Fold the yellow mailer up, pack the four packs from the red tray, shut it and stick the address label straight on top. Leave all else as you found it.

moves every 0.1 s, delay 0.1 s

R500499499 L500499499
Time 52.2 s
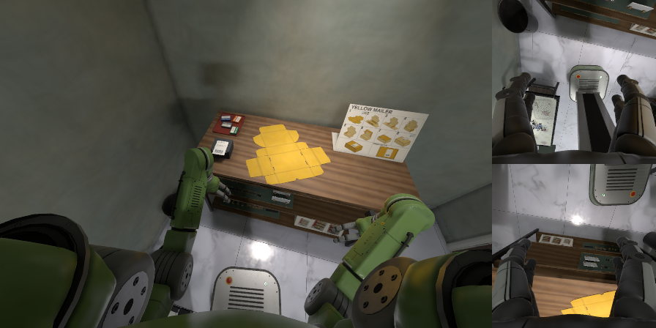C553 R604669289500600500400500508126t518426647i518574647m482574647r482426647e551632240 L463669332500600500600500493126t518574647i518426647m482426647r482574647e454622257

B501498501
B503492503
R500500499 L500500499 B507484507
B510476511
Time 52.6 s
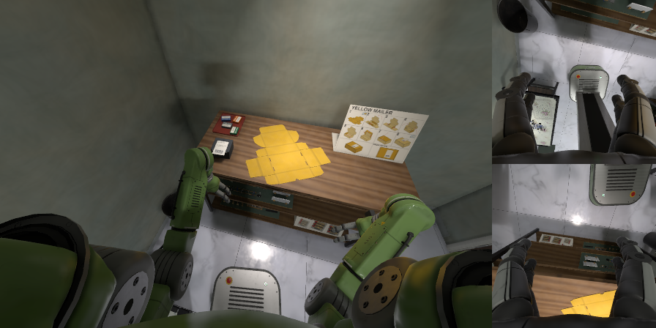C553 R605668289500600500400500508126t518426647i518574647m482574647r482426647e552632240 L464669332500600500600500493126t518574647i518426647m482426647r482574647e455622258

B514468514
B517461517
B520455520
B522450523
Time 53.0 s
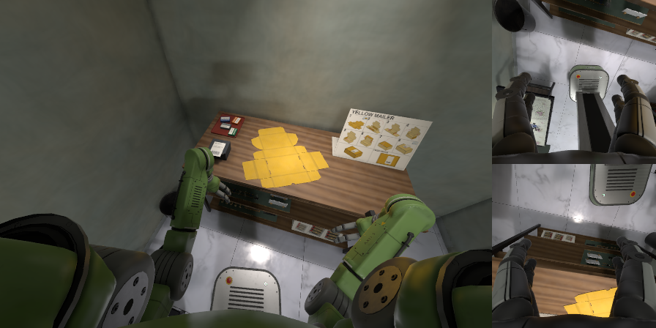C553 R605668289500600500400500508126t518426647i518574647m482574647r482426647e550632239 L464669332500600500600500493126t518574647i518426647m482426647r482574647e453622257

B525445525
B527441527
B528438528
B528436529
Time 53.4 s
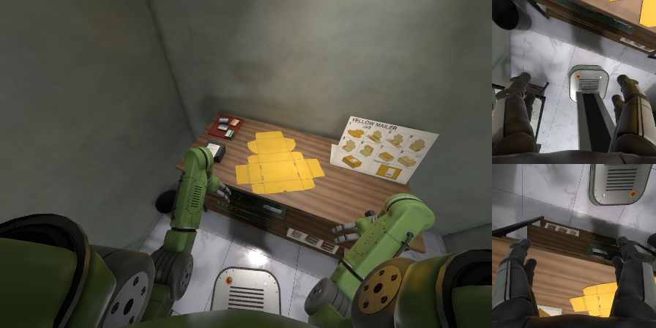C553 R605668289500600500400500508126t518426647i518574647m482574647r482426647e549632239 L463669332500600500600500493126t518574647i518426647m482426647r482574647e452622257

B529435529
B529436529
B529437528
B527440527
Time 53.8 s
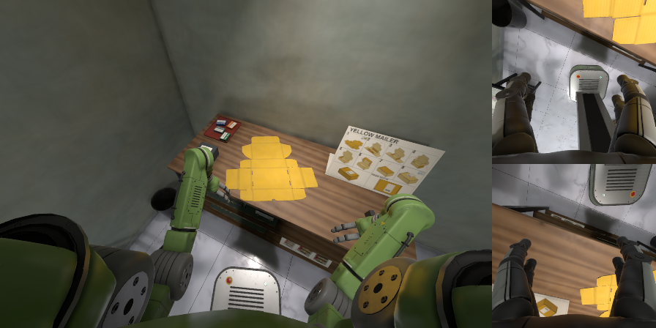C553 R604669289500600500400500508126t518426647i518574647m482574647r482426647e548632239 L463668332500600500600500493126t518574647i518426647m482426647r482574647e450622257

B525443526
B523447524
B521452522
B519458519
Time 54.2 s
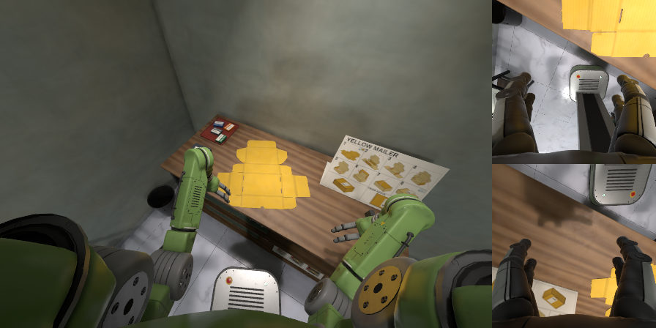C553 R604669289500600500400500508126t518426647i518574647m482574647r482426647e551632240 L463669332500600500600500493126t518574647i518426647m482426647r482574647e453622257

B516465516
B512472512
B508480509
B505488505
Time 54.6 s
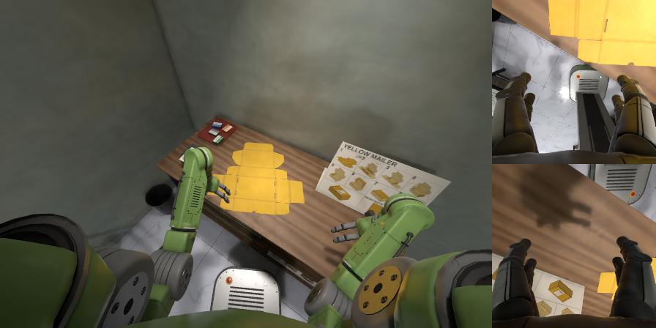C553 R604669289500600500400500508126t518426647i518574647m482574647r482426647e549632239 L462669332499600500600501493126t518574647i518426647m482426647r482574647e451622256

L497499498
hold
hold
hold
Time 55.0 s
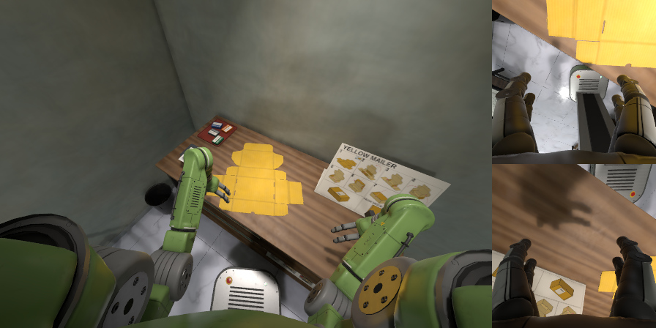C553 R604668289500600500400500508126t518426647i518574647m482574647r482426647e551632240 L463668332500600500600500493126t518574647i518426647m482426647r482574647e454622257

hold
hold
hold
hold
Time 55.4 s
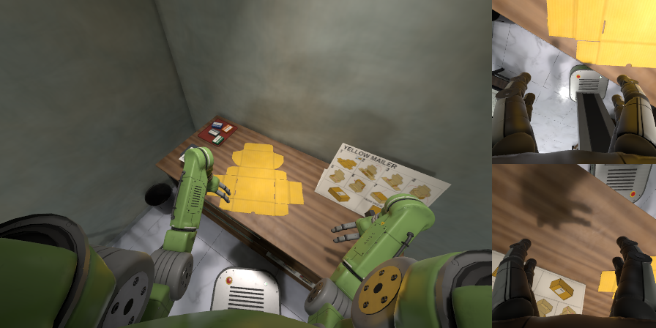C553 R604669289500600500400500508126t518426647i518574647m482574647r482426647e551632240 L463669332500600500600500493126t518574647i518426647m482426647r482574647e454622257

hold
R492498511t500501500i500499500m500499500r500501500 L503498503500491500500t500499500i500501500m500501500r500499500
R486498523499500500500t500504501i500494502m500494502r500506502 L507497507500482500500t500496501i500507502m500507502r500493502
R482498533t500513504i500481505m500481505r500519505 L511496511500476500500t500484504i500524506m500524506r500477506
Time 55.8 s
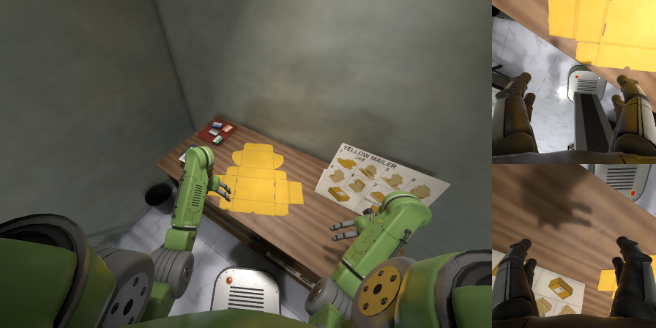C553 R603668292500600500400500508126t518427647i518573647m482573647r482427647e552632241 L464668333500600500600500501126t518573647i518427647m482427647r482573647e454622259

R480498537t500504500i500497500m500497500r500503500 L513496512500474500500t500496500i500504500m500504500r500496500
R479497537499500500500t500503501i500495501m500495501r500505501 L513495512500473500500t500499499i500499498m500499498r500501498
R478497533t500510501i500484502m500484502r500516502 L512495511500473499500t500503497i500493496m500493496r500506496
R477497526500501501500t500500499i500502498m500502498r500498498 L512494511501473500500t500499499i500499498m500499498r500501498
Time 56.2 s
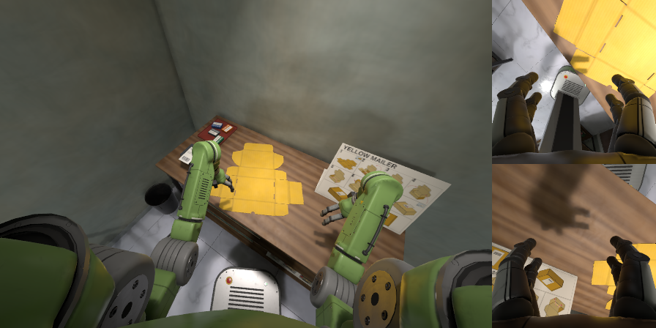C553 R593668308500600497400501508108t518436649i518561650m482561650r482439650e556631248 L470666339500600499591501542116t518567647i518434648m482434648r482566648e456623265

R477497521500501501500t500501499i500500499m500500499r500501499 L512494511501473500500t500496499i500502499m500502499r500498499
R477496515t500510500i500486500m500486500r500514500 L512495511500473500500t500495500i500504500m500504500r500496500
R476497511499500500500t500501498i500503497m500503497r500497497 L512495511500473499500t500493501i500508502m500508502r500491502
R476497508i500504497m500504497r500495497 L512495511500472499500t500499500i500501500m500501500r500499500e506498514
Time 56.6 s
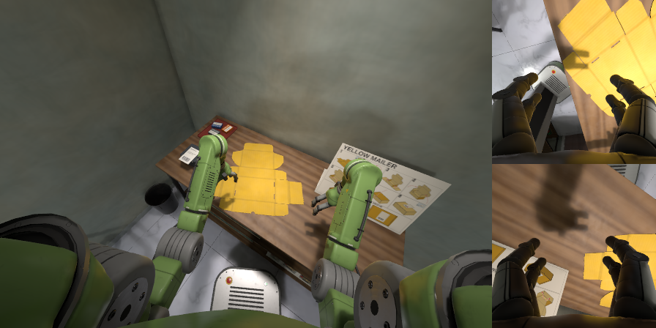C553 R585667315500600496400500509093t518443649i518552650m482552650r482448650e556630251 L474665343500600499571501571109t518562647i518437647m482437647r482563647e458624270

R476497506499500501500t500501498i500505498m500505498r500496498e498498501 L512496512500472500500t500498500i500503500m500503500r500497500e506495513
R476497505t500500499i500502499m500502499r500498499 L512496512500473500500i500501499m500501499r500499499e506496514
R476498504499500501500t500505500i500495500m500495500r500505500 L512497511501473500500t500497500i500503499m500503499r500497499e506499514
R476498504t500500499i500499499m500499499r500500499e498498501 L512497511501473500500t500497499i500503499m500503499r500497499e506498513
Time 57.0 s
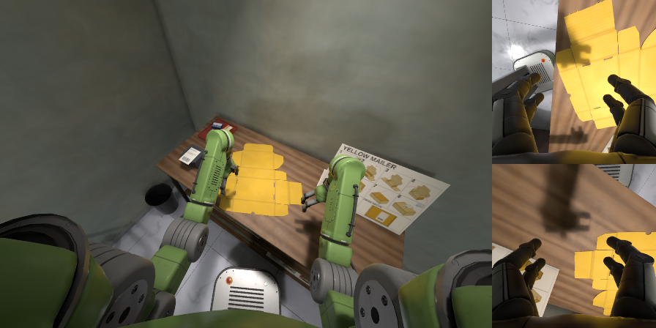C553 R574667319500600494400500509099t518442647i518558647m482558647r482443647e554628252 L480664349500600499533501594101t518559647i518442647m482442647r482558647e461623278

R476497505499500500500t500502500r500500499e498500501 L512497511501473500500t500496500i500504500m500504500r500496500e507498514
R476497505t500501500i500499500m500499500r500501500 L512497512500473500500i500505500m500505500r500495500e507499515
R476497505498500501500t500508501i500489501m500489501r500512501 L512498512500473499500t500495500i500505500m500505500r500495500
R476497506t500503500i500497500m500497500r500504500 L513498512501472499500t500497500i500505500m500505500r500495500
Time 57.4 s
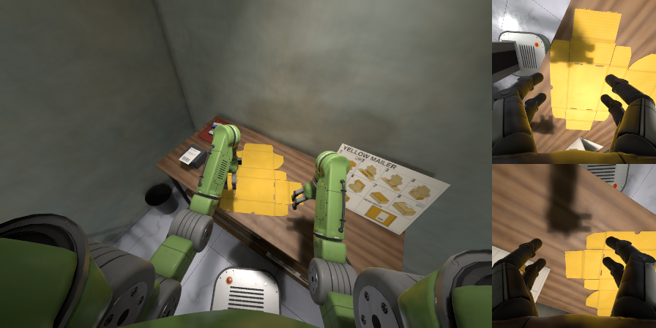C553 R564666321500600492400501509092t518446647i518554647m482554647r482446647e553625253 L486663354500600499494501600091t518554647i518447647m482447647r482553647e464622284

R476497505499501501500t500508500i500488500m500488500r500512500 L513499511501472500500t500495500i500505500m500505500r500495500
R476497505t500498500i500501499m500501499r500499499 L512499511500473500500t500498500i500505500m500505500r500495500
R476497505499500500500t500501500i500499500m500499500r500500499 L512499511500473500500t500495500i500505500m500505500r500495500
R476497505i500498500m500498500r500502500 L512500511501473500500t500498500i500505500m500505500r500495500
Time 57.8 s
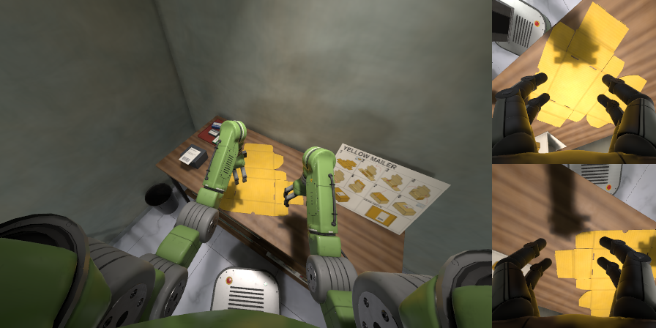C553 R555665323499600491400500510082t518449647i518548647m482548647r482452647e552624254 L490663359500600499460501592082t518550647i518452647m482452647r482548647e466623288

R476497505499500501500t500507500i500487499m500487499r500514499 L512501511501473500500t500495500i500505500m500505500r500495500
R476497505t500502500i500499500m500499500r500501500e496491507 L512501511501473499500t500497500i500505500m500505500r500495500
R476497505499500501500t500505500i500496500m500496500r500505500e495490508 L512500511500473499500t500494500i500505500m500505500r500495500
R476497504t500502500i500503500m500503500r500496500e495493509 L512500511500472500500t500496500i500505500m500505500r500495500e504499509
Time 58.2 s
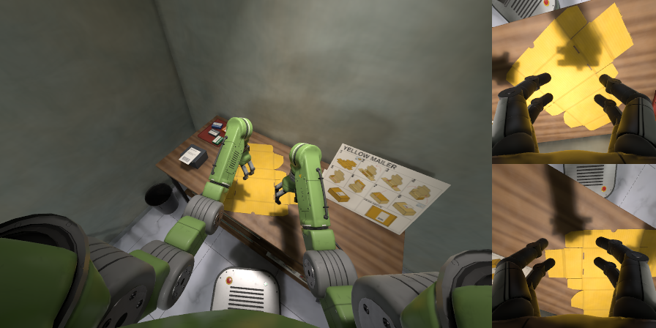C553 R544663326499599489400500510074t518453647i518543647m482543647r482457646e550620258 L496663365500600500424500565071t518545647i518458647m482458647r482541647e470623295

R476497505499501500500t500501500i500499500m500499500r500501500e494494510 L512500511500472500500t500494500i500505500m500505500r500495500e509496512
R476497505499501500500i500498500m500498500r500501500e494496511 L513500512501473500500t500495500i500505500m500505500r500495500e505496508
R476497505t500505499i500491499m500491499r500510499 L512501512501473500500t500495500i500505500m500505500r500495500
R479497504499500501500t500502500i500498500m500498500r500501500 L511501510500475500500t500495500i500504500m500504500r500496500
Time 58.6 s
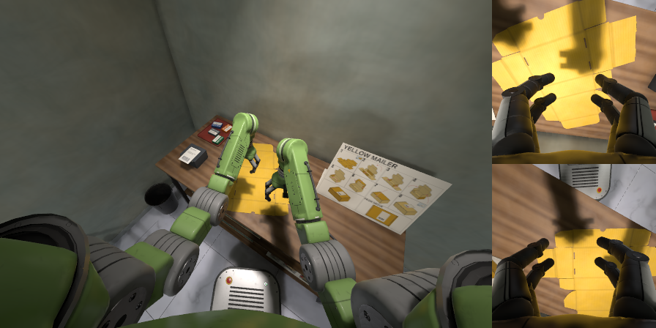C553 R534661328499599487401501511069t518455647i518540647m482540647r482460646e547617262 L501663370500600500405500531058t518538647i518464647m482464647r482536647e474620300

R482498503t500505500i500495500m500495500r500505500e495493509 L509500508500478500500t500495500i500503500m500503500
R489499501t500501500i500503500m500503500r500496500e497495505 L506499504501487499500t500494499i500509499m500509499r500491499e503497505
Rt500501500r500497500 L502499501t500498500i500501500m500501500r500499500
Ri500503500m500503500
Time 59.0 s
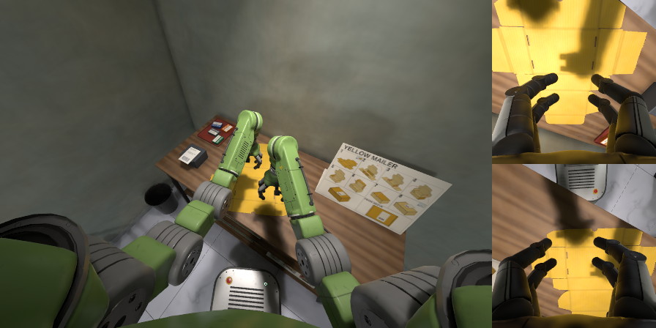C553 R529661329499599486401500511064t518459646i518539646m482539646r482461646e546615264 L504663372500600500401500511046t518532646i518470646m482470646r482530646e476619302

L499499498500500500500
R500499499
hold
hold
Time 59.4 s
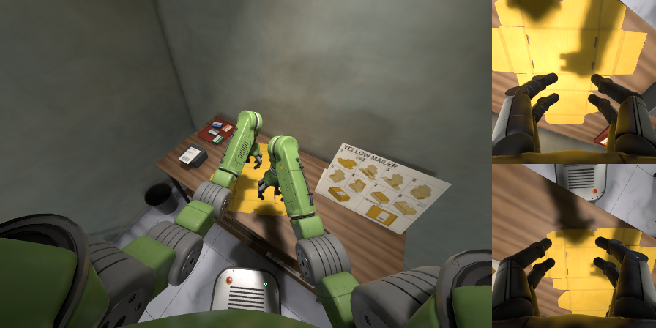C553 R529661329499599486401500511066t518459646i518541647m482541647r482459646e546615264 L504663373500600500401500511050t518533647i518467647m482467647r482533647e476619303

hold
hold
R499499498 L499498498
hold
R500499498 L499499498
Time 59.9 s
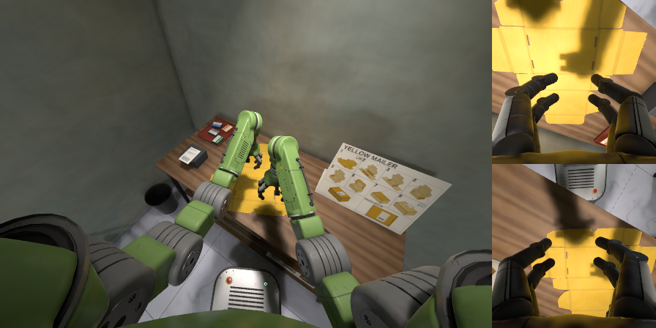C553 R529661329499599486401500511066t518459646i518541647m482541647r482459646e546615264 L504663372500600500401500511050t518533647i518467647m482467647r482533647e476619302

hold
hold
R500501499 L500501499
R500507499e500507502 L500506499e501510502
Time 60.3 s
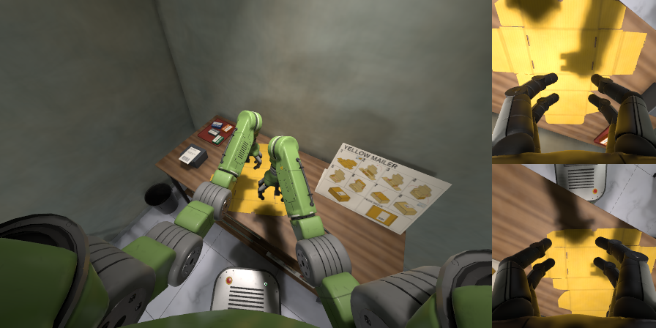C553 R529661329499599486401500511066t518459646i518541647m482541647r482459646e546615263 L504663372500600500401500511050t518533647i518467647m482467647r482533647e476619302

R499514499e500515502 L500514499e501519502
R499522499e500522502 L499522499e500524501
R500526499e500527502 L500525499e500526501
R500531499e500531502 L499530499e500528500
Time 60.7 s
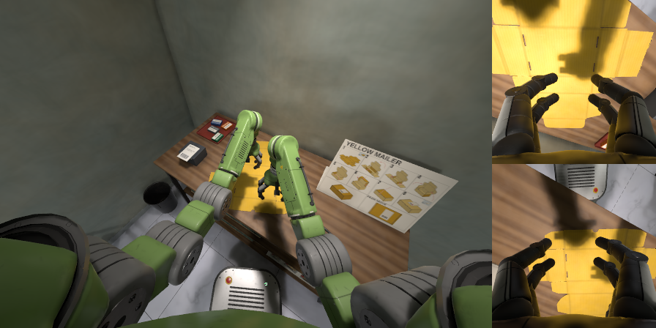C553 R529661329499599486401500510066t518459646i518541647m482541647r482459646e546615264 L504663372500600500401500511050t518533647i518467647m482467647r482533647e476619303

R500531499e500530502 L500530499e500527500
R499526499e500526502 L499526498e500525501
R500523499e500525502 L500524498e500524501
R500522499e500524502 L500523499e500523501
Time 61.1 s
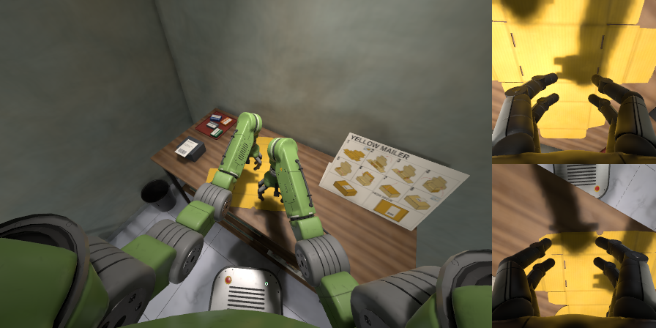C553 R529663329499599486401500510066t518459646i518541647m482541647r482459646e546617264 L504665372500600500401500511050t518533647i518467647m482467647r482533647e476621302

R500520498e500521502 L500520499e501522502
R499513499e500515502 L499512499e501517502
hold
R500500499
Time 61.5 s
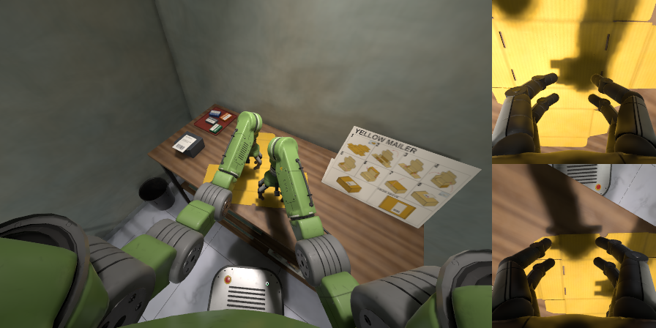C553 R529662329499599486401500511066t518459646i518541647m482541647r482459646e546616264 L504664372500600500401500511050t518533647i518467647m482467647r482533647e476620303

hold
hold
L500500499
R499502498 L500503499
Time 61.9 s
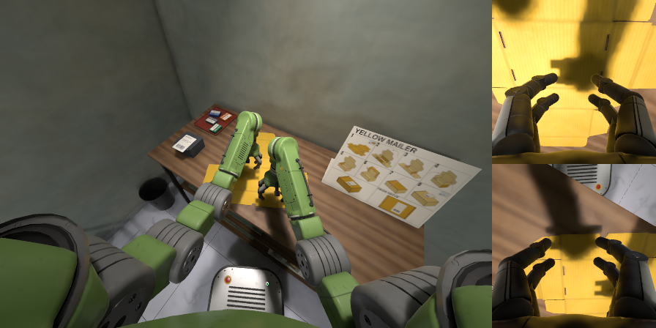C553 R529662329499599486401500511066t518459646i518541647m482541647r482459646e546616264 L504664372500600500401500511050t518533647i518467647m482467647r482533647e476620303

R498511491 L499515499
R497520483e502512485 L498527498
R496528477501500500500 L498535498
R495530476 L498535497
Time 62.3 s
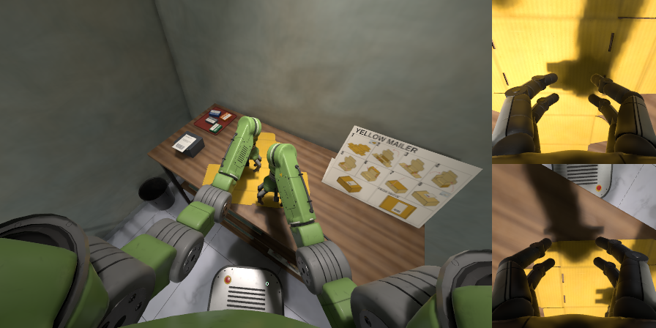C553 R528667325499599487401500511066t518459646i518541647m482541647r482459646e546618260 L504671372500600500401500511050t518533647i518467647m482467647r482533647e475622302

R496529481 L498528498
R498526488 L499521499
R499522494 L500517500
R500518498 L499521498
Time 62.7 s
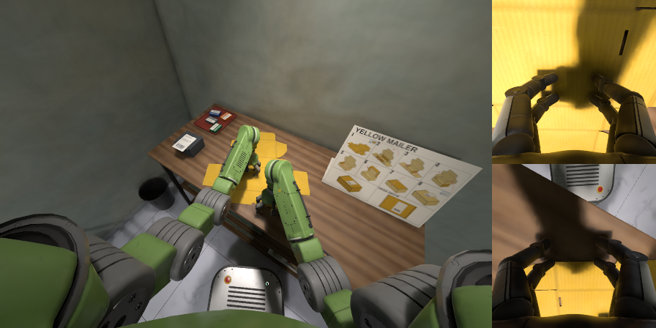C553 R527678319499599487401500510066t518459646i518541647m482541647r482459646e548626254 L504680373500600501401500510050t519533646i518468646m482468646r482533646e475626302

R500511502
L498521498
Li500498502m500498501
Rm500501501r500501501 Li500500502m500501501r500498501
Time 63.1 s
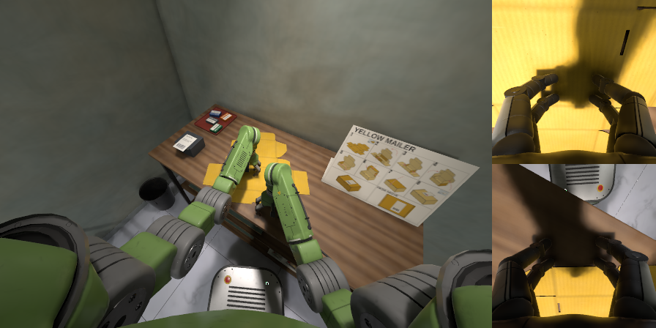C552 R527681320499599489401500511066t518459646i518541647m482540646r482458646e548629255 L504680375500600501401500510050t519534646i518468645m482468646r482534646e475625304

Lt500495500i500506500m500506500r500493500
R502506507r500501502 L498521495t500493499i500510499m500510498r500489498
R502505510 L497521493
R502505512m500501501 L497521492i500509499m500507499r500491499
R501505510m500501501 Li500506501m500500501r500499501
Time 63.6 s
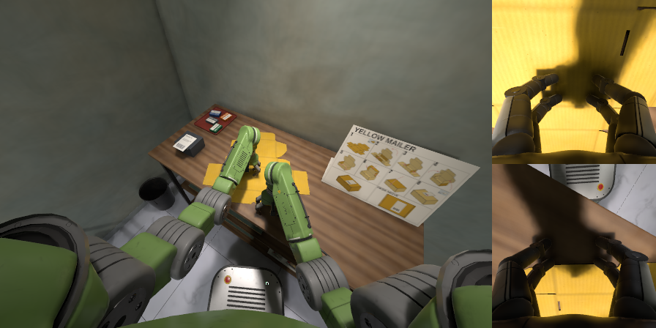C553 R527680322499599489401500511066t518459646i518541647m482541646r482459646e547628256 L504680374500600501401500511048t518534645i518470645m482476644r482524644e475625303

R502505508 L498520493t500495500i500503501m500496501r500503501
R502503508500501500500 Lt501497501i500501501m500495501r500505501
R502497508501501500500m500502501 Li500499501m500494501r500506501
R502489509503501500500r500501501 Lt501498501i500498502m500494501
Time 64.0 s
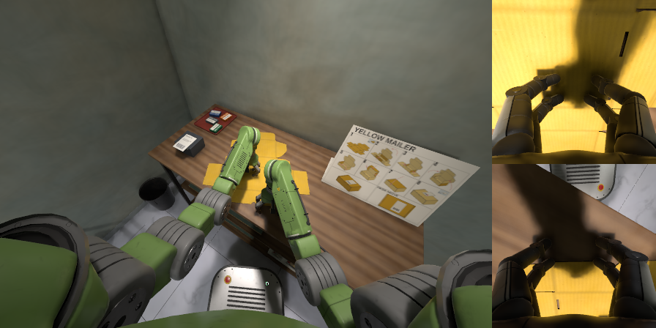C552 R527680323499599488400500510066t518459646i518541647m482540647r482459647e547628257 L504680374500600501401500511045t518533645i518471644m482475645r482525645e475626303

R502482511504501500500 Lr500505501
R501477513505502500500m500504500 Lt500499501r500505501
R501476517506502501500 Li500497502m500494501
R502475523507502502500m500506500r500500499 Lr500505501
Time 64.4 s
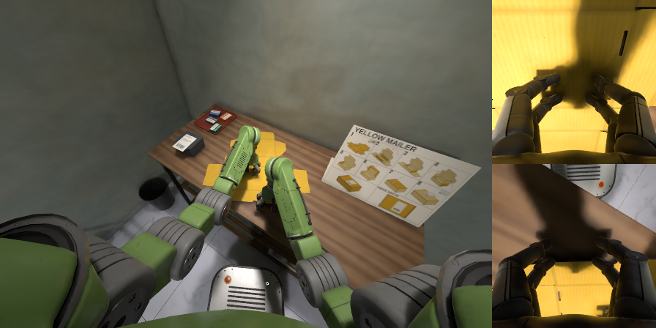C553 R528675323499600491400500509066t518459646i518541647m482537647r482459648e547626256 L504680374500600502401499511045t518533645i518472644m482474645r482527645e475625303

R504478530508502503500m500508500
R504483535508502503500m500510500
R505493538507503503500m500511501 Lt501500501m500497501
R505503538506502503500m500511501e500501517
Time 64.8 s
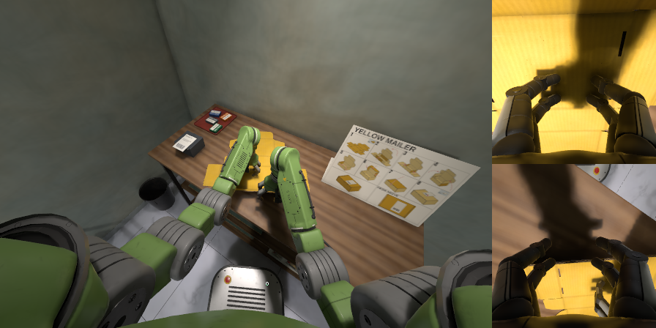C552 R529665333494600502401494509066t518459646i518541647m482537646r482460646e547624261 L504680374500600502401499511045t517532645i518472644m482471645r482529645e475626303

R504513535506501503500r500498501e501507515 Le497506493
R504522531506501503500r500496502e502512512 Le497506493
R504528527505500503500m500503501 L498520495
R503529521503500502500m500500501r500497501 L498520496
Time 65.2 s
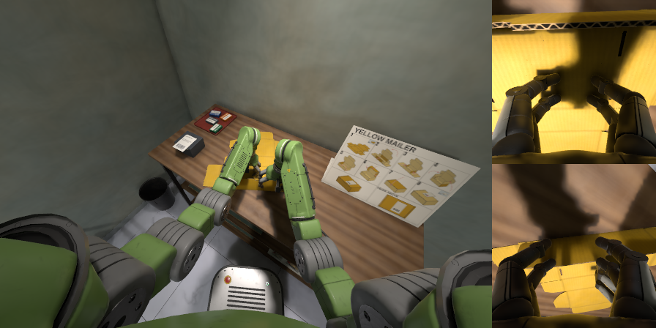C553 R530669348489599512401488512066t518459646i518541647m482547646r482460646e547628268 L504681374500600502401499511045t518532645i518472644m482471645r482529645e475625302

R501515514m500495500r500497501
Rm500494500
R501508505
hold
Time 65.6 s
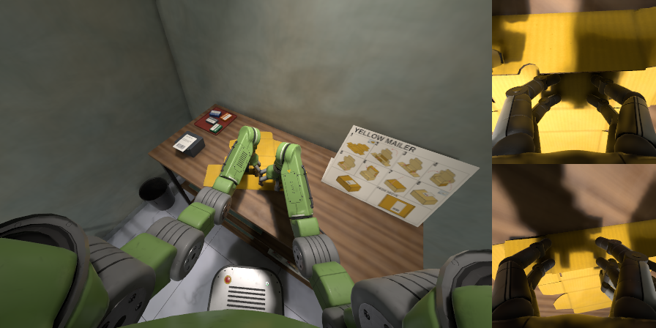C552 R531672353489598516402487512066t518459646i518541647m482543647r482459645e548629270 L504681375500600502401500511045t518532645i518472645m482471645r482529645e475625304

R501507505
R502504502499497502500r500496503
R506495491496495502500
R513487478492493502500t500499500i500502500m500501500r500494503
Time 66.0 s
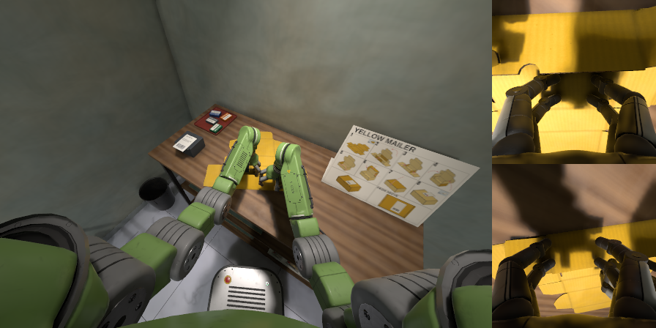C552 R531672352489598516402487512066t518459646i518541647m482542647r482460646e548629270 L504681375500600502401500511045t518532645i518472645m482471645r482529645e475625304

R527488471492494502500r500493501
R538494469493496502500t500497500i500503500m500502500r500494500 L497520495499499500500
R546503471494498502500t500498500m500502500r500495499
R549509476t500496500i500504500m500504500r500498499
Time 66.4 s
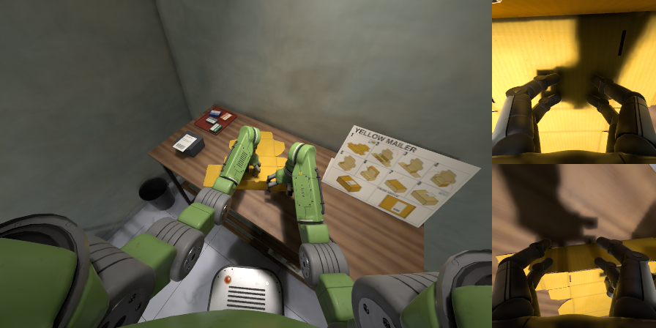C553 R541668340486599506401486506069t518458646i518542647m482543647r482454648e551626263 L504681374500600501401499511045t518532645i518472644m482471645r482529645e475625303

R550516484501500500500r500500499
R546520493506501500500t500497500i500504500m500504500r500500499
R536519505512502499500t500498500r500500499
R523515517515502498500
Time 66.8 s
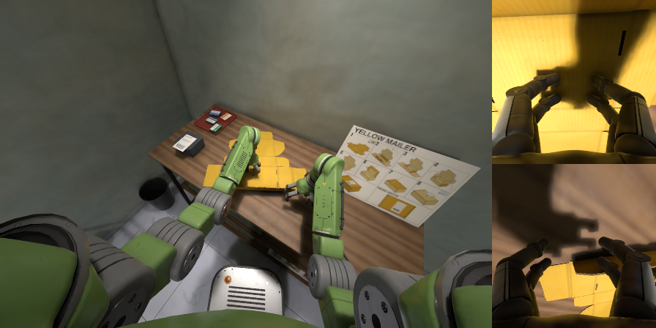C553 R563675333484598510402484505077t518453646i518546647m482547647r482453647e554631254 L504681374500600501401499511045t518532645i518472644m482471645r482529645e475625303

R509509525513502498500
R499504528510502499500
R492501530
R487500530500500500500
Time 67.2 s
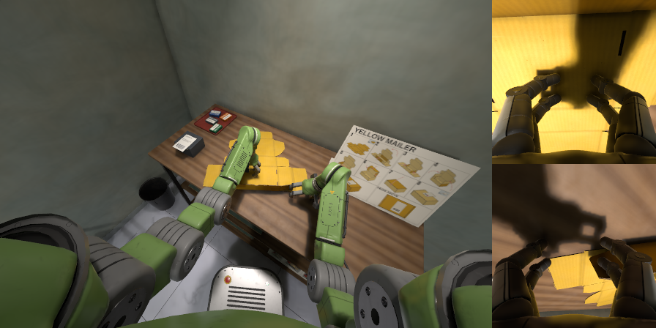C553 R566678343486595527401484505079t518453646i518547647m482547647r482452647e555634255 L504681374499600501401499511045t518532645i518472644m482471645r482529645e475625303

R483499529494499500500
R480499527490499500500t500501500i500499500m500500499
R474499524488498500500t500505500i500493500m500494500r500507500
R469499520487498501500t500511499i500484499m500485499r500516499e495481539
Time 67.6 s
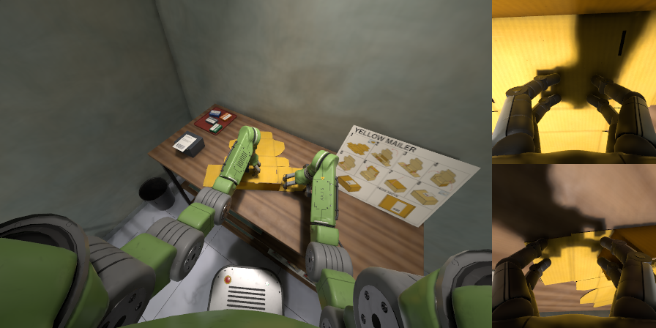C553 R559677354486597517401485505078t518453646i518547647m482546646r482453647e555630271 L504681374499600501401499511045t518532645i518472644m482471645r482529645e475625303

R465499512488498501500t500522497i500472495m500471495r500530495e492483530
R465499503491499500500t500523496i500473493m500469493r500531493e490488518 Le497506494
R470501490495499500500t500494501i500513501m500509501r500491501
R477500483498500500500i500527505
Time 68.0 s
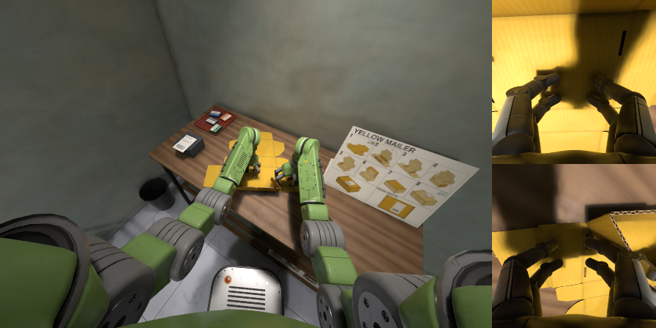C553 R546678357485599503401485505029t518474644i518519642m482521643r482479643e553626279 L504682374499600501401499511045t518533645i518472644m482472645r482530645e475625302

R487501486i500533504
Ri500523501
Rt500499500i500514499
Ri500507499r500499500
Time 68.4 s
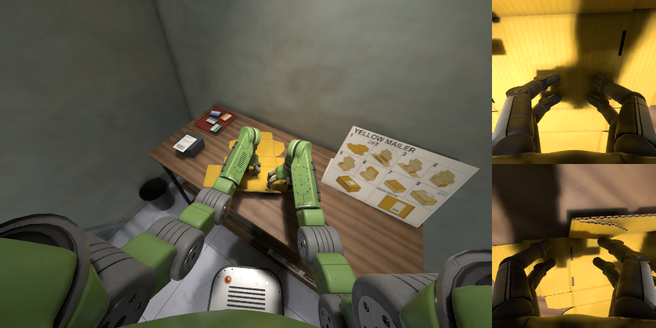C553 R541677352485599502401485505074t518459646i518550647m482540647r482459647e551627275 L504682374499600501401499511045t518533645i518472644m482472645r482530645e475625303

Ri500501499
Ri500497500
R500502502i500495500
R500503504i500493500
Ri500492500
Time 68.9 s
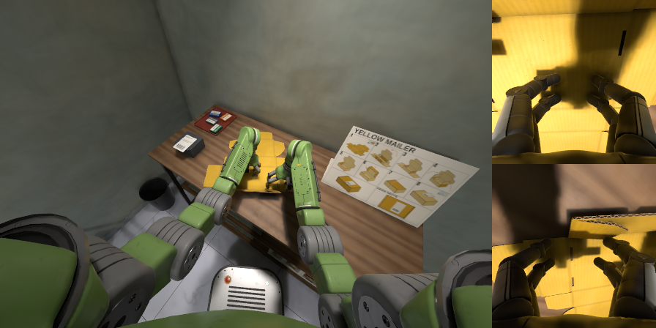C553 R541678352485599501401485505076t518459646i518551646m482541646r482459646e551627275 L504682374499600501401499511045t518533645i518472644m482471645r482530645e475625303

Ri500492500
Ri500493500
Ri500494500
R499500505t500502500m500498500r500502500
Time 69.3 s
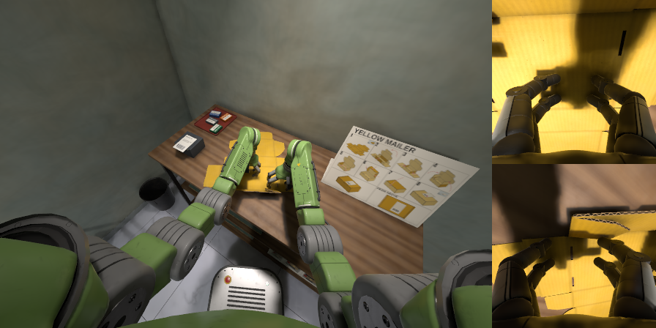C553 R541678352485599501401485505067t518459646i518542646m482541646r482459646e551627276 L504682374499600501401499511045t518533645i518472644m482471645r482530645e475625303

R500499518t500503500i500496500m500495500r500505500
R501497531t500510499i500487499m500485498r500515498
R504496539501500500500t500520496i500473494m500472493r500528493
R507496540502500501500t500521495i500472493m500472492r500528492
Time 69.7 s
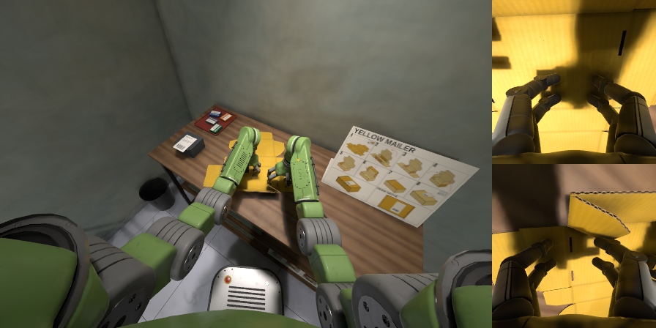C553 R541677360485599501401485505051t518466646i518533646m482532646r482468646e551623286 L504682374499600501401499511045t518533645i518472644m482471645r482530645e475625303

R513498538504501501500t500497501i500506502m500507502r500493502
R517499536507502500500t500491503i500514504m500515505r500485505
R519499534508502500500
R520499534508501501500t500500501i500503501m500503501r500497501
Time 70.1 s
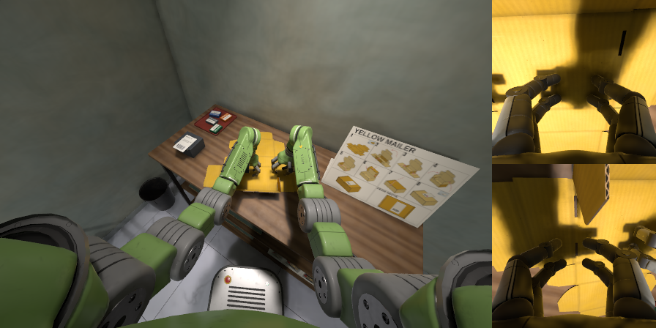C553 R545676374484599506401484506038t518471646i518526645m482525645r482475645e553620294 L504682374499600501401499511045t518533645i518472644m482471645r482530645e475625302

R520499535507501501500
R520500534507501501500t500503500i500497500m500497500r500503500
R518502533508502500500t500504499i500494499m500494499r500506499
R515507528507502500500t500500501i500500501m500500501r500500501
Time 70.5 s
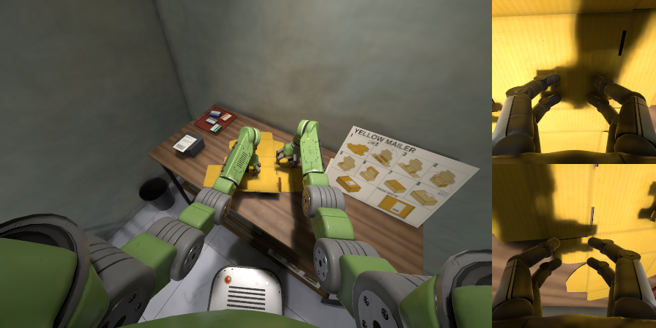C553 R555675389483597516402482505040t518472646i518528646m482528646r482472646e558614304 L504682374499600501401499511045t518533645i518472644m482471645r482530645e475625302

R509515517t500502500i500497500m500497500r500503500
R503518507502500500500t500511497i500486496m500485496r500515496
R500513503t500502500i500498500m500498500r500502500
R499505502t500498501i500503501m500503501r500497501
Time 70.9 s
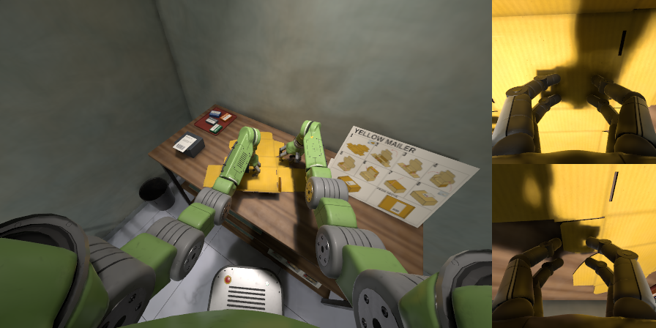C553 R558680395483596521402481505024t518479645i518520645m482519645r482481645e559613307 L504682374499600501401499511045t518533645i518472644m482472645r482530645e475625302

Rt500493502
Rt500493502
R497504501t500493502 L498520495
R489504501t500492502 L499520495
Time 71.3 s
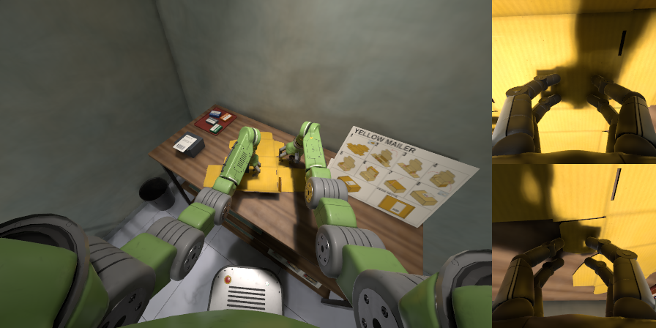C553 R557680396483596522402481506032t518478645i518526646m482525647r482475647e559613307 L504682374499600501401499511045t518533645i518472644m482471645r482529645e475625303

R483504501 L500520495
R486504501t500496501
R493503501
R497499501t500504500 Lt500497501i500496502m500497502r500500501
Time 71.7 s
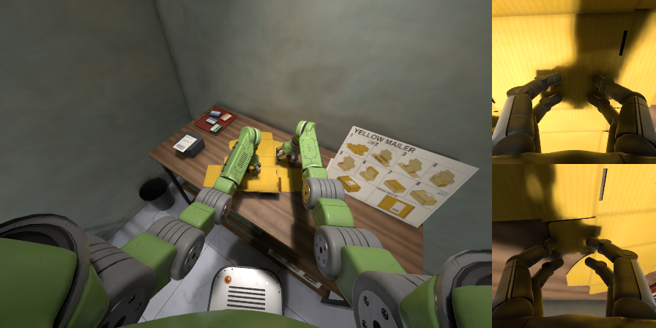C553 R553679396484596522402482505043t518467647i518526646m482526647r482474647e557613307 L504682374499600501401499511045t518534645i518473644m482473645r482531645e476625303

R497493501t500506500 Lr500499501
R496487501t500508499
R495485501t500510499 Lr500499501
R492485501t500511498
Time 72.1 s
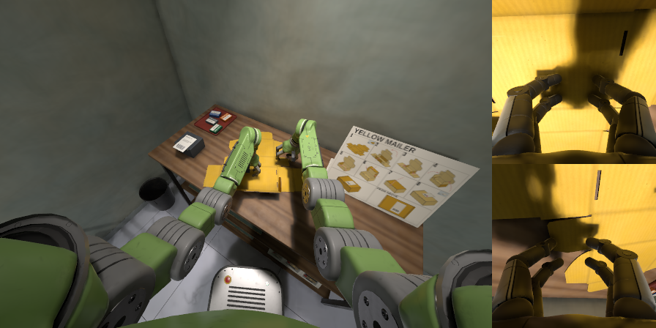C553 R553676396483596522402482505044t518466648i518526646m482526647r482474647e556613306 L504682374499600501401498511045t518534646i518474644m482473645r482531645e475625303

R490485502t500509498i500503500m500503500r500497500 Lm500496502r500500501
R486486502t501510498 Lt500497501
R483488502t501507498i500505500m500505500r500495500 Lm500495502
R481490502
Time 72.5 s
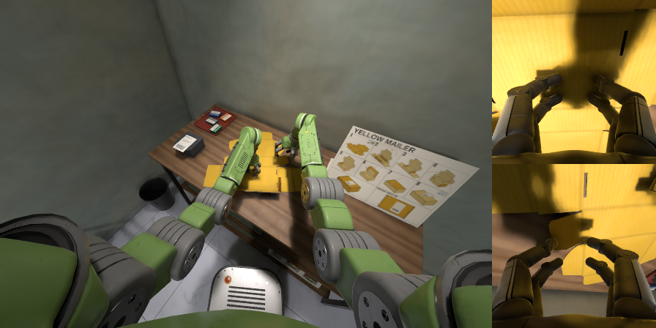C553 R550669396484596522402482505044t518468648i518528647m482528647r482472647e555612306 L504682374498600501401498511045t518535646i518474644m482474645r482531646e475625303

R485492501t500506498i500504500m500504500r500496500 Li500494502
R499494500t500505498i500503500m500504500r500496500
R515502500t500502498i500504500m500504500r500496500
R526519501t500495500i500504500m500504500r500496500 Lt500498501r500501501
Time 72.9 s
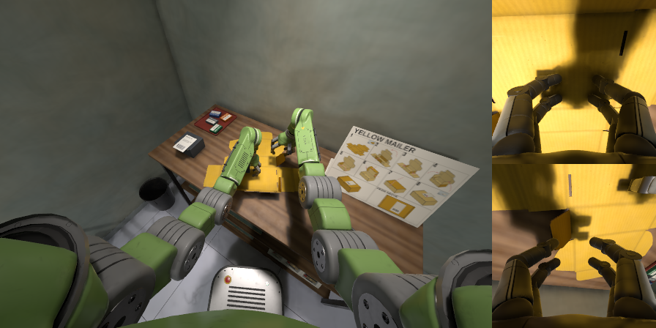C553 R546664396484596522402482505044t519471646i518532647m482532647r482468647e554610306 L504682374498600501401498511045t518534646i518473644m482473645r482531646e476625303

R525535500t500494501i500502500m500502500r500498500
R514540500t500491501i500505500m500505500r500495500
R501532501t500495501i500503500m500503500r500497500
R491518502t500493500i500506500m500506500r500494500
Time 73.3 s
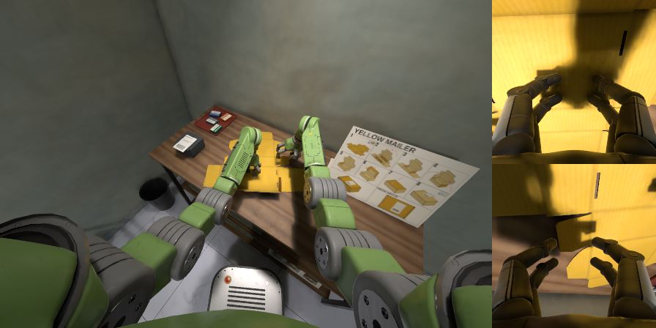C553 R555675396483596521402481505054t519466646i518536647m482536647r482464647e558613306 L504682374498600501401498511045t518534646i518473645m482473645r482531646e475625303

R486505502t500497500i500503500m500503500r500497500
R485499502t500496500i500504500m500504500r500496500
R486496502t500499500i500501500m500501500r500499500
R489488503 L497521495
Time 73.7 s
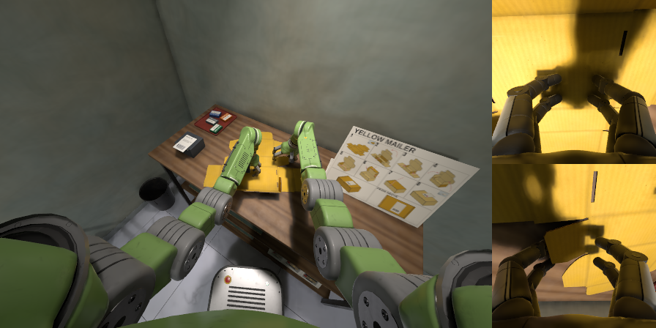C553 R550679396483596521402481505065t519460646i518540647m482540647r482460647e556614306 L504682374498600501401498511045t518534646i518473645m482473645r482531646e476625303

R488481502501500500500 L496521495
R481476502502500500500
R472477502502501500500 L496521495
R464483503502501500500t500502501
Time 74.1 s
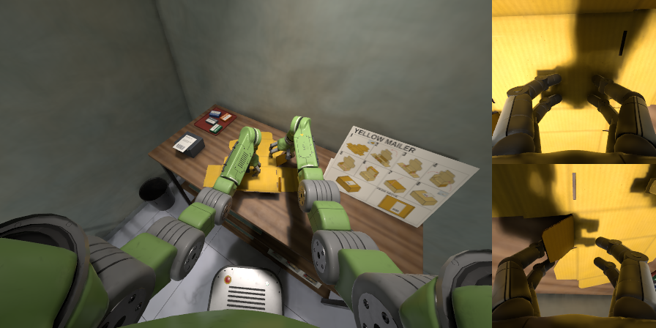C553 R543670396483596524402481505067t519458646i518541647m482541647r482459647e551614305 L504682374498600501401498511045t518534646i518473645m482473645r482530646e475625303

R460494504502500500500
R459507503502500500500
R463517503503501500500
R470526502503501500500
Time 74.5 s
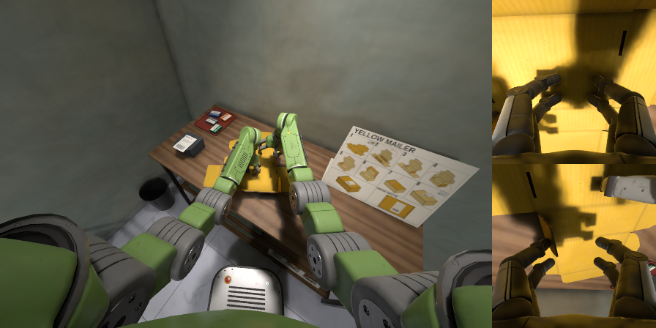C553 R527669397484595527402482505066t519458647i518541647m482541647r482459647e544615304 L504682374499600501401499511045t518533646i518472645m482472645r482530646e475625303

R479527502t500502499
R490519502501500501500
hold
hold
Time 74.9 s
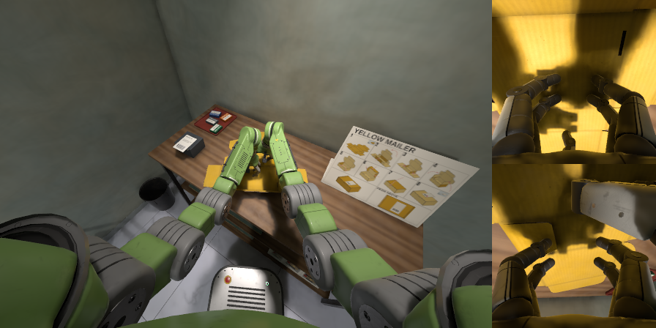C553 R520676398484594530402481506065t519459646i518541647m482541647r482459647e542617303 L504682374499600501401499511045t518533646i518472645m482472645r482530646e475625303

hold
R507489499t500502500i500499500m500499500r500501500
R516473496499500500500t500503500i500497500m500497500r500503500
R526463493498499500500t500504500i500493500m500493500r500507500e512492495 Le496509494
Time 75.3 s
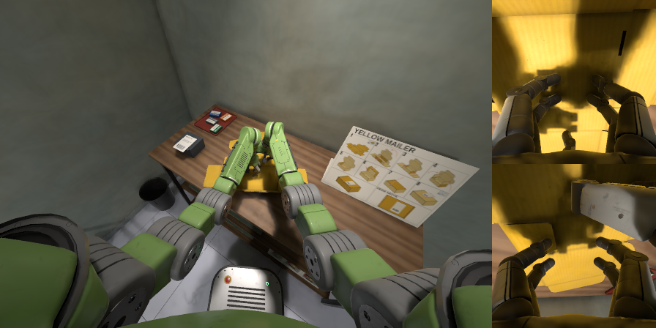C553 R521675397484594530402481506064t518460646i518541647m482541647r482459647e542617303 L504682374499600501401499511045t518533646i518472645m482472645r482530646e475625303

R533465488497499500500t500510499i500485498m500485498r500515498e515491494 Le496510494
R540474483496499501500t500518496i500474494m500474494r500526494
R545485478496499501500t500519496i500475493m500475493r500525493
R547494474496499500500t500495502i500507502m500507502r500493502
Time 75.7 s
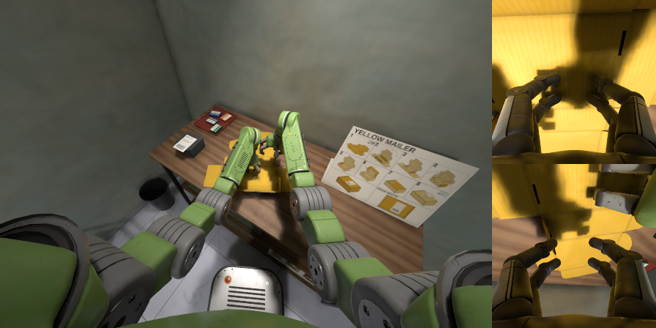C553 R533661392483595527402481505039t518471645i518526645m482526645r482474645e548615300 L504682374499600501401499511045t518533646i518472645m482472645r482529646e475626303

R547500472495500500500t500491504i500514505m500514505r500486505
R544506470495500500500t500490503
R542511468495499500500t500499500i500504501m500504501r500496501
R541514466495499500500t500501500
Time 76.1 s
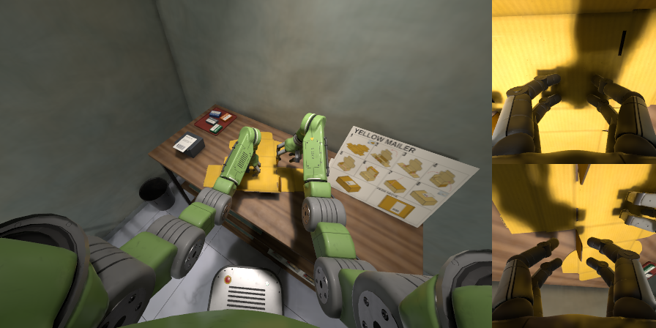C553 R552659380482596523402481505044t518470647i518529647m482529647r482471647e556619292 L504682374499600501401499511045t518533646i518472645m482472645r482530646e475626303

R541515466495499499500t500503500i500497500m500497500r500503500
R540516467496499499500t500504499i500493498m500493498r500507498
R538518469496499500500t500502500i500498500m500498500r500502500
R529527479t500504499i500495499m500495499r500505499
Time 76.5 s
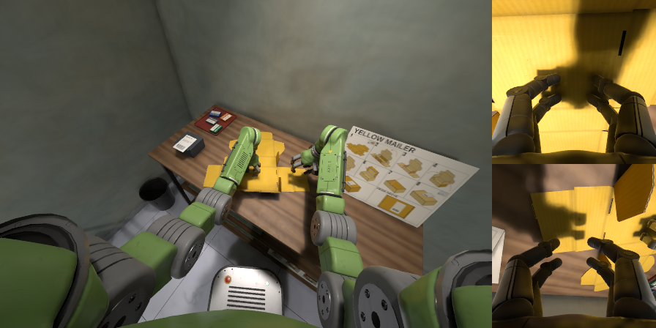C553 R568665365482597518402481505039t518472646i518527646m482527646r482473646e561623282 L504682374499600501401499511045t518533646i518472645m482472645r482530646e475626303

R518536489497500500500t500509498i500489497m500488497r500512497
R508536497t500501500i500498500m500498500r500502500
R502527501t500498501i500504501m500504501r500496501
R499515502i500507502m500507502r500493502
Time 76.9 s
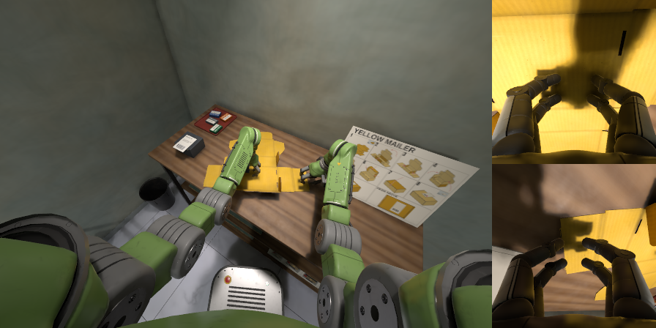C553 R577677359481597514402481505024t518479645i518519644m482519645r482481645e564627278 L504682374499600501401499511045t518533646i518472645m482472645r482530646e475626303

hold
Rt500498501
R499504501500500500500
Rt500497501
hold
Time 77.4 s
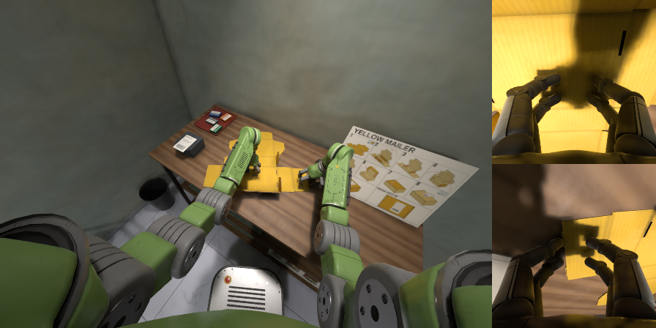C553 R577680359482597515402481505034t519476646i518526646m482525646r482475646e564628278 L504682374499600501401499511045t518533646i518472645m482472645r482530646e475626303

R497503501t500496501
R489503501 L498521495
R482503502 L500521495
R485503502t500499501
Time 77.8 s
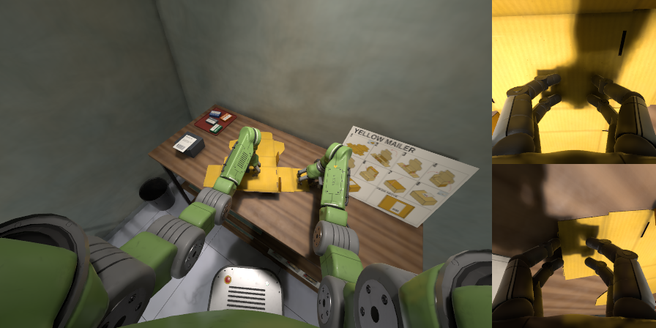C553 R575680359483597515402482505038t518472647i518526646m482525646r482475646e563629278 L504682374499600501401499511045t518533646i518473645m482472645r482530646e475626303

R492502501
R496498501t500506500
R496492502t500508499
R496487502t500510499
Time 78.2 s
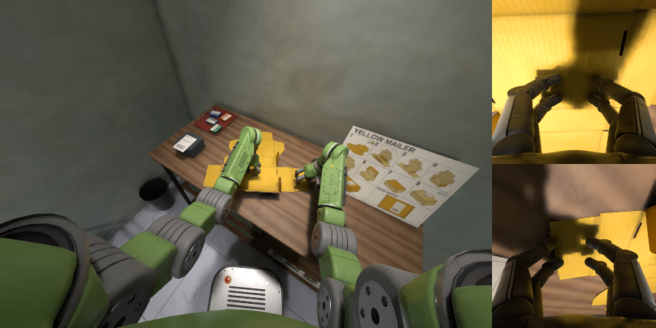C553 R573679359483597515402482505044t518466648i518526646m482525646r482475646e562629277 L504682374498600501401498511045t518534646i518474645m482473645r482531646e475625303

R494485502t500512498e499492500 Le496508494
R492484502t500514498
R489484502t500512497i500503500m500503500r500497500
R486485502t500513497
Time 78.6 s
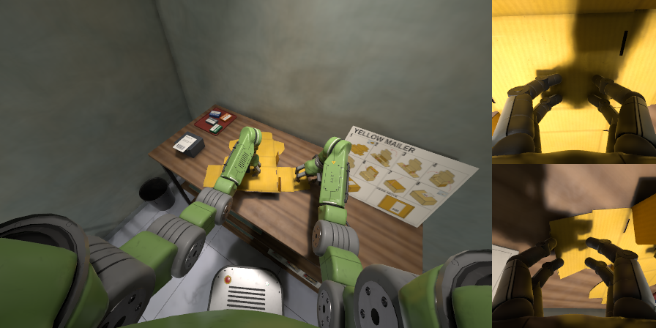C553 R571671359483597515402482505043t518467648i518526646m482526646r482474646e561625278 L504682374498600501401498511045t518535646i518474644m482474645r482531646e475626303

R482487503t500511497i500504500m500505500r500495500
R480489503t500511497i500503500
R482491503t500511497i500504500m500504500r500496500
R494493502t500510497i500504500m500504500r500496500
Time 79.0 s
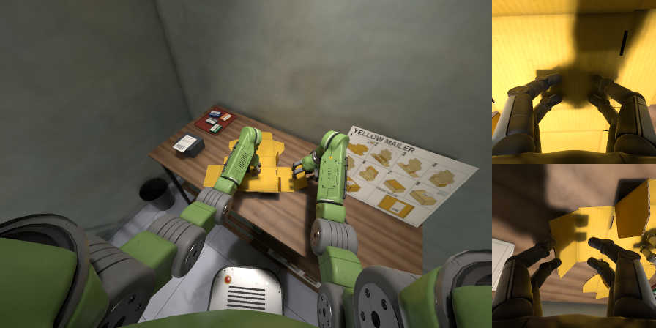C552 R566665360484598515402483505047t518467647i518530646m482530647r482470647e560624278 L504682374498600502401498511045t518535646i518474644m482474645r482531646e475626303

R510499501t500508498i500504500m500504500r500496500
R523516501t500499500i500505500m500505500r500495500
R527534500t500493501i500501500m500501500r500499500
R518541500t500487502i500505500m500505500r500495500
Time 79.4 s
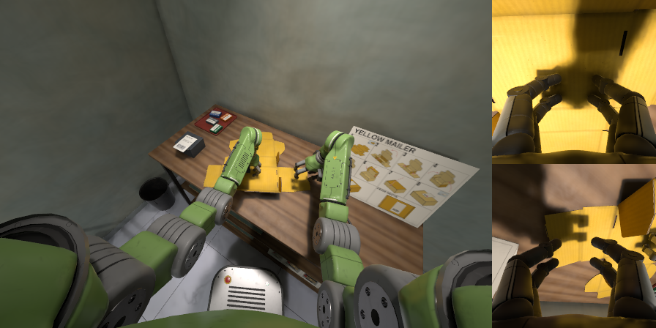C553 R572668359482597514402481505046t518473645i518535646m482535646r482465646e562624278 L505682374498600501401498511045t518534646i518473645m482473645r482531646e476626303

R505535501t500493501i500501500m500501500r500499500
R492521502t500491501i500506500m500506500r500494500
R485507502t500497500i500502500m500502500r500498500
R484499503t500495500i500505500m500505500r500495500
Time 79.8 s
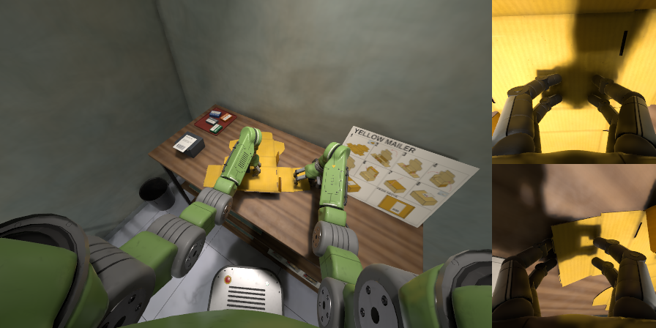C553 R572679359482597515402481505063t518460647i518539646m482539647r482461647e562628277 L504682374498600501401498511045t518534646i518474644m482473645r482531646e476626303

R486496502t500497500
R487488503500500501500t500498500 L497521495
R487481503500500502500 L495521495
R482476503500500504500
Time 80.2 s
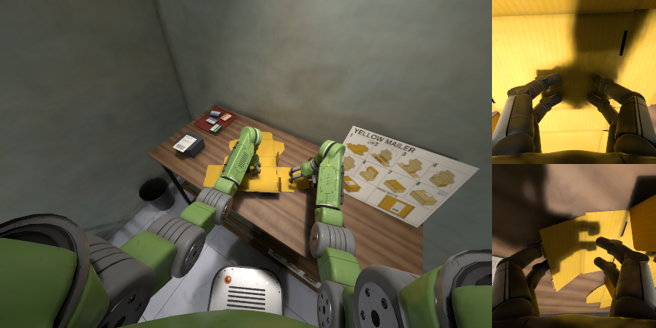C553 R567676359482597515402481505071t518455647i518542646m482542647r482458647e560628277 L504682374498600501401498511045t518534646i518474644m482473645r482531646e475626303

R477474503500500504500t500501500i500498500m500498500r500502500
R472474503499500505500i500499500m500499500r500501500
R469476504499500504500i500501500m500501500r500499500
R468476506500500503500i500504500m500503500r500499500
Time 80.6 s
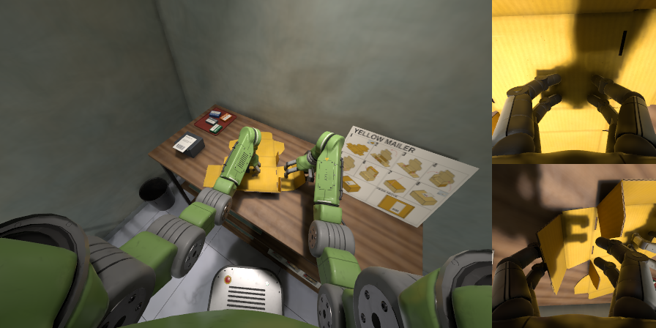C553 R556663360476596515403475505070t518455647i518541646m482541647r482455646e558625278 L504682374499600501401498511045t518533646i518473645m482472645r482530646e475626303

R467478506t500499500i500505500m500505500r500499500
R465482506
R462486506499500500500t500499500i500503500m500503500r500498500e487491505 Le496509494
R461490506499500499500t500501500m500502500
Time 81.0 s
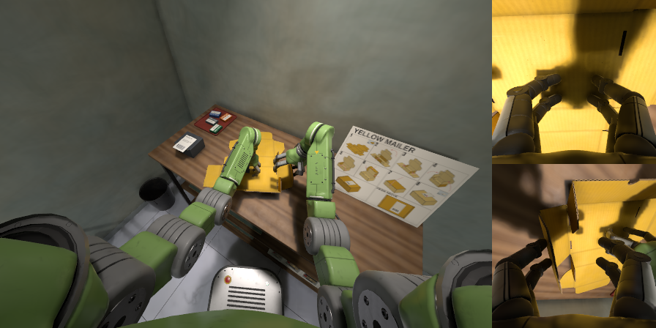C553 R544656361475596516404474505077t518452646i518545646m482545647r482454646e555623280 L504682374499600501401498511045t518533646i518473645m482472645r482530646e475626303

R465494505500500498500
R477498503
Rt500502501
hold
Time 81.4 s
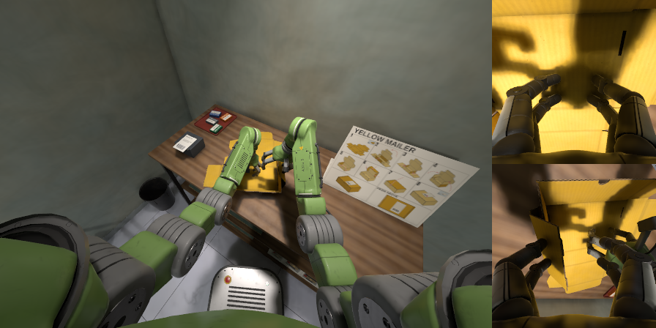C553 R533653362478596515403477506078t518453646i518547646m482547647r482453646e550620281 L504681374499600501401499511045t518533646i518472645m482472645r482529646e476626303

hold
R510492503499500498500t500502500i500496500m500496500r500504500
R519482503499500495500t500507500i500490500m500490500r500510500
R518479504500500494500
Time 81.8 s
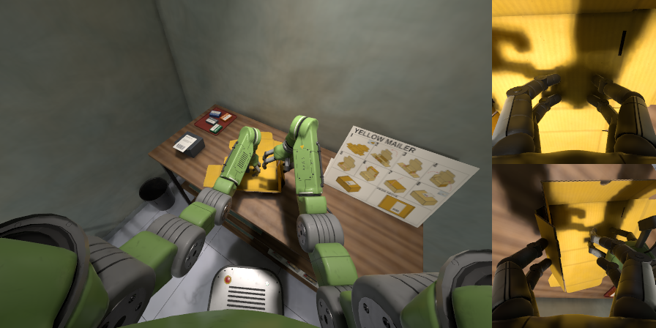C553 R535650362480597515402479506075t518454647i518545646m482545647r482454646e550619281 L504681374499600501401499511045t518533646i518472645m482472645r482529646e475626303

R512483505500500494500t500507500i500491500m500492500r500509500
R507485506499500494500t500508499i500491499m500491499r500509499
R504487507499500494500t500509499i500490499m500490499r500510499 L496518495
R496493506498500495500t500501499i500503500m500503500r500497500 L493505494
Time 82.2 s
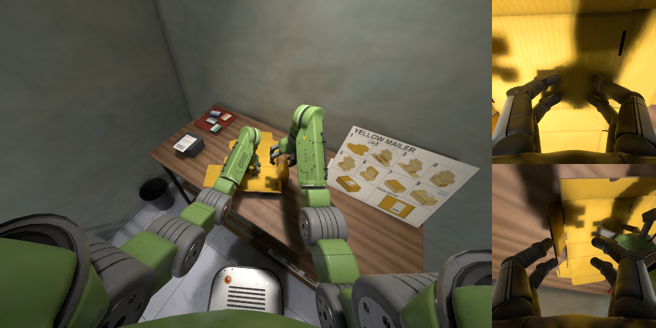C553 R540643363488598515401487506054t518463647i518533646m482534646r482466646e550613284 L504681374499600501401499511045t518533646i518472645m482472645r482529646e475626303

R488500505496499495500t500499500i500504501m500504501r500497501 L488489492498499498500
R480504503495499495500 L477476487498499496500t501502500i500497501m500497501r500503501
R475506501495500496500t500503500i500499500m500498500r500502500 L466467482499499494500i500498500m500498500r500503500
R473508499494500496500t500505500i500493499m500492499r500507499 L459468476498498494500t500506500i500494500m500494500r500506500
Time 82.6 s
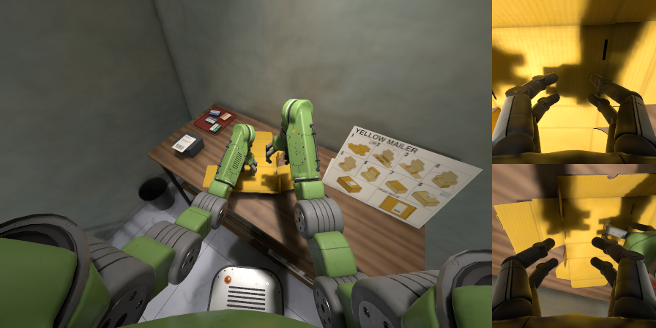C553 R533643363495600508400494505054t518464646i518535647m482535647r482465647e545608286 L495674367504600499401504509049t519533647i518468646m482468647r482532647e469629296

R475512500494500496500t500502500i500498500m500498500r500502500 L458470476497498494500t500502500i500497500m500497500r500503500
R480525503496500497500t500502500i500497500m500497500r500503500 L459473477496498494500t500506500i500493500m500493500r500507500
R485539505497500498500t500508499i500490498m500490498r500511498 L460476476496498494500t500502500i500497500m500497500r500503500
R492547505t500501500i500499500m500499500r500501500 L462483471496499496500t500507500i500493500m500493500r500507500
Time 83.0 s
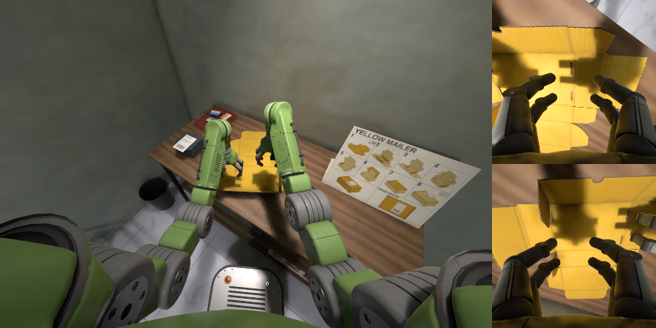C553 R525653365500600500400500506044t518469646i518529646m482529646r482471646e541610292 L479662358513599496401513506061t519538647i518462646m482462647r482538647e460627289

R498550504t500503500i500496500m500496500r500504500 L464490465496500498500t500502500i500498500m500497500r500502500
R501551502501500500500t500499501i500503501m500503501r500496501 L466497459496500499500t500506500i500494500m500493500r500506500
R502548502 L467501457496500500500t500502500i500497500m500497500r500502500
R501540502 L470509459t500506500i500494500m500494500r500506500
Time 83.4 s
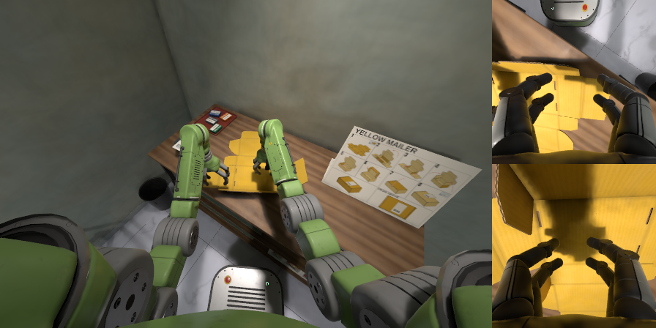C553 R524672367501600498400501505040t518471646i518528646m482527646r482472646e540617292 L466660345516598492401516505069t518543647i518458646m482457647r482542647e454622278

R501530502 L474518465499500501500
R501523501m500501500 L483529478502500501500
R502519500 L493533491504499500500
R502518498m500502501 L499524498503499500500
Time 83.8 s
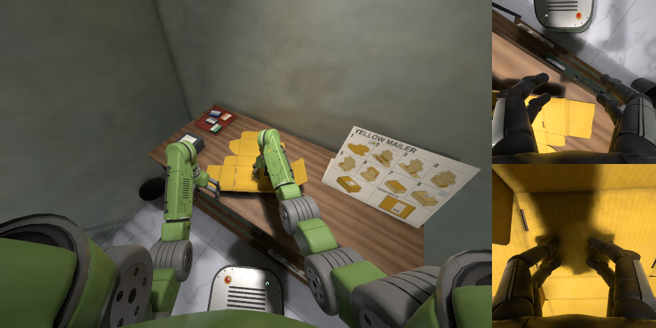C553 R524681369500600500400500505041t519471646i518528646m482528646r482471646e540621294 L457669334515599494401516505078t519547647i518453646m482453647r482547647e452627265

R503518498i500502501r500500501
Ri500502502
Rm500503502
hold
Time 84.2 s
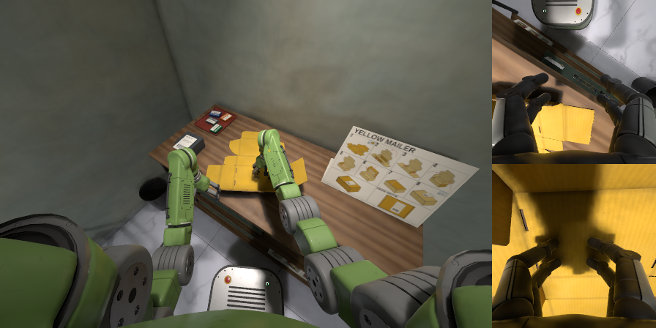C553 R524681370500600501400500505041t519471646i518528646m482528646r482470646e540622295 L457673334516599496401516505078t519548647i518453646m482453647r482547647e452633264

Ri500503502m500504502
L501501503
Ri500503503 L502502505
Ri500504503m500505502r500500502
Rt500500501
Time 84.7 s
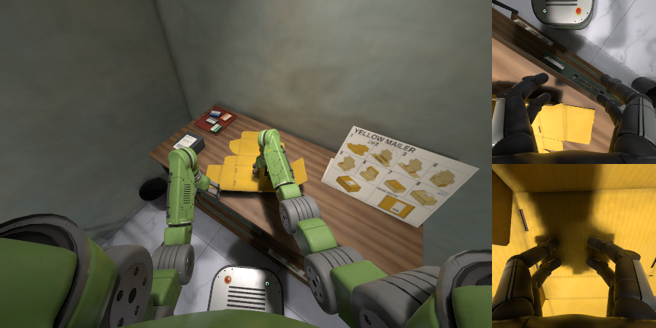C553 R524681370500600501400500505041t519471646i518528646m482528646r482471646e540622295 L457673335515599496401516505078t519548647i518453646m482453647r482547647e452633265

Rm500506502
hold
R502519498i500504503 L500502503500500500500
Ri500505503m500506502 L501507506505500500500
L501512510511499500500
Rm500507501 L501513517515497499500
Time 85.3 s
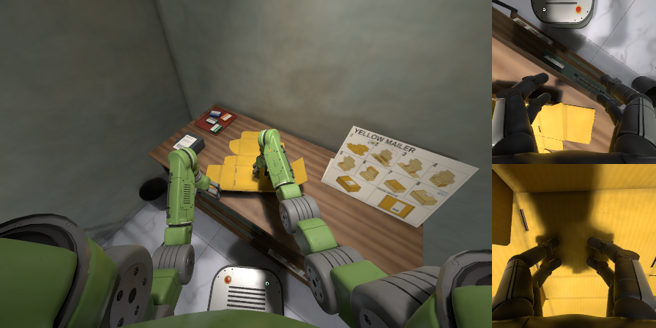C552 R524681370500600501400500505041t519471647i518528646m482528647r482471647e540622295 L457675336515599501401515506078t519548647i518453646m482453647r482547647e452637262

Ri500506502r500499501 L502511523517497499500
L505507527515497499500
Rt499499500m500507501 L507504529511498499500
Ri500506502 L511502530506499500500
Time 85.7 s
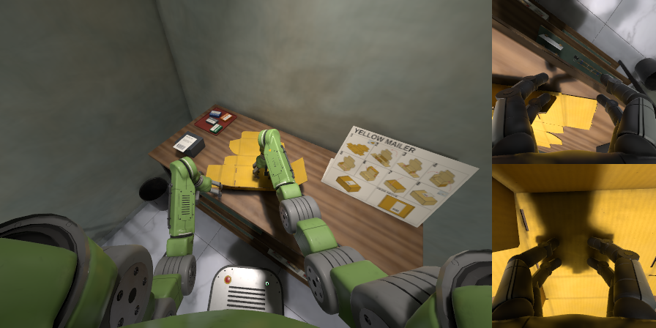C552 R524681370500600501400500505041t519471647i518528646m482529647r482471647e540622295 L458678344516597520401516505079t519548647i518453646m482453647r482547647e452642259

L514502529501500500500
Ri500507502 L518500528496500500500
L521499526492501501500t500498500i500501500m500501500r500499500
Ri500507503 L526499523489502501500t500496500i500505500m500504500r500496500
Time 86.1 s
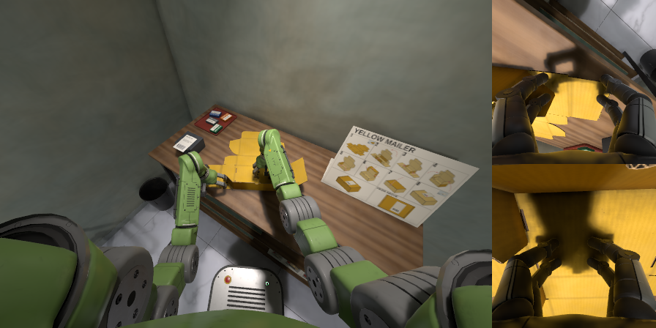C552 R524681370500600501400500506041t518471647i518528646m482529646r482471646e540622295 L464679355517596523401516505079t519548647i518453646m482453647r482547647e453641268

L531499519486502501500t500491500i500513500m500512500r500488500
Rt500498501i500508503 L535499512487502500500t500482498i500526497m500525497r500474497
Rr500498502 L536499504490502500500t500475495i500531492m500534492r500466492
L531501491493501500500t500503500i500491501m500494500r500506500
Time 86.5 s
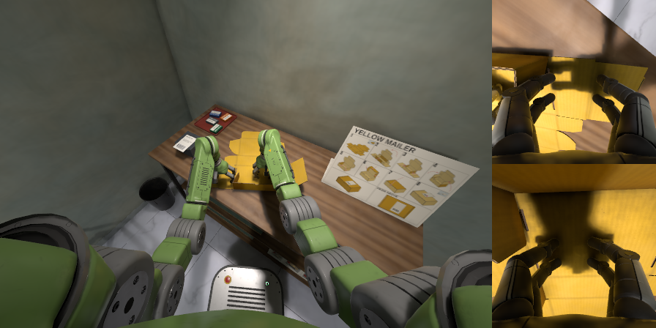C553 R524681370500600501400500506041t518471647i518528646m482529646r482471646e540622295 L478678362516599504401516505045t519533646i518473645m482471646r482530646e459634286

Rm500506502 L523501481i500477503
L514502483i500469504
Ri500509503r500498501 Li500478500r500509501
Rr500497501 Li500486499
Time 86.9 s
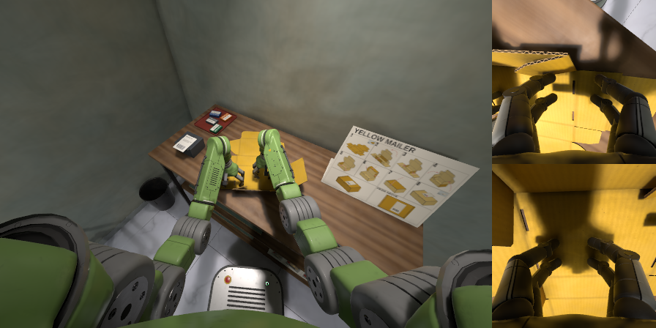C552 R524681370500600501400500506041t518471647i518528646m482530647r482471647e540622295 L486677355516599500401516505067t519540646i518457647m482461646r482540646e460635283

Rt501498500 L500502502499500500500
Li500498500
L500501503t500498500i500497500m500502500r500498500
Ri500510503 L501500514i500507501
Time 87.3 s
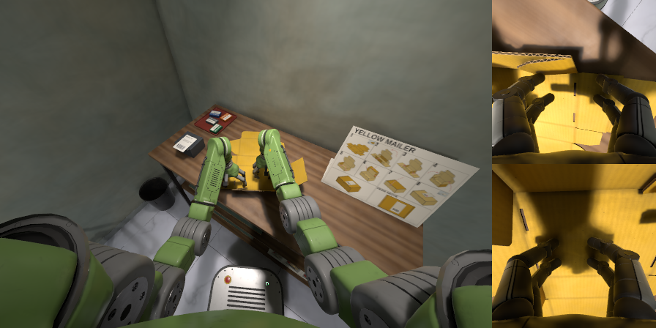C553 R524681370500600501400500505042t519471646i518528646m482529647r482471646e540622295 L486678355516599500401516505077t519540646i518448646m482459646r482541647e460635283

L502498527t500497500i500513500m500503500r500496499
Rt500498501 L501497538501500500500t500497500i500513500m500503500r500496500
Ri500511503 L498496542502500500500t500496500i500512500m500504500r500495500
L493497541504499499500i500503500m500505500r500496500
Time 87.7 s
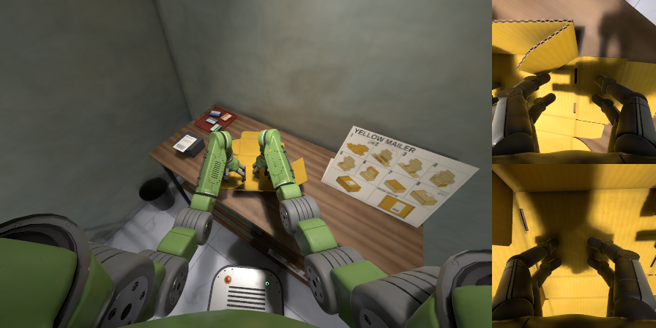C553 R524681370499600501400499505042t519471646i518528646m482529647r482471646e540622295 L486677364516599500401516505064t519538646i518458646m482462646r482538646e462631291

L489498539506499499500t500488498i500514498m500517497r500483497
L485500537507499499500t500479495i500527494m500530492r500470492
L484500537507499498500t500499501i500502501m500501501r500499501
Rm500506501 L484500537507498498500t500503502i500499502m500494503r500507503
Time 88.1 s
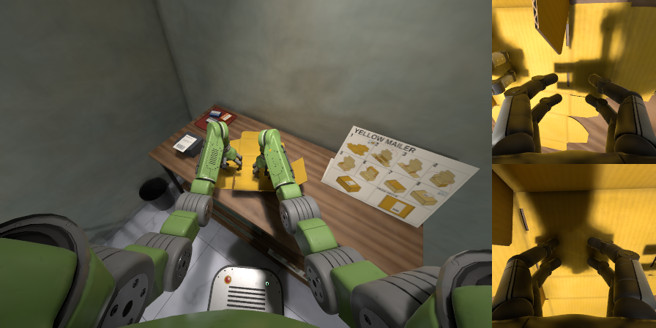C553 R524681370499600501400499505042t519471647i518529647m482530647r482471646e540622295 L481675382517598507402517505027t518521644i518478644m482483642r482516643e460625303

Rt499498500i500512502 L484500537508498499500t500505503i500495503m500490504r500510504
L485502535508499499500
Rt499498501 L486504533507499499500
Rr500497502 L491511524505499499500
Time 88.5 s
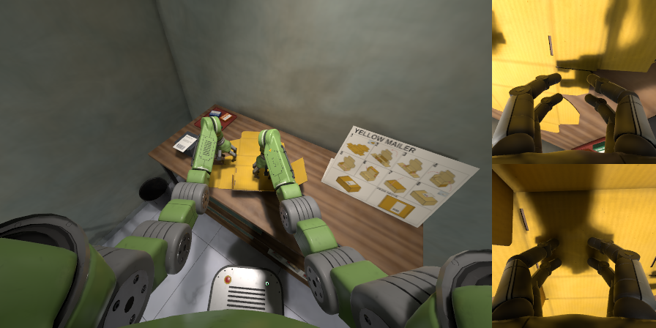C553 R524681370500600501400500505042t518471646i518529646m482530646r482471646e540622295 L476675394519597516402518505038t519527647i518473647m482474647r482526647e458622309

L497519512
Rt500497501i500512503m500505502r500496502 L500518503
hold
Rm500504502
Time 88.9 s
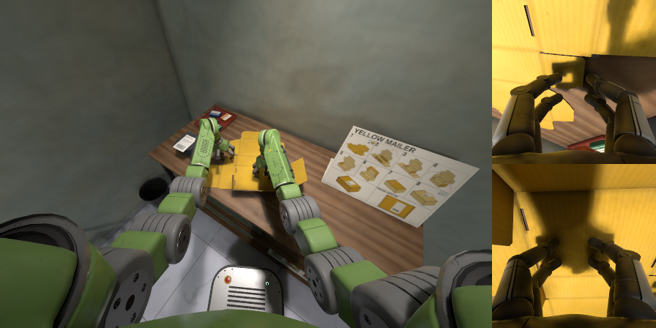C553 R524681370500600501400500505042t518471647i518529646m482530646r482471646e540622295 L473680400519596520402519505036t519525647i518474647m482474647r482526647e457620312

hold
Rr500496502
R501519498 L509504501
R499519498 L518504500
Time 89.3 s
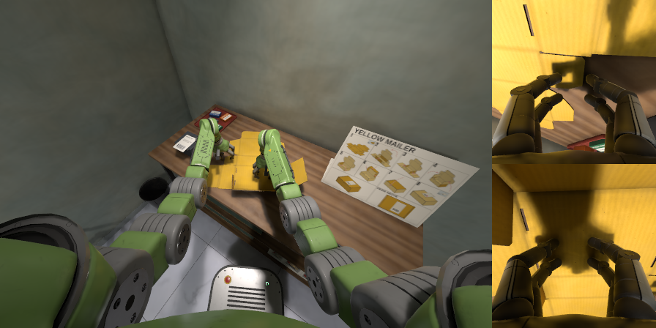C553 R524681370500600501400500505042t518470647i518529646m482530647r482471647e540622295 L474680401519596520402518505036t518526647i518474647m482474647r482526647e457620312

L517503500t500501500
Ri500514503r500496501 L509503500
Rm500506501r500497501 L504499501
Rt500499500i500515503 L503493501t500495499
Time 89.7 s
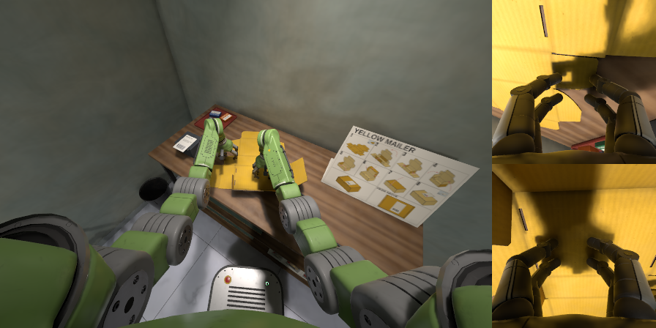C553 R524681370500600501400500505042t518469647i518527646m482528647r482469647e540621295 L478679400519596520402518505041t518531647i518474647m482474647r482526647e459620312

L503488501t500493499
Rt500501500i500516503r500498501 L505486501t500492499
Ri500517503 L507486501t500491499
Rm500507501r500499501 L509486501t501493498i500498500m500498500r500503500
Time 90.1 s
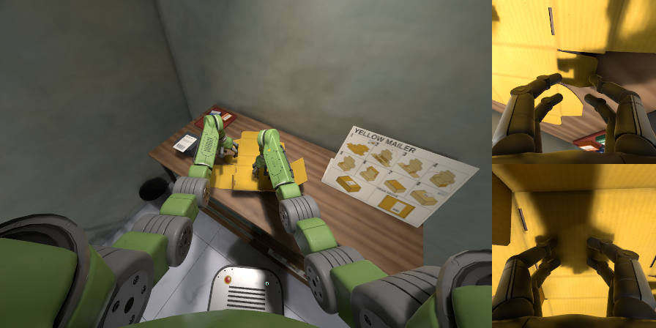C553 R524681370500600501400500505042t518469647i518527646m482528646r482469646e540621295 L479674400519596521402518505041t518531647i518474647m482474647r482526647e459619311

Ri500518503 L512486501
Rt500502501m500508502r500499502 L515487501i500498500m500498500
Ri500518503 L517489500t500496498i500496500m500496500r500503500
Rt500502500i500519503r500499502 L517491500t500496499i500497500m500498500r500502500
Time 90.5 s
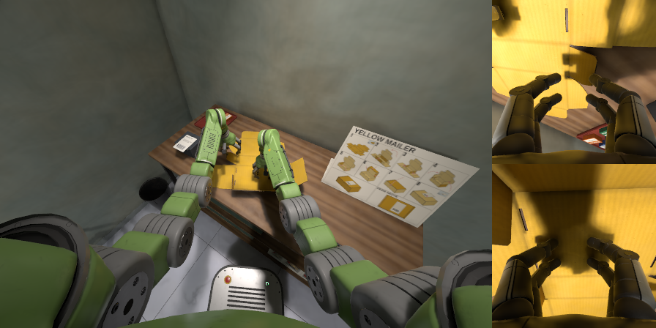C553 R524681370500600501400500505042t518470647i518528646m482529646r482470647e540621295 L483667400519596521402518505041t519529647i518472647m482472647r482529647e461618312

L506493500t500500499i500495500m500495500r500505500
Rr500499501 L489496501t500498500i500498500m500498500r500502500
L476512503t500506500i500494500m500494500r500506500
Rm500505501 L472531504t500504501i500499500m500499500r500501500
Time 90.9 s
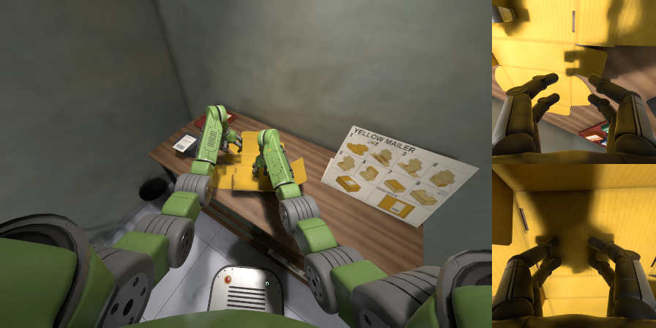C553 R524681370500600501400500505043t519471647i518529646m482531647r482471647e539621295 L480665400519596520402518505046t519529646i518467647m482468647r482533647e460617312

L480540503t500509501i500494500m500494500r500506500
Rr500498501 L494537502t500503501i500499500m500499500r500501500
L506524501500499500500t500507500i500494500m500494500r500506500
Rm500504501 L513510501t500501500i500499500m500499500r500501500
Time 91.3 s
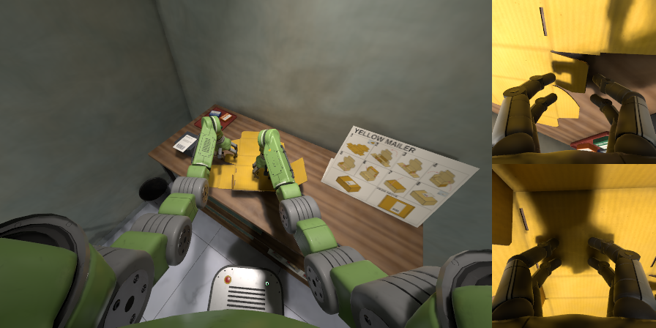C553 R524681370500600501400500505043t519470647i518529646m482530647r482471647e540621295 L476678400520596520402519505056t519536647i518464647m482464647r482536647e458620312

Ri500518503 L515499502t500506500i500494500m500494500r500506500
Rt499501500 L514497501t500501500i500498500m500498500r500502500
R500519497 L511491501t500502500i500497500m500497500r500503500
R502519497 L509485501
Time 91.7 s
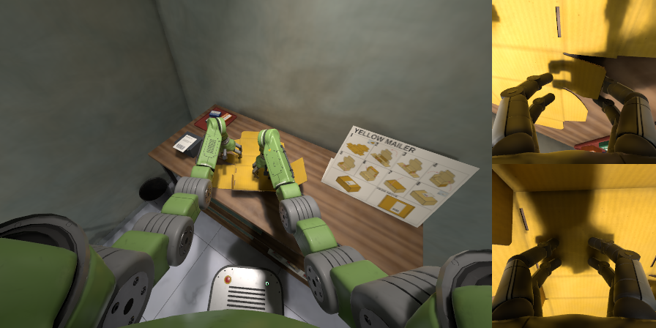C553 R524681370500600501400500505042t518471647i518529646m482530647r482471647e540621295 L482678400519596520402519504065t519541647i518460647m482460647r482540647e460620311

Rm500503501 L515479501501500500500
Rt500501500 L524476500502500500500
L533480499503500500500
L539489499
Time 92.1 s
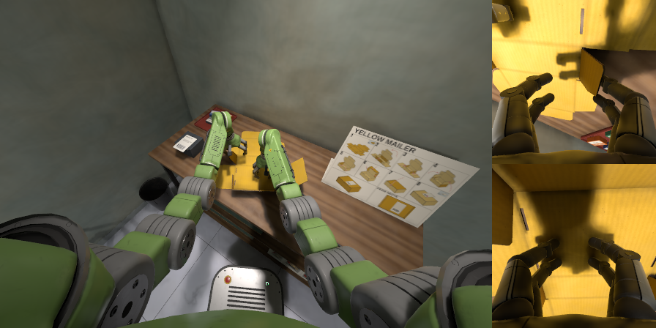C553 R524681370500600501400500505042t518471647i518530646m482531647r482471646e540622295 L492667399519595523402519505067t519542647i518459647m482459647r482541647e465619310

Rm500501501r500497501 L540502499502499500500
L539513500503499499500
R501519497t500499500i500517503 L532524500503499499500t499499499
L524529500
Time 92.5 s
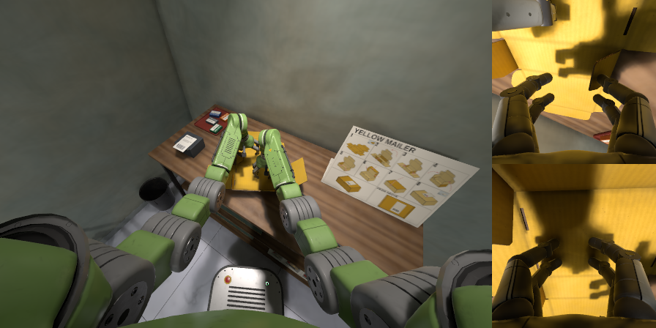C553 R524681370499600501400499505042t518472646i518530646m482531647r482471646e540622295 L507671398519594527402519505067t518542647i518459647m482459647r482541647e472619309

Rm500500502r500496502 L513523500502500500500
Ri500516503 L505511501t500498500
Rm500499502
Rm500499501
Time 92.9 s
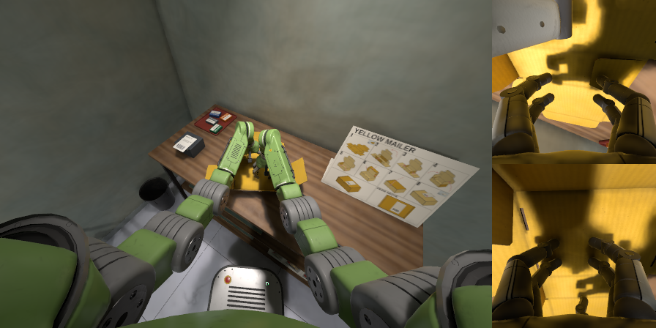C553 R524681370499600501400499505042t518471646i518530647m482531647r482471646e540622295 L511676398519594529402518505066t518541646i518459647m482459647r482541647e474620308

hold
Lt501500501
Rm500498501r500496502 L497497501t501499501i500501500m500501500r500499500
Rt501499501 L490483500499500499500
Rm500498500r500495502 L481470498498500499500t500499500
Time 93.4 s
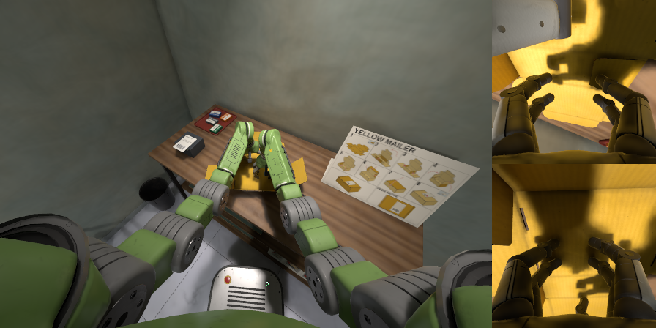C553 R524681370499600501400499505042t518471646i518530647m482531647r482471646e540622295 L510675398519594529402518505065t518540647i518459647m482459647r482541647e473621308

L472464494498501500500t500494499i500509499m500509499r500491499
Rt500498501m500497500 L464468490497501501500t500487498i500519497m500519497r500481497
L457478486496501501500t500478495i500531492m500531492r500469492
Ri500515503m500497500 L452488483495501500500t500500501i500499501m500499501r500501501
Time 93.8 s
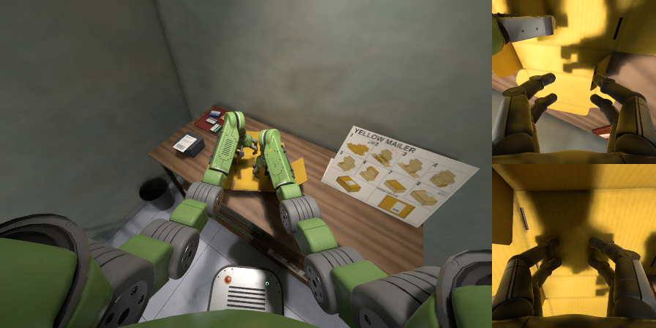C553 R524681370499600501400499505042t519471647i518530647m482531647r482471647e540622295 L498661394520594526402519505043t519530646i518472645m482472645r482528645e466622305

Rr500495501 L451496479495501500500t500507502
L452502477495501501500t500509502i500486504m500486504r500514504
Rt500498500i500516502 L455509474495501501500
L456513472496501501500t500498500i500503500m500502500r500497500
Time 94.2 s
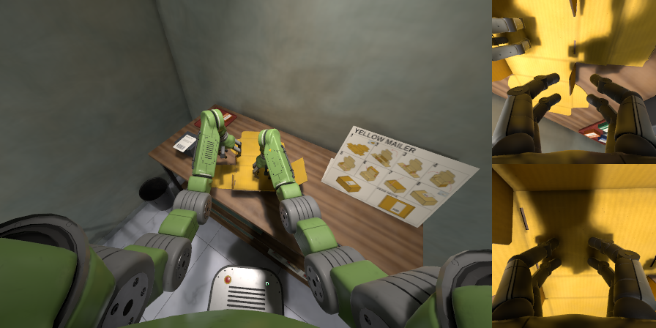C553 R524681370500600501400500505042t519471647i518529647m482530647r482470647e540621295 L478659384520596521402519506048t519532646i518469647m482469647r482531647e457626298

Rm500497499 L456515471496501501500t500493499i500510498m500510498r500490498
Rm500497500 L457515472495500501500t500497500i500504500m500504500r500496500
L457516472495500501500t500494499i500508498m500508498r500492498
L462521476496501500500t500500501i500499501m500499501r500501501
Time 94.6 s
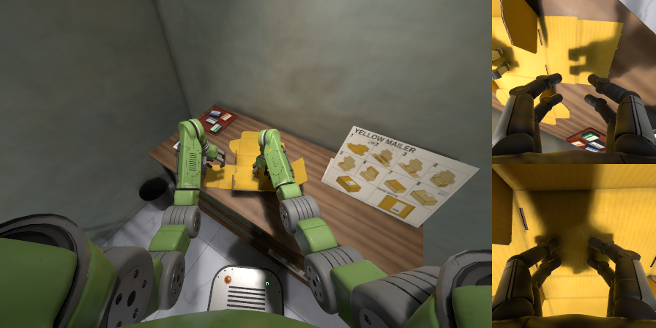C553 R524681370500600501400500505043t519471646i518529646m482529646r482470646e540621295 L460664371520597516402519505037t519528646i518474646m482474646r482525646e450631289

Ri500516503r500496502 L473532485t500499500i500502500m500502500r500498500
L485537494498500501500t500500501i500498501m500498501r500502501
L495533499
L500523502
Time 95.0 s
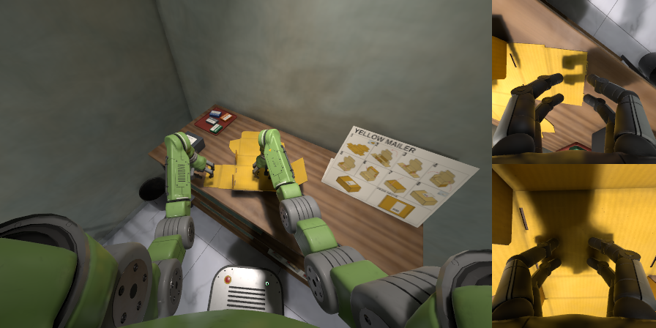C553 R524681370500600501400500505043t519470646i518529646m482529646r482470646e541622295 L450675365520597513402520506035t519526646i518476646m482476646r482524646e448635284

Rt499499501 L501512502
L501505501r500501500
Li500499500
Rr500496502 Lt500502500
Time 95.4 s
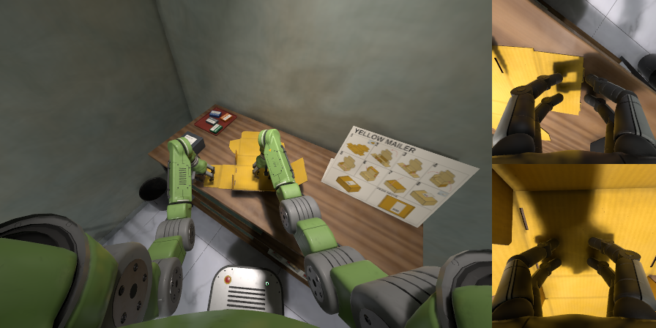C553 R524681370500600501400500505043t518471647i518530646m482529647r482471646e540622295 L450680366519597513402519505034t518524646i518475646m482475646r482525646e448636284

Rm500498500 L505504501
R500519497 L513503500
R499519497 L518503500t500501501
L513502500
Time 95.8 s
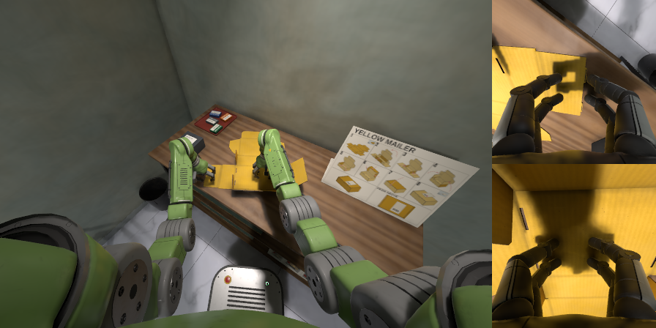C553 R524681370500600501400500505043t518470647i518529646m482529646r482470647e540621295 L452680365519597513402518505036t518526646i518474646m482475646r482526646e449637283

L507501501
Rr500498501 L504496501t500496500
Ri500518503m500500501 L503490501t500494499
Rt500501500 L504485501t500492499
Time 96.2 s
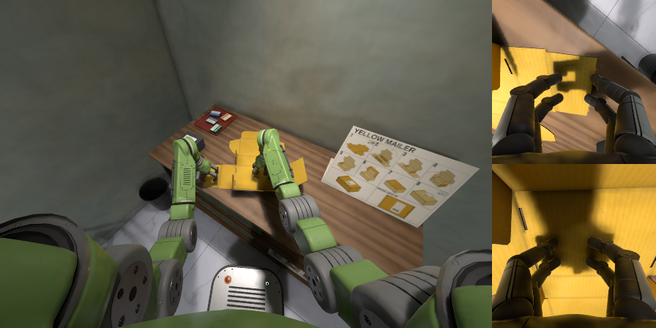C553 R524681370501600501400501505043t518469647i518528646m482528646r482469647e540621295 L455678365518597513402518505042t518532648i518474646m482475646r482526646e450636283

Rm500501501 L506484501t500491498
Ri500519503m500502500r500499501 L508484501t500490498
Rr500500501 L511485501t500492498i500497500m500497500r500503500
Rt500502499 L515485501t500491498
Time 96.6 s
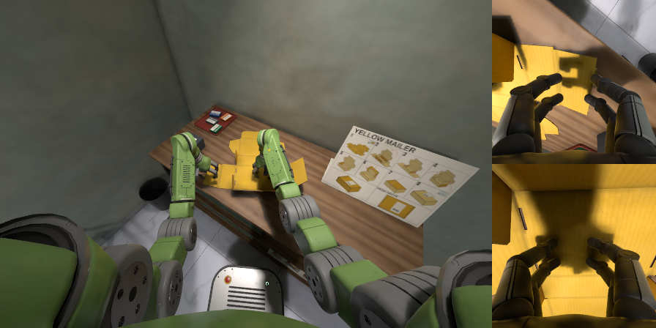C553 R524681370500600501400500505043t518469647i518528646m482527646r482469647e540621295 L456672365518597514402518505042t518532648i518474646m482475646r482526646e450635284

Ri500520503m500503500 L518486501t501493498i500495500m500495500r500505500
Rm500503501r500501501 L519488501
L514491501t500494498i500495500m500494500r500505500
Ri500521503r500502501 L499493501t500494498m500496500
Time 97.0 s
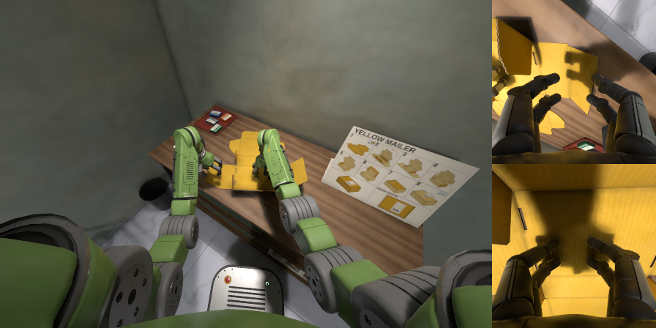C553 R524681370500600501400500505041t518471646i518528646m482529646r482469647e540621295 L461665365518597514402517505048t519533647i518469646m482470646r482531646e452632286

L485502502t500497498i500495500m500495500r500505500
L474521503t500505500m500496500
L475537503t500507501
L486540503t500509501i500496500m500496500r500504500
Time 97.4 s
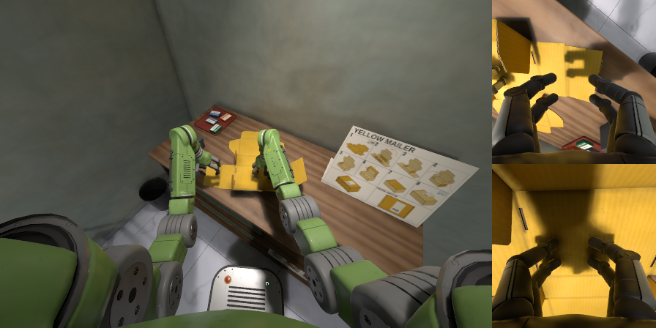C553 R524681370500600501400500505042t518471646i518529646m482530646r482470646e540622295 L456667365519597513402518505049t519530645i518465646m482465646r482535646e449633285

Rr500501502 L499531502i500497500
L510516501t500506500i500495500m500495500r500505500
L515504501
Ri500520503r500502501 L515499501t500503500i500496500m500496500r500504500
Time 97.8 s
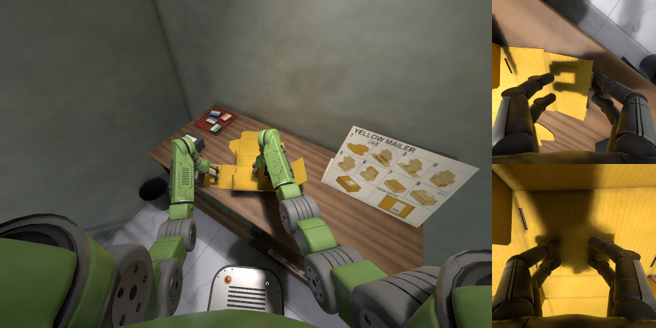C553 R524681370500600501400500505042t518471646i518529646m482530647r482470647e540622295 L455679365519597513402519505064t519540646i518461646m482461646r482539646e450637283

Rm500500501 L514495501t500501500
R502519497 L513487501500500498500
R503519496i500521504 L514478501500500497500
L519475501499500496500t500496500r500499500
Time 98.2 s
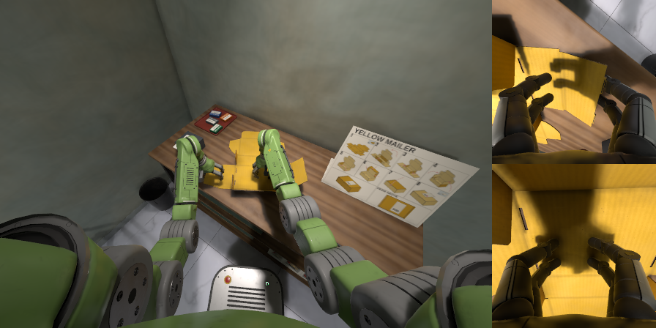C553 R524681370500600501400500505042t518471646i518529646m482530647r482470647e540622295 L460676365520597514402519505071t519545646i518458646m482458646r482543646e451636283

L525474501499500496500t500497501i500499500m500499500r500501500
Rm500499500 L529475501499500496500r500501500
Ri500519503m500498500 L531476501499501496500t499499501i500498500m500498500r500501500
L532476501499500497500i500498500r500501500
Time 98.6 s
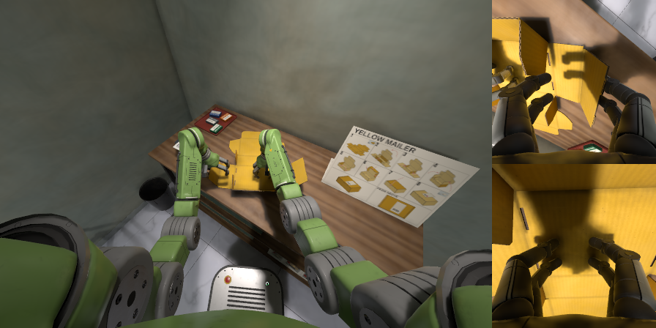C553 R525681370499600501400499505043t518471646i518531647m482531647r482472647e541622295 L470664364525596513403525505071t519544647i518457646m482457646r482545646e454633286

Rm500497500r500500501 L534478502500500498500t500501500i500497500m500497500r500501500
Ri500518503 L536483502
Rm500496500 L538487502499500501500t500501499i500497500m500497500r500502500
L538492501499500502500i500498500r500501500
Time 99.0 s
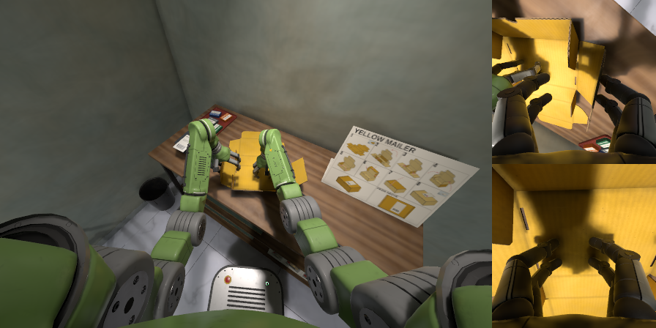C553 R525681370499600501400499505043t518471646i518531647m482531647r482472647e541622295 L484655364526596513404526505076t518547647i518455646m482455646r482546646e459629289

Rm500496499r500499501 L532496501t500499500
Rm500496499 L517499501
Ri500517502m500496499 L505501501
Rm500501500
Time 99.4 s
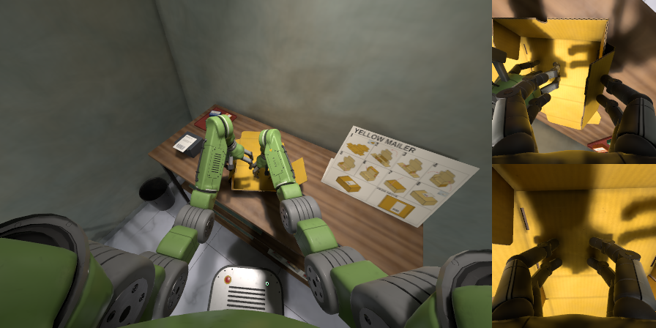C553 R524681370499600501400499505044t518471646i518531647m482528646r482472646e540622295 L494653364524596513403524505078t518547646i518453646m482453646r482547646e463628290

Ri500516502r500498501 L499502502500500500500
Ri500515503 Lt500499500
Rt500499501r500497502
Ri500514504 L500501502i500502500m500502500r500499500
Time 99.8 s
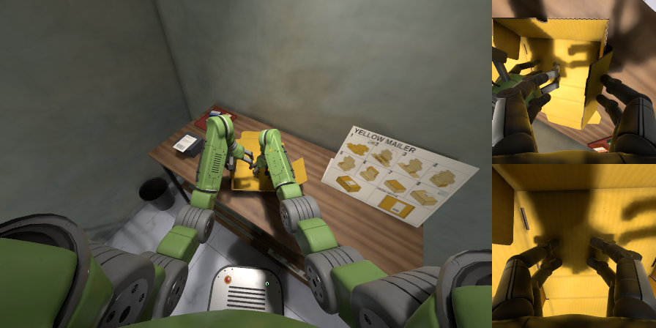C553 R525681370499600501400499505044t518471646i518532646m482528646r482472646e540622295 L494653364524596513403524505078t518547647i518453646m482453646r482547646e463628290

Rr500496502 L491493503500500502500t500496500i500505500m500506500r500494500
Ri500513504 L481482505500500505500t500493500i500510500m500510500r500490500
L481478507500500507500m500509500
L489481507500500507500t500492500i500509500m500509500r500491500
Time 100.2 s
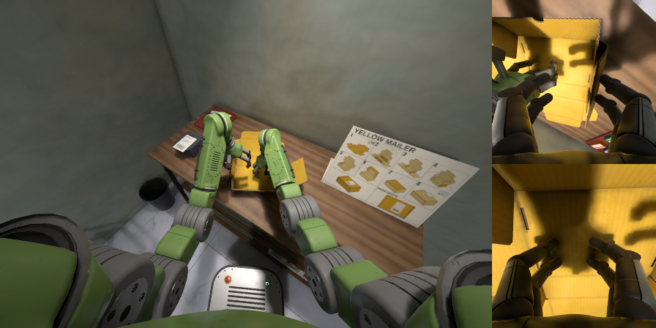C553 R524681370499600500400499505044t518470647i518531647m482529646r482471647e540621295 L489648365520597513402519505067t518543647i518460646m482460646r482540646e463623292

Rr500496501 L494484508500500506500t500491499i500510499m500510499r500490499
Ri500514503 L495486509501500505500t500501500i500500501m500499500r500499500
Ri500513503 L497493515501500505500t500499500i500497500r500503500
Rt500501500 L499502523502500504500t500499501i500498501m500498501r500502501
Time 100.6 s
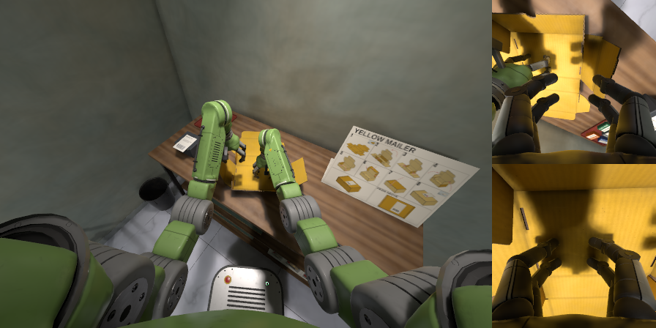C553 R524681370499600500400499505044t518470647i518530647m482529646r482471646e540621295 L487642367513598514401512505052t518536646i518468646m482468646r482532646e463618294

Rr500496502 L501508529503500504500t500496500
L501510531504500503500t500499500i500502500
L502510531504500503500t500499500r500498500
L501512531504499503500t500494499i500509498m500509498r500491498
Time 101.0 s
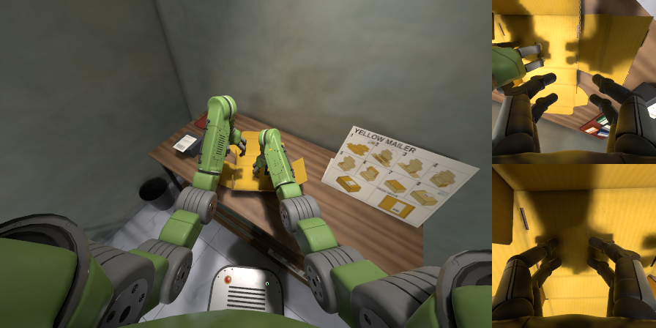C553 R524681370499600500400499505044t518470647i518530647m482529646r482471647e540621295 L486644379507598518400506506054t518535647i518465647m482465647r482535647e466617303

Ri500512503r500495502 L501515532504499502500t500496500i500504500m500504500r500496500
L501518533503500501500t500495500i500505500m500505500r500495500
L500520534503500501500t500496501i500503501m500503501r500497501
L500522534503500502500t500497499i500504499m500504499r500496499
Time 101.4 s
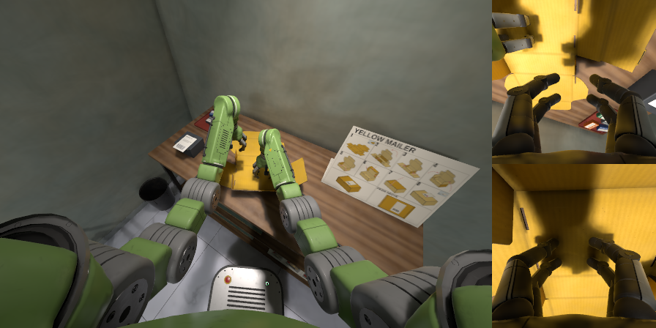C553 R524681370499600501400499505044t518470647i518530647m482529646r482471647e540621295 L487649390504598521400503505044t518530646i518470646m482470646r482529646e468616308

L500522533t500499500i500501500m500501500r500499500
Rt500502500i500511503 L501522531503500501500t500495500i500505500m500505500r500495500
L500522522t500496501m500504501
Rr500494501 L501522511t500495500m500504500
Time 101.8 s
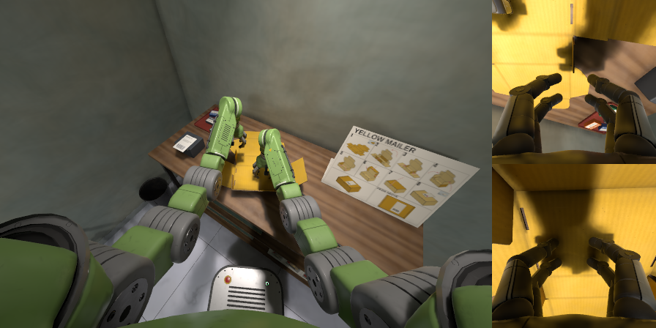C553 R524681370499600500400499505044t518470647i518530647m482529646r482471647e540621295 L487658404501597523400500506034t518525647i518475646m482475646r482525646e469610316

L501522504t500495500i500505500m500505500r500495500
Ri500511502 L501522502t500497499i500504499m500504499r500496499
L501521502t500492497i500512496m500512496r500488496
Ri500510502 L501520501t500497500i500503500m500503500r500497500
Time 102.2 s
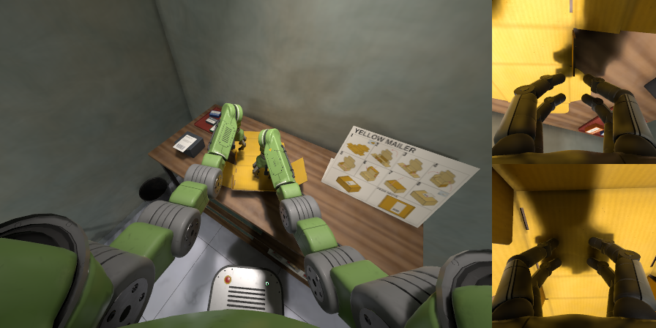C553 R524681370499600500400499505044t518470647i518530647m482529646r482471646e540621295 L487667406501597524400500506024t518520646i518480646m482480646r482519646e469612316

Ri500510503r500494502 L501514501t500499500i500502500m500502500r500498500
Lt500493498i500509497m500509497r500491497
Lt500499501i500500501m500500501r500500501
Lt500496499i500505499m500505499r500495499
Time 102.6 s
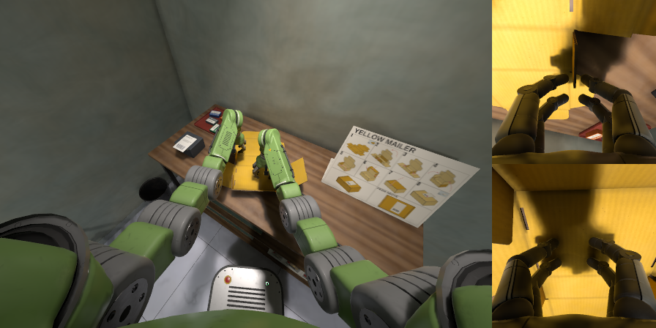C553 R524681370500600500400500505044t518470647i518530646m482529646r482471646e540621295 L487671406501597524400500505014t518516645i518486645m482486645r482514645e469613316

Ri500509503 Lt500504502i500495503m500495503r500505503
Rt500503500m500501501 Lt500500501i500499501m500499501r500501501
Rr500493502 Lt500494498i500508497m500508497r500492497
Lt500498501i500500501m500501501r500500501
Rt500503499 Lt500495499i500507498m500507498r500493498
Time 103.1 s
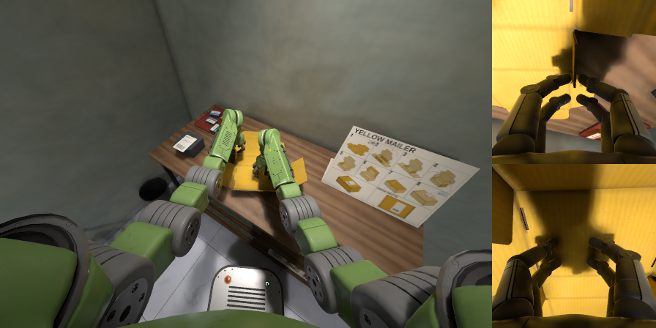C553 R524681370500600500400500505044t518470647i518530646m482529646r482471646e540621295 L487671406501597525400500506005t518511645i518490644m482490644r482509644e469613316

Ri500509503 Lt500502501i500496502m500496502r500504502
Lt500499500i500501500m500501500r500499500
Rt500500501i500509503 L501502501t500495498i500506498m500506498r500494498
Rt500498501m500502501 Lt500498501i500501501m500502501r500499501
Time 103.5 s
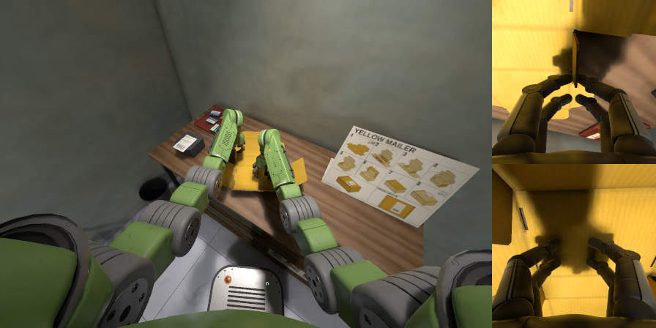C553 R524681370499600501400499505041t518473646i518530646m482528647r482470646e540622294 L487671406501597525400500505003t518510646i518491645m482491645r482509645e469613316

Lt500497501i500502501m500502501r500498501
Rm500503500 Lt500503501i500496502m500501502r500499502
Rt500497500 L500501501m500504501r500497501
Lt500496498i500505498m500504498r500496498
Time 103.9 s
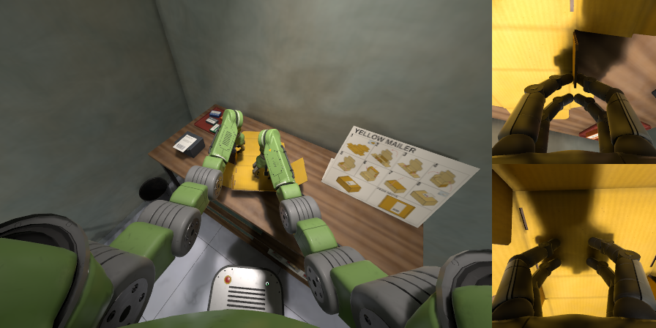C553 R524681370500600501400500505041t518472646i518529646m482529646r482470646e540622295 L488671406501597524400500506005t518511647i518490647m482493647r482507647e469613316

Rm500503501 Lt500487495i500516493m500514492r500487492
Rt500498501 Lt500482492i500524488m500522487r500478487
Lt500483491i500524486m500523486r500477486
Rr500495503 Lt500484492
hold
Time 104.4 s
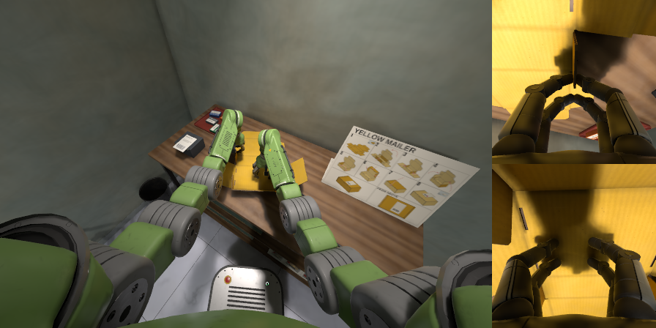C553 R524681370500600501400500505043t518470647i518529646m482530647r482470646e540622294 L488671406501597525400500506000t518506645i518493645m482495645r482505645e469613316

hold
Rr500495502
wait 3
Rm500501501 L500494494502500500500
L500487486504500500500
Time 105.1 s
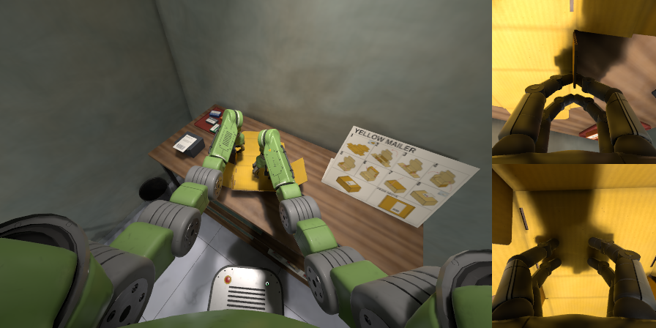C553 R524681370500600501400500505043t518471647i518530646m482530647r482470647e540622294 L488671405501597525400500505000t518506645i518493646m482495645r482505645e469613316

Rt500499500 L500486480505500500500
L500488479505500500500
L500492477506500500500
L499495475507500499500
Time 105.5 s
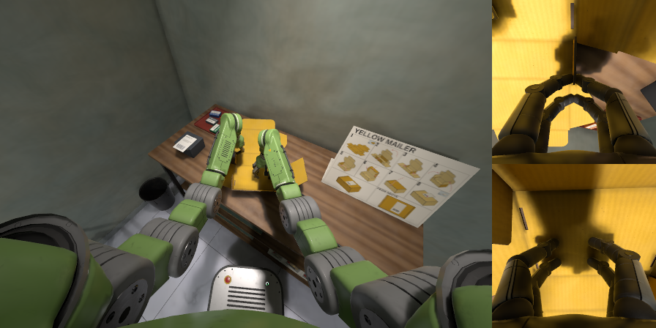C553 R524681370500600501400500505043t518470647i518529646m482530647r482470647e540622294 L487665398502594533400500506000t518506646i518493646m482495645r482505645e468623306

L499498474509500499500
Rm500501500 L499501474510500500500
L499505475511500500500
L499508475511500499500
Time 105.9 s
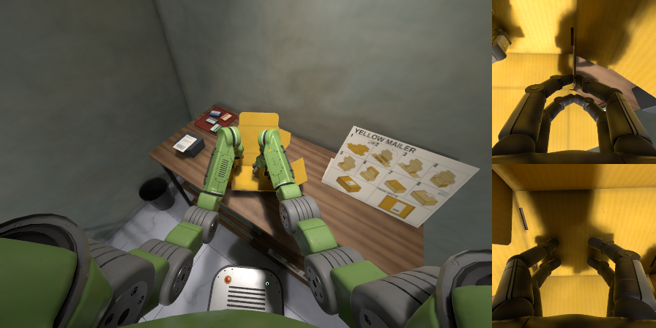C553 R524681370500600501400500505043t518470647i518529646m482530647r482470647e540622294 L487664386503587549400500506000t518506646i518493645m482495645r482505645e465636287

L500512476510500499500
L499514479509500500500
L500511487505500500500
hold
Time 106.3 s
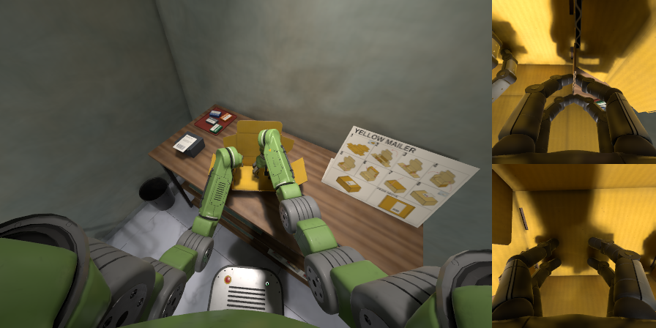C553 R524681370500600501400500505043t518470647i518529646m482530647r482470647e540622295 L486667379503579561400500506000t518506646i518493645m482495645r482505645e461643272

Rr500496501
L500503500
R503516496i500504502m500500501r500498501
R503503496t500505499i500494500m500493499r500506499
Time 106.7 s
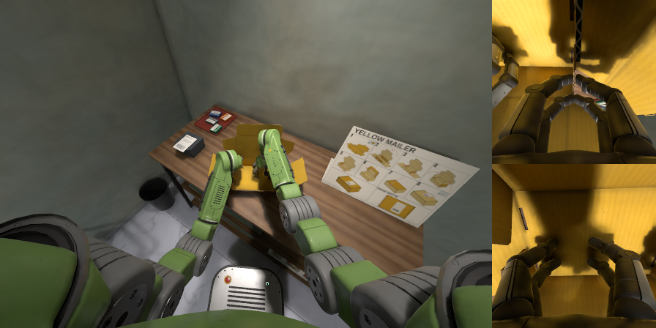C553 R524681370500600501400500505043t518470646i518529646m482530646r482470646e540621295 L486667378503579561400500506000t518506646i518493645m482495645r482505645e461644272

R502487495t500510498i500486497m500486497r500514497
R501468495t500517495i500475492m500476492r500524492 Lt501484491i499523487
R501452496t500515496i500477492m500479493r500522493
R507453494t500495502i500508503m500508503r500492503
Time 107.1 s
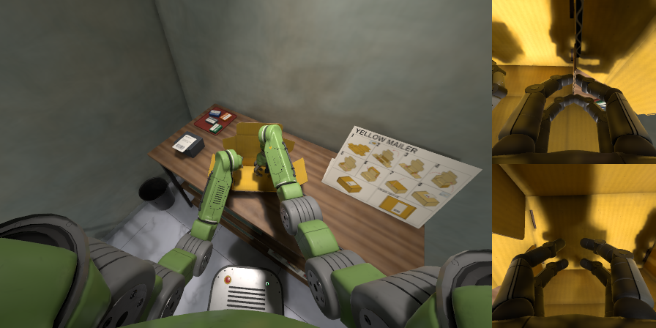C553 R525670367500600500400500505007t518486642i518509641m482509641r482491641e540618292 L486667377503580561400500506000t518506646i518493645m482495645r482505645e461643270

R515459493501500500500t500492504i500514506m500513506r500487506
R525473492501500500500 Li499523488
R532486492501500500500t500500501i500503501m500503501r500497501
R534494492501500500500t500502499i500494499m500495499r500505499
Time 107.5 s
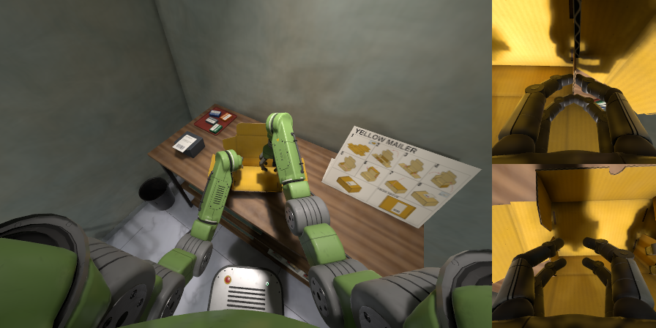C553 R532659365500600502400500505027t518478646i518522646m482521646r482479646e543615290 L486667377504580561400500506000t518506645i518493645m482495645r482505645e461643270

R530496493t500501500i500499500m500499500r500501500
R517497495t500503499i500495499m500495499r500505499
R506499498500500499500t500500501i500502501m500502501r500498501
R500500499
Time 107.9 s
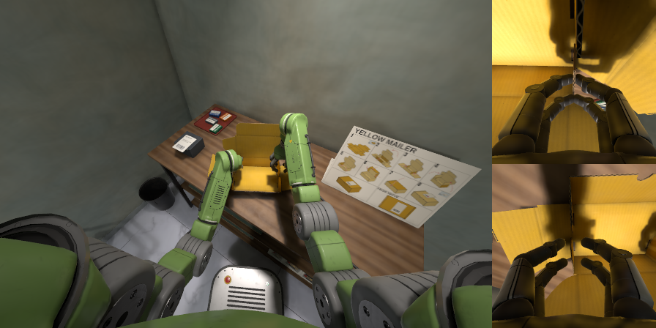C553 R541657363500600503400500505021t518481646i518518646m482518646r482482646e547616287 L486667377503580561400500506000t518506645i518493645m482495645r482505645e460643270

hold
hold
Ri500501500
R500499499
R501498498
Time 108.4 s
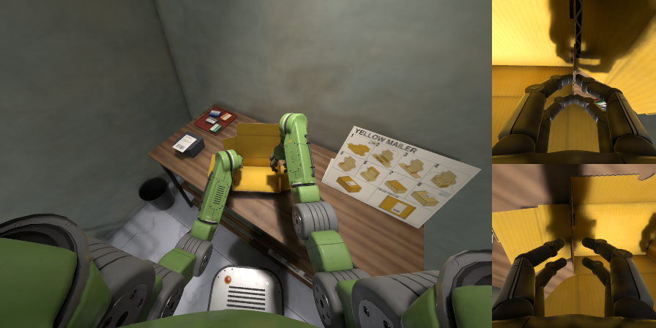C553 R541657363501600503400500505024t518480647i518520647m482520647r482480647e547616287 L486667377503580561400500506000t518506645i518493645m482495645r482505645e461643270

hold
R500499498
Li499523487
Li499523488
R500505499t500501499i500498499m500498499r500502499 L500504499t501486492i499520490m500519489r500480489
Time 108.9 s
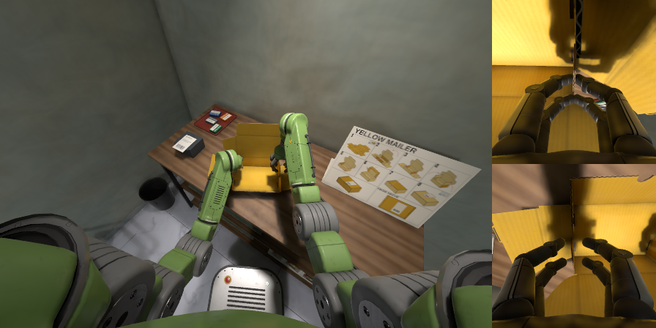C553 R542657362501600503400500505025t518480647i518521647m482520647r482480647e547616286 L486667377503580561400500506000t518506645i518493645m482495645r482505645e461643270

R501520498t500505498i500493498m500493498r500507498 L500505498t501488494i499517492m500517491r500483491
R501533498t500503500i500496500m500496500r500503500 L500506498t501489495i499515493m500515492r500485493
R501536499t500501500i500498500m500498500r500502500 L500506498t500490495i499514494m500513493r500486493
R500529500t500498501i500502501m500502501r500498501 Li499513495m500513494r500487494
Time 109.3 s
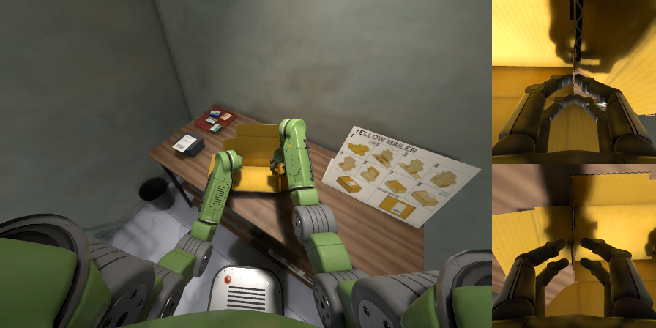C553 R542666362501600503400501505017t518483646i518516646m482516646r482484646e548622285 L486667377503580561400500506000t518506646i518493645m482495645r482506645e461644270

R500516499t500499500i500499500m500499500r500500501 Lt500491496i499512495m500512494r500488494
Rt500504499i500494498m500494498r500505498 Li499512495
Rt500502500i500499500m500499500r500501500 Li498512495m500511494
Rt500502500i500497499m500497499r500504499 Li498511495r500489495
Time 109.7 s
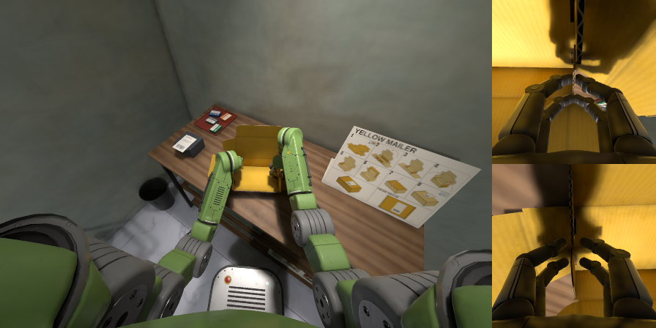C553 R542672362501600503400501505017t518483646i518515646m482515646r482484646e548624285 L486668377503580560400500506000t518506646i518493646m482495645r482506645e461644270

Rt500498501i500502501m500502501r500498501 Li498511495m500511495
Rt500499501r500499501 Lt501492496i498511495
Rt500503499i500496499m500496499r500504499 Li498511495
Rt500503500i500499501m500499501r500502501 Li498511496
Rt500502499i500497499m500497499r500503499 Li498511496
Rt500499501i500502501m500502501r500499501 Li498511496
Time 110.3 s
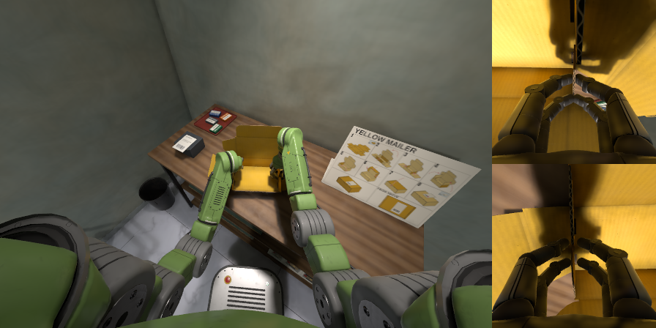C553 R542672362501600503400500505010t518486646i518512646m482512646r482488646e548624285 L486668377503580560400500506000t518506645i518492646m482494646r482506645e461644270

Rt500501500i500499500m500499500r500502500 Li498511495
Rt500504499i500494498m500494498r500507498 Li498511495
R500500500t500503500i500498500m500498500r500502500 Li498511495
Rt500501500i500498500m500498500r500502500 Li498511496
Rt500504499i500495499m500495499r500506498 Li498511496
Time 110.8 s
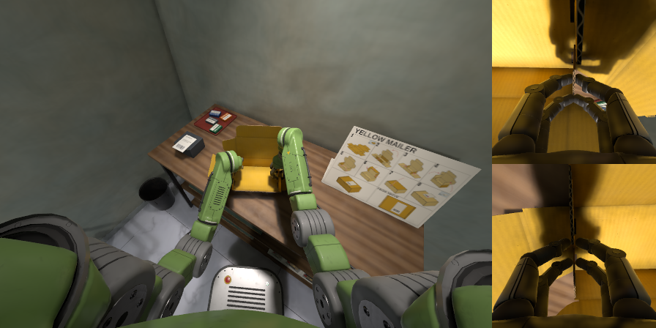C553 R542672362501600503400500505005t518489646i518509645m482509645r482491645e548624285 L486668377503580560400500506000t518506645i518493646m482494646r482506645e461644270

R499500499t500507497i500490496m500490496r500510496 Li498511496
Rr500510495 Li498511495
Rt500506497i500492496m500490495r500510495 Li498511495
Li498511495
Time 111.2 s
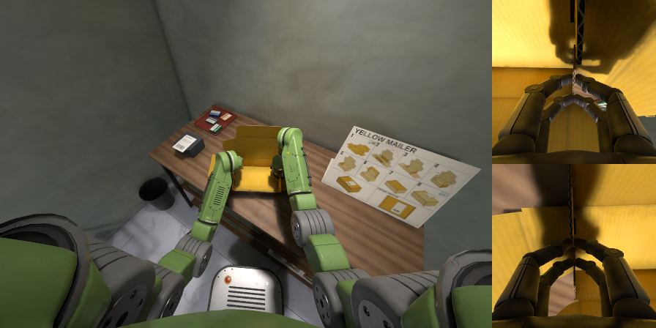C553 R542672362501600503400500505000t518491645i518506644m482507645r482493645e547624285 L486668377503580560400500506000t518506645i518493645m482494646r482506645e461644270

Rt500505498m500491496 Li498511496
Li498511496
Li498511496
Li498511496
R501502502 Li498511495
R501507506501500500500 Li499511495
R501511507502500500500 Li499511495
R500515506502500500500 Li499511496
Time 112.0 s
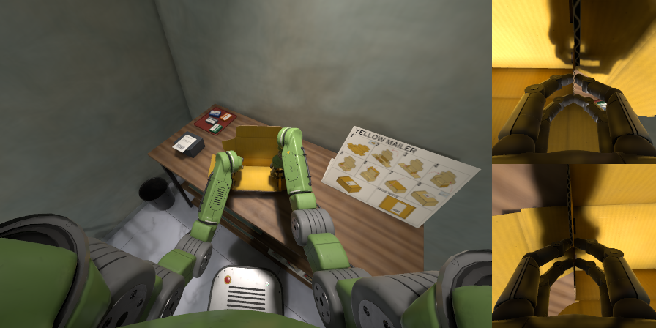C553 R542673364501600504400500505000t518491645i518506644m482507645r482493645e548624286 L486668377503580560400500506000t518506645i518492646m482494646r482506645e461644270

R500517505502500500500 Li499511496
R500518504503500500500 Li499511495
R500515501 Li499511495
R500510499501500500500 Li499511495
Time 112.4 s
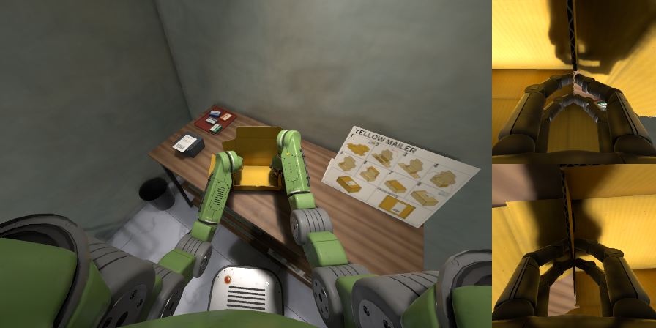C553 R542677367501600508400500505000t518491645i518506644m482507644r482493644e548626286 L486668377503580560400500506000t519506645i518492646m482494646r482506645e461644270

R500507498 Li499511496
Li499511496
Rt500506498m500491497 Lt500493497i499510496m500510496r500491496
R500506497503500500500t500510495i500487494m500485493r500515493 L500502501t500497499i499505498m500505498r500496498
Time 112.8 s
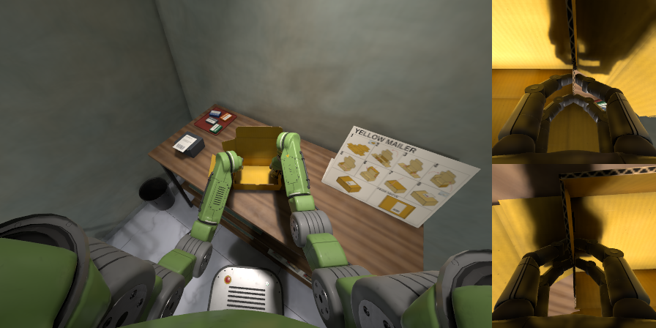C553 R542678367501600510400500505000t518491645i518506644m482507644r482493644e548627285 L486668377503580560400500506000t519506645i518492646m482494646r482506645e461644271

R500506496509500500500t500511495i500486493m500484493r500516493 L500501500t500501500i500500499m500500499r500501500
R500505495513500500500 L500499500i500499500m500499500
R500503495514500500500i500485493 L500497499t500499500i500501500m500501500r500499500
R500502495510500500500m500484492 L500486496t500500499i500501500m500499500r500499500
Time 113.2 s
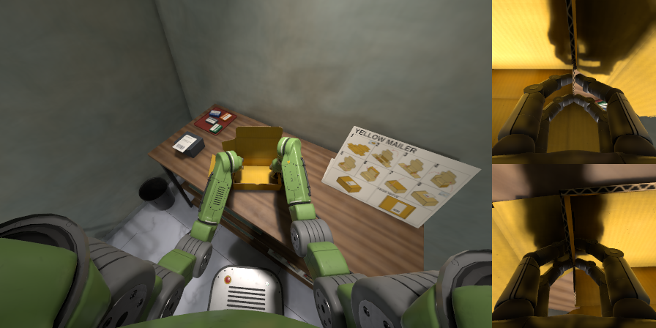C553 R542679367501598521400500505000t518492645i518506644m482507644r482493644e548631278 L486668376503580560400500506001t518508646i518491646m482493646r482507646e461644270

R500502496505500500500r500517492 L500474493i500500499r500500499
L499466491t500507500i500493500m500493500r500507500
L499465491499500500500t500505501i500496500m500497500r500504500
L497474493493500500500t500507501i500493501m500493501r500508501
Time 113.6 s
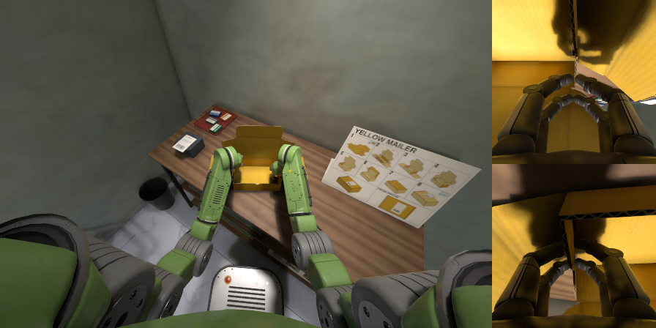C553 R542679366501595530400499505000t518492645i518506644m482507645r482493644e548635272 L486657374503580560400500506008t518511646i518488646m482490646r482510645e461642271

L494485495486500499500t500502501i500498501m500497501r500503501
L491493497481500498500t500506500i500494500m500492500r500507500
L491497497480500498500t500501500i500499500m500497500r500502500
L491499497480500498500t500504500i500496500m500495500r500505500
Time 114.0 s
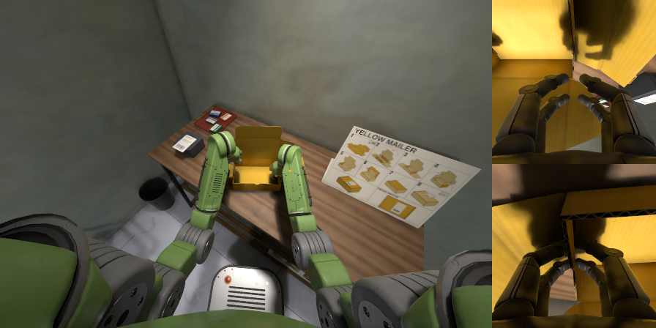C553 R542679366501595530400499505000t518492645i518506644m482507645r482493644e548635272 L483651371505590544400503506018t518517646i518483647m482484646r482516646e462634282

L491499497480500498500t500501500i500498500m500498500r500502500
L492498497480500498500t500503500i500497500m500497500r500504500
L492498497480500498500t500501500i500499500r500502500
L484499498481500497500t500503500i500498500m500497500r500503500
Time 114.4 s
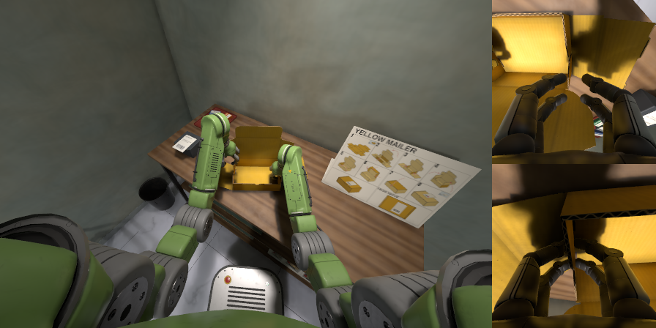C553 R542679366501595530400499505000t518492645i518506644m482507645r482493644e548635272 L480651369508598516400508504023t518520646i518480647m482481646r482519646e462624293

L473500499484500495500t500502500m500498500
L459501500489500493500t500502500i500498500m500498500
L448502502495500492500i500498500r500501500
L443504503498500491500t500501500i500498500m500498500r500502500
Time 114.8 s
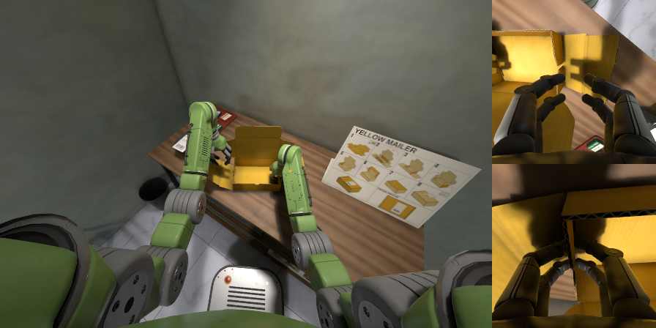C553 R542679366501595530400499505000t518492645i518506644m482507645r482493644e548635272 L470652369515599498401515502027t518522646i518479647m482478646r482522646e456617298

L443505503500500491500t500501500
L454514502500500489500t500502500
L470526501500500487500i500499500
L485524500500500490500
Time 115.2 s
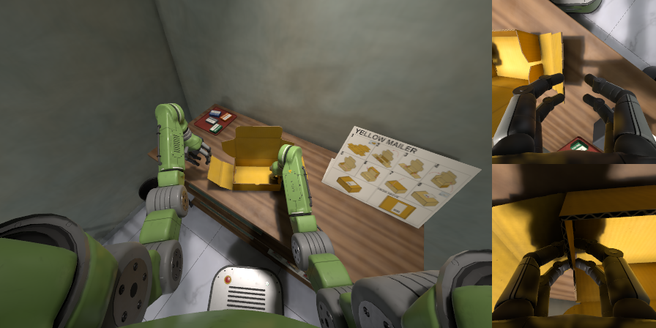C553 R542679366501595530400499505000t518492645i518506644m482507645r482493645e549635272 L447656370532595495405532502031t518523646i518477647m482477647r482523646e441619300

L495511499
hold
L502499499
Le502481496
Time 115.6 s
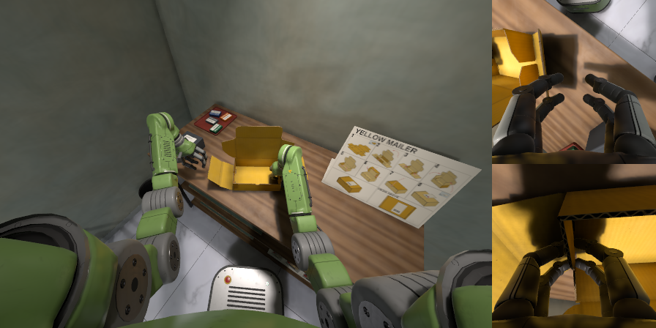C553 R542679366501595530400499505000t518492645i518506644m482507645r482493644e549635271 L445661370538592495407538502032t518524646i518476647m482477647r482523646e440620300

hold
hold
L507511497500500497500t500501500i500498500m500498500r500502500
L515520495499500494500t500503500i500497500m500497500r500503500
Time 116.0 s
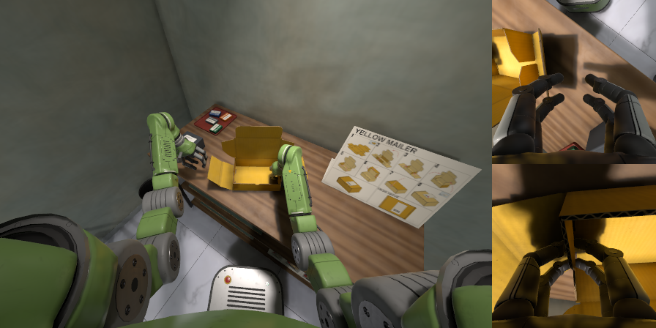C553 R542679366501595530400499505000t518492645i518506644m482507645r482493645e549635272 L445661371538593496407538502032t518524646i518476647m482477647r482524646e440620300

L526514495498500494500t500504500i500496500m500496500r500504500
L535499497499500495500
Ri499486493m499483491r499516492 L540493497500500496500t500503500i500496500m500493500r500504500
L540492497500500496500m500493500
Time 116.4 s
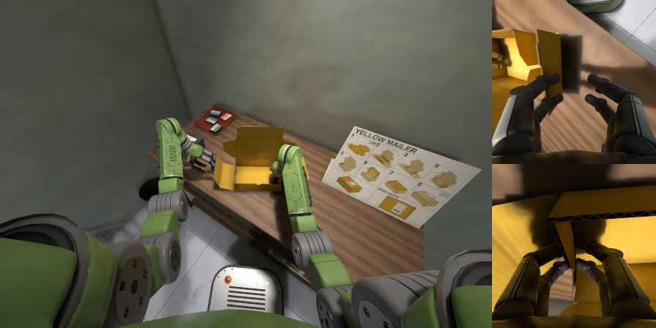C553 R542679366501595530400500505000t518492645i518506644m482507645r482493645e549635272 L456665369546589494411546501040t518528646i518472647m482474646r482527646e442625299

L536490498500500497500t500505500i500495500m500492500r500505500
L532491499500500497500t500503500i500497500r500503500
L534493499t500505500i500495500m500492500r500505500
L537497499t500503500i500497500r500503500
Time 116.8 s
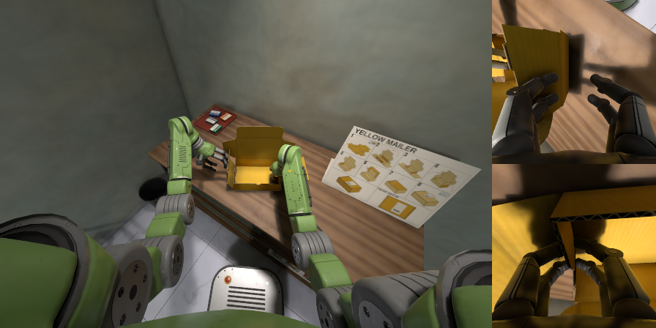C553 R542679366501595530400499505000t518492645i518506644m482507645r482493644e548635272 L471662369549587494413549501048t518532647i518468647m482467646r482532646e447627298

L539502498t500503500i500497500m500493501r500504500
L537507498500500501500t500501500i500499500m500496501r500501500
L530511499501500505500
L522513501503499510500t500498500i500502500m500500501r500498500
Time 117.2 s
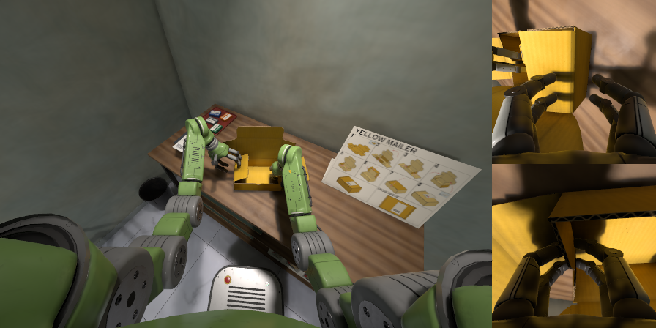C553 R542679366501595530400499505000t518492645i518506644m482507645r482493645e548635272 L487664369547588495412547501054t518535646i518465647m482463646r482535646e455629298

L513511503505498515500t500497500i500505500m500504500r500496500
L507509504505498518500t500496499i500506499m500507499r500495499
L503509504506498519500i500506499m500507499r500495499
L502509504506499519500t500497499i500505499
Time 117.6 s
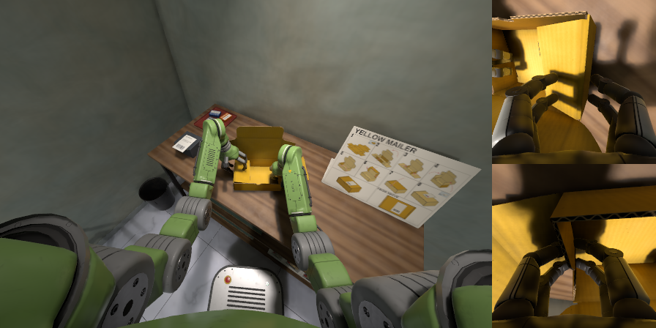C553 R542679366501595530400499505000t518492645i518506644m482507645r482493644e548635272 L490669371525597502403525501047t518531646i518469646m482468646r482530646e461629297

L501509504506499518500t500499500m500503500r500498500
L501508504505499516500
Ri499487494r499516493 L500505502503500510500
L500501500502500504500
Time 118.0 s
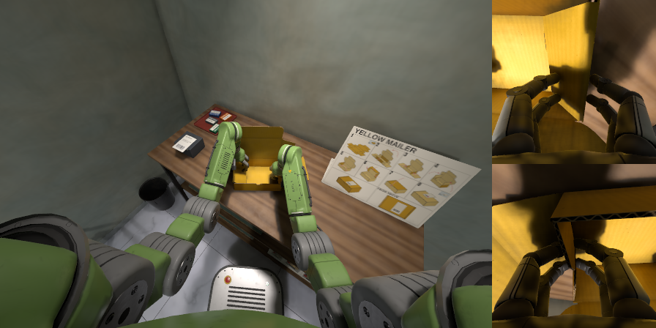C553 R542679366501595530400499505000t518492645i518506644m482507645r482493645e548635272 L490672373504600508400504501044t518530646i518471646m482471646r482528646e467629296

hold
Rt501511494i499486493m499483491r499516492
L499500500501500500500t500498500i500504500m500502500r500498500
L499501499506500500500t500497499i500506499m500504499r500496499
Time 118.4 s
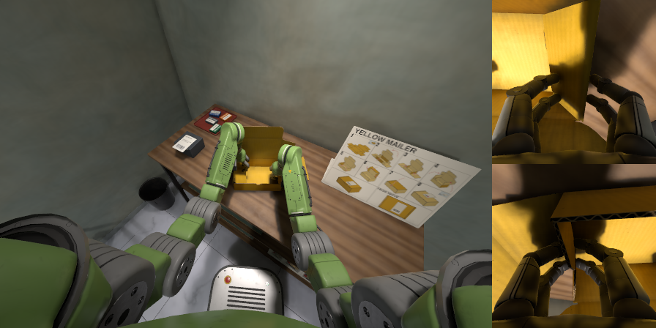C553 R542679366501595530400499505000t518492645i518506644m482507645r482493645e548635272 L490672373503600509400503501044t518530646i518471646m482471646r482528646e467629295

L499502498512500501500t500497499
L499503496517500502500t500499500
L500503496519500502500r500499500
L499503497519500501500i500503500
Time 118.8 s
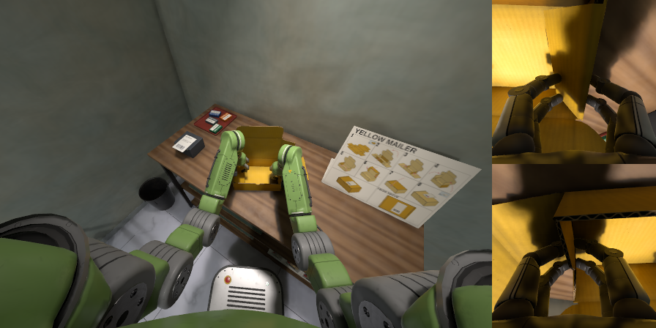C553 R542679366501595530400499505000t519492644i518506644m482507645r482493645e548635272 L490672373502596527400502502038t518527645i518474645m482475645r482525645e466635288

L499503497520500501500
L497503496520500501500
L497503495520500500500t500495500i500507500m500504500r500495500
L496503495520500500500
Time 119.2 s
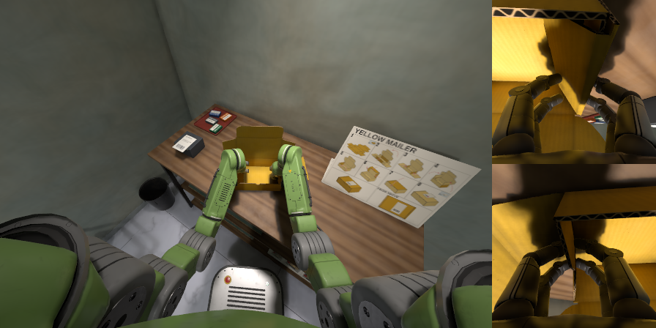C553 R542679366501595530400499505000t519492644i518506644m482507645r482493645e548635272 L489673373501585552400500502037t518528645i518474645m482475645r482524645e463643274

L496503495520500500500t500495500m500505500
L497503495520500500500t500496500i500507499m500505500r500496500
L497504496518500499500t500495499i500509498m500506499r500494499
L497504497512500499500t500494499i500511498m500507499r500493499
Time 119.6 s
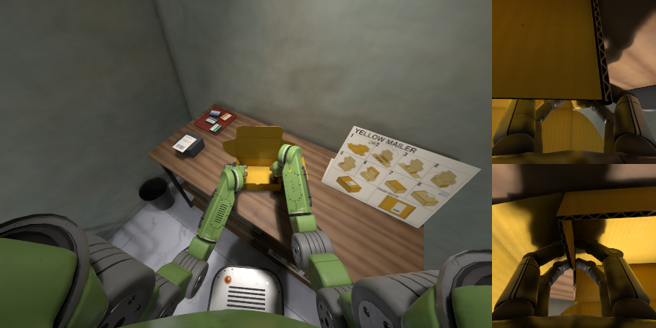C553 R542679366501595530400499505000t519492644i518506644m482507645r482493645e548635272 L488673372501568573400500501027t518521645i518479645m482481645r482519645e458648259

L497503498i500509498r500494499
L498504499t500495499i500512497m500507498r500491498
L498505500t500495499i500513496m500506498r500490497
L497508501i500514496
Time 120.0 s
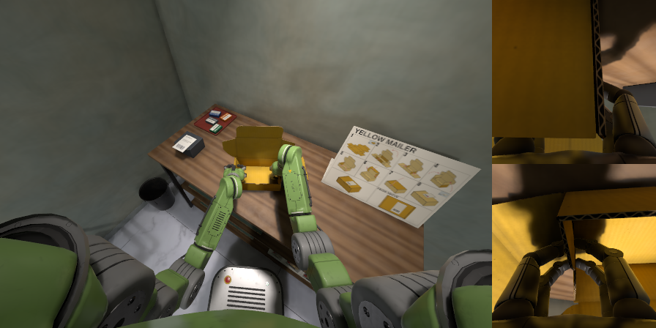C553 R542679366501595530400499505000t519492644i518506644m482507645r482493645e548635272 L488674372502562578400501501020t518516645i518481645m482488643r482516645e455649254

L497513501i500513496
L497518501
L497524502
L497530503t500496498
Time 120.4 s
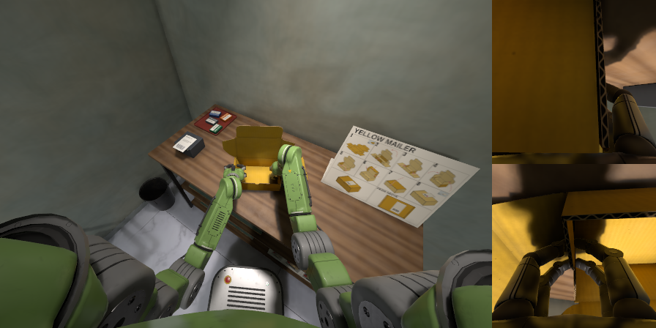C553 R542679367501595530400499505000t519492644i518506644m482507645r482493645e548635274 L488676374502561579400501501021t518517645i518480645m482488643r482516645e455649255

L497531503
L496529501
hold
L495527501498500502500
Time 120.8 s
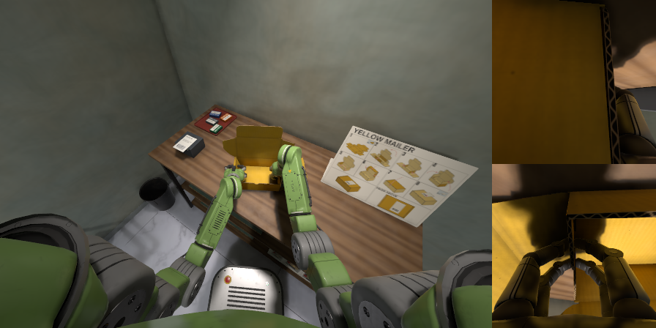C552 R542679367501595530400499505000t519492644i518506644m482507645r482493645e548635274 L488677375502562579400502502022t518518645i518480644m482487643r482517645e456649257

hold
R499502503
L496525500t500492498i500517496m500507498r500488496
L495517500500501502500t500489496i500521493m500511495r500483493
L495507499500502502500i500522493m500512495
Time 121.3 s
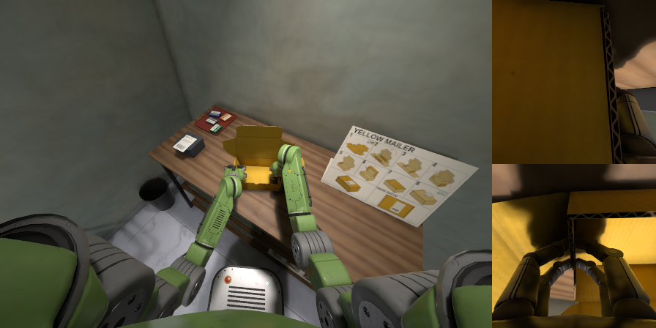C552 R542679367501595530400499505000t519492644i518506644m482507645r482493645e548635274 L488677375502563578400501502022t518518645i518480645m482487643r482517645e456649257

L496498499500502501500t501489496r500482493
L496490498500503501500
L497489498
hold
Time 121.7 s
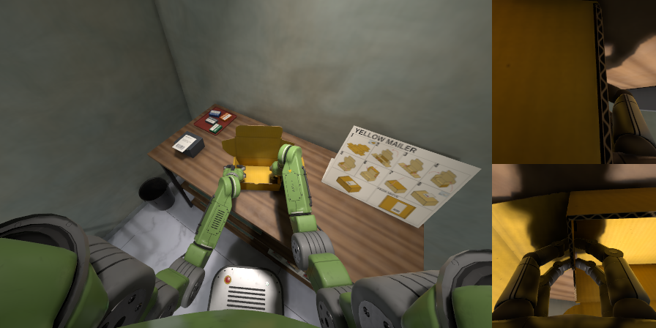C553 R542679366501595530400499505000t519492644i518506644m482507644r482494644e548635272 L487675372504564577400501504021t519517645i518480645m482488643r482516645e455649254

L500497498
hold
hold
hold
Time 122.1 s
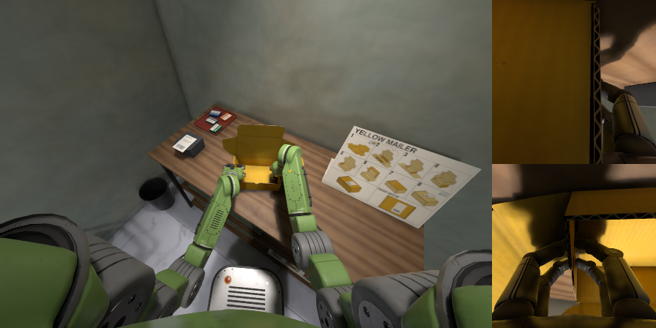C553 R542679366501595530400499505000t519492644i518506644m482507644r482493645e548635272 L487674372503564577400500504021t519517645i518480646m482488643r482516645e456649254

Lt500486494i500526489m500516493r500478490
L500500499t499485493i500527487m500518491r500477489
hold
Li500526488m500517492
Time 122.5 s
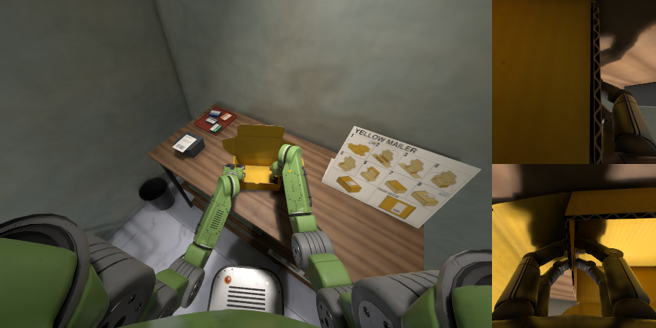C553 R542679366501595530400499505000t519492644i518506644m482507644r482493645e548635272 L487674372503564577400500504018t518517645i518482645m482489643r482516645e456649254

hold
L500500499
Li500523489m500515493
hold
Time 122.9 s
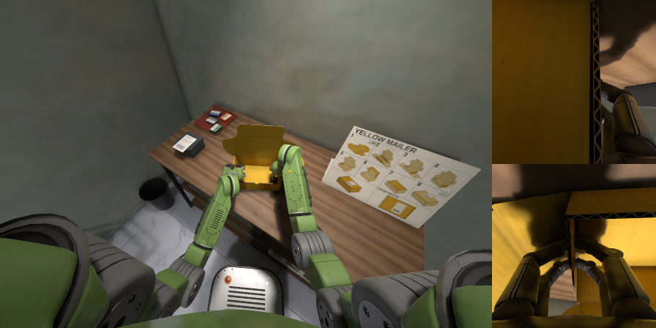C553 R542679366501595530400499505000t519492644i518506644m482507644r482493645e548635272 L487674372504564577400500504017t518516645i518483645m482489643r482516645e456649254

L501500499t500493498i500512496m500508497r500489496
Lt500501500i500501500m500501500r500499500
Li500499500m500499500r500501500
L500500498t500501500i500499500m500498500r500501500
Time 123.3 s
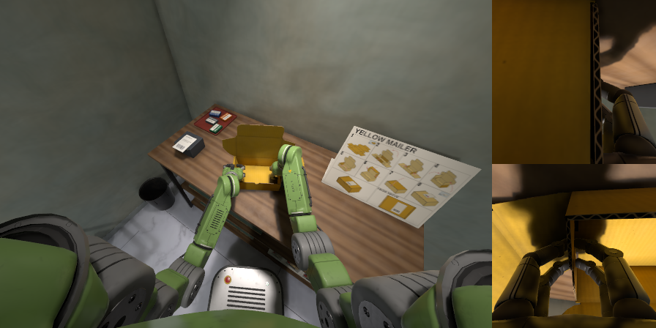C553 R542679366501595530400499505000t519492644i518506644m482507644r482493645e548635272 L487674372504564577400500505021t518518645i518482646m482488643r482518645e456649254

hold
L500500499
Lt500502499i500499499m500498500r500501499
hold
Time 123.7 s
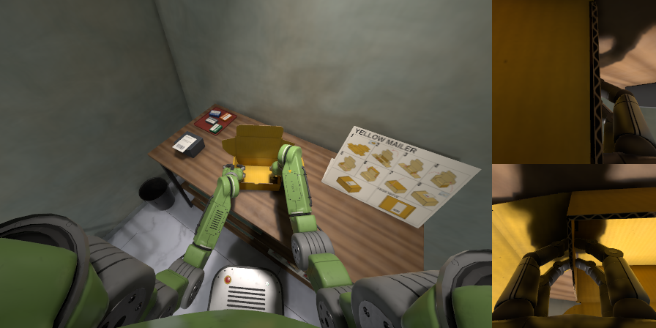C553 R542679366501595530400499505000t519492644i518506644m482507644r482493645e548635272 L487674372504563577400500505024t518519645i518479646m482487643r482519645e455649253

hold
Lt500499500i500501499
Li500502499
Li500503499
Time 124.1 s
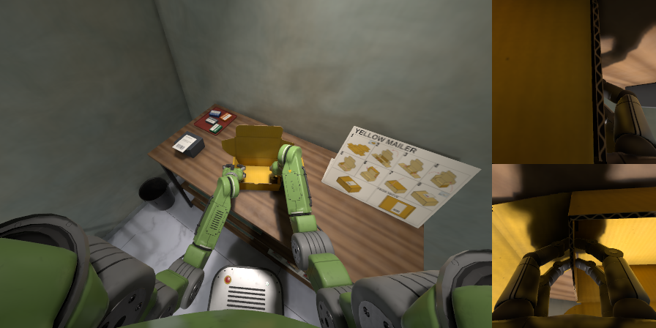C553 R542679366501595530400499505000t519492644i518506644m482507644r482493645e548635272 L487674372504563577400500505027t518520645i518477645m482485643r482520645e455649253

Rt499510495i500486494 Lt500503501i500501500m500496502r500501501
L500498499t500499501i500506499m500501501r500496500
L499497499t500497500i500509498m500505500r500492499
L499497500t500493498i500513496m500510497r500488496
Li500512496
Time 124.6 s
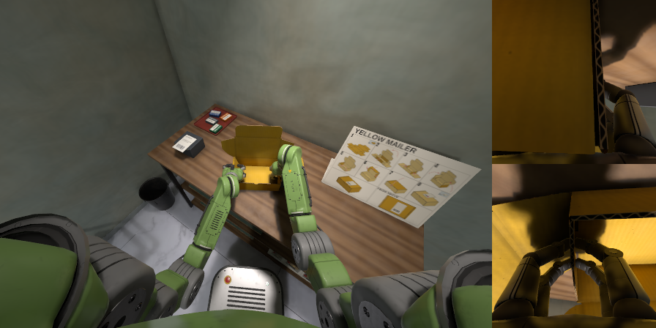C553 R542679366501595530400499505000t518492644i518506644m482507644r482493645e548635272 L487674372504563578400500505025t518519646i518478646m482486644r482519645e455649253

L500499499t500494498i500510497m500506498r500490497
Lt500495499i500511498m500506499
Lt500493498i500513496m500509497r500487496
Lt500490497i500518494m500513495r500483494
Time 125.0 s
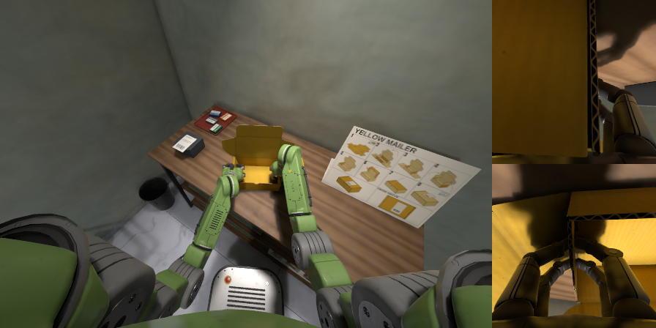C553 R542679366501595530400499505000t518492644i518506644m482507644r482493645e548635272 L487674372504563578400500505019t518517645i518482645m482490644r482517645e455649253

Lt500486494i500524490m500519491r500477490
Lt500485494i500524489m500519490r500476489
Lt500485493i500523489m500520490r500476488
Li500520490m500519490r500476488
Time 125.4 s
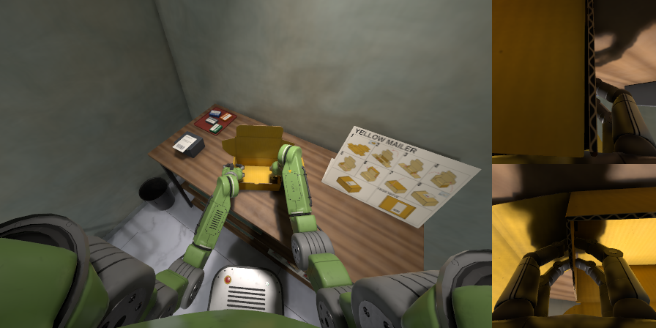C553 R542679366501595530400499505000t518492644i518506644m482507644r482493645e548635272 L487674372504563578400500505006t518513644i518491642m482492643r482513644e455649253

Lt500491496i500506498m500515493r500483492
Lt500494498i500501500m500511495r500487495
L500499499t500492496i500505498m500514493r500484493
Lt500490495i500509496m500517491r500482491
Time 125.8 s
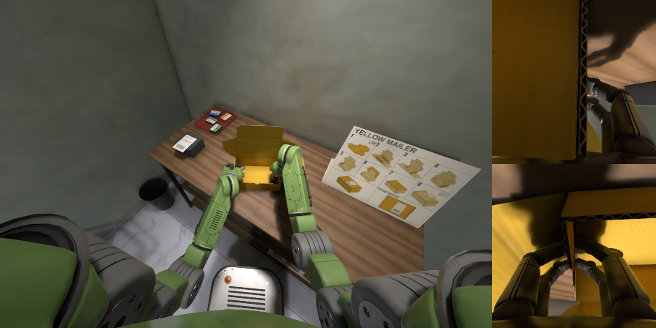C553 R542679366501595530400499505000t518492644i518506644m482507644r482493645e548635272 L487674372504563578400500505006t518513644i518491643m482492643r482512644e456649253

Lt500488494i500512494m500520489r500479489
hold
Li500511495
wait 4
L500498498
hold
hold
hold
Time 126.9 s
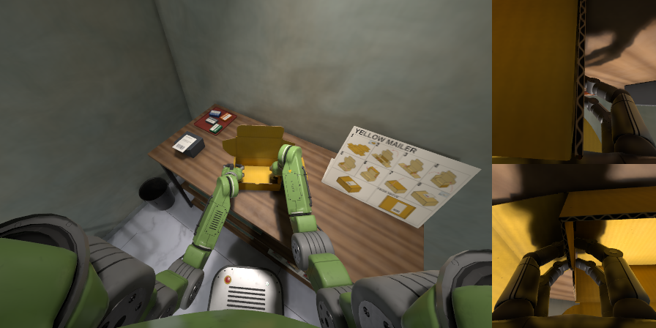C553 R542679366501595530400499505000t518492644i518506644m482507644r482493645e548635272 L486673372504563578400500505005t518512644i518492642m482492643r482512644e455649253

L500506498500499500500t500491496i500508497m500517491r500482491
L501512498500498500500t500493497i500504499m500514493r500485493
L501515498500498500500t500494498i500502500m500512494r500487494
L501518498t500496498i500501500m500510495r500488495
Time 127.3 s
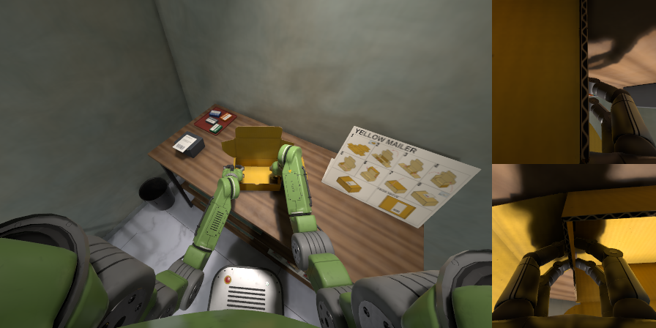C553 R542679366501595530400499505000t518492644i518506644m482507644r482493645e548635272 L487675372503562578400500504005t518512644i518491643m482492643r482512644e455649253

L500524498i500499501m500509496r500490496
L500528498t500497499i500505498m500507498r500491497
L500527498i500504498r500492497
L499526498t501497499m500506498
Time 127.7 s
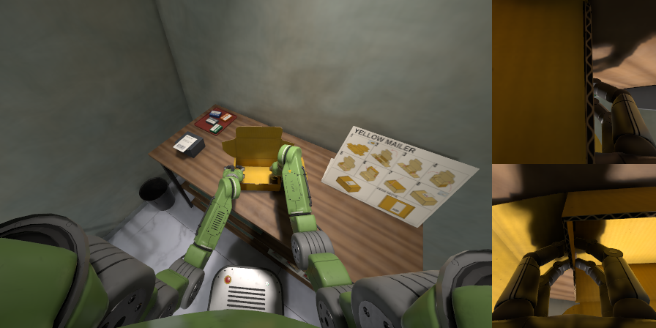C552 R542679367501595530400499505000t518492644i518506644m482507644r482493645e548635274 L487677373503564577400500504006t518513644i518491643m482492643r482513644e456649256

Lr500492497
Li500502499
Lt500497499m500505498
Rt501509496i500488494m500485492r500514494 L498521499
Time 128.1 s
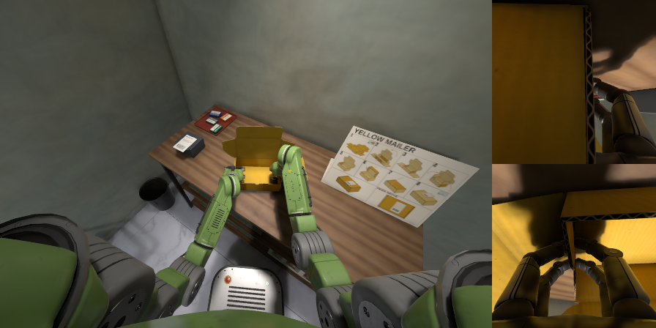C553 R542679367501595530400499505000t518492644i518506644m482507644r482493645e548635274 L487678373503566575400500504006t518514644i518491643m482492643r482513644e456649256

R500501502t501508497i500489495m500486493r500512495 L498518498
R500499502t500505498i500493497m500491496r500507497 L498515498
R500495502t499501499i500499499m500498499r500502499 L498512497r500492497
R501490502t499500499i500501500m500501500r500500499 L498510496
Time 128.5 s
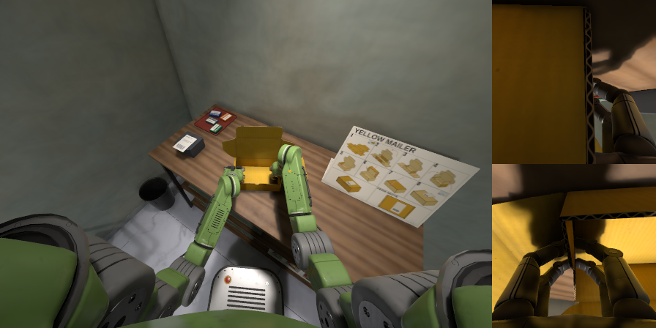C553 R542678366501595530400499505000t518491645i518506645m482507645r482492645e548635273 L487677372503566575400500504007t518514644i518491643m482492643r482513644e456649255

R501482501t500499500i500501500m500501500r500499500 L498510496505499500500
R500474501t500501500i500499500m500499500r500501500 Li500502499
R500464500t500500499i500500499m500500499r500500499
R502458499498499500500t500496500i500504500m500503500r500497500
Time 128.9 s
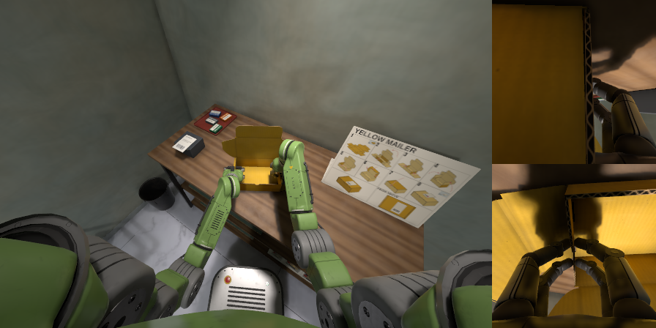C553 R542668366501595530400499505001t518490645i518508645m482509645r482491645e548632274 L487677371503566575400500504007t518514644i518491643m482491643r482513644e455649254

R507459499492499502500t500490500i500511500m500509500r500490500
R512467499486499504500t500493502i500508502m500507502r500492502 L498511497
R515477500483498505500t500494501i500509501m500508501r500492501
R521485500482498507500t500496501i500506501m500506501r500494501
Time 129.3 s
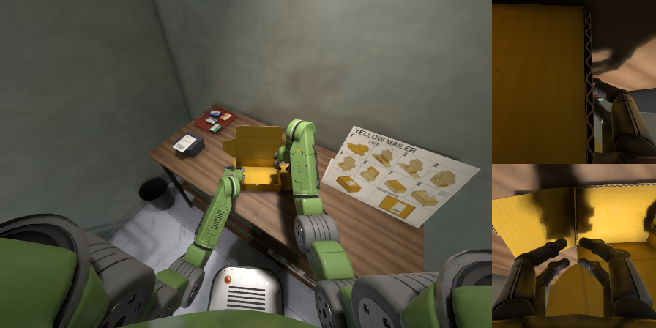C553 R546655366496599515400495504019t518482646i518517646m482516646r482483646e550620284 L487677371503566575400500504007t518513644i518491643m482491643r482513644e456649254

R531490499483498508500
R542494500487498509500t500497500i500503500m500504500r500497500
R552500500494499509500i500502500r500498500
R557504501499500509500i500502500m500502500r500498500
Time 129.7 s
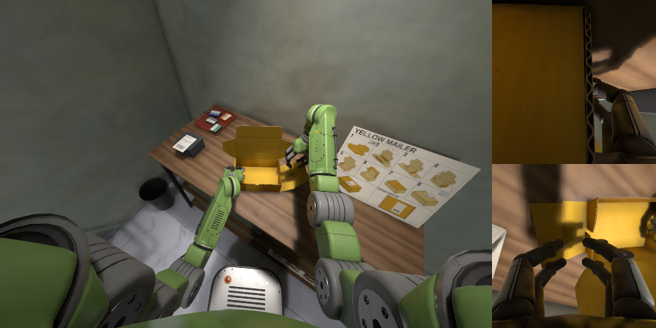C553 R562652365483599497401483503027t518478646i518522646m482522646r482479646e560609293 L487677371503566575400500504007t518513644i518491643m482491643r482513644e456649254

R559506501500500509500
R553511501500500509500t500498500i500502500m500502500r500498500
R538523500501500512500
R521528499501501511500
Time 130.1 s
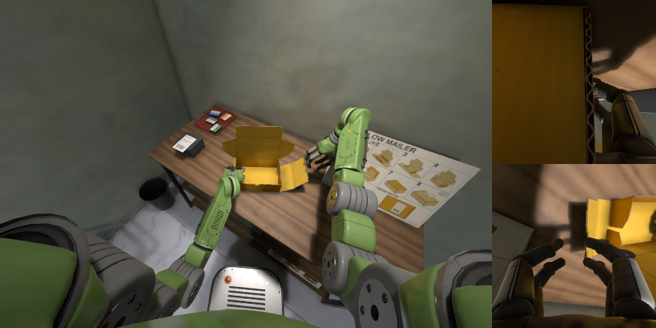C553 R583658366468595496405468503031t518476646i518523646m482523646r482476646e574608297 L487677371503566575400500504007t518513644i518491643m482491643r482513644e455649254

R508518499501501506500
hold
R498500500501500500500
hold
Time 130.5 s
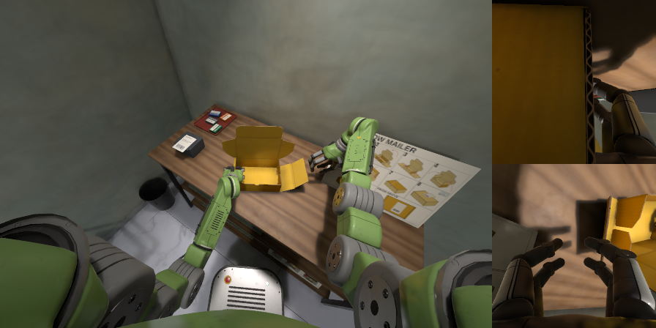C553 R585662365462593497407463503032t518476646i518524646m482524646r482476646e577610297 L487677371503566575400500504007t518513644i518491643m482491643r482513644e455649254

R499500500
hold
hold
R498500500
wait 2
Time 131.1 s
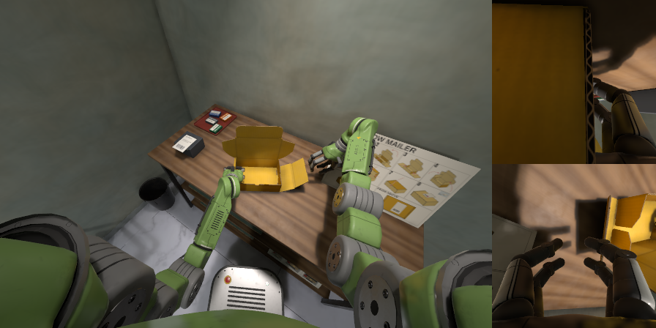C553 R585662366462593498407463503032t518476646i518524646m482524646r482476646e577610297 L487677371503566575400500504007t518513644i518491643m482491643r482513644e455649254

hold
R493509499499500502500t500498500i500502500m500502500r500498500
R485517498499500505500t500497500i500504500m500504500r500496500
R476512499499500506500
R468500500500500505500t500497500i500503500m500504500r500497500
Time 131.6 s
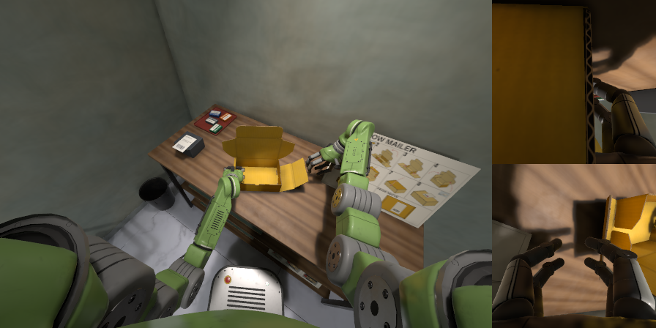C553 R581666365458591497409458504036t518474646i518526646m482525646r482474646e576613297 L487677371503566575400500504007t518513644i518491643m482491643r482513644e455649254

R463494500500500504500i500502500m500505501r500498500
R462492500500500503500t500497500i500503500m500507501r500497500
R465491501499500503500t500496500i500504500m500507501r500496500
R468491501500499503500m500506500e489499499 Le496502492
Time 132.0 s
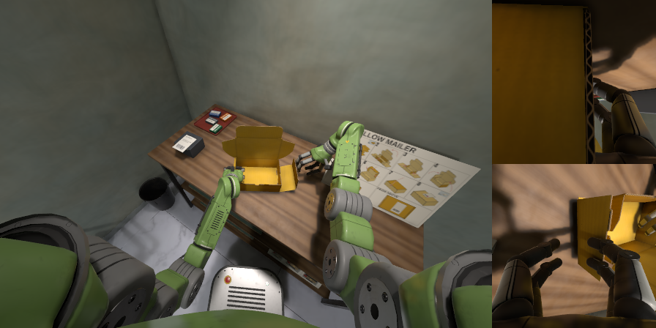C553 R567664366453588497412453504043t518471646i518529646m482530647r482471647e570616295 L487677371503566575400500504007t518513644i518491643m482491643r482513644e455649254

R469492501500499503500t500496500i500504500m500507500r500496500
R468494500500500502500m500506500
R465498501t500497500i500504500m500507500r500496500
R464503501
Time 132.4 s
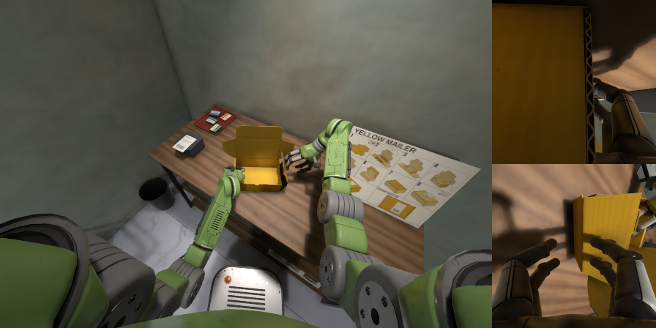C553 R555661366451587497413451503050t518467646i518533646m482535646r482467646e566616294 L487678371503566575400500504007t518513644i518491643m482491643r482513644e455649254

R465508501r500498500
R468511501500500498500t500501500i500499500m500500501r500501500
R477512502501501492500t500503500i500495500m500496500r500505500
R486510504503501487500i500494500m500494500r500506500
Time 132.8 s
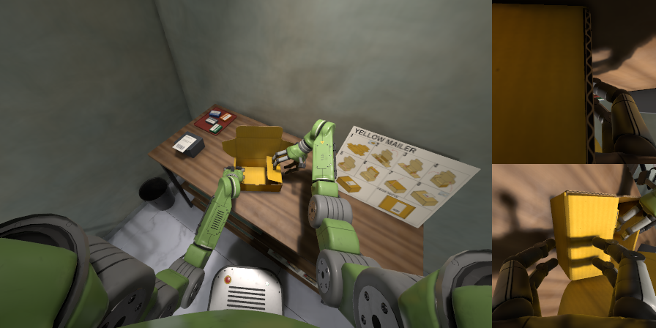C553 R541664367451587497413451503054t518465646i518535646m482538646r482465646e560620294 L487678371503566575400500504007t518513644i518491643m482491643r482513644e455649254

R493509505504501484500t500503499m500494499r500506499
R496509505504502482500t500504499i500495499m500494499r500505499
R497509505504502482500t500504500
R498509505505501482500
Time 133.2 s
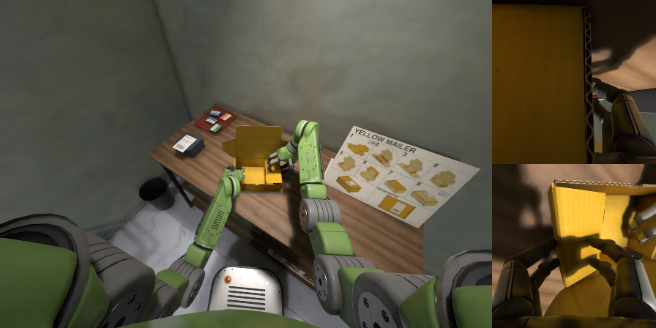C553 R538668369471596502404471504046t518469646i518531646m482531646r482469646e553622292 L487678371502566575400500503007t518514644i518491643m482491643r482513644e455649254

R498509504505500483500r500503500
R498508504504500485500
R499505503502500491500
hold
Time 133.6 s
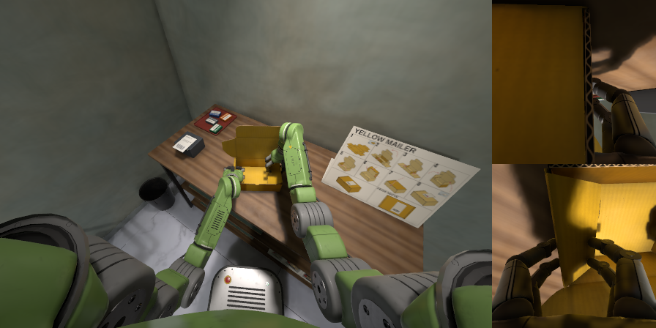C553 R538671371496600508400496503042t518470646i518529645m482529645r482471646e547623291 L487678371502566575400500503007t518513644i518491643m482491643r482513644e456649254

Ri500499501
hold
R500501500501500500500t500503499i500496500m500497500r500505499
R501501499506500499500t500507498i500489497m500490498r500511497
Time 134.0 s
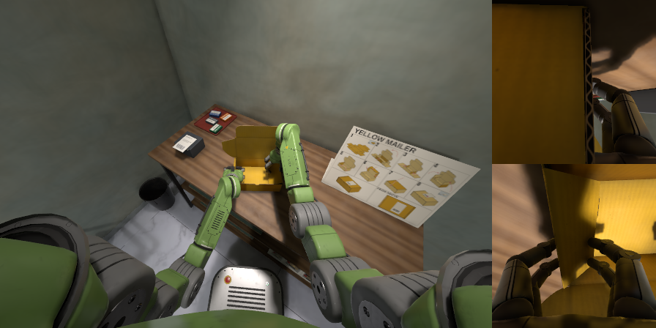C553 R538671371497600508400497503042t518471646i518528646m482529645r482471646e547623290 L487678371502566575400500503007t518514644i518491643m482491643r482513644e456649254

R502502499511500498500t500508498i500489497m500490498r500512497
R502502498515500498500t500511498i500485496m500488497r500515496
R501502498517500498500t500511498i500487497m500490498r500516496
R500502497517499498500t500511498i500487498m500490498r500516496
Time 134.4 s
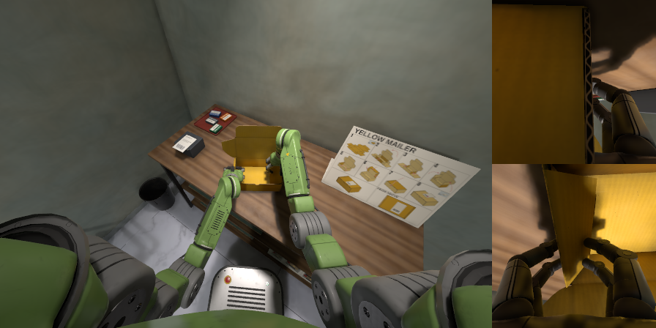C553 R539672371499598522400498503029t518476645i518521644m482519643r482477645e547629283 L487678371502566575400500503007t518514644i518491643m482492643r482513644e455649254

R500502497518499498500t500511497i500488497m500491498r500517495
R500502497519499499500t500512497i500488497m500491498r500518494
R500503496519500499500t500512496i500486495m500492497r500519493
R500504496519500499500i500484494m500492496r500519492
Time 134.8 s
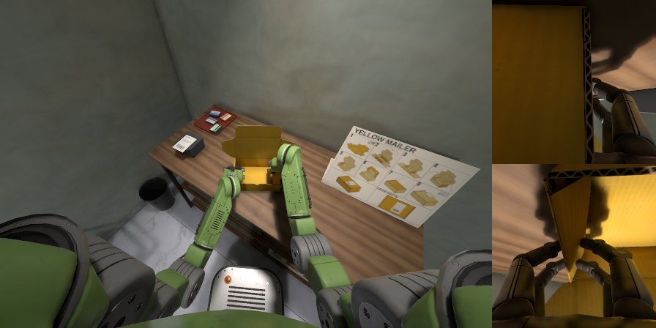C553 R540672371501589545400500502017t518483644i518516644m482509642r482483645e548637269 L487678371502566575400500503007t518514644i518491643m482492643r482514644e455649254

R500505495520500500500t501511497i500482494m500490496r500519492
R501505495520500500500t501511496i500481493m500490495r500520491
R502506495519499499500t501512496m500489495
R501506496514499499500i500481492m500489494r500520490
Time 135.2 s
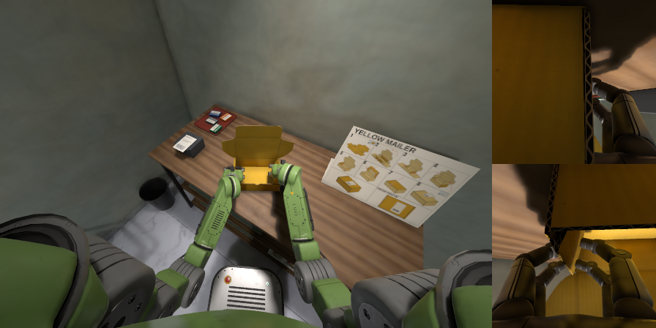C553 R541672370502574568400500503013t518485644i518515644m482508642r482486645e549643254 L487678372502566575400500503007t518514644i518491643m482492643r482514644e456649255

R501505497509500500500
hold
R501504499m500488493
hold
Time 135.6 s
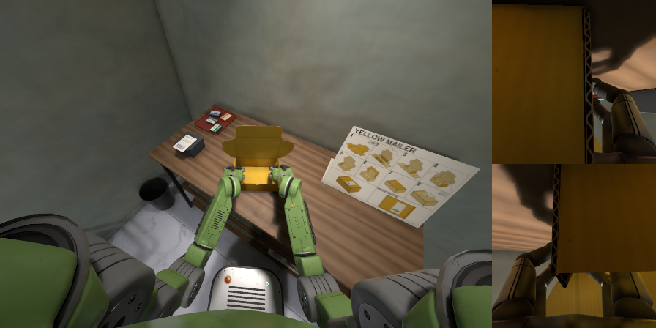C553 R542672370502564577400500503012t518487643i518514643m482508642r482487645e550645246 L487678372502566575400500503007t518514644i518491643m482492643r482514644e456649255

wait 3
R502504500
Rt500509497i500482493m500487493
hold
R501504500501500499500
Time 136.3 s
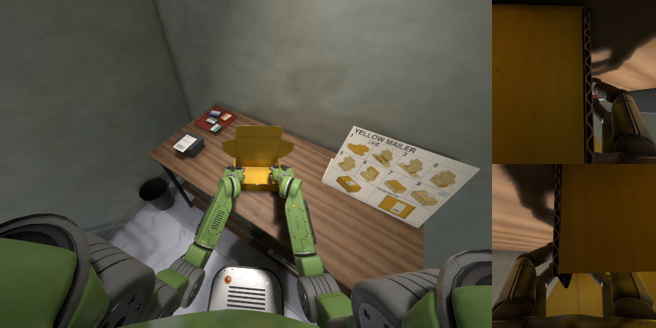C553 R542672370502564577400500502011t518487644i518514643m482508642r482487645e551645246 L487678372502566575400500503007t518514644i518491643m482492643r482513644e456649255

Rm500486492r500518491
hold
Rt500506497i500486495m500489494r500514493
R501504500t500502499i500495499m500496498r500505498
R500505500t500499500i500501500m500501500r500499500
R499505500t500499500i500501500m500501500r500499500
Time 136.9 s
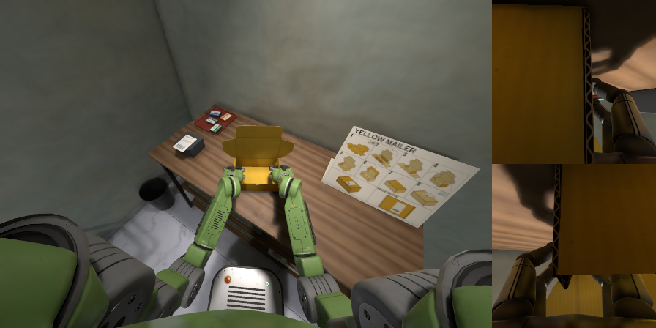C553 R542672370502563577400500502013t518486643i518515644m482508642r482486645e551645246 L487678372502566575400500503007t518514644i518491643m482492643r482513644e456649255

R498505500t500498500i500501500m500502500r500499500
R498505500t500498500i500501500m500502500r500499500
R498504501i500501500m500503500r500499499
Rt500499500r500499499
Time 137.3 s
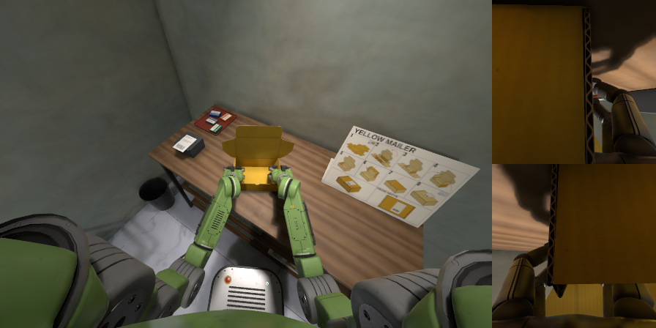C553 R541673369502563578400500503020t518483644i518518644m482510642r482483645e550646246 L487678372502566575400500503007t518514644i518491643m482492643r482513644e456649255

Rm500501500
R500502500t500495502i500504502m500508504r500497501
Rt500502501i500495500m500499502r500507499
R500501500t500510497i500484495m500489497r500517494
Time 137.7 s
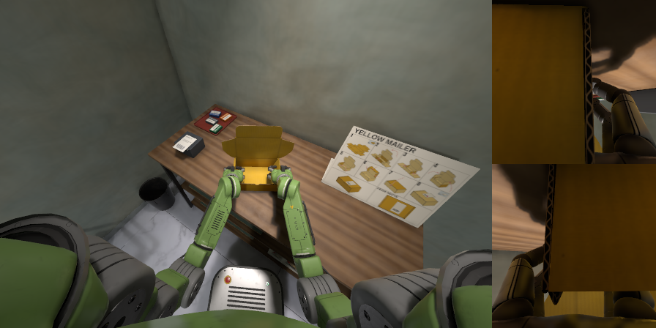C553 R541673370502563578400500502023t518481644i518520645m482513643r482481645e550646246 L487678371502566575400500503007t518514644i518491643m482492643r482513644e456649255

Rt500516494i500475490m500478491r500525490
Rt500515493i500476489m500480490r500525488
R499499500t500513494m500485492
R499498500t500512495i500480491r500523489
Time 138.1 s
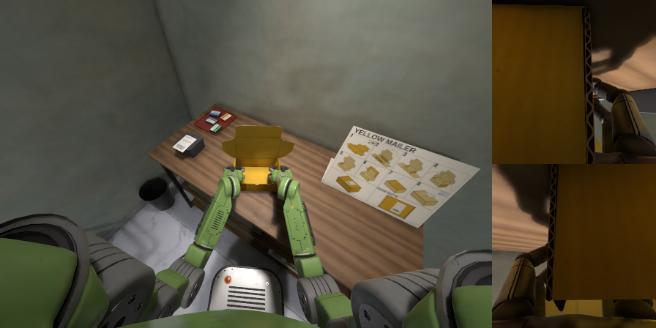C553 R541674369502563578400500503014t518485644i518515644m482508642r482486644e550646246 L487678371503566575400500503007t518514644i518491643m482492643r482513644e455649254

R500498500
R501498500
R501497501m500484492
R501497501
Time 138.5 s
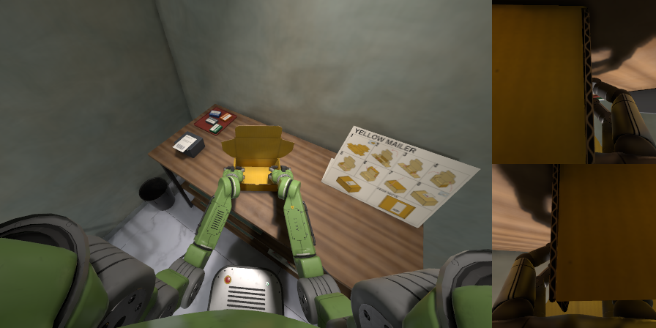C553 R542673369502563578400500503013t518486644i518515644m482509642r482486644e550646245 L487678371503566575400500504007t518514644i518491643m482492643r482513644e456649254

R501498501
hold
Ri500479490r500520490
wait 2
R501500500500500497500t500512495i500477489m500481490r500523489
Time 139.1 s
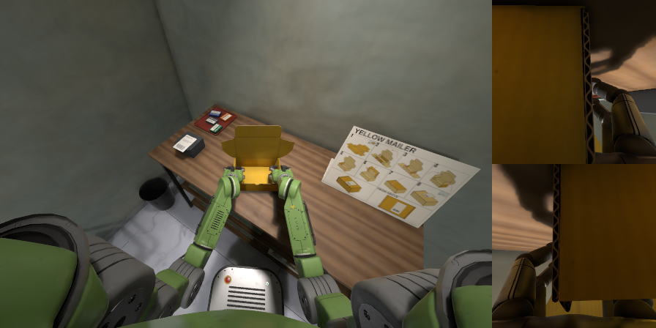C553 R542673369502563578400500502013t518486644i518515644m482509643r482487644e551646246 L487678371503566575400500504007t518513644i518491643m482492643r482513644e456649254

R501501501500500494500i500477488m500480489
R500501501500500492500i500476488r500523488
R500501500499499492500r500524488
R500501500499499494500
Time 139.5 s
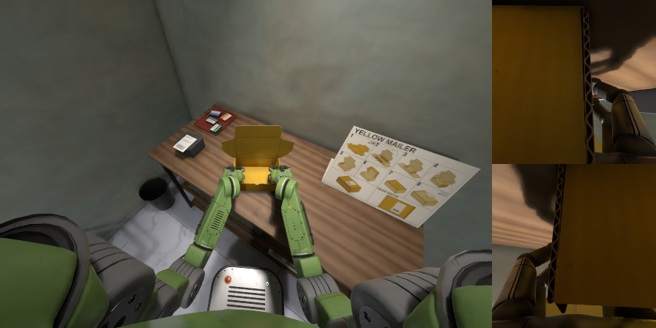C553 R542673369507562578400509502011t518488643i518515644m482508642r482487644e550646246 L487678371503566575400500504007t518513644i518491643m482492643r482513644e456649254

hold
R501501500500500499500m500482490r500525487
hold
Rt501509496
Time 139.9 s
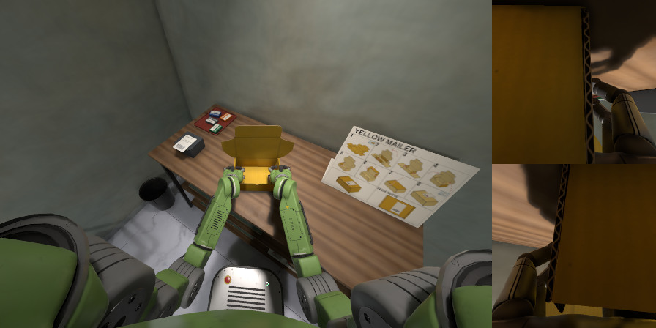C553 R542673369509563578401512502011t518488643i518515644m482507642r482486644e550646246 L487678371503566575400500504007t518513644i518491643m482492643r482513644e456649254

Ri500476487
R500501501500500500500t500508496i500478489m500483491r500522489
R501503501500500505500t500506498i500481491m500486493r500520491
R501506500500499509500t500504498i500483492m500488494r500518492
R501507500500499508500t500504498i500484493m500489495r500516493
R500508500500500505500t500504498i500486494m500490495
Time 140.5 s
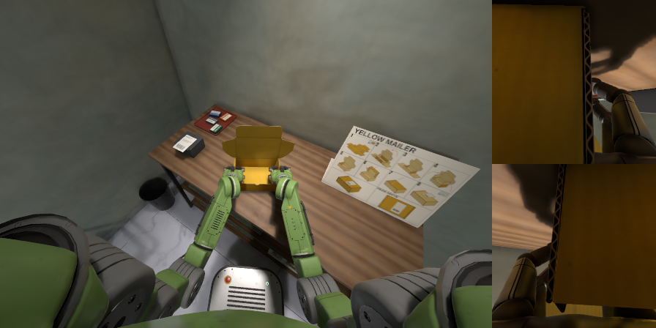C553 R542674370504562578400503502011t518487644i518514644m482508642r482487644e551646246 L487678371503566575400500503007t518513644i518491643m482492643r482513644e456649255

R500510500499500502500i500487494r500514494
R500511500t500504499i500488495r500513495
R500513500t500503499i500489496m500490496
R500515500
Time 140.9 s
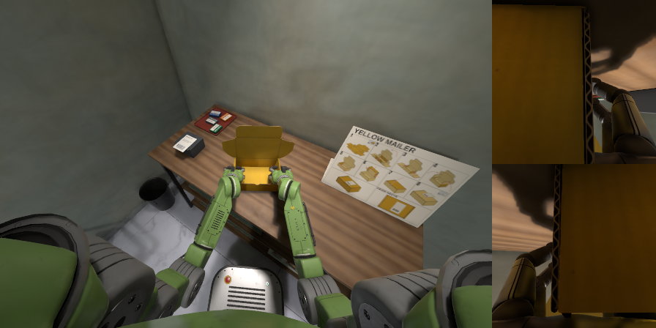C553 R542675370502562579400500502011t518486644i518514644m482509642r482487644e551646246 L487678372503566575400500503007t518513644i518491643m482492643r482513644e456649255

R500517500i500490496m500491496
R500519500t500505498m500493497r500512495
R500522500m500493498
R500525500r500512496
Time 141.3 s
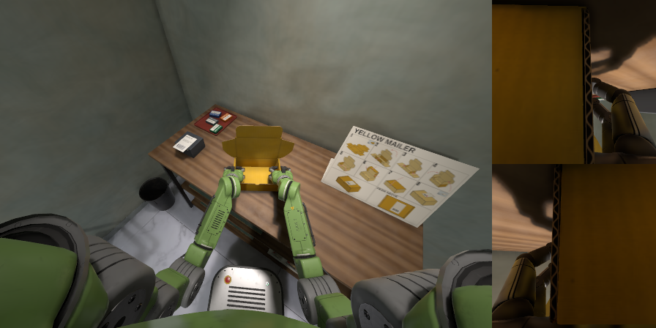C553 R542675371502561579400501502009t518486643i518511642m482508641r482487643e551646247 L487678372503566575400500503007t518513644i518491643m482492643r482513644e456649256

R500528499
R500529499 L499511499
R500529500i500496499
R500526500
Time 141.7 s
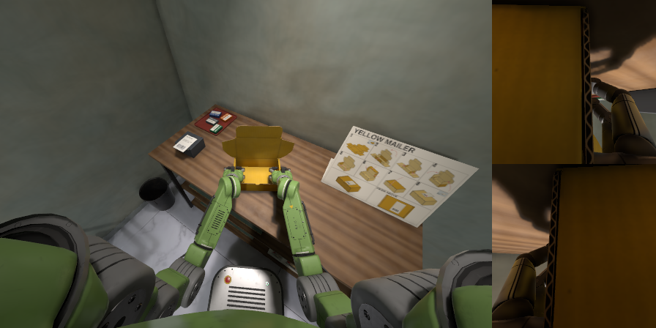C552 R542677371503564577400501503005t518486643i518508641m482508642r482487644e551646248 L487678372502566575400500503007t518513644i518491643m482492643r482513644e456649256

hold
hold
R500522500 L499510499
R500520499 L499509498
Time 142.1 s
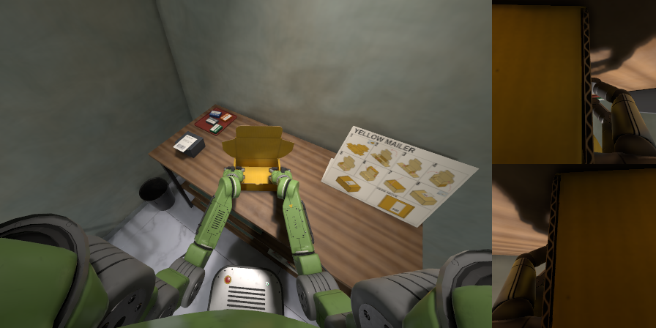C552 R542678371503565576400501504005t518486643i518508642m482508642r482487644e551646249 L487678372502566575400500503007t518513644i518491643m482492643r482513644e456649256

R500517498 L499508498
R500515498 L499507497
R500512498 L499506497
R500510497t501503499i500498499m500495498r500510496 L499505496t500498499i500502499m500504498r500494498
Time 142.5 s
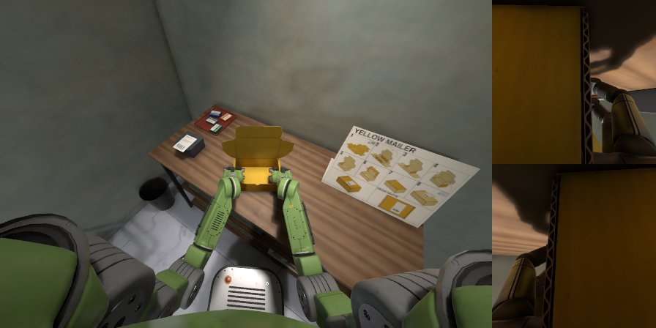C553 R542677370503565576400501503005t518486643i518508642m482508642r482487644e551646247 L487677371502566575400500503007t518513644i518491643m482492643r482513644e456649254

R500507496t501501500i500500499m500497499r500508497 L500504496t500499500i500501500m500501500r500498500
R500505496i500501500m500498499r500505498 L500503496t500501500i500499500m500499500r500501500
R500503496t500501500i500499500m500499500r500502500 L500501496t500501500i500498500m500498500
R500500496t499500500i500499500m500499500r500499500 L499499497t500499500i500500499m500500499r500499500
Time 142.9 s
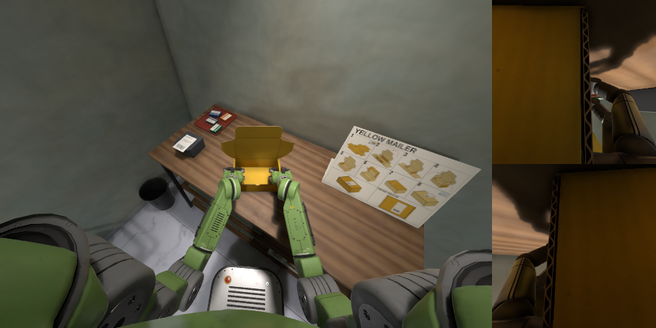C553 R542677369503564576400501503007t519486644i518510642m482509643r482487644e551646245 L487677369502565576400500502009t518515645i518490643m482491644r482515645e455649252

R500498497t499499500i500501500m500501500r500499500 L499496498t500500499i500499500m500499500r500499500
R500494498t500500499i500499499m500499499r500500499 L500493498t500502499i500498500m500498500r500502499
R500485498t500499500i500500499m500500499 L500484497t500508501i500490502m500488502r500509500
R500474496t500498500i500501500m500501500r500498500 L499474496t500505502i500492502m500491502r500505501
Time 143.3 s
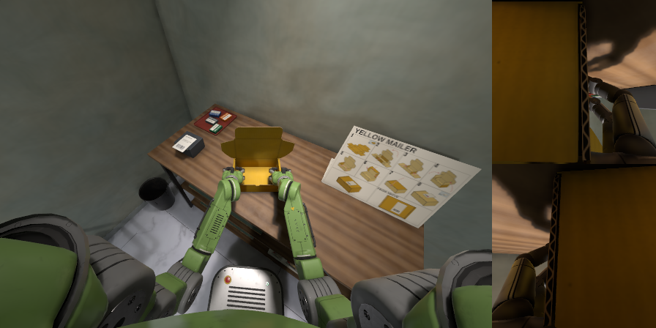C553 R542674368502564577400500502009t518485644i518510642m482510643r482486644e551646244 L486674368502563577400500503015t518517644i518487643m482487644r482517644e454649251

R502462490499500500500t500490501i500511502m500513502r500490501 L496462491499500500500t500509502i500488503m500487502r500509502
R505457483496500500500t500493502i500508503m500511503r500494502 L490457485496500500500t500504501i500493502m500493501r500504501
R513465471491501501500t500489502i500513503m500515503r500490502 L479465476491501501500t500508501i500491502m500491502r500508501
R521478460486502501500t500495501m500507501r500495501 L468479468486502501500t500503501i500496501m500496501r500503501
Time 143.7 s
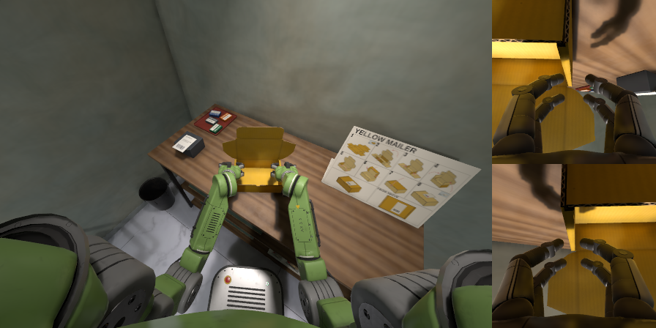C553 R543660363502566575400500502025t518477645i518518644m482520645r482479645e551644243 L484659364502566575400500503032t518524646i518476646m482476646r482524646e455648251

R525486455483502501500t500493501i500512502m500509501r500491501 L462487464483502501500t500506500i500493500m500493500r500506500
R526488454482502501500t501498500i500506501m500504500r500495500 L461489463482501501500t500502500i500497500m500497500r500502500
R526489453481502501500t501495501i500508501m500506501r500493501e500484495 L461489463481501502500t500505500i500495500m500495500r500505500e500496502
R526490454481502500500t500498500i500504500r500497500 L462489463481501502500t500502500r500503500
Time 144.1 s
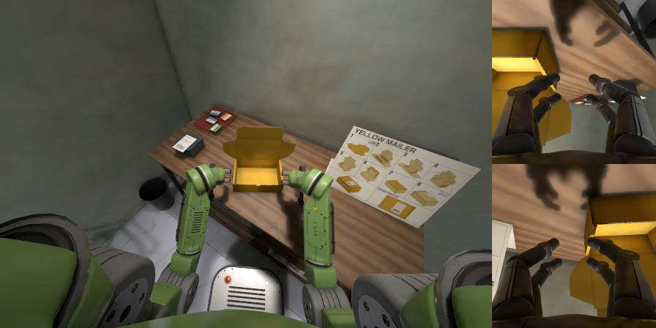C553 R555654342502583555400499505043t519470647i518529646m482529646r482470646e551639240 L466654347503583555400500506044t518530647i518470647m482470646r482530647e453645250

R524491458482502500500t500496500i500505500m500505500r500495500 L465490466483501501500t500504500i500496500m500496500r500504500
R520492463485502500500 L470492471485501501500i500497500r500503500
R512495477490502500500 L482495482490500501500
R505499491m500501500 L493498493
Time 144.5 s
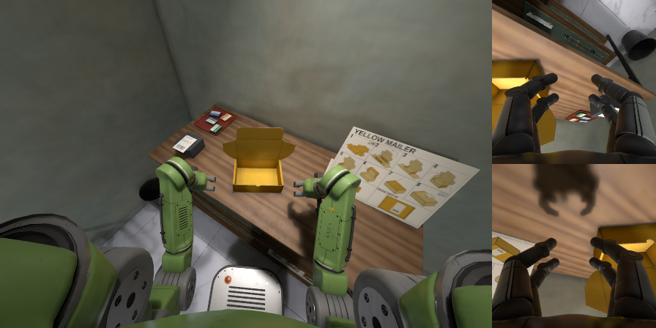C553 R563651328503592539400500507051t519466647i518533646m482534646r482466646e551634238 L455651336503592540400500508051t518534647i518467647m482467646r482534647e453642251

Ri500501500
hold
R500500499
hold
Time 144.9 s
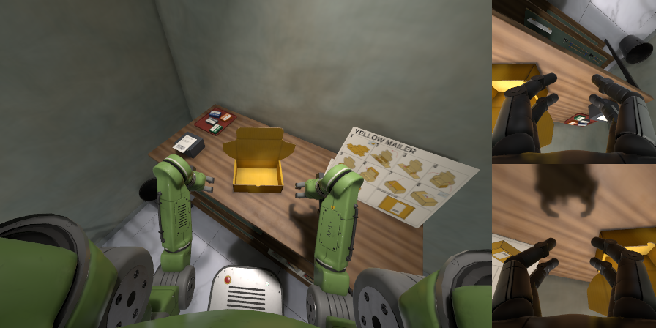C553 R564651327503593537400500508052t519466647i518534646m482534646r482466646e551633238 L454651335503593537400500507052t518534647i518466647m482466646r482534647e453641251

B500501499
B499505494
B497510488
B495516481
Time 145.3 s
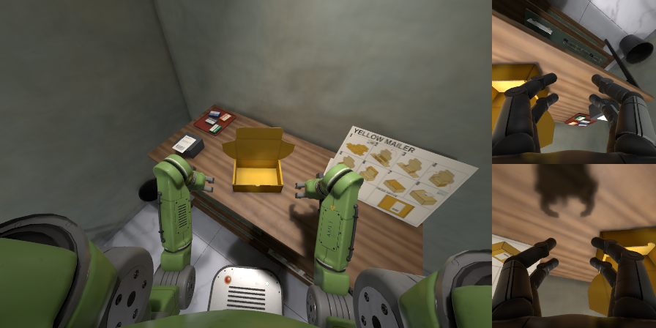C553 R563651327503593537400500508052t519466647i518534646m482534646r482466646e551633239 L454651335502593537400500507052t518534647i518466647m482466646r482534647e452641251

B494522474
B492528468
B491533462
B490538456
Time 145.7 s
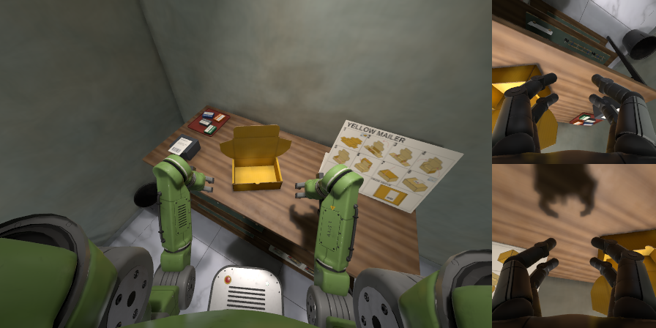C553 R563651327503593537400500508052t519466647i518534646m482534646r482466646e550633238 L454651335502593537400500507052t518534647i518466647m482466646r482534647e452641251

L499500499 B489543449
B488547444
B488551439
B487555435
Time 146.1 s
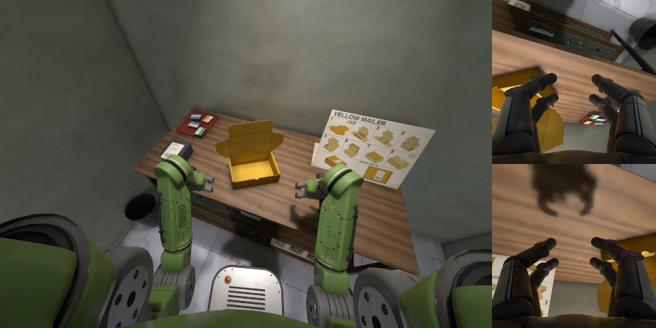C553 R563651327503593537400500508052t519466647i518534646m482534646r482466646e553633240 L454651335502593537400500507052t518534647i518466647m482466646r482534647e454641251

B486559431
B485563427
B485566424
B485568421
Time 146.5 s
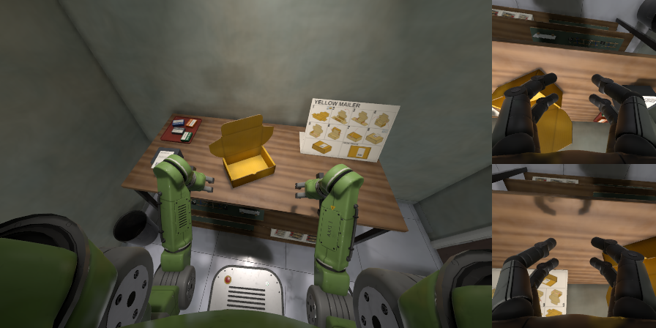C553 R563651327503593537400500508052t519466647i518534646m482534646r482466646e553633241 L454651335502593537400500507052t518534647i518466647m482466646r482534647e455641251

B485570418
R499500501500500500500 B484572416
B484573415
R499500500 B484573415
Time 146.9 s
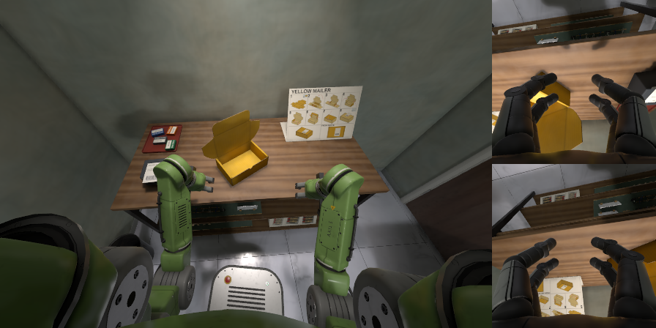C553 R564651327503593537400500508052t519466647i518534646m482534646r482466646e554633241 L454651335502593537400500507052t518534647i518466647m482466646r482534647e455641251

B484573414
B484573415
B484573415
B484572417
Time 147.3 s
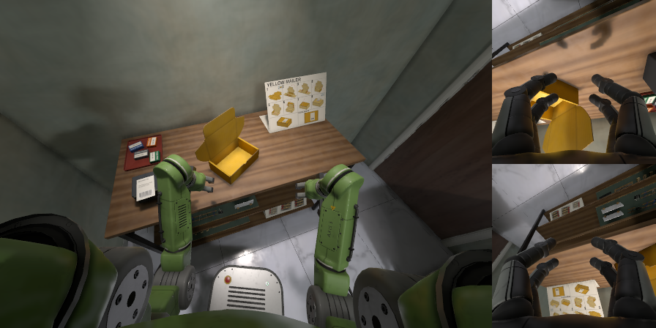C553 R564651327503593537400500508052t519466647i518534646m482534646r482466646e554633242 L454651335502593537400500507052t518534647i518466647m482466646r482534647e456641251

B484569419
B485567421
B485565423
B486563427
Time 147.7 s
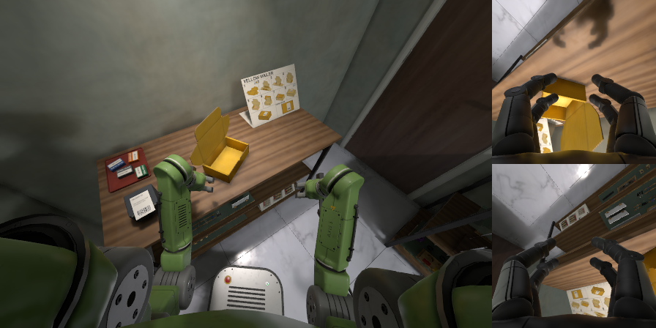C553 R564651327503593537400500508052t519466647i518534646m482534646r482466646e551633239 L454651335503593537400500507052t518534647i518466647m482466646r482534647e453641252

B486559431
B487555435
B488551440
B489547446
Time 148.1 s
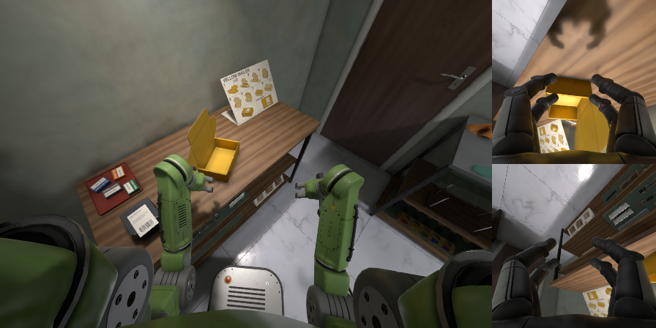C553 R564651327503593537400500508052t519466647i518534646m482534646r482466646e554633241 L455651335503593537400500507052t518534647i518466647m482466646r482534647e456641251

B489542451
B490537456
B491532462
B493527468
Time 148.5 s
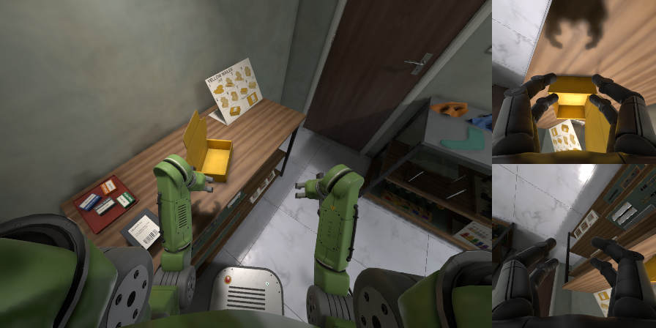C553 R564651327503593537400500508052t519466647i518534646m482534646r482466646e552633239 L455651335503593537400500507052t518534647i518466647m482466646r482534647e453641251

B494521475
B496516481
B497510488
hold
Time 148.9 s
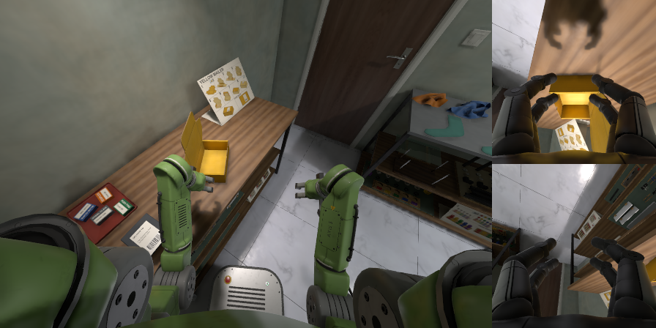C553 R564651327503593537400501508052t519466647i518534646m482534646r482466646e552633239 L455651335503593537400500507052t518534647i518466647m482466646r482534647e454641251

hold
hold
L491502492504501503500t500502500i500497500m500497500r500502500
L478505485508501506500t500503500r500503500
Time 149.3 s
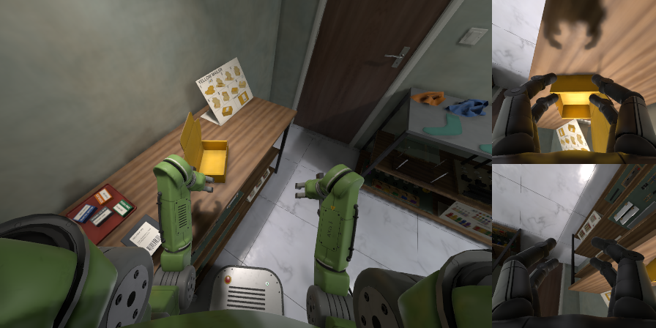C553 R563651327503593537400500508052t519466647i518534646m482534646r482466646e551633238 L454651335502593538400499508052t518534647i518466647m482466646r482534647e452641251

L464505480510503509500t500504500i500496500m500495500r500504500
L455502481508505512500i500497500m500497500
L447496488503508514500
L441490497497510516500
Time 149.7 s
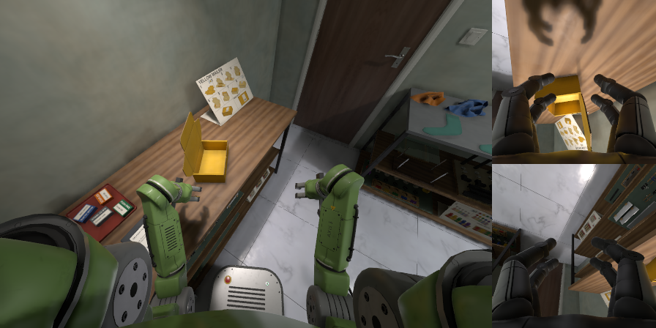C553 R564651327503593537400500508052t519466647i518534646m482534646r482466646e551633239 L438653328493587549402485513060t518538647i518462646m482462646r482538646e455644238

L437488502493511516500r500501500
L436489503491510515500
L435493499490509510500
L434498494489508506500
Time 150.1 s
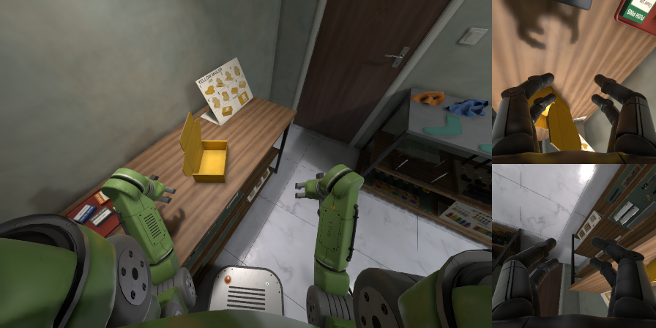C553 R564651327503593537400500508052t519466647i518534646m482534646r482466646e551633238 L412648328482589542410468530061t518538647i518462646m482462646r482538646e453641247

L435503489489506502500
L436507486488504498500
L437510484488503496500
L437511484487503495500
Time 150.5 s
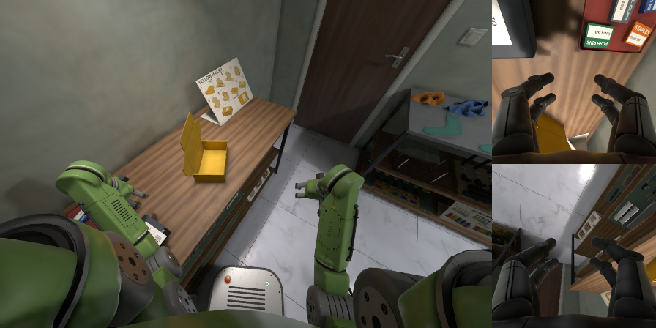C553 R564651327503593537400500508052t519466647i518534646m482534646r482466646e551633239 L386651323486595529413474543061t518538647i518462646m482462646r482538646e442635259

L437512484487503495500
L437511484487503495500
L437511484488503496500
L440511485488503496500
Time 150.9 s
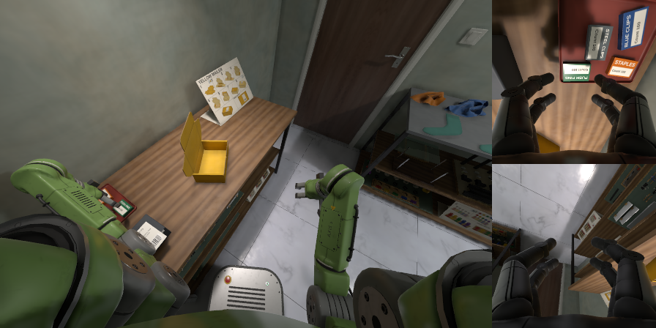C553 R564651327503593537400500508052t519466647i518534646m482534646r482466646e551633238 L360657316496599511414491550061t518538647i518462646m482462646r482538646e424625268

L457518489491502497500
L475524493495501499500
L491518496
hold
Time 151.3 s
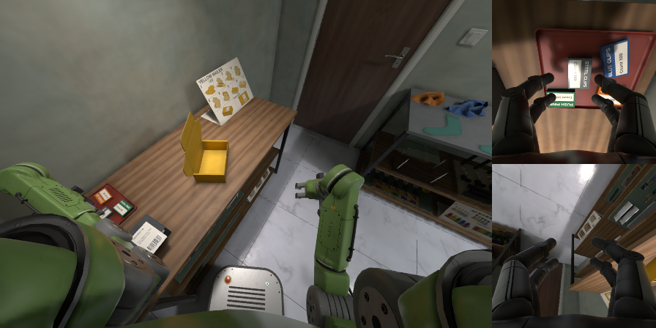C553 R564651327503593537400500508052t519466647i518534646m482534646r482466646e552633238 L344666312501600500415501553061t518538647i518462646m482462646r482538646e409619273

hold
L501498500
hold
L500501500
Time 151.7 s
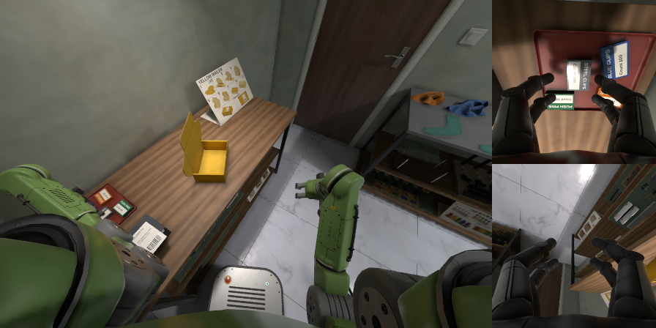C553 R564651327503593537400500508052t519466647i518534646m482534646r482466646e551633238 L344666312500600500415500553061t518538647i518462646m482462646r482538646e408620274

L498509502500499500500
L495517503500498500500
L496522503
L499524501
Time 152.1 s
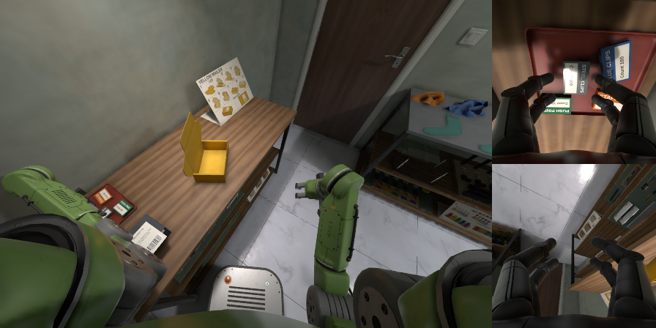C553 R564651327503593537400500508052t519466647i518534646m482534646r482466646e551633238 L342671313500600500414500552061t518538647i518462646m482462646r482538646e408621274

L501524499
L501521499
L501512499
hold
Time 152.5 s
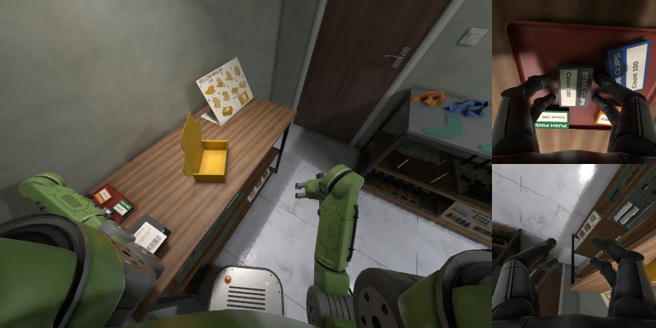C553 R564651327503593537400500508052t519466647i518534646m482534646r482466646e552633238 L342681313500600500414500552061t518538647i518462646m482462646r482538646e408624274

hold
L501499499t500497500i500503500m500503500r500497500
Lt500492500i500508500m500508500r500492500
Lt500498500i500503500m500503500r500497500
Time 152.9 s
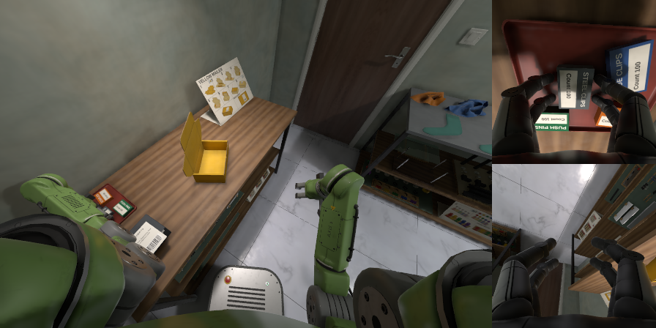C553 R564651327503593537400500508052t519466647i518534646m482534646r482466646e552633238 L342681313500600500414500552055t518535647i518464647m482464646r482536647e408625274

Lt500493499i500510499m500510499r500490499
Lt500488497i500517496m500517496r500483496
Lt500485497i500521495m500521495r500479495
Lt500486497r500480495
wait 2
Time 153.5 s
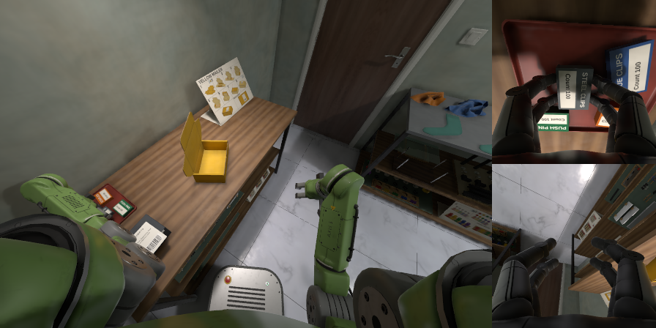C553 R564651327503593537400500508052t519466647i518534646m482534646r482466646e552633238 L342681313500600500414500552047t518531646i518469646m482469646r482531646e408625274

hold
L501481499
L502464499
L505452500501500501500
L514451502502499501500
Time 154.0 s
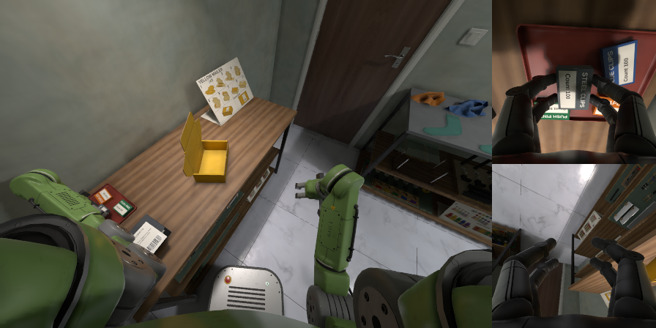C553 R564651327503593537400501508052t519466647i518534646m482534646r482466646e552633238 L343670313499600501414499552047t518531646i518469646m482469646r482531646e409622274

L532458506506498503500
L550470510509498504500
L561480511511498504500
L565484513512497504500
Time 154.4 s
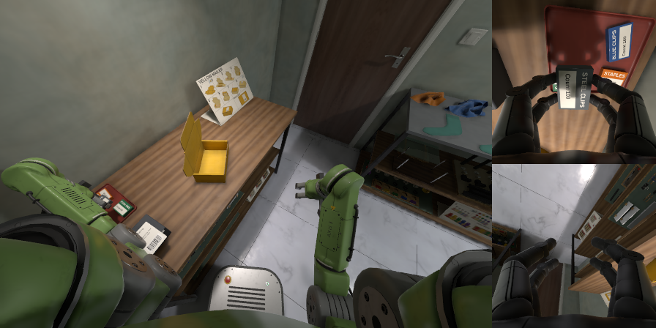C553 R564651327503593537400501508052t519466647i518534646m482534646r482466646e552633238 L360656318493599513413487548047t518531646i518469646m482469646r482531646e422625269

L567486513512497504500
L566487513512497505500
L566487513513497505500
L566488513513497504500
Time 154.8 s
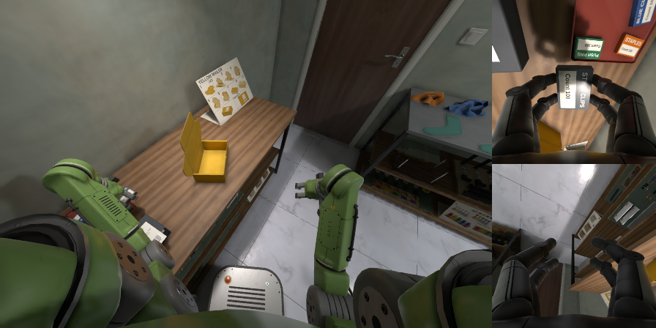C553 R564651327503593537400501508052t519466647i518534646m482534646r482466646e551633238 L383651323484595527413474542047t518531646i518469646m482469646r482531646e437633262

L567491511512495501500
L567496507511494497500
L567502503510492493500
L566507500510491489500
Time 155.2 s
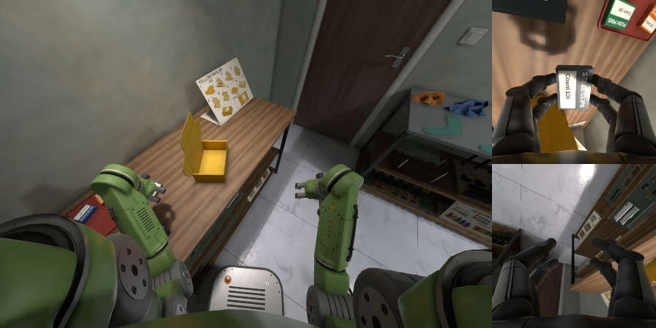C553 R564651327503593537400500508052t519466647i518534646m482534646r482466646e551633238 L410648328480589541411466529047t518531646i518469646m482469646r482531646e450640251

L565511498509490485500
L565512497508490483500
L566509501505491483500
L565504508502492483500
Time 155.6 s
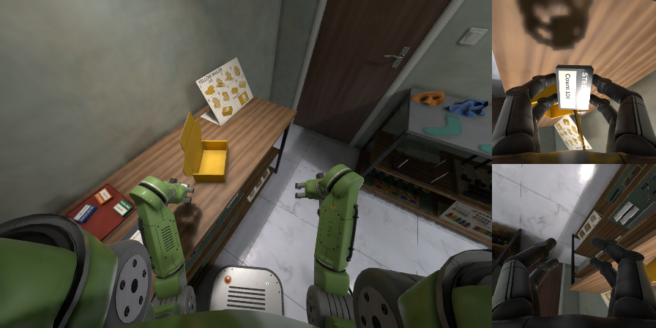C553 R564651327503593537400500508052t519466647i518534646m482534646r482466646e551633239 L441653329492586550402484511047t518531646i518469646m482469646r482531646e454645236

L561500520497494484500
L553498531493496487500
L537499546487497492500
L520501558481498496500
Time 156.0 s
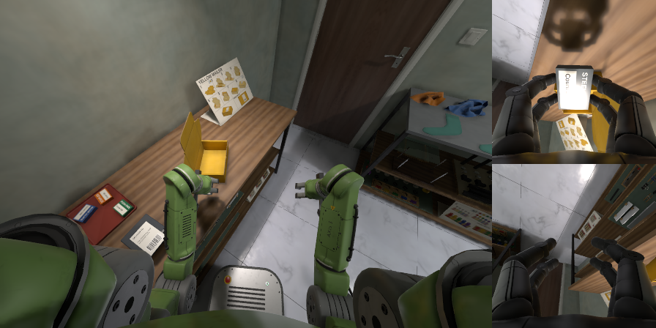C553 R564651327503593537400500508052t519466647i518534646m482534646r482466646e551633239 L462653341502591541400501503047t518531646i518469646m482469646r482531646e454643255

L507502564479499499500
L500503563479499501500
L498503558480499502500
Re500501500 L497501551482499502500e504452567
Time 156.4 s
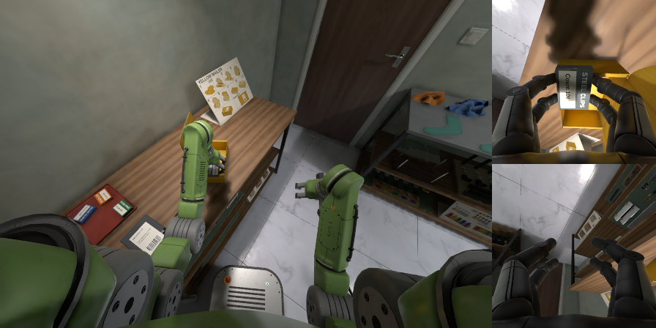C553 R564651326503593537400500508052t519466647i518534646m482534646r482466646e551633238 L464656363502599514400501501047t518531646i518469646m482469646r482531646e456632282

L498499533489500501500
L499498513
L499499500501500500500
L499498498
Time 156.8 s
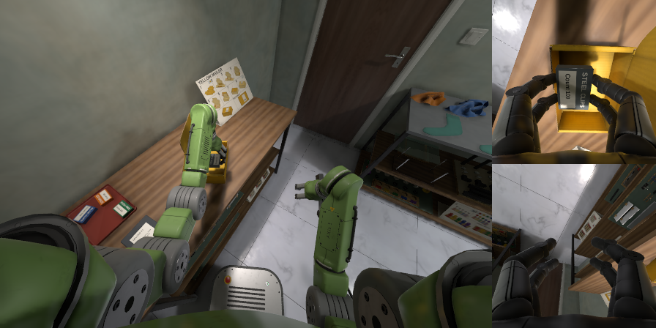C553 R564652326503593537400500508052t519466647i518534646m482534646r482466646e551634237 L463657373500600499400500501047t518531646i518469646m482469646r482531646e457619300

hold
hold
L491505500
L480513500
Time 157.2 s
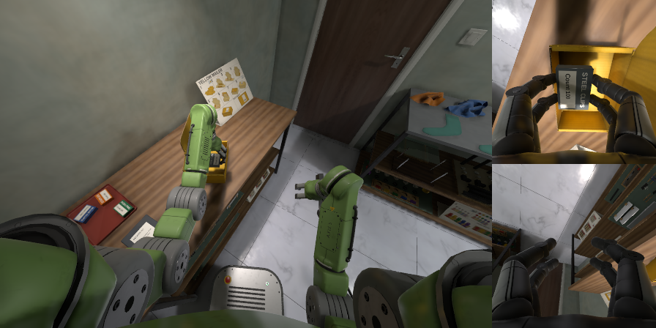C553 R564652326503593537400500508052t519466647i518534646m482534646r482466646e551634238 L462658374500600500400500501047t518531646i518469646m482469646r482531646e457620301

L480525500
L489535499
L497540499
L500540499
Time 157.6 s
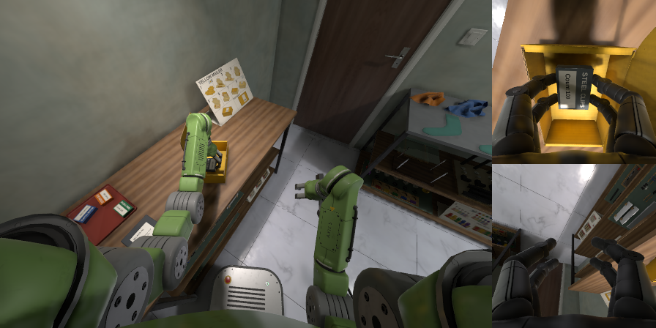C553 R564652326503593537400500508052t519466647i518534646m482534646r482466646e551634238 L457671374500600500400500501047t518531646i518469646m482469646r482531646e455627299

L501533499
L501524499t500488497i500518496m500518496r500483496
L500513499t500495499i500508499m500508499r500492499
Lt500501500i500499500m500499500r500501500
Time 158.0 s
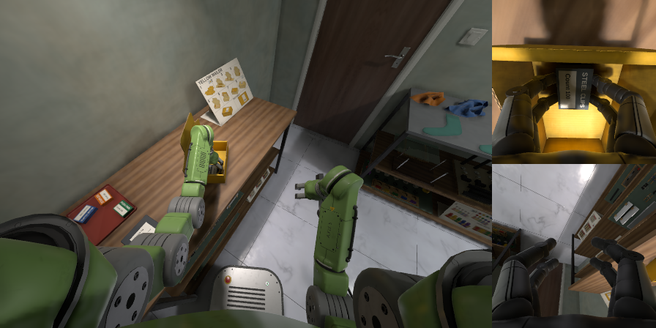C553 R564652326503593537400500508052t519466647i518534646m482534646r482466646e551634238 L456682374500600500400500501047t518531646i518468646m482468646r482531646e454630298

hold
Lt500501500i500498500m500499500r500501500
Lt500502500i500498500m500498500r500502500
Lt500504500i500497500m500496500r500504500
L500500499t500505500i500496500m500495500r500505500
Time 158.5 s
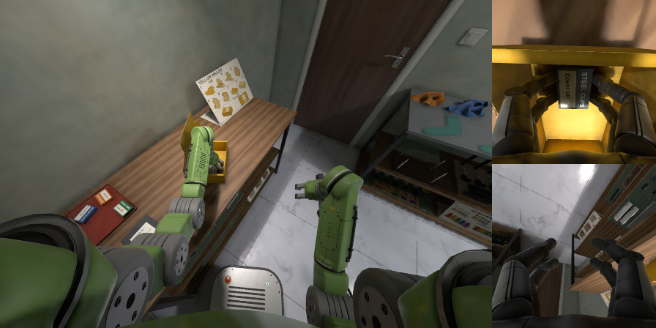C553 R564652326503593537400500508052t519466647i518534646m482534646r482466646e551634238 L456682374500600500400500501052t518534646i518466646m482466646r482534646e454630297

hold
Lm500498500r500502500
hold
hold
L502481499
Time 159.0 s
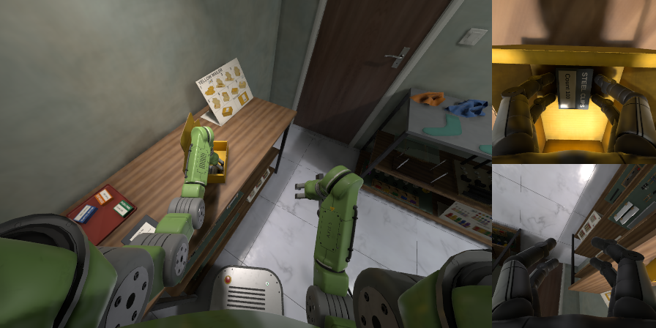C553 R564652326503593537400500508052t519466647i518534646m482534646r482466646e551634238 L456682374500600500400500501060t518538646i518462646m482462646r482538646e454630297

L505461499
L511448498
L515448493501500500500
L514457476507500499500
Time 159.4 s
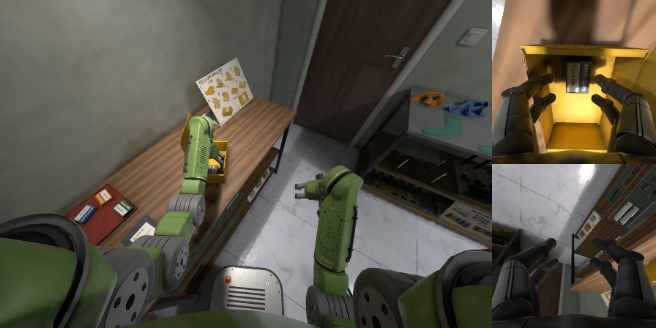C553 R564652326503593537400500508052t519466647i518534646m482534646r482466646e551634238 L459667374500600501400500501060t518538646i518462646m482462646r482538646e455627299

L511471457514499498500i500499500m500499500r500501500
L507482441519498497500
L504488435521498497500e495532416
L496493434521497497500e492525407
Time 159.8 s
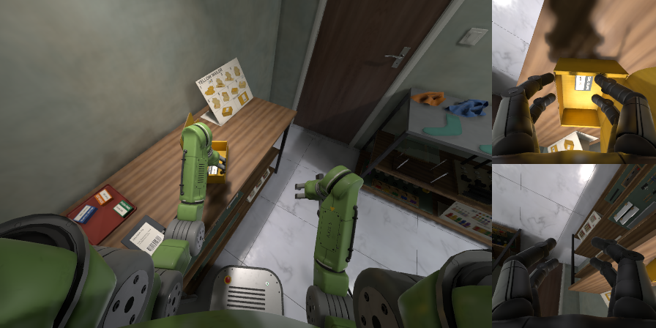C553 R564652326503593537400500508052t519466647i518534646m482534646r482466646e551634238 L463655353503596528400503499061t518538646i518462646m482461646r482539646e455637271

L487496435520495498500
L471498444516491499500
L453501459511487501500
L441501475506481501500
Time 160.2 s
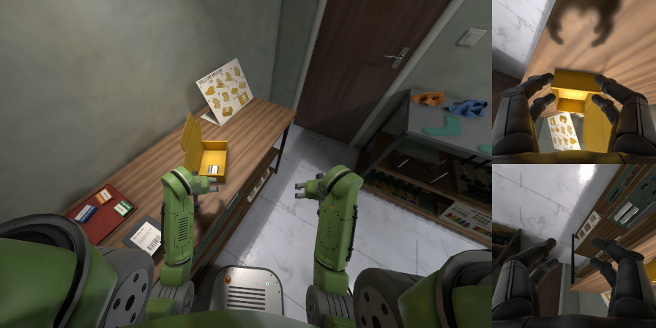C553 R564652327503593537400500508052t519466647i518534646m482534646r482466646e551634239 L455654334501587549401506491061t518538646i518462646m482461646r482539646e452642243

L435497487502476499500
L435492495500473497500
L436489500499471495500
L435489502497470494500
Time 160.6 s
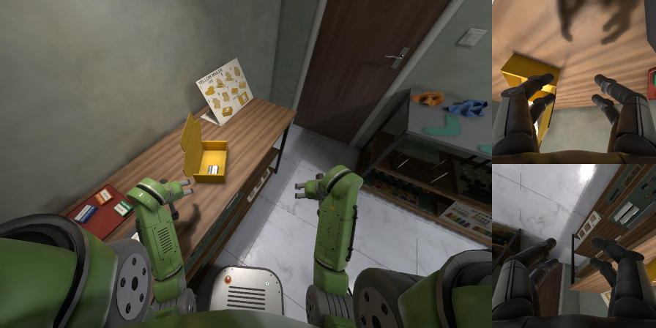C553 R564652327503593537400500508052t519466647i518534646m482534646r482466646e551634239 L429652329487586549409510459061t518538646i518462646m482461646r482539646e456643236

L433492501496471494500
L431497499493476494500
L430504496490481493500
L431510493488485493500
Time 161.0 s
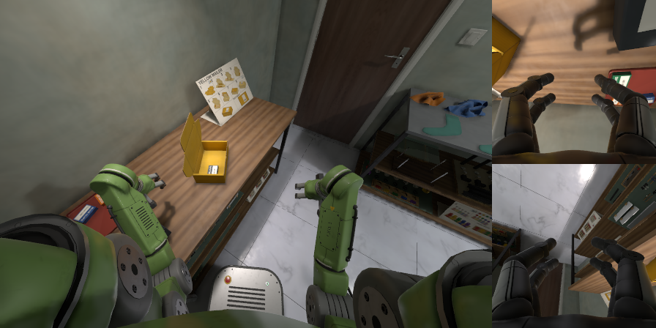C553 R564652327503593537400500508052t519466647i518534646m482534646r482466646e551634239 L397651328481592534434513426061t518538646i518462646m482461646r482539646e446639257

L432515492487487493500
L432516492486489493500
L432517491486490493500
L444521492489492495500
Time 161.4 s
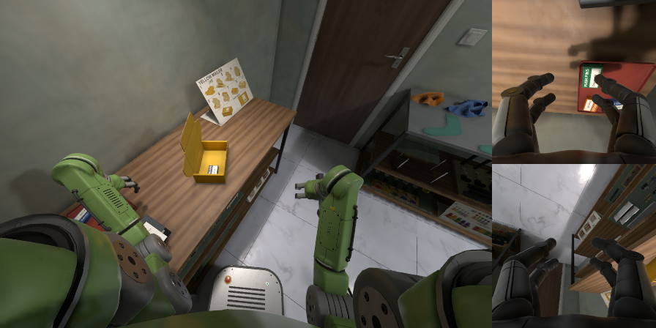C553 R564652327503593537400500508052t519466647i518534646m482534646r482466646e551634239 L370658325488598513448505415061t518538646i518462646m482461646r482539646e428631270

L463527494493494497500
L482523496497496499500
L494511498
L500501498500500501500
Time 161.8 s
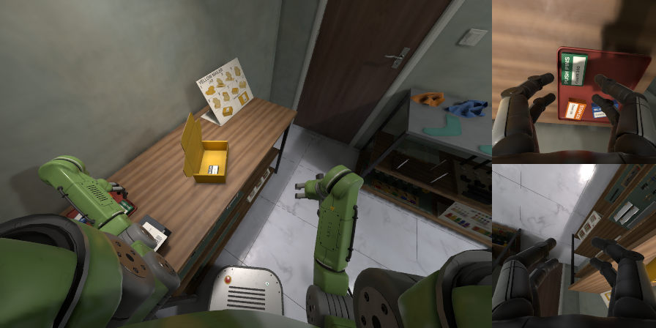C553 R564652326503593537400500508052t519466647i518534646m482534646r482466646e552634238 L360667323492600505453501412061t518538646i518462646m482461646r482539646e422630273

L501498499
hold
L501505500498501498500
L503513500496504493500
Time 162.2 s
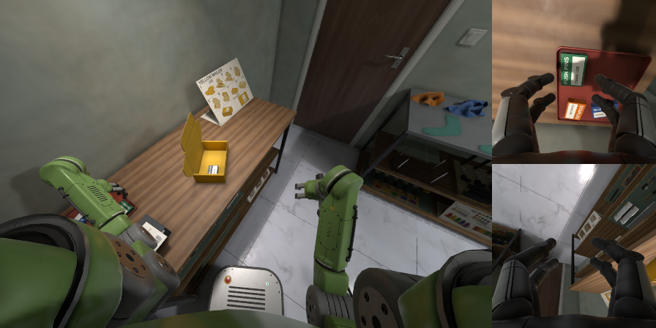C553 R564652327503593537400500508052t519466647i518534646m482534646r482466646e551634239 L359667323491599505452500412061t518538646i518462646m482461646r482539646e421630273

L503523500496505492500
L502530499497503495500
L501526498
L501515498
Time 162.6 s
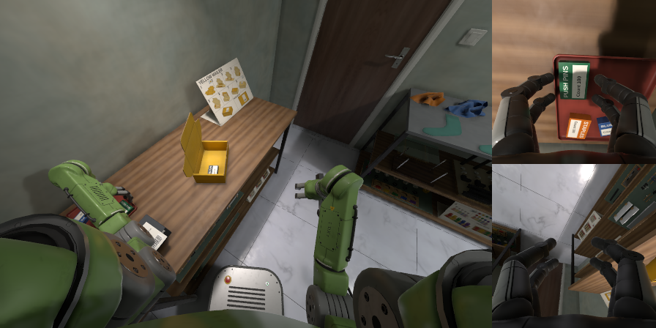C553 R564652327503593537400500508052t519466647i518534646m482534646r482466646e552634238 L361677323500600500448500415061t518538646i518462646m482461646r482539646e419630275

L500506497
L498502494
L497503492
L496505492
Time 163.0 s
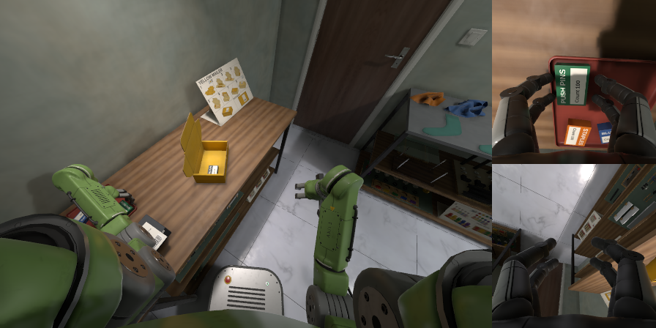C553 R564652327503593537400500508052t519466647i518534646m482534646r482466646e551634238 L359680322500600500448500415063t518538646i518459646m482460646r482539646e419632274

L498506494m500502500
Lt500497500i500501500m500504501r500497500
L500505497t500491500i500501500m500510501r500491500
Lt500490500m500512501r500489500
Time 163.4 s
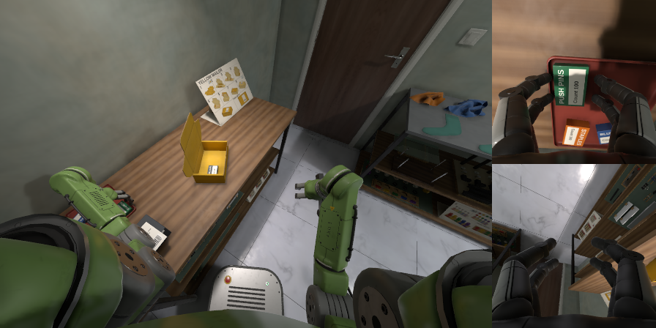C553 R564652327503593537400500508052t519466647i518534646m482534646r482466646e551634239 L359680321500600502448501415063t518537646i518458647m482458646r482538646e418632274

Lt500495500i500501500r500495500
Lt500497500m500512500r500496500
Lt500499500m500499500r500499500
Lt500493499i500511500m500504499r500490498
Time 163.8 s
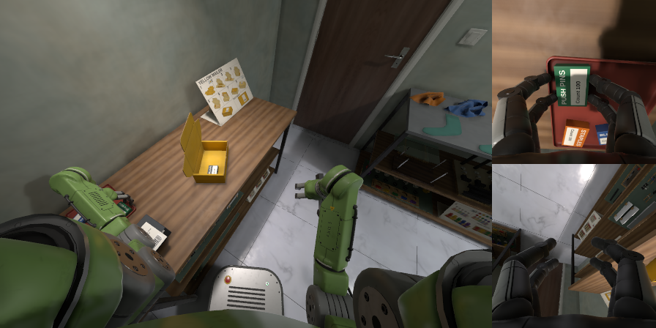C553 R564652327503593537400500508052t519466647i518534646m482534646r482466646e551634239 L359681321500600501448501415057t518530647i518457646m482465647r482531647e418632274

Lt500488497i500519498m500513497r500482495
Lt500486496i500525497m500521495r500479494
Lt500490497m500523495r500482495
Li500521497m500520496
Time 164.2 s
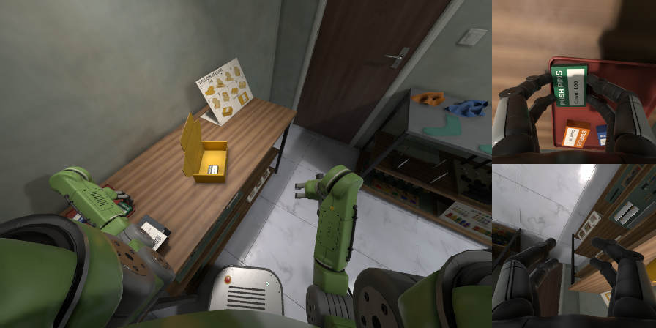C553 R564652327503593537400500508052t519466647i518534646m482534646r482466646e551634239 L359681321501600501448501415048t518525646i518461646m482464646r482527646e418632274

hold
hold
L500494497
L500483497
L500467499i500517497m500522495
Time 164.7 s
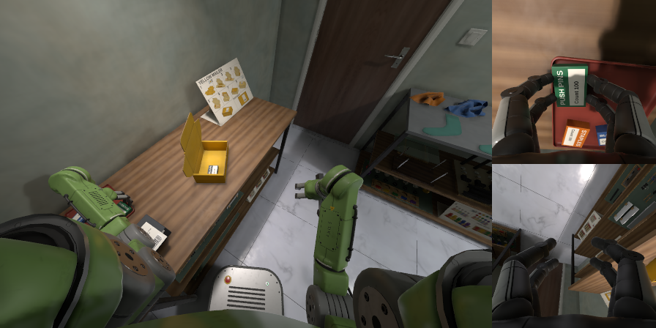C553 R564652327503593537400500508052t519466647i518534646m482534646r482466646e552634238 L359678320500600500448501414047t518525646i518463646m482464646r482527646e419631274

L503457499500501501500
L515452501503502503500
L530455504507504505500
L547465507510506507500
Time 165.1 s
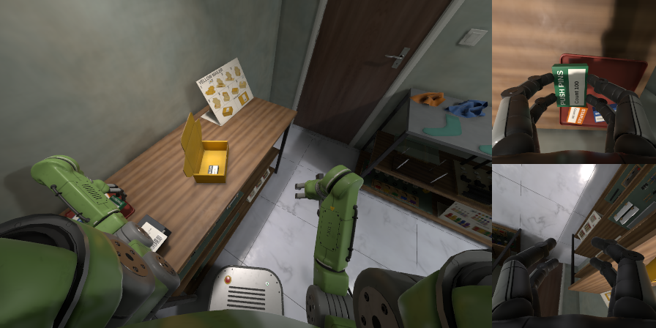C553 R564652326503593537400501508052t519466647i518534646m482534646r482466646e552634238 L365660321496600505446502416047t518526646i518463646m482464646r482527646e423627272

Re500501500 L559476509513508509500e548507472
L566482509515509510500
L567484510515509510500
L568488508514511509500
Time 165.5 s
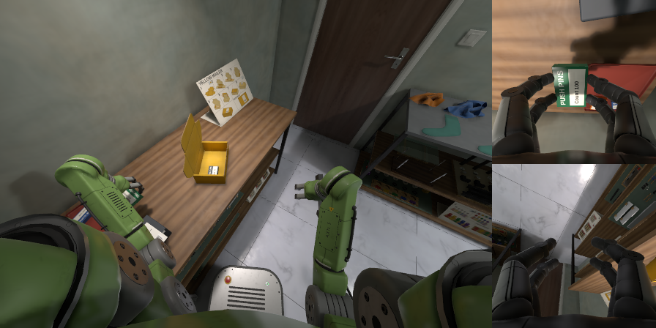C553 R564653327503593537400501508052t519466647i518534646m482534646r482466646e551635239 L386653325484596523437508423047t518526646i518463646m482464646r482527646e437632263

L567491507513514508500
L567497504511518507500
L567503501508523507500
L566508497504526506500
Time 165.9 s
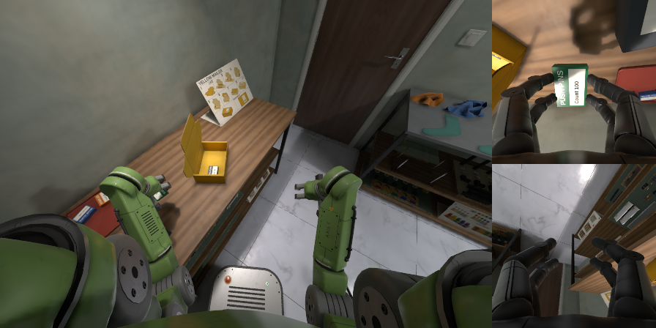C553 R564653327503593537400500508052t519466647i518534646m482534646r482466646e551635239 L416651329480587544418510444047t518526646i518463646m482464646r482527646e455640243

L565512496502528505500
L565511500501528503500
L565507506500526501500
L563501514498522499500
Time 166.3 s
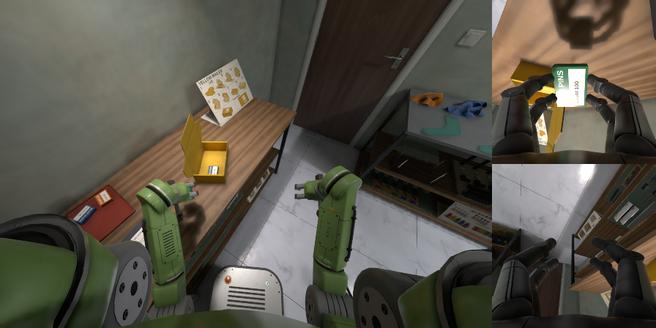C553 R564653327503593537400500508052t519466647i518534646m482534646r482466646e551635239 L444655330493586551402505479047t518526646i518463646m482465646r482527646e454641233

L558498523496518498500
L545497540492513498500
L531498555488509498500
L516499565486506499500
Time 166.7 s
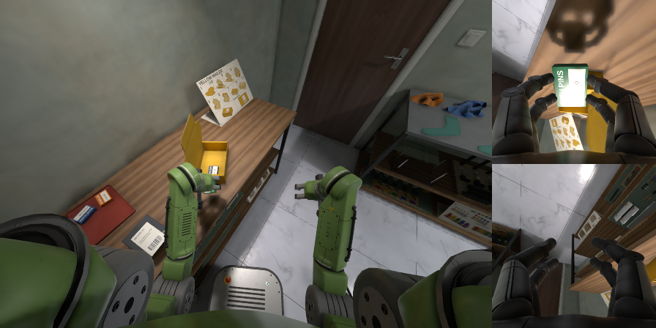C553 R564653327503593537400500508052t519466647i518534646m482534646r482466646e551635239 L463655345503591541400505497047t518526646i518463646m482465646r482527646e454640255

L505500568486503501500
L499500569486502502500
L498500567486501502500
L498500563487501501500
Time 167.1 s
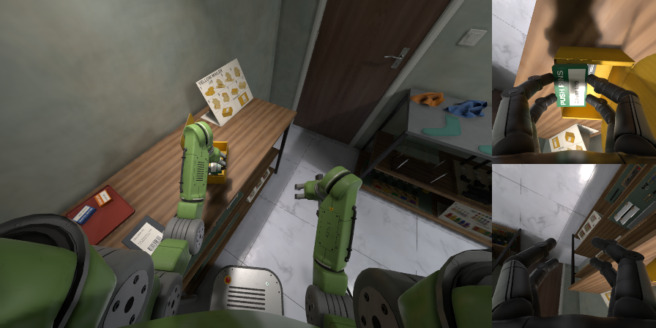C553 R564653326503593537400500508052t519466647i518534646m482534646r482466646e551635238 L464656372502598520400502500047t518526646i518463646m482465646r482527646e456627289

L498500558489501501500
L498499551491501502500
L499499542493500502500
L499499535494500501500
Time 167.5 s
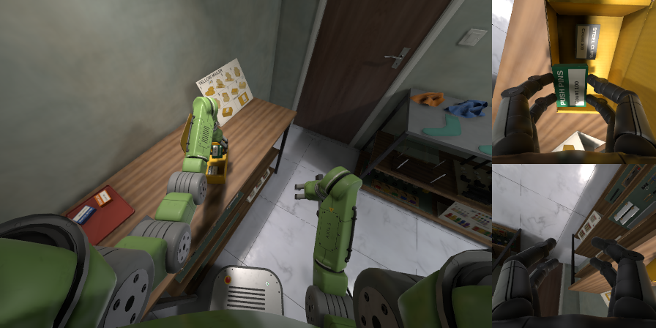C553 R564653326503593537400500508052t519466647i518534646m482534646r482466646e551635238 L463657391500600505400500500047t518526646i518463646m482465646r482527646e457613310

L499498523497500500500
hold
L500498500501500500500
L500498498
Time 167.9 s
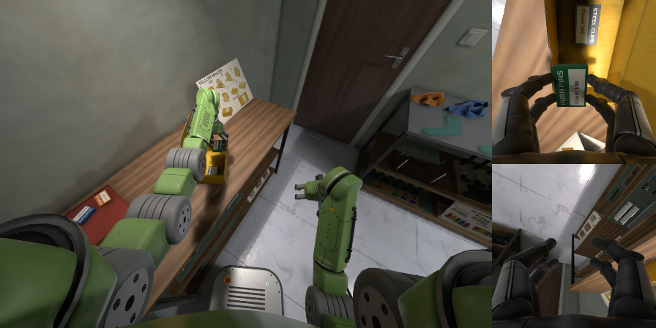C553 R564653326503593537400500508052t519466647i518534646m482534646r482466646e551635237 L463657399500600500400500500047t518526646i518463646m482465646r482527646e458599322

hold
L499500499
L491507499
L480516499
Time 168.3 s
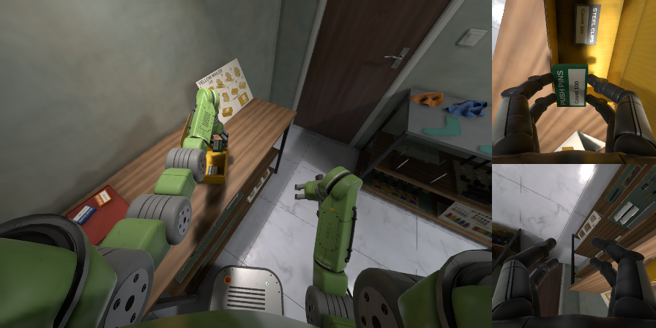C553 R564653326503593537400500508052t519466647i518534646m482534646r482466646e551635238 L462658399500600500400500500047t518526646i518463646m482465646r482527646e457600322

L481528499
L489535499
L497538498
L500537499
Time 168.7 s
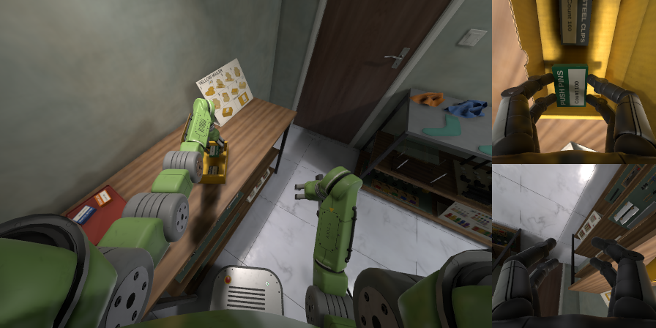C553 R564653326503593537400500508052t519466647i518534646m482534646r482466646e551635238 L457670399500600500400500500047t518526646i518463646m482465646r482527646e455602322

L501531499e500501504
Re500499501 L501522499t500491498i500514498m500518497r500484496e500499504
L500511498t500496499i500506499m500508499r500493498e500499502
L500502499t500501500i500499500m500499500r500501500
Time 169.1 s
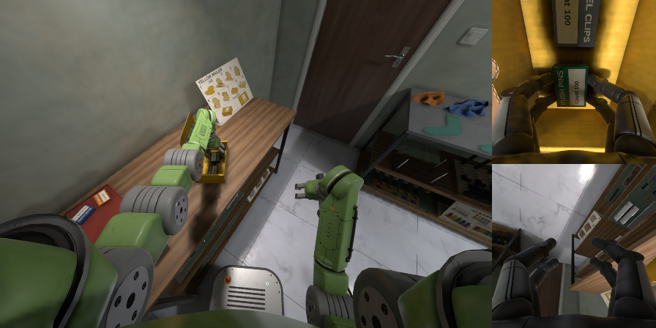C553 R564652326503593537400500508052t519466647i518534646m482534646r482466646e551634237 L456681399500600500400500500048t518526646i518463646m482464646r482527646e455601323

Lm500499500
Lt500501500i500498500m500498500r500501500
Lt500502500i500498500m500498500r500502500
Lt500505500i500496500m500496500r500505500
Lt500513500i500492500m500492500r500511500
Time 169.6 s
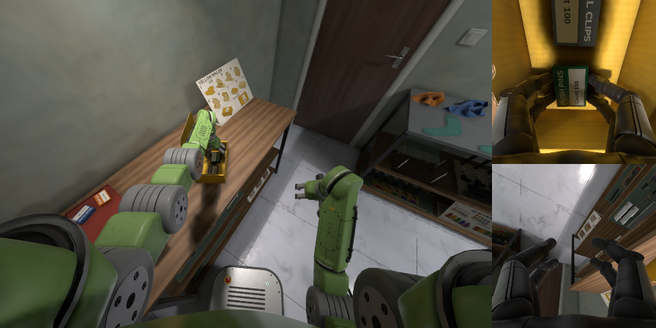C553 R564652326503593537400500508052t519466647i518534646m482534646r482466646e551634238 L456681399500600500400500500053t518529646i518460646m482462646r482530646e455601324

Li500494500m500494500
Li500498500m500498500
Li500502500m500502500
Li500503500m500503500
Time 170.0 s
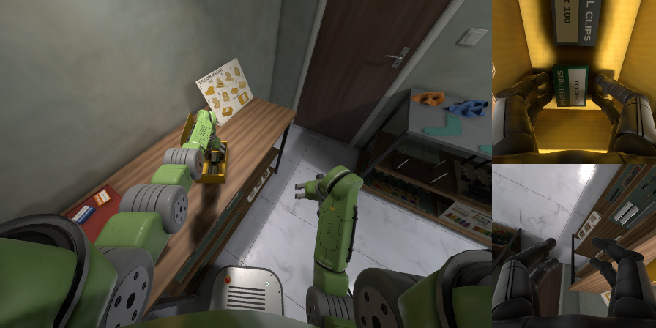C553 R564652326503593537400500508052t519466647i518534646m482534646r482466646e551634238 L456681399500600500400500500070t518541646i518455646m482456646r482540646e455601324

Li500504500
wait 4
L500499497
hold
L499498497
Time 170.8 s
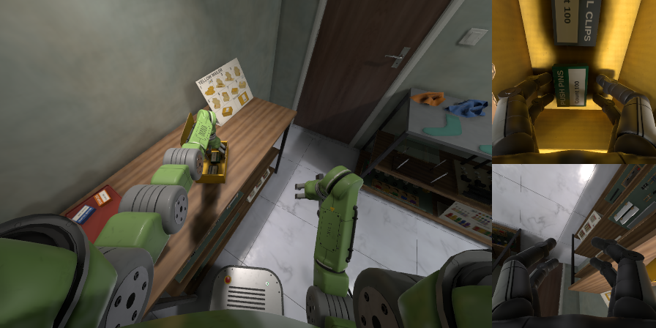C553 R564652326503593537400500508052t519466647i518534646m482534646r482466646e551634238 L457681399500600500400500500067t518541646i518458646m482458646r482540646e455601324

L499498498
hold
L500498498
L502485498
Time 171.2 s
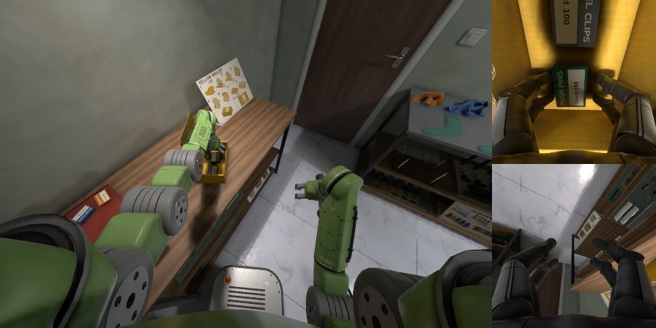C553 R564652326503593537400500508052t519466647i518534646m482534646r482466646e551634238 L456681399500600500400500500067t518541646i518458646m482458646r482540646e455602323

L505467498
L510453497
L515449494500501500500m500501500
L515456481501501500500
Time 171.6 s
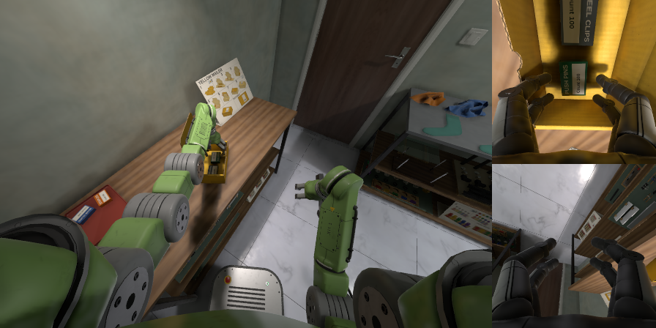C553 R564652326503593537400500508052t519466647i518534646m482534646r482466646e551634237 L458670399500600501400500500067t518541646i518458646m482458646r482540646e456604321

L512467464503500499500
L509477448505500499500t500499500i500501500
L508482440506500499500
L507485436506500499500t500498500i500503500m500503500r500497500
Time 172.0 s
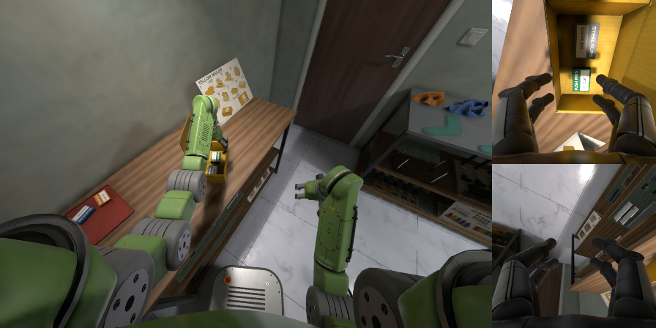C553 R564652326503593537400500508052t519466647i518534646m482534646r482466646e551634237 L464654383501600508400501501066t518541646i518459646m482459646r482540646e457617301

L506486435506500499500t500499500i500501500m500501500r500499500
L505487434506500499500t500498500i500503500m500503500r500497500
L503489433506500499500t500499500i500501500m500501500r500500501
L494494436509501500500e493515430
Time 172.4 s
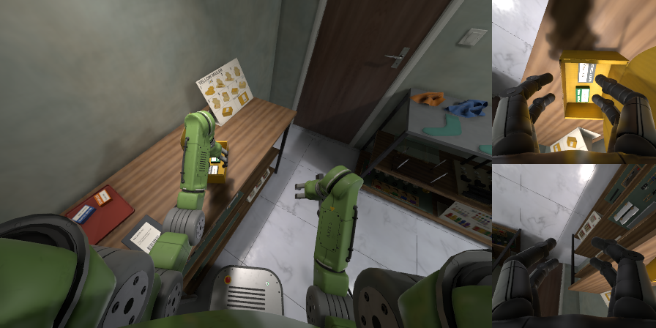C553 R564652326503593537400500508052t519466647i518534646m482534646r482466646e551634238 L466649361502598519400502501063t518539646i518460646m482461646r482539646e457625282

L481503442513501503500t500501500m500499500r500501500
L467512449515501504500
L454518460516501506500
L445518471513502506500i500500501
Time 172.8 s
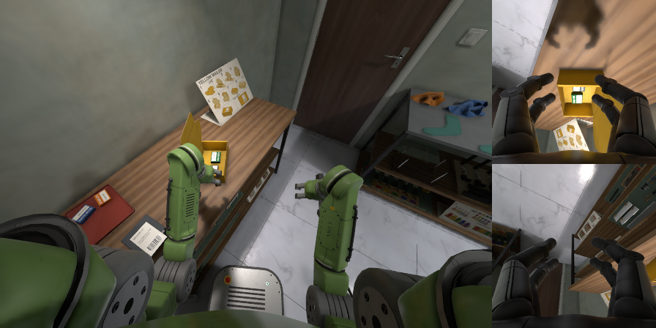C553 R564652327503593537400500508052t519466647i518534646m482534646r482466646e551634239 L459649338500593537400499502062t518539646i518461646m482461646r482539647e453635252

L440513482507502506500
L436506490499503506500
L434500498492503506500
L434495504488503505500
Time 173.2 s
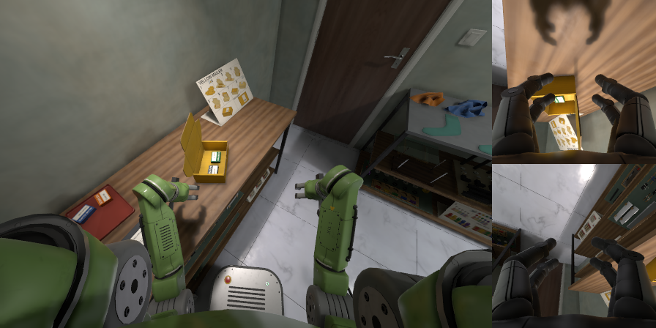C553 R564652327503593537400500508052t519466647i518534646m482534646r482466646e551634239 L431654329495589546401490507063t518539646i518461647m482461646r482539646e455639241

L433493506486504505500
L433493505485504505500
L433493503485503505500
L433494501487503504500
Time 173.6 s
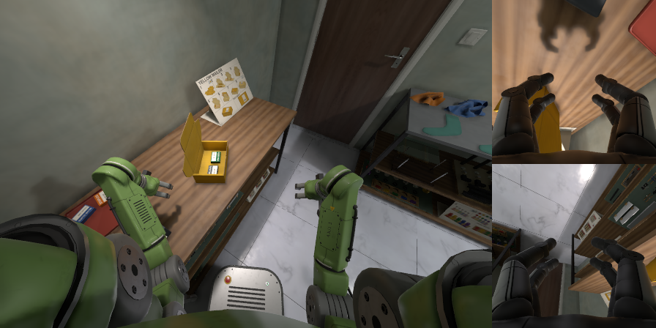C553 R564652327503593537400500508052t519466647i518534646m482534646r482466646e551634238 L407653331492595530402487514063t518539646i518461647m482461646r482539646e447633256

L433497498489503503500
L434501494491502502500
L435504490493501500500
L435507487495501499500
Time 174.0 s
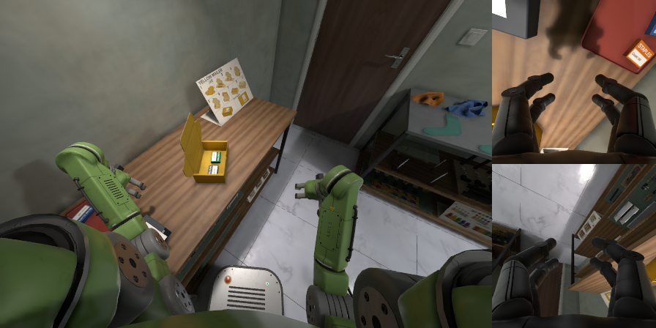C553 R564652327503593537400500508052t519466647i518534646m482534646r482466646e551634238 L376652329491599513403488520063t518540646i518461647m482461646r482539646e428622271

L435508485496501499500
L435508485496501500500
L435508486497501500500
L435508486497501500500
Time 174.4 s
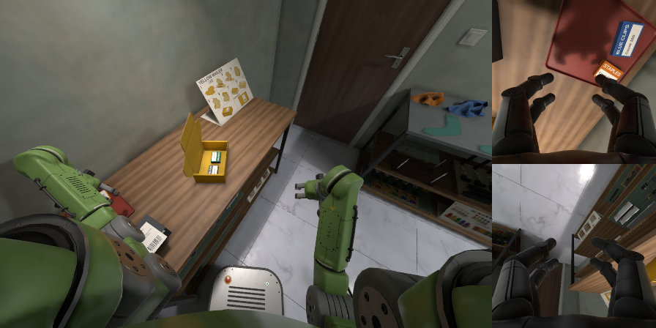C553 R564652327503593537400500508052t519466647i518534646m482534646r482466646e551634238 L349656323494600507403493523063t518540646i518461647m482461646r482539646e411615277

L435508485496501499500
L443511487497501500500
L460519491498501501500
L479522494
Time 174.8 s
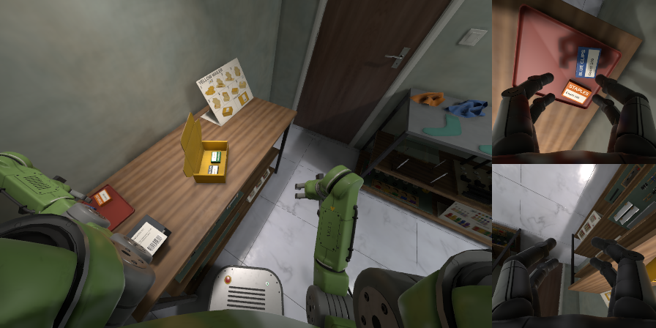C553 R564652327503593537400500508052t519466647i518534646m482534646r482466646e552634238 L327660318497600502403497525063t518540646i518461647m482461646r482539646e396607280

L493513497
L499503499
hold
hold
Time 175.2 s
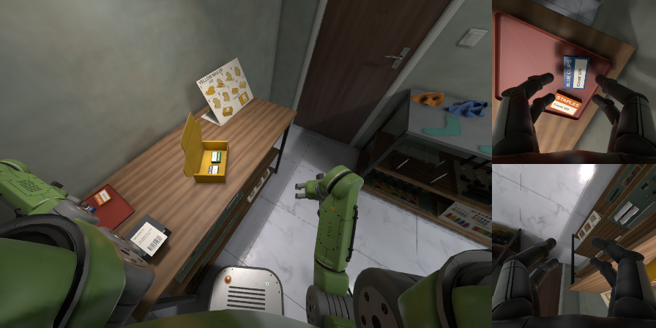C553 R564652327503593537400500508052t519466647i518534646m482534646r482466646e552634238 L321667317497600501403497525063t518540646i518461647m482461646r482539646e392605280

hold
hold
L501499500
L501499501
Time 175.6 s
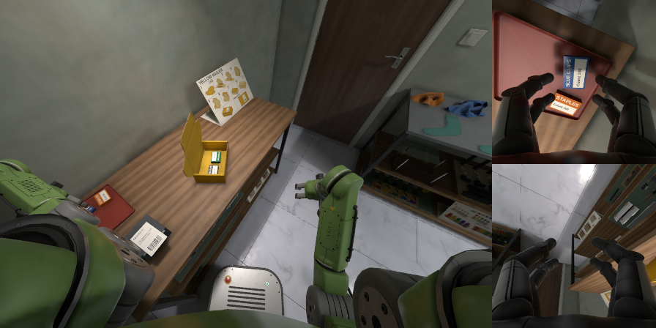C553 R564652327503593537400500508052t519466647i518534646m482534646r482466646e552634238 L321667317496600501403496525063t518540646i518461647m482461646r482539646e392606280

hold
hold
hold
L498508497500503500500
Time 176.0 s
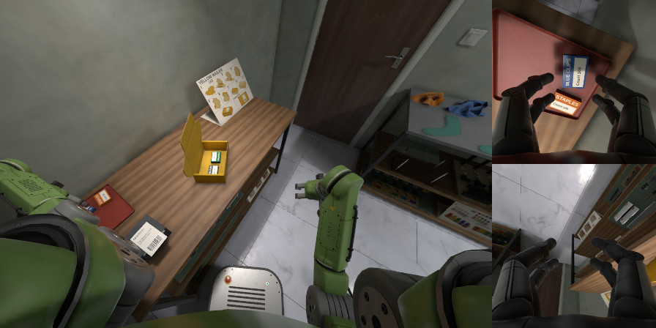C553 R564652327503593537400500508052t519466647i518534646m482534646r482466646e552634238 L321667318496600501403496525063t518540646i518461647m482461646r482539646e392606280

L496518495500505500500
L497523496500504500500
L499523498500502500500
L500522499
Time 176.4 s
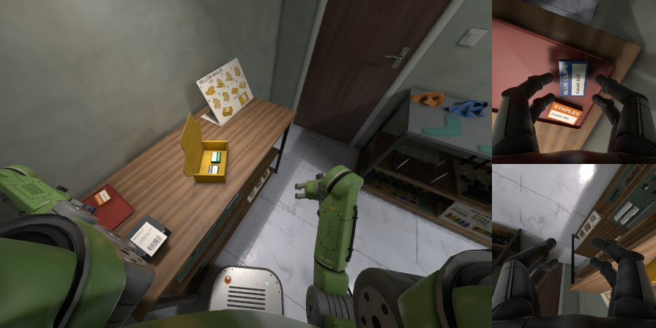C553 R564652327503593537400500508052t519466647i518534646m482534646r482466646e552634238 L320676317497600501405497530063t518540646i518461647m482461646r482539646e390606280

L501521499
L501513499
hold
hold
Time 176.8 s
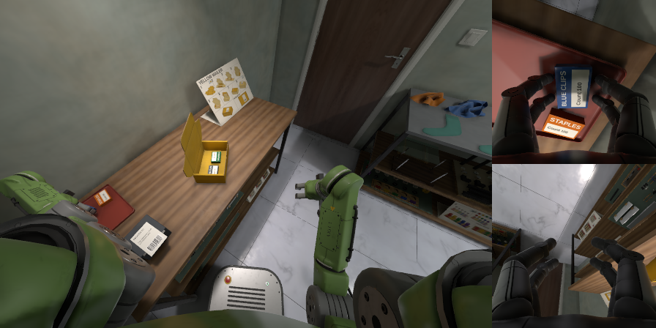C553 R564652327503593537400500508052t519466647i518534646m482534646r482466646e552634238 L319682317497600501405497530063t518540646i518461647m482461646r482539646e389607281

Lt500497500i500503500m500503500r500497500
Lt500492500i500508500m500508500r500492500
Lt500498500i500502499m500502500r500498500
Lt500495499i500508498m500508499r500492499
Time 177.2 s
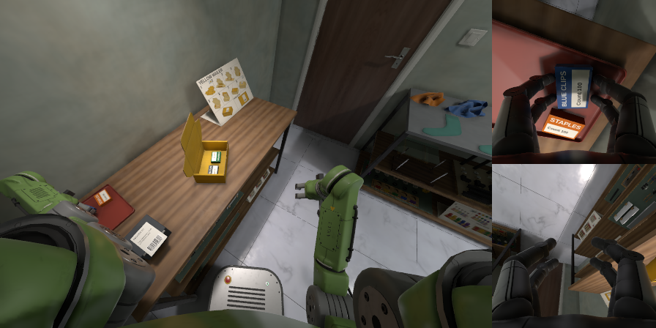C553 R564652327503593537400500508052t519466647i518534646m482534646r482466646e552634238 L319682317497600501405497530053t518534646i518466647m482465646r482535647e389607281

Lt500498500i500502500m500502500r500498500
Lt500496500i500505500m500505500r500495500
Lt500498500i500503500
Lt500493499i500511498m500512498r500488498
Lt500488497i500519495m500519495r500481495
Lt500486497i500520495m500521495r500479495
Lm500520495
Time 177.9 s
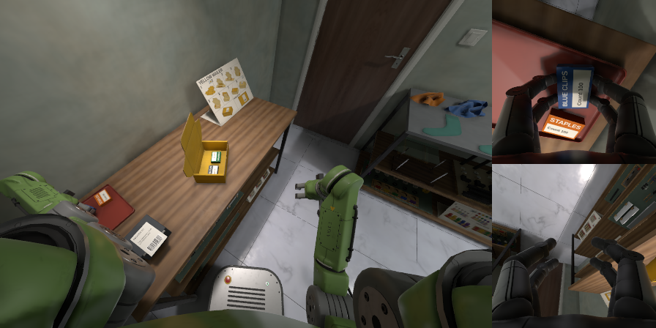C553 R564652327503593537400500508052t519466647i518534646m482534646r482466646e552634238 L319682317497600501405497530047t518532646i518469646m482469646r482531646e389607281

Lr500480495
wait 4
L502498499
hold
hold
hold
L501480499
L502462499
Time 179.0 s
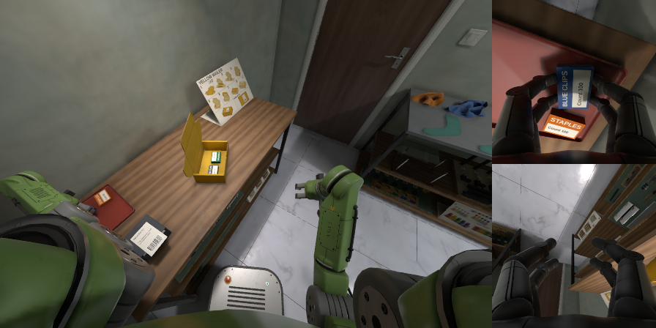C553 R564652327503593537400500508052t519466647i518534646m482534646r482466646e552634238 L320682317497600501405496530047t518532646i518469646m482469646r482531646e390607281

L508450500501500500500
L518450502501500500500
L537460506502499501500
L555474511503499501500
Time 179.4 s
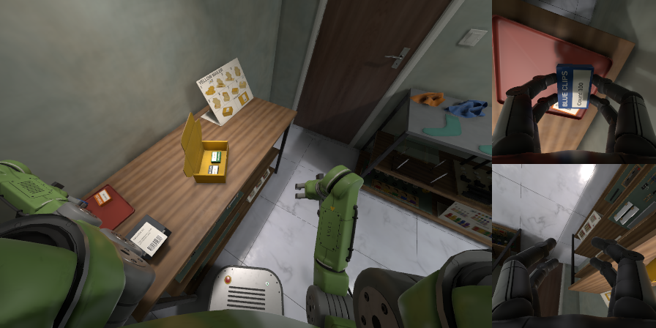C553 R564652327503593537400501508052t519466647i518534646m482534646r482466646e552634238 L323664317496600502405495530047t518532646i518469646m482469646r482531646e394607279

L567485513503499501500
L569488514504499501500
L569490514504498500500
L568490514504498500500
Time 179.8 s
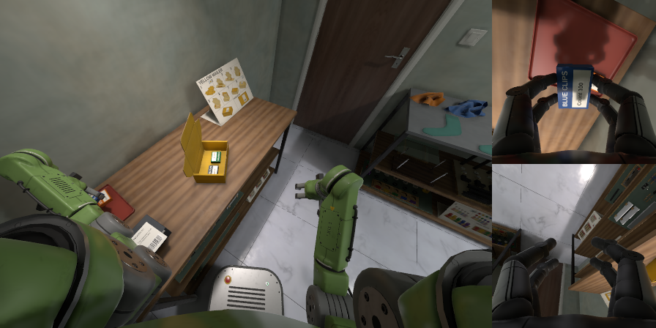C553 R564652327503593537400501508052t519466647i518534646m482534646r482466646e551634238 L347656323492599508405490528047t518532646i518469646m482469646r482531646e412617276

L569490513504499500500
L569491512504499501500
L570493510505498500500
L571496507508497498500
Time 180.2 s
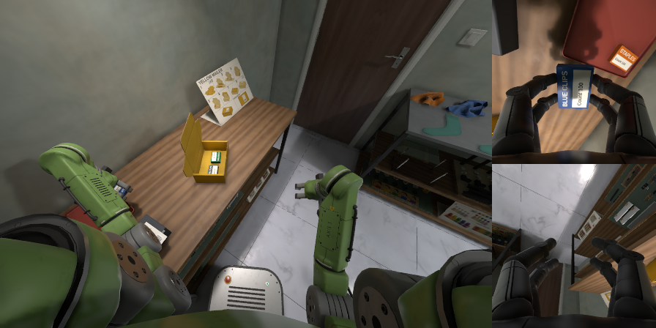C553 R564652327504593537400501508052t519466647i518534646m482534646r482466646e551634238 L378652330488598515404485525047t518532646i518469646m482469646r482531646e435625268

L571500502511496496500
L570503497513496495500
L570506494514495495500
L570507493515495494500
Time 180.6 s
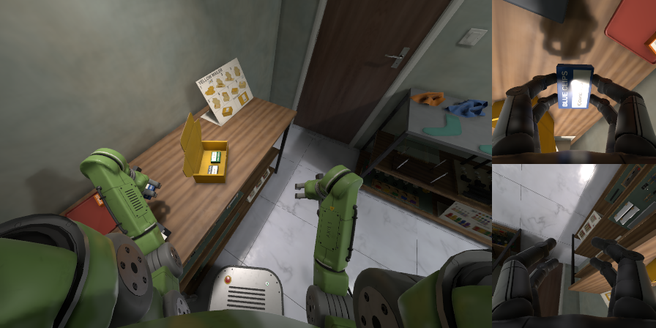C553 R564652327503593537400501508052t519466647i518534646m482534646r482466646e551634238 L403652331490596527403484518047t518532646i518469646m482469646r482531646e445632259

L571507494515495494500
L571505495513495494500e515511450
L570500501507495493500e501503470
L567494509501496492500e492500503
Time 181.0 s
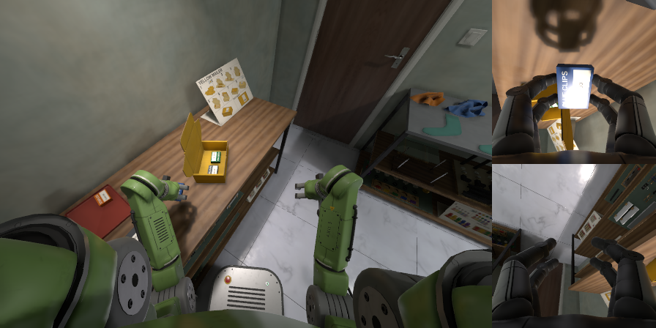C553 R564652327503593537400500508052t519466647i518534646m482534646r482466646e551634239 L432654330492589545401487507047t518532646i518469646m482469646r482531646e455641239

L562486521491497492500
L556482530484498492500
L544486542481499494500
L530494550481499496500
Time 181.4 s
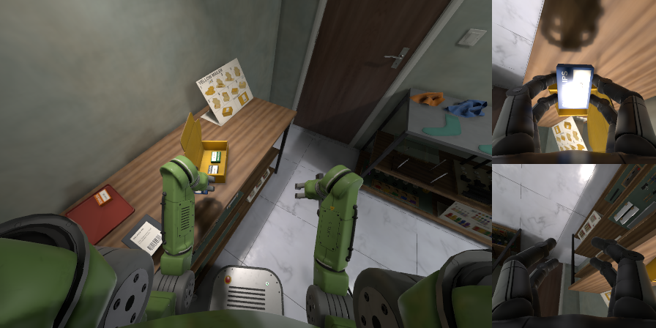C553 R564652327503593537400500508052t519466647i518534646m482534646r482466646e551634239 L458650337498593536400497502047t518532646i518469646m482469646r482531646e453637253

L515502556482499499500
L501511561485499501500e507466571
L493517559488500502500e504470565
L491517552491500502500e502476558
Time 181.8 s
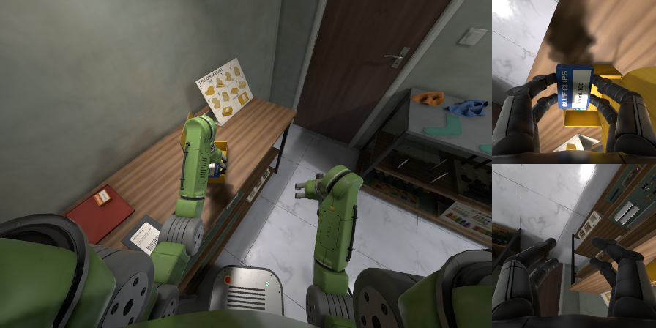C553 R564652327503593537400500508052t519466647i518534646m482534646r482466646e551634238 L465652359499599510400499501047t518532646i518469646m482469646r482531646e457622283

L493511535494500502500e501485539
L497503515e500493517
L499499502
hold
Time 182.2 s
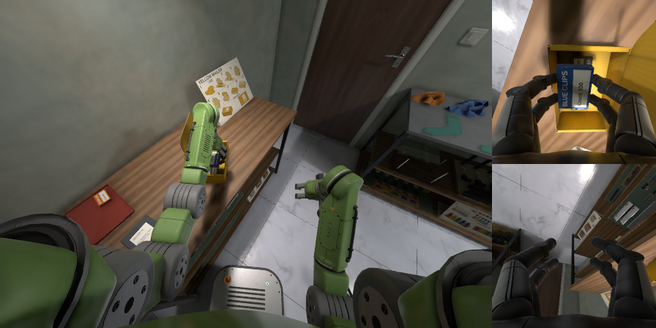C553 R564652326503593537400500508052t519466647i518534646m482534646r482466646e551634237 L463657374496600499400496501047t518532646i518469646m482469646r482531646e458614299

hold
L500500500501500500500
L498502500
L488507500
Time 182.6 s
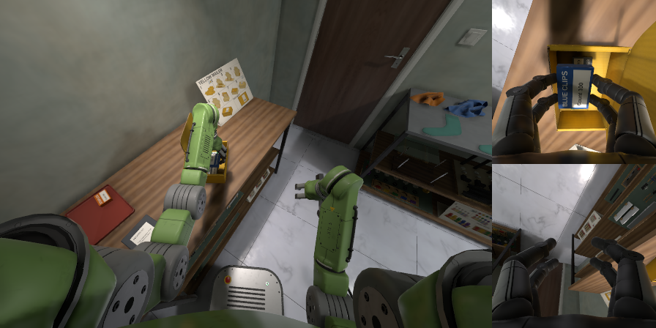C553 R564652326503593537400500508052t519466647i518534646m482534646r482466646e551634238 L463657374496600500400496501047t518532646i518469646m482469646r482531646e458614300

L480514500
L484524499
L492531499
L497534499
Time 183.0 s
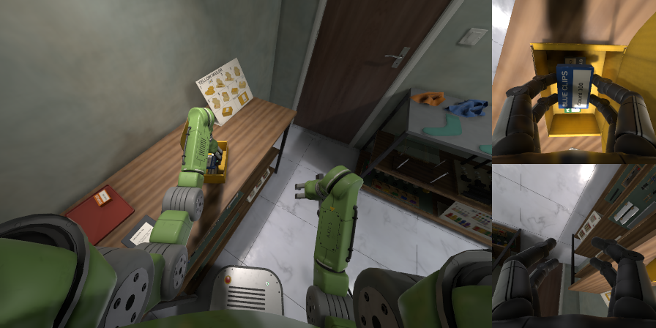C553 R564652326503593537400500508052t519466647i518534646m482534646r482466646e551634238 L457664375496600500400496501047t518532646i518469646m482469646r482531646e455619299

L500530499
L501523499
L500515499t500491498i500514497m500514497r500486497
L500507499t500497499i500504499m500504499r500496499
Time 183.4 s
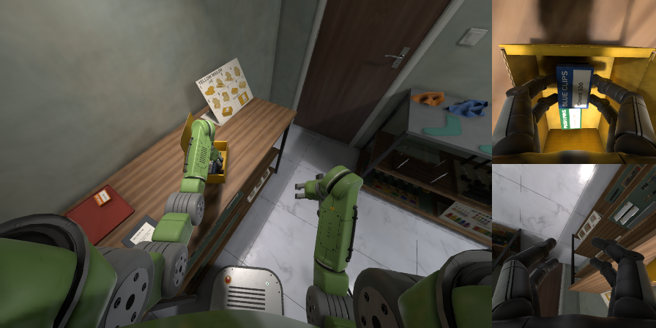C553 R564652326503593537400500508052t519466647i518534646m482534646r482466646e551634238 L456676374496600500400496501047t518532646i518469646m482469646r482531646e455624298

L500502498t500501500i500499500m500499500r500501500
Lt500501500i500499500m500499500r500501500
Lt500502500i500498500m500498500r500502500
Lt500502500i500498500m500498500r500502500
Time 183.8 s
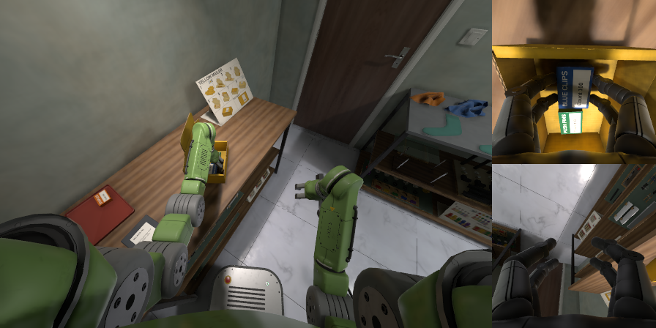C553 R564652326503593537400500508052t519466647i518534646m482534646r482466646e551634238 L457678374496600500400496501050t518534646i518467646m482467646r482533646e455624297

Lt500505500i500495500m500495500r500505500
Lt500503500
Lt500502500
hold
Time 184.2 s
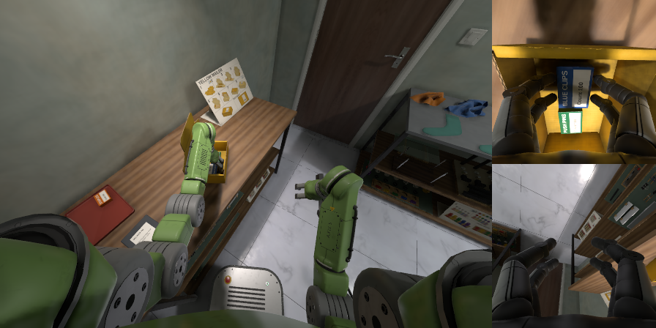C553 R564652326503593537400500508052t519466647i518534646m482534646r482466646e551634238 L456678374496600500400496501058t518538646i518464646m482463646r482537646e455624297

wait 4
L499500499
hold
hold
L500496499
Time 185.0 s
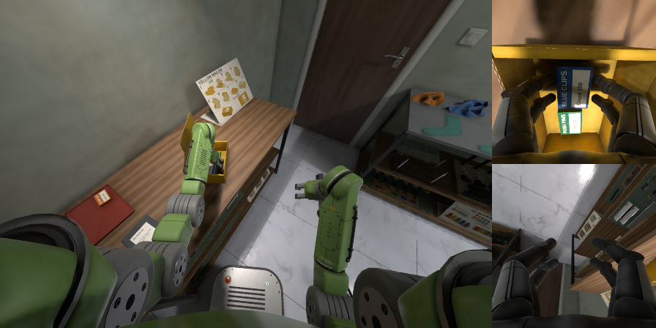C553 R564652326503593537400500508052t519466647i518534646m482534646r482466646e551634238 L456678374496600500400496501059t518538646i518462646m482462646r482538646e455624297

L504481499
L509465498
L514452493500499500500
L517450484499498500500
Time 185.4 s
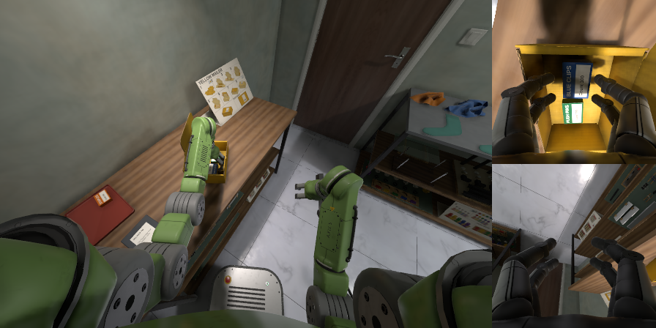C553 R564652326503593537400500508052t519466647i518534646m482534646r482466646e551634238 L459666373496600501400496500059t518538646i518462646m482462646r482538646e456620297

L516459465499496499500
L512472451499494498500
Re500501501 L507485462e500491469
L502494484e500494490
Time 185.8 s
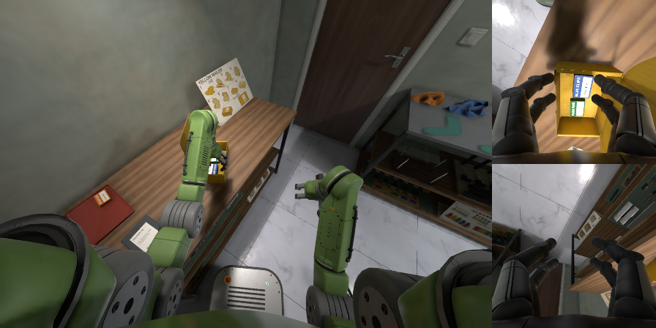C553 R563653326503593537400500508052t519466647i518534646m482534646r482466646e551634238 L464653359498600502400498494060t518538646i518462646m482462646r482538646e457617286

L500498490499499500500t500501500i500499500e500499495
L502493471500496499500
L501486451503493499500
L490488447509493499500
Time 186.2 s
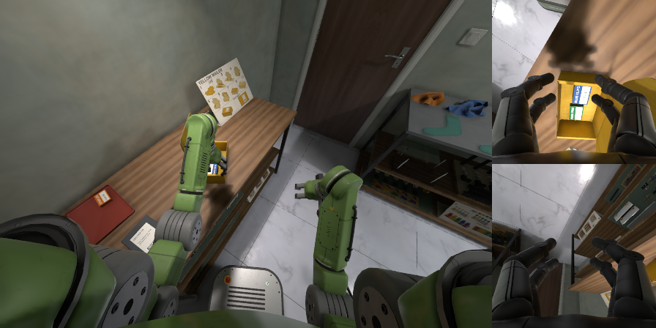C553 R564653326503593537400500508052t519466647i518534646m482534646r482466646e551635237 L465650347499600503401499489061t518538646i518462646m482462646r482538646e456617274

L479492454514493500500
L470498464517493501500
L463503476520494502500
Re500499501 L457506483521494502500e497536452
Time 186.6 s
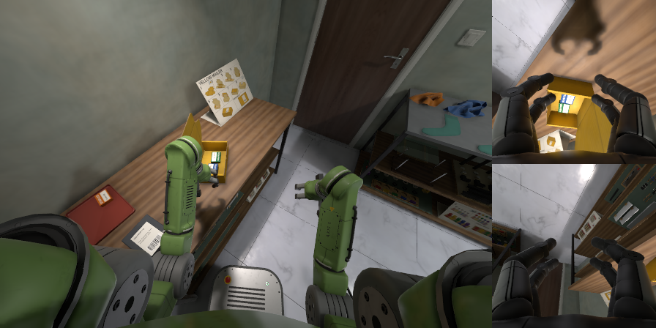C553 R564653327503593537400500508052t519466647i518534646m482534646r482466646e551635239 L456648335497597524402502481061t518539646i518462646m482462646r482538646e454627258

L448505486519493503500
L439503487516491504500
L434500489509490505500
L432499492502490505500
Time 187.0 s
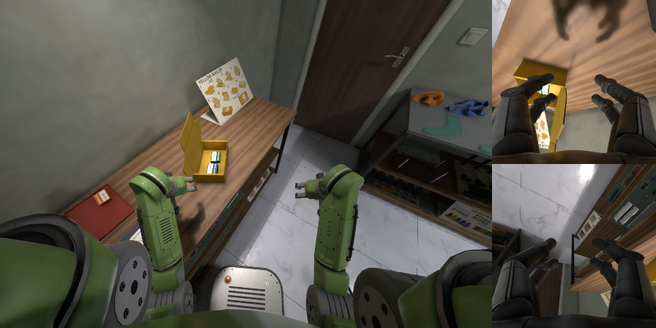C553 R564651327503593537400500508052t519466647i518534646m482534646r482466646e551633239 L429649330489587548405504470061t518539646i518462646m482462646r482538646e455639240

L432498495497490505500
L432498497495489505500
L431498497495489505500
L431499497495489504500
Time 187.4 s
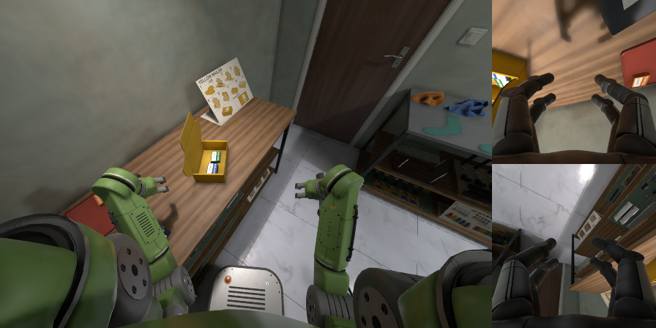C553 R564651327503593537400500508052t519466647i518534646m482534646r482466646e551633239 L404648328479588542409498458061t518539646i518462646m482462646r482538646e453638247

L431501499494489501500
L432504502493489498500
L432508506492489495500
L432511510492490493500
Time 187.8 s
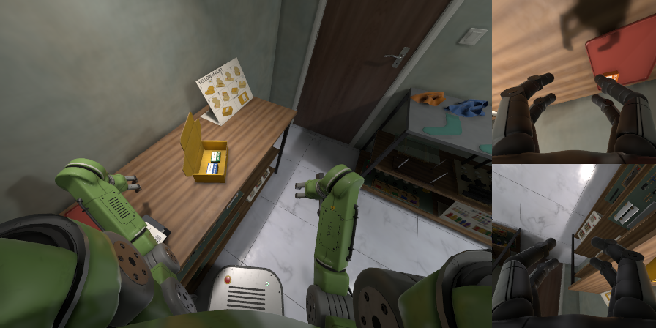C553 R564651327503593537400500508052t519466647i518534646m482534646r482466646e551633239 L372651329475593529417495444061t518539646i518462646m482462646r482538646e435633265

L432512512492490492500
L433512511492489491500
L437512510493489491500
L440511510493491492500
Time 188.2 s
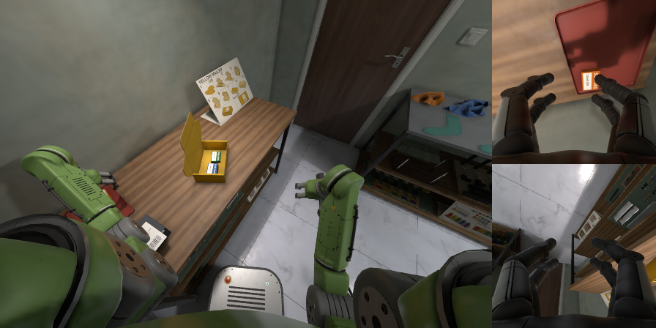C553 R564651327503593537400500508052t519466647i518534646m482534646r482466646e552633238 L348656332485598516425499434061t518539646i518462646m482462646r482538646e418625276

L452515508495493494500
L468523505497495496500
L485522502499497499500
L495510501500498501500
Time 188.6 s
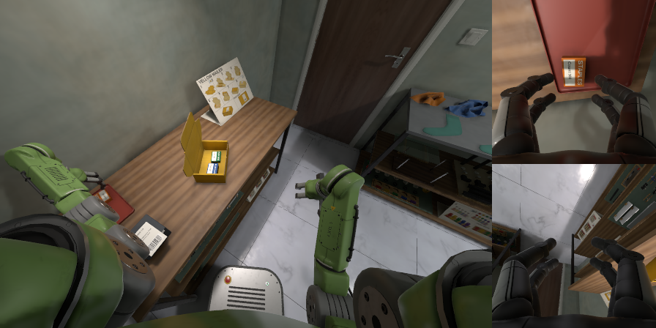C553 R564651326503593537400500508052t519466647i518534646m482534646r482466646e552633238 L331665335494600507431501428061t518539646i518462646m482462646r482538646e399611286

hold
hold
hold
hold
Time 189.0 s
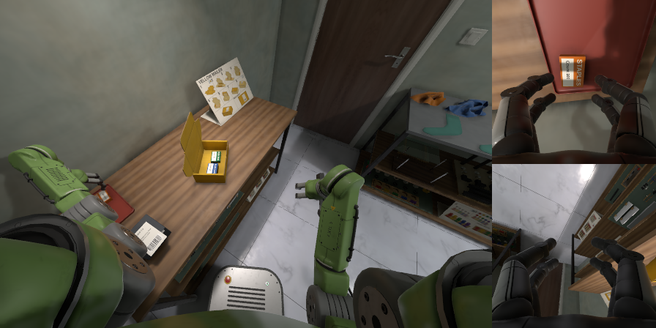C553 R564651326503593537400500508052t519466647i518534646m482534646r482466646e551633238 L330666335492599508432500427061t518539646i518462646m482462646r482538646e398611286

hold
hold
hold
L502508500500499500500
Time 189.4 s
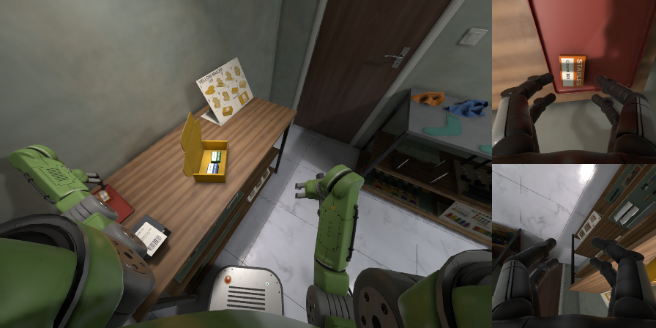C553 R564651326503593537400500508052t519466647i518534646m482534646r482466646e552633238 L330666335492599508432500427061t518539646i518462646m482462646r482538646e398611286

L502518501500498500500
L502524500
L501523500
L501522499
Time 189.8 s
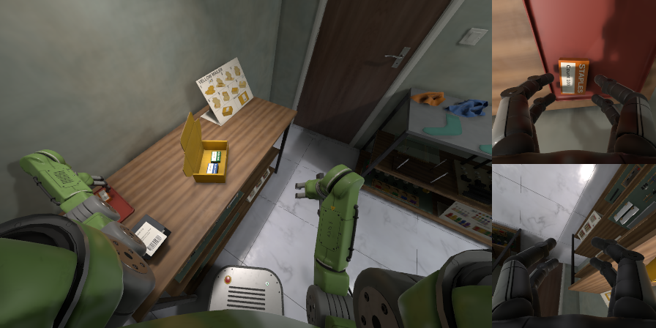C553 R564651326503593537400500508052t519466647i518534646m482534646r482466646e552633238 L330675336492599507433500426061t518539646i518462646m482462646r482538646e398613286

L501520499
L501513499
hold
hold
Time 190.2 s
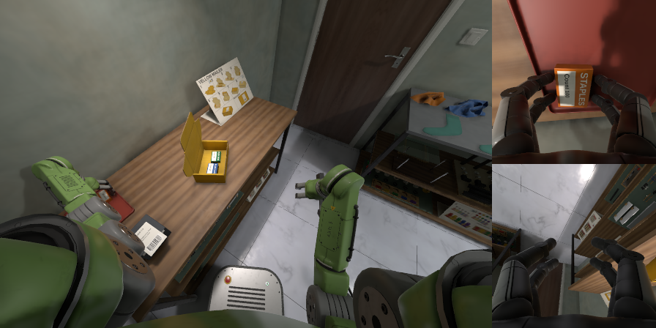C553 R564651326503593537400500508052t519466647i518534646m482534646r482466646e552633238 L330681336492599507433500426061t518539646i518462646m482462646r482538646e398614287

Lt500497500i500503500m500503500r500497500
Lt500492500i500508500m500508500r500492500
Lt500499500i500502500m500502500r500498500
Lt500494499i500509499m500509499r500491499
Lt500497500i500503500m500503500r500496500
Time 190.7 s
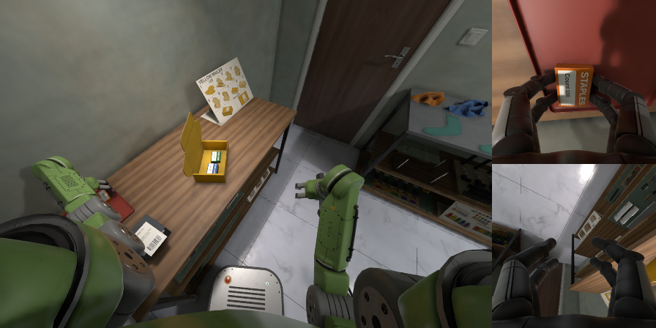C553 R564651326503593537400500508052t519466647i518534646m482534646r482466646e552633238 L330681336492599507433500426053t518534646i518466646m482466646r482534647e398614286

Lt500496500i500504500m500504500r500499500
Li500505499m500505499r500495499
Lt500492498i500513497m500514497r500486497
Lt500487497i500520495m500521495r500479495
Lt500486497i500520495r500479495
hold
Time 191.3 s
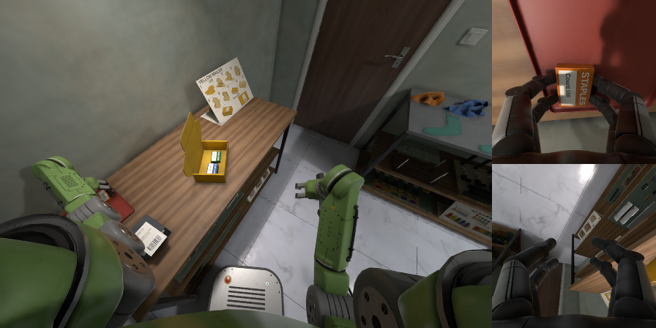C553 R564651326503593537400500508052t519466647i518534646m482534646r482466646e552633238 L330681336492599507433500426047t518532646i518469646m482469646r482531646e398614286

hold
hold
hold
L502498498
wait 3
R500500500500495498500 L501482499
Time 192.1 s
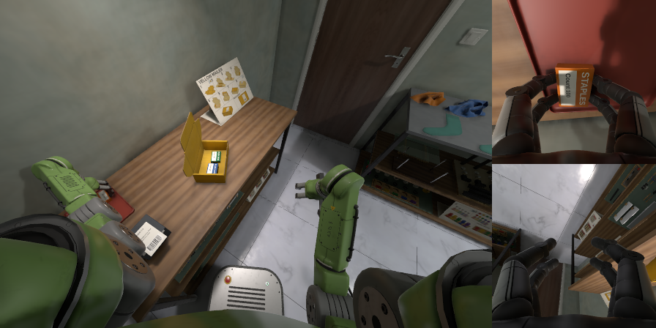C553 R564651326503593537400500508052t519466647i518534646m482534646r482466646e552633238 L330681336492599507433500426047t518532646i518469646m482469646r482531646e399614286

R499500501499490497500t500501500i500499500m500499500r500501500 L501464499
R498500501499485496500 L505452498
R498500502499483495500 L514451496501502502500
R498500502499482494500 L531458493503505505500
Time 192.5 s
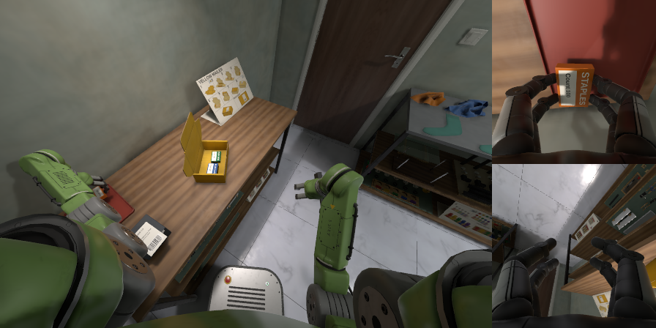C553 R563651327502593536400504495051t519466647i518534646m482534646r482466646e552633239 L331669336492599508433500426047t518532646i518469646m482469646r482531646e399613286

R497500502498482494500 L549469490505508507500
R497501502498482494500t500504499i500494499m500494499r500506499 L561478488507509508500e551531472
R498500502499482495500t500501500i500499500m500499500r500502500e500496501 L565482487507510509500e555528469
R497500502499482495500t500504500i500495500m500495500r500505500 L566485487507511509500
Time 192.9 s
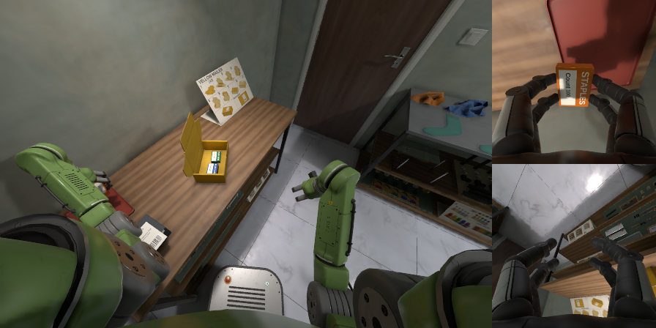C553 R561653329501594534407514466046t519468646i518531646m482531646r482469646e552631240 L351656332481596518425498433047t518532646i518469646m482469646r482531646e421627274

R497500502499482494500t500499501i500501501m500501501r500499501 L566487487507511508500
R497499503499482494500 L565488489507510507500
R497500502498482495500t500499500 L566490491506510506500t500488497i500518496m500501500r500499500
R496500502498483495500 L566493495506511503500t500489497i500516496m500497501r500504501
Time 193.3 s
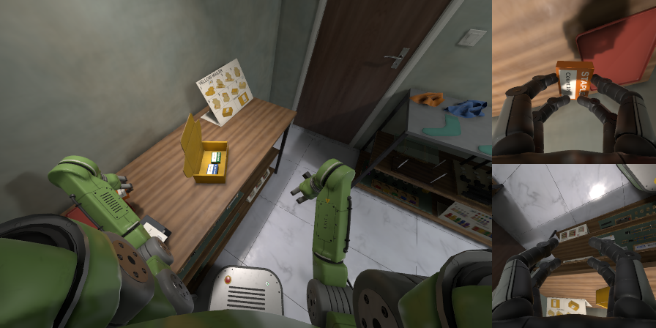C553 R560654330501595533418519446046t519469647i518531647m482531647r482469647e552631242 L374651328473592530418494443047t518532646i518469646m482487642r482512642e437635263

R496500502499483494500m500500499r500501500 L567496498505511500500t500491498i500514497m500494502r500506502
R497500503499482494500m500499500 L566500500505510498500t500492498i500512498m500494502r500506502
R497500503499482495500t500501500i500498500 L566501501505510496500
R496499503499482495500i500499500 L566502502504511495500t500490498i500514497m500499500r500499500
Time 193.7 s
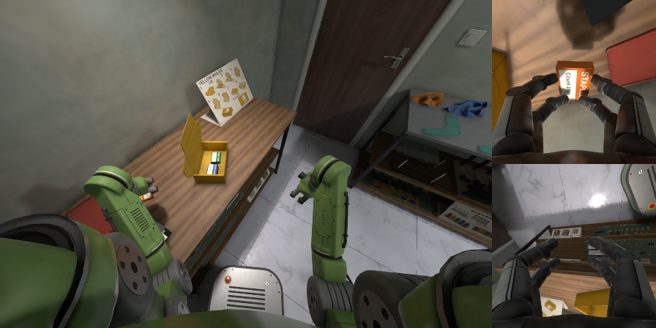C553 R558654332500595530439524424046t519469647i518531647m482531646r482469647e552628245 L405650328476588542410496456047t518532646i518469646m482482644r482518644e453640247

R496500502499482494500r500501500 L566502503504511495500t500489498i500517496m500504499r500496499
R496500502499482494500t500501500 L565503503503512496500t500488497i500518495
R496500502498482494500i500498500m500499500r500502500 L564503504502514496500t500484497i500522495m500508498r500493498
R497500502498483494500i500499500r500501500 L558503507497518498500t500485497i500520496m500504499r500496499
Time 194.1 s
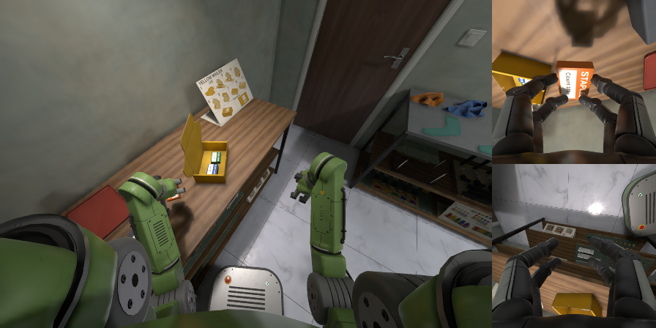C553 R556654333501596528464526411044t519470647i518530647m482530647r482470647e552627246 L432650330488587549404502471047t518532646i518469646m482485643r482515643e455641238

R497500503499483495500t500501500i500498500m500498500r500502500 L551504510492522500500t500487497i500518496m500501500r500499500
R496500503499484495500i500500499m500499500r500500499 L541505511490524501500t500490498i500516497m500496502r500504502
R497499502499487496500 L532504510491521501500t500492499i500512498m500492503r500508503
R498499500500493498500r500499500 L519502505494513501500t500494499i500510498m500491502r500509502
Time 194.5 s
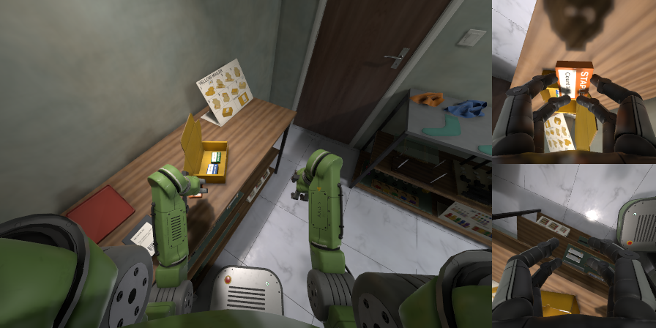C553 R555654334501597526485526405042t519471647i518529647m482529647r482472647e552625248 L450652333499591542400500496047t518531646i518468647m482487643r482513643e453639243

Ri500500501 L507499501t500495499i500508499m500492502r500508502
Ri500500501 Li500507499m500494501r500506501
R500499499500500500500 Lt500493498i500511498m500499500r500501500
L500500499t500490498i500515497m500506499r500495499
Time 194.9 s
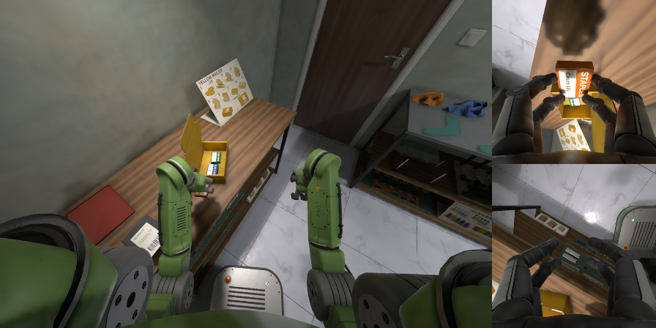C553 R555654334502597526492526404042t519471647i518529647m482529647r482470647e551625247 L455653335502593537400500508048t518532647i518468647m482477646r482522645e453637247

Lt500487497i500519495m500509497r500491497
Lt500487497i500520495m500509497r500491497
Li500518496m500504499r500496499
R501499498 Lt500490498i500515497m500498501r500501501
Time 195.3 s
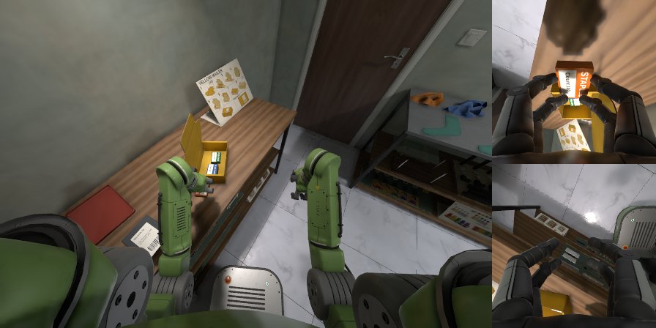C553 R555654334502597526492526404042t519471647i518529647m482529647r482470647e551625248 L455653335503593537400500508047t518531647i518469647m482485643r482515643e453638247

R501499497 L499500498t500492499i500512498m500495502r500505502
Lt500493499i500510498m500493502r500507502
Lt500494499i500509499m500494502r500507502
Lt500495499i500508499m500495501
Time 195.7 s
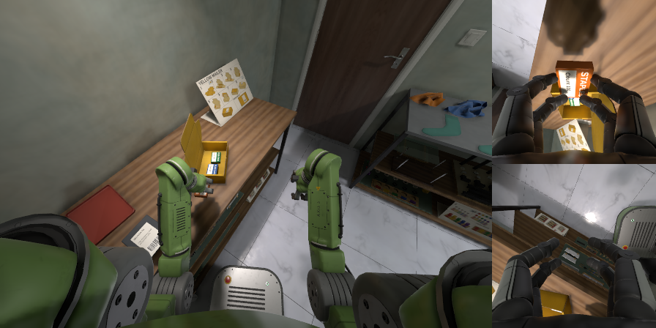C553 R555654334502597526492526404042t519471647i518529647m482529647r482470647e552625247 L455653335503593537400500508048t518532647i518468647m482482645r482518645e453638247

Lt500494498i500509498r500502500
R500499499 L500507499t500492498i500512497m500501499r500499499
L500521499t500491498i500514497m500504499r500496499
L500533499t500488498i500517496m500508498r500493498
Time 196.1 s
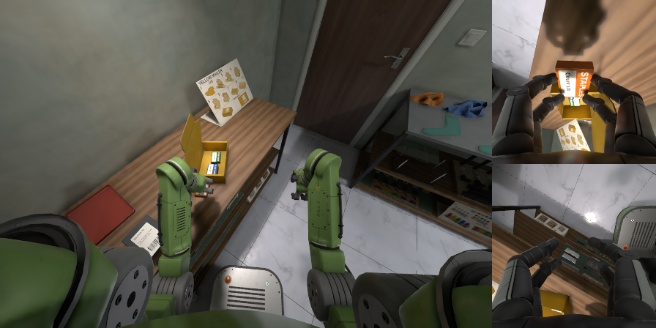C553 R555654334502597526492526404042t519471647i518529647m482529647r482470647e551625247 L455656335503593537400500508047t518532647i518468647m482478645r482522645e453639246

L500538499t500486497i500519495m500509497r500491497
L500538499t500487497i500518496m500506498r500494498
L500538499t500490498i500516497m500499500r500500501
L500532498t500492498i500512498m500494502r500506502
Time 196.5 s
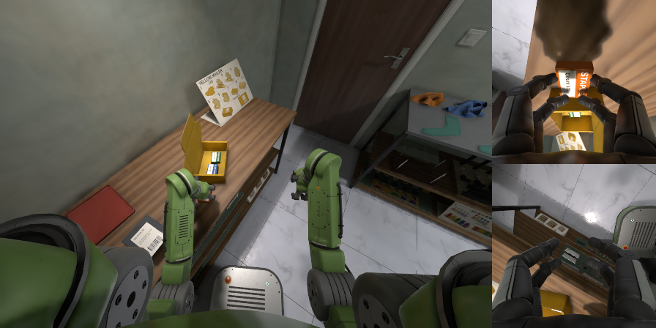C553 R555654334502597526492526404042t519471647i518529647m482529647r482470647e552625247 L455671335503593537400500508047t518531647i518468647m482486643r482514643e453644240

L500522498t500494498i500510498m500492502r500508502
L500512498t500497499i500505499m500498500r500502500
L500505499t500499500i500501500m500505499r500496499
Lt500501500i500499500m500505498r500495498
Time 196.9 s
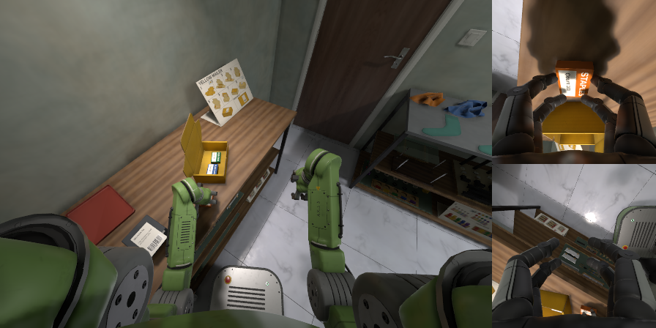C553 R555654334502597526492526404042t519471647i518529647m482529647r482470647e552625247 L455680335503593537400500508048t518532646i518468647m482480644r482520645e453645238

Lt500501500i500499500m500502499r500498499
Lt500502500i500498500m500499500r500501500
Lt500502500i500497500m500497500r500503500
Lt500508500i500492499m500485502r500515502
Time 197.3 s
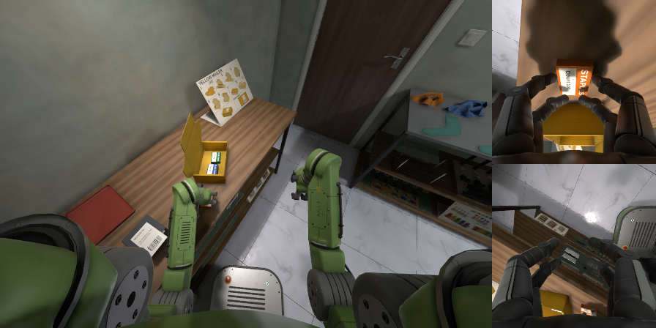C553 R555654334502597526492526404042t519471647i518529647m482529647r482470647e551625247 L455680335503593537400500508052t518534647i518466647m482484643r482516643e453645238

Lt500507500m500480503r500520503
Lt500503500i500497500m500482503r500518503
Lr500511501
Lm500495500
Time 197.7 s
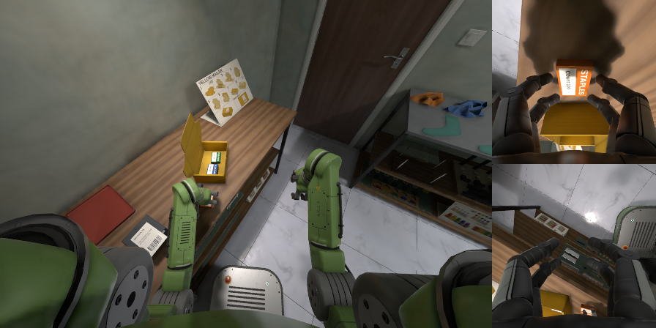C553 R555654334502597526492526404042t519471647i518529647m482529647r482470647e552625247 L455680335503593537400500508065t518540647i518459647m482467646r482533646e453645238

Li500501500m500497500
Lr500501500
hold
hold
L500502500495500500500
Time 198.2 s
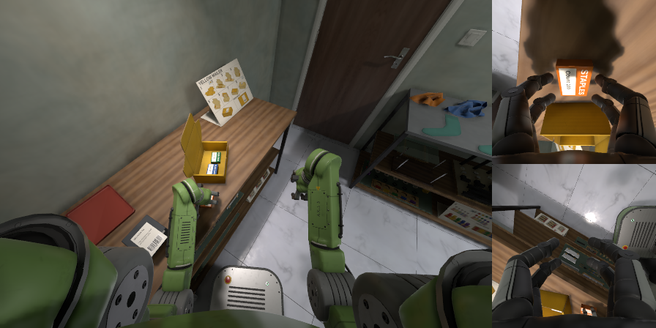C553 R555654334502597526492526404042t519471647i518529647m482529647r482470647e551625247 L455680335503593537400500508063t518539647i518461647m482461646r482538646e453645238

L500504501490500501500r500501500
L500506503486500501500
L500506503484500501500
L500505503484499501500
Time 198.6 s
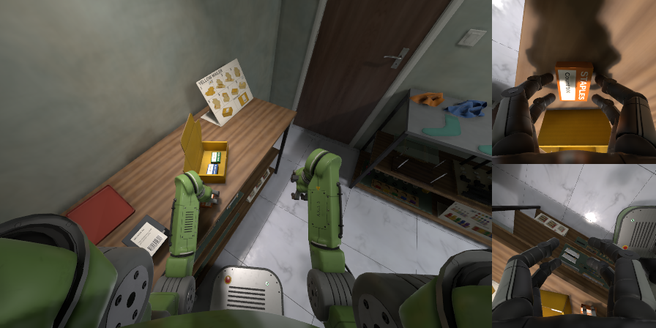C553 R555654334502597526492526404042t519471647i518529647m482529647r482470647e551625247 L455683335502598520400500508063t518539647i518461647m482461646r482539646e453644249

L500504502486499501500
L500502500492500501500
hold
hold
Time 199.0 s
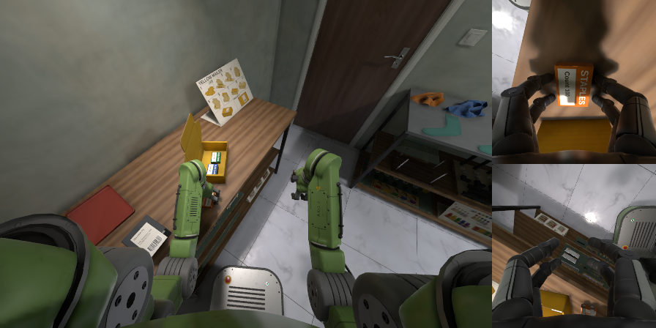C553 R555654334502597526492526404042t519471647i518529647m482529647r482470647e551625247 L455684335500600507400500507063t518539647i518461647m482461646r482539646e453642256

Lt500497500i500503500m500503500r500497500
Lt500492500i500508500m500508500r500492500
Lt500499500i500502500m500502500r500498500
Lt500495499i500508499m500508499r500492499
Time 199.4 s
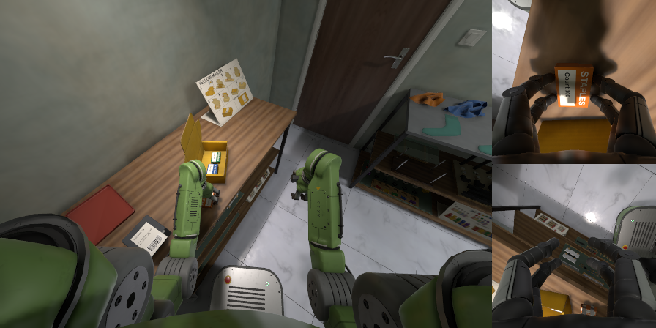C553 R555654334502597526492526404042t519471647i518529647m482529647r482470647e551625247 L455684336500600507400500507054t518535647i518464647m482465646r482535646e453642257

Lt500490498i500516497m500515497r500485497
Lt500484497i500522495m500522495r500478495
hold
Lt500487497
Li500519495
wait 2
L502483499
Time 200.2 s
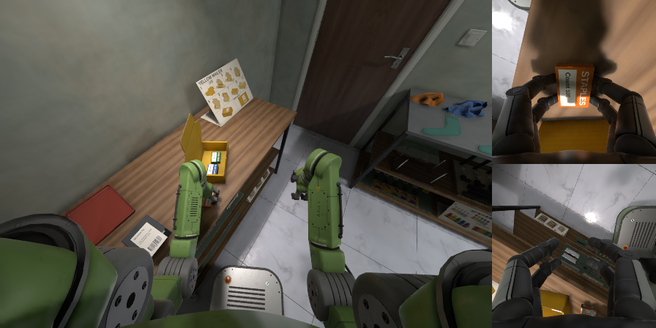C553 R555654334502597526492526404042t519471647i518529647m482529647r482470647e551625247 L455684335500600507400500507047t518531646i518469646m482469646r482531646e453642256

L504465499
L505454500
L506452501
L507454511
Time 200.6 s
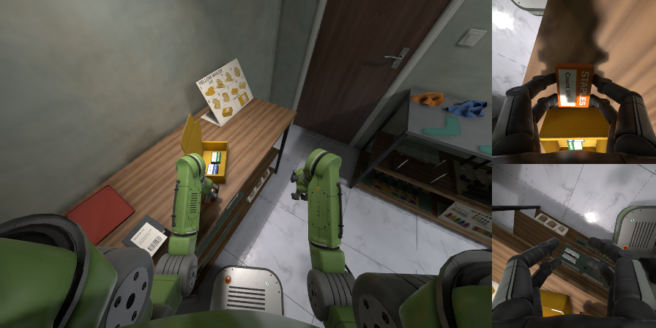C553 R555654334502597526492526404042t519471647i518529647m482529647r482470647e552625247 L456670336500600508400500507047t518531646i518469646m482469646r482531646e453635260

L507460524499499500500
L506475540
L505489551500499500500
L504498557501498500500
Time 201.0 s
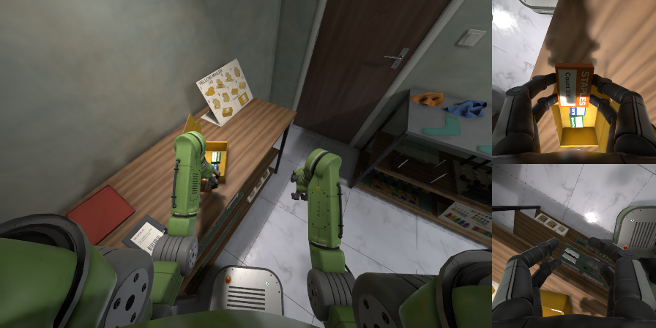C553 R555654334502597526492526404042t519471647i518529647m482529647r482470647e551625248 L459657348500600506400500506047t518531646i518469646m482469646r482531646e455626277

L504499558501498500500
L505499557501498500500
L505499557
L505499557502498499500
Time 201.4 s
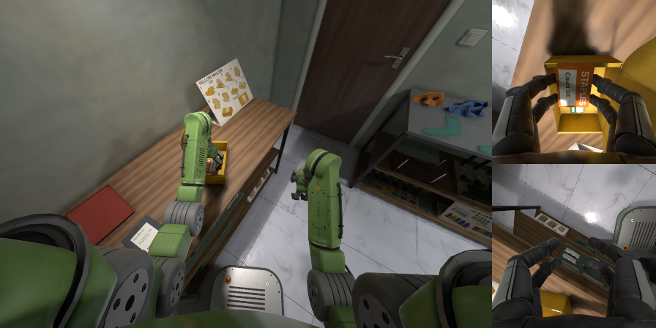C553 R555654334502597526492526404042t519471647i518529647m482529647r482470647e552625247 L460657372500600505400499503047t518531646i518469646m482469646r482531646e456621299

L505499556
L504499552503499500500
L504499544503499500500
L503499526
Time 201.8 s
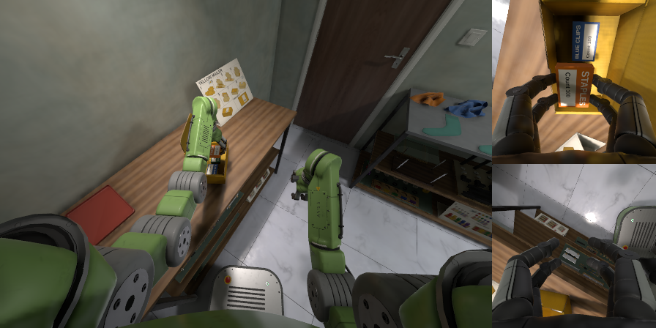C553 R555654333502597526492526404042t519471647i518529647m482529647r482470647e551625246 L462658392500600505400500502047t518531646i518469646m482469646r482531646e457612313

L501498509
hold
hold
hold
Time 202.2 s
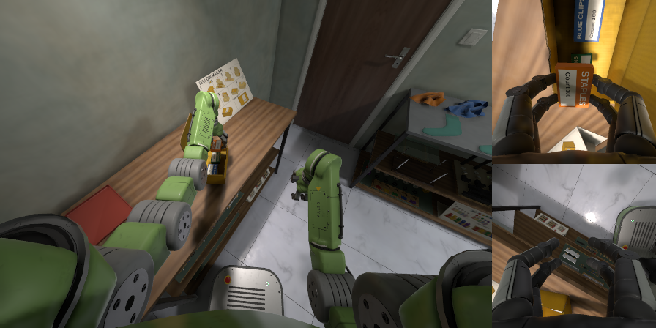C553 R555654333502597526492526404042t519471647i518529647m482529647r482470647e551625246 L463657399500600507400500501047t518531646i518469646m482469646r482531646e458607318

hold
L489507499
L480514499
L482524498
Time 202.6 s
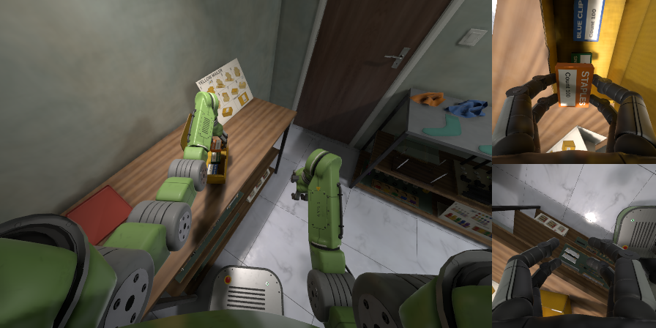C553 R555654333502597526492526404042t519471647i518529647m482529647r482470647e551625246 L461658399500600507400500501047t518531646i518469646m482469646r482531646e457608318

L491531499
L497534498
L500531499
L501524499
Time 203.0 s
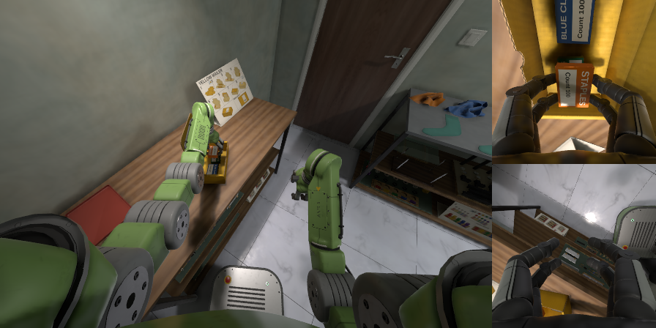C553 R555654333502597526492526404042t519471647i518529647m482529647r482470647e552625246 L456671399500600507400500501047t518531646i518469646m482469646r482531646e455611317

L501516499t500491498i500514497m500515497r500485497
L500508498t500497499i500505499m500505499r500495499
Lt500501500i500499500m500499500r500501500
Lt500501500i500499500m500499500r500501500
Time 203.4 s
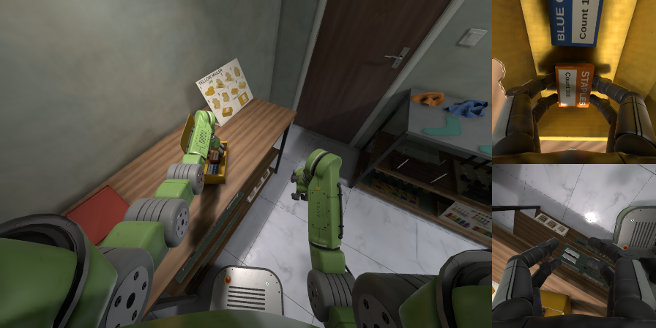C553 R555654333502597526492526404042t519471647i518529647m482529647r482470647e551625246 L456679399500600507400500501048t518532646i518468646m482469646r482532646e455612317

Lt500502500i500498500m500498500r500501500
L500499499t500502500i500498500m500498500r500502500
Lt500505500i500495500m500495500r500505500
Lt500504500
hold
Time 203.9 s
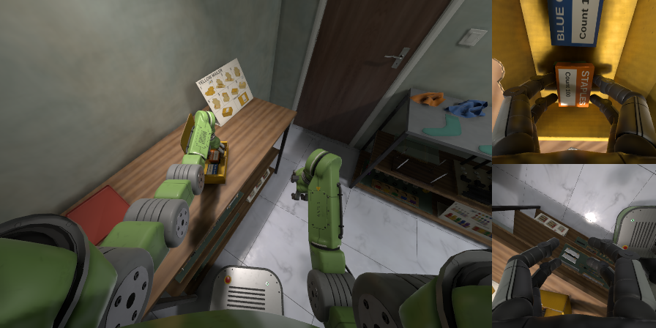C553 R555654333502597526492526404042t519471647i518529647m482529647r482470647e551625246 L456679399500600507400500501057t518537646i518464646m482464646r482536646e455612317

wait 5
L500499498
hold
hold
hold
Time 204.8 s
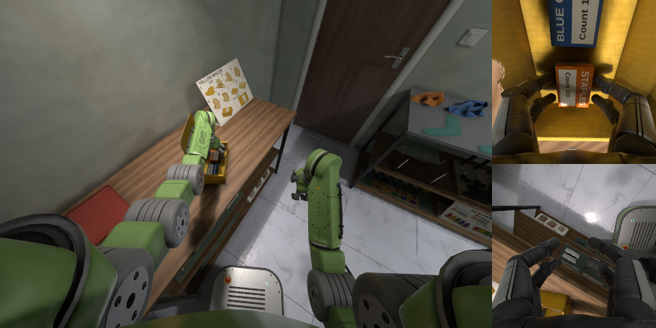C553 R555654333502597526492526404042t519471647i518529647m482529647r482470647e551625246 L456679399500600507400500501060t518538646i518462646m482462646r482538646e455612317

L504481498
L509463497
L514452494501502500500
L516453486501504501500t500498500i500502500m500502500r500498500
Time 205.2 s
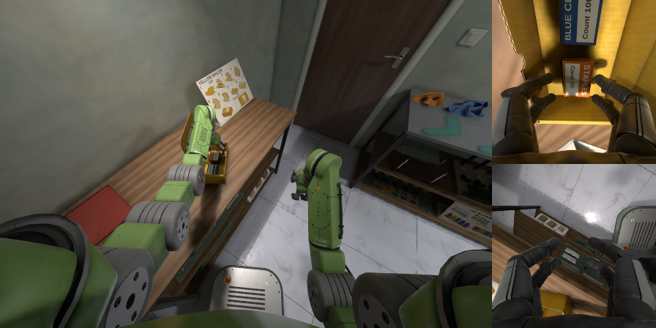C553 R555654333502597526492526404042t519471647i518529647m482529647r482470647e552625246 L459667398500600508400500502060t518538646i518462646m482462646r482538646e456612316

L514465469502510502500t500496500i500506500m500506500r500494500
L510481451504516503500t500498500i500502500m500502500r500498500
L507492439505520503500t500498500i500503500m500503500r500497500
L505494436506522504500t500494499i500508499m500508499r500492499
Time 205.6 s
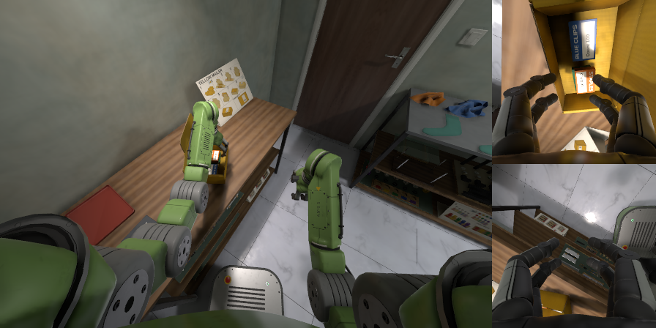C553 R555654333501597526492526404042t519471647i518529647m482529647r482470647e551625246 L463657384499599514402496518054t518535646i518465646m482465646r482535646e458620306

L504495435505522504500t500496500i500503500m500503500r500497500
L505495436505522504500t500496500i500505500m500505500r500495500
L505495437505521504500t500500501i500500501m500500501r500500501
L505496437505521504500t500498500i500503500m500503500r500497500
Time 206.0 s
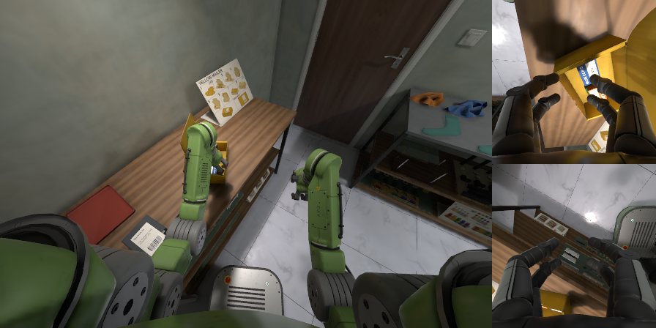C553 R555654334502597526492526404042t519471647i518529647m482529647r482470647e552625247 L466655359499597524412488546044t518531646i518470646m482470646r482530646e457632281

L504496442504520503500t500493499i500510498m500509498r500491498
L504496450504517503500t500499500i500501500m500501500r500500501
L503498469502511502500t500495499i500507499m500507499r500493499
L501500487t500501501i500496501m500497501r500503501
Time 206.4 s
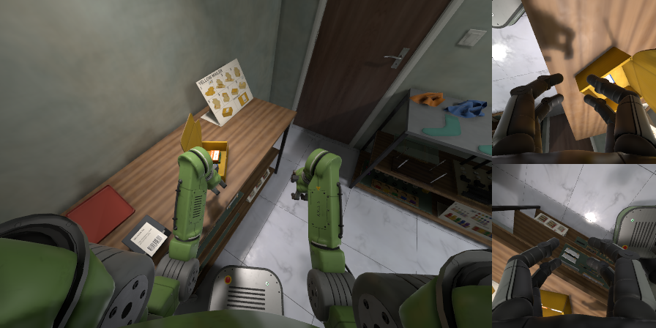C553 R555654334502597526492526404042t519471647i518529647m482529647r482470647e551625248 L467653337502595532427480566036t518527646i518475646m482475646r482526646e455637257

hold
Lt500502501i500496501m500496501
hold
hold
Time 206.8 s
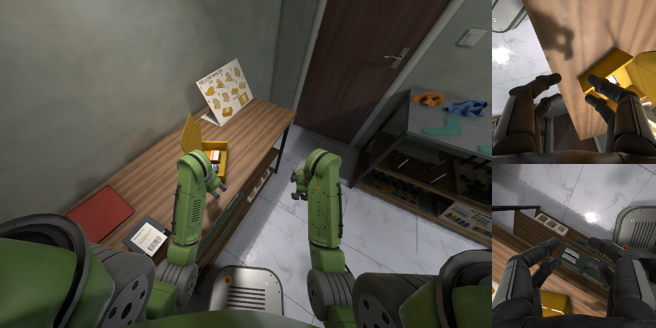C553 R555654334502597526492526404042t519471647i518529647m482529647r482470647e551625247 L467653336502595531429480567039t518527647i518473647m482473646r482527646e454637254

hold
B501497504
B502491510
B504485517
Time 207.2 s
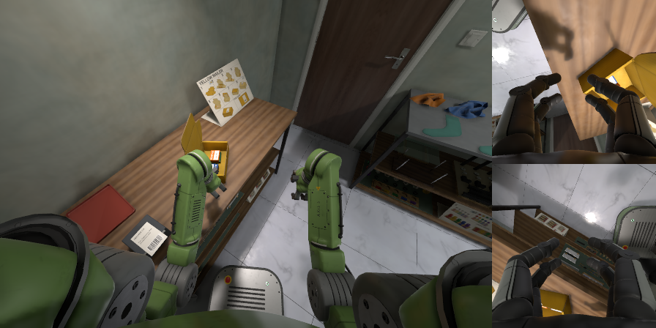C553 R555654334502597526492526404042t519471647i518529647m482529647r482470647e553625248 L468653336503595531429480567039t518527647i518472647m482473646r482527646e455637254

B506480523
B508476529
B509471534
B511466539
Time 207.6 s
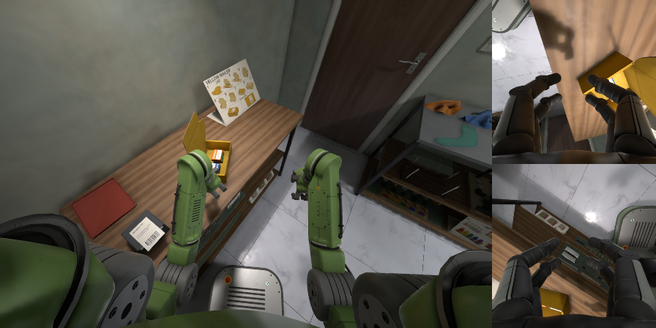C553 R555654334502597526492526404042t519471647i518529647m482529647r482470647e552625248 L468653336502595531429480567039t518527647i518472647m482473646r482527646e454637254

B512461545
B514457550
B515454555
B517450559
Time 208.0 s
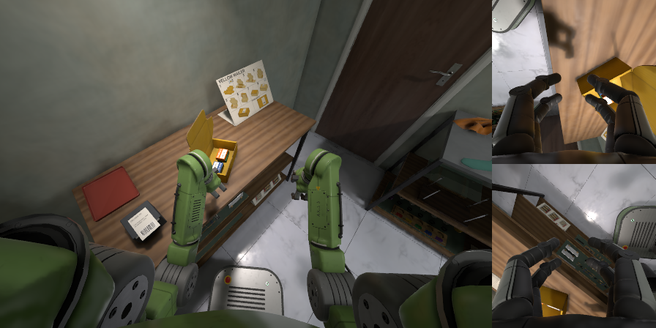C553 R555654334502597526492526404042t519471647i518529647m482529647r482470647e550625246 L468653336503595531429480567039t518527647i518472647m482473646r482527646e453637255

B518446564
B520443568
B521440571
B522437574
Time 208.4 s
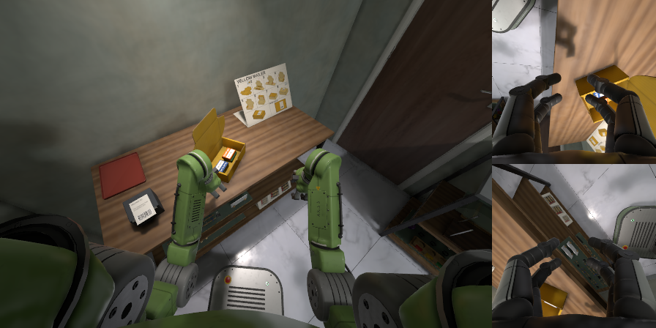C553 R555654334502597526492526404042t519471647i518529647m482529647r482470647e549625246 L468653336503595531429480567039t518527647i518472647m482473646r482527646e452637255

B522435576
B523434578
B524432581
B525431583
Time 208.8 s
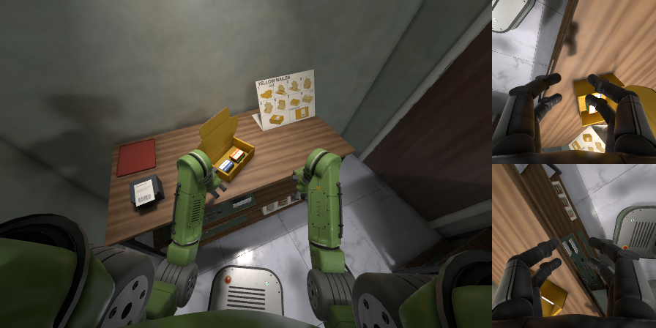C553 R555654334502597526492526404042t519471647i518529647m482529647r482470647e552625248 L467653336502595531429480567039t518527647i518472647m482473646r482527646e454637255

L500500501 B525430583
B525430583
B526430584
B526430584
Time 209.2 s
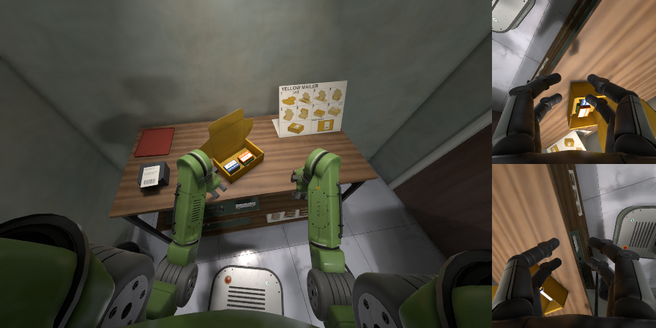C553 R555654334502597526492526404042t519471647i518529647m482529647r482470647e548625246 L467653336502595531429480567039t518527647i518472647m482473646r482527646e451637255

B525431582
B524432581
B524433580
B523434578
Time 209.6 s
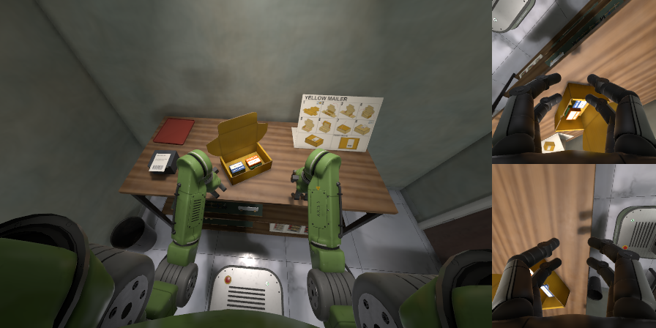C553 R555654334502597526492526404042t519471647i518529647m482529647r482470647e548625246 L467653336502595531429480567039t518527647i518472647m482473646r482527646e451637255

B522437575
B521439572
B520442569
B519445565
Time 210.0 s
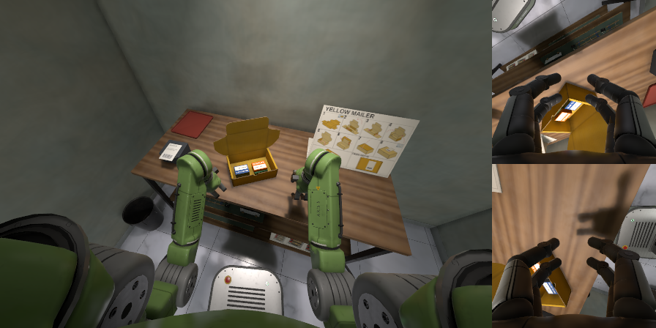C553 R555654334501597526492526404042t519471647i518529647m482529647r482470647e548625246 L467653336502595531429480567039t518527647i518472647m482473646r482527646e451637255

B517448561
B516452557
B514456553
B513460547
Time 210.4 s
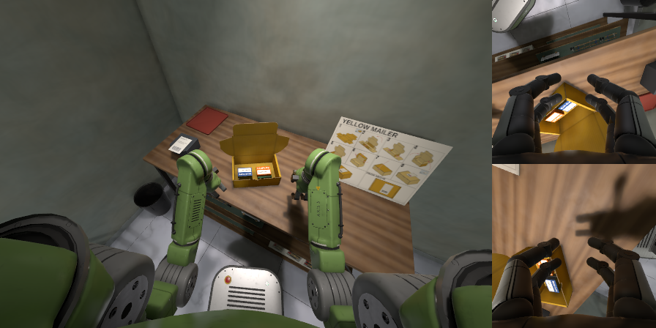C553 R555654334501597526492526404042t519471647i518529647m482529647r482470647e549625246 L467653336502595531429480567039t518527647i518472647m482473646r482527646e452637254

B511464541
B510469536
B508474531
B506478526
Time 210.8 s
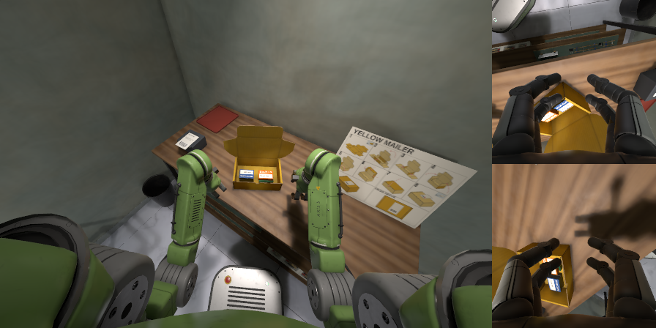C553 R554654334501597526492526404042t519471647i518529647m482529647r482470647e551625247 L467653336502595531429480567039t518527647i518472647m482473646r482527646e453637254

B505483519
B503489513
B502494507
hold
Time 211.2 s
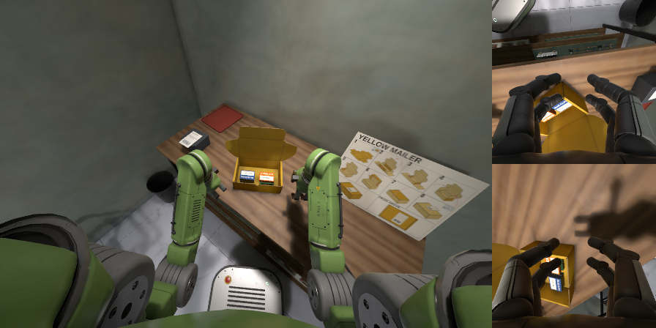C553 R554654334501597526492526404042t519471647i518529647m482529647r482470647e550625247 L467653336502595531429480567039t518527647i518472647m482473646r482527646e453637254

hold
hold
hold
hold
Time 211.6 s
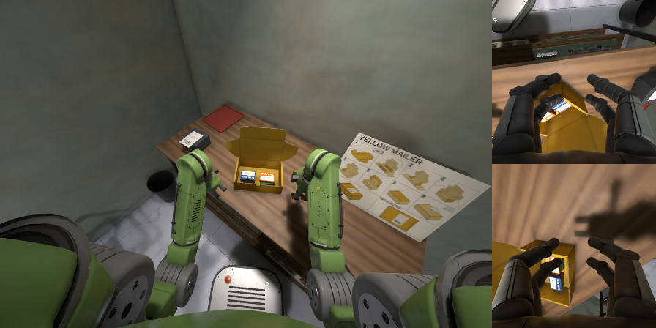C553 R555654334502597526492526404042t519471647i518529647m482529647r482470647e552625247 L468653336502595531429480567039t518527647i518472647m482473646r482527646e454637254

R492490509502500500500 L507501507498507500500
R482480519504501500500 L514503515497515499500
R474473526505501499500 L518504522496521499500
R472472528505501499500 L520505525495524499500
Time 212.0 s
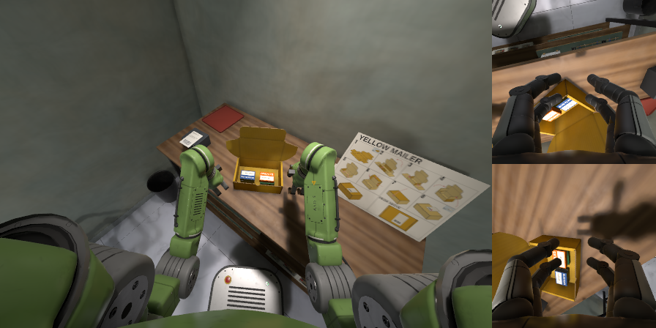C553 R549648341502595530491530405042t519471647i518529647m482529647r482471647e550623254 L472654341508596526442484580039t518527647i518472647m482473646r482527646e455635261

R471470530505501499500 L521505526495525499500
R472469529505501500500 L522505526495525499500
R472468529506501500500 L522504525495525498500
R473468529506501500500i500499500m500499500r500501500 L522504525495525498500
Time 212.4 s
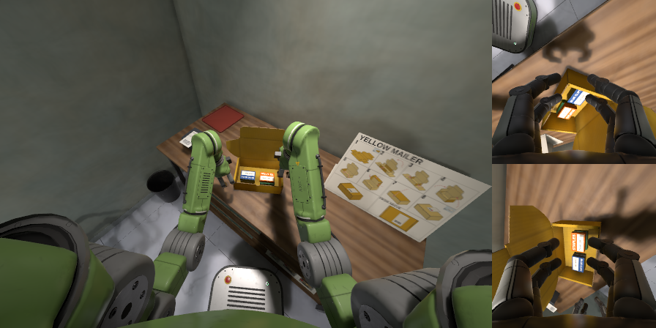C553 R538637352504594535490535407042t519471647i518529647m482529647r482471647e548618263 L481657351515598514470491595039t518527647i518472647m482473646r482527646e458631272

R476467529507501499500t500504499i500493499m500494499r500506499 L522504525496525498500
R480465529507501499500t500502500i500497500m500497500r500502500 L522505525496524499500
R486462529508500500500t500502499i500496499m500496499r500503499 L517509520497519499500
R493460529508500500500t500506499i500491498m500491498r500509498 L512513513498513499500
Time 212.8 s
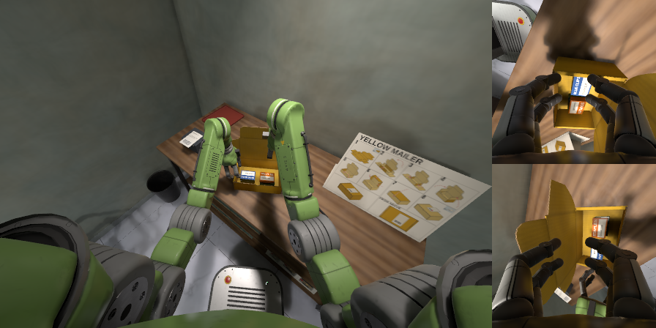C553 R528621366506589544489545411036t519473646i518525647m482525646r482474646e541609278 L490660361520598499506500600039t518527647i518472647m482473646r482528646e462623290

R497462525508500499500t500500501i500499500m500499500r500500501 L506515505
R498467520507500499500t500504500i500494499m500494499r500506499 L502514500501502500500
R499480511505500500500t500500501i500503501m500503501r500498501 L500509498
Ri500503501
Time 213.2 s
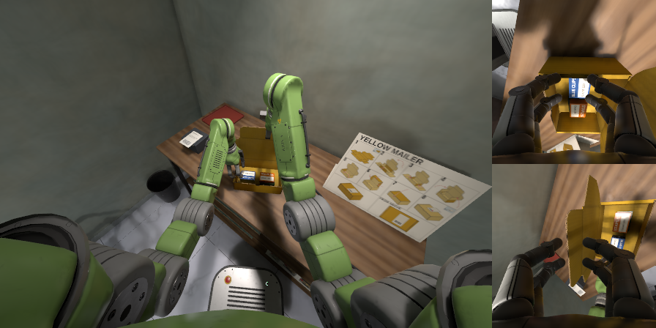C553 R527608375507586551490552415028t519476646i518520646m482520646r482478646e539604284 L492665363520598498512500599039t518527647i518472646m482473646r482527646e463624292

hold
hold
Li500499501
hold
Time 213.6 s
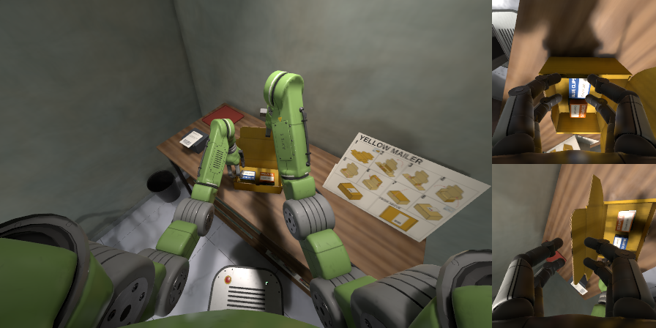C553 R527608376507585553489553416031t519476647i518524647m482523646r482477646e539603286 L492665364520598498512500599039t518527647i518472646m482473646r482527646e463624292

hold
R500500500
Lt500501500
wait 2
R501505502499499500500t500502500i500497500m500498500r500502500
R501511506t500506498i500492497m500493498r500507498 Lt501501500
R502516509499499500500t500504500i500496500m500496500r500504500 Li500499502
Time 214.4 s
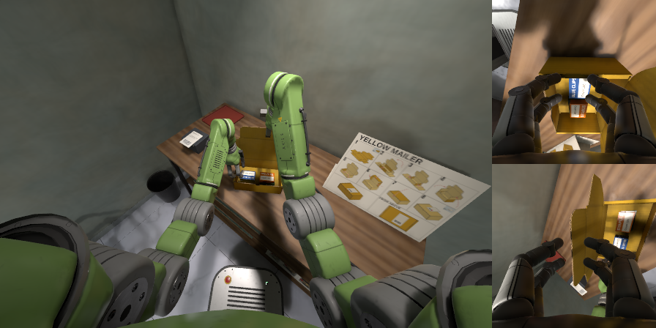C553 R528609377506585552490552415029t519477647i518523647m482522646r482477646e539603286 L492665364520598498512500599039t518528646i518473646m482473646r482527646e463624293

R502517509499500500500t500504499i500495499m500495499r500505499
R502517509499500500500t500500501i500501501m500501501r500499501
R502515508499499500500t500504501i500497501m500497501r500503501 Lt499500500
R502510504499499501500i500497501
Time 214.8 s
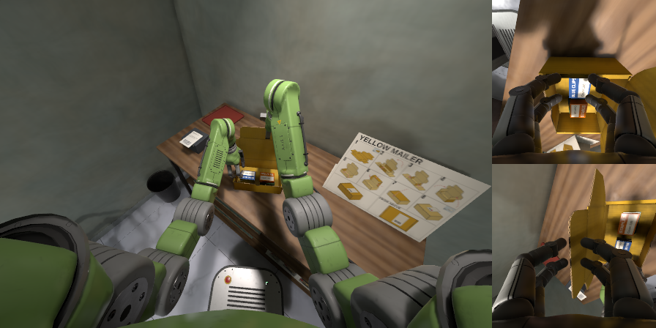C553 R528617381506586550491551414020t519481646i518518646m482518646r482481646e539606288 L492665364520598498512500599040t519528646i518472646m482473646r482527646e463624293

R501504499t500505500i500496500m500496500r500504500
R500501497t500504500i500495500m500495500r500505500
R499500497t500504498i500495498m500495498r500505498
R499500497t500502500i500498500m500499500r500501500
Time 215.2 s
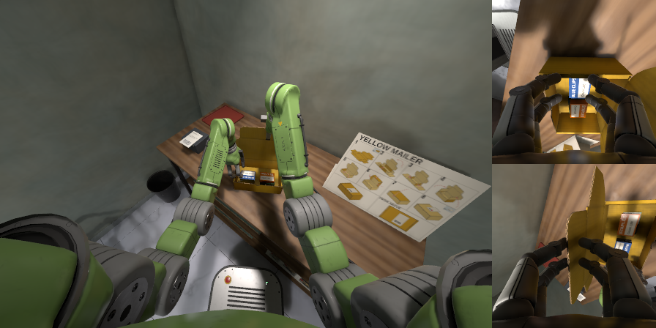C553 R528619381505587550491550414010t519487647i518514647m482514646r482486646e540607288 L492665364520598497512500599040t518528646i518473646m482473646r482527646e463623293

R500501497t500505500i500496500m500496500r500504500
R500501497t500503501
R500501498t500505500i500496500 Li500498501
Rt500500499i500498500m500496500r500504500
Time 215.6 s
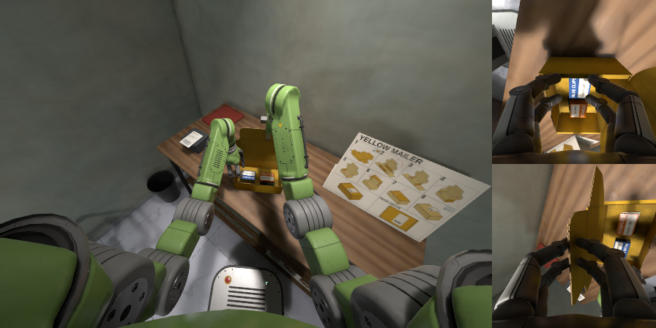C553 R528619380505587550491550414003t519491647i518510647m482510646r482490646e540608287 L492665364520598497512500599040t518528646i518473646m482473646r482527646e463624293

R500501497t500500499i500501500m500496500r500505500
R499505488t500503499i500498499m500499499r500502499 Li500498502
R498511478t500509497i500491496m500493496r500509496
R498516478504500499500t500514494i500483492m500487493r500516491
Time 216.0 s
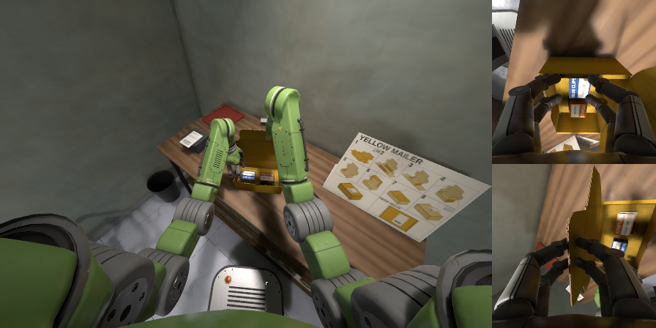C553 R528621376505586550491550414000t519492647i518508646m482507645r482491646e540611283 L492665364520598497512500599040t518528646i518472646m482473646r482527646e463624292

R498518484509501499500t500515493i500482491m500484492r500519490
R499519491513500498500i500484493m500486494
R500522497516500498500i500484492m500485493 Li500496502
R501524501518500498500i500485493m500486494
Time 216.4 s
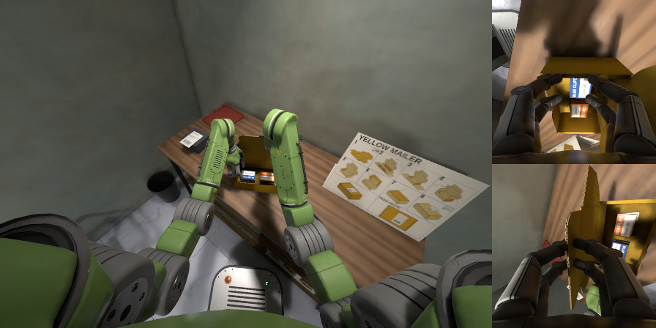C553 R527623372507577564492564424000t519492646i518505644m482505643r482491646e541619276 L492665364520598498512500599037t518528646i518475647m482473646r482527646e463624294

R501526502518500498500 Li500494502
R501527503518500498500
R501526504518501498500 Li500493501
R501521504519501498500
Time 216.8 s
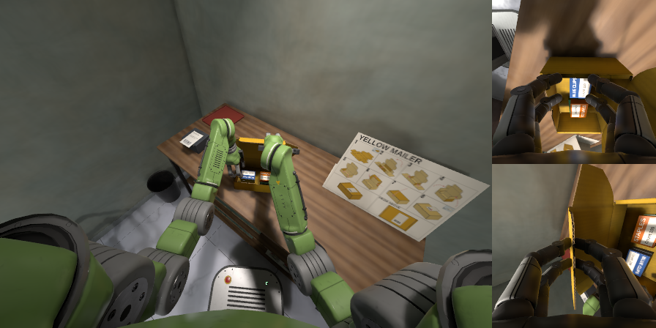C553 R528629373509553584494585447000t519491647i518505645m482505645r482491645e545634258 L492664364520598498512500599039t518528646i518473647m482473646r482527646e463624293

R501519503519500498500t500515493i500484492m500485492r500518492 Li500494501
R501517503519500498500 Li500495502
R501517504520500498500
R502518505520500498500i500483490m500483491r500517492
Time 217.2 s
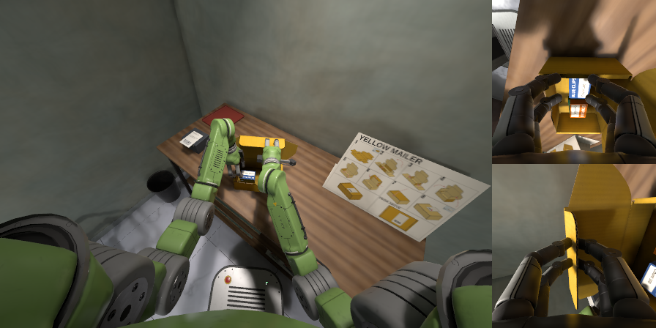C553 R528634375511527596497596473000t518491647i518506645m482506645r482492645e548642247 L492665364520598498512500599040t518528646i518473646m482473646r482527646e463624293

R502518506519500498500
R502516506518500498500 Li500494502
R501515505515500498500
R500512503509499499500
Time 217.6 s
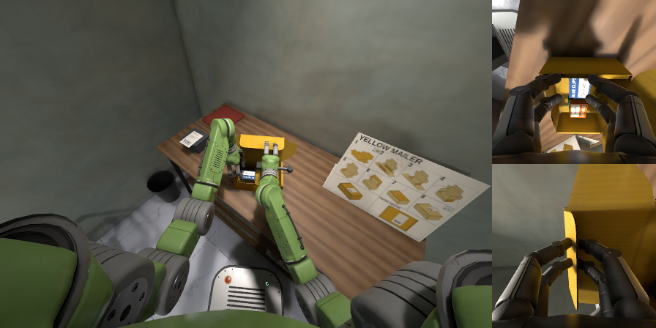C553 R528637377511503599500600497000t518491647i518506645m482506645r482491645e550646244 L492665364520598498512500599040t518528646i518472646m482473646r482527646e463624293

hold
hold
hold
R501500496494501501500t500507497i500491496m500491496r500509497
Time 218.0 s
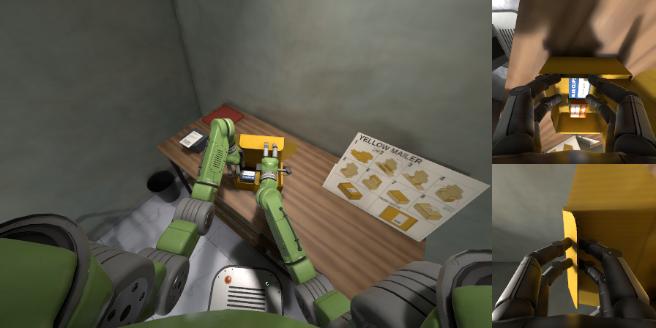C553 R528639378510497599501600503000t519491647i518506645m482506645r482491645e550647244 L492665364520598498512500599040t518528646i518472646m482473646r482527646e463624293

R501496492489501502500t499500500i500499500m500499500r500501500
R501493489485500502500t500499500i500501500m500501500r500499500
R501491488483500502500i500500499m500500499
R501488487482500502500i500500499m500500499
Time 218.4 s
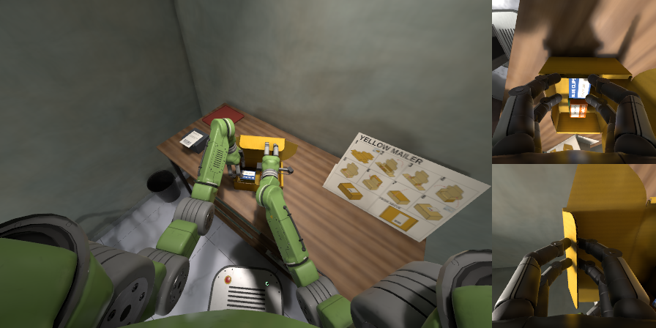C553 R528636373511515598498599485002t518489647i518507646m482507646r482489646e550644243 L492665364520598498512500599040t518528646i518472646m482473646r482527646e463624293

R500487486482500502500
R501487486483500502500t500496499i500506500m500506500r500496499
R503485486483500502500t500497499m500505501r500497500
R504485485484500502500t500493499i500509501m500508501r500492500
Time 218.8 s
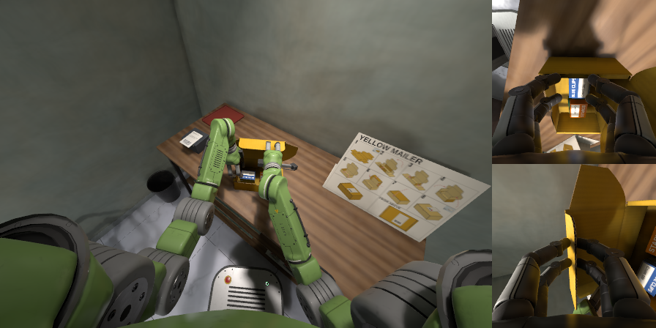C553 R528632368510536593496593464007t518487647i518510645m482510645r482487646e549640244 L492665364520598498512500599040t518528646i518472646m482473646r482527646e463624293

R505484484484500502500t500497500i500505501m500505501r500495501
R512485485483500502500t500496500i500506501m500506501r500494501 Li500495503
R521486486482500502500t500497500m500505500e498478516 L499502498e499504498
R530490488482500501500i500504500r500498500 L497489498
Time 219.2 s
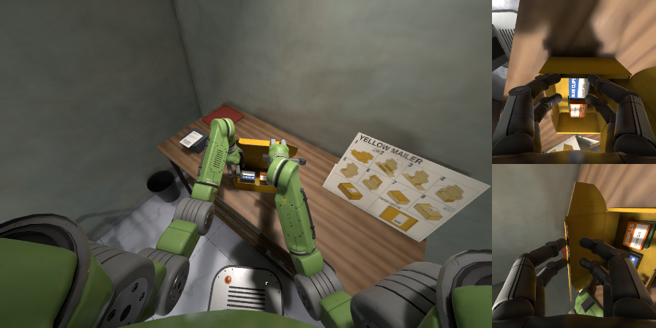C553 R533626361508559580493580441020t518481646i518518646m482517646r482480647e548633251 L492665364520598497512500599040t518528646i518472647m482473646r482527646e463624293

R537493491482500501500t500497500i500504500m500504500r500499500 L493475500501498500500t500498500i500498501m500501500r500499500
R541494492482500502500r500499500 L482466505502494501500t500497499i500509497m500505499r500495499
R541493493482500502500 L470466508503491502500t500493499i500516495m500511498r500490498
R536496500481500504500 L462470511504488503500t500500501i500505498m500501500r500499500
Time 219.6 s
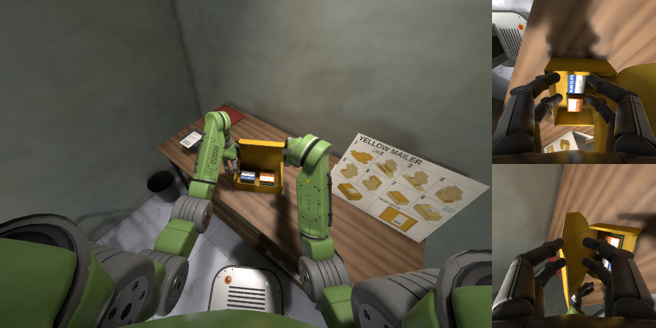C553 R549625357506578562492563423027t518478646i518521646m482521646r482479647e550625258 L485654366519598501505498600032t518525646i518477646m482477646r482523646e461620293

R530499510478499506500i500499500m500499500r500501500 L459472514505487503500t500496499i500507498m500505499r500496499
R521503522477499508500t500501500m500500501r500501500 L464472519504489503500t500500501i500497501m500498501r500502501
R512506530477498509500t500502500m500499500 L474470524t500497500i500503500m500503500r500497500
R507508534478498510500t500503499i500495498m500495498r500505498 L494470529500504500500t500500501i500499501m500499501r500501501
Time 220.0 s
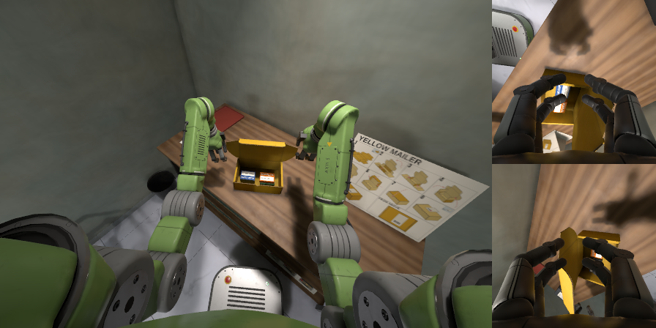C553 R558626363497592539489538408026t518479646i518521646m482521647r482480647e554613273 L471643372515598509491492599027t518523646i518480645m482479646r482522646e457616296

R505508535479498511500t500501500i500499500m500498500r500501500 L511470531498511497500t500499500i500501500m500501500r500499500
R503508532482498510500t500502499i500497499m500496499r500504499 L520473530496514496500t500494498i500507498m500508498r500493498
R502506526485498508500t500505499i500493498m500492498r500508498 L521476524497513496500t500499500i500499500m500499500r500501500
R500503514491499505500t500500501i500499500m500499500r500501500 L514485513499509498500t500496499i500506499m500506499r500494499
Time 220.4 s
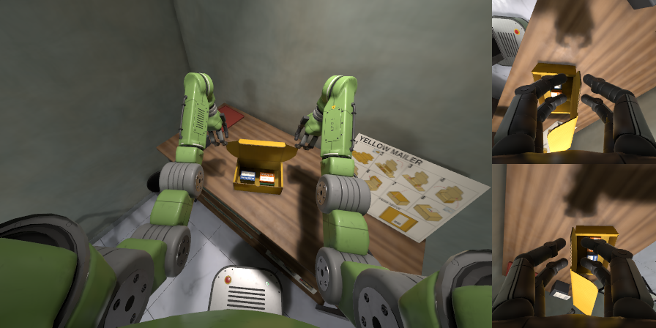C553 R560629376482598510489508401021t518481646i518518646m482517646r482483646e559596295 L475632384519598502505497600020t518519645i518483645m482483645r482518645e457601309

Ri500503501m500503501r500497501 Lt500501502i500497502m500498502r500502502
Lt500498500i500503500m500504500r500497500
Rt500499500i500503501 Lt500492498i500510497m500511497r500490497
L499499498t500501500i500498500m500498500r500501500
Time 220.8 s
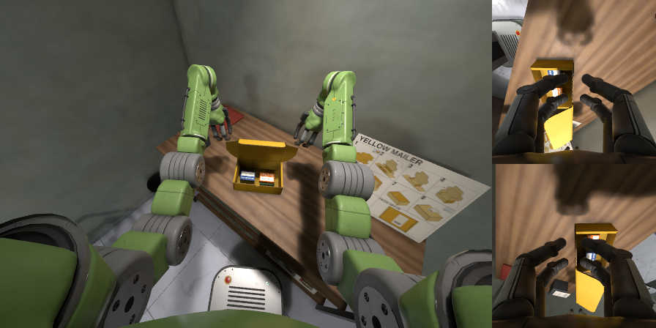C553 R560629378479598504489502401022t518481647i518519646m482518646r482482646e561590302 L478629387521598501511497599015t518516646i518486645m482486645r482515645e459595314

Lt500503501i500495501
R500502500 L500501501m500492502r500507502
R500502500
Li500499501r500501501
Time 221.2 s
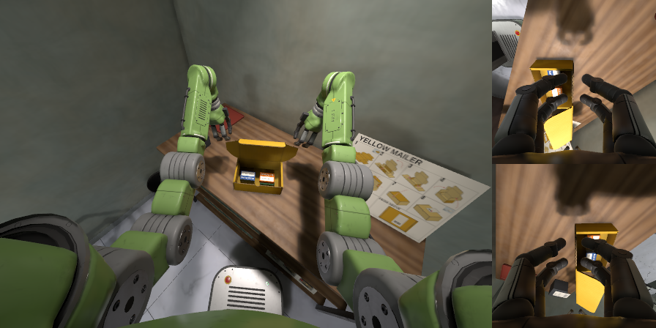C553 R560630378479598504489502401022t518481646i518519646m482518646r482482646e561590301 L477630387520598501511497599022t518519647i518482646m482482646r482519646e458595314

L499499497
hold
R499499498
R498504499t500501500i500499500m500499500r500501500 L501504499t500498499i500502499m500501499r500498499
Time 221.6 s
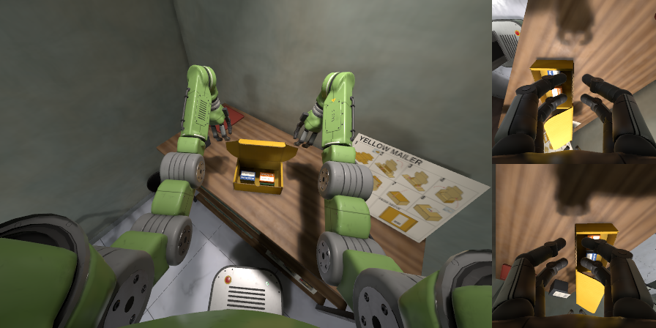C553 R560630378479598505489502401022t518481646i518519646m482518646r482482646e561591302 L477630387521598501511497599022t518519647i518481647m482481646r482519647e458596314

R495511499t500505498i500493498m500493498r500507498 L504511499t500494498i500509497m500508498r500491497e502504501
R493518499t500502500i500499500m500499500r500501500 L507518499t500495500i500505500m500504500r500495500e503506499
R491521499t500504501i500497501m500497501r500503501e498508501 L508521498499501500500e503510500
R490523499i500498501m500498501r500502501e497501499 L508523498t500498501i500502501m500502501r500498501e504514501
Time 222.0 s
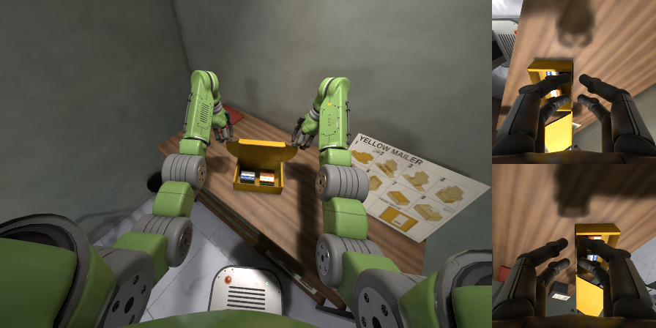C553 R557636378479598504489502401016t518484646i518516646m482516646r482484646e560594301 L480636387520598500511498599012t518514646i518486646m482485646r482514646e459598313

R490523499500501500500t500504500i500496500m500496500r500504500 L508522499t500497501m500503501r500497501
R493519497501506501500t500502499i500498499m500498499r500502499 L506520497501495498500t500499499m500502499r500498499
R495512495502514503500t500506497i500493497m500493497r500508497 L503512495501486496500t500493497i500510496m500509496r500490496
R498505493503521505500t500502500i500499500m500499500r500501500 L500505492502479495500t500498499i500502499m500503499r500497499
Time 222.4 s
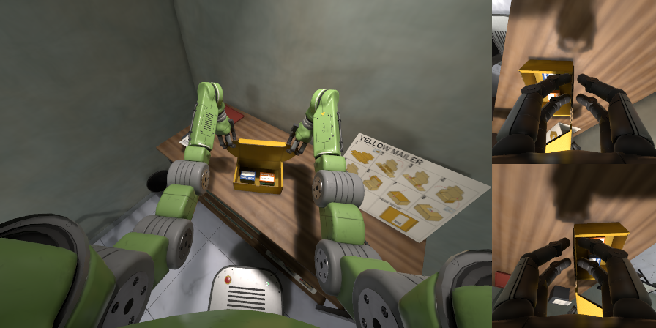C553 R554644378478597507480502402008t518488646i518512645m482512645r482489646e558599298 L482644386523597502503498600005t518511645i518490645m482489645r482510645e460605311

R499502491503525506500t500502499i500496499m500496499r500504499 L499501491502475494500t500494498i500507497m500508497r500492497
R499501490504526507500t500507497i500490496m500490496r500510496 L498502490502474492500t500489496i500512495m500515494r500487494
R499502490505526508500t500513494i500482491m500481491r500518491 L499503490502474490500t500487494i500515492m500519491r500484492
R498503490505526509500 L499503490503475490500t500489496i500511495m500518492r500489495
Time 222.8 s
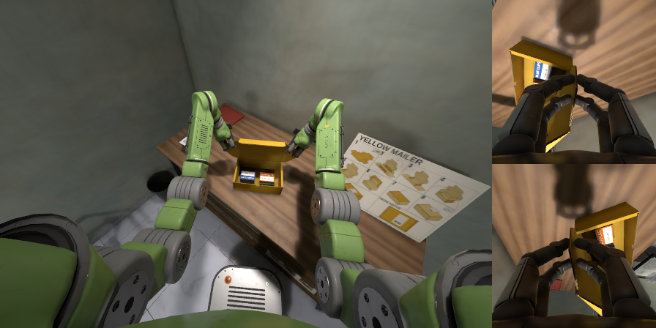C553 R553645375474594522446504416000t518491645i518505643m482510645r482495643e559610289 L482645384530594515467496594000t518509645i518495643m482490645r482504644e457617304

R497503490506525509500i500490495r500511494 L500504490504475490500t500492497i500508497m500515494r500493497
R497504491507524508500t500510496i500492497m500483492r500509495 L501505490504476490500t501493497i500505498m500513494r500495497
R496504492506522507500t500509496m500482491 L501505491504477491500t501494498i500503499m500512495r500498499
R496504493506521506500i500493497m500483491r500507496 L502505492505478492500t501495498i500501500m500511495r500501500
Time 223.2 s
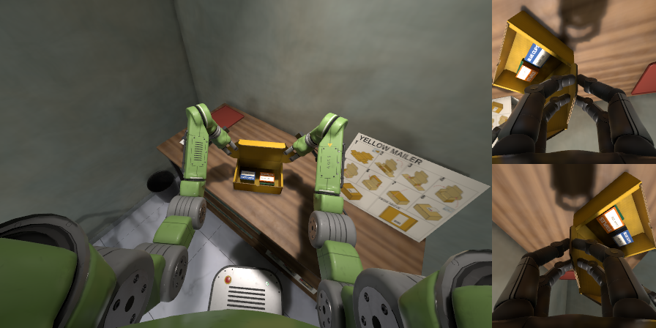C553 R552646373475589539420504439000t518491645i518505642m482511646r482496643e557621279 L483645381534589532437496578000t518509645i518495643m482487647r482503643e457628294

R495505494506522506500t501508497r500506497 L503505493505478493500t500496499i500500501m500511496r500502501
R494505494507523506500i500494498 L504505493505478494500i500500501r500502501
R493505494507523505500m500481490 L506505492506477494500t500497499i500499501m500511496r500499500
R492505494508524504500 L507505492507475494500m500510496r500500499
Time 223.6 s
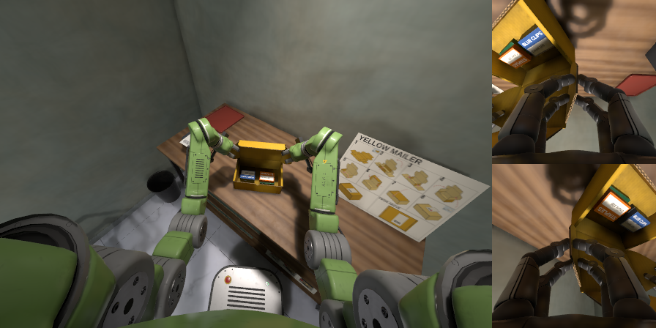C553 R550647370483583553405502467000t518491645i518505642m482511646r482497643e554628268 L485647378529583549416497554000t518510646i518494644m482487647r482504644e458635283

R491505494509526503500r500505497 L508504492507474495500t501498499i500498501m500509496r500501500
R489506495510527502500 L509504492508473496500t501499500i500499500m500507497r500502501
R487505496510526502500 L511504493509473496500r500502501
R487503498508525501500 L513503494508475497500t500496499i500502499m500510496r500499500
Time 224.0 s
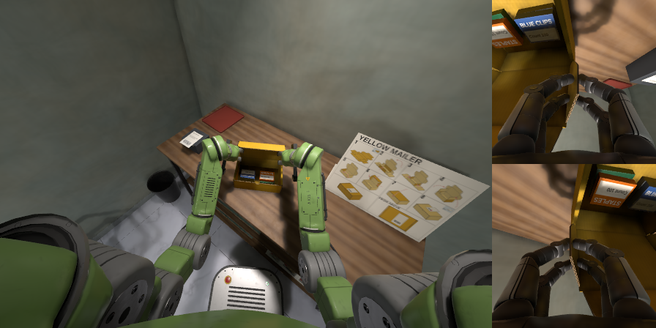C553 R546648369501576565400501500000t518491645i518505642m482510646r482496643e551633260 L487648376514576563403498524003t518511646i518492645m482487647r482505644e460640274

R486502499506524501500t500507497i500495498m500484492r500507497 L514501495505477498500r500499499
R488501501503518501500t500510495i500490496m500481490r500512494 L511500497502482499500t500491496i500507497m500514494r500494497
R492501501501509500500t500511495r500515492 L507499499t500487494i500513493m500519490r500486493
R495501501i500489495r500517491 L504499500500497499500t500486493i500516492m500521489r500482491
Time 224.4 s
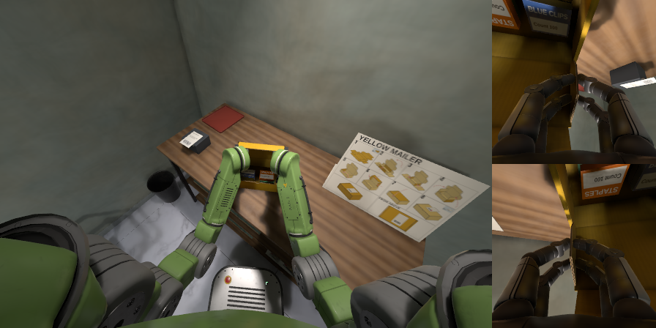C553 R542648368520572566404500529000t519491644i518505643m482507644r482493644e546634258 L492648374496572570400500495000t519509645i518494644m482492645r482506644e464641270

Rm500484491 Lr500481490
R498504496505500500500 L500502495505500499500m500518490
R498508489513499499500 L499506489512501499500
R497512484519499497500 L499510484518501498500
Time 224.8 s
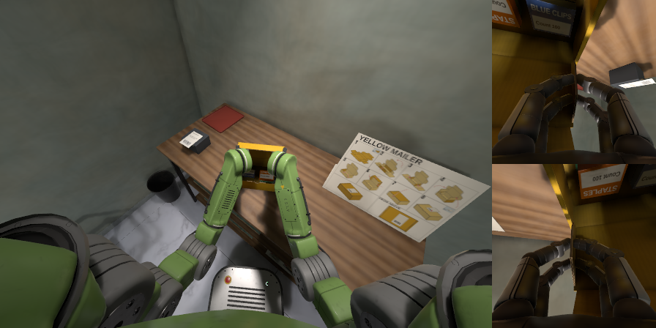C553 R541649367520569569405498530000t519491644i518505643m482506644r482493644e546635257 L492649373496569573400501494000t519508645i518494644m482493645r482506644e464642269

R497514483521500497500 L499512482521500497500
R498516484522500497500r500518490 L498514483523500497500
R498519485524499496500 L498517485524501498500
R499520487524496495500 L498517487524504499500
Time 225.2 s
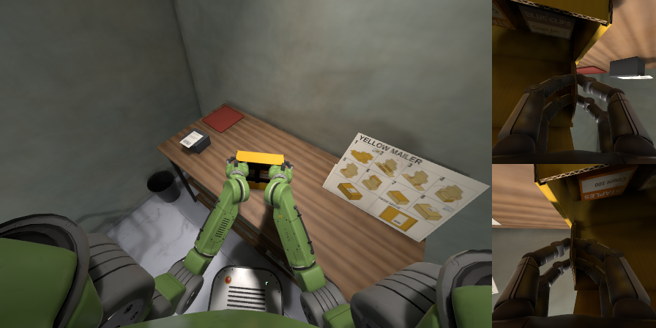C553 R541654362523545586404494529000t519491644i518505643m482507644r482493644e551642240 L491654368498545589400506495000t519508645i518495644m482492645r482506644e455648251

R501519488521493494500 L496516489522507501500
R501514491515493494500e508509476 L497512491516507502500e489499481
R500508495508495496500 L498506494508504501500
L499501498503502500500
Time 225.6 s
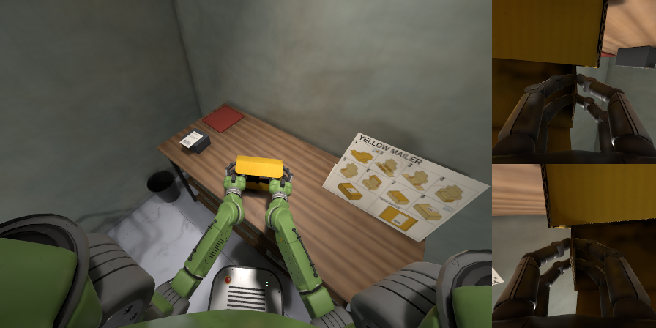C553 R541659358518521596402494520000t519492644i518505643m482507644r482493644e556646226 L490659365505520598400505504000t519508645i518494644m482493645r482506644e447649238

hold
hold
hold
Rt500505498i500494498m500492496r500510496
Rt500499500i500499500m500499500r500501500
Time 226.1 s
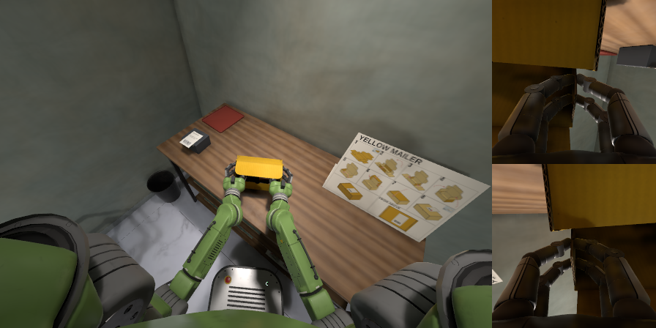C553 R541659358517520597402494519000t519491645i518505643m482507644r482493644e556646225 L490660364506519598400505505000t519508645i518494644m482492645r482506644e446649237

Ri500501500m500501500r500499500
Rt500499500i500502500m500502500r500499500
Rt500499500i500503500m500502500r500499499
Rt500498500i500503500m500503500r500498499
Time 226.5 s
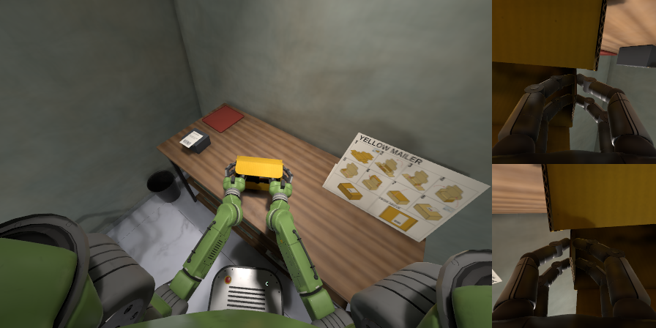C553 R541659358517520597402495518002t519489645i518507643m482509645r482490645e556646225 L490659364506519598400505505000t519508645i518494644m482492645r482506644e447649237

Rt500492500i500509502m500509501r500490500
Rt500490500i500510502m500510501r500488501
Rt500490501i500510503m500509502r500491502
Rt500497501i500507502m500505501
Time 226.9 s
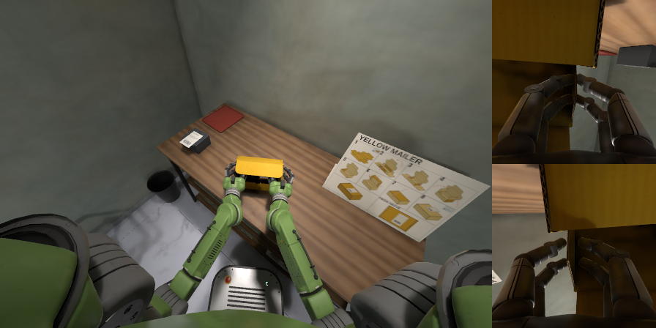C553 R541660358517519597402495518022t519478646i518517645m482518646r482480646e556646225 L490659364506520598400505505000t519508645i518494644m482492645r482506644e447649237

R498497489m500503501r500499501
R496494472
R500494460497501502500
R510498459491501504500
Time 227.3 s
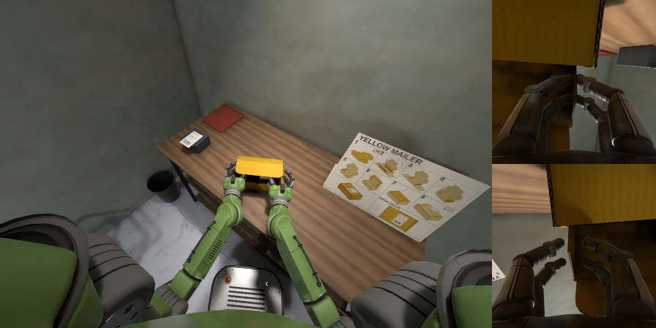C553 R540658349517521596402494519026t519479646i518520646m482521647r482479647e561644218 L490659364506520598400505505000t519508645i518494644m482492645r482506644e447649237

R523505469484502507500
R534511485478502509500
R536510497474499508500t500499500i500502500m500501500r500499500
R526497503474491500500 L500500500
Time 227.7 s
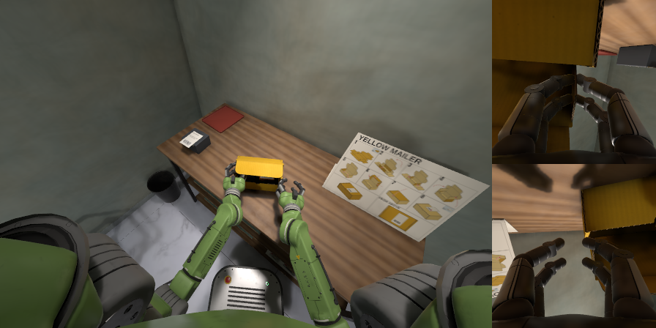C553 R551662341516545588403490523026t519479646i518520646m482521647r482479647e559640211 L490659365506519598400505505000t519508645i518494644m482492645r482506644e446649238

R514484504476482492500t500498500i500502500m500502500r500498500e480500535
R507476505479476487500
R504473506480475485500t500498500i500502500m500502500r500498500
R503473506480475484500m500502500
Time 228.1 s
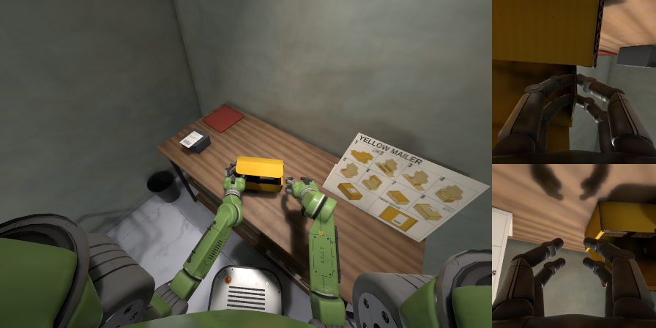C553 R557656342503570571400506498030t519477646i518523646m482523647r482477647e551639223 L490660364506520598400505505000t519508645i518494644m482492645r482505644e447649237

R503473506480475484500t500498500i500502500m500502500r500498500 Lt499488494i501515493m501519490r501482490
R503473506481475485500t500499500m500502500
R502472507481475485500t500498500i500502500m500502500r500498500
R501473507480475485500t500499500
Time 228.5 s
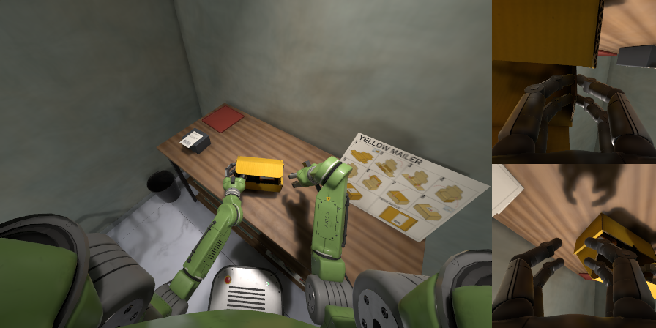C553 R558646344498587550411521460033t519475646i518525646m482525647r482475647e552632244 L490660364506520598400505505000t518508645i518494644m482492645r482506644e447649237

R496475507481474485500t500497500i500504500m500503500r500497500
R484480507485473487500m500503500r500497500
R470487508488471489500t500497500i500504500m500504500r500496500e492474529
R459494509490471492500t500496500i500504500m500504500r500496500
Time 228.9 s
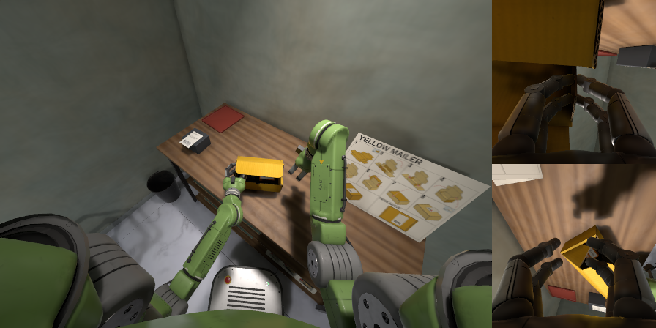C553 R552637347502597526442522421041t519472646i518529646m482528647r482472647e551614264 L490660364506520598400505505000t518508645i518494644m482492645r482506644e446649237

R453499511492471494500m500504500
R452502511493472495500t500496500i500504500m500505500r500496500
R455504510493475496500t500497500
R464510508493483498500t500497500i500504500m500503500r500496500 Li501514493m501520489r501482490
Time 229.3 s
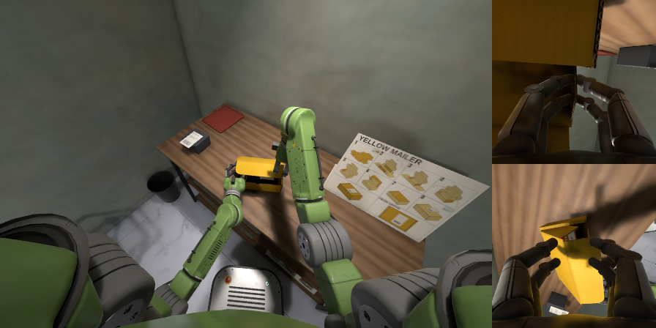C553 R535637351502599516475516404048t519468646i518532646m482533647r482468647e546609271 L490660364506520598400505505000t518508645i518494644m482492645r482505644e447649237

R473516506494491500500t500497500m500503500
R481519504495496501500
R487517502496499501500
R494510500497500501500r500499500
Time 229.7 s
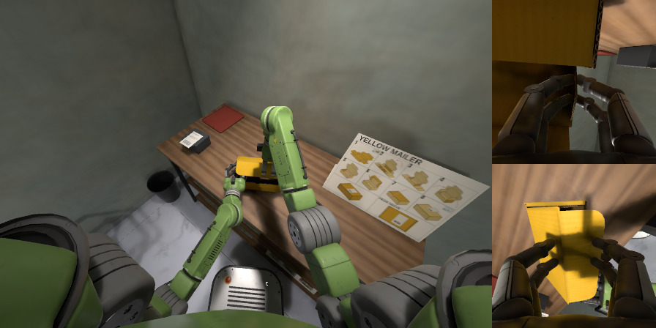C553 R524644354502600506487506401054t519464646i518535646m482536647r482465647e541607279 L490661364506520598400505505000t518508645i518494644m482492645r482506644e446649236

hold
hold
hold
Lt500492496i501509496m501513493r501488494
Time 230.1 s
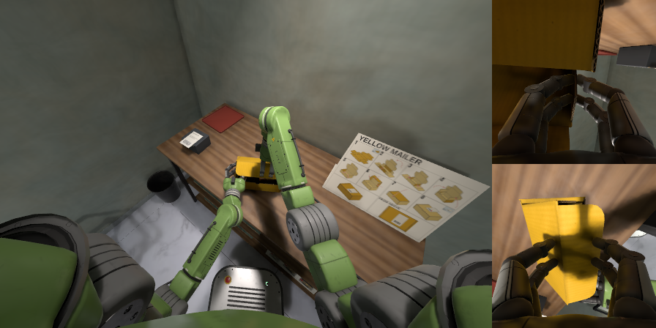C553 R523645354501600504488504401055t519464646i518535646m482536646r482465647e541606280 L490660364506519598400504505000t518508645i518494644m482492645r482505644e446649237

R500503499 Lt500498499i500502499m500503499r500497499
Ri500501500m500499500 Lt500501500i500499500m500499500r500501500
Lt500501500i500499500m500499500r500501500
Lt500501500i500498500m500498500r500502500
Lt500502500i500497500m500498500r500502500
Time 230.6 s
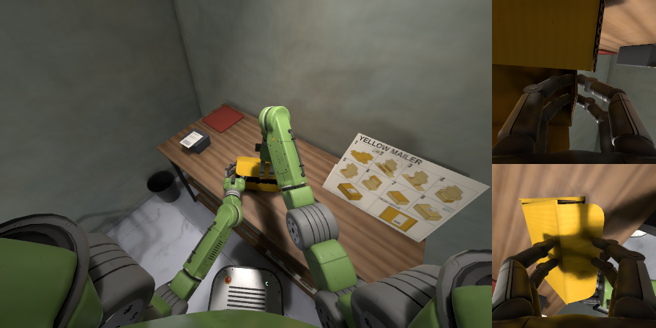C553 R523645354501600504488504401055t519464646i518536646m482536646r482464647e541606280 L490660364506519598400504505001t518510646i518493644m482490645r482508645e446649237

Ri500501501m500500501 Lt500507500i500492501m500492500r500509500
Lt500511500i500489502m500488501r500511501
R501503499501501500500 Li500490502m500487501r500510501
Lt500504501m500489501
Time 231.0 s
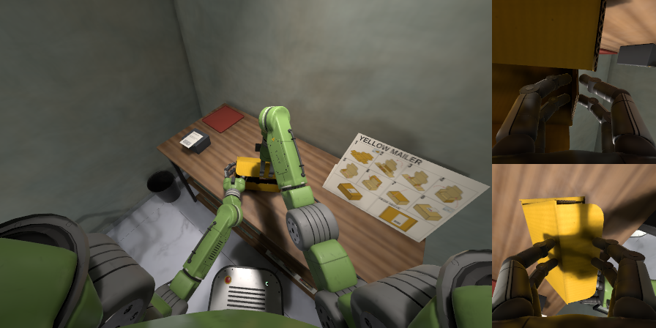C553 R523644354501600504488504401055t519464646i518536647m482536646r482464647e541606280 L490660364506518598400505505015t518517646i518486645m482484646r482514645e446649237

Rm500499501 L500498493i500496501m500492501r500503501
L498495476
L494492462497500500500
Ri500499500m500494501 L484494460493500500500m500499500r500501500
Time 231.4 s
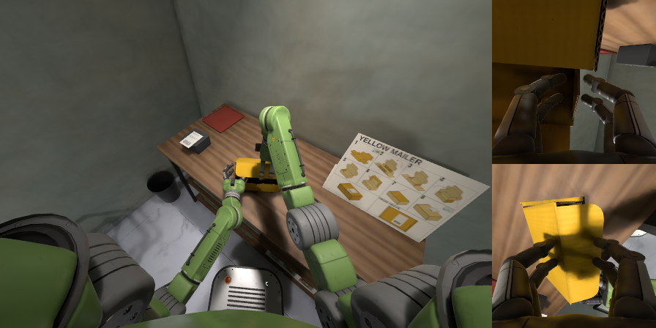C553 R523644354500600504488504401057t519464646i518537647m482540647r482464647e541606280 L490660361506518598400504505025t518521647i518480646m482474647r482520646e444648234

Rm500496501 L473499469488501500500m500501500
Rt500504500i500494499m500494500r500505499 L464506487482502501500m500502500
Rt500507499i500490498m500491499r500510498 L461510503478503502500t500501500i500498500r500501500
R503505500505500499500 L469506516476507506500m500503500e533504517
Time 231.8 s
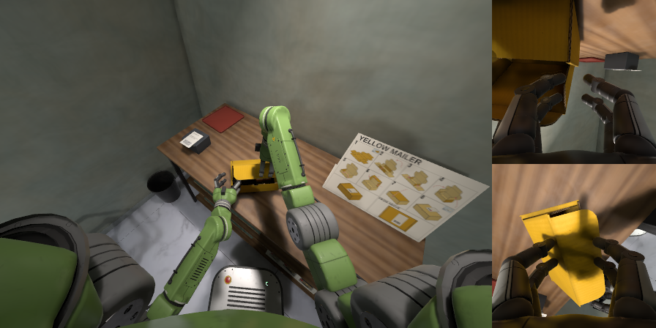C553 R523645354500600504487504401053t518465646i518534647m482539647r482467646e541607281 L478660350507536593400503506026t518521647i518479646m482471647r482521646e443643222

R504507501510499498500t500507499i500492499m500492499r500509499 L482498525474512509500m500506499r500501500e532509549
R503509501513498498500t500505500 L492490531473516512500t500501500i500498500r500502500e525506577
R502515501514499498500t500503500i500497500m500498500r500505500 L496484535472517513500i500499500m500508498r500501500e517496595
R501520501513499498500t500494501i500506501m500502501r500496501 L497482536472517513500t500502500i500498500r500502500
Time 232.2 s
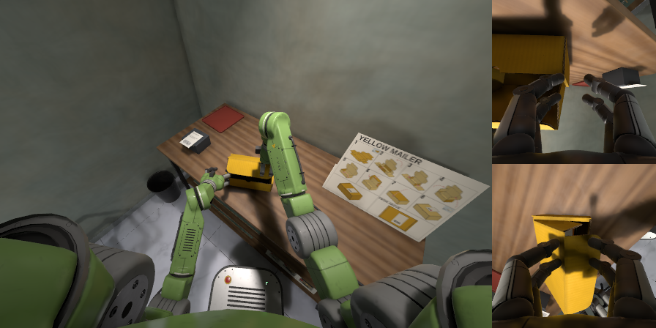C553 R523646356502598518489518402039t518473646i518528645m482531646r482470646e541615274 L470661360513568572403494524029t518522647i518477647m482474647r482523646e453645248

R501521502510499499500t500491501i500510501m500505501r500492501 L497482537472517513500t500501500i500499500m500503499r500501500
R501519504507499499500t500492501i500511502m500506501r500493501 L495484528476519514500t500501500i500499500m500499499r500501500
R502517506505500499500i500504500r500497500 L491487514483524515500t500501500m500498500r500501500
R502513506504500500500r500499500 L486492500491528515500m500497501
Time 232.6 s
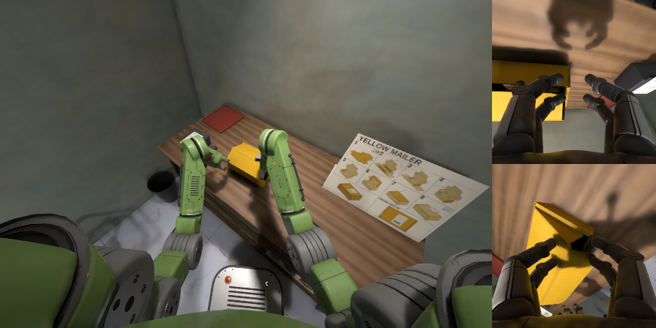C553 R524654357503595531490531406056t518465647i518537647m482537647r482463647e542623268 L468655371513590541415489552032t518524647i518476647m482479646r482524647e455634279

R501513504i500498500r500501500 L483494491496530515500
R500513501501500500500i500499500m500498500r500502500 L482496487498531514500m500498501
R500514498t500499500i500501500m500497499 L482497487499532514500
R500514496i500501500m500496499 L482498489499532514500
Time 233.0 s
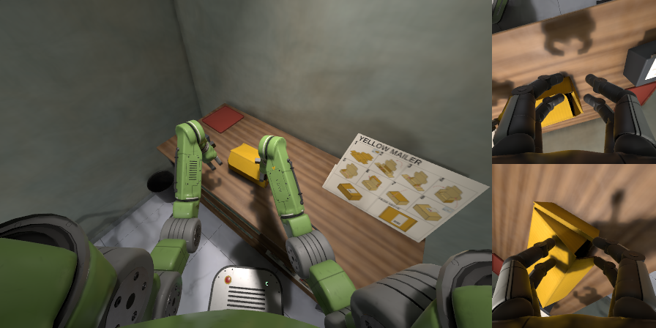C553 R524659359503594534490534406055t518464647i518536647m482541647r482461647e543625268 L462653369510595531444480580033t518525647i518476647m482476647r482525647e454630281

R501512494498500500500t500498500 L483498489499532514500
R501510494495500500500t500497500i500503500m500499500r500500499 L484497489500530513500
R501508494492500500500t500499500i500501500m500498500r500502500 L485497489500527512500
R500507494491500501500t500497500i500504500m500503500r500499500 L489498491500519509500
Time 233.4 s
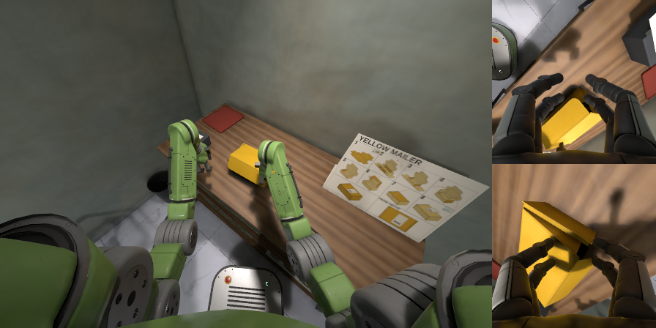C553 R524663357503595531490531406059t518463647i518537647m482538646r482460647e543627267 L454652364505596527489474596033t518525647i518476647m482476647r482525647e452627278

R500509492492500501500t500497500 L495499495499509504500
R500512492493500501500
R500515494494500500500r500504500
R500512497496500500500r500505500
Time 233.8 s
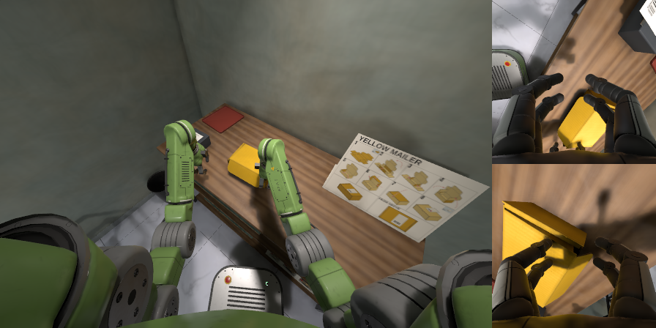C553 R524668354502598520490520403065t518459647i518541647m482540646r482455646e543625270 L451652362502597526508474596033t518525647i518476647m482476647r482525647e452626277

R501509497r500506500
Rr500508501
Rt500501500r500509501
Rt500504500i500495500m500495500r500507501
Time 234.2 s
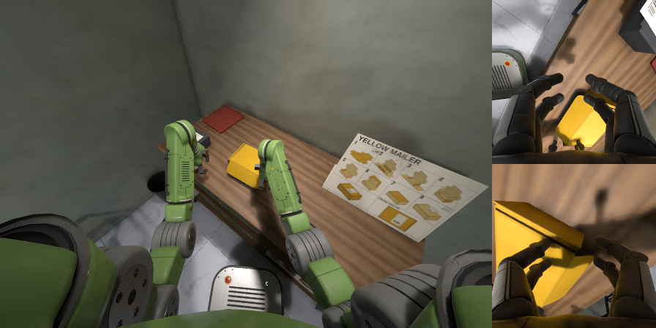C553 R524669355502598520490520403067t518458647i518541647m482541646r482454646e543626271 L451652362502597526507474596033t518525647i518476647m482476647r482525647e452626278

Rt500507499i500489499m500490499r500512500
Rt500509499i500488499m500488499r500514500 L501499500
Rt500507499i500494499m500494499r500513500 L502498500
Rt500504500i500501500m500501500r500511500
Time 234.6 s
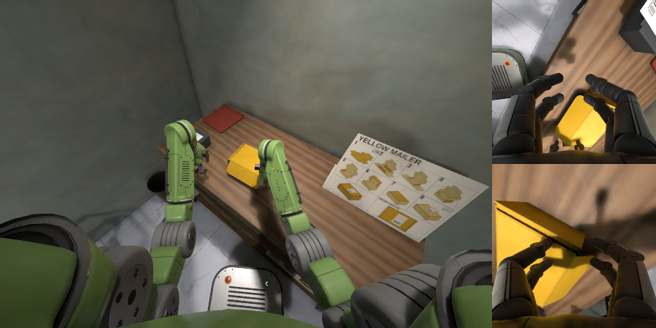C553 R524669355502598520490520403054t518461646i518531646m482531646r482456646e543626270 L451652362502597526507474596033t518525647i518476647m482476647r482525647e452626277

Rt500502501i500505501m500505501r500509501
Rt500501501i500506501m500506501r500508501
R500508496m500505501r500507501
Rt500501500i500504500m500504500r500507500 L502500502500501500500t500499500
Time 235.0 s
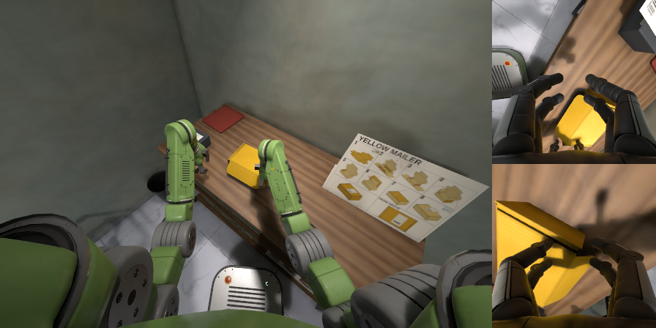C553 R524668355502598520490520403058t518460647i518534647m482534646r482455646e543626270 L451651362502597526507474596033t518525647i518476647m482476647r482525647e452626278

Rt500501500r500507501 L507502510500505499500
Rt500501500i500503500m500502500r500506501 L513503519499509497500i500501500m500502500r500499500
Rt500501500 L517505527498512496500m500501500
Rm500501500 L520505531498514495500t500499500
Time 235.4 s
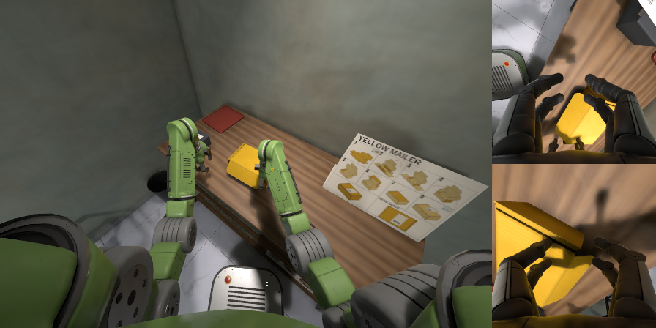C553 R523669355502598520490520403063t518459647i518538647m482538646r482454646e543626270 L455652368507597524515475596032t518524647i518476647m482476647r482524647e452624285

Rm500501500 L521505532498515495500i500501500m500501500r500499500
R499507498498501500500 L521505532499515495500
R494502499501505498500i500501500m500501500 L521506532499515495500t500496499i500506499m500506499r500494499
R487497500506510496500r500504501 L522506532499514494500t500499500i500501500m500501500r500499500
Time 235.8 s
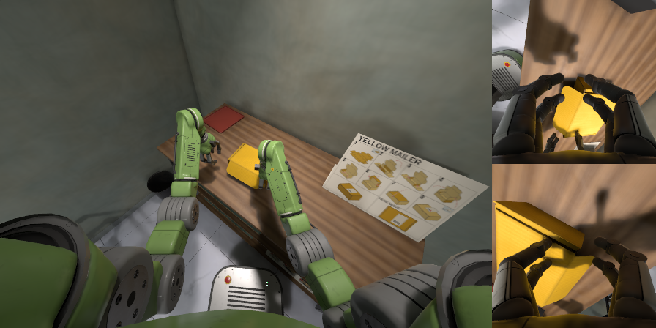C553 R523669355502598521489521403064t518459647i518539647m482539646r482454646e543626270 L463655379517597518531477592030t518523647i518477647m482477647r482523647e453620295

R479496503511514495500r500505500 L521505532499514494500t500496499i500505499m500506499r500495499
R475495504516517494500t500504500i500493500m500493500r500505500 L520506528499513495500t500501500i500499500m500499500r500501500
R474497504517518493500t500509499i500486498m500486498r500511499 L519510519500509497500
R475498504518518493500t500511499i500484498m500484498r500513499 L517514510501504498500
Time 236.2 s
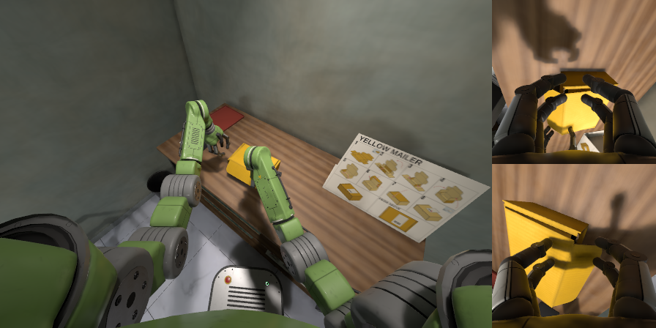C553 R516668355513593534473536411062t518461647i518539647m482538646r482459647e539628266 L472658392527596510548478585023t518520646i518481646m482482646r482520646e454611309

R476498505518517494500t500498500i500502500m500504500r500501500 L512516503
R478501506516515495500i500509501 L507515501
R485508510510509497500i500512501 L503514499501500500500
R492513511504504499500i500508500 L501512499
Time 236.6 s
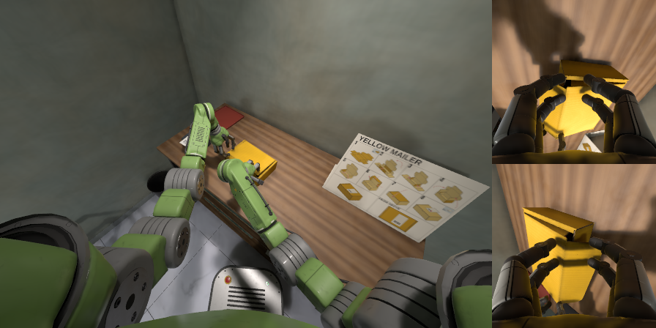C553 R506667359534580550457560433056t518463646i518536646m482535646r482464646e530630267 L477665395529595509550477583027t518522646i518479646m482479646r482521646e456611312

R497510507i500505500 L501507499
R500503502r500499500 L501503499
Ri500500501
Ri500498500 Lr500500501
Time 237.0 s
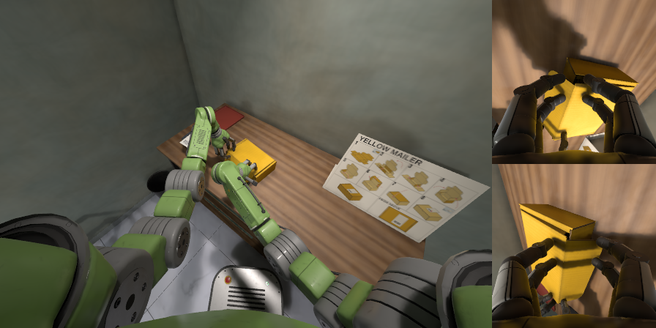C553 R505671362535579551456562435064t518462646i518542646m482537646r482463646e529630268 L478667395529595510550476583027t518522646i518479646m482479646r482522646e456612311

Ri500497500 Lr500499501
Ri500497500
R501499499i500496500
R502498499
Ri500495500
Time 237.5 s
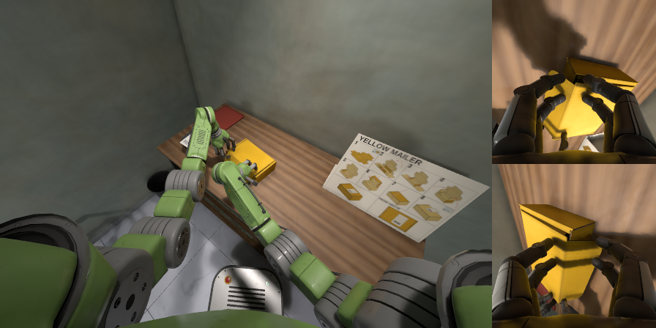C553 R505671362535579551456561435063t518462646i518541647m482537646r482463646e529631268 L478667395529595510550476583027t518522646i518479646m482479646r482521647e456612312

Ri500495500
Ri500494500
hold
R498493497i500494499 L501492499
R494481493i500493499 L501476499
R492469489500499500500 L501465492499498500500m500499500
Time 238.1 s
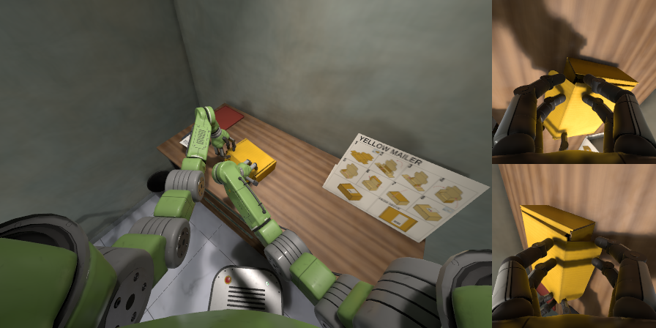C553 R505669361535579551456562435059t518462646i518537647m482537646r482462646e529630268 L478665395529595510550476583027t518522646i518479646m482479646r482521647e456611312

R494461486500497500500 L499464480497494501500r500501499
R502464479499492500500i500502500 L499476466493489501500t500501500i500498500m500498500
R515476471499484501500i500504500 L498490456491484501500r500502500
R526488466498479501500 L498501449489482500500t500502500i500498500m500498500r500502500
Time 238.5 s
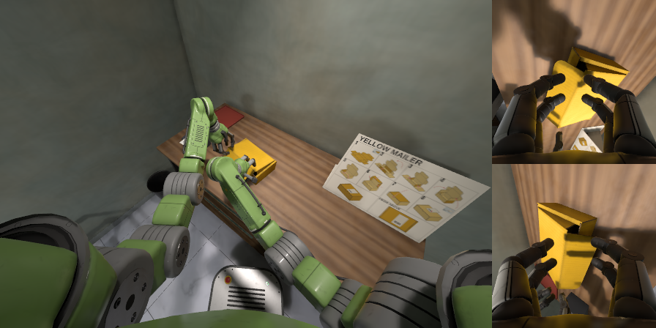C553 R504655354530579553462561431056t518462646i518534646m482537646r482462646e534629261 L477653385527596508540481590028t518522646i518478646m482478646r482522646e456614304

R531494465498476500500 L499504447489482500500
R529495467499477500500 L498504450489482501500t500502500i500498500r500502500
R525496470499479500500 L498504455489484501500m500499500
R517497479499486500500 L498503467491488500500
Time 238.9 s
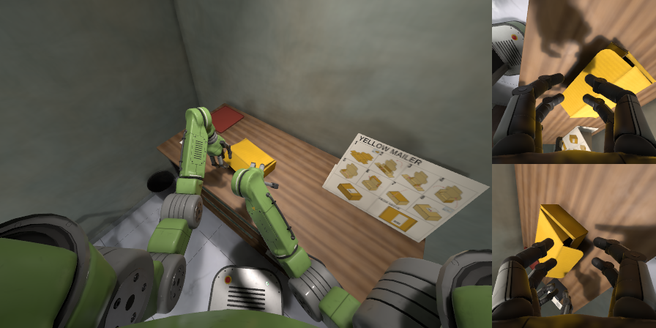C553 R513652343512580558483560422059t518462646i518537646m482537646r482462646e545632248 L476654368526597503518492598031t518524646i518477646m482476646r482523646e455619293

R508499490499493500500 L498502484
hold
hold
hold
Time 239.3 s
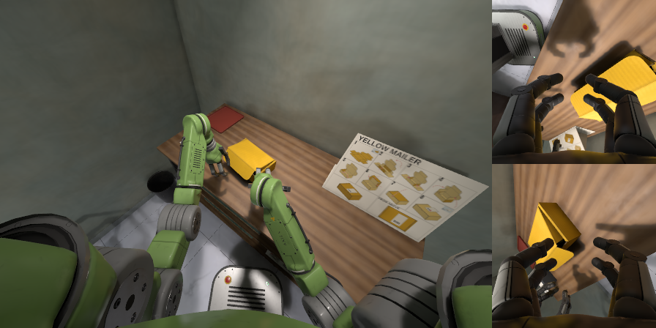C553 R517651338504581559494559419059t518462646i518537646m482537646r482462646e551633241 L475655359526597498508500600033t518525646i518475646m482476646r482524646e455620288

hold
L501499497
R500498497 L500499496
hold
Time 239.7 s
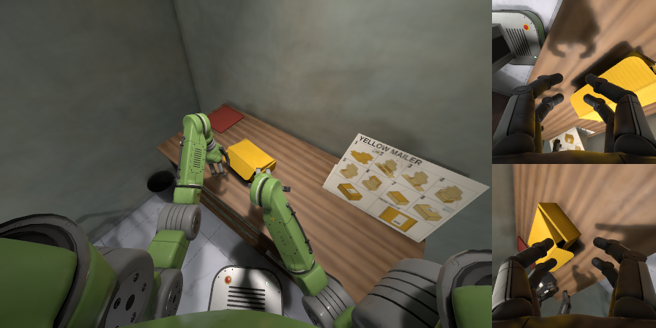C553 R517651337504581558494559419059t518462646i518537646m482537646r482462646e551632240 L475655359526597498508500600033t518525646i518475646m482476646r482524646e455620287

hold
hold
R500500499 B500501499
B501506495
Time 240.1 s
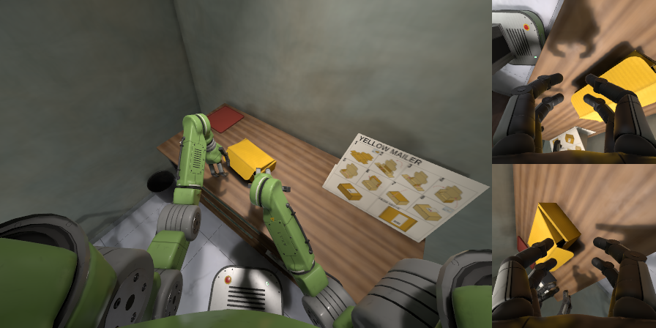C553 R517651337504581558494559419059t518462646i518537646m482537646r482462646e551632240 L475655359526597498508500600033t518525646i518475646m482476646r482524646e455620287

B503513489
B505521482
R497500500500500499500 B506529476
B508536470
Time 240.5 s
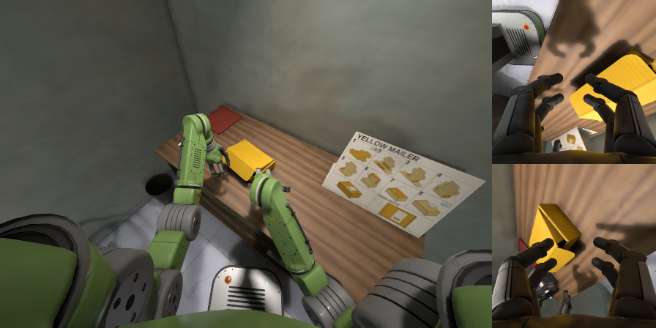C553 R516651337504581559493559419059t518462646i518537646m482537646r482462646e550633241 L474655359526597498508500600033t518525646i518475646m482476646r482524646e454620287

B510542464
B512547459
B513552455
B514557451
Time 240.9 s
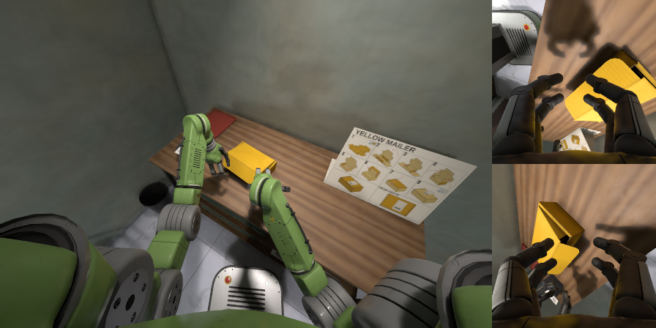C553 R517651337505581558494559419059t518462646i518537646m482537646r482462646e550632241 L475655359526597498508500600033t518525646i518475646m482476646r482524646e455620288

L499500499 B515561448
B516564445
B516565443
B517566443
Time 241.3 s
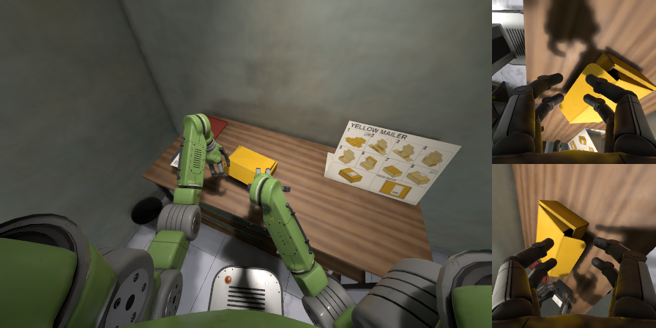C553 R517651337505581558494559419059t518462646i518537646m482537646r482462646e551632241 L475655359526597498508500600033t518525646i518475646m482476646r482524646e455620287

B517567443
B517567442
B517565443
B516563446
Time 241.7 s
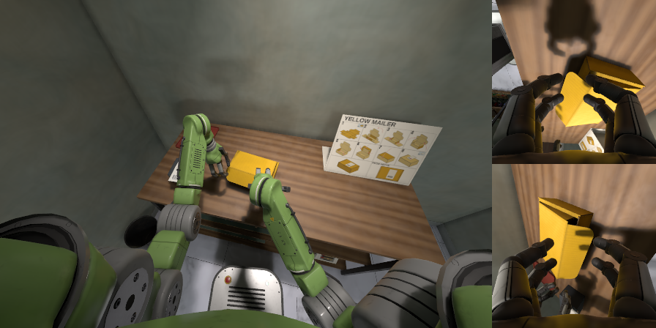C553 R517651337505581558494559419059t518462646i518537646m482537646r482462646e551632241 L475655359526597498508500600033t518525646i518475646m482476646r482524646e455620287

B515560449
B514556452
B513551456
B511545461
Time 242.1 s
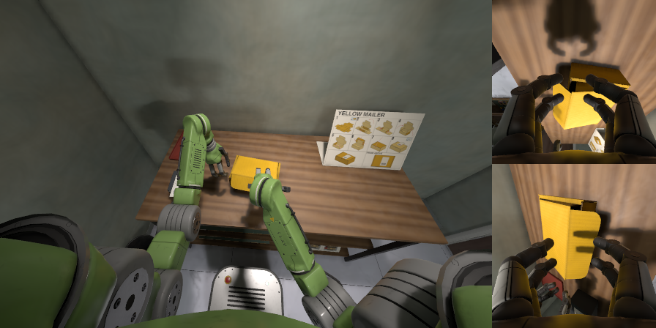C553 R518651337505581558494559419059t518462646i518537646m482537646r482462646e554632240 L476656359526597498508500600033t518525646i518475646m482476646r482524646e458620286

B509539466
B507533471
B505527477
B504519484
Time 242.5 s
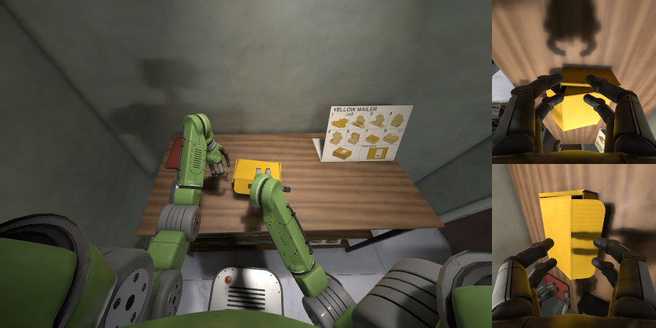C553 R518651337505581558494559419059t518462646i518537646m482537646r482462646e553632240 L476656358526597498508500600033t518525646i518475646m482476646r482524646e457620286

B503511491
hold
hold
hold
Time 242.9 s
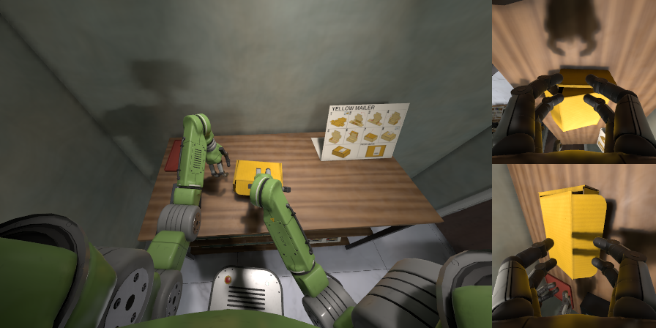C553 R518651337505581558494559419059t518462646i518537646m482537646r482462646e551632240 L476656358526597498508500600033t518525646i518475646m482476646r482524646e456620287

hold
hold
hold
hold
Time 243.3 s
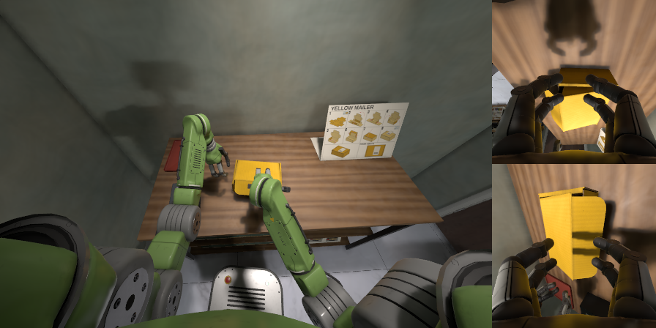C553 R517651337505581558494559419059t518462646i518537646m482537646r482462646e551632240 L475655359526597498508500600033t518525646i518475646m482476646r482524646e455620287

hold
hold
R499502499501500500500 L502501500t500502500i500498500m500498500r500502500
R496504500 L504504501t500503500i500497500m500497500r500504500
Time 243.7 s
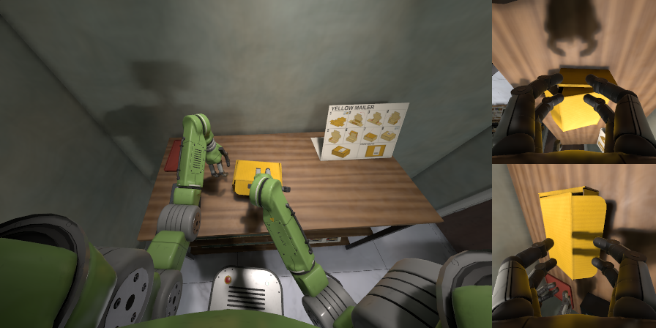C553 R517651337505581559494559419059t518462646i518537646m482537646r482462646e551632240 L475656359526597498508500600033t518525646i518475646m482476646r482524646e455620287

R494506502502500500500 L505506502t500504500i500496500m500496500r500505500
R494507502502500500500 L505507503r500503500
R494508502502500500500 L505507503t500505500i500495500m500495500r500505500
R493508501503500500500t500499500i500501500m500501500r500499500 L505507502t500503500i500497500m500497500r500503500
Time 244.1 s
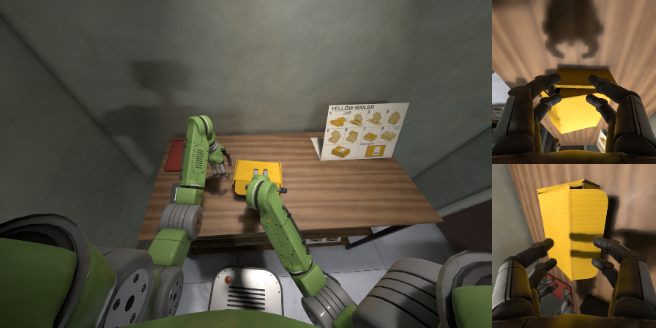C553 R515655338505579561494561421059t518462646i518537646m482537646r482462646e551634240 L477659360526597498508500600043t518530646i518471646m482471647r482529646e456622288

R493509501503500500500 L505506502t500505500i500494500m500494500r500505500
R493508501503500500500 L505507502t500502500i500497500m500497500r500503500
R493508502 L506512501t500504500i500496500m500496500r500504500
R493507502502500500500m500501500r500499500 L507516500
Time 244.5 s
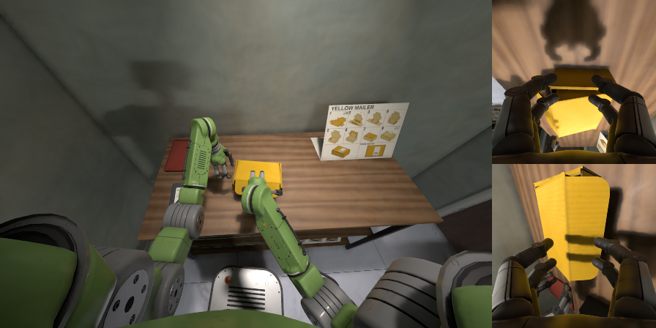C553 R512658339505577563494564423060t518461646i518538646m482538646r482462646e551635240 L479662361526597498508500600051t518533646i518467646m482467647r482533646e456623289

R495507501502500500500 L506517500
R496505501502500500500 L503516499
R497503500 L501510499m500499500
hold
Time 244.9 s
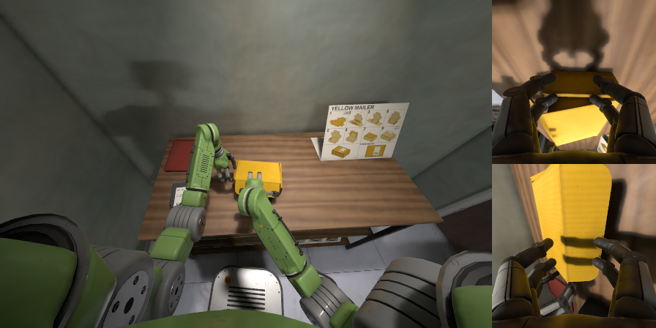C553 R510661340505576565494565424060t518461646i518538646m482538646r482461646e550636240 L481668362526597498508500600055t518536646i518465646m482464646r482535646e457626289

hold
Lr500501501
hold
Lm500500501r500502501
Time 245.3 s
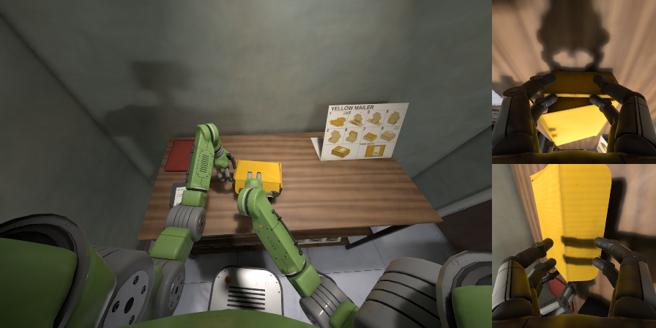C553 R509661341505576565494565425060t518461646i518538646m482539646r482461646e550637241 L481668362527596498508500600055t518536646i518465646m482464646r482534646e457627289

R501499500
R501500501
R500500501 Lr500503500
Lm500500501r500503500
Lm500500502r500503501
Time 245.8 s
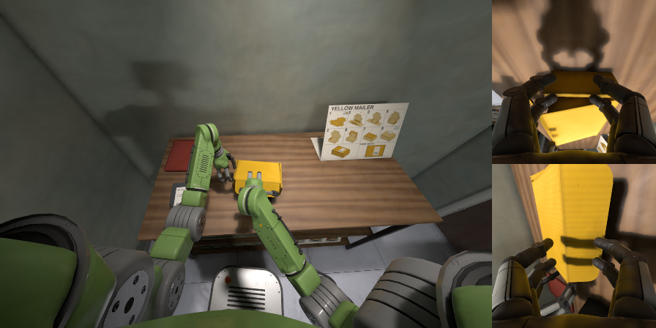C553 R510661341505576565494565425060t518461646i518538646m482539646r482461646e550637241 L481668362527596498508500600055t518536646i518465646m482464646r482535646e457627289

Lr500503501
R501502501501500500500 Lr500503501
R501506504 Lr500503501
R501510506502500500500
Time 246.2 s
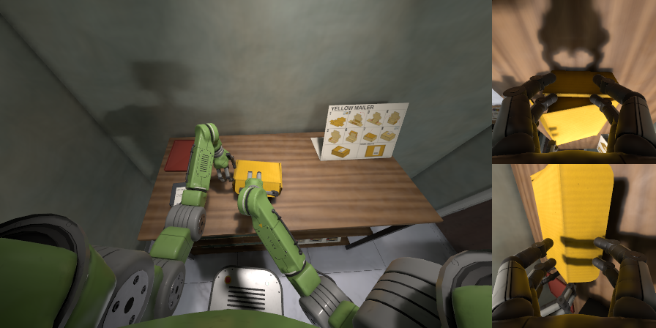C553 R510662342505575566494566425060t518461646i518538646m482539646r482461646e550637242 L481668362527596498508500600055t518536646i518465646m482465647r482536647e457626290

R501511507502500500500 Lm500499501
R501508509502500500500i500501500
R501504511i500502501
R501499511499501500500 Lr500503500
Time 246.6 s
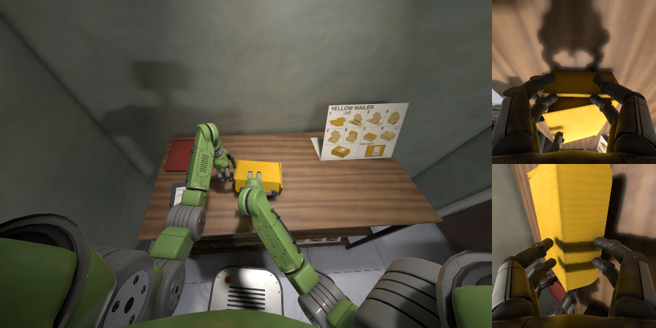C553 R510665346506574567494568427062t518461646i518539646m482539646r482461646e549638243 L481668362527596498508500600055t518536646i518465646m482465647r482535647e457626290

R501493510496500501500
R501489509493500501500
R501488508492500501500i500498500m500499501
R501488508492500501500i500497500
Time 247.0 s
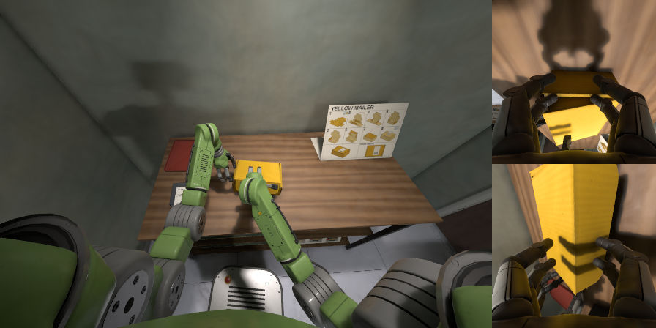C553 R510663349505578562493562422064t518461646i518541647m482540646r482461646e547637247 L481668362527596498508500600055t518536646i518465646m482465647r482536647e457626290

R501487508492500501500
R501487508491500500500i500496500m500497500
R501488509490500500500 Lm500498500
R501489510489500501500
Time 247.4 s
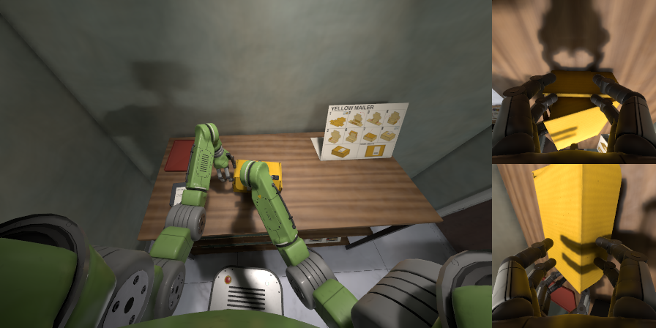C553 R510657352504587550493550414063t518461646i518541647m482541647r482461646e542631258 L481668362527596498508500600055t518536646i518465646m482465647r482537647e457626290

R502489511489500501500i500495500m500496500
R501492509492500501500 Lm500498501
R501496505496500500500i500495499
R500499501499500500500i500495499 L501504498500501501500r500501501
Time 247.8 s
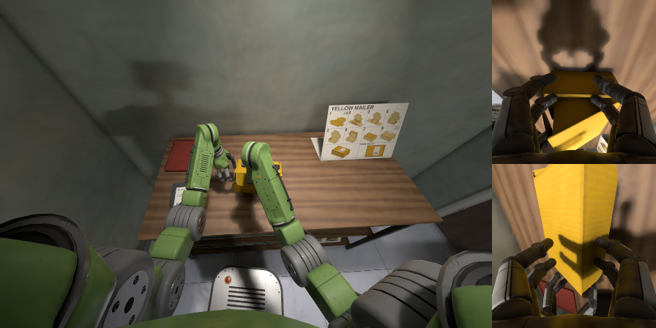C553 R511655355503592539492539408063t518461646i518540647m482540647r482461646e539626265 L481668362527596498508500600055t518536646i518465646m482464646r482536646e457627289

Rm500496499
hold
R501500501500500500500
R501499503498500500500m500497500
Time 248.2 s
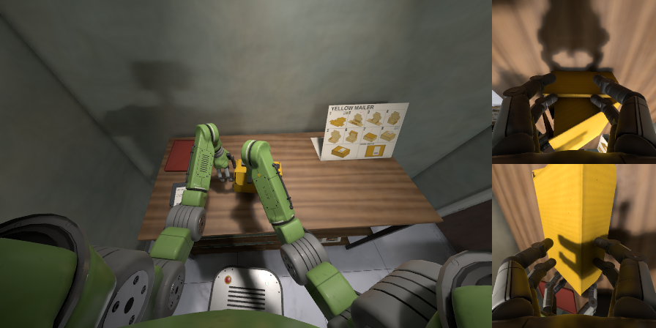C553 R511654355503592539492539408061t518461646i518538646m482539646r482461646e539626266 L481668362526596498509500600055t518536646i518465646m482464646r482537647e457627289

R501497506495500501500
R501499508493500501500 Lr500500501
R501502508492500501500i500497500
R501503505494500500500
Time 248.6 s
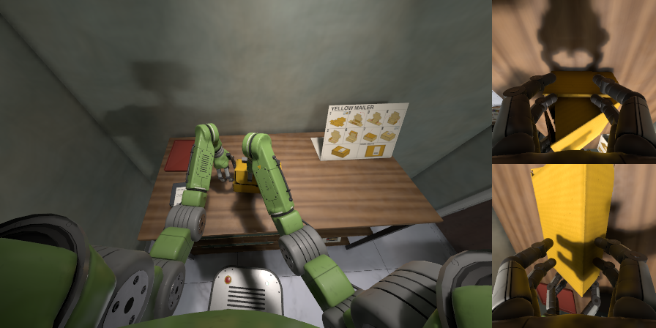C553 R511654357502595531492531405061t518461646i518539646m482539646r482461646e538623271 L481668362526596498509500600055t518536646i518465646m482464646r482536647e457627289

hold
Lm500499501r500500499
Lr500500499
R501501501 Lr500499500
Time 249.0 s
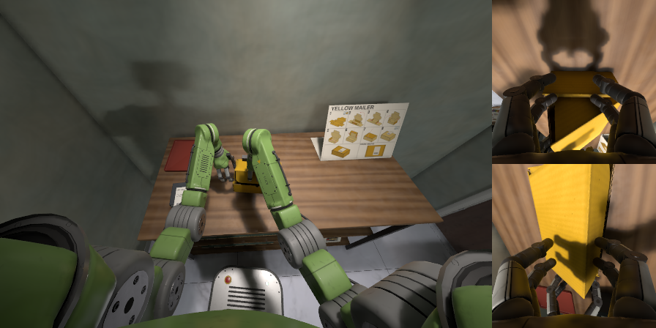C553 R511654358502596527492527404062t518461646i518539646m482539646r482461646e537621274 L481668362527596498509500600055t518536646i518465646m482464647r482536647e457627289

R501505502496500501500 L500504498
R501509502492500501500
R500512501492500500500
R500514499494500500500
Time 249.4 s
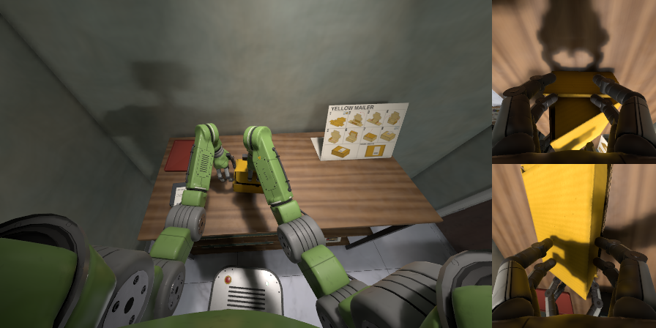C553 R511657358501598518492518402062t518461646i518539646m482539646r482461646e537619278 L481668362526596498509500600055t518536646i518465646m482465647r482536647e457626289

R501515496 Lm500498501
R501514494i500497501
R500513492 Lm500498501
R499512490t500498500i500498500m500498500r500499500
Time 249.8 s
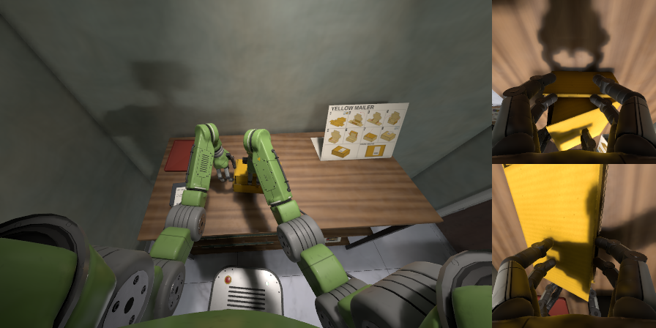C553 R511662356501599515492516402061t518461646i518539647m482539646r482461646e537620277 L481668362527596498509500600055t518536646i518465646m482464647r482536647e457626289

R499513488i500499500m500499500r500499500
R499513487501500500500t500498500i500501500m500501500r500499500
R500515488i500503500m500503500
R500516491
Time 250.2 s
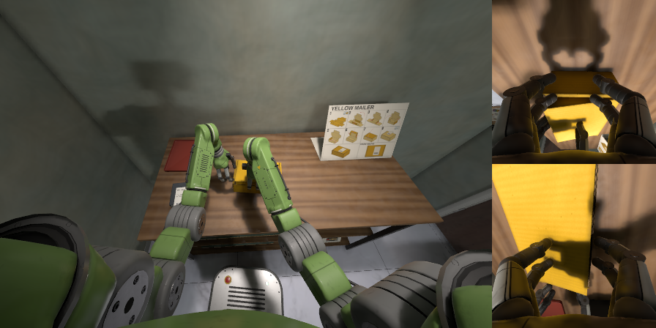C553 R511667351501598518492518402064t518458646i518539647m482539647r482456646e538625271 L481668362527596498509500600055t518536646i518465646m482464647r482535647e457626289

R500512495
Rr500505501
R500503498i500501500m500501500r500506501
Rr500506501
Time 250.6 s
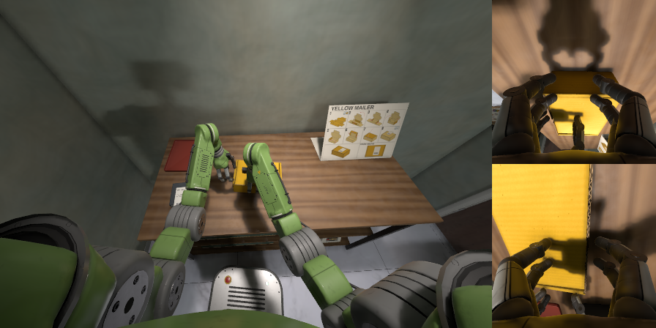C553 R510669350501598518492518402066t518458646i518540647m482540646r482456647e539626270 L481668362526596498509500600055t518536646i518465646m482464647r482536647e457626289

Rr500507500 L500502498
L499487498
Rr500508500 L496469499t500498500i500502500m500501500r500498500
Rr500508500 L477459504501500502500t500497500i500505500m500506499r500495499
Rr500508500 L456463508500500504500t500491499i500512498m500514497r500487498
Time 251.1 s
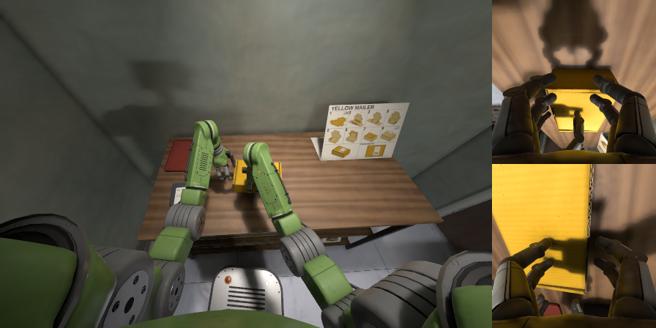C553 R510669350501598518492518402066t518458646i518541647m482541646r482457647e538626269 L479660362526597498509500600054t518535646i518466646m482464647r482535647e456621290

Rr500508500 L441470511500500505500t500497500i500503500m500504500r500496500
R500501498 L436476512500500505500t500496500i500505500m500505500r500495500
R500486498500500499500 L435479512500500505500t500500501i500499501m500500501r500501501
R498469497502500499500t500502500i500499500m500498500r500505500 L436479512500500505500t500498500i500503500m500504500r500497500
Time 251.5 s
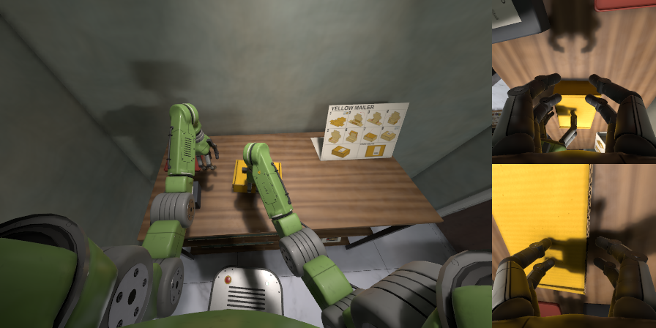C553 R510669350501598518492518402066t518458646i518541647m482541646r482460647e539626270 L459650366521598498509500600042t518530646i518472646m482472646r482528646e450612294

R488464492510498500500t500504500i500495500m500495500r500503500 L437478512501500506500t500493499i500510498m500511498r500489498
R478471484520496500500t500508500i500489499m500489499r500507499 L436478511501500506500t500496500i500503500m500504500r500496500
R471480479526494500500t500503500i500498500m500498500r500498500 L436478511501500506500t500496501i500503501m500502501r500498501
R468486478528494501500t500505499i500494499m500493499r500506499e504515475 L436478511501499505500t500499500i500500501m500501500r500499500e474461516
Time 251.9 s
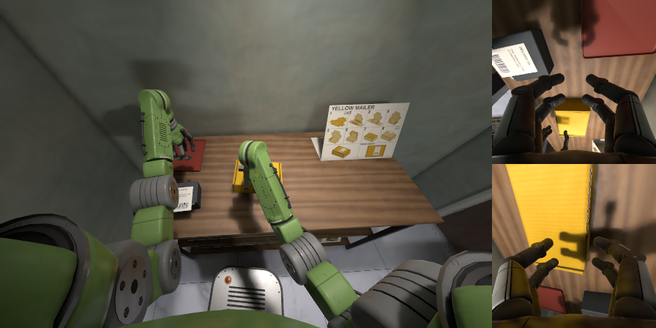C553 R504656346500593536495536407054t518464646i518534646m482534646r482468646e539628259 L428640372513599498509501600031t518524646i518478645m482479646r482521646e437598302

R466491478529494501500t500501500i500501500m500501500r500497500e514521459 L437478512501499506500t500493498i500510498m500510497r500490497
R464493477530494501500t500502500i500498500m500498500r500501500 L437479513502500506500t500496500i500503500m500504500r500496500
R462495475527494501500t500501500i500497500m500498500r500503500e511511479 L438480513502500506500t500497501i500503501m500503501r500498501e470480521
R458495475524495502500t500506499i500491499m500491499r500510499e507504488 L438478513502500506500t500498501i500502501m500501502r500499502e469477521
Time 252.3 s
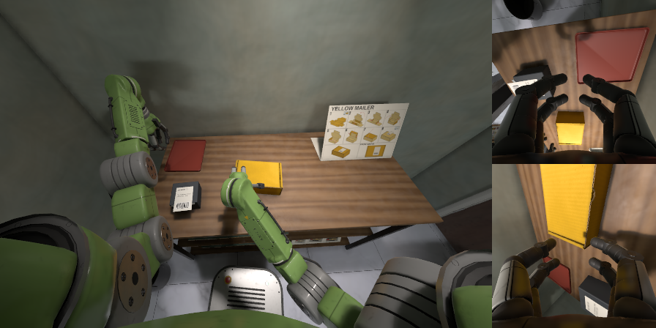C553 R490651339496571570502570429051t518466646i518533646m482533646r482467646e545635245 L401632377507600499508501600021t518519646i518482646m482484645r482516645e425584310

R455499474519496502500t500504500i500497500m500497500r500503500e505503492 L444480511501500505500t500496501e471476518
R455501474514496501500t500504500i500495500m500495500r500505500e500502497 L453483509501500504500t500496499i500505499m500505499r500495499e475476514
R455502474509497501500t500500501i500500501m500501501r500500501 L472489505502500503500t500491497i500512496m500512496r500488496e485486508
R455504474506498501500t500504501i500497501m500497501r500502501 L490495502t500498500i500501500m500501500r500499500
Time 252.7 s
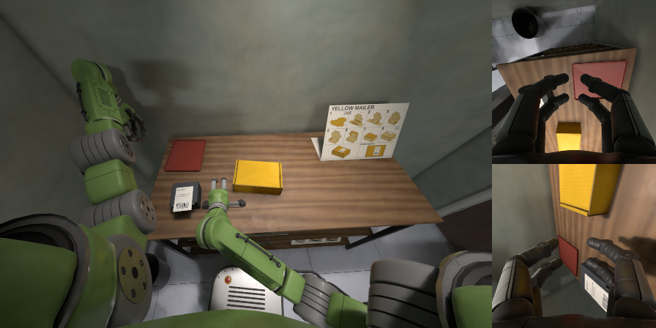C553 R473650330491554584504584446041t518471646i518528646m482528646r482473646e545636243 L381625381502600498508501600016t518516647i518485646m482485647r482515646e416576315

R456505475504499500500i500497500r500502500 L500499500m500497501r500503501
R457504475504499500500t500505500i500495500m500496500r500504500
R456504475504499501500i500498500m500498500r500501500 Li500497501
R456505475503499501500t500506498i500492498m500493498r500508498
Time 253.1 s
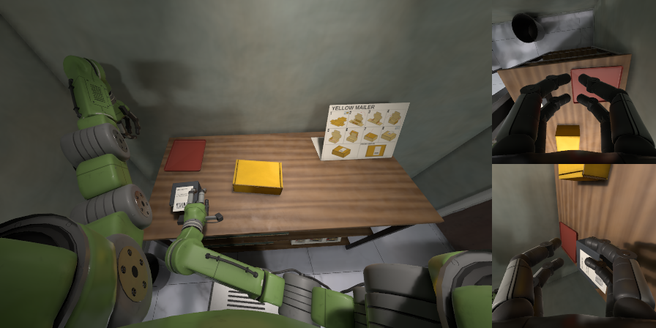C553 R452652319490546588505589454032t518475647i518524647m482524647r482476647e530635244 L378624382501600500508500600012t518514647i518486646m482486646r482514646e415574315

R459504477503498500500t500502500i500498500m500498500r500502500
R464503479503498500500t500501500i500498500m500498500r500502500
R478502487t500507498i500490497m500490497r500509497
R493500494t500503500i500499500m500498500r500501500
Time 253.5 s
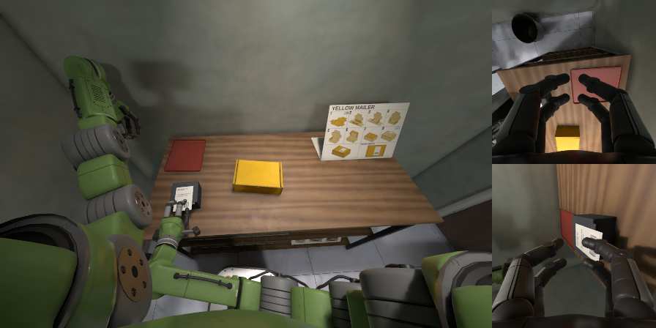C553 R436653310489542590505591458026t518478646i518520646m482521646r482479646e519633243 L378624382500600500508500600013t518514647i518486646m482486646r482514646e416574315

Rt500505499i500492498m500493498r500508498
R502499499t500498502i500504502m500503502r500497502
hold
Rt500498501
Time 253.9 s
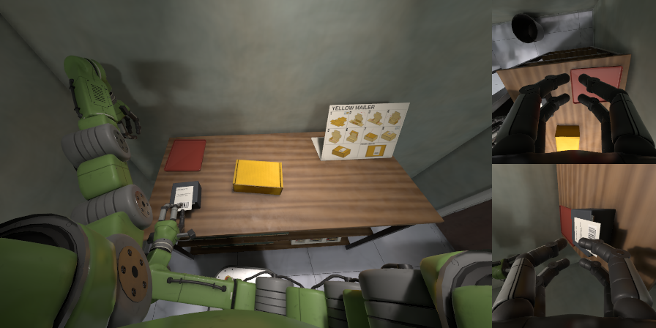C553 R435653310489542590505591458017t518482646i518516646m482516645r482484645e519633243 L378624382500600500508500600013t518514647i518486646m482486646r482514646e415574315

R500506500
R500520501
R501531501m500501500r500499500
R501535502
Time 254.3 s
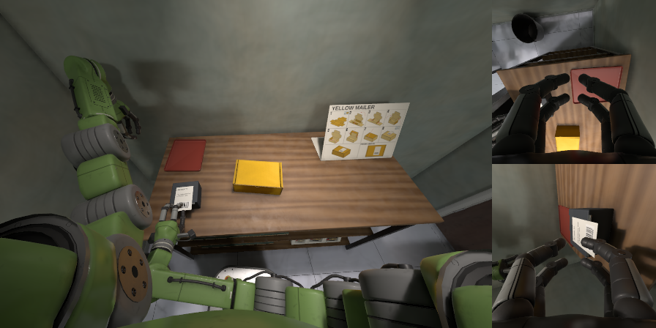C553 R435657310489542590505591458022t518481647i518519647m482518646r482482646e519633243 L378624382500600500508500600013t518514647i518486646m482486646r482514646e416574315

R499529506
R498518514
R498506517t500501500i500499500m500499500r500501500
R499501514
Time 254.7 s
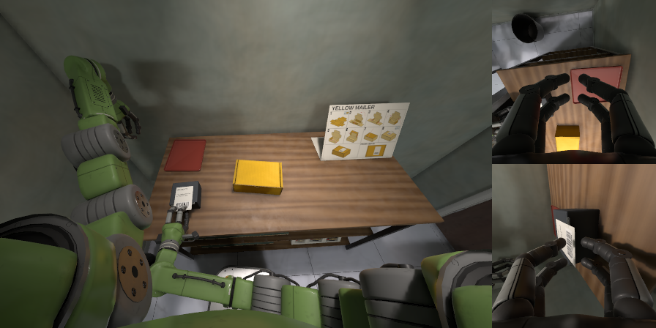C553 R434669314489542590505591458022t518481647i518519647m482519646r482481646e517635245 L378624382500600500508500600013t518514647i518486646m482486646r482514646e415574315

R500500508
R501500503
hold
hold
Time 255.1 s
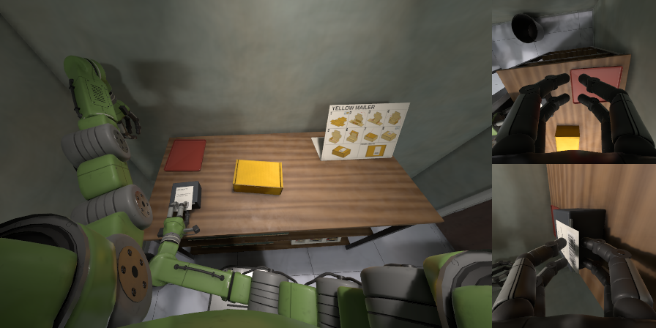C553 R434670318489542590505591458020t518482647i518518647m482518646r482482646e516635246 L378624382500600500508500600013t518514647i518486646m482486646r482514646e416574315

Rt500501500i500499500m500499500r500501500
Rt500504499i500494498m500494498r500506498
R501499499t500501500i500499500m500499500r500501500
Rt500503499i500496499m500497499r500503499
Rt500506498i500492498m500492498r500508498
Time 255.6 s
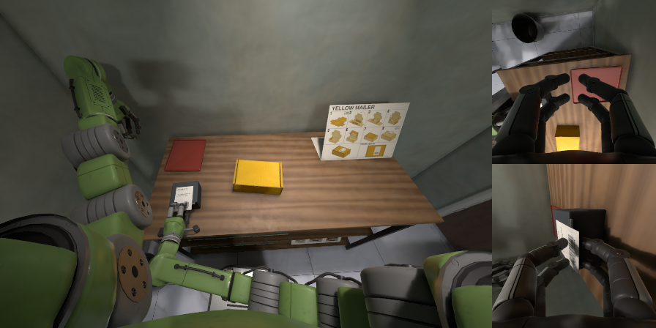C553 R434669318488542590505591458015t518484646i518515646m482515646r482485646e516635246 L378624382500600500508500600013t518514647i518486646m482486646r482514646e416574315

R501499498t500503501i500498501m500498501r500502501
Rt500502500i500497500m500497500r500503500
Rt500498502i500502502m500502502r500498502
Rt500502499i500497499m500497499r500503499
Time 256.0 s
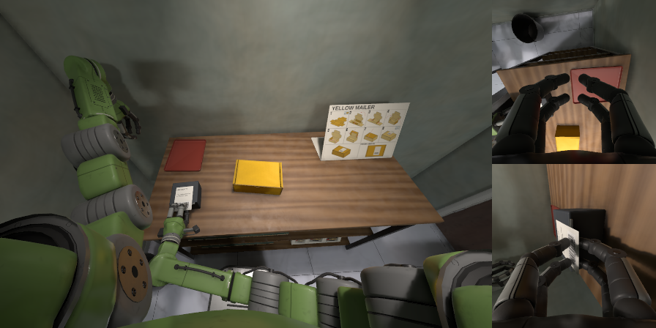C553 R434669318488542590505591458007t518488646i518511646m482512646r482488646e516635246 L378624382500600500508500600013t518514647i518486646m482486646r482514646e416574315

Rt500506498i500491497m500491497r500509497
R501499498t500501500i500500501m500501500r500499500
Rt500503499i500495498m500496498r500504498
Rt500507497i500490495m500490495r500511495
Rt500510495i500484492m500485493r500516493
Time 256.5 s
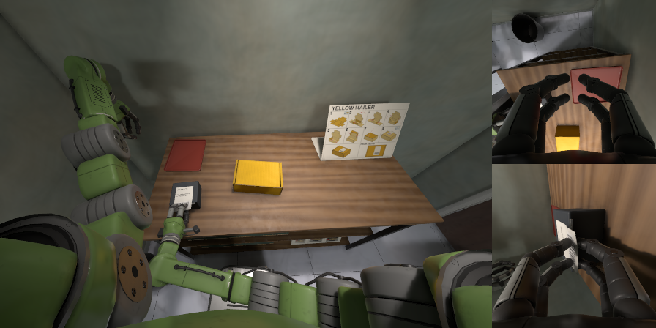C553 R434669318488542590505591458002t518490646i518508646m482509645r482491645e516635246 L378624382500600500508500600013t518514647i518486646m482486646r482514646e416574315

Ri500487493
Rt500509496
Rr500514493
hold
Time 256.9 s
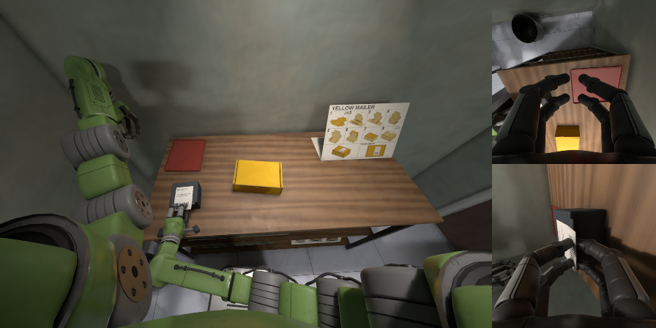C553 R434669318488542590505591458000t518492645i518505644m482505644r482493644e516635246 L378624382500600500508500600013t518514647i518486646m482486646r482514646e415574315

hold
R501500497
hold
hold
R502491496
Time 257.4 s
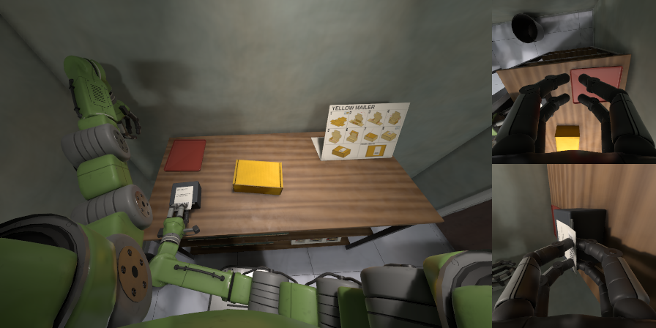C553 R434669317488542590505591458000t518493645i518505644m482505644r482493644e516635246 L378624382500600500508500600013t518514647i518486646m482486646r482514646e415574315

R502481494
R502472493
R501467494
R502462493
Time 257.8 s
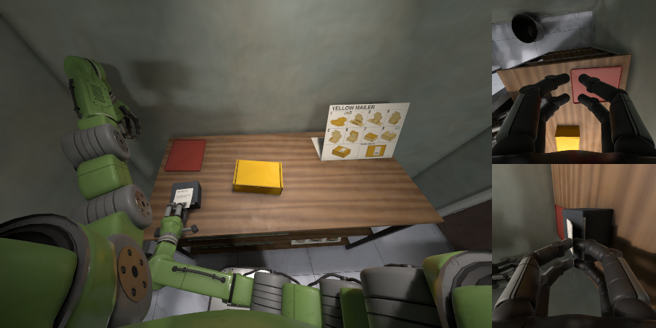C553 R434661316488542590505591458000t518493645i518504643m482505644r482494644e518634245 L378624382501600500508500600013t518514647i518486646m482486646r482514646e416574315

R502461492
R501475494
R500490498i500489495r500514493
R501498499
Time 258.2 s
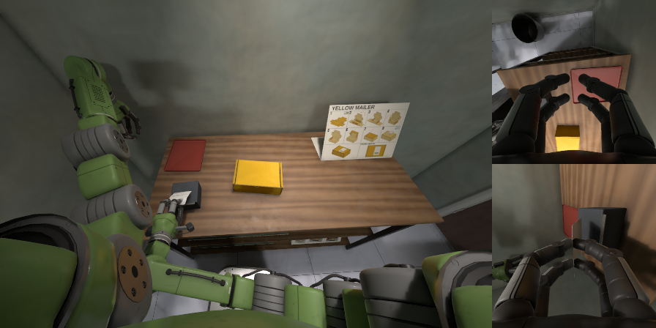C553 R434649314488543590505590458000t518493645i518504643m482505644r482494644e517632245 L378624382500600500508500600013t518514647i518486646m482486646r482514646e415574315

hold
R504499500
R516497507500502500500
R532495515500503500500
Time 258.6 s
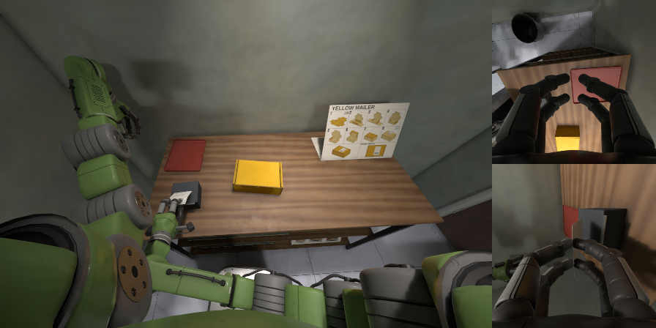C553 R435649314489543590505590458000t518493645i518505644m482505644r482494644e518632245 L378624382501600500508500600013t518514647i518486646m482486646r482514646e416574315

R545493521500503500500
R553493525499504500500
R556495526499505500500
R556497526500505500500 L504499498t500499500
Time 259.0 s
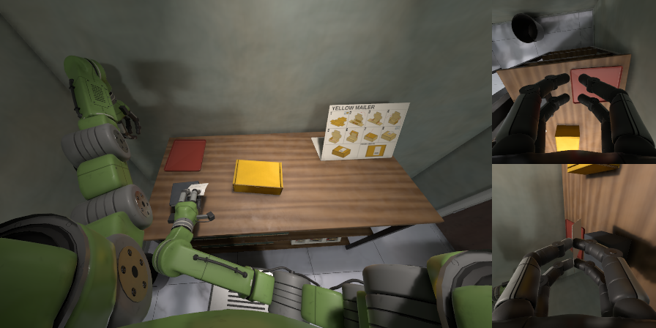C553 R454646324493544590503590456000t518493645i518505644m482505644r482494644e529635245 L378624382500600500508500600013t518514647i518486646m482486646r482514646e415574315

R555500526500505499500 L518503497500499500500i500501500m500501500r500499500
R555502526500505499500 L536507496500499499500
R556505526499505500500 L554511495499499498500
R557505526499505500500i500490496 L563513494499499498500t500499500i500502500m500502500r500498500
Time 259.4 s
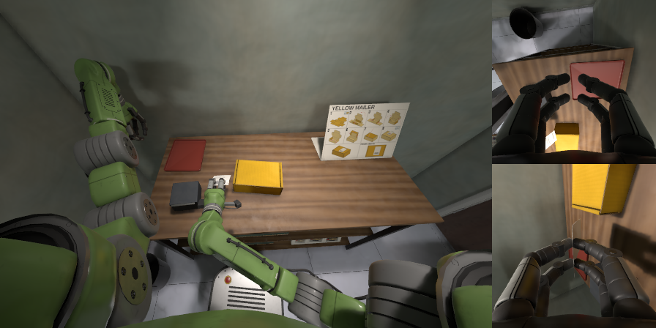C553 R477647335498545589501589455000t518493645i518505644m482505644r482494644e543637244 L388626382501600500507499600011t518513647i518486646m482486646r482514646e420578314

R556505526500505499500 L568514494499499498500t500496499i500504499m500504499r500496499
R555505526500504499500 L568514493499498497500t500499500i500501500m500501500r500499500
R555506526500504500500 L568514494499498497500
R554505525500505500500 L567515494499499497500e530516490
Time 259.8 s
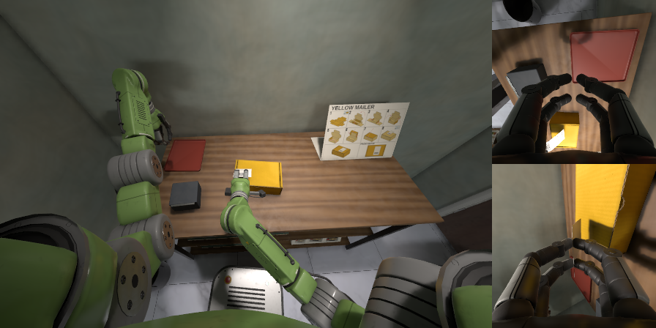C553 R500649347503546589499589454000t518493645i518505644m482505644r482494644e551638239 L415632380504600500505500600007t518511646i518489646m482489646r482511646e432588309

R549504523500505500500e502503495 L567515494499499497500e529511491
R541504519499504500500e500504498 L568514494499499497500t500498500i500502500m500502500r500498500e517504495
R524502510 L568514494499498497500t500497499i500503499m500503499r500497499
R509500503 L567513494500498497500t500492497i500510496m500511496r500490496
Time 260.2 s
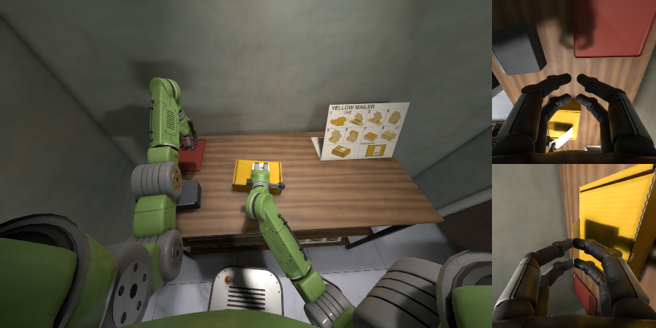C553 R519651356508547588496588453000t518493645i518505644m482505644r482494644e553639237 L446639378507600499503501600005t518510646i518489646m482489646r482511646e448595303

L566515494500499497500t500499500i500501500m500501500r500499500
L566514494499499497500t500496499i500506498m500506498r500495498
R499499499 L566515494499499497500t500503501i500497502m500497502r500503502
L565514494500499497500
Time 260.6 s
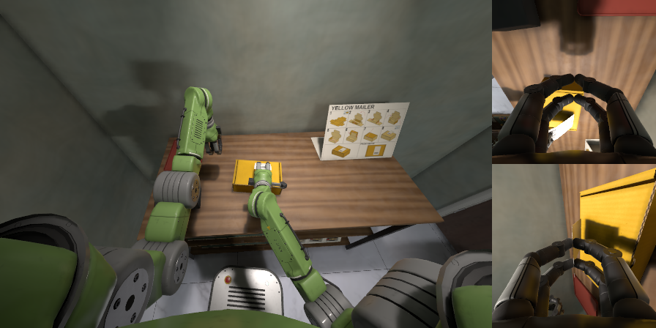C553 R519651356509547588496588453000t518493645i518505644m482505644r482494644e553639237 L474645376511599499501501600000t518507646i518493645m482493645r482508645e459602302

L557512495500499497500
L546509496500499497500
Re500499501 L526505497m500499500e510511502
L509501498
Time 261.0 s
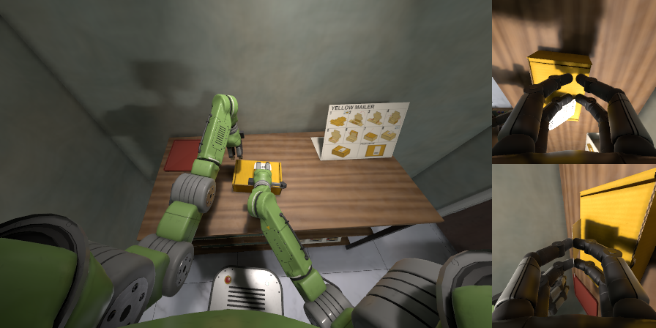C553 R519651356509547588496588453000t518493645i518505644m482505644r482494644e552639237 L492649374513599498500502600004t518510646i518490646m482491647r482510646e465605302

hold
hold
hold
hold
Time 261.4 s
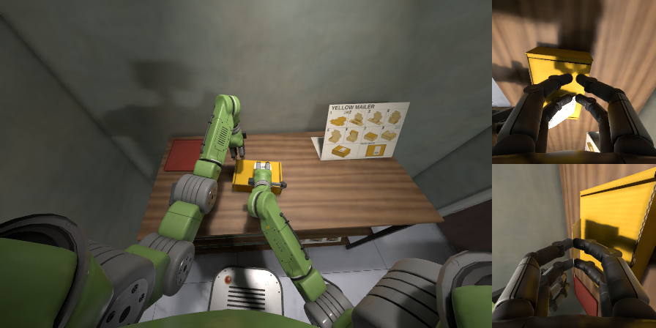C553 R519651356509547588496588453000t518493645i518505644m482505644r482494644e553638237 L493649374514599499500501600004t518510646i518490646m482490647r482510646e467607303

hold
L499500500
hold
Rt500509495m500489495r500515492
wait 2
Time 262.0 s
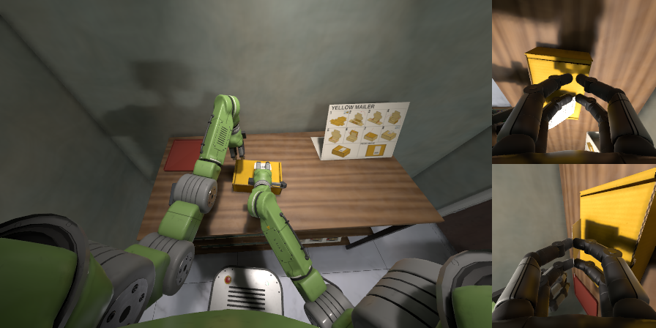C553 R519651356509547588496588453000t518493644i518505644m482505644r482494644e553638237 L493649375514599499500501600004t518510646i518490646m482490647r482510646e466607303

R501506496500499500500 L513501500499500498500
R501513493 L528504501498500496500
R501516492498499501500 L538508502497501495500
R500514492495499501500 L542511501496501494500
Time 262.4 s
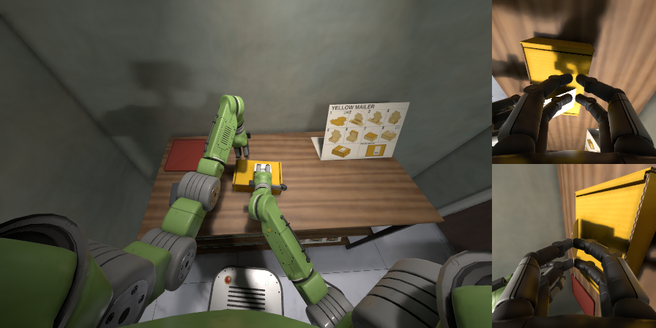C553 R519655354507548587496588452000t518493644i518505644m482505644r482494644e554639235 L502651375518598496500504600004t518510646i518490646m482490647r482510646e470607306

R500515492493500501500 L542514498496501493500
R499515493492500501500 L540517494497500493500
R499515495492500500500 L535519491497500493500
R499513497492500500500 L528518492498500494500
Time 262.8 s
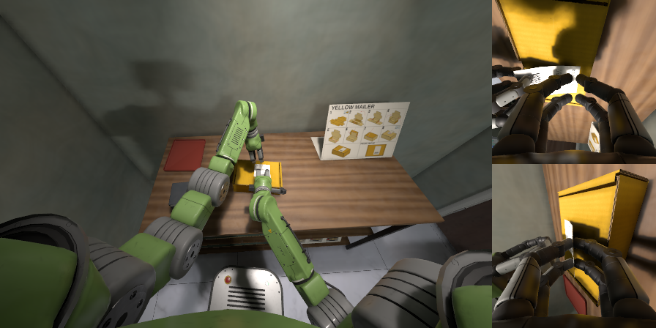C553 R519662351507557582495582443000t518493644i518505644m482505644r482494644e554638235 L519658374526596489502511599004t518510646i518490646m482490647r482510646e475608308

R499508498494500500500 L517517495
R500502499 L506517497500500498500
L501516498
L499515499
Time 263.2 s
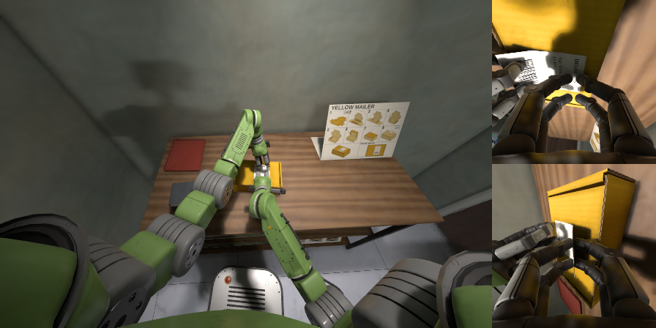C553 R519664351507562579495579439000t518493644i518505644m482505644r482494644e553638236 L523664373529595488503511599003t518509646i518490646m482490647r482510646e477610308

L499514497
Lt501504503
Lt501503502i500503499m500504499r500496499
Lt501499500i500508497m500509496r500491496
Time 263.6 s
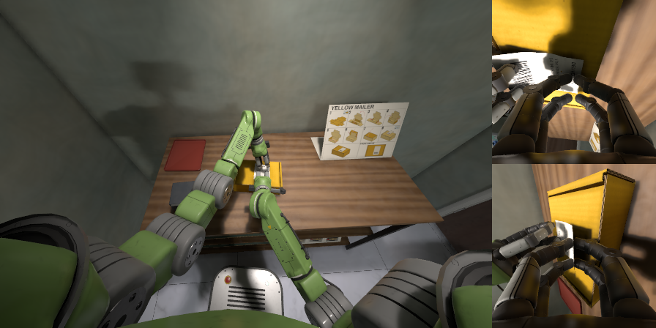C553 R519664352507561579495579439000t518493644i518505644m482505644r482494644e553638237 L524665374530595490503510599001t518506644i518489646m482491646r482509646e477611309

Rt500508496i500491496m500490496 L499513496t501498500i500511496m500511496r500489496
R500499501t500507497i500492497m500492497r500513494 L499513497m500508497r500492497
R500498501501500500500t500505498i500495498m500494498r500509496 Lm500507497r500493497
R500497501502500500500t500502499i500498499m500498499r500503498 L499512498i500508498
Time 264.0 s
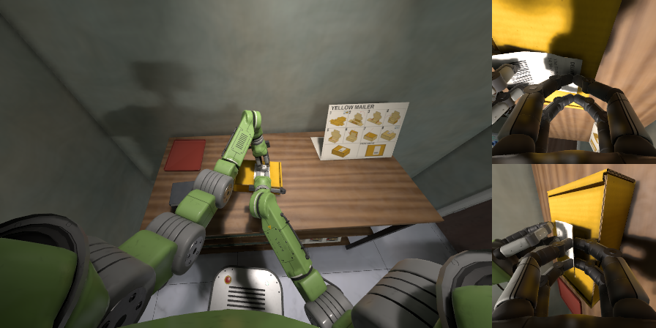C553 R519664352507561579495579439000t518493645i518505645m482506644r482494644e553638237 L524665375529595490503510599000t518505643i518492645m482494645r482506645e477610310

R500498501502500500500t500500499i500500499m500500499r500500499 L499513499t500500501i500507498m500505497r500495497
R500498502502500500500t500499500i500501500m500501500r500499500 L499513500t500501501i500506498m500504498r500496498
R500498502502500500500t500501500i500499500m500499500r500501500 Lt500502502i500505499m500503499r500497499
R500498502502500500500t500500499i500501500m500501500r500499500 L499513500
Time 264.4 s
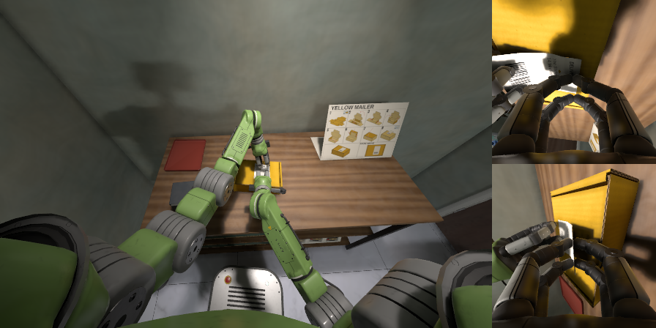C553 R519663353507559581495581442000t518492645i518507645m482507644r482492644e553639237 L524665376529595489502511599000t518503643i518491645m482494645r482506645e478609311

R500498502502500500500t500498500i500502500m500502500r500498500 L499512501i500506499m500504498r500496498
R500498502502500500500t500490501i500512501m500511501r500490501 L499513501m500504498r500496498
R500498502502500500500t500494501i500507501m500508501r500495501 L499513501t500504502i500505500m500503499r500497499
R500498502t500491501i500510501m500514501r500491501 L499513502m500502499r500498499
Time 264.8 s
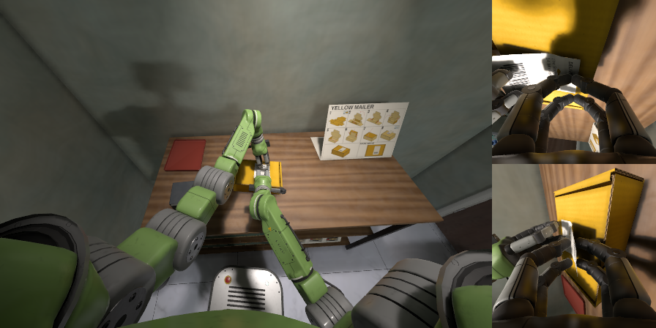C553 R519662353507556582495583444013t518485646i518514645m482514645r482486645e554639237 L524665376529595489502511599000t518502643i518490645m482494645r482506645e478609312

R500498502502500499500t500496501i500505501m500510502r500495501 L499513503t500505502i500505500m500501499
R500498500t500493501i500508501m500514501r500491501 L499513503r500499499
R500499497t500496501i500504501r500495501 L499513503m500502499r500498499
R499500493t500495500i500505500m500510500r500494501 Lt500503502i500510498m500505498r500495498
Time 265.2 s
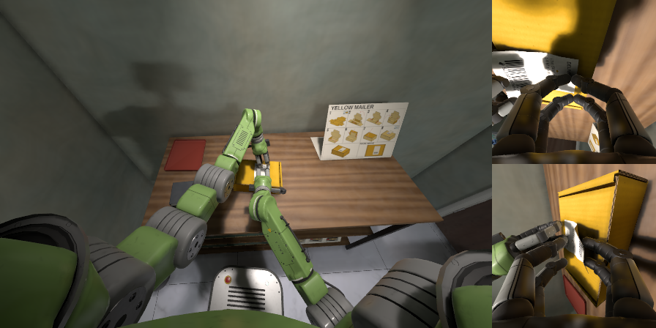C553 R519661353508554584496584446027t518478647i518522647m482527647r482479646e554639236 L524665377529595488502512599001t518504643i518487645m482493645r482507645e478607313

R498499488 Lt500500501i500514497m500508497r500492497
R498499479m500505499 Lt500499500i500517496m500510496r500490496
R498498477m500500499 Lt500508504i500503502m500496502r500504502
R499499488i500501500m500495500 Lt501509505i500501503
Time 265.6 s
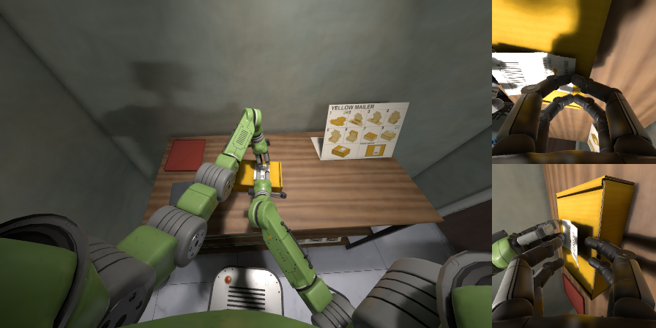C553 R519660346507554584496584446033t518475646i518524646m482532647r482475647e557638232 L524665377529595488502512599000t518503643i518490645m482493645r482506645e478607313

Rm500494500 Lt501510504
Rm500495500 Lt501511505
R500501502 L500502502500500500500t501512505
Lt500513506
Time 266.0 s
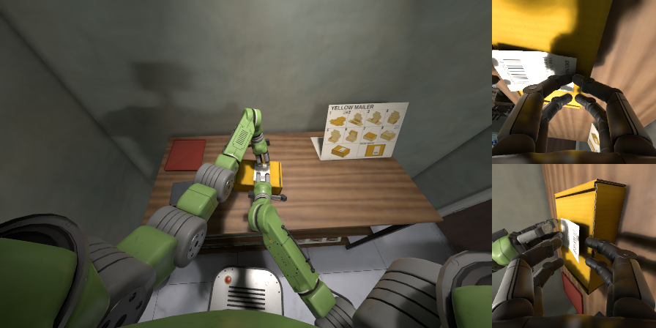C553 R519660345507554584496584446034t518475646i518525646m482526647r482475647e558638231 L524665377529595489502511599000t518505644i518491646m482490647r482510647e478607313

Lt500513505i500499502
Li500500501
Lt500513505i500501500
Lt500513504i500500499
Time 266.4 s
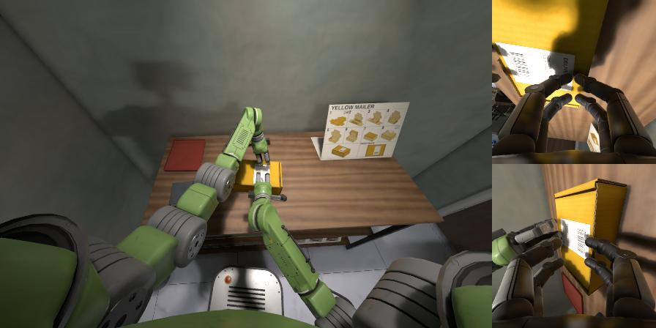C553 R518660345507555583496584446034t518475646i518525646m482525647r482475647e558638230 L524664377529595489502511599002t518508646i518490648m482490647r482510647e478607312

R500500499 L499508499500501499500
R500500498 L498514498500501498500t500513504
R500500497 L498515497
L498515496t500515506
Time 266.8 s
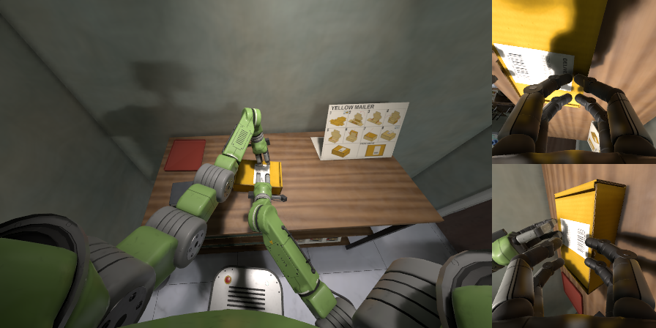C553 R519660344507555584496584446034t518475646i518525646m482525647r482475647e558638231 L524665378530595490502510599002t518507645i518490646m482490647r482510647e478608313

hold
Lt501516506
hold
Lt501517506
hold
R499501502 Lt501518507
hold
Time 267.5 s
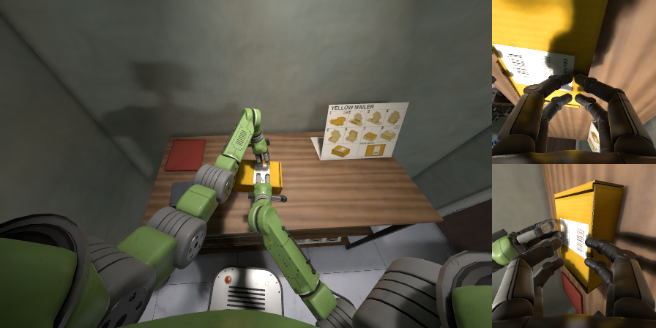C553 R519660344507555584496584446034t518475646i518525646m482525647r482475647e558638231 L524665378530595490503509600002t518508645i518490646m482490647r482510647e478608313

R500501502 Lt501518507
hold
hold
R506491491 L498501495498501500500t501520507i500499501r500501500
R514481481t500499500i500501500m500501500r500499500 L498488491499501502500t501522506i500497500m500497500r500503500
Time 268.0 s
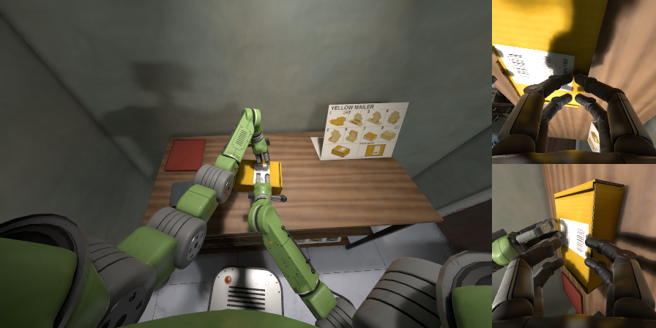C553 R519660344507555583496584446034t518475646i518525646m482525647r482475647e559638230 L524664378530595490503509600002t518508646i518490647m482490647r482510647e478608312

R524474479498500500500 L497488485501502505500t502520504i500497500r500503500
R533473483496500500500t500497500i500503500m500502500r500497500 L497493477503503508500t501503500i500499500m500499500r500501500
R539476493493500501500i500502500m500502500e491494487 L495499472504503509500t500491497i500496500m500496500r500504500
R544482505490500501500t500497500i500503500m500503500r500497500e478498503 L495500471504503510500t499488496i500497500m500497500e501508487
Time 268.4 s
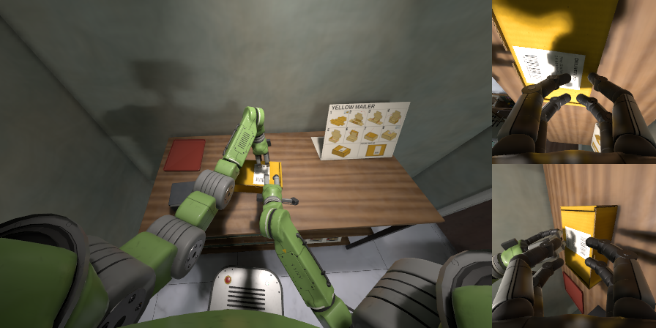C553 R527651336507557582496582443036t518474646i518526647m482526647r482474647e562634220 L523661371523597491504508600025t520529651i518488647m482488647r482512647e478610305

R546487514488500500500t500498500r500497500 L495501472504503511500t499494497i500494500m500494500r500506500
R546488518487500500500t500498500i500503500m500503500r500497500 L495502475504503511500t499496498i500498500m500498500r500502500
R546489518487501500500t500498500i500503500m500503500r500497500 L495506476504502510500t500502499i500495500m500495500r500505500
R546488516488501501500t500497500i500503500m500503500 L496507479503502508500
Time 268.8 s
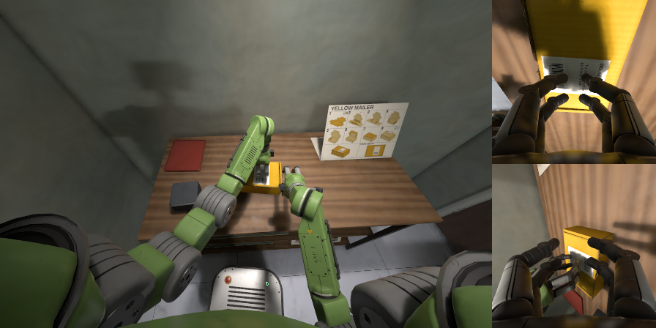C553 R549645342505572570494570429043t518470646i518530647m482529647r482470647e552633231 L520662360507600498508502600019t518517647i518483647m482483647r482517647e479617294

R546488515488500501500t500497500i500503500m500503500r500497500 L497513485501502505500
R546488515488500500500 L499516494500501503500
R542489515488500500500t500497500i500503500m500503500r500497500 L500512498
R535491513490501500500t500498500 L500504500
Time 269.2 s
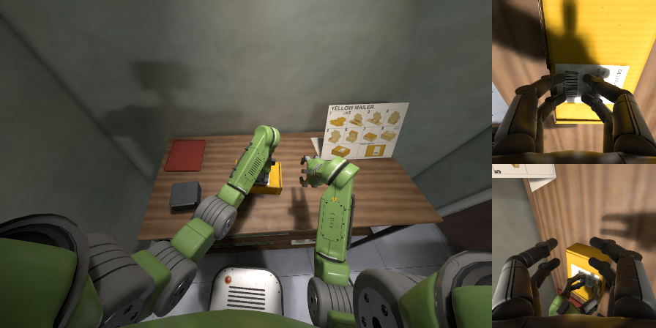C553 R566642348504581558494558419049t518468646i518532647m482532647r482468647e552629245 L519667355501600500509500600024t519519646i518480647m482480647r482520646e479619291

R521494507494501499500 L500494505t499502501
R508497502 L500485514r500502501
L501487526
L502499531
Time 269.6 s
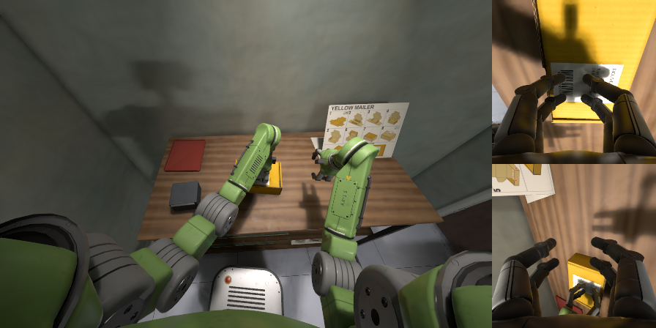C553 R576639351504587550493550414052t518466646i518534647m482534647r482466647e555624255 L520664359500600500509500600025t518520647i518479647m482480647r482520647e481615296

R498500499500500500500 L501511522
R498500499 L500515509
L499511500
L498505497
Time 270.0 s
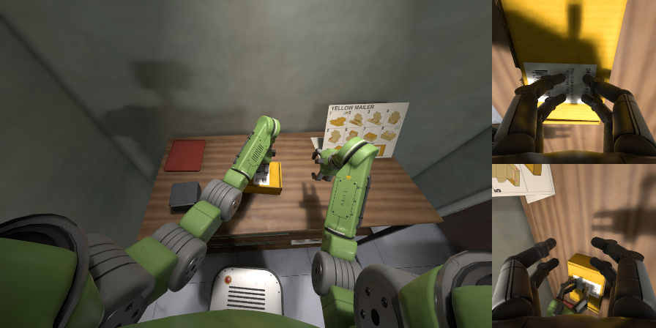C553 R576639351504587550493550414052t518466646i518534647m482534647r482466647e555624255 L520667368500600500509500600023t518518646i518479647m482480647r482519646e483613300

L495491497
L489475497t501503501r500502501
L479462497t501501500r500501500
L467461494501500500500t500502500i500498500m500498500r500502500
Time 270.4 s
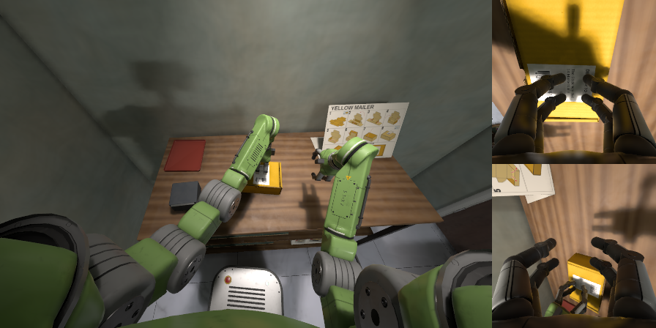C553 R576639351504587550493550414052t518466646i518534647m482534647r482466647e555624255 L518660367500600500509500600026t518521647i518480647m482480647r482521647e480611299

L456468493503500500500
L449476492505500499500i500497500m500497500
L445484493507500499500t500503500i500496500m500496500r500503500
L445489494507500500500t500502500i500498500m500498500r500502500
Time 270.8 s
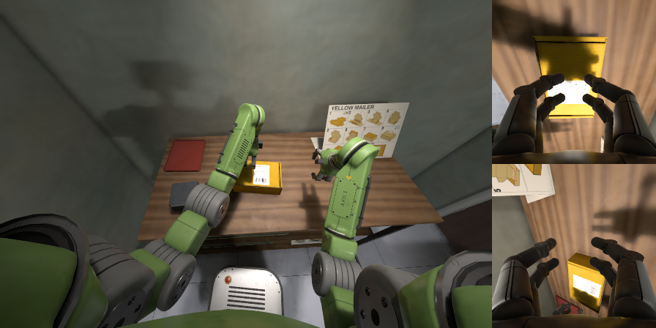C553 R576639351504587550493550414052t518466646i518534647m482534647r482466647e555624255 L503649365501600505509495599029t518523647i518478647m482478647r482523647e473611294

L445491495507499501500t500504500i500496500m500496500r500505500
L445491495508499500500t500502500i500498500m500498500r500502500
L444491494508500500500t500505500i500495500m500495500r500505500
L444490493508500500500t500501500i500498500m500498500r500501500
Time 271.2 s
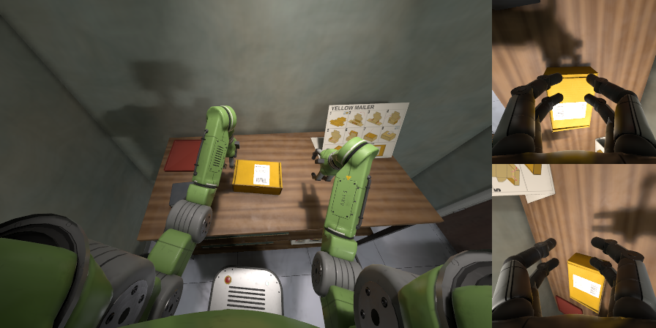C553 R576639351504587550493550414052t518466646i518534647m482534647r482466647e555624255 L480645364503599516508483598037t518526647i518474647m482474647r482526647e462615285

L445490494508500500500t500505500i500494500m500494500r500506500
L446491494508499500500t500501500i500498500m500498500r500502500
L450492494507499500500t500506500i500495500m500494500r500506500
L457492495507500500500
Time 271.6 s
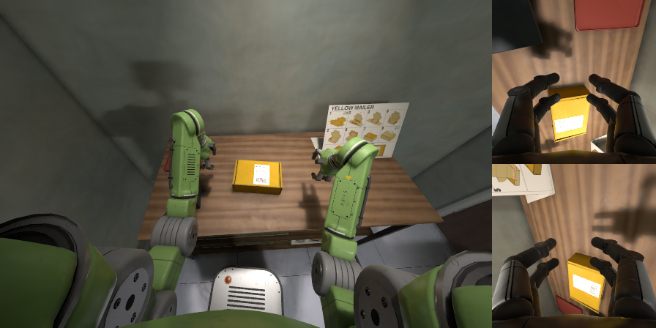C553 R576639351504587550493550414052t518466646i518534647m482534647r482466647e556624255 L455641362504596529508470595045t518530647i518469647m482469647r482531647e452620276

L474495497
hold
hold
Li500499500
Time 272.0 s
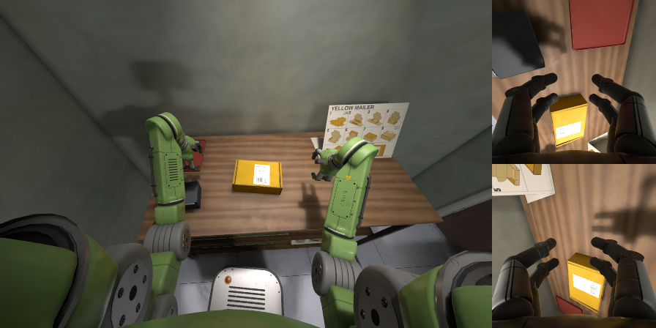C553 R576639351504587550493550414052t518466646i518534647m482534647r482466647e556624255 L446639361504594534508466594052t518534647i518467647m482466647r482534647e450621274

L500499499
hold
R500499498
R500498497
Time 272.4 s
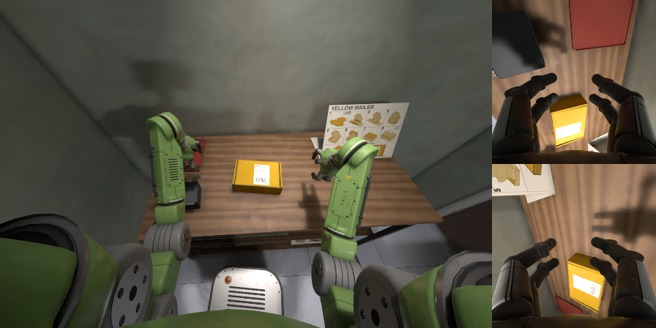C553 R576639351504587550493550414052t518466646i518534647m482534647r482466647e556624255 L446639361504594534508466594053t518535647i518466647m482466647r482534647e450621274

hold
R500499498
hold
hold
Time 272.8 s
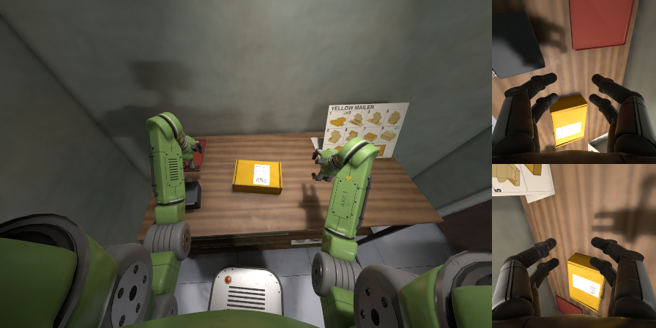C553 R576639350504587550493550414052t518466646i518534647m482534647r482466647e556624255 L446639361504594534508466594053t518535647i518466647m482466647r482534647e450621274

hold
hold
hold
hold
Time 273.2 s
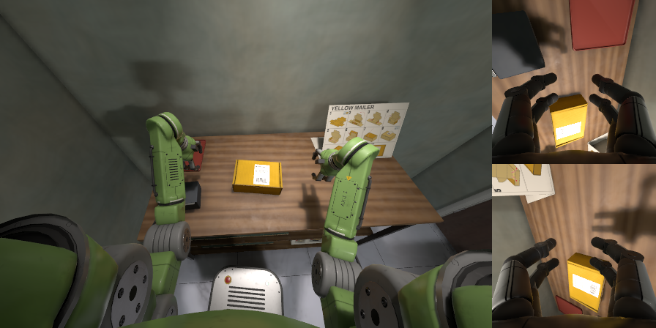C553 R576639350504587550493550414052t518466646i518534647m482534647r482466647e556624255 L446639361504594534508466594053t518535647i518466647m482466647r482534647e450621274

hold
hold
hold
hold
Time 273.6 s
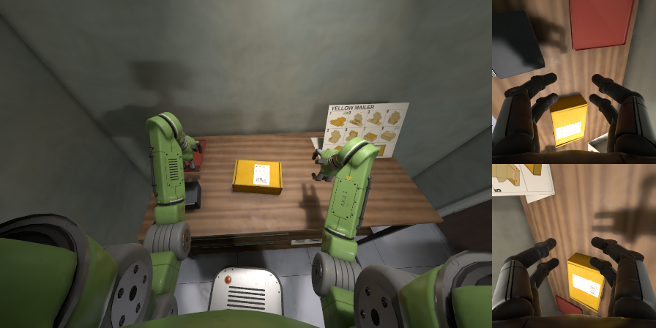C553 R576639350504587550493550414052t518466646i518534647m482534647r482466647e556624255 L446639361504594534508466594053t518535647i518466647m482466647r482534647e450621274

done
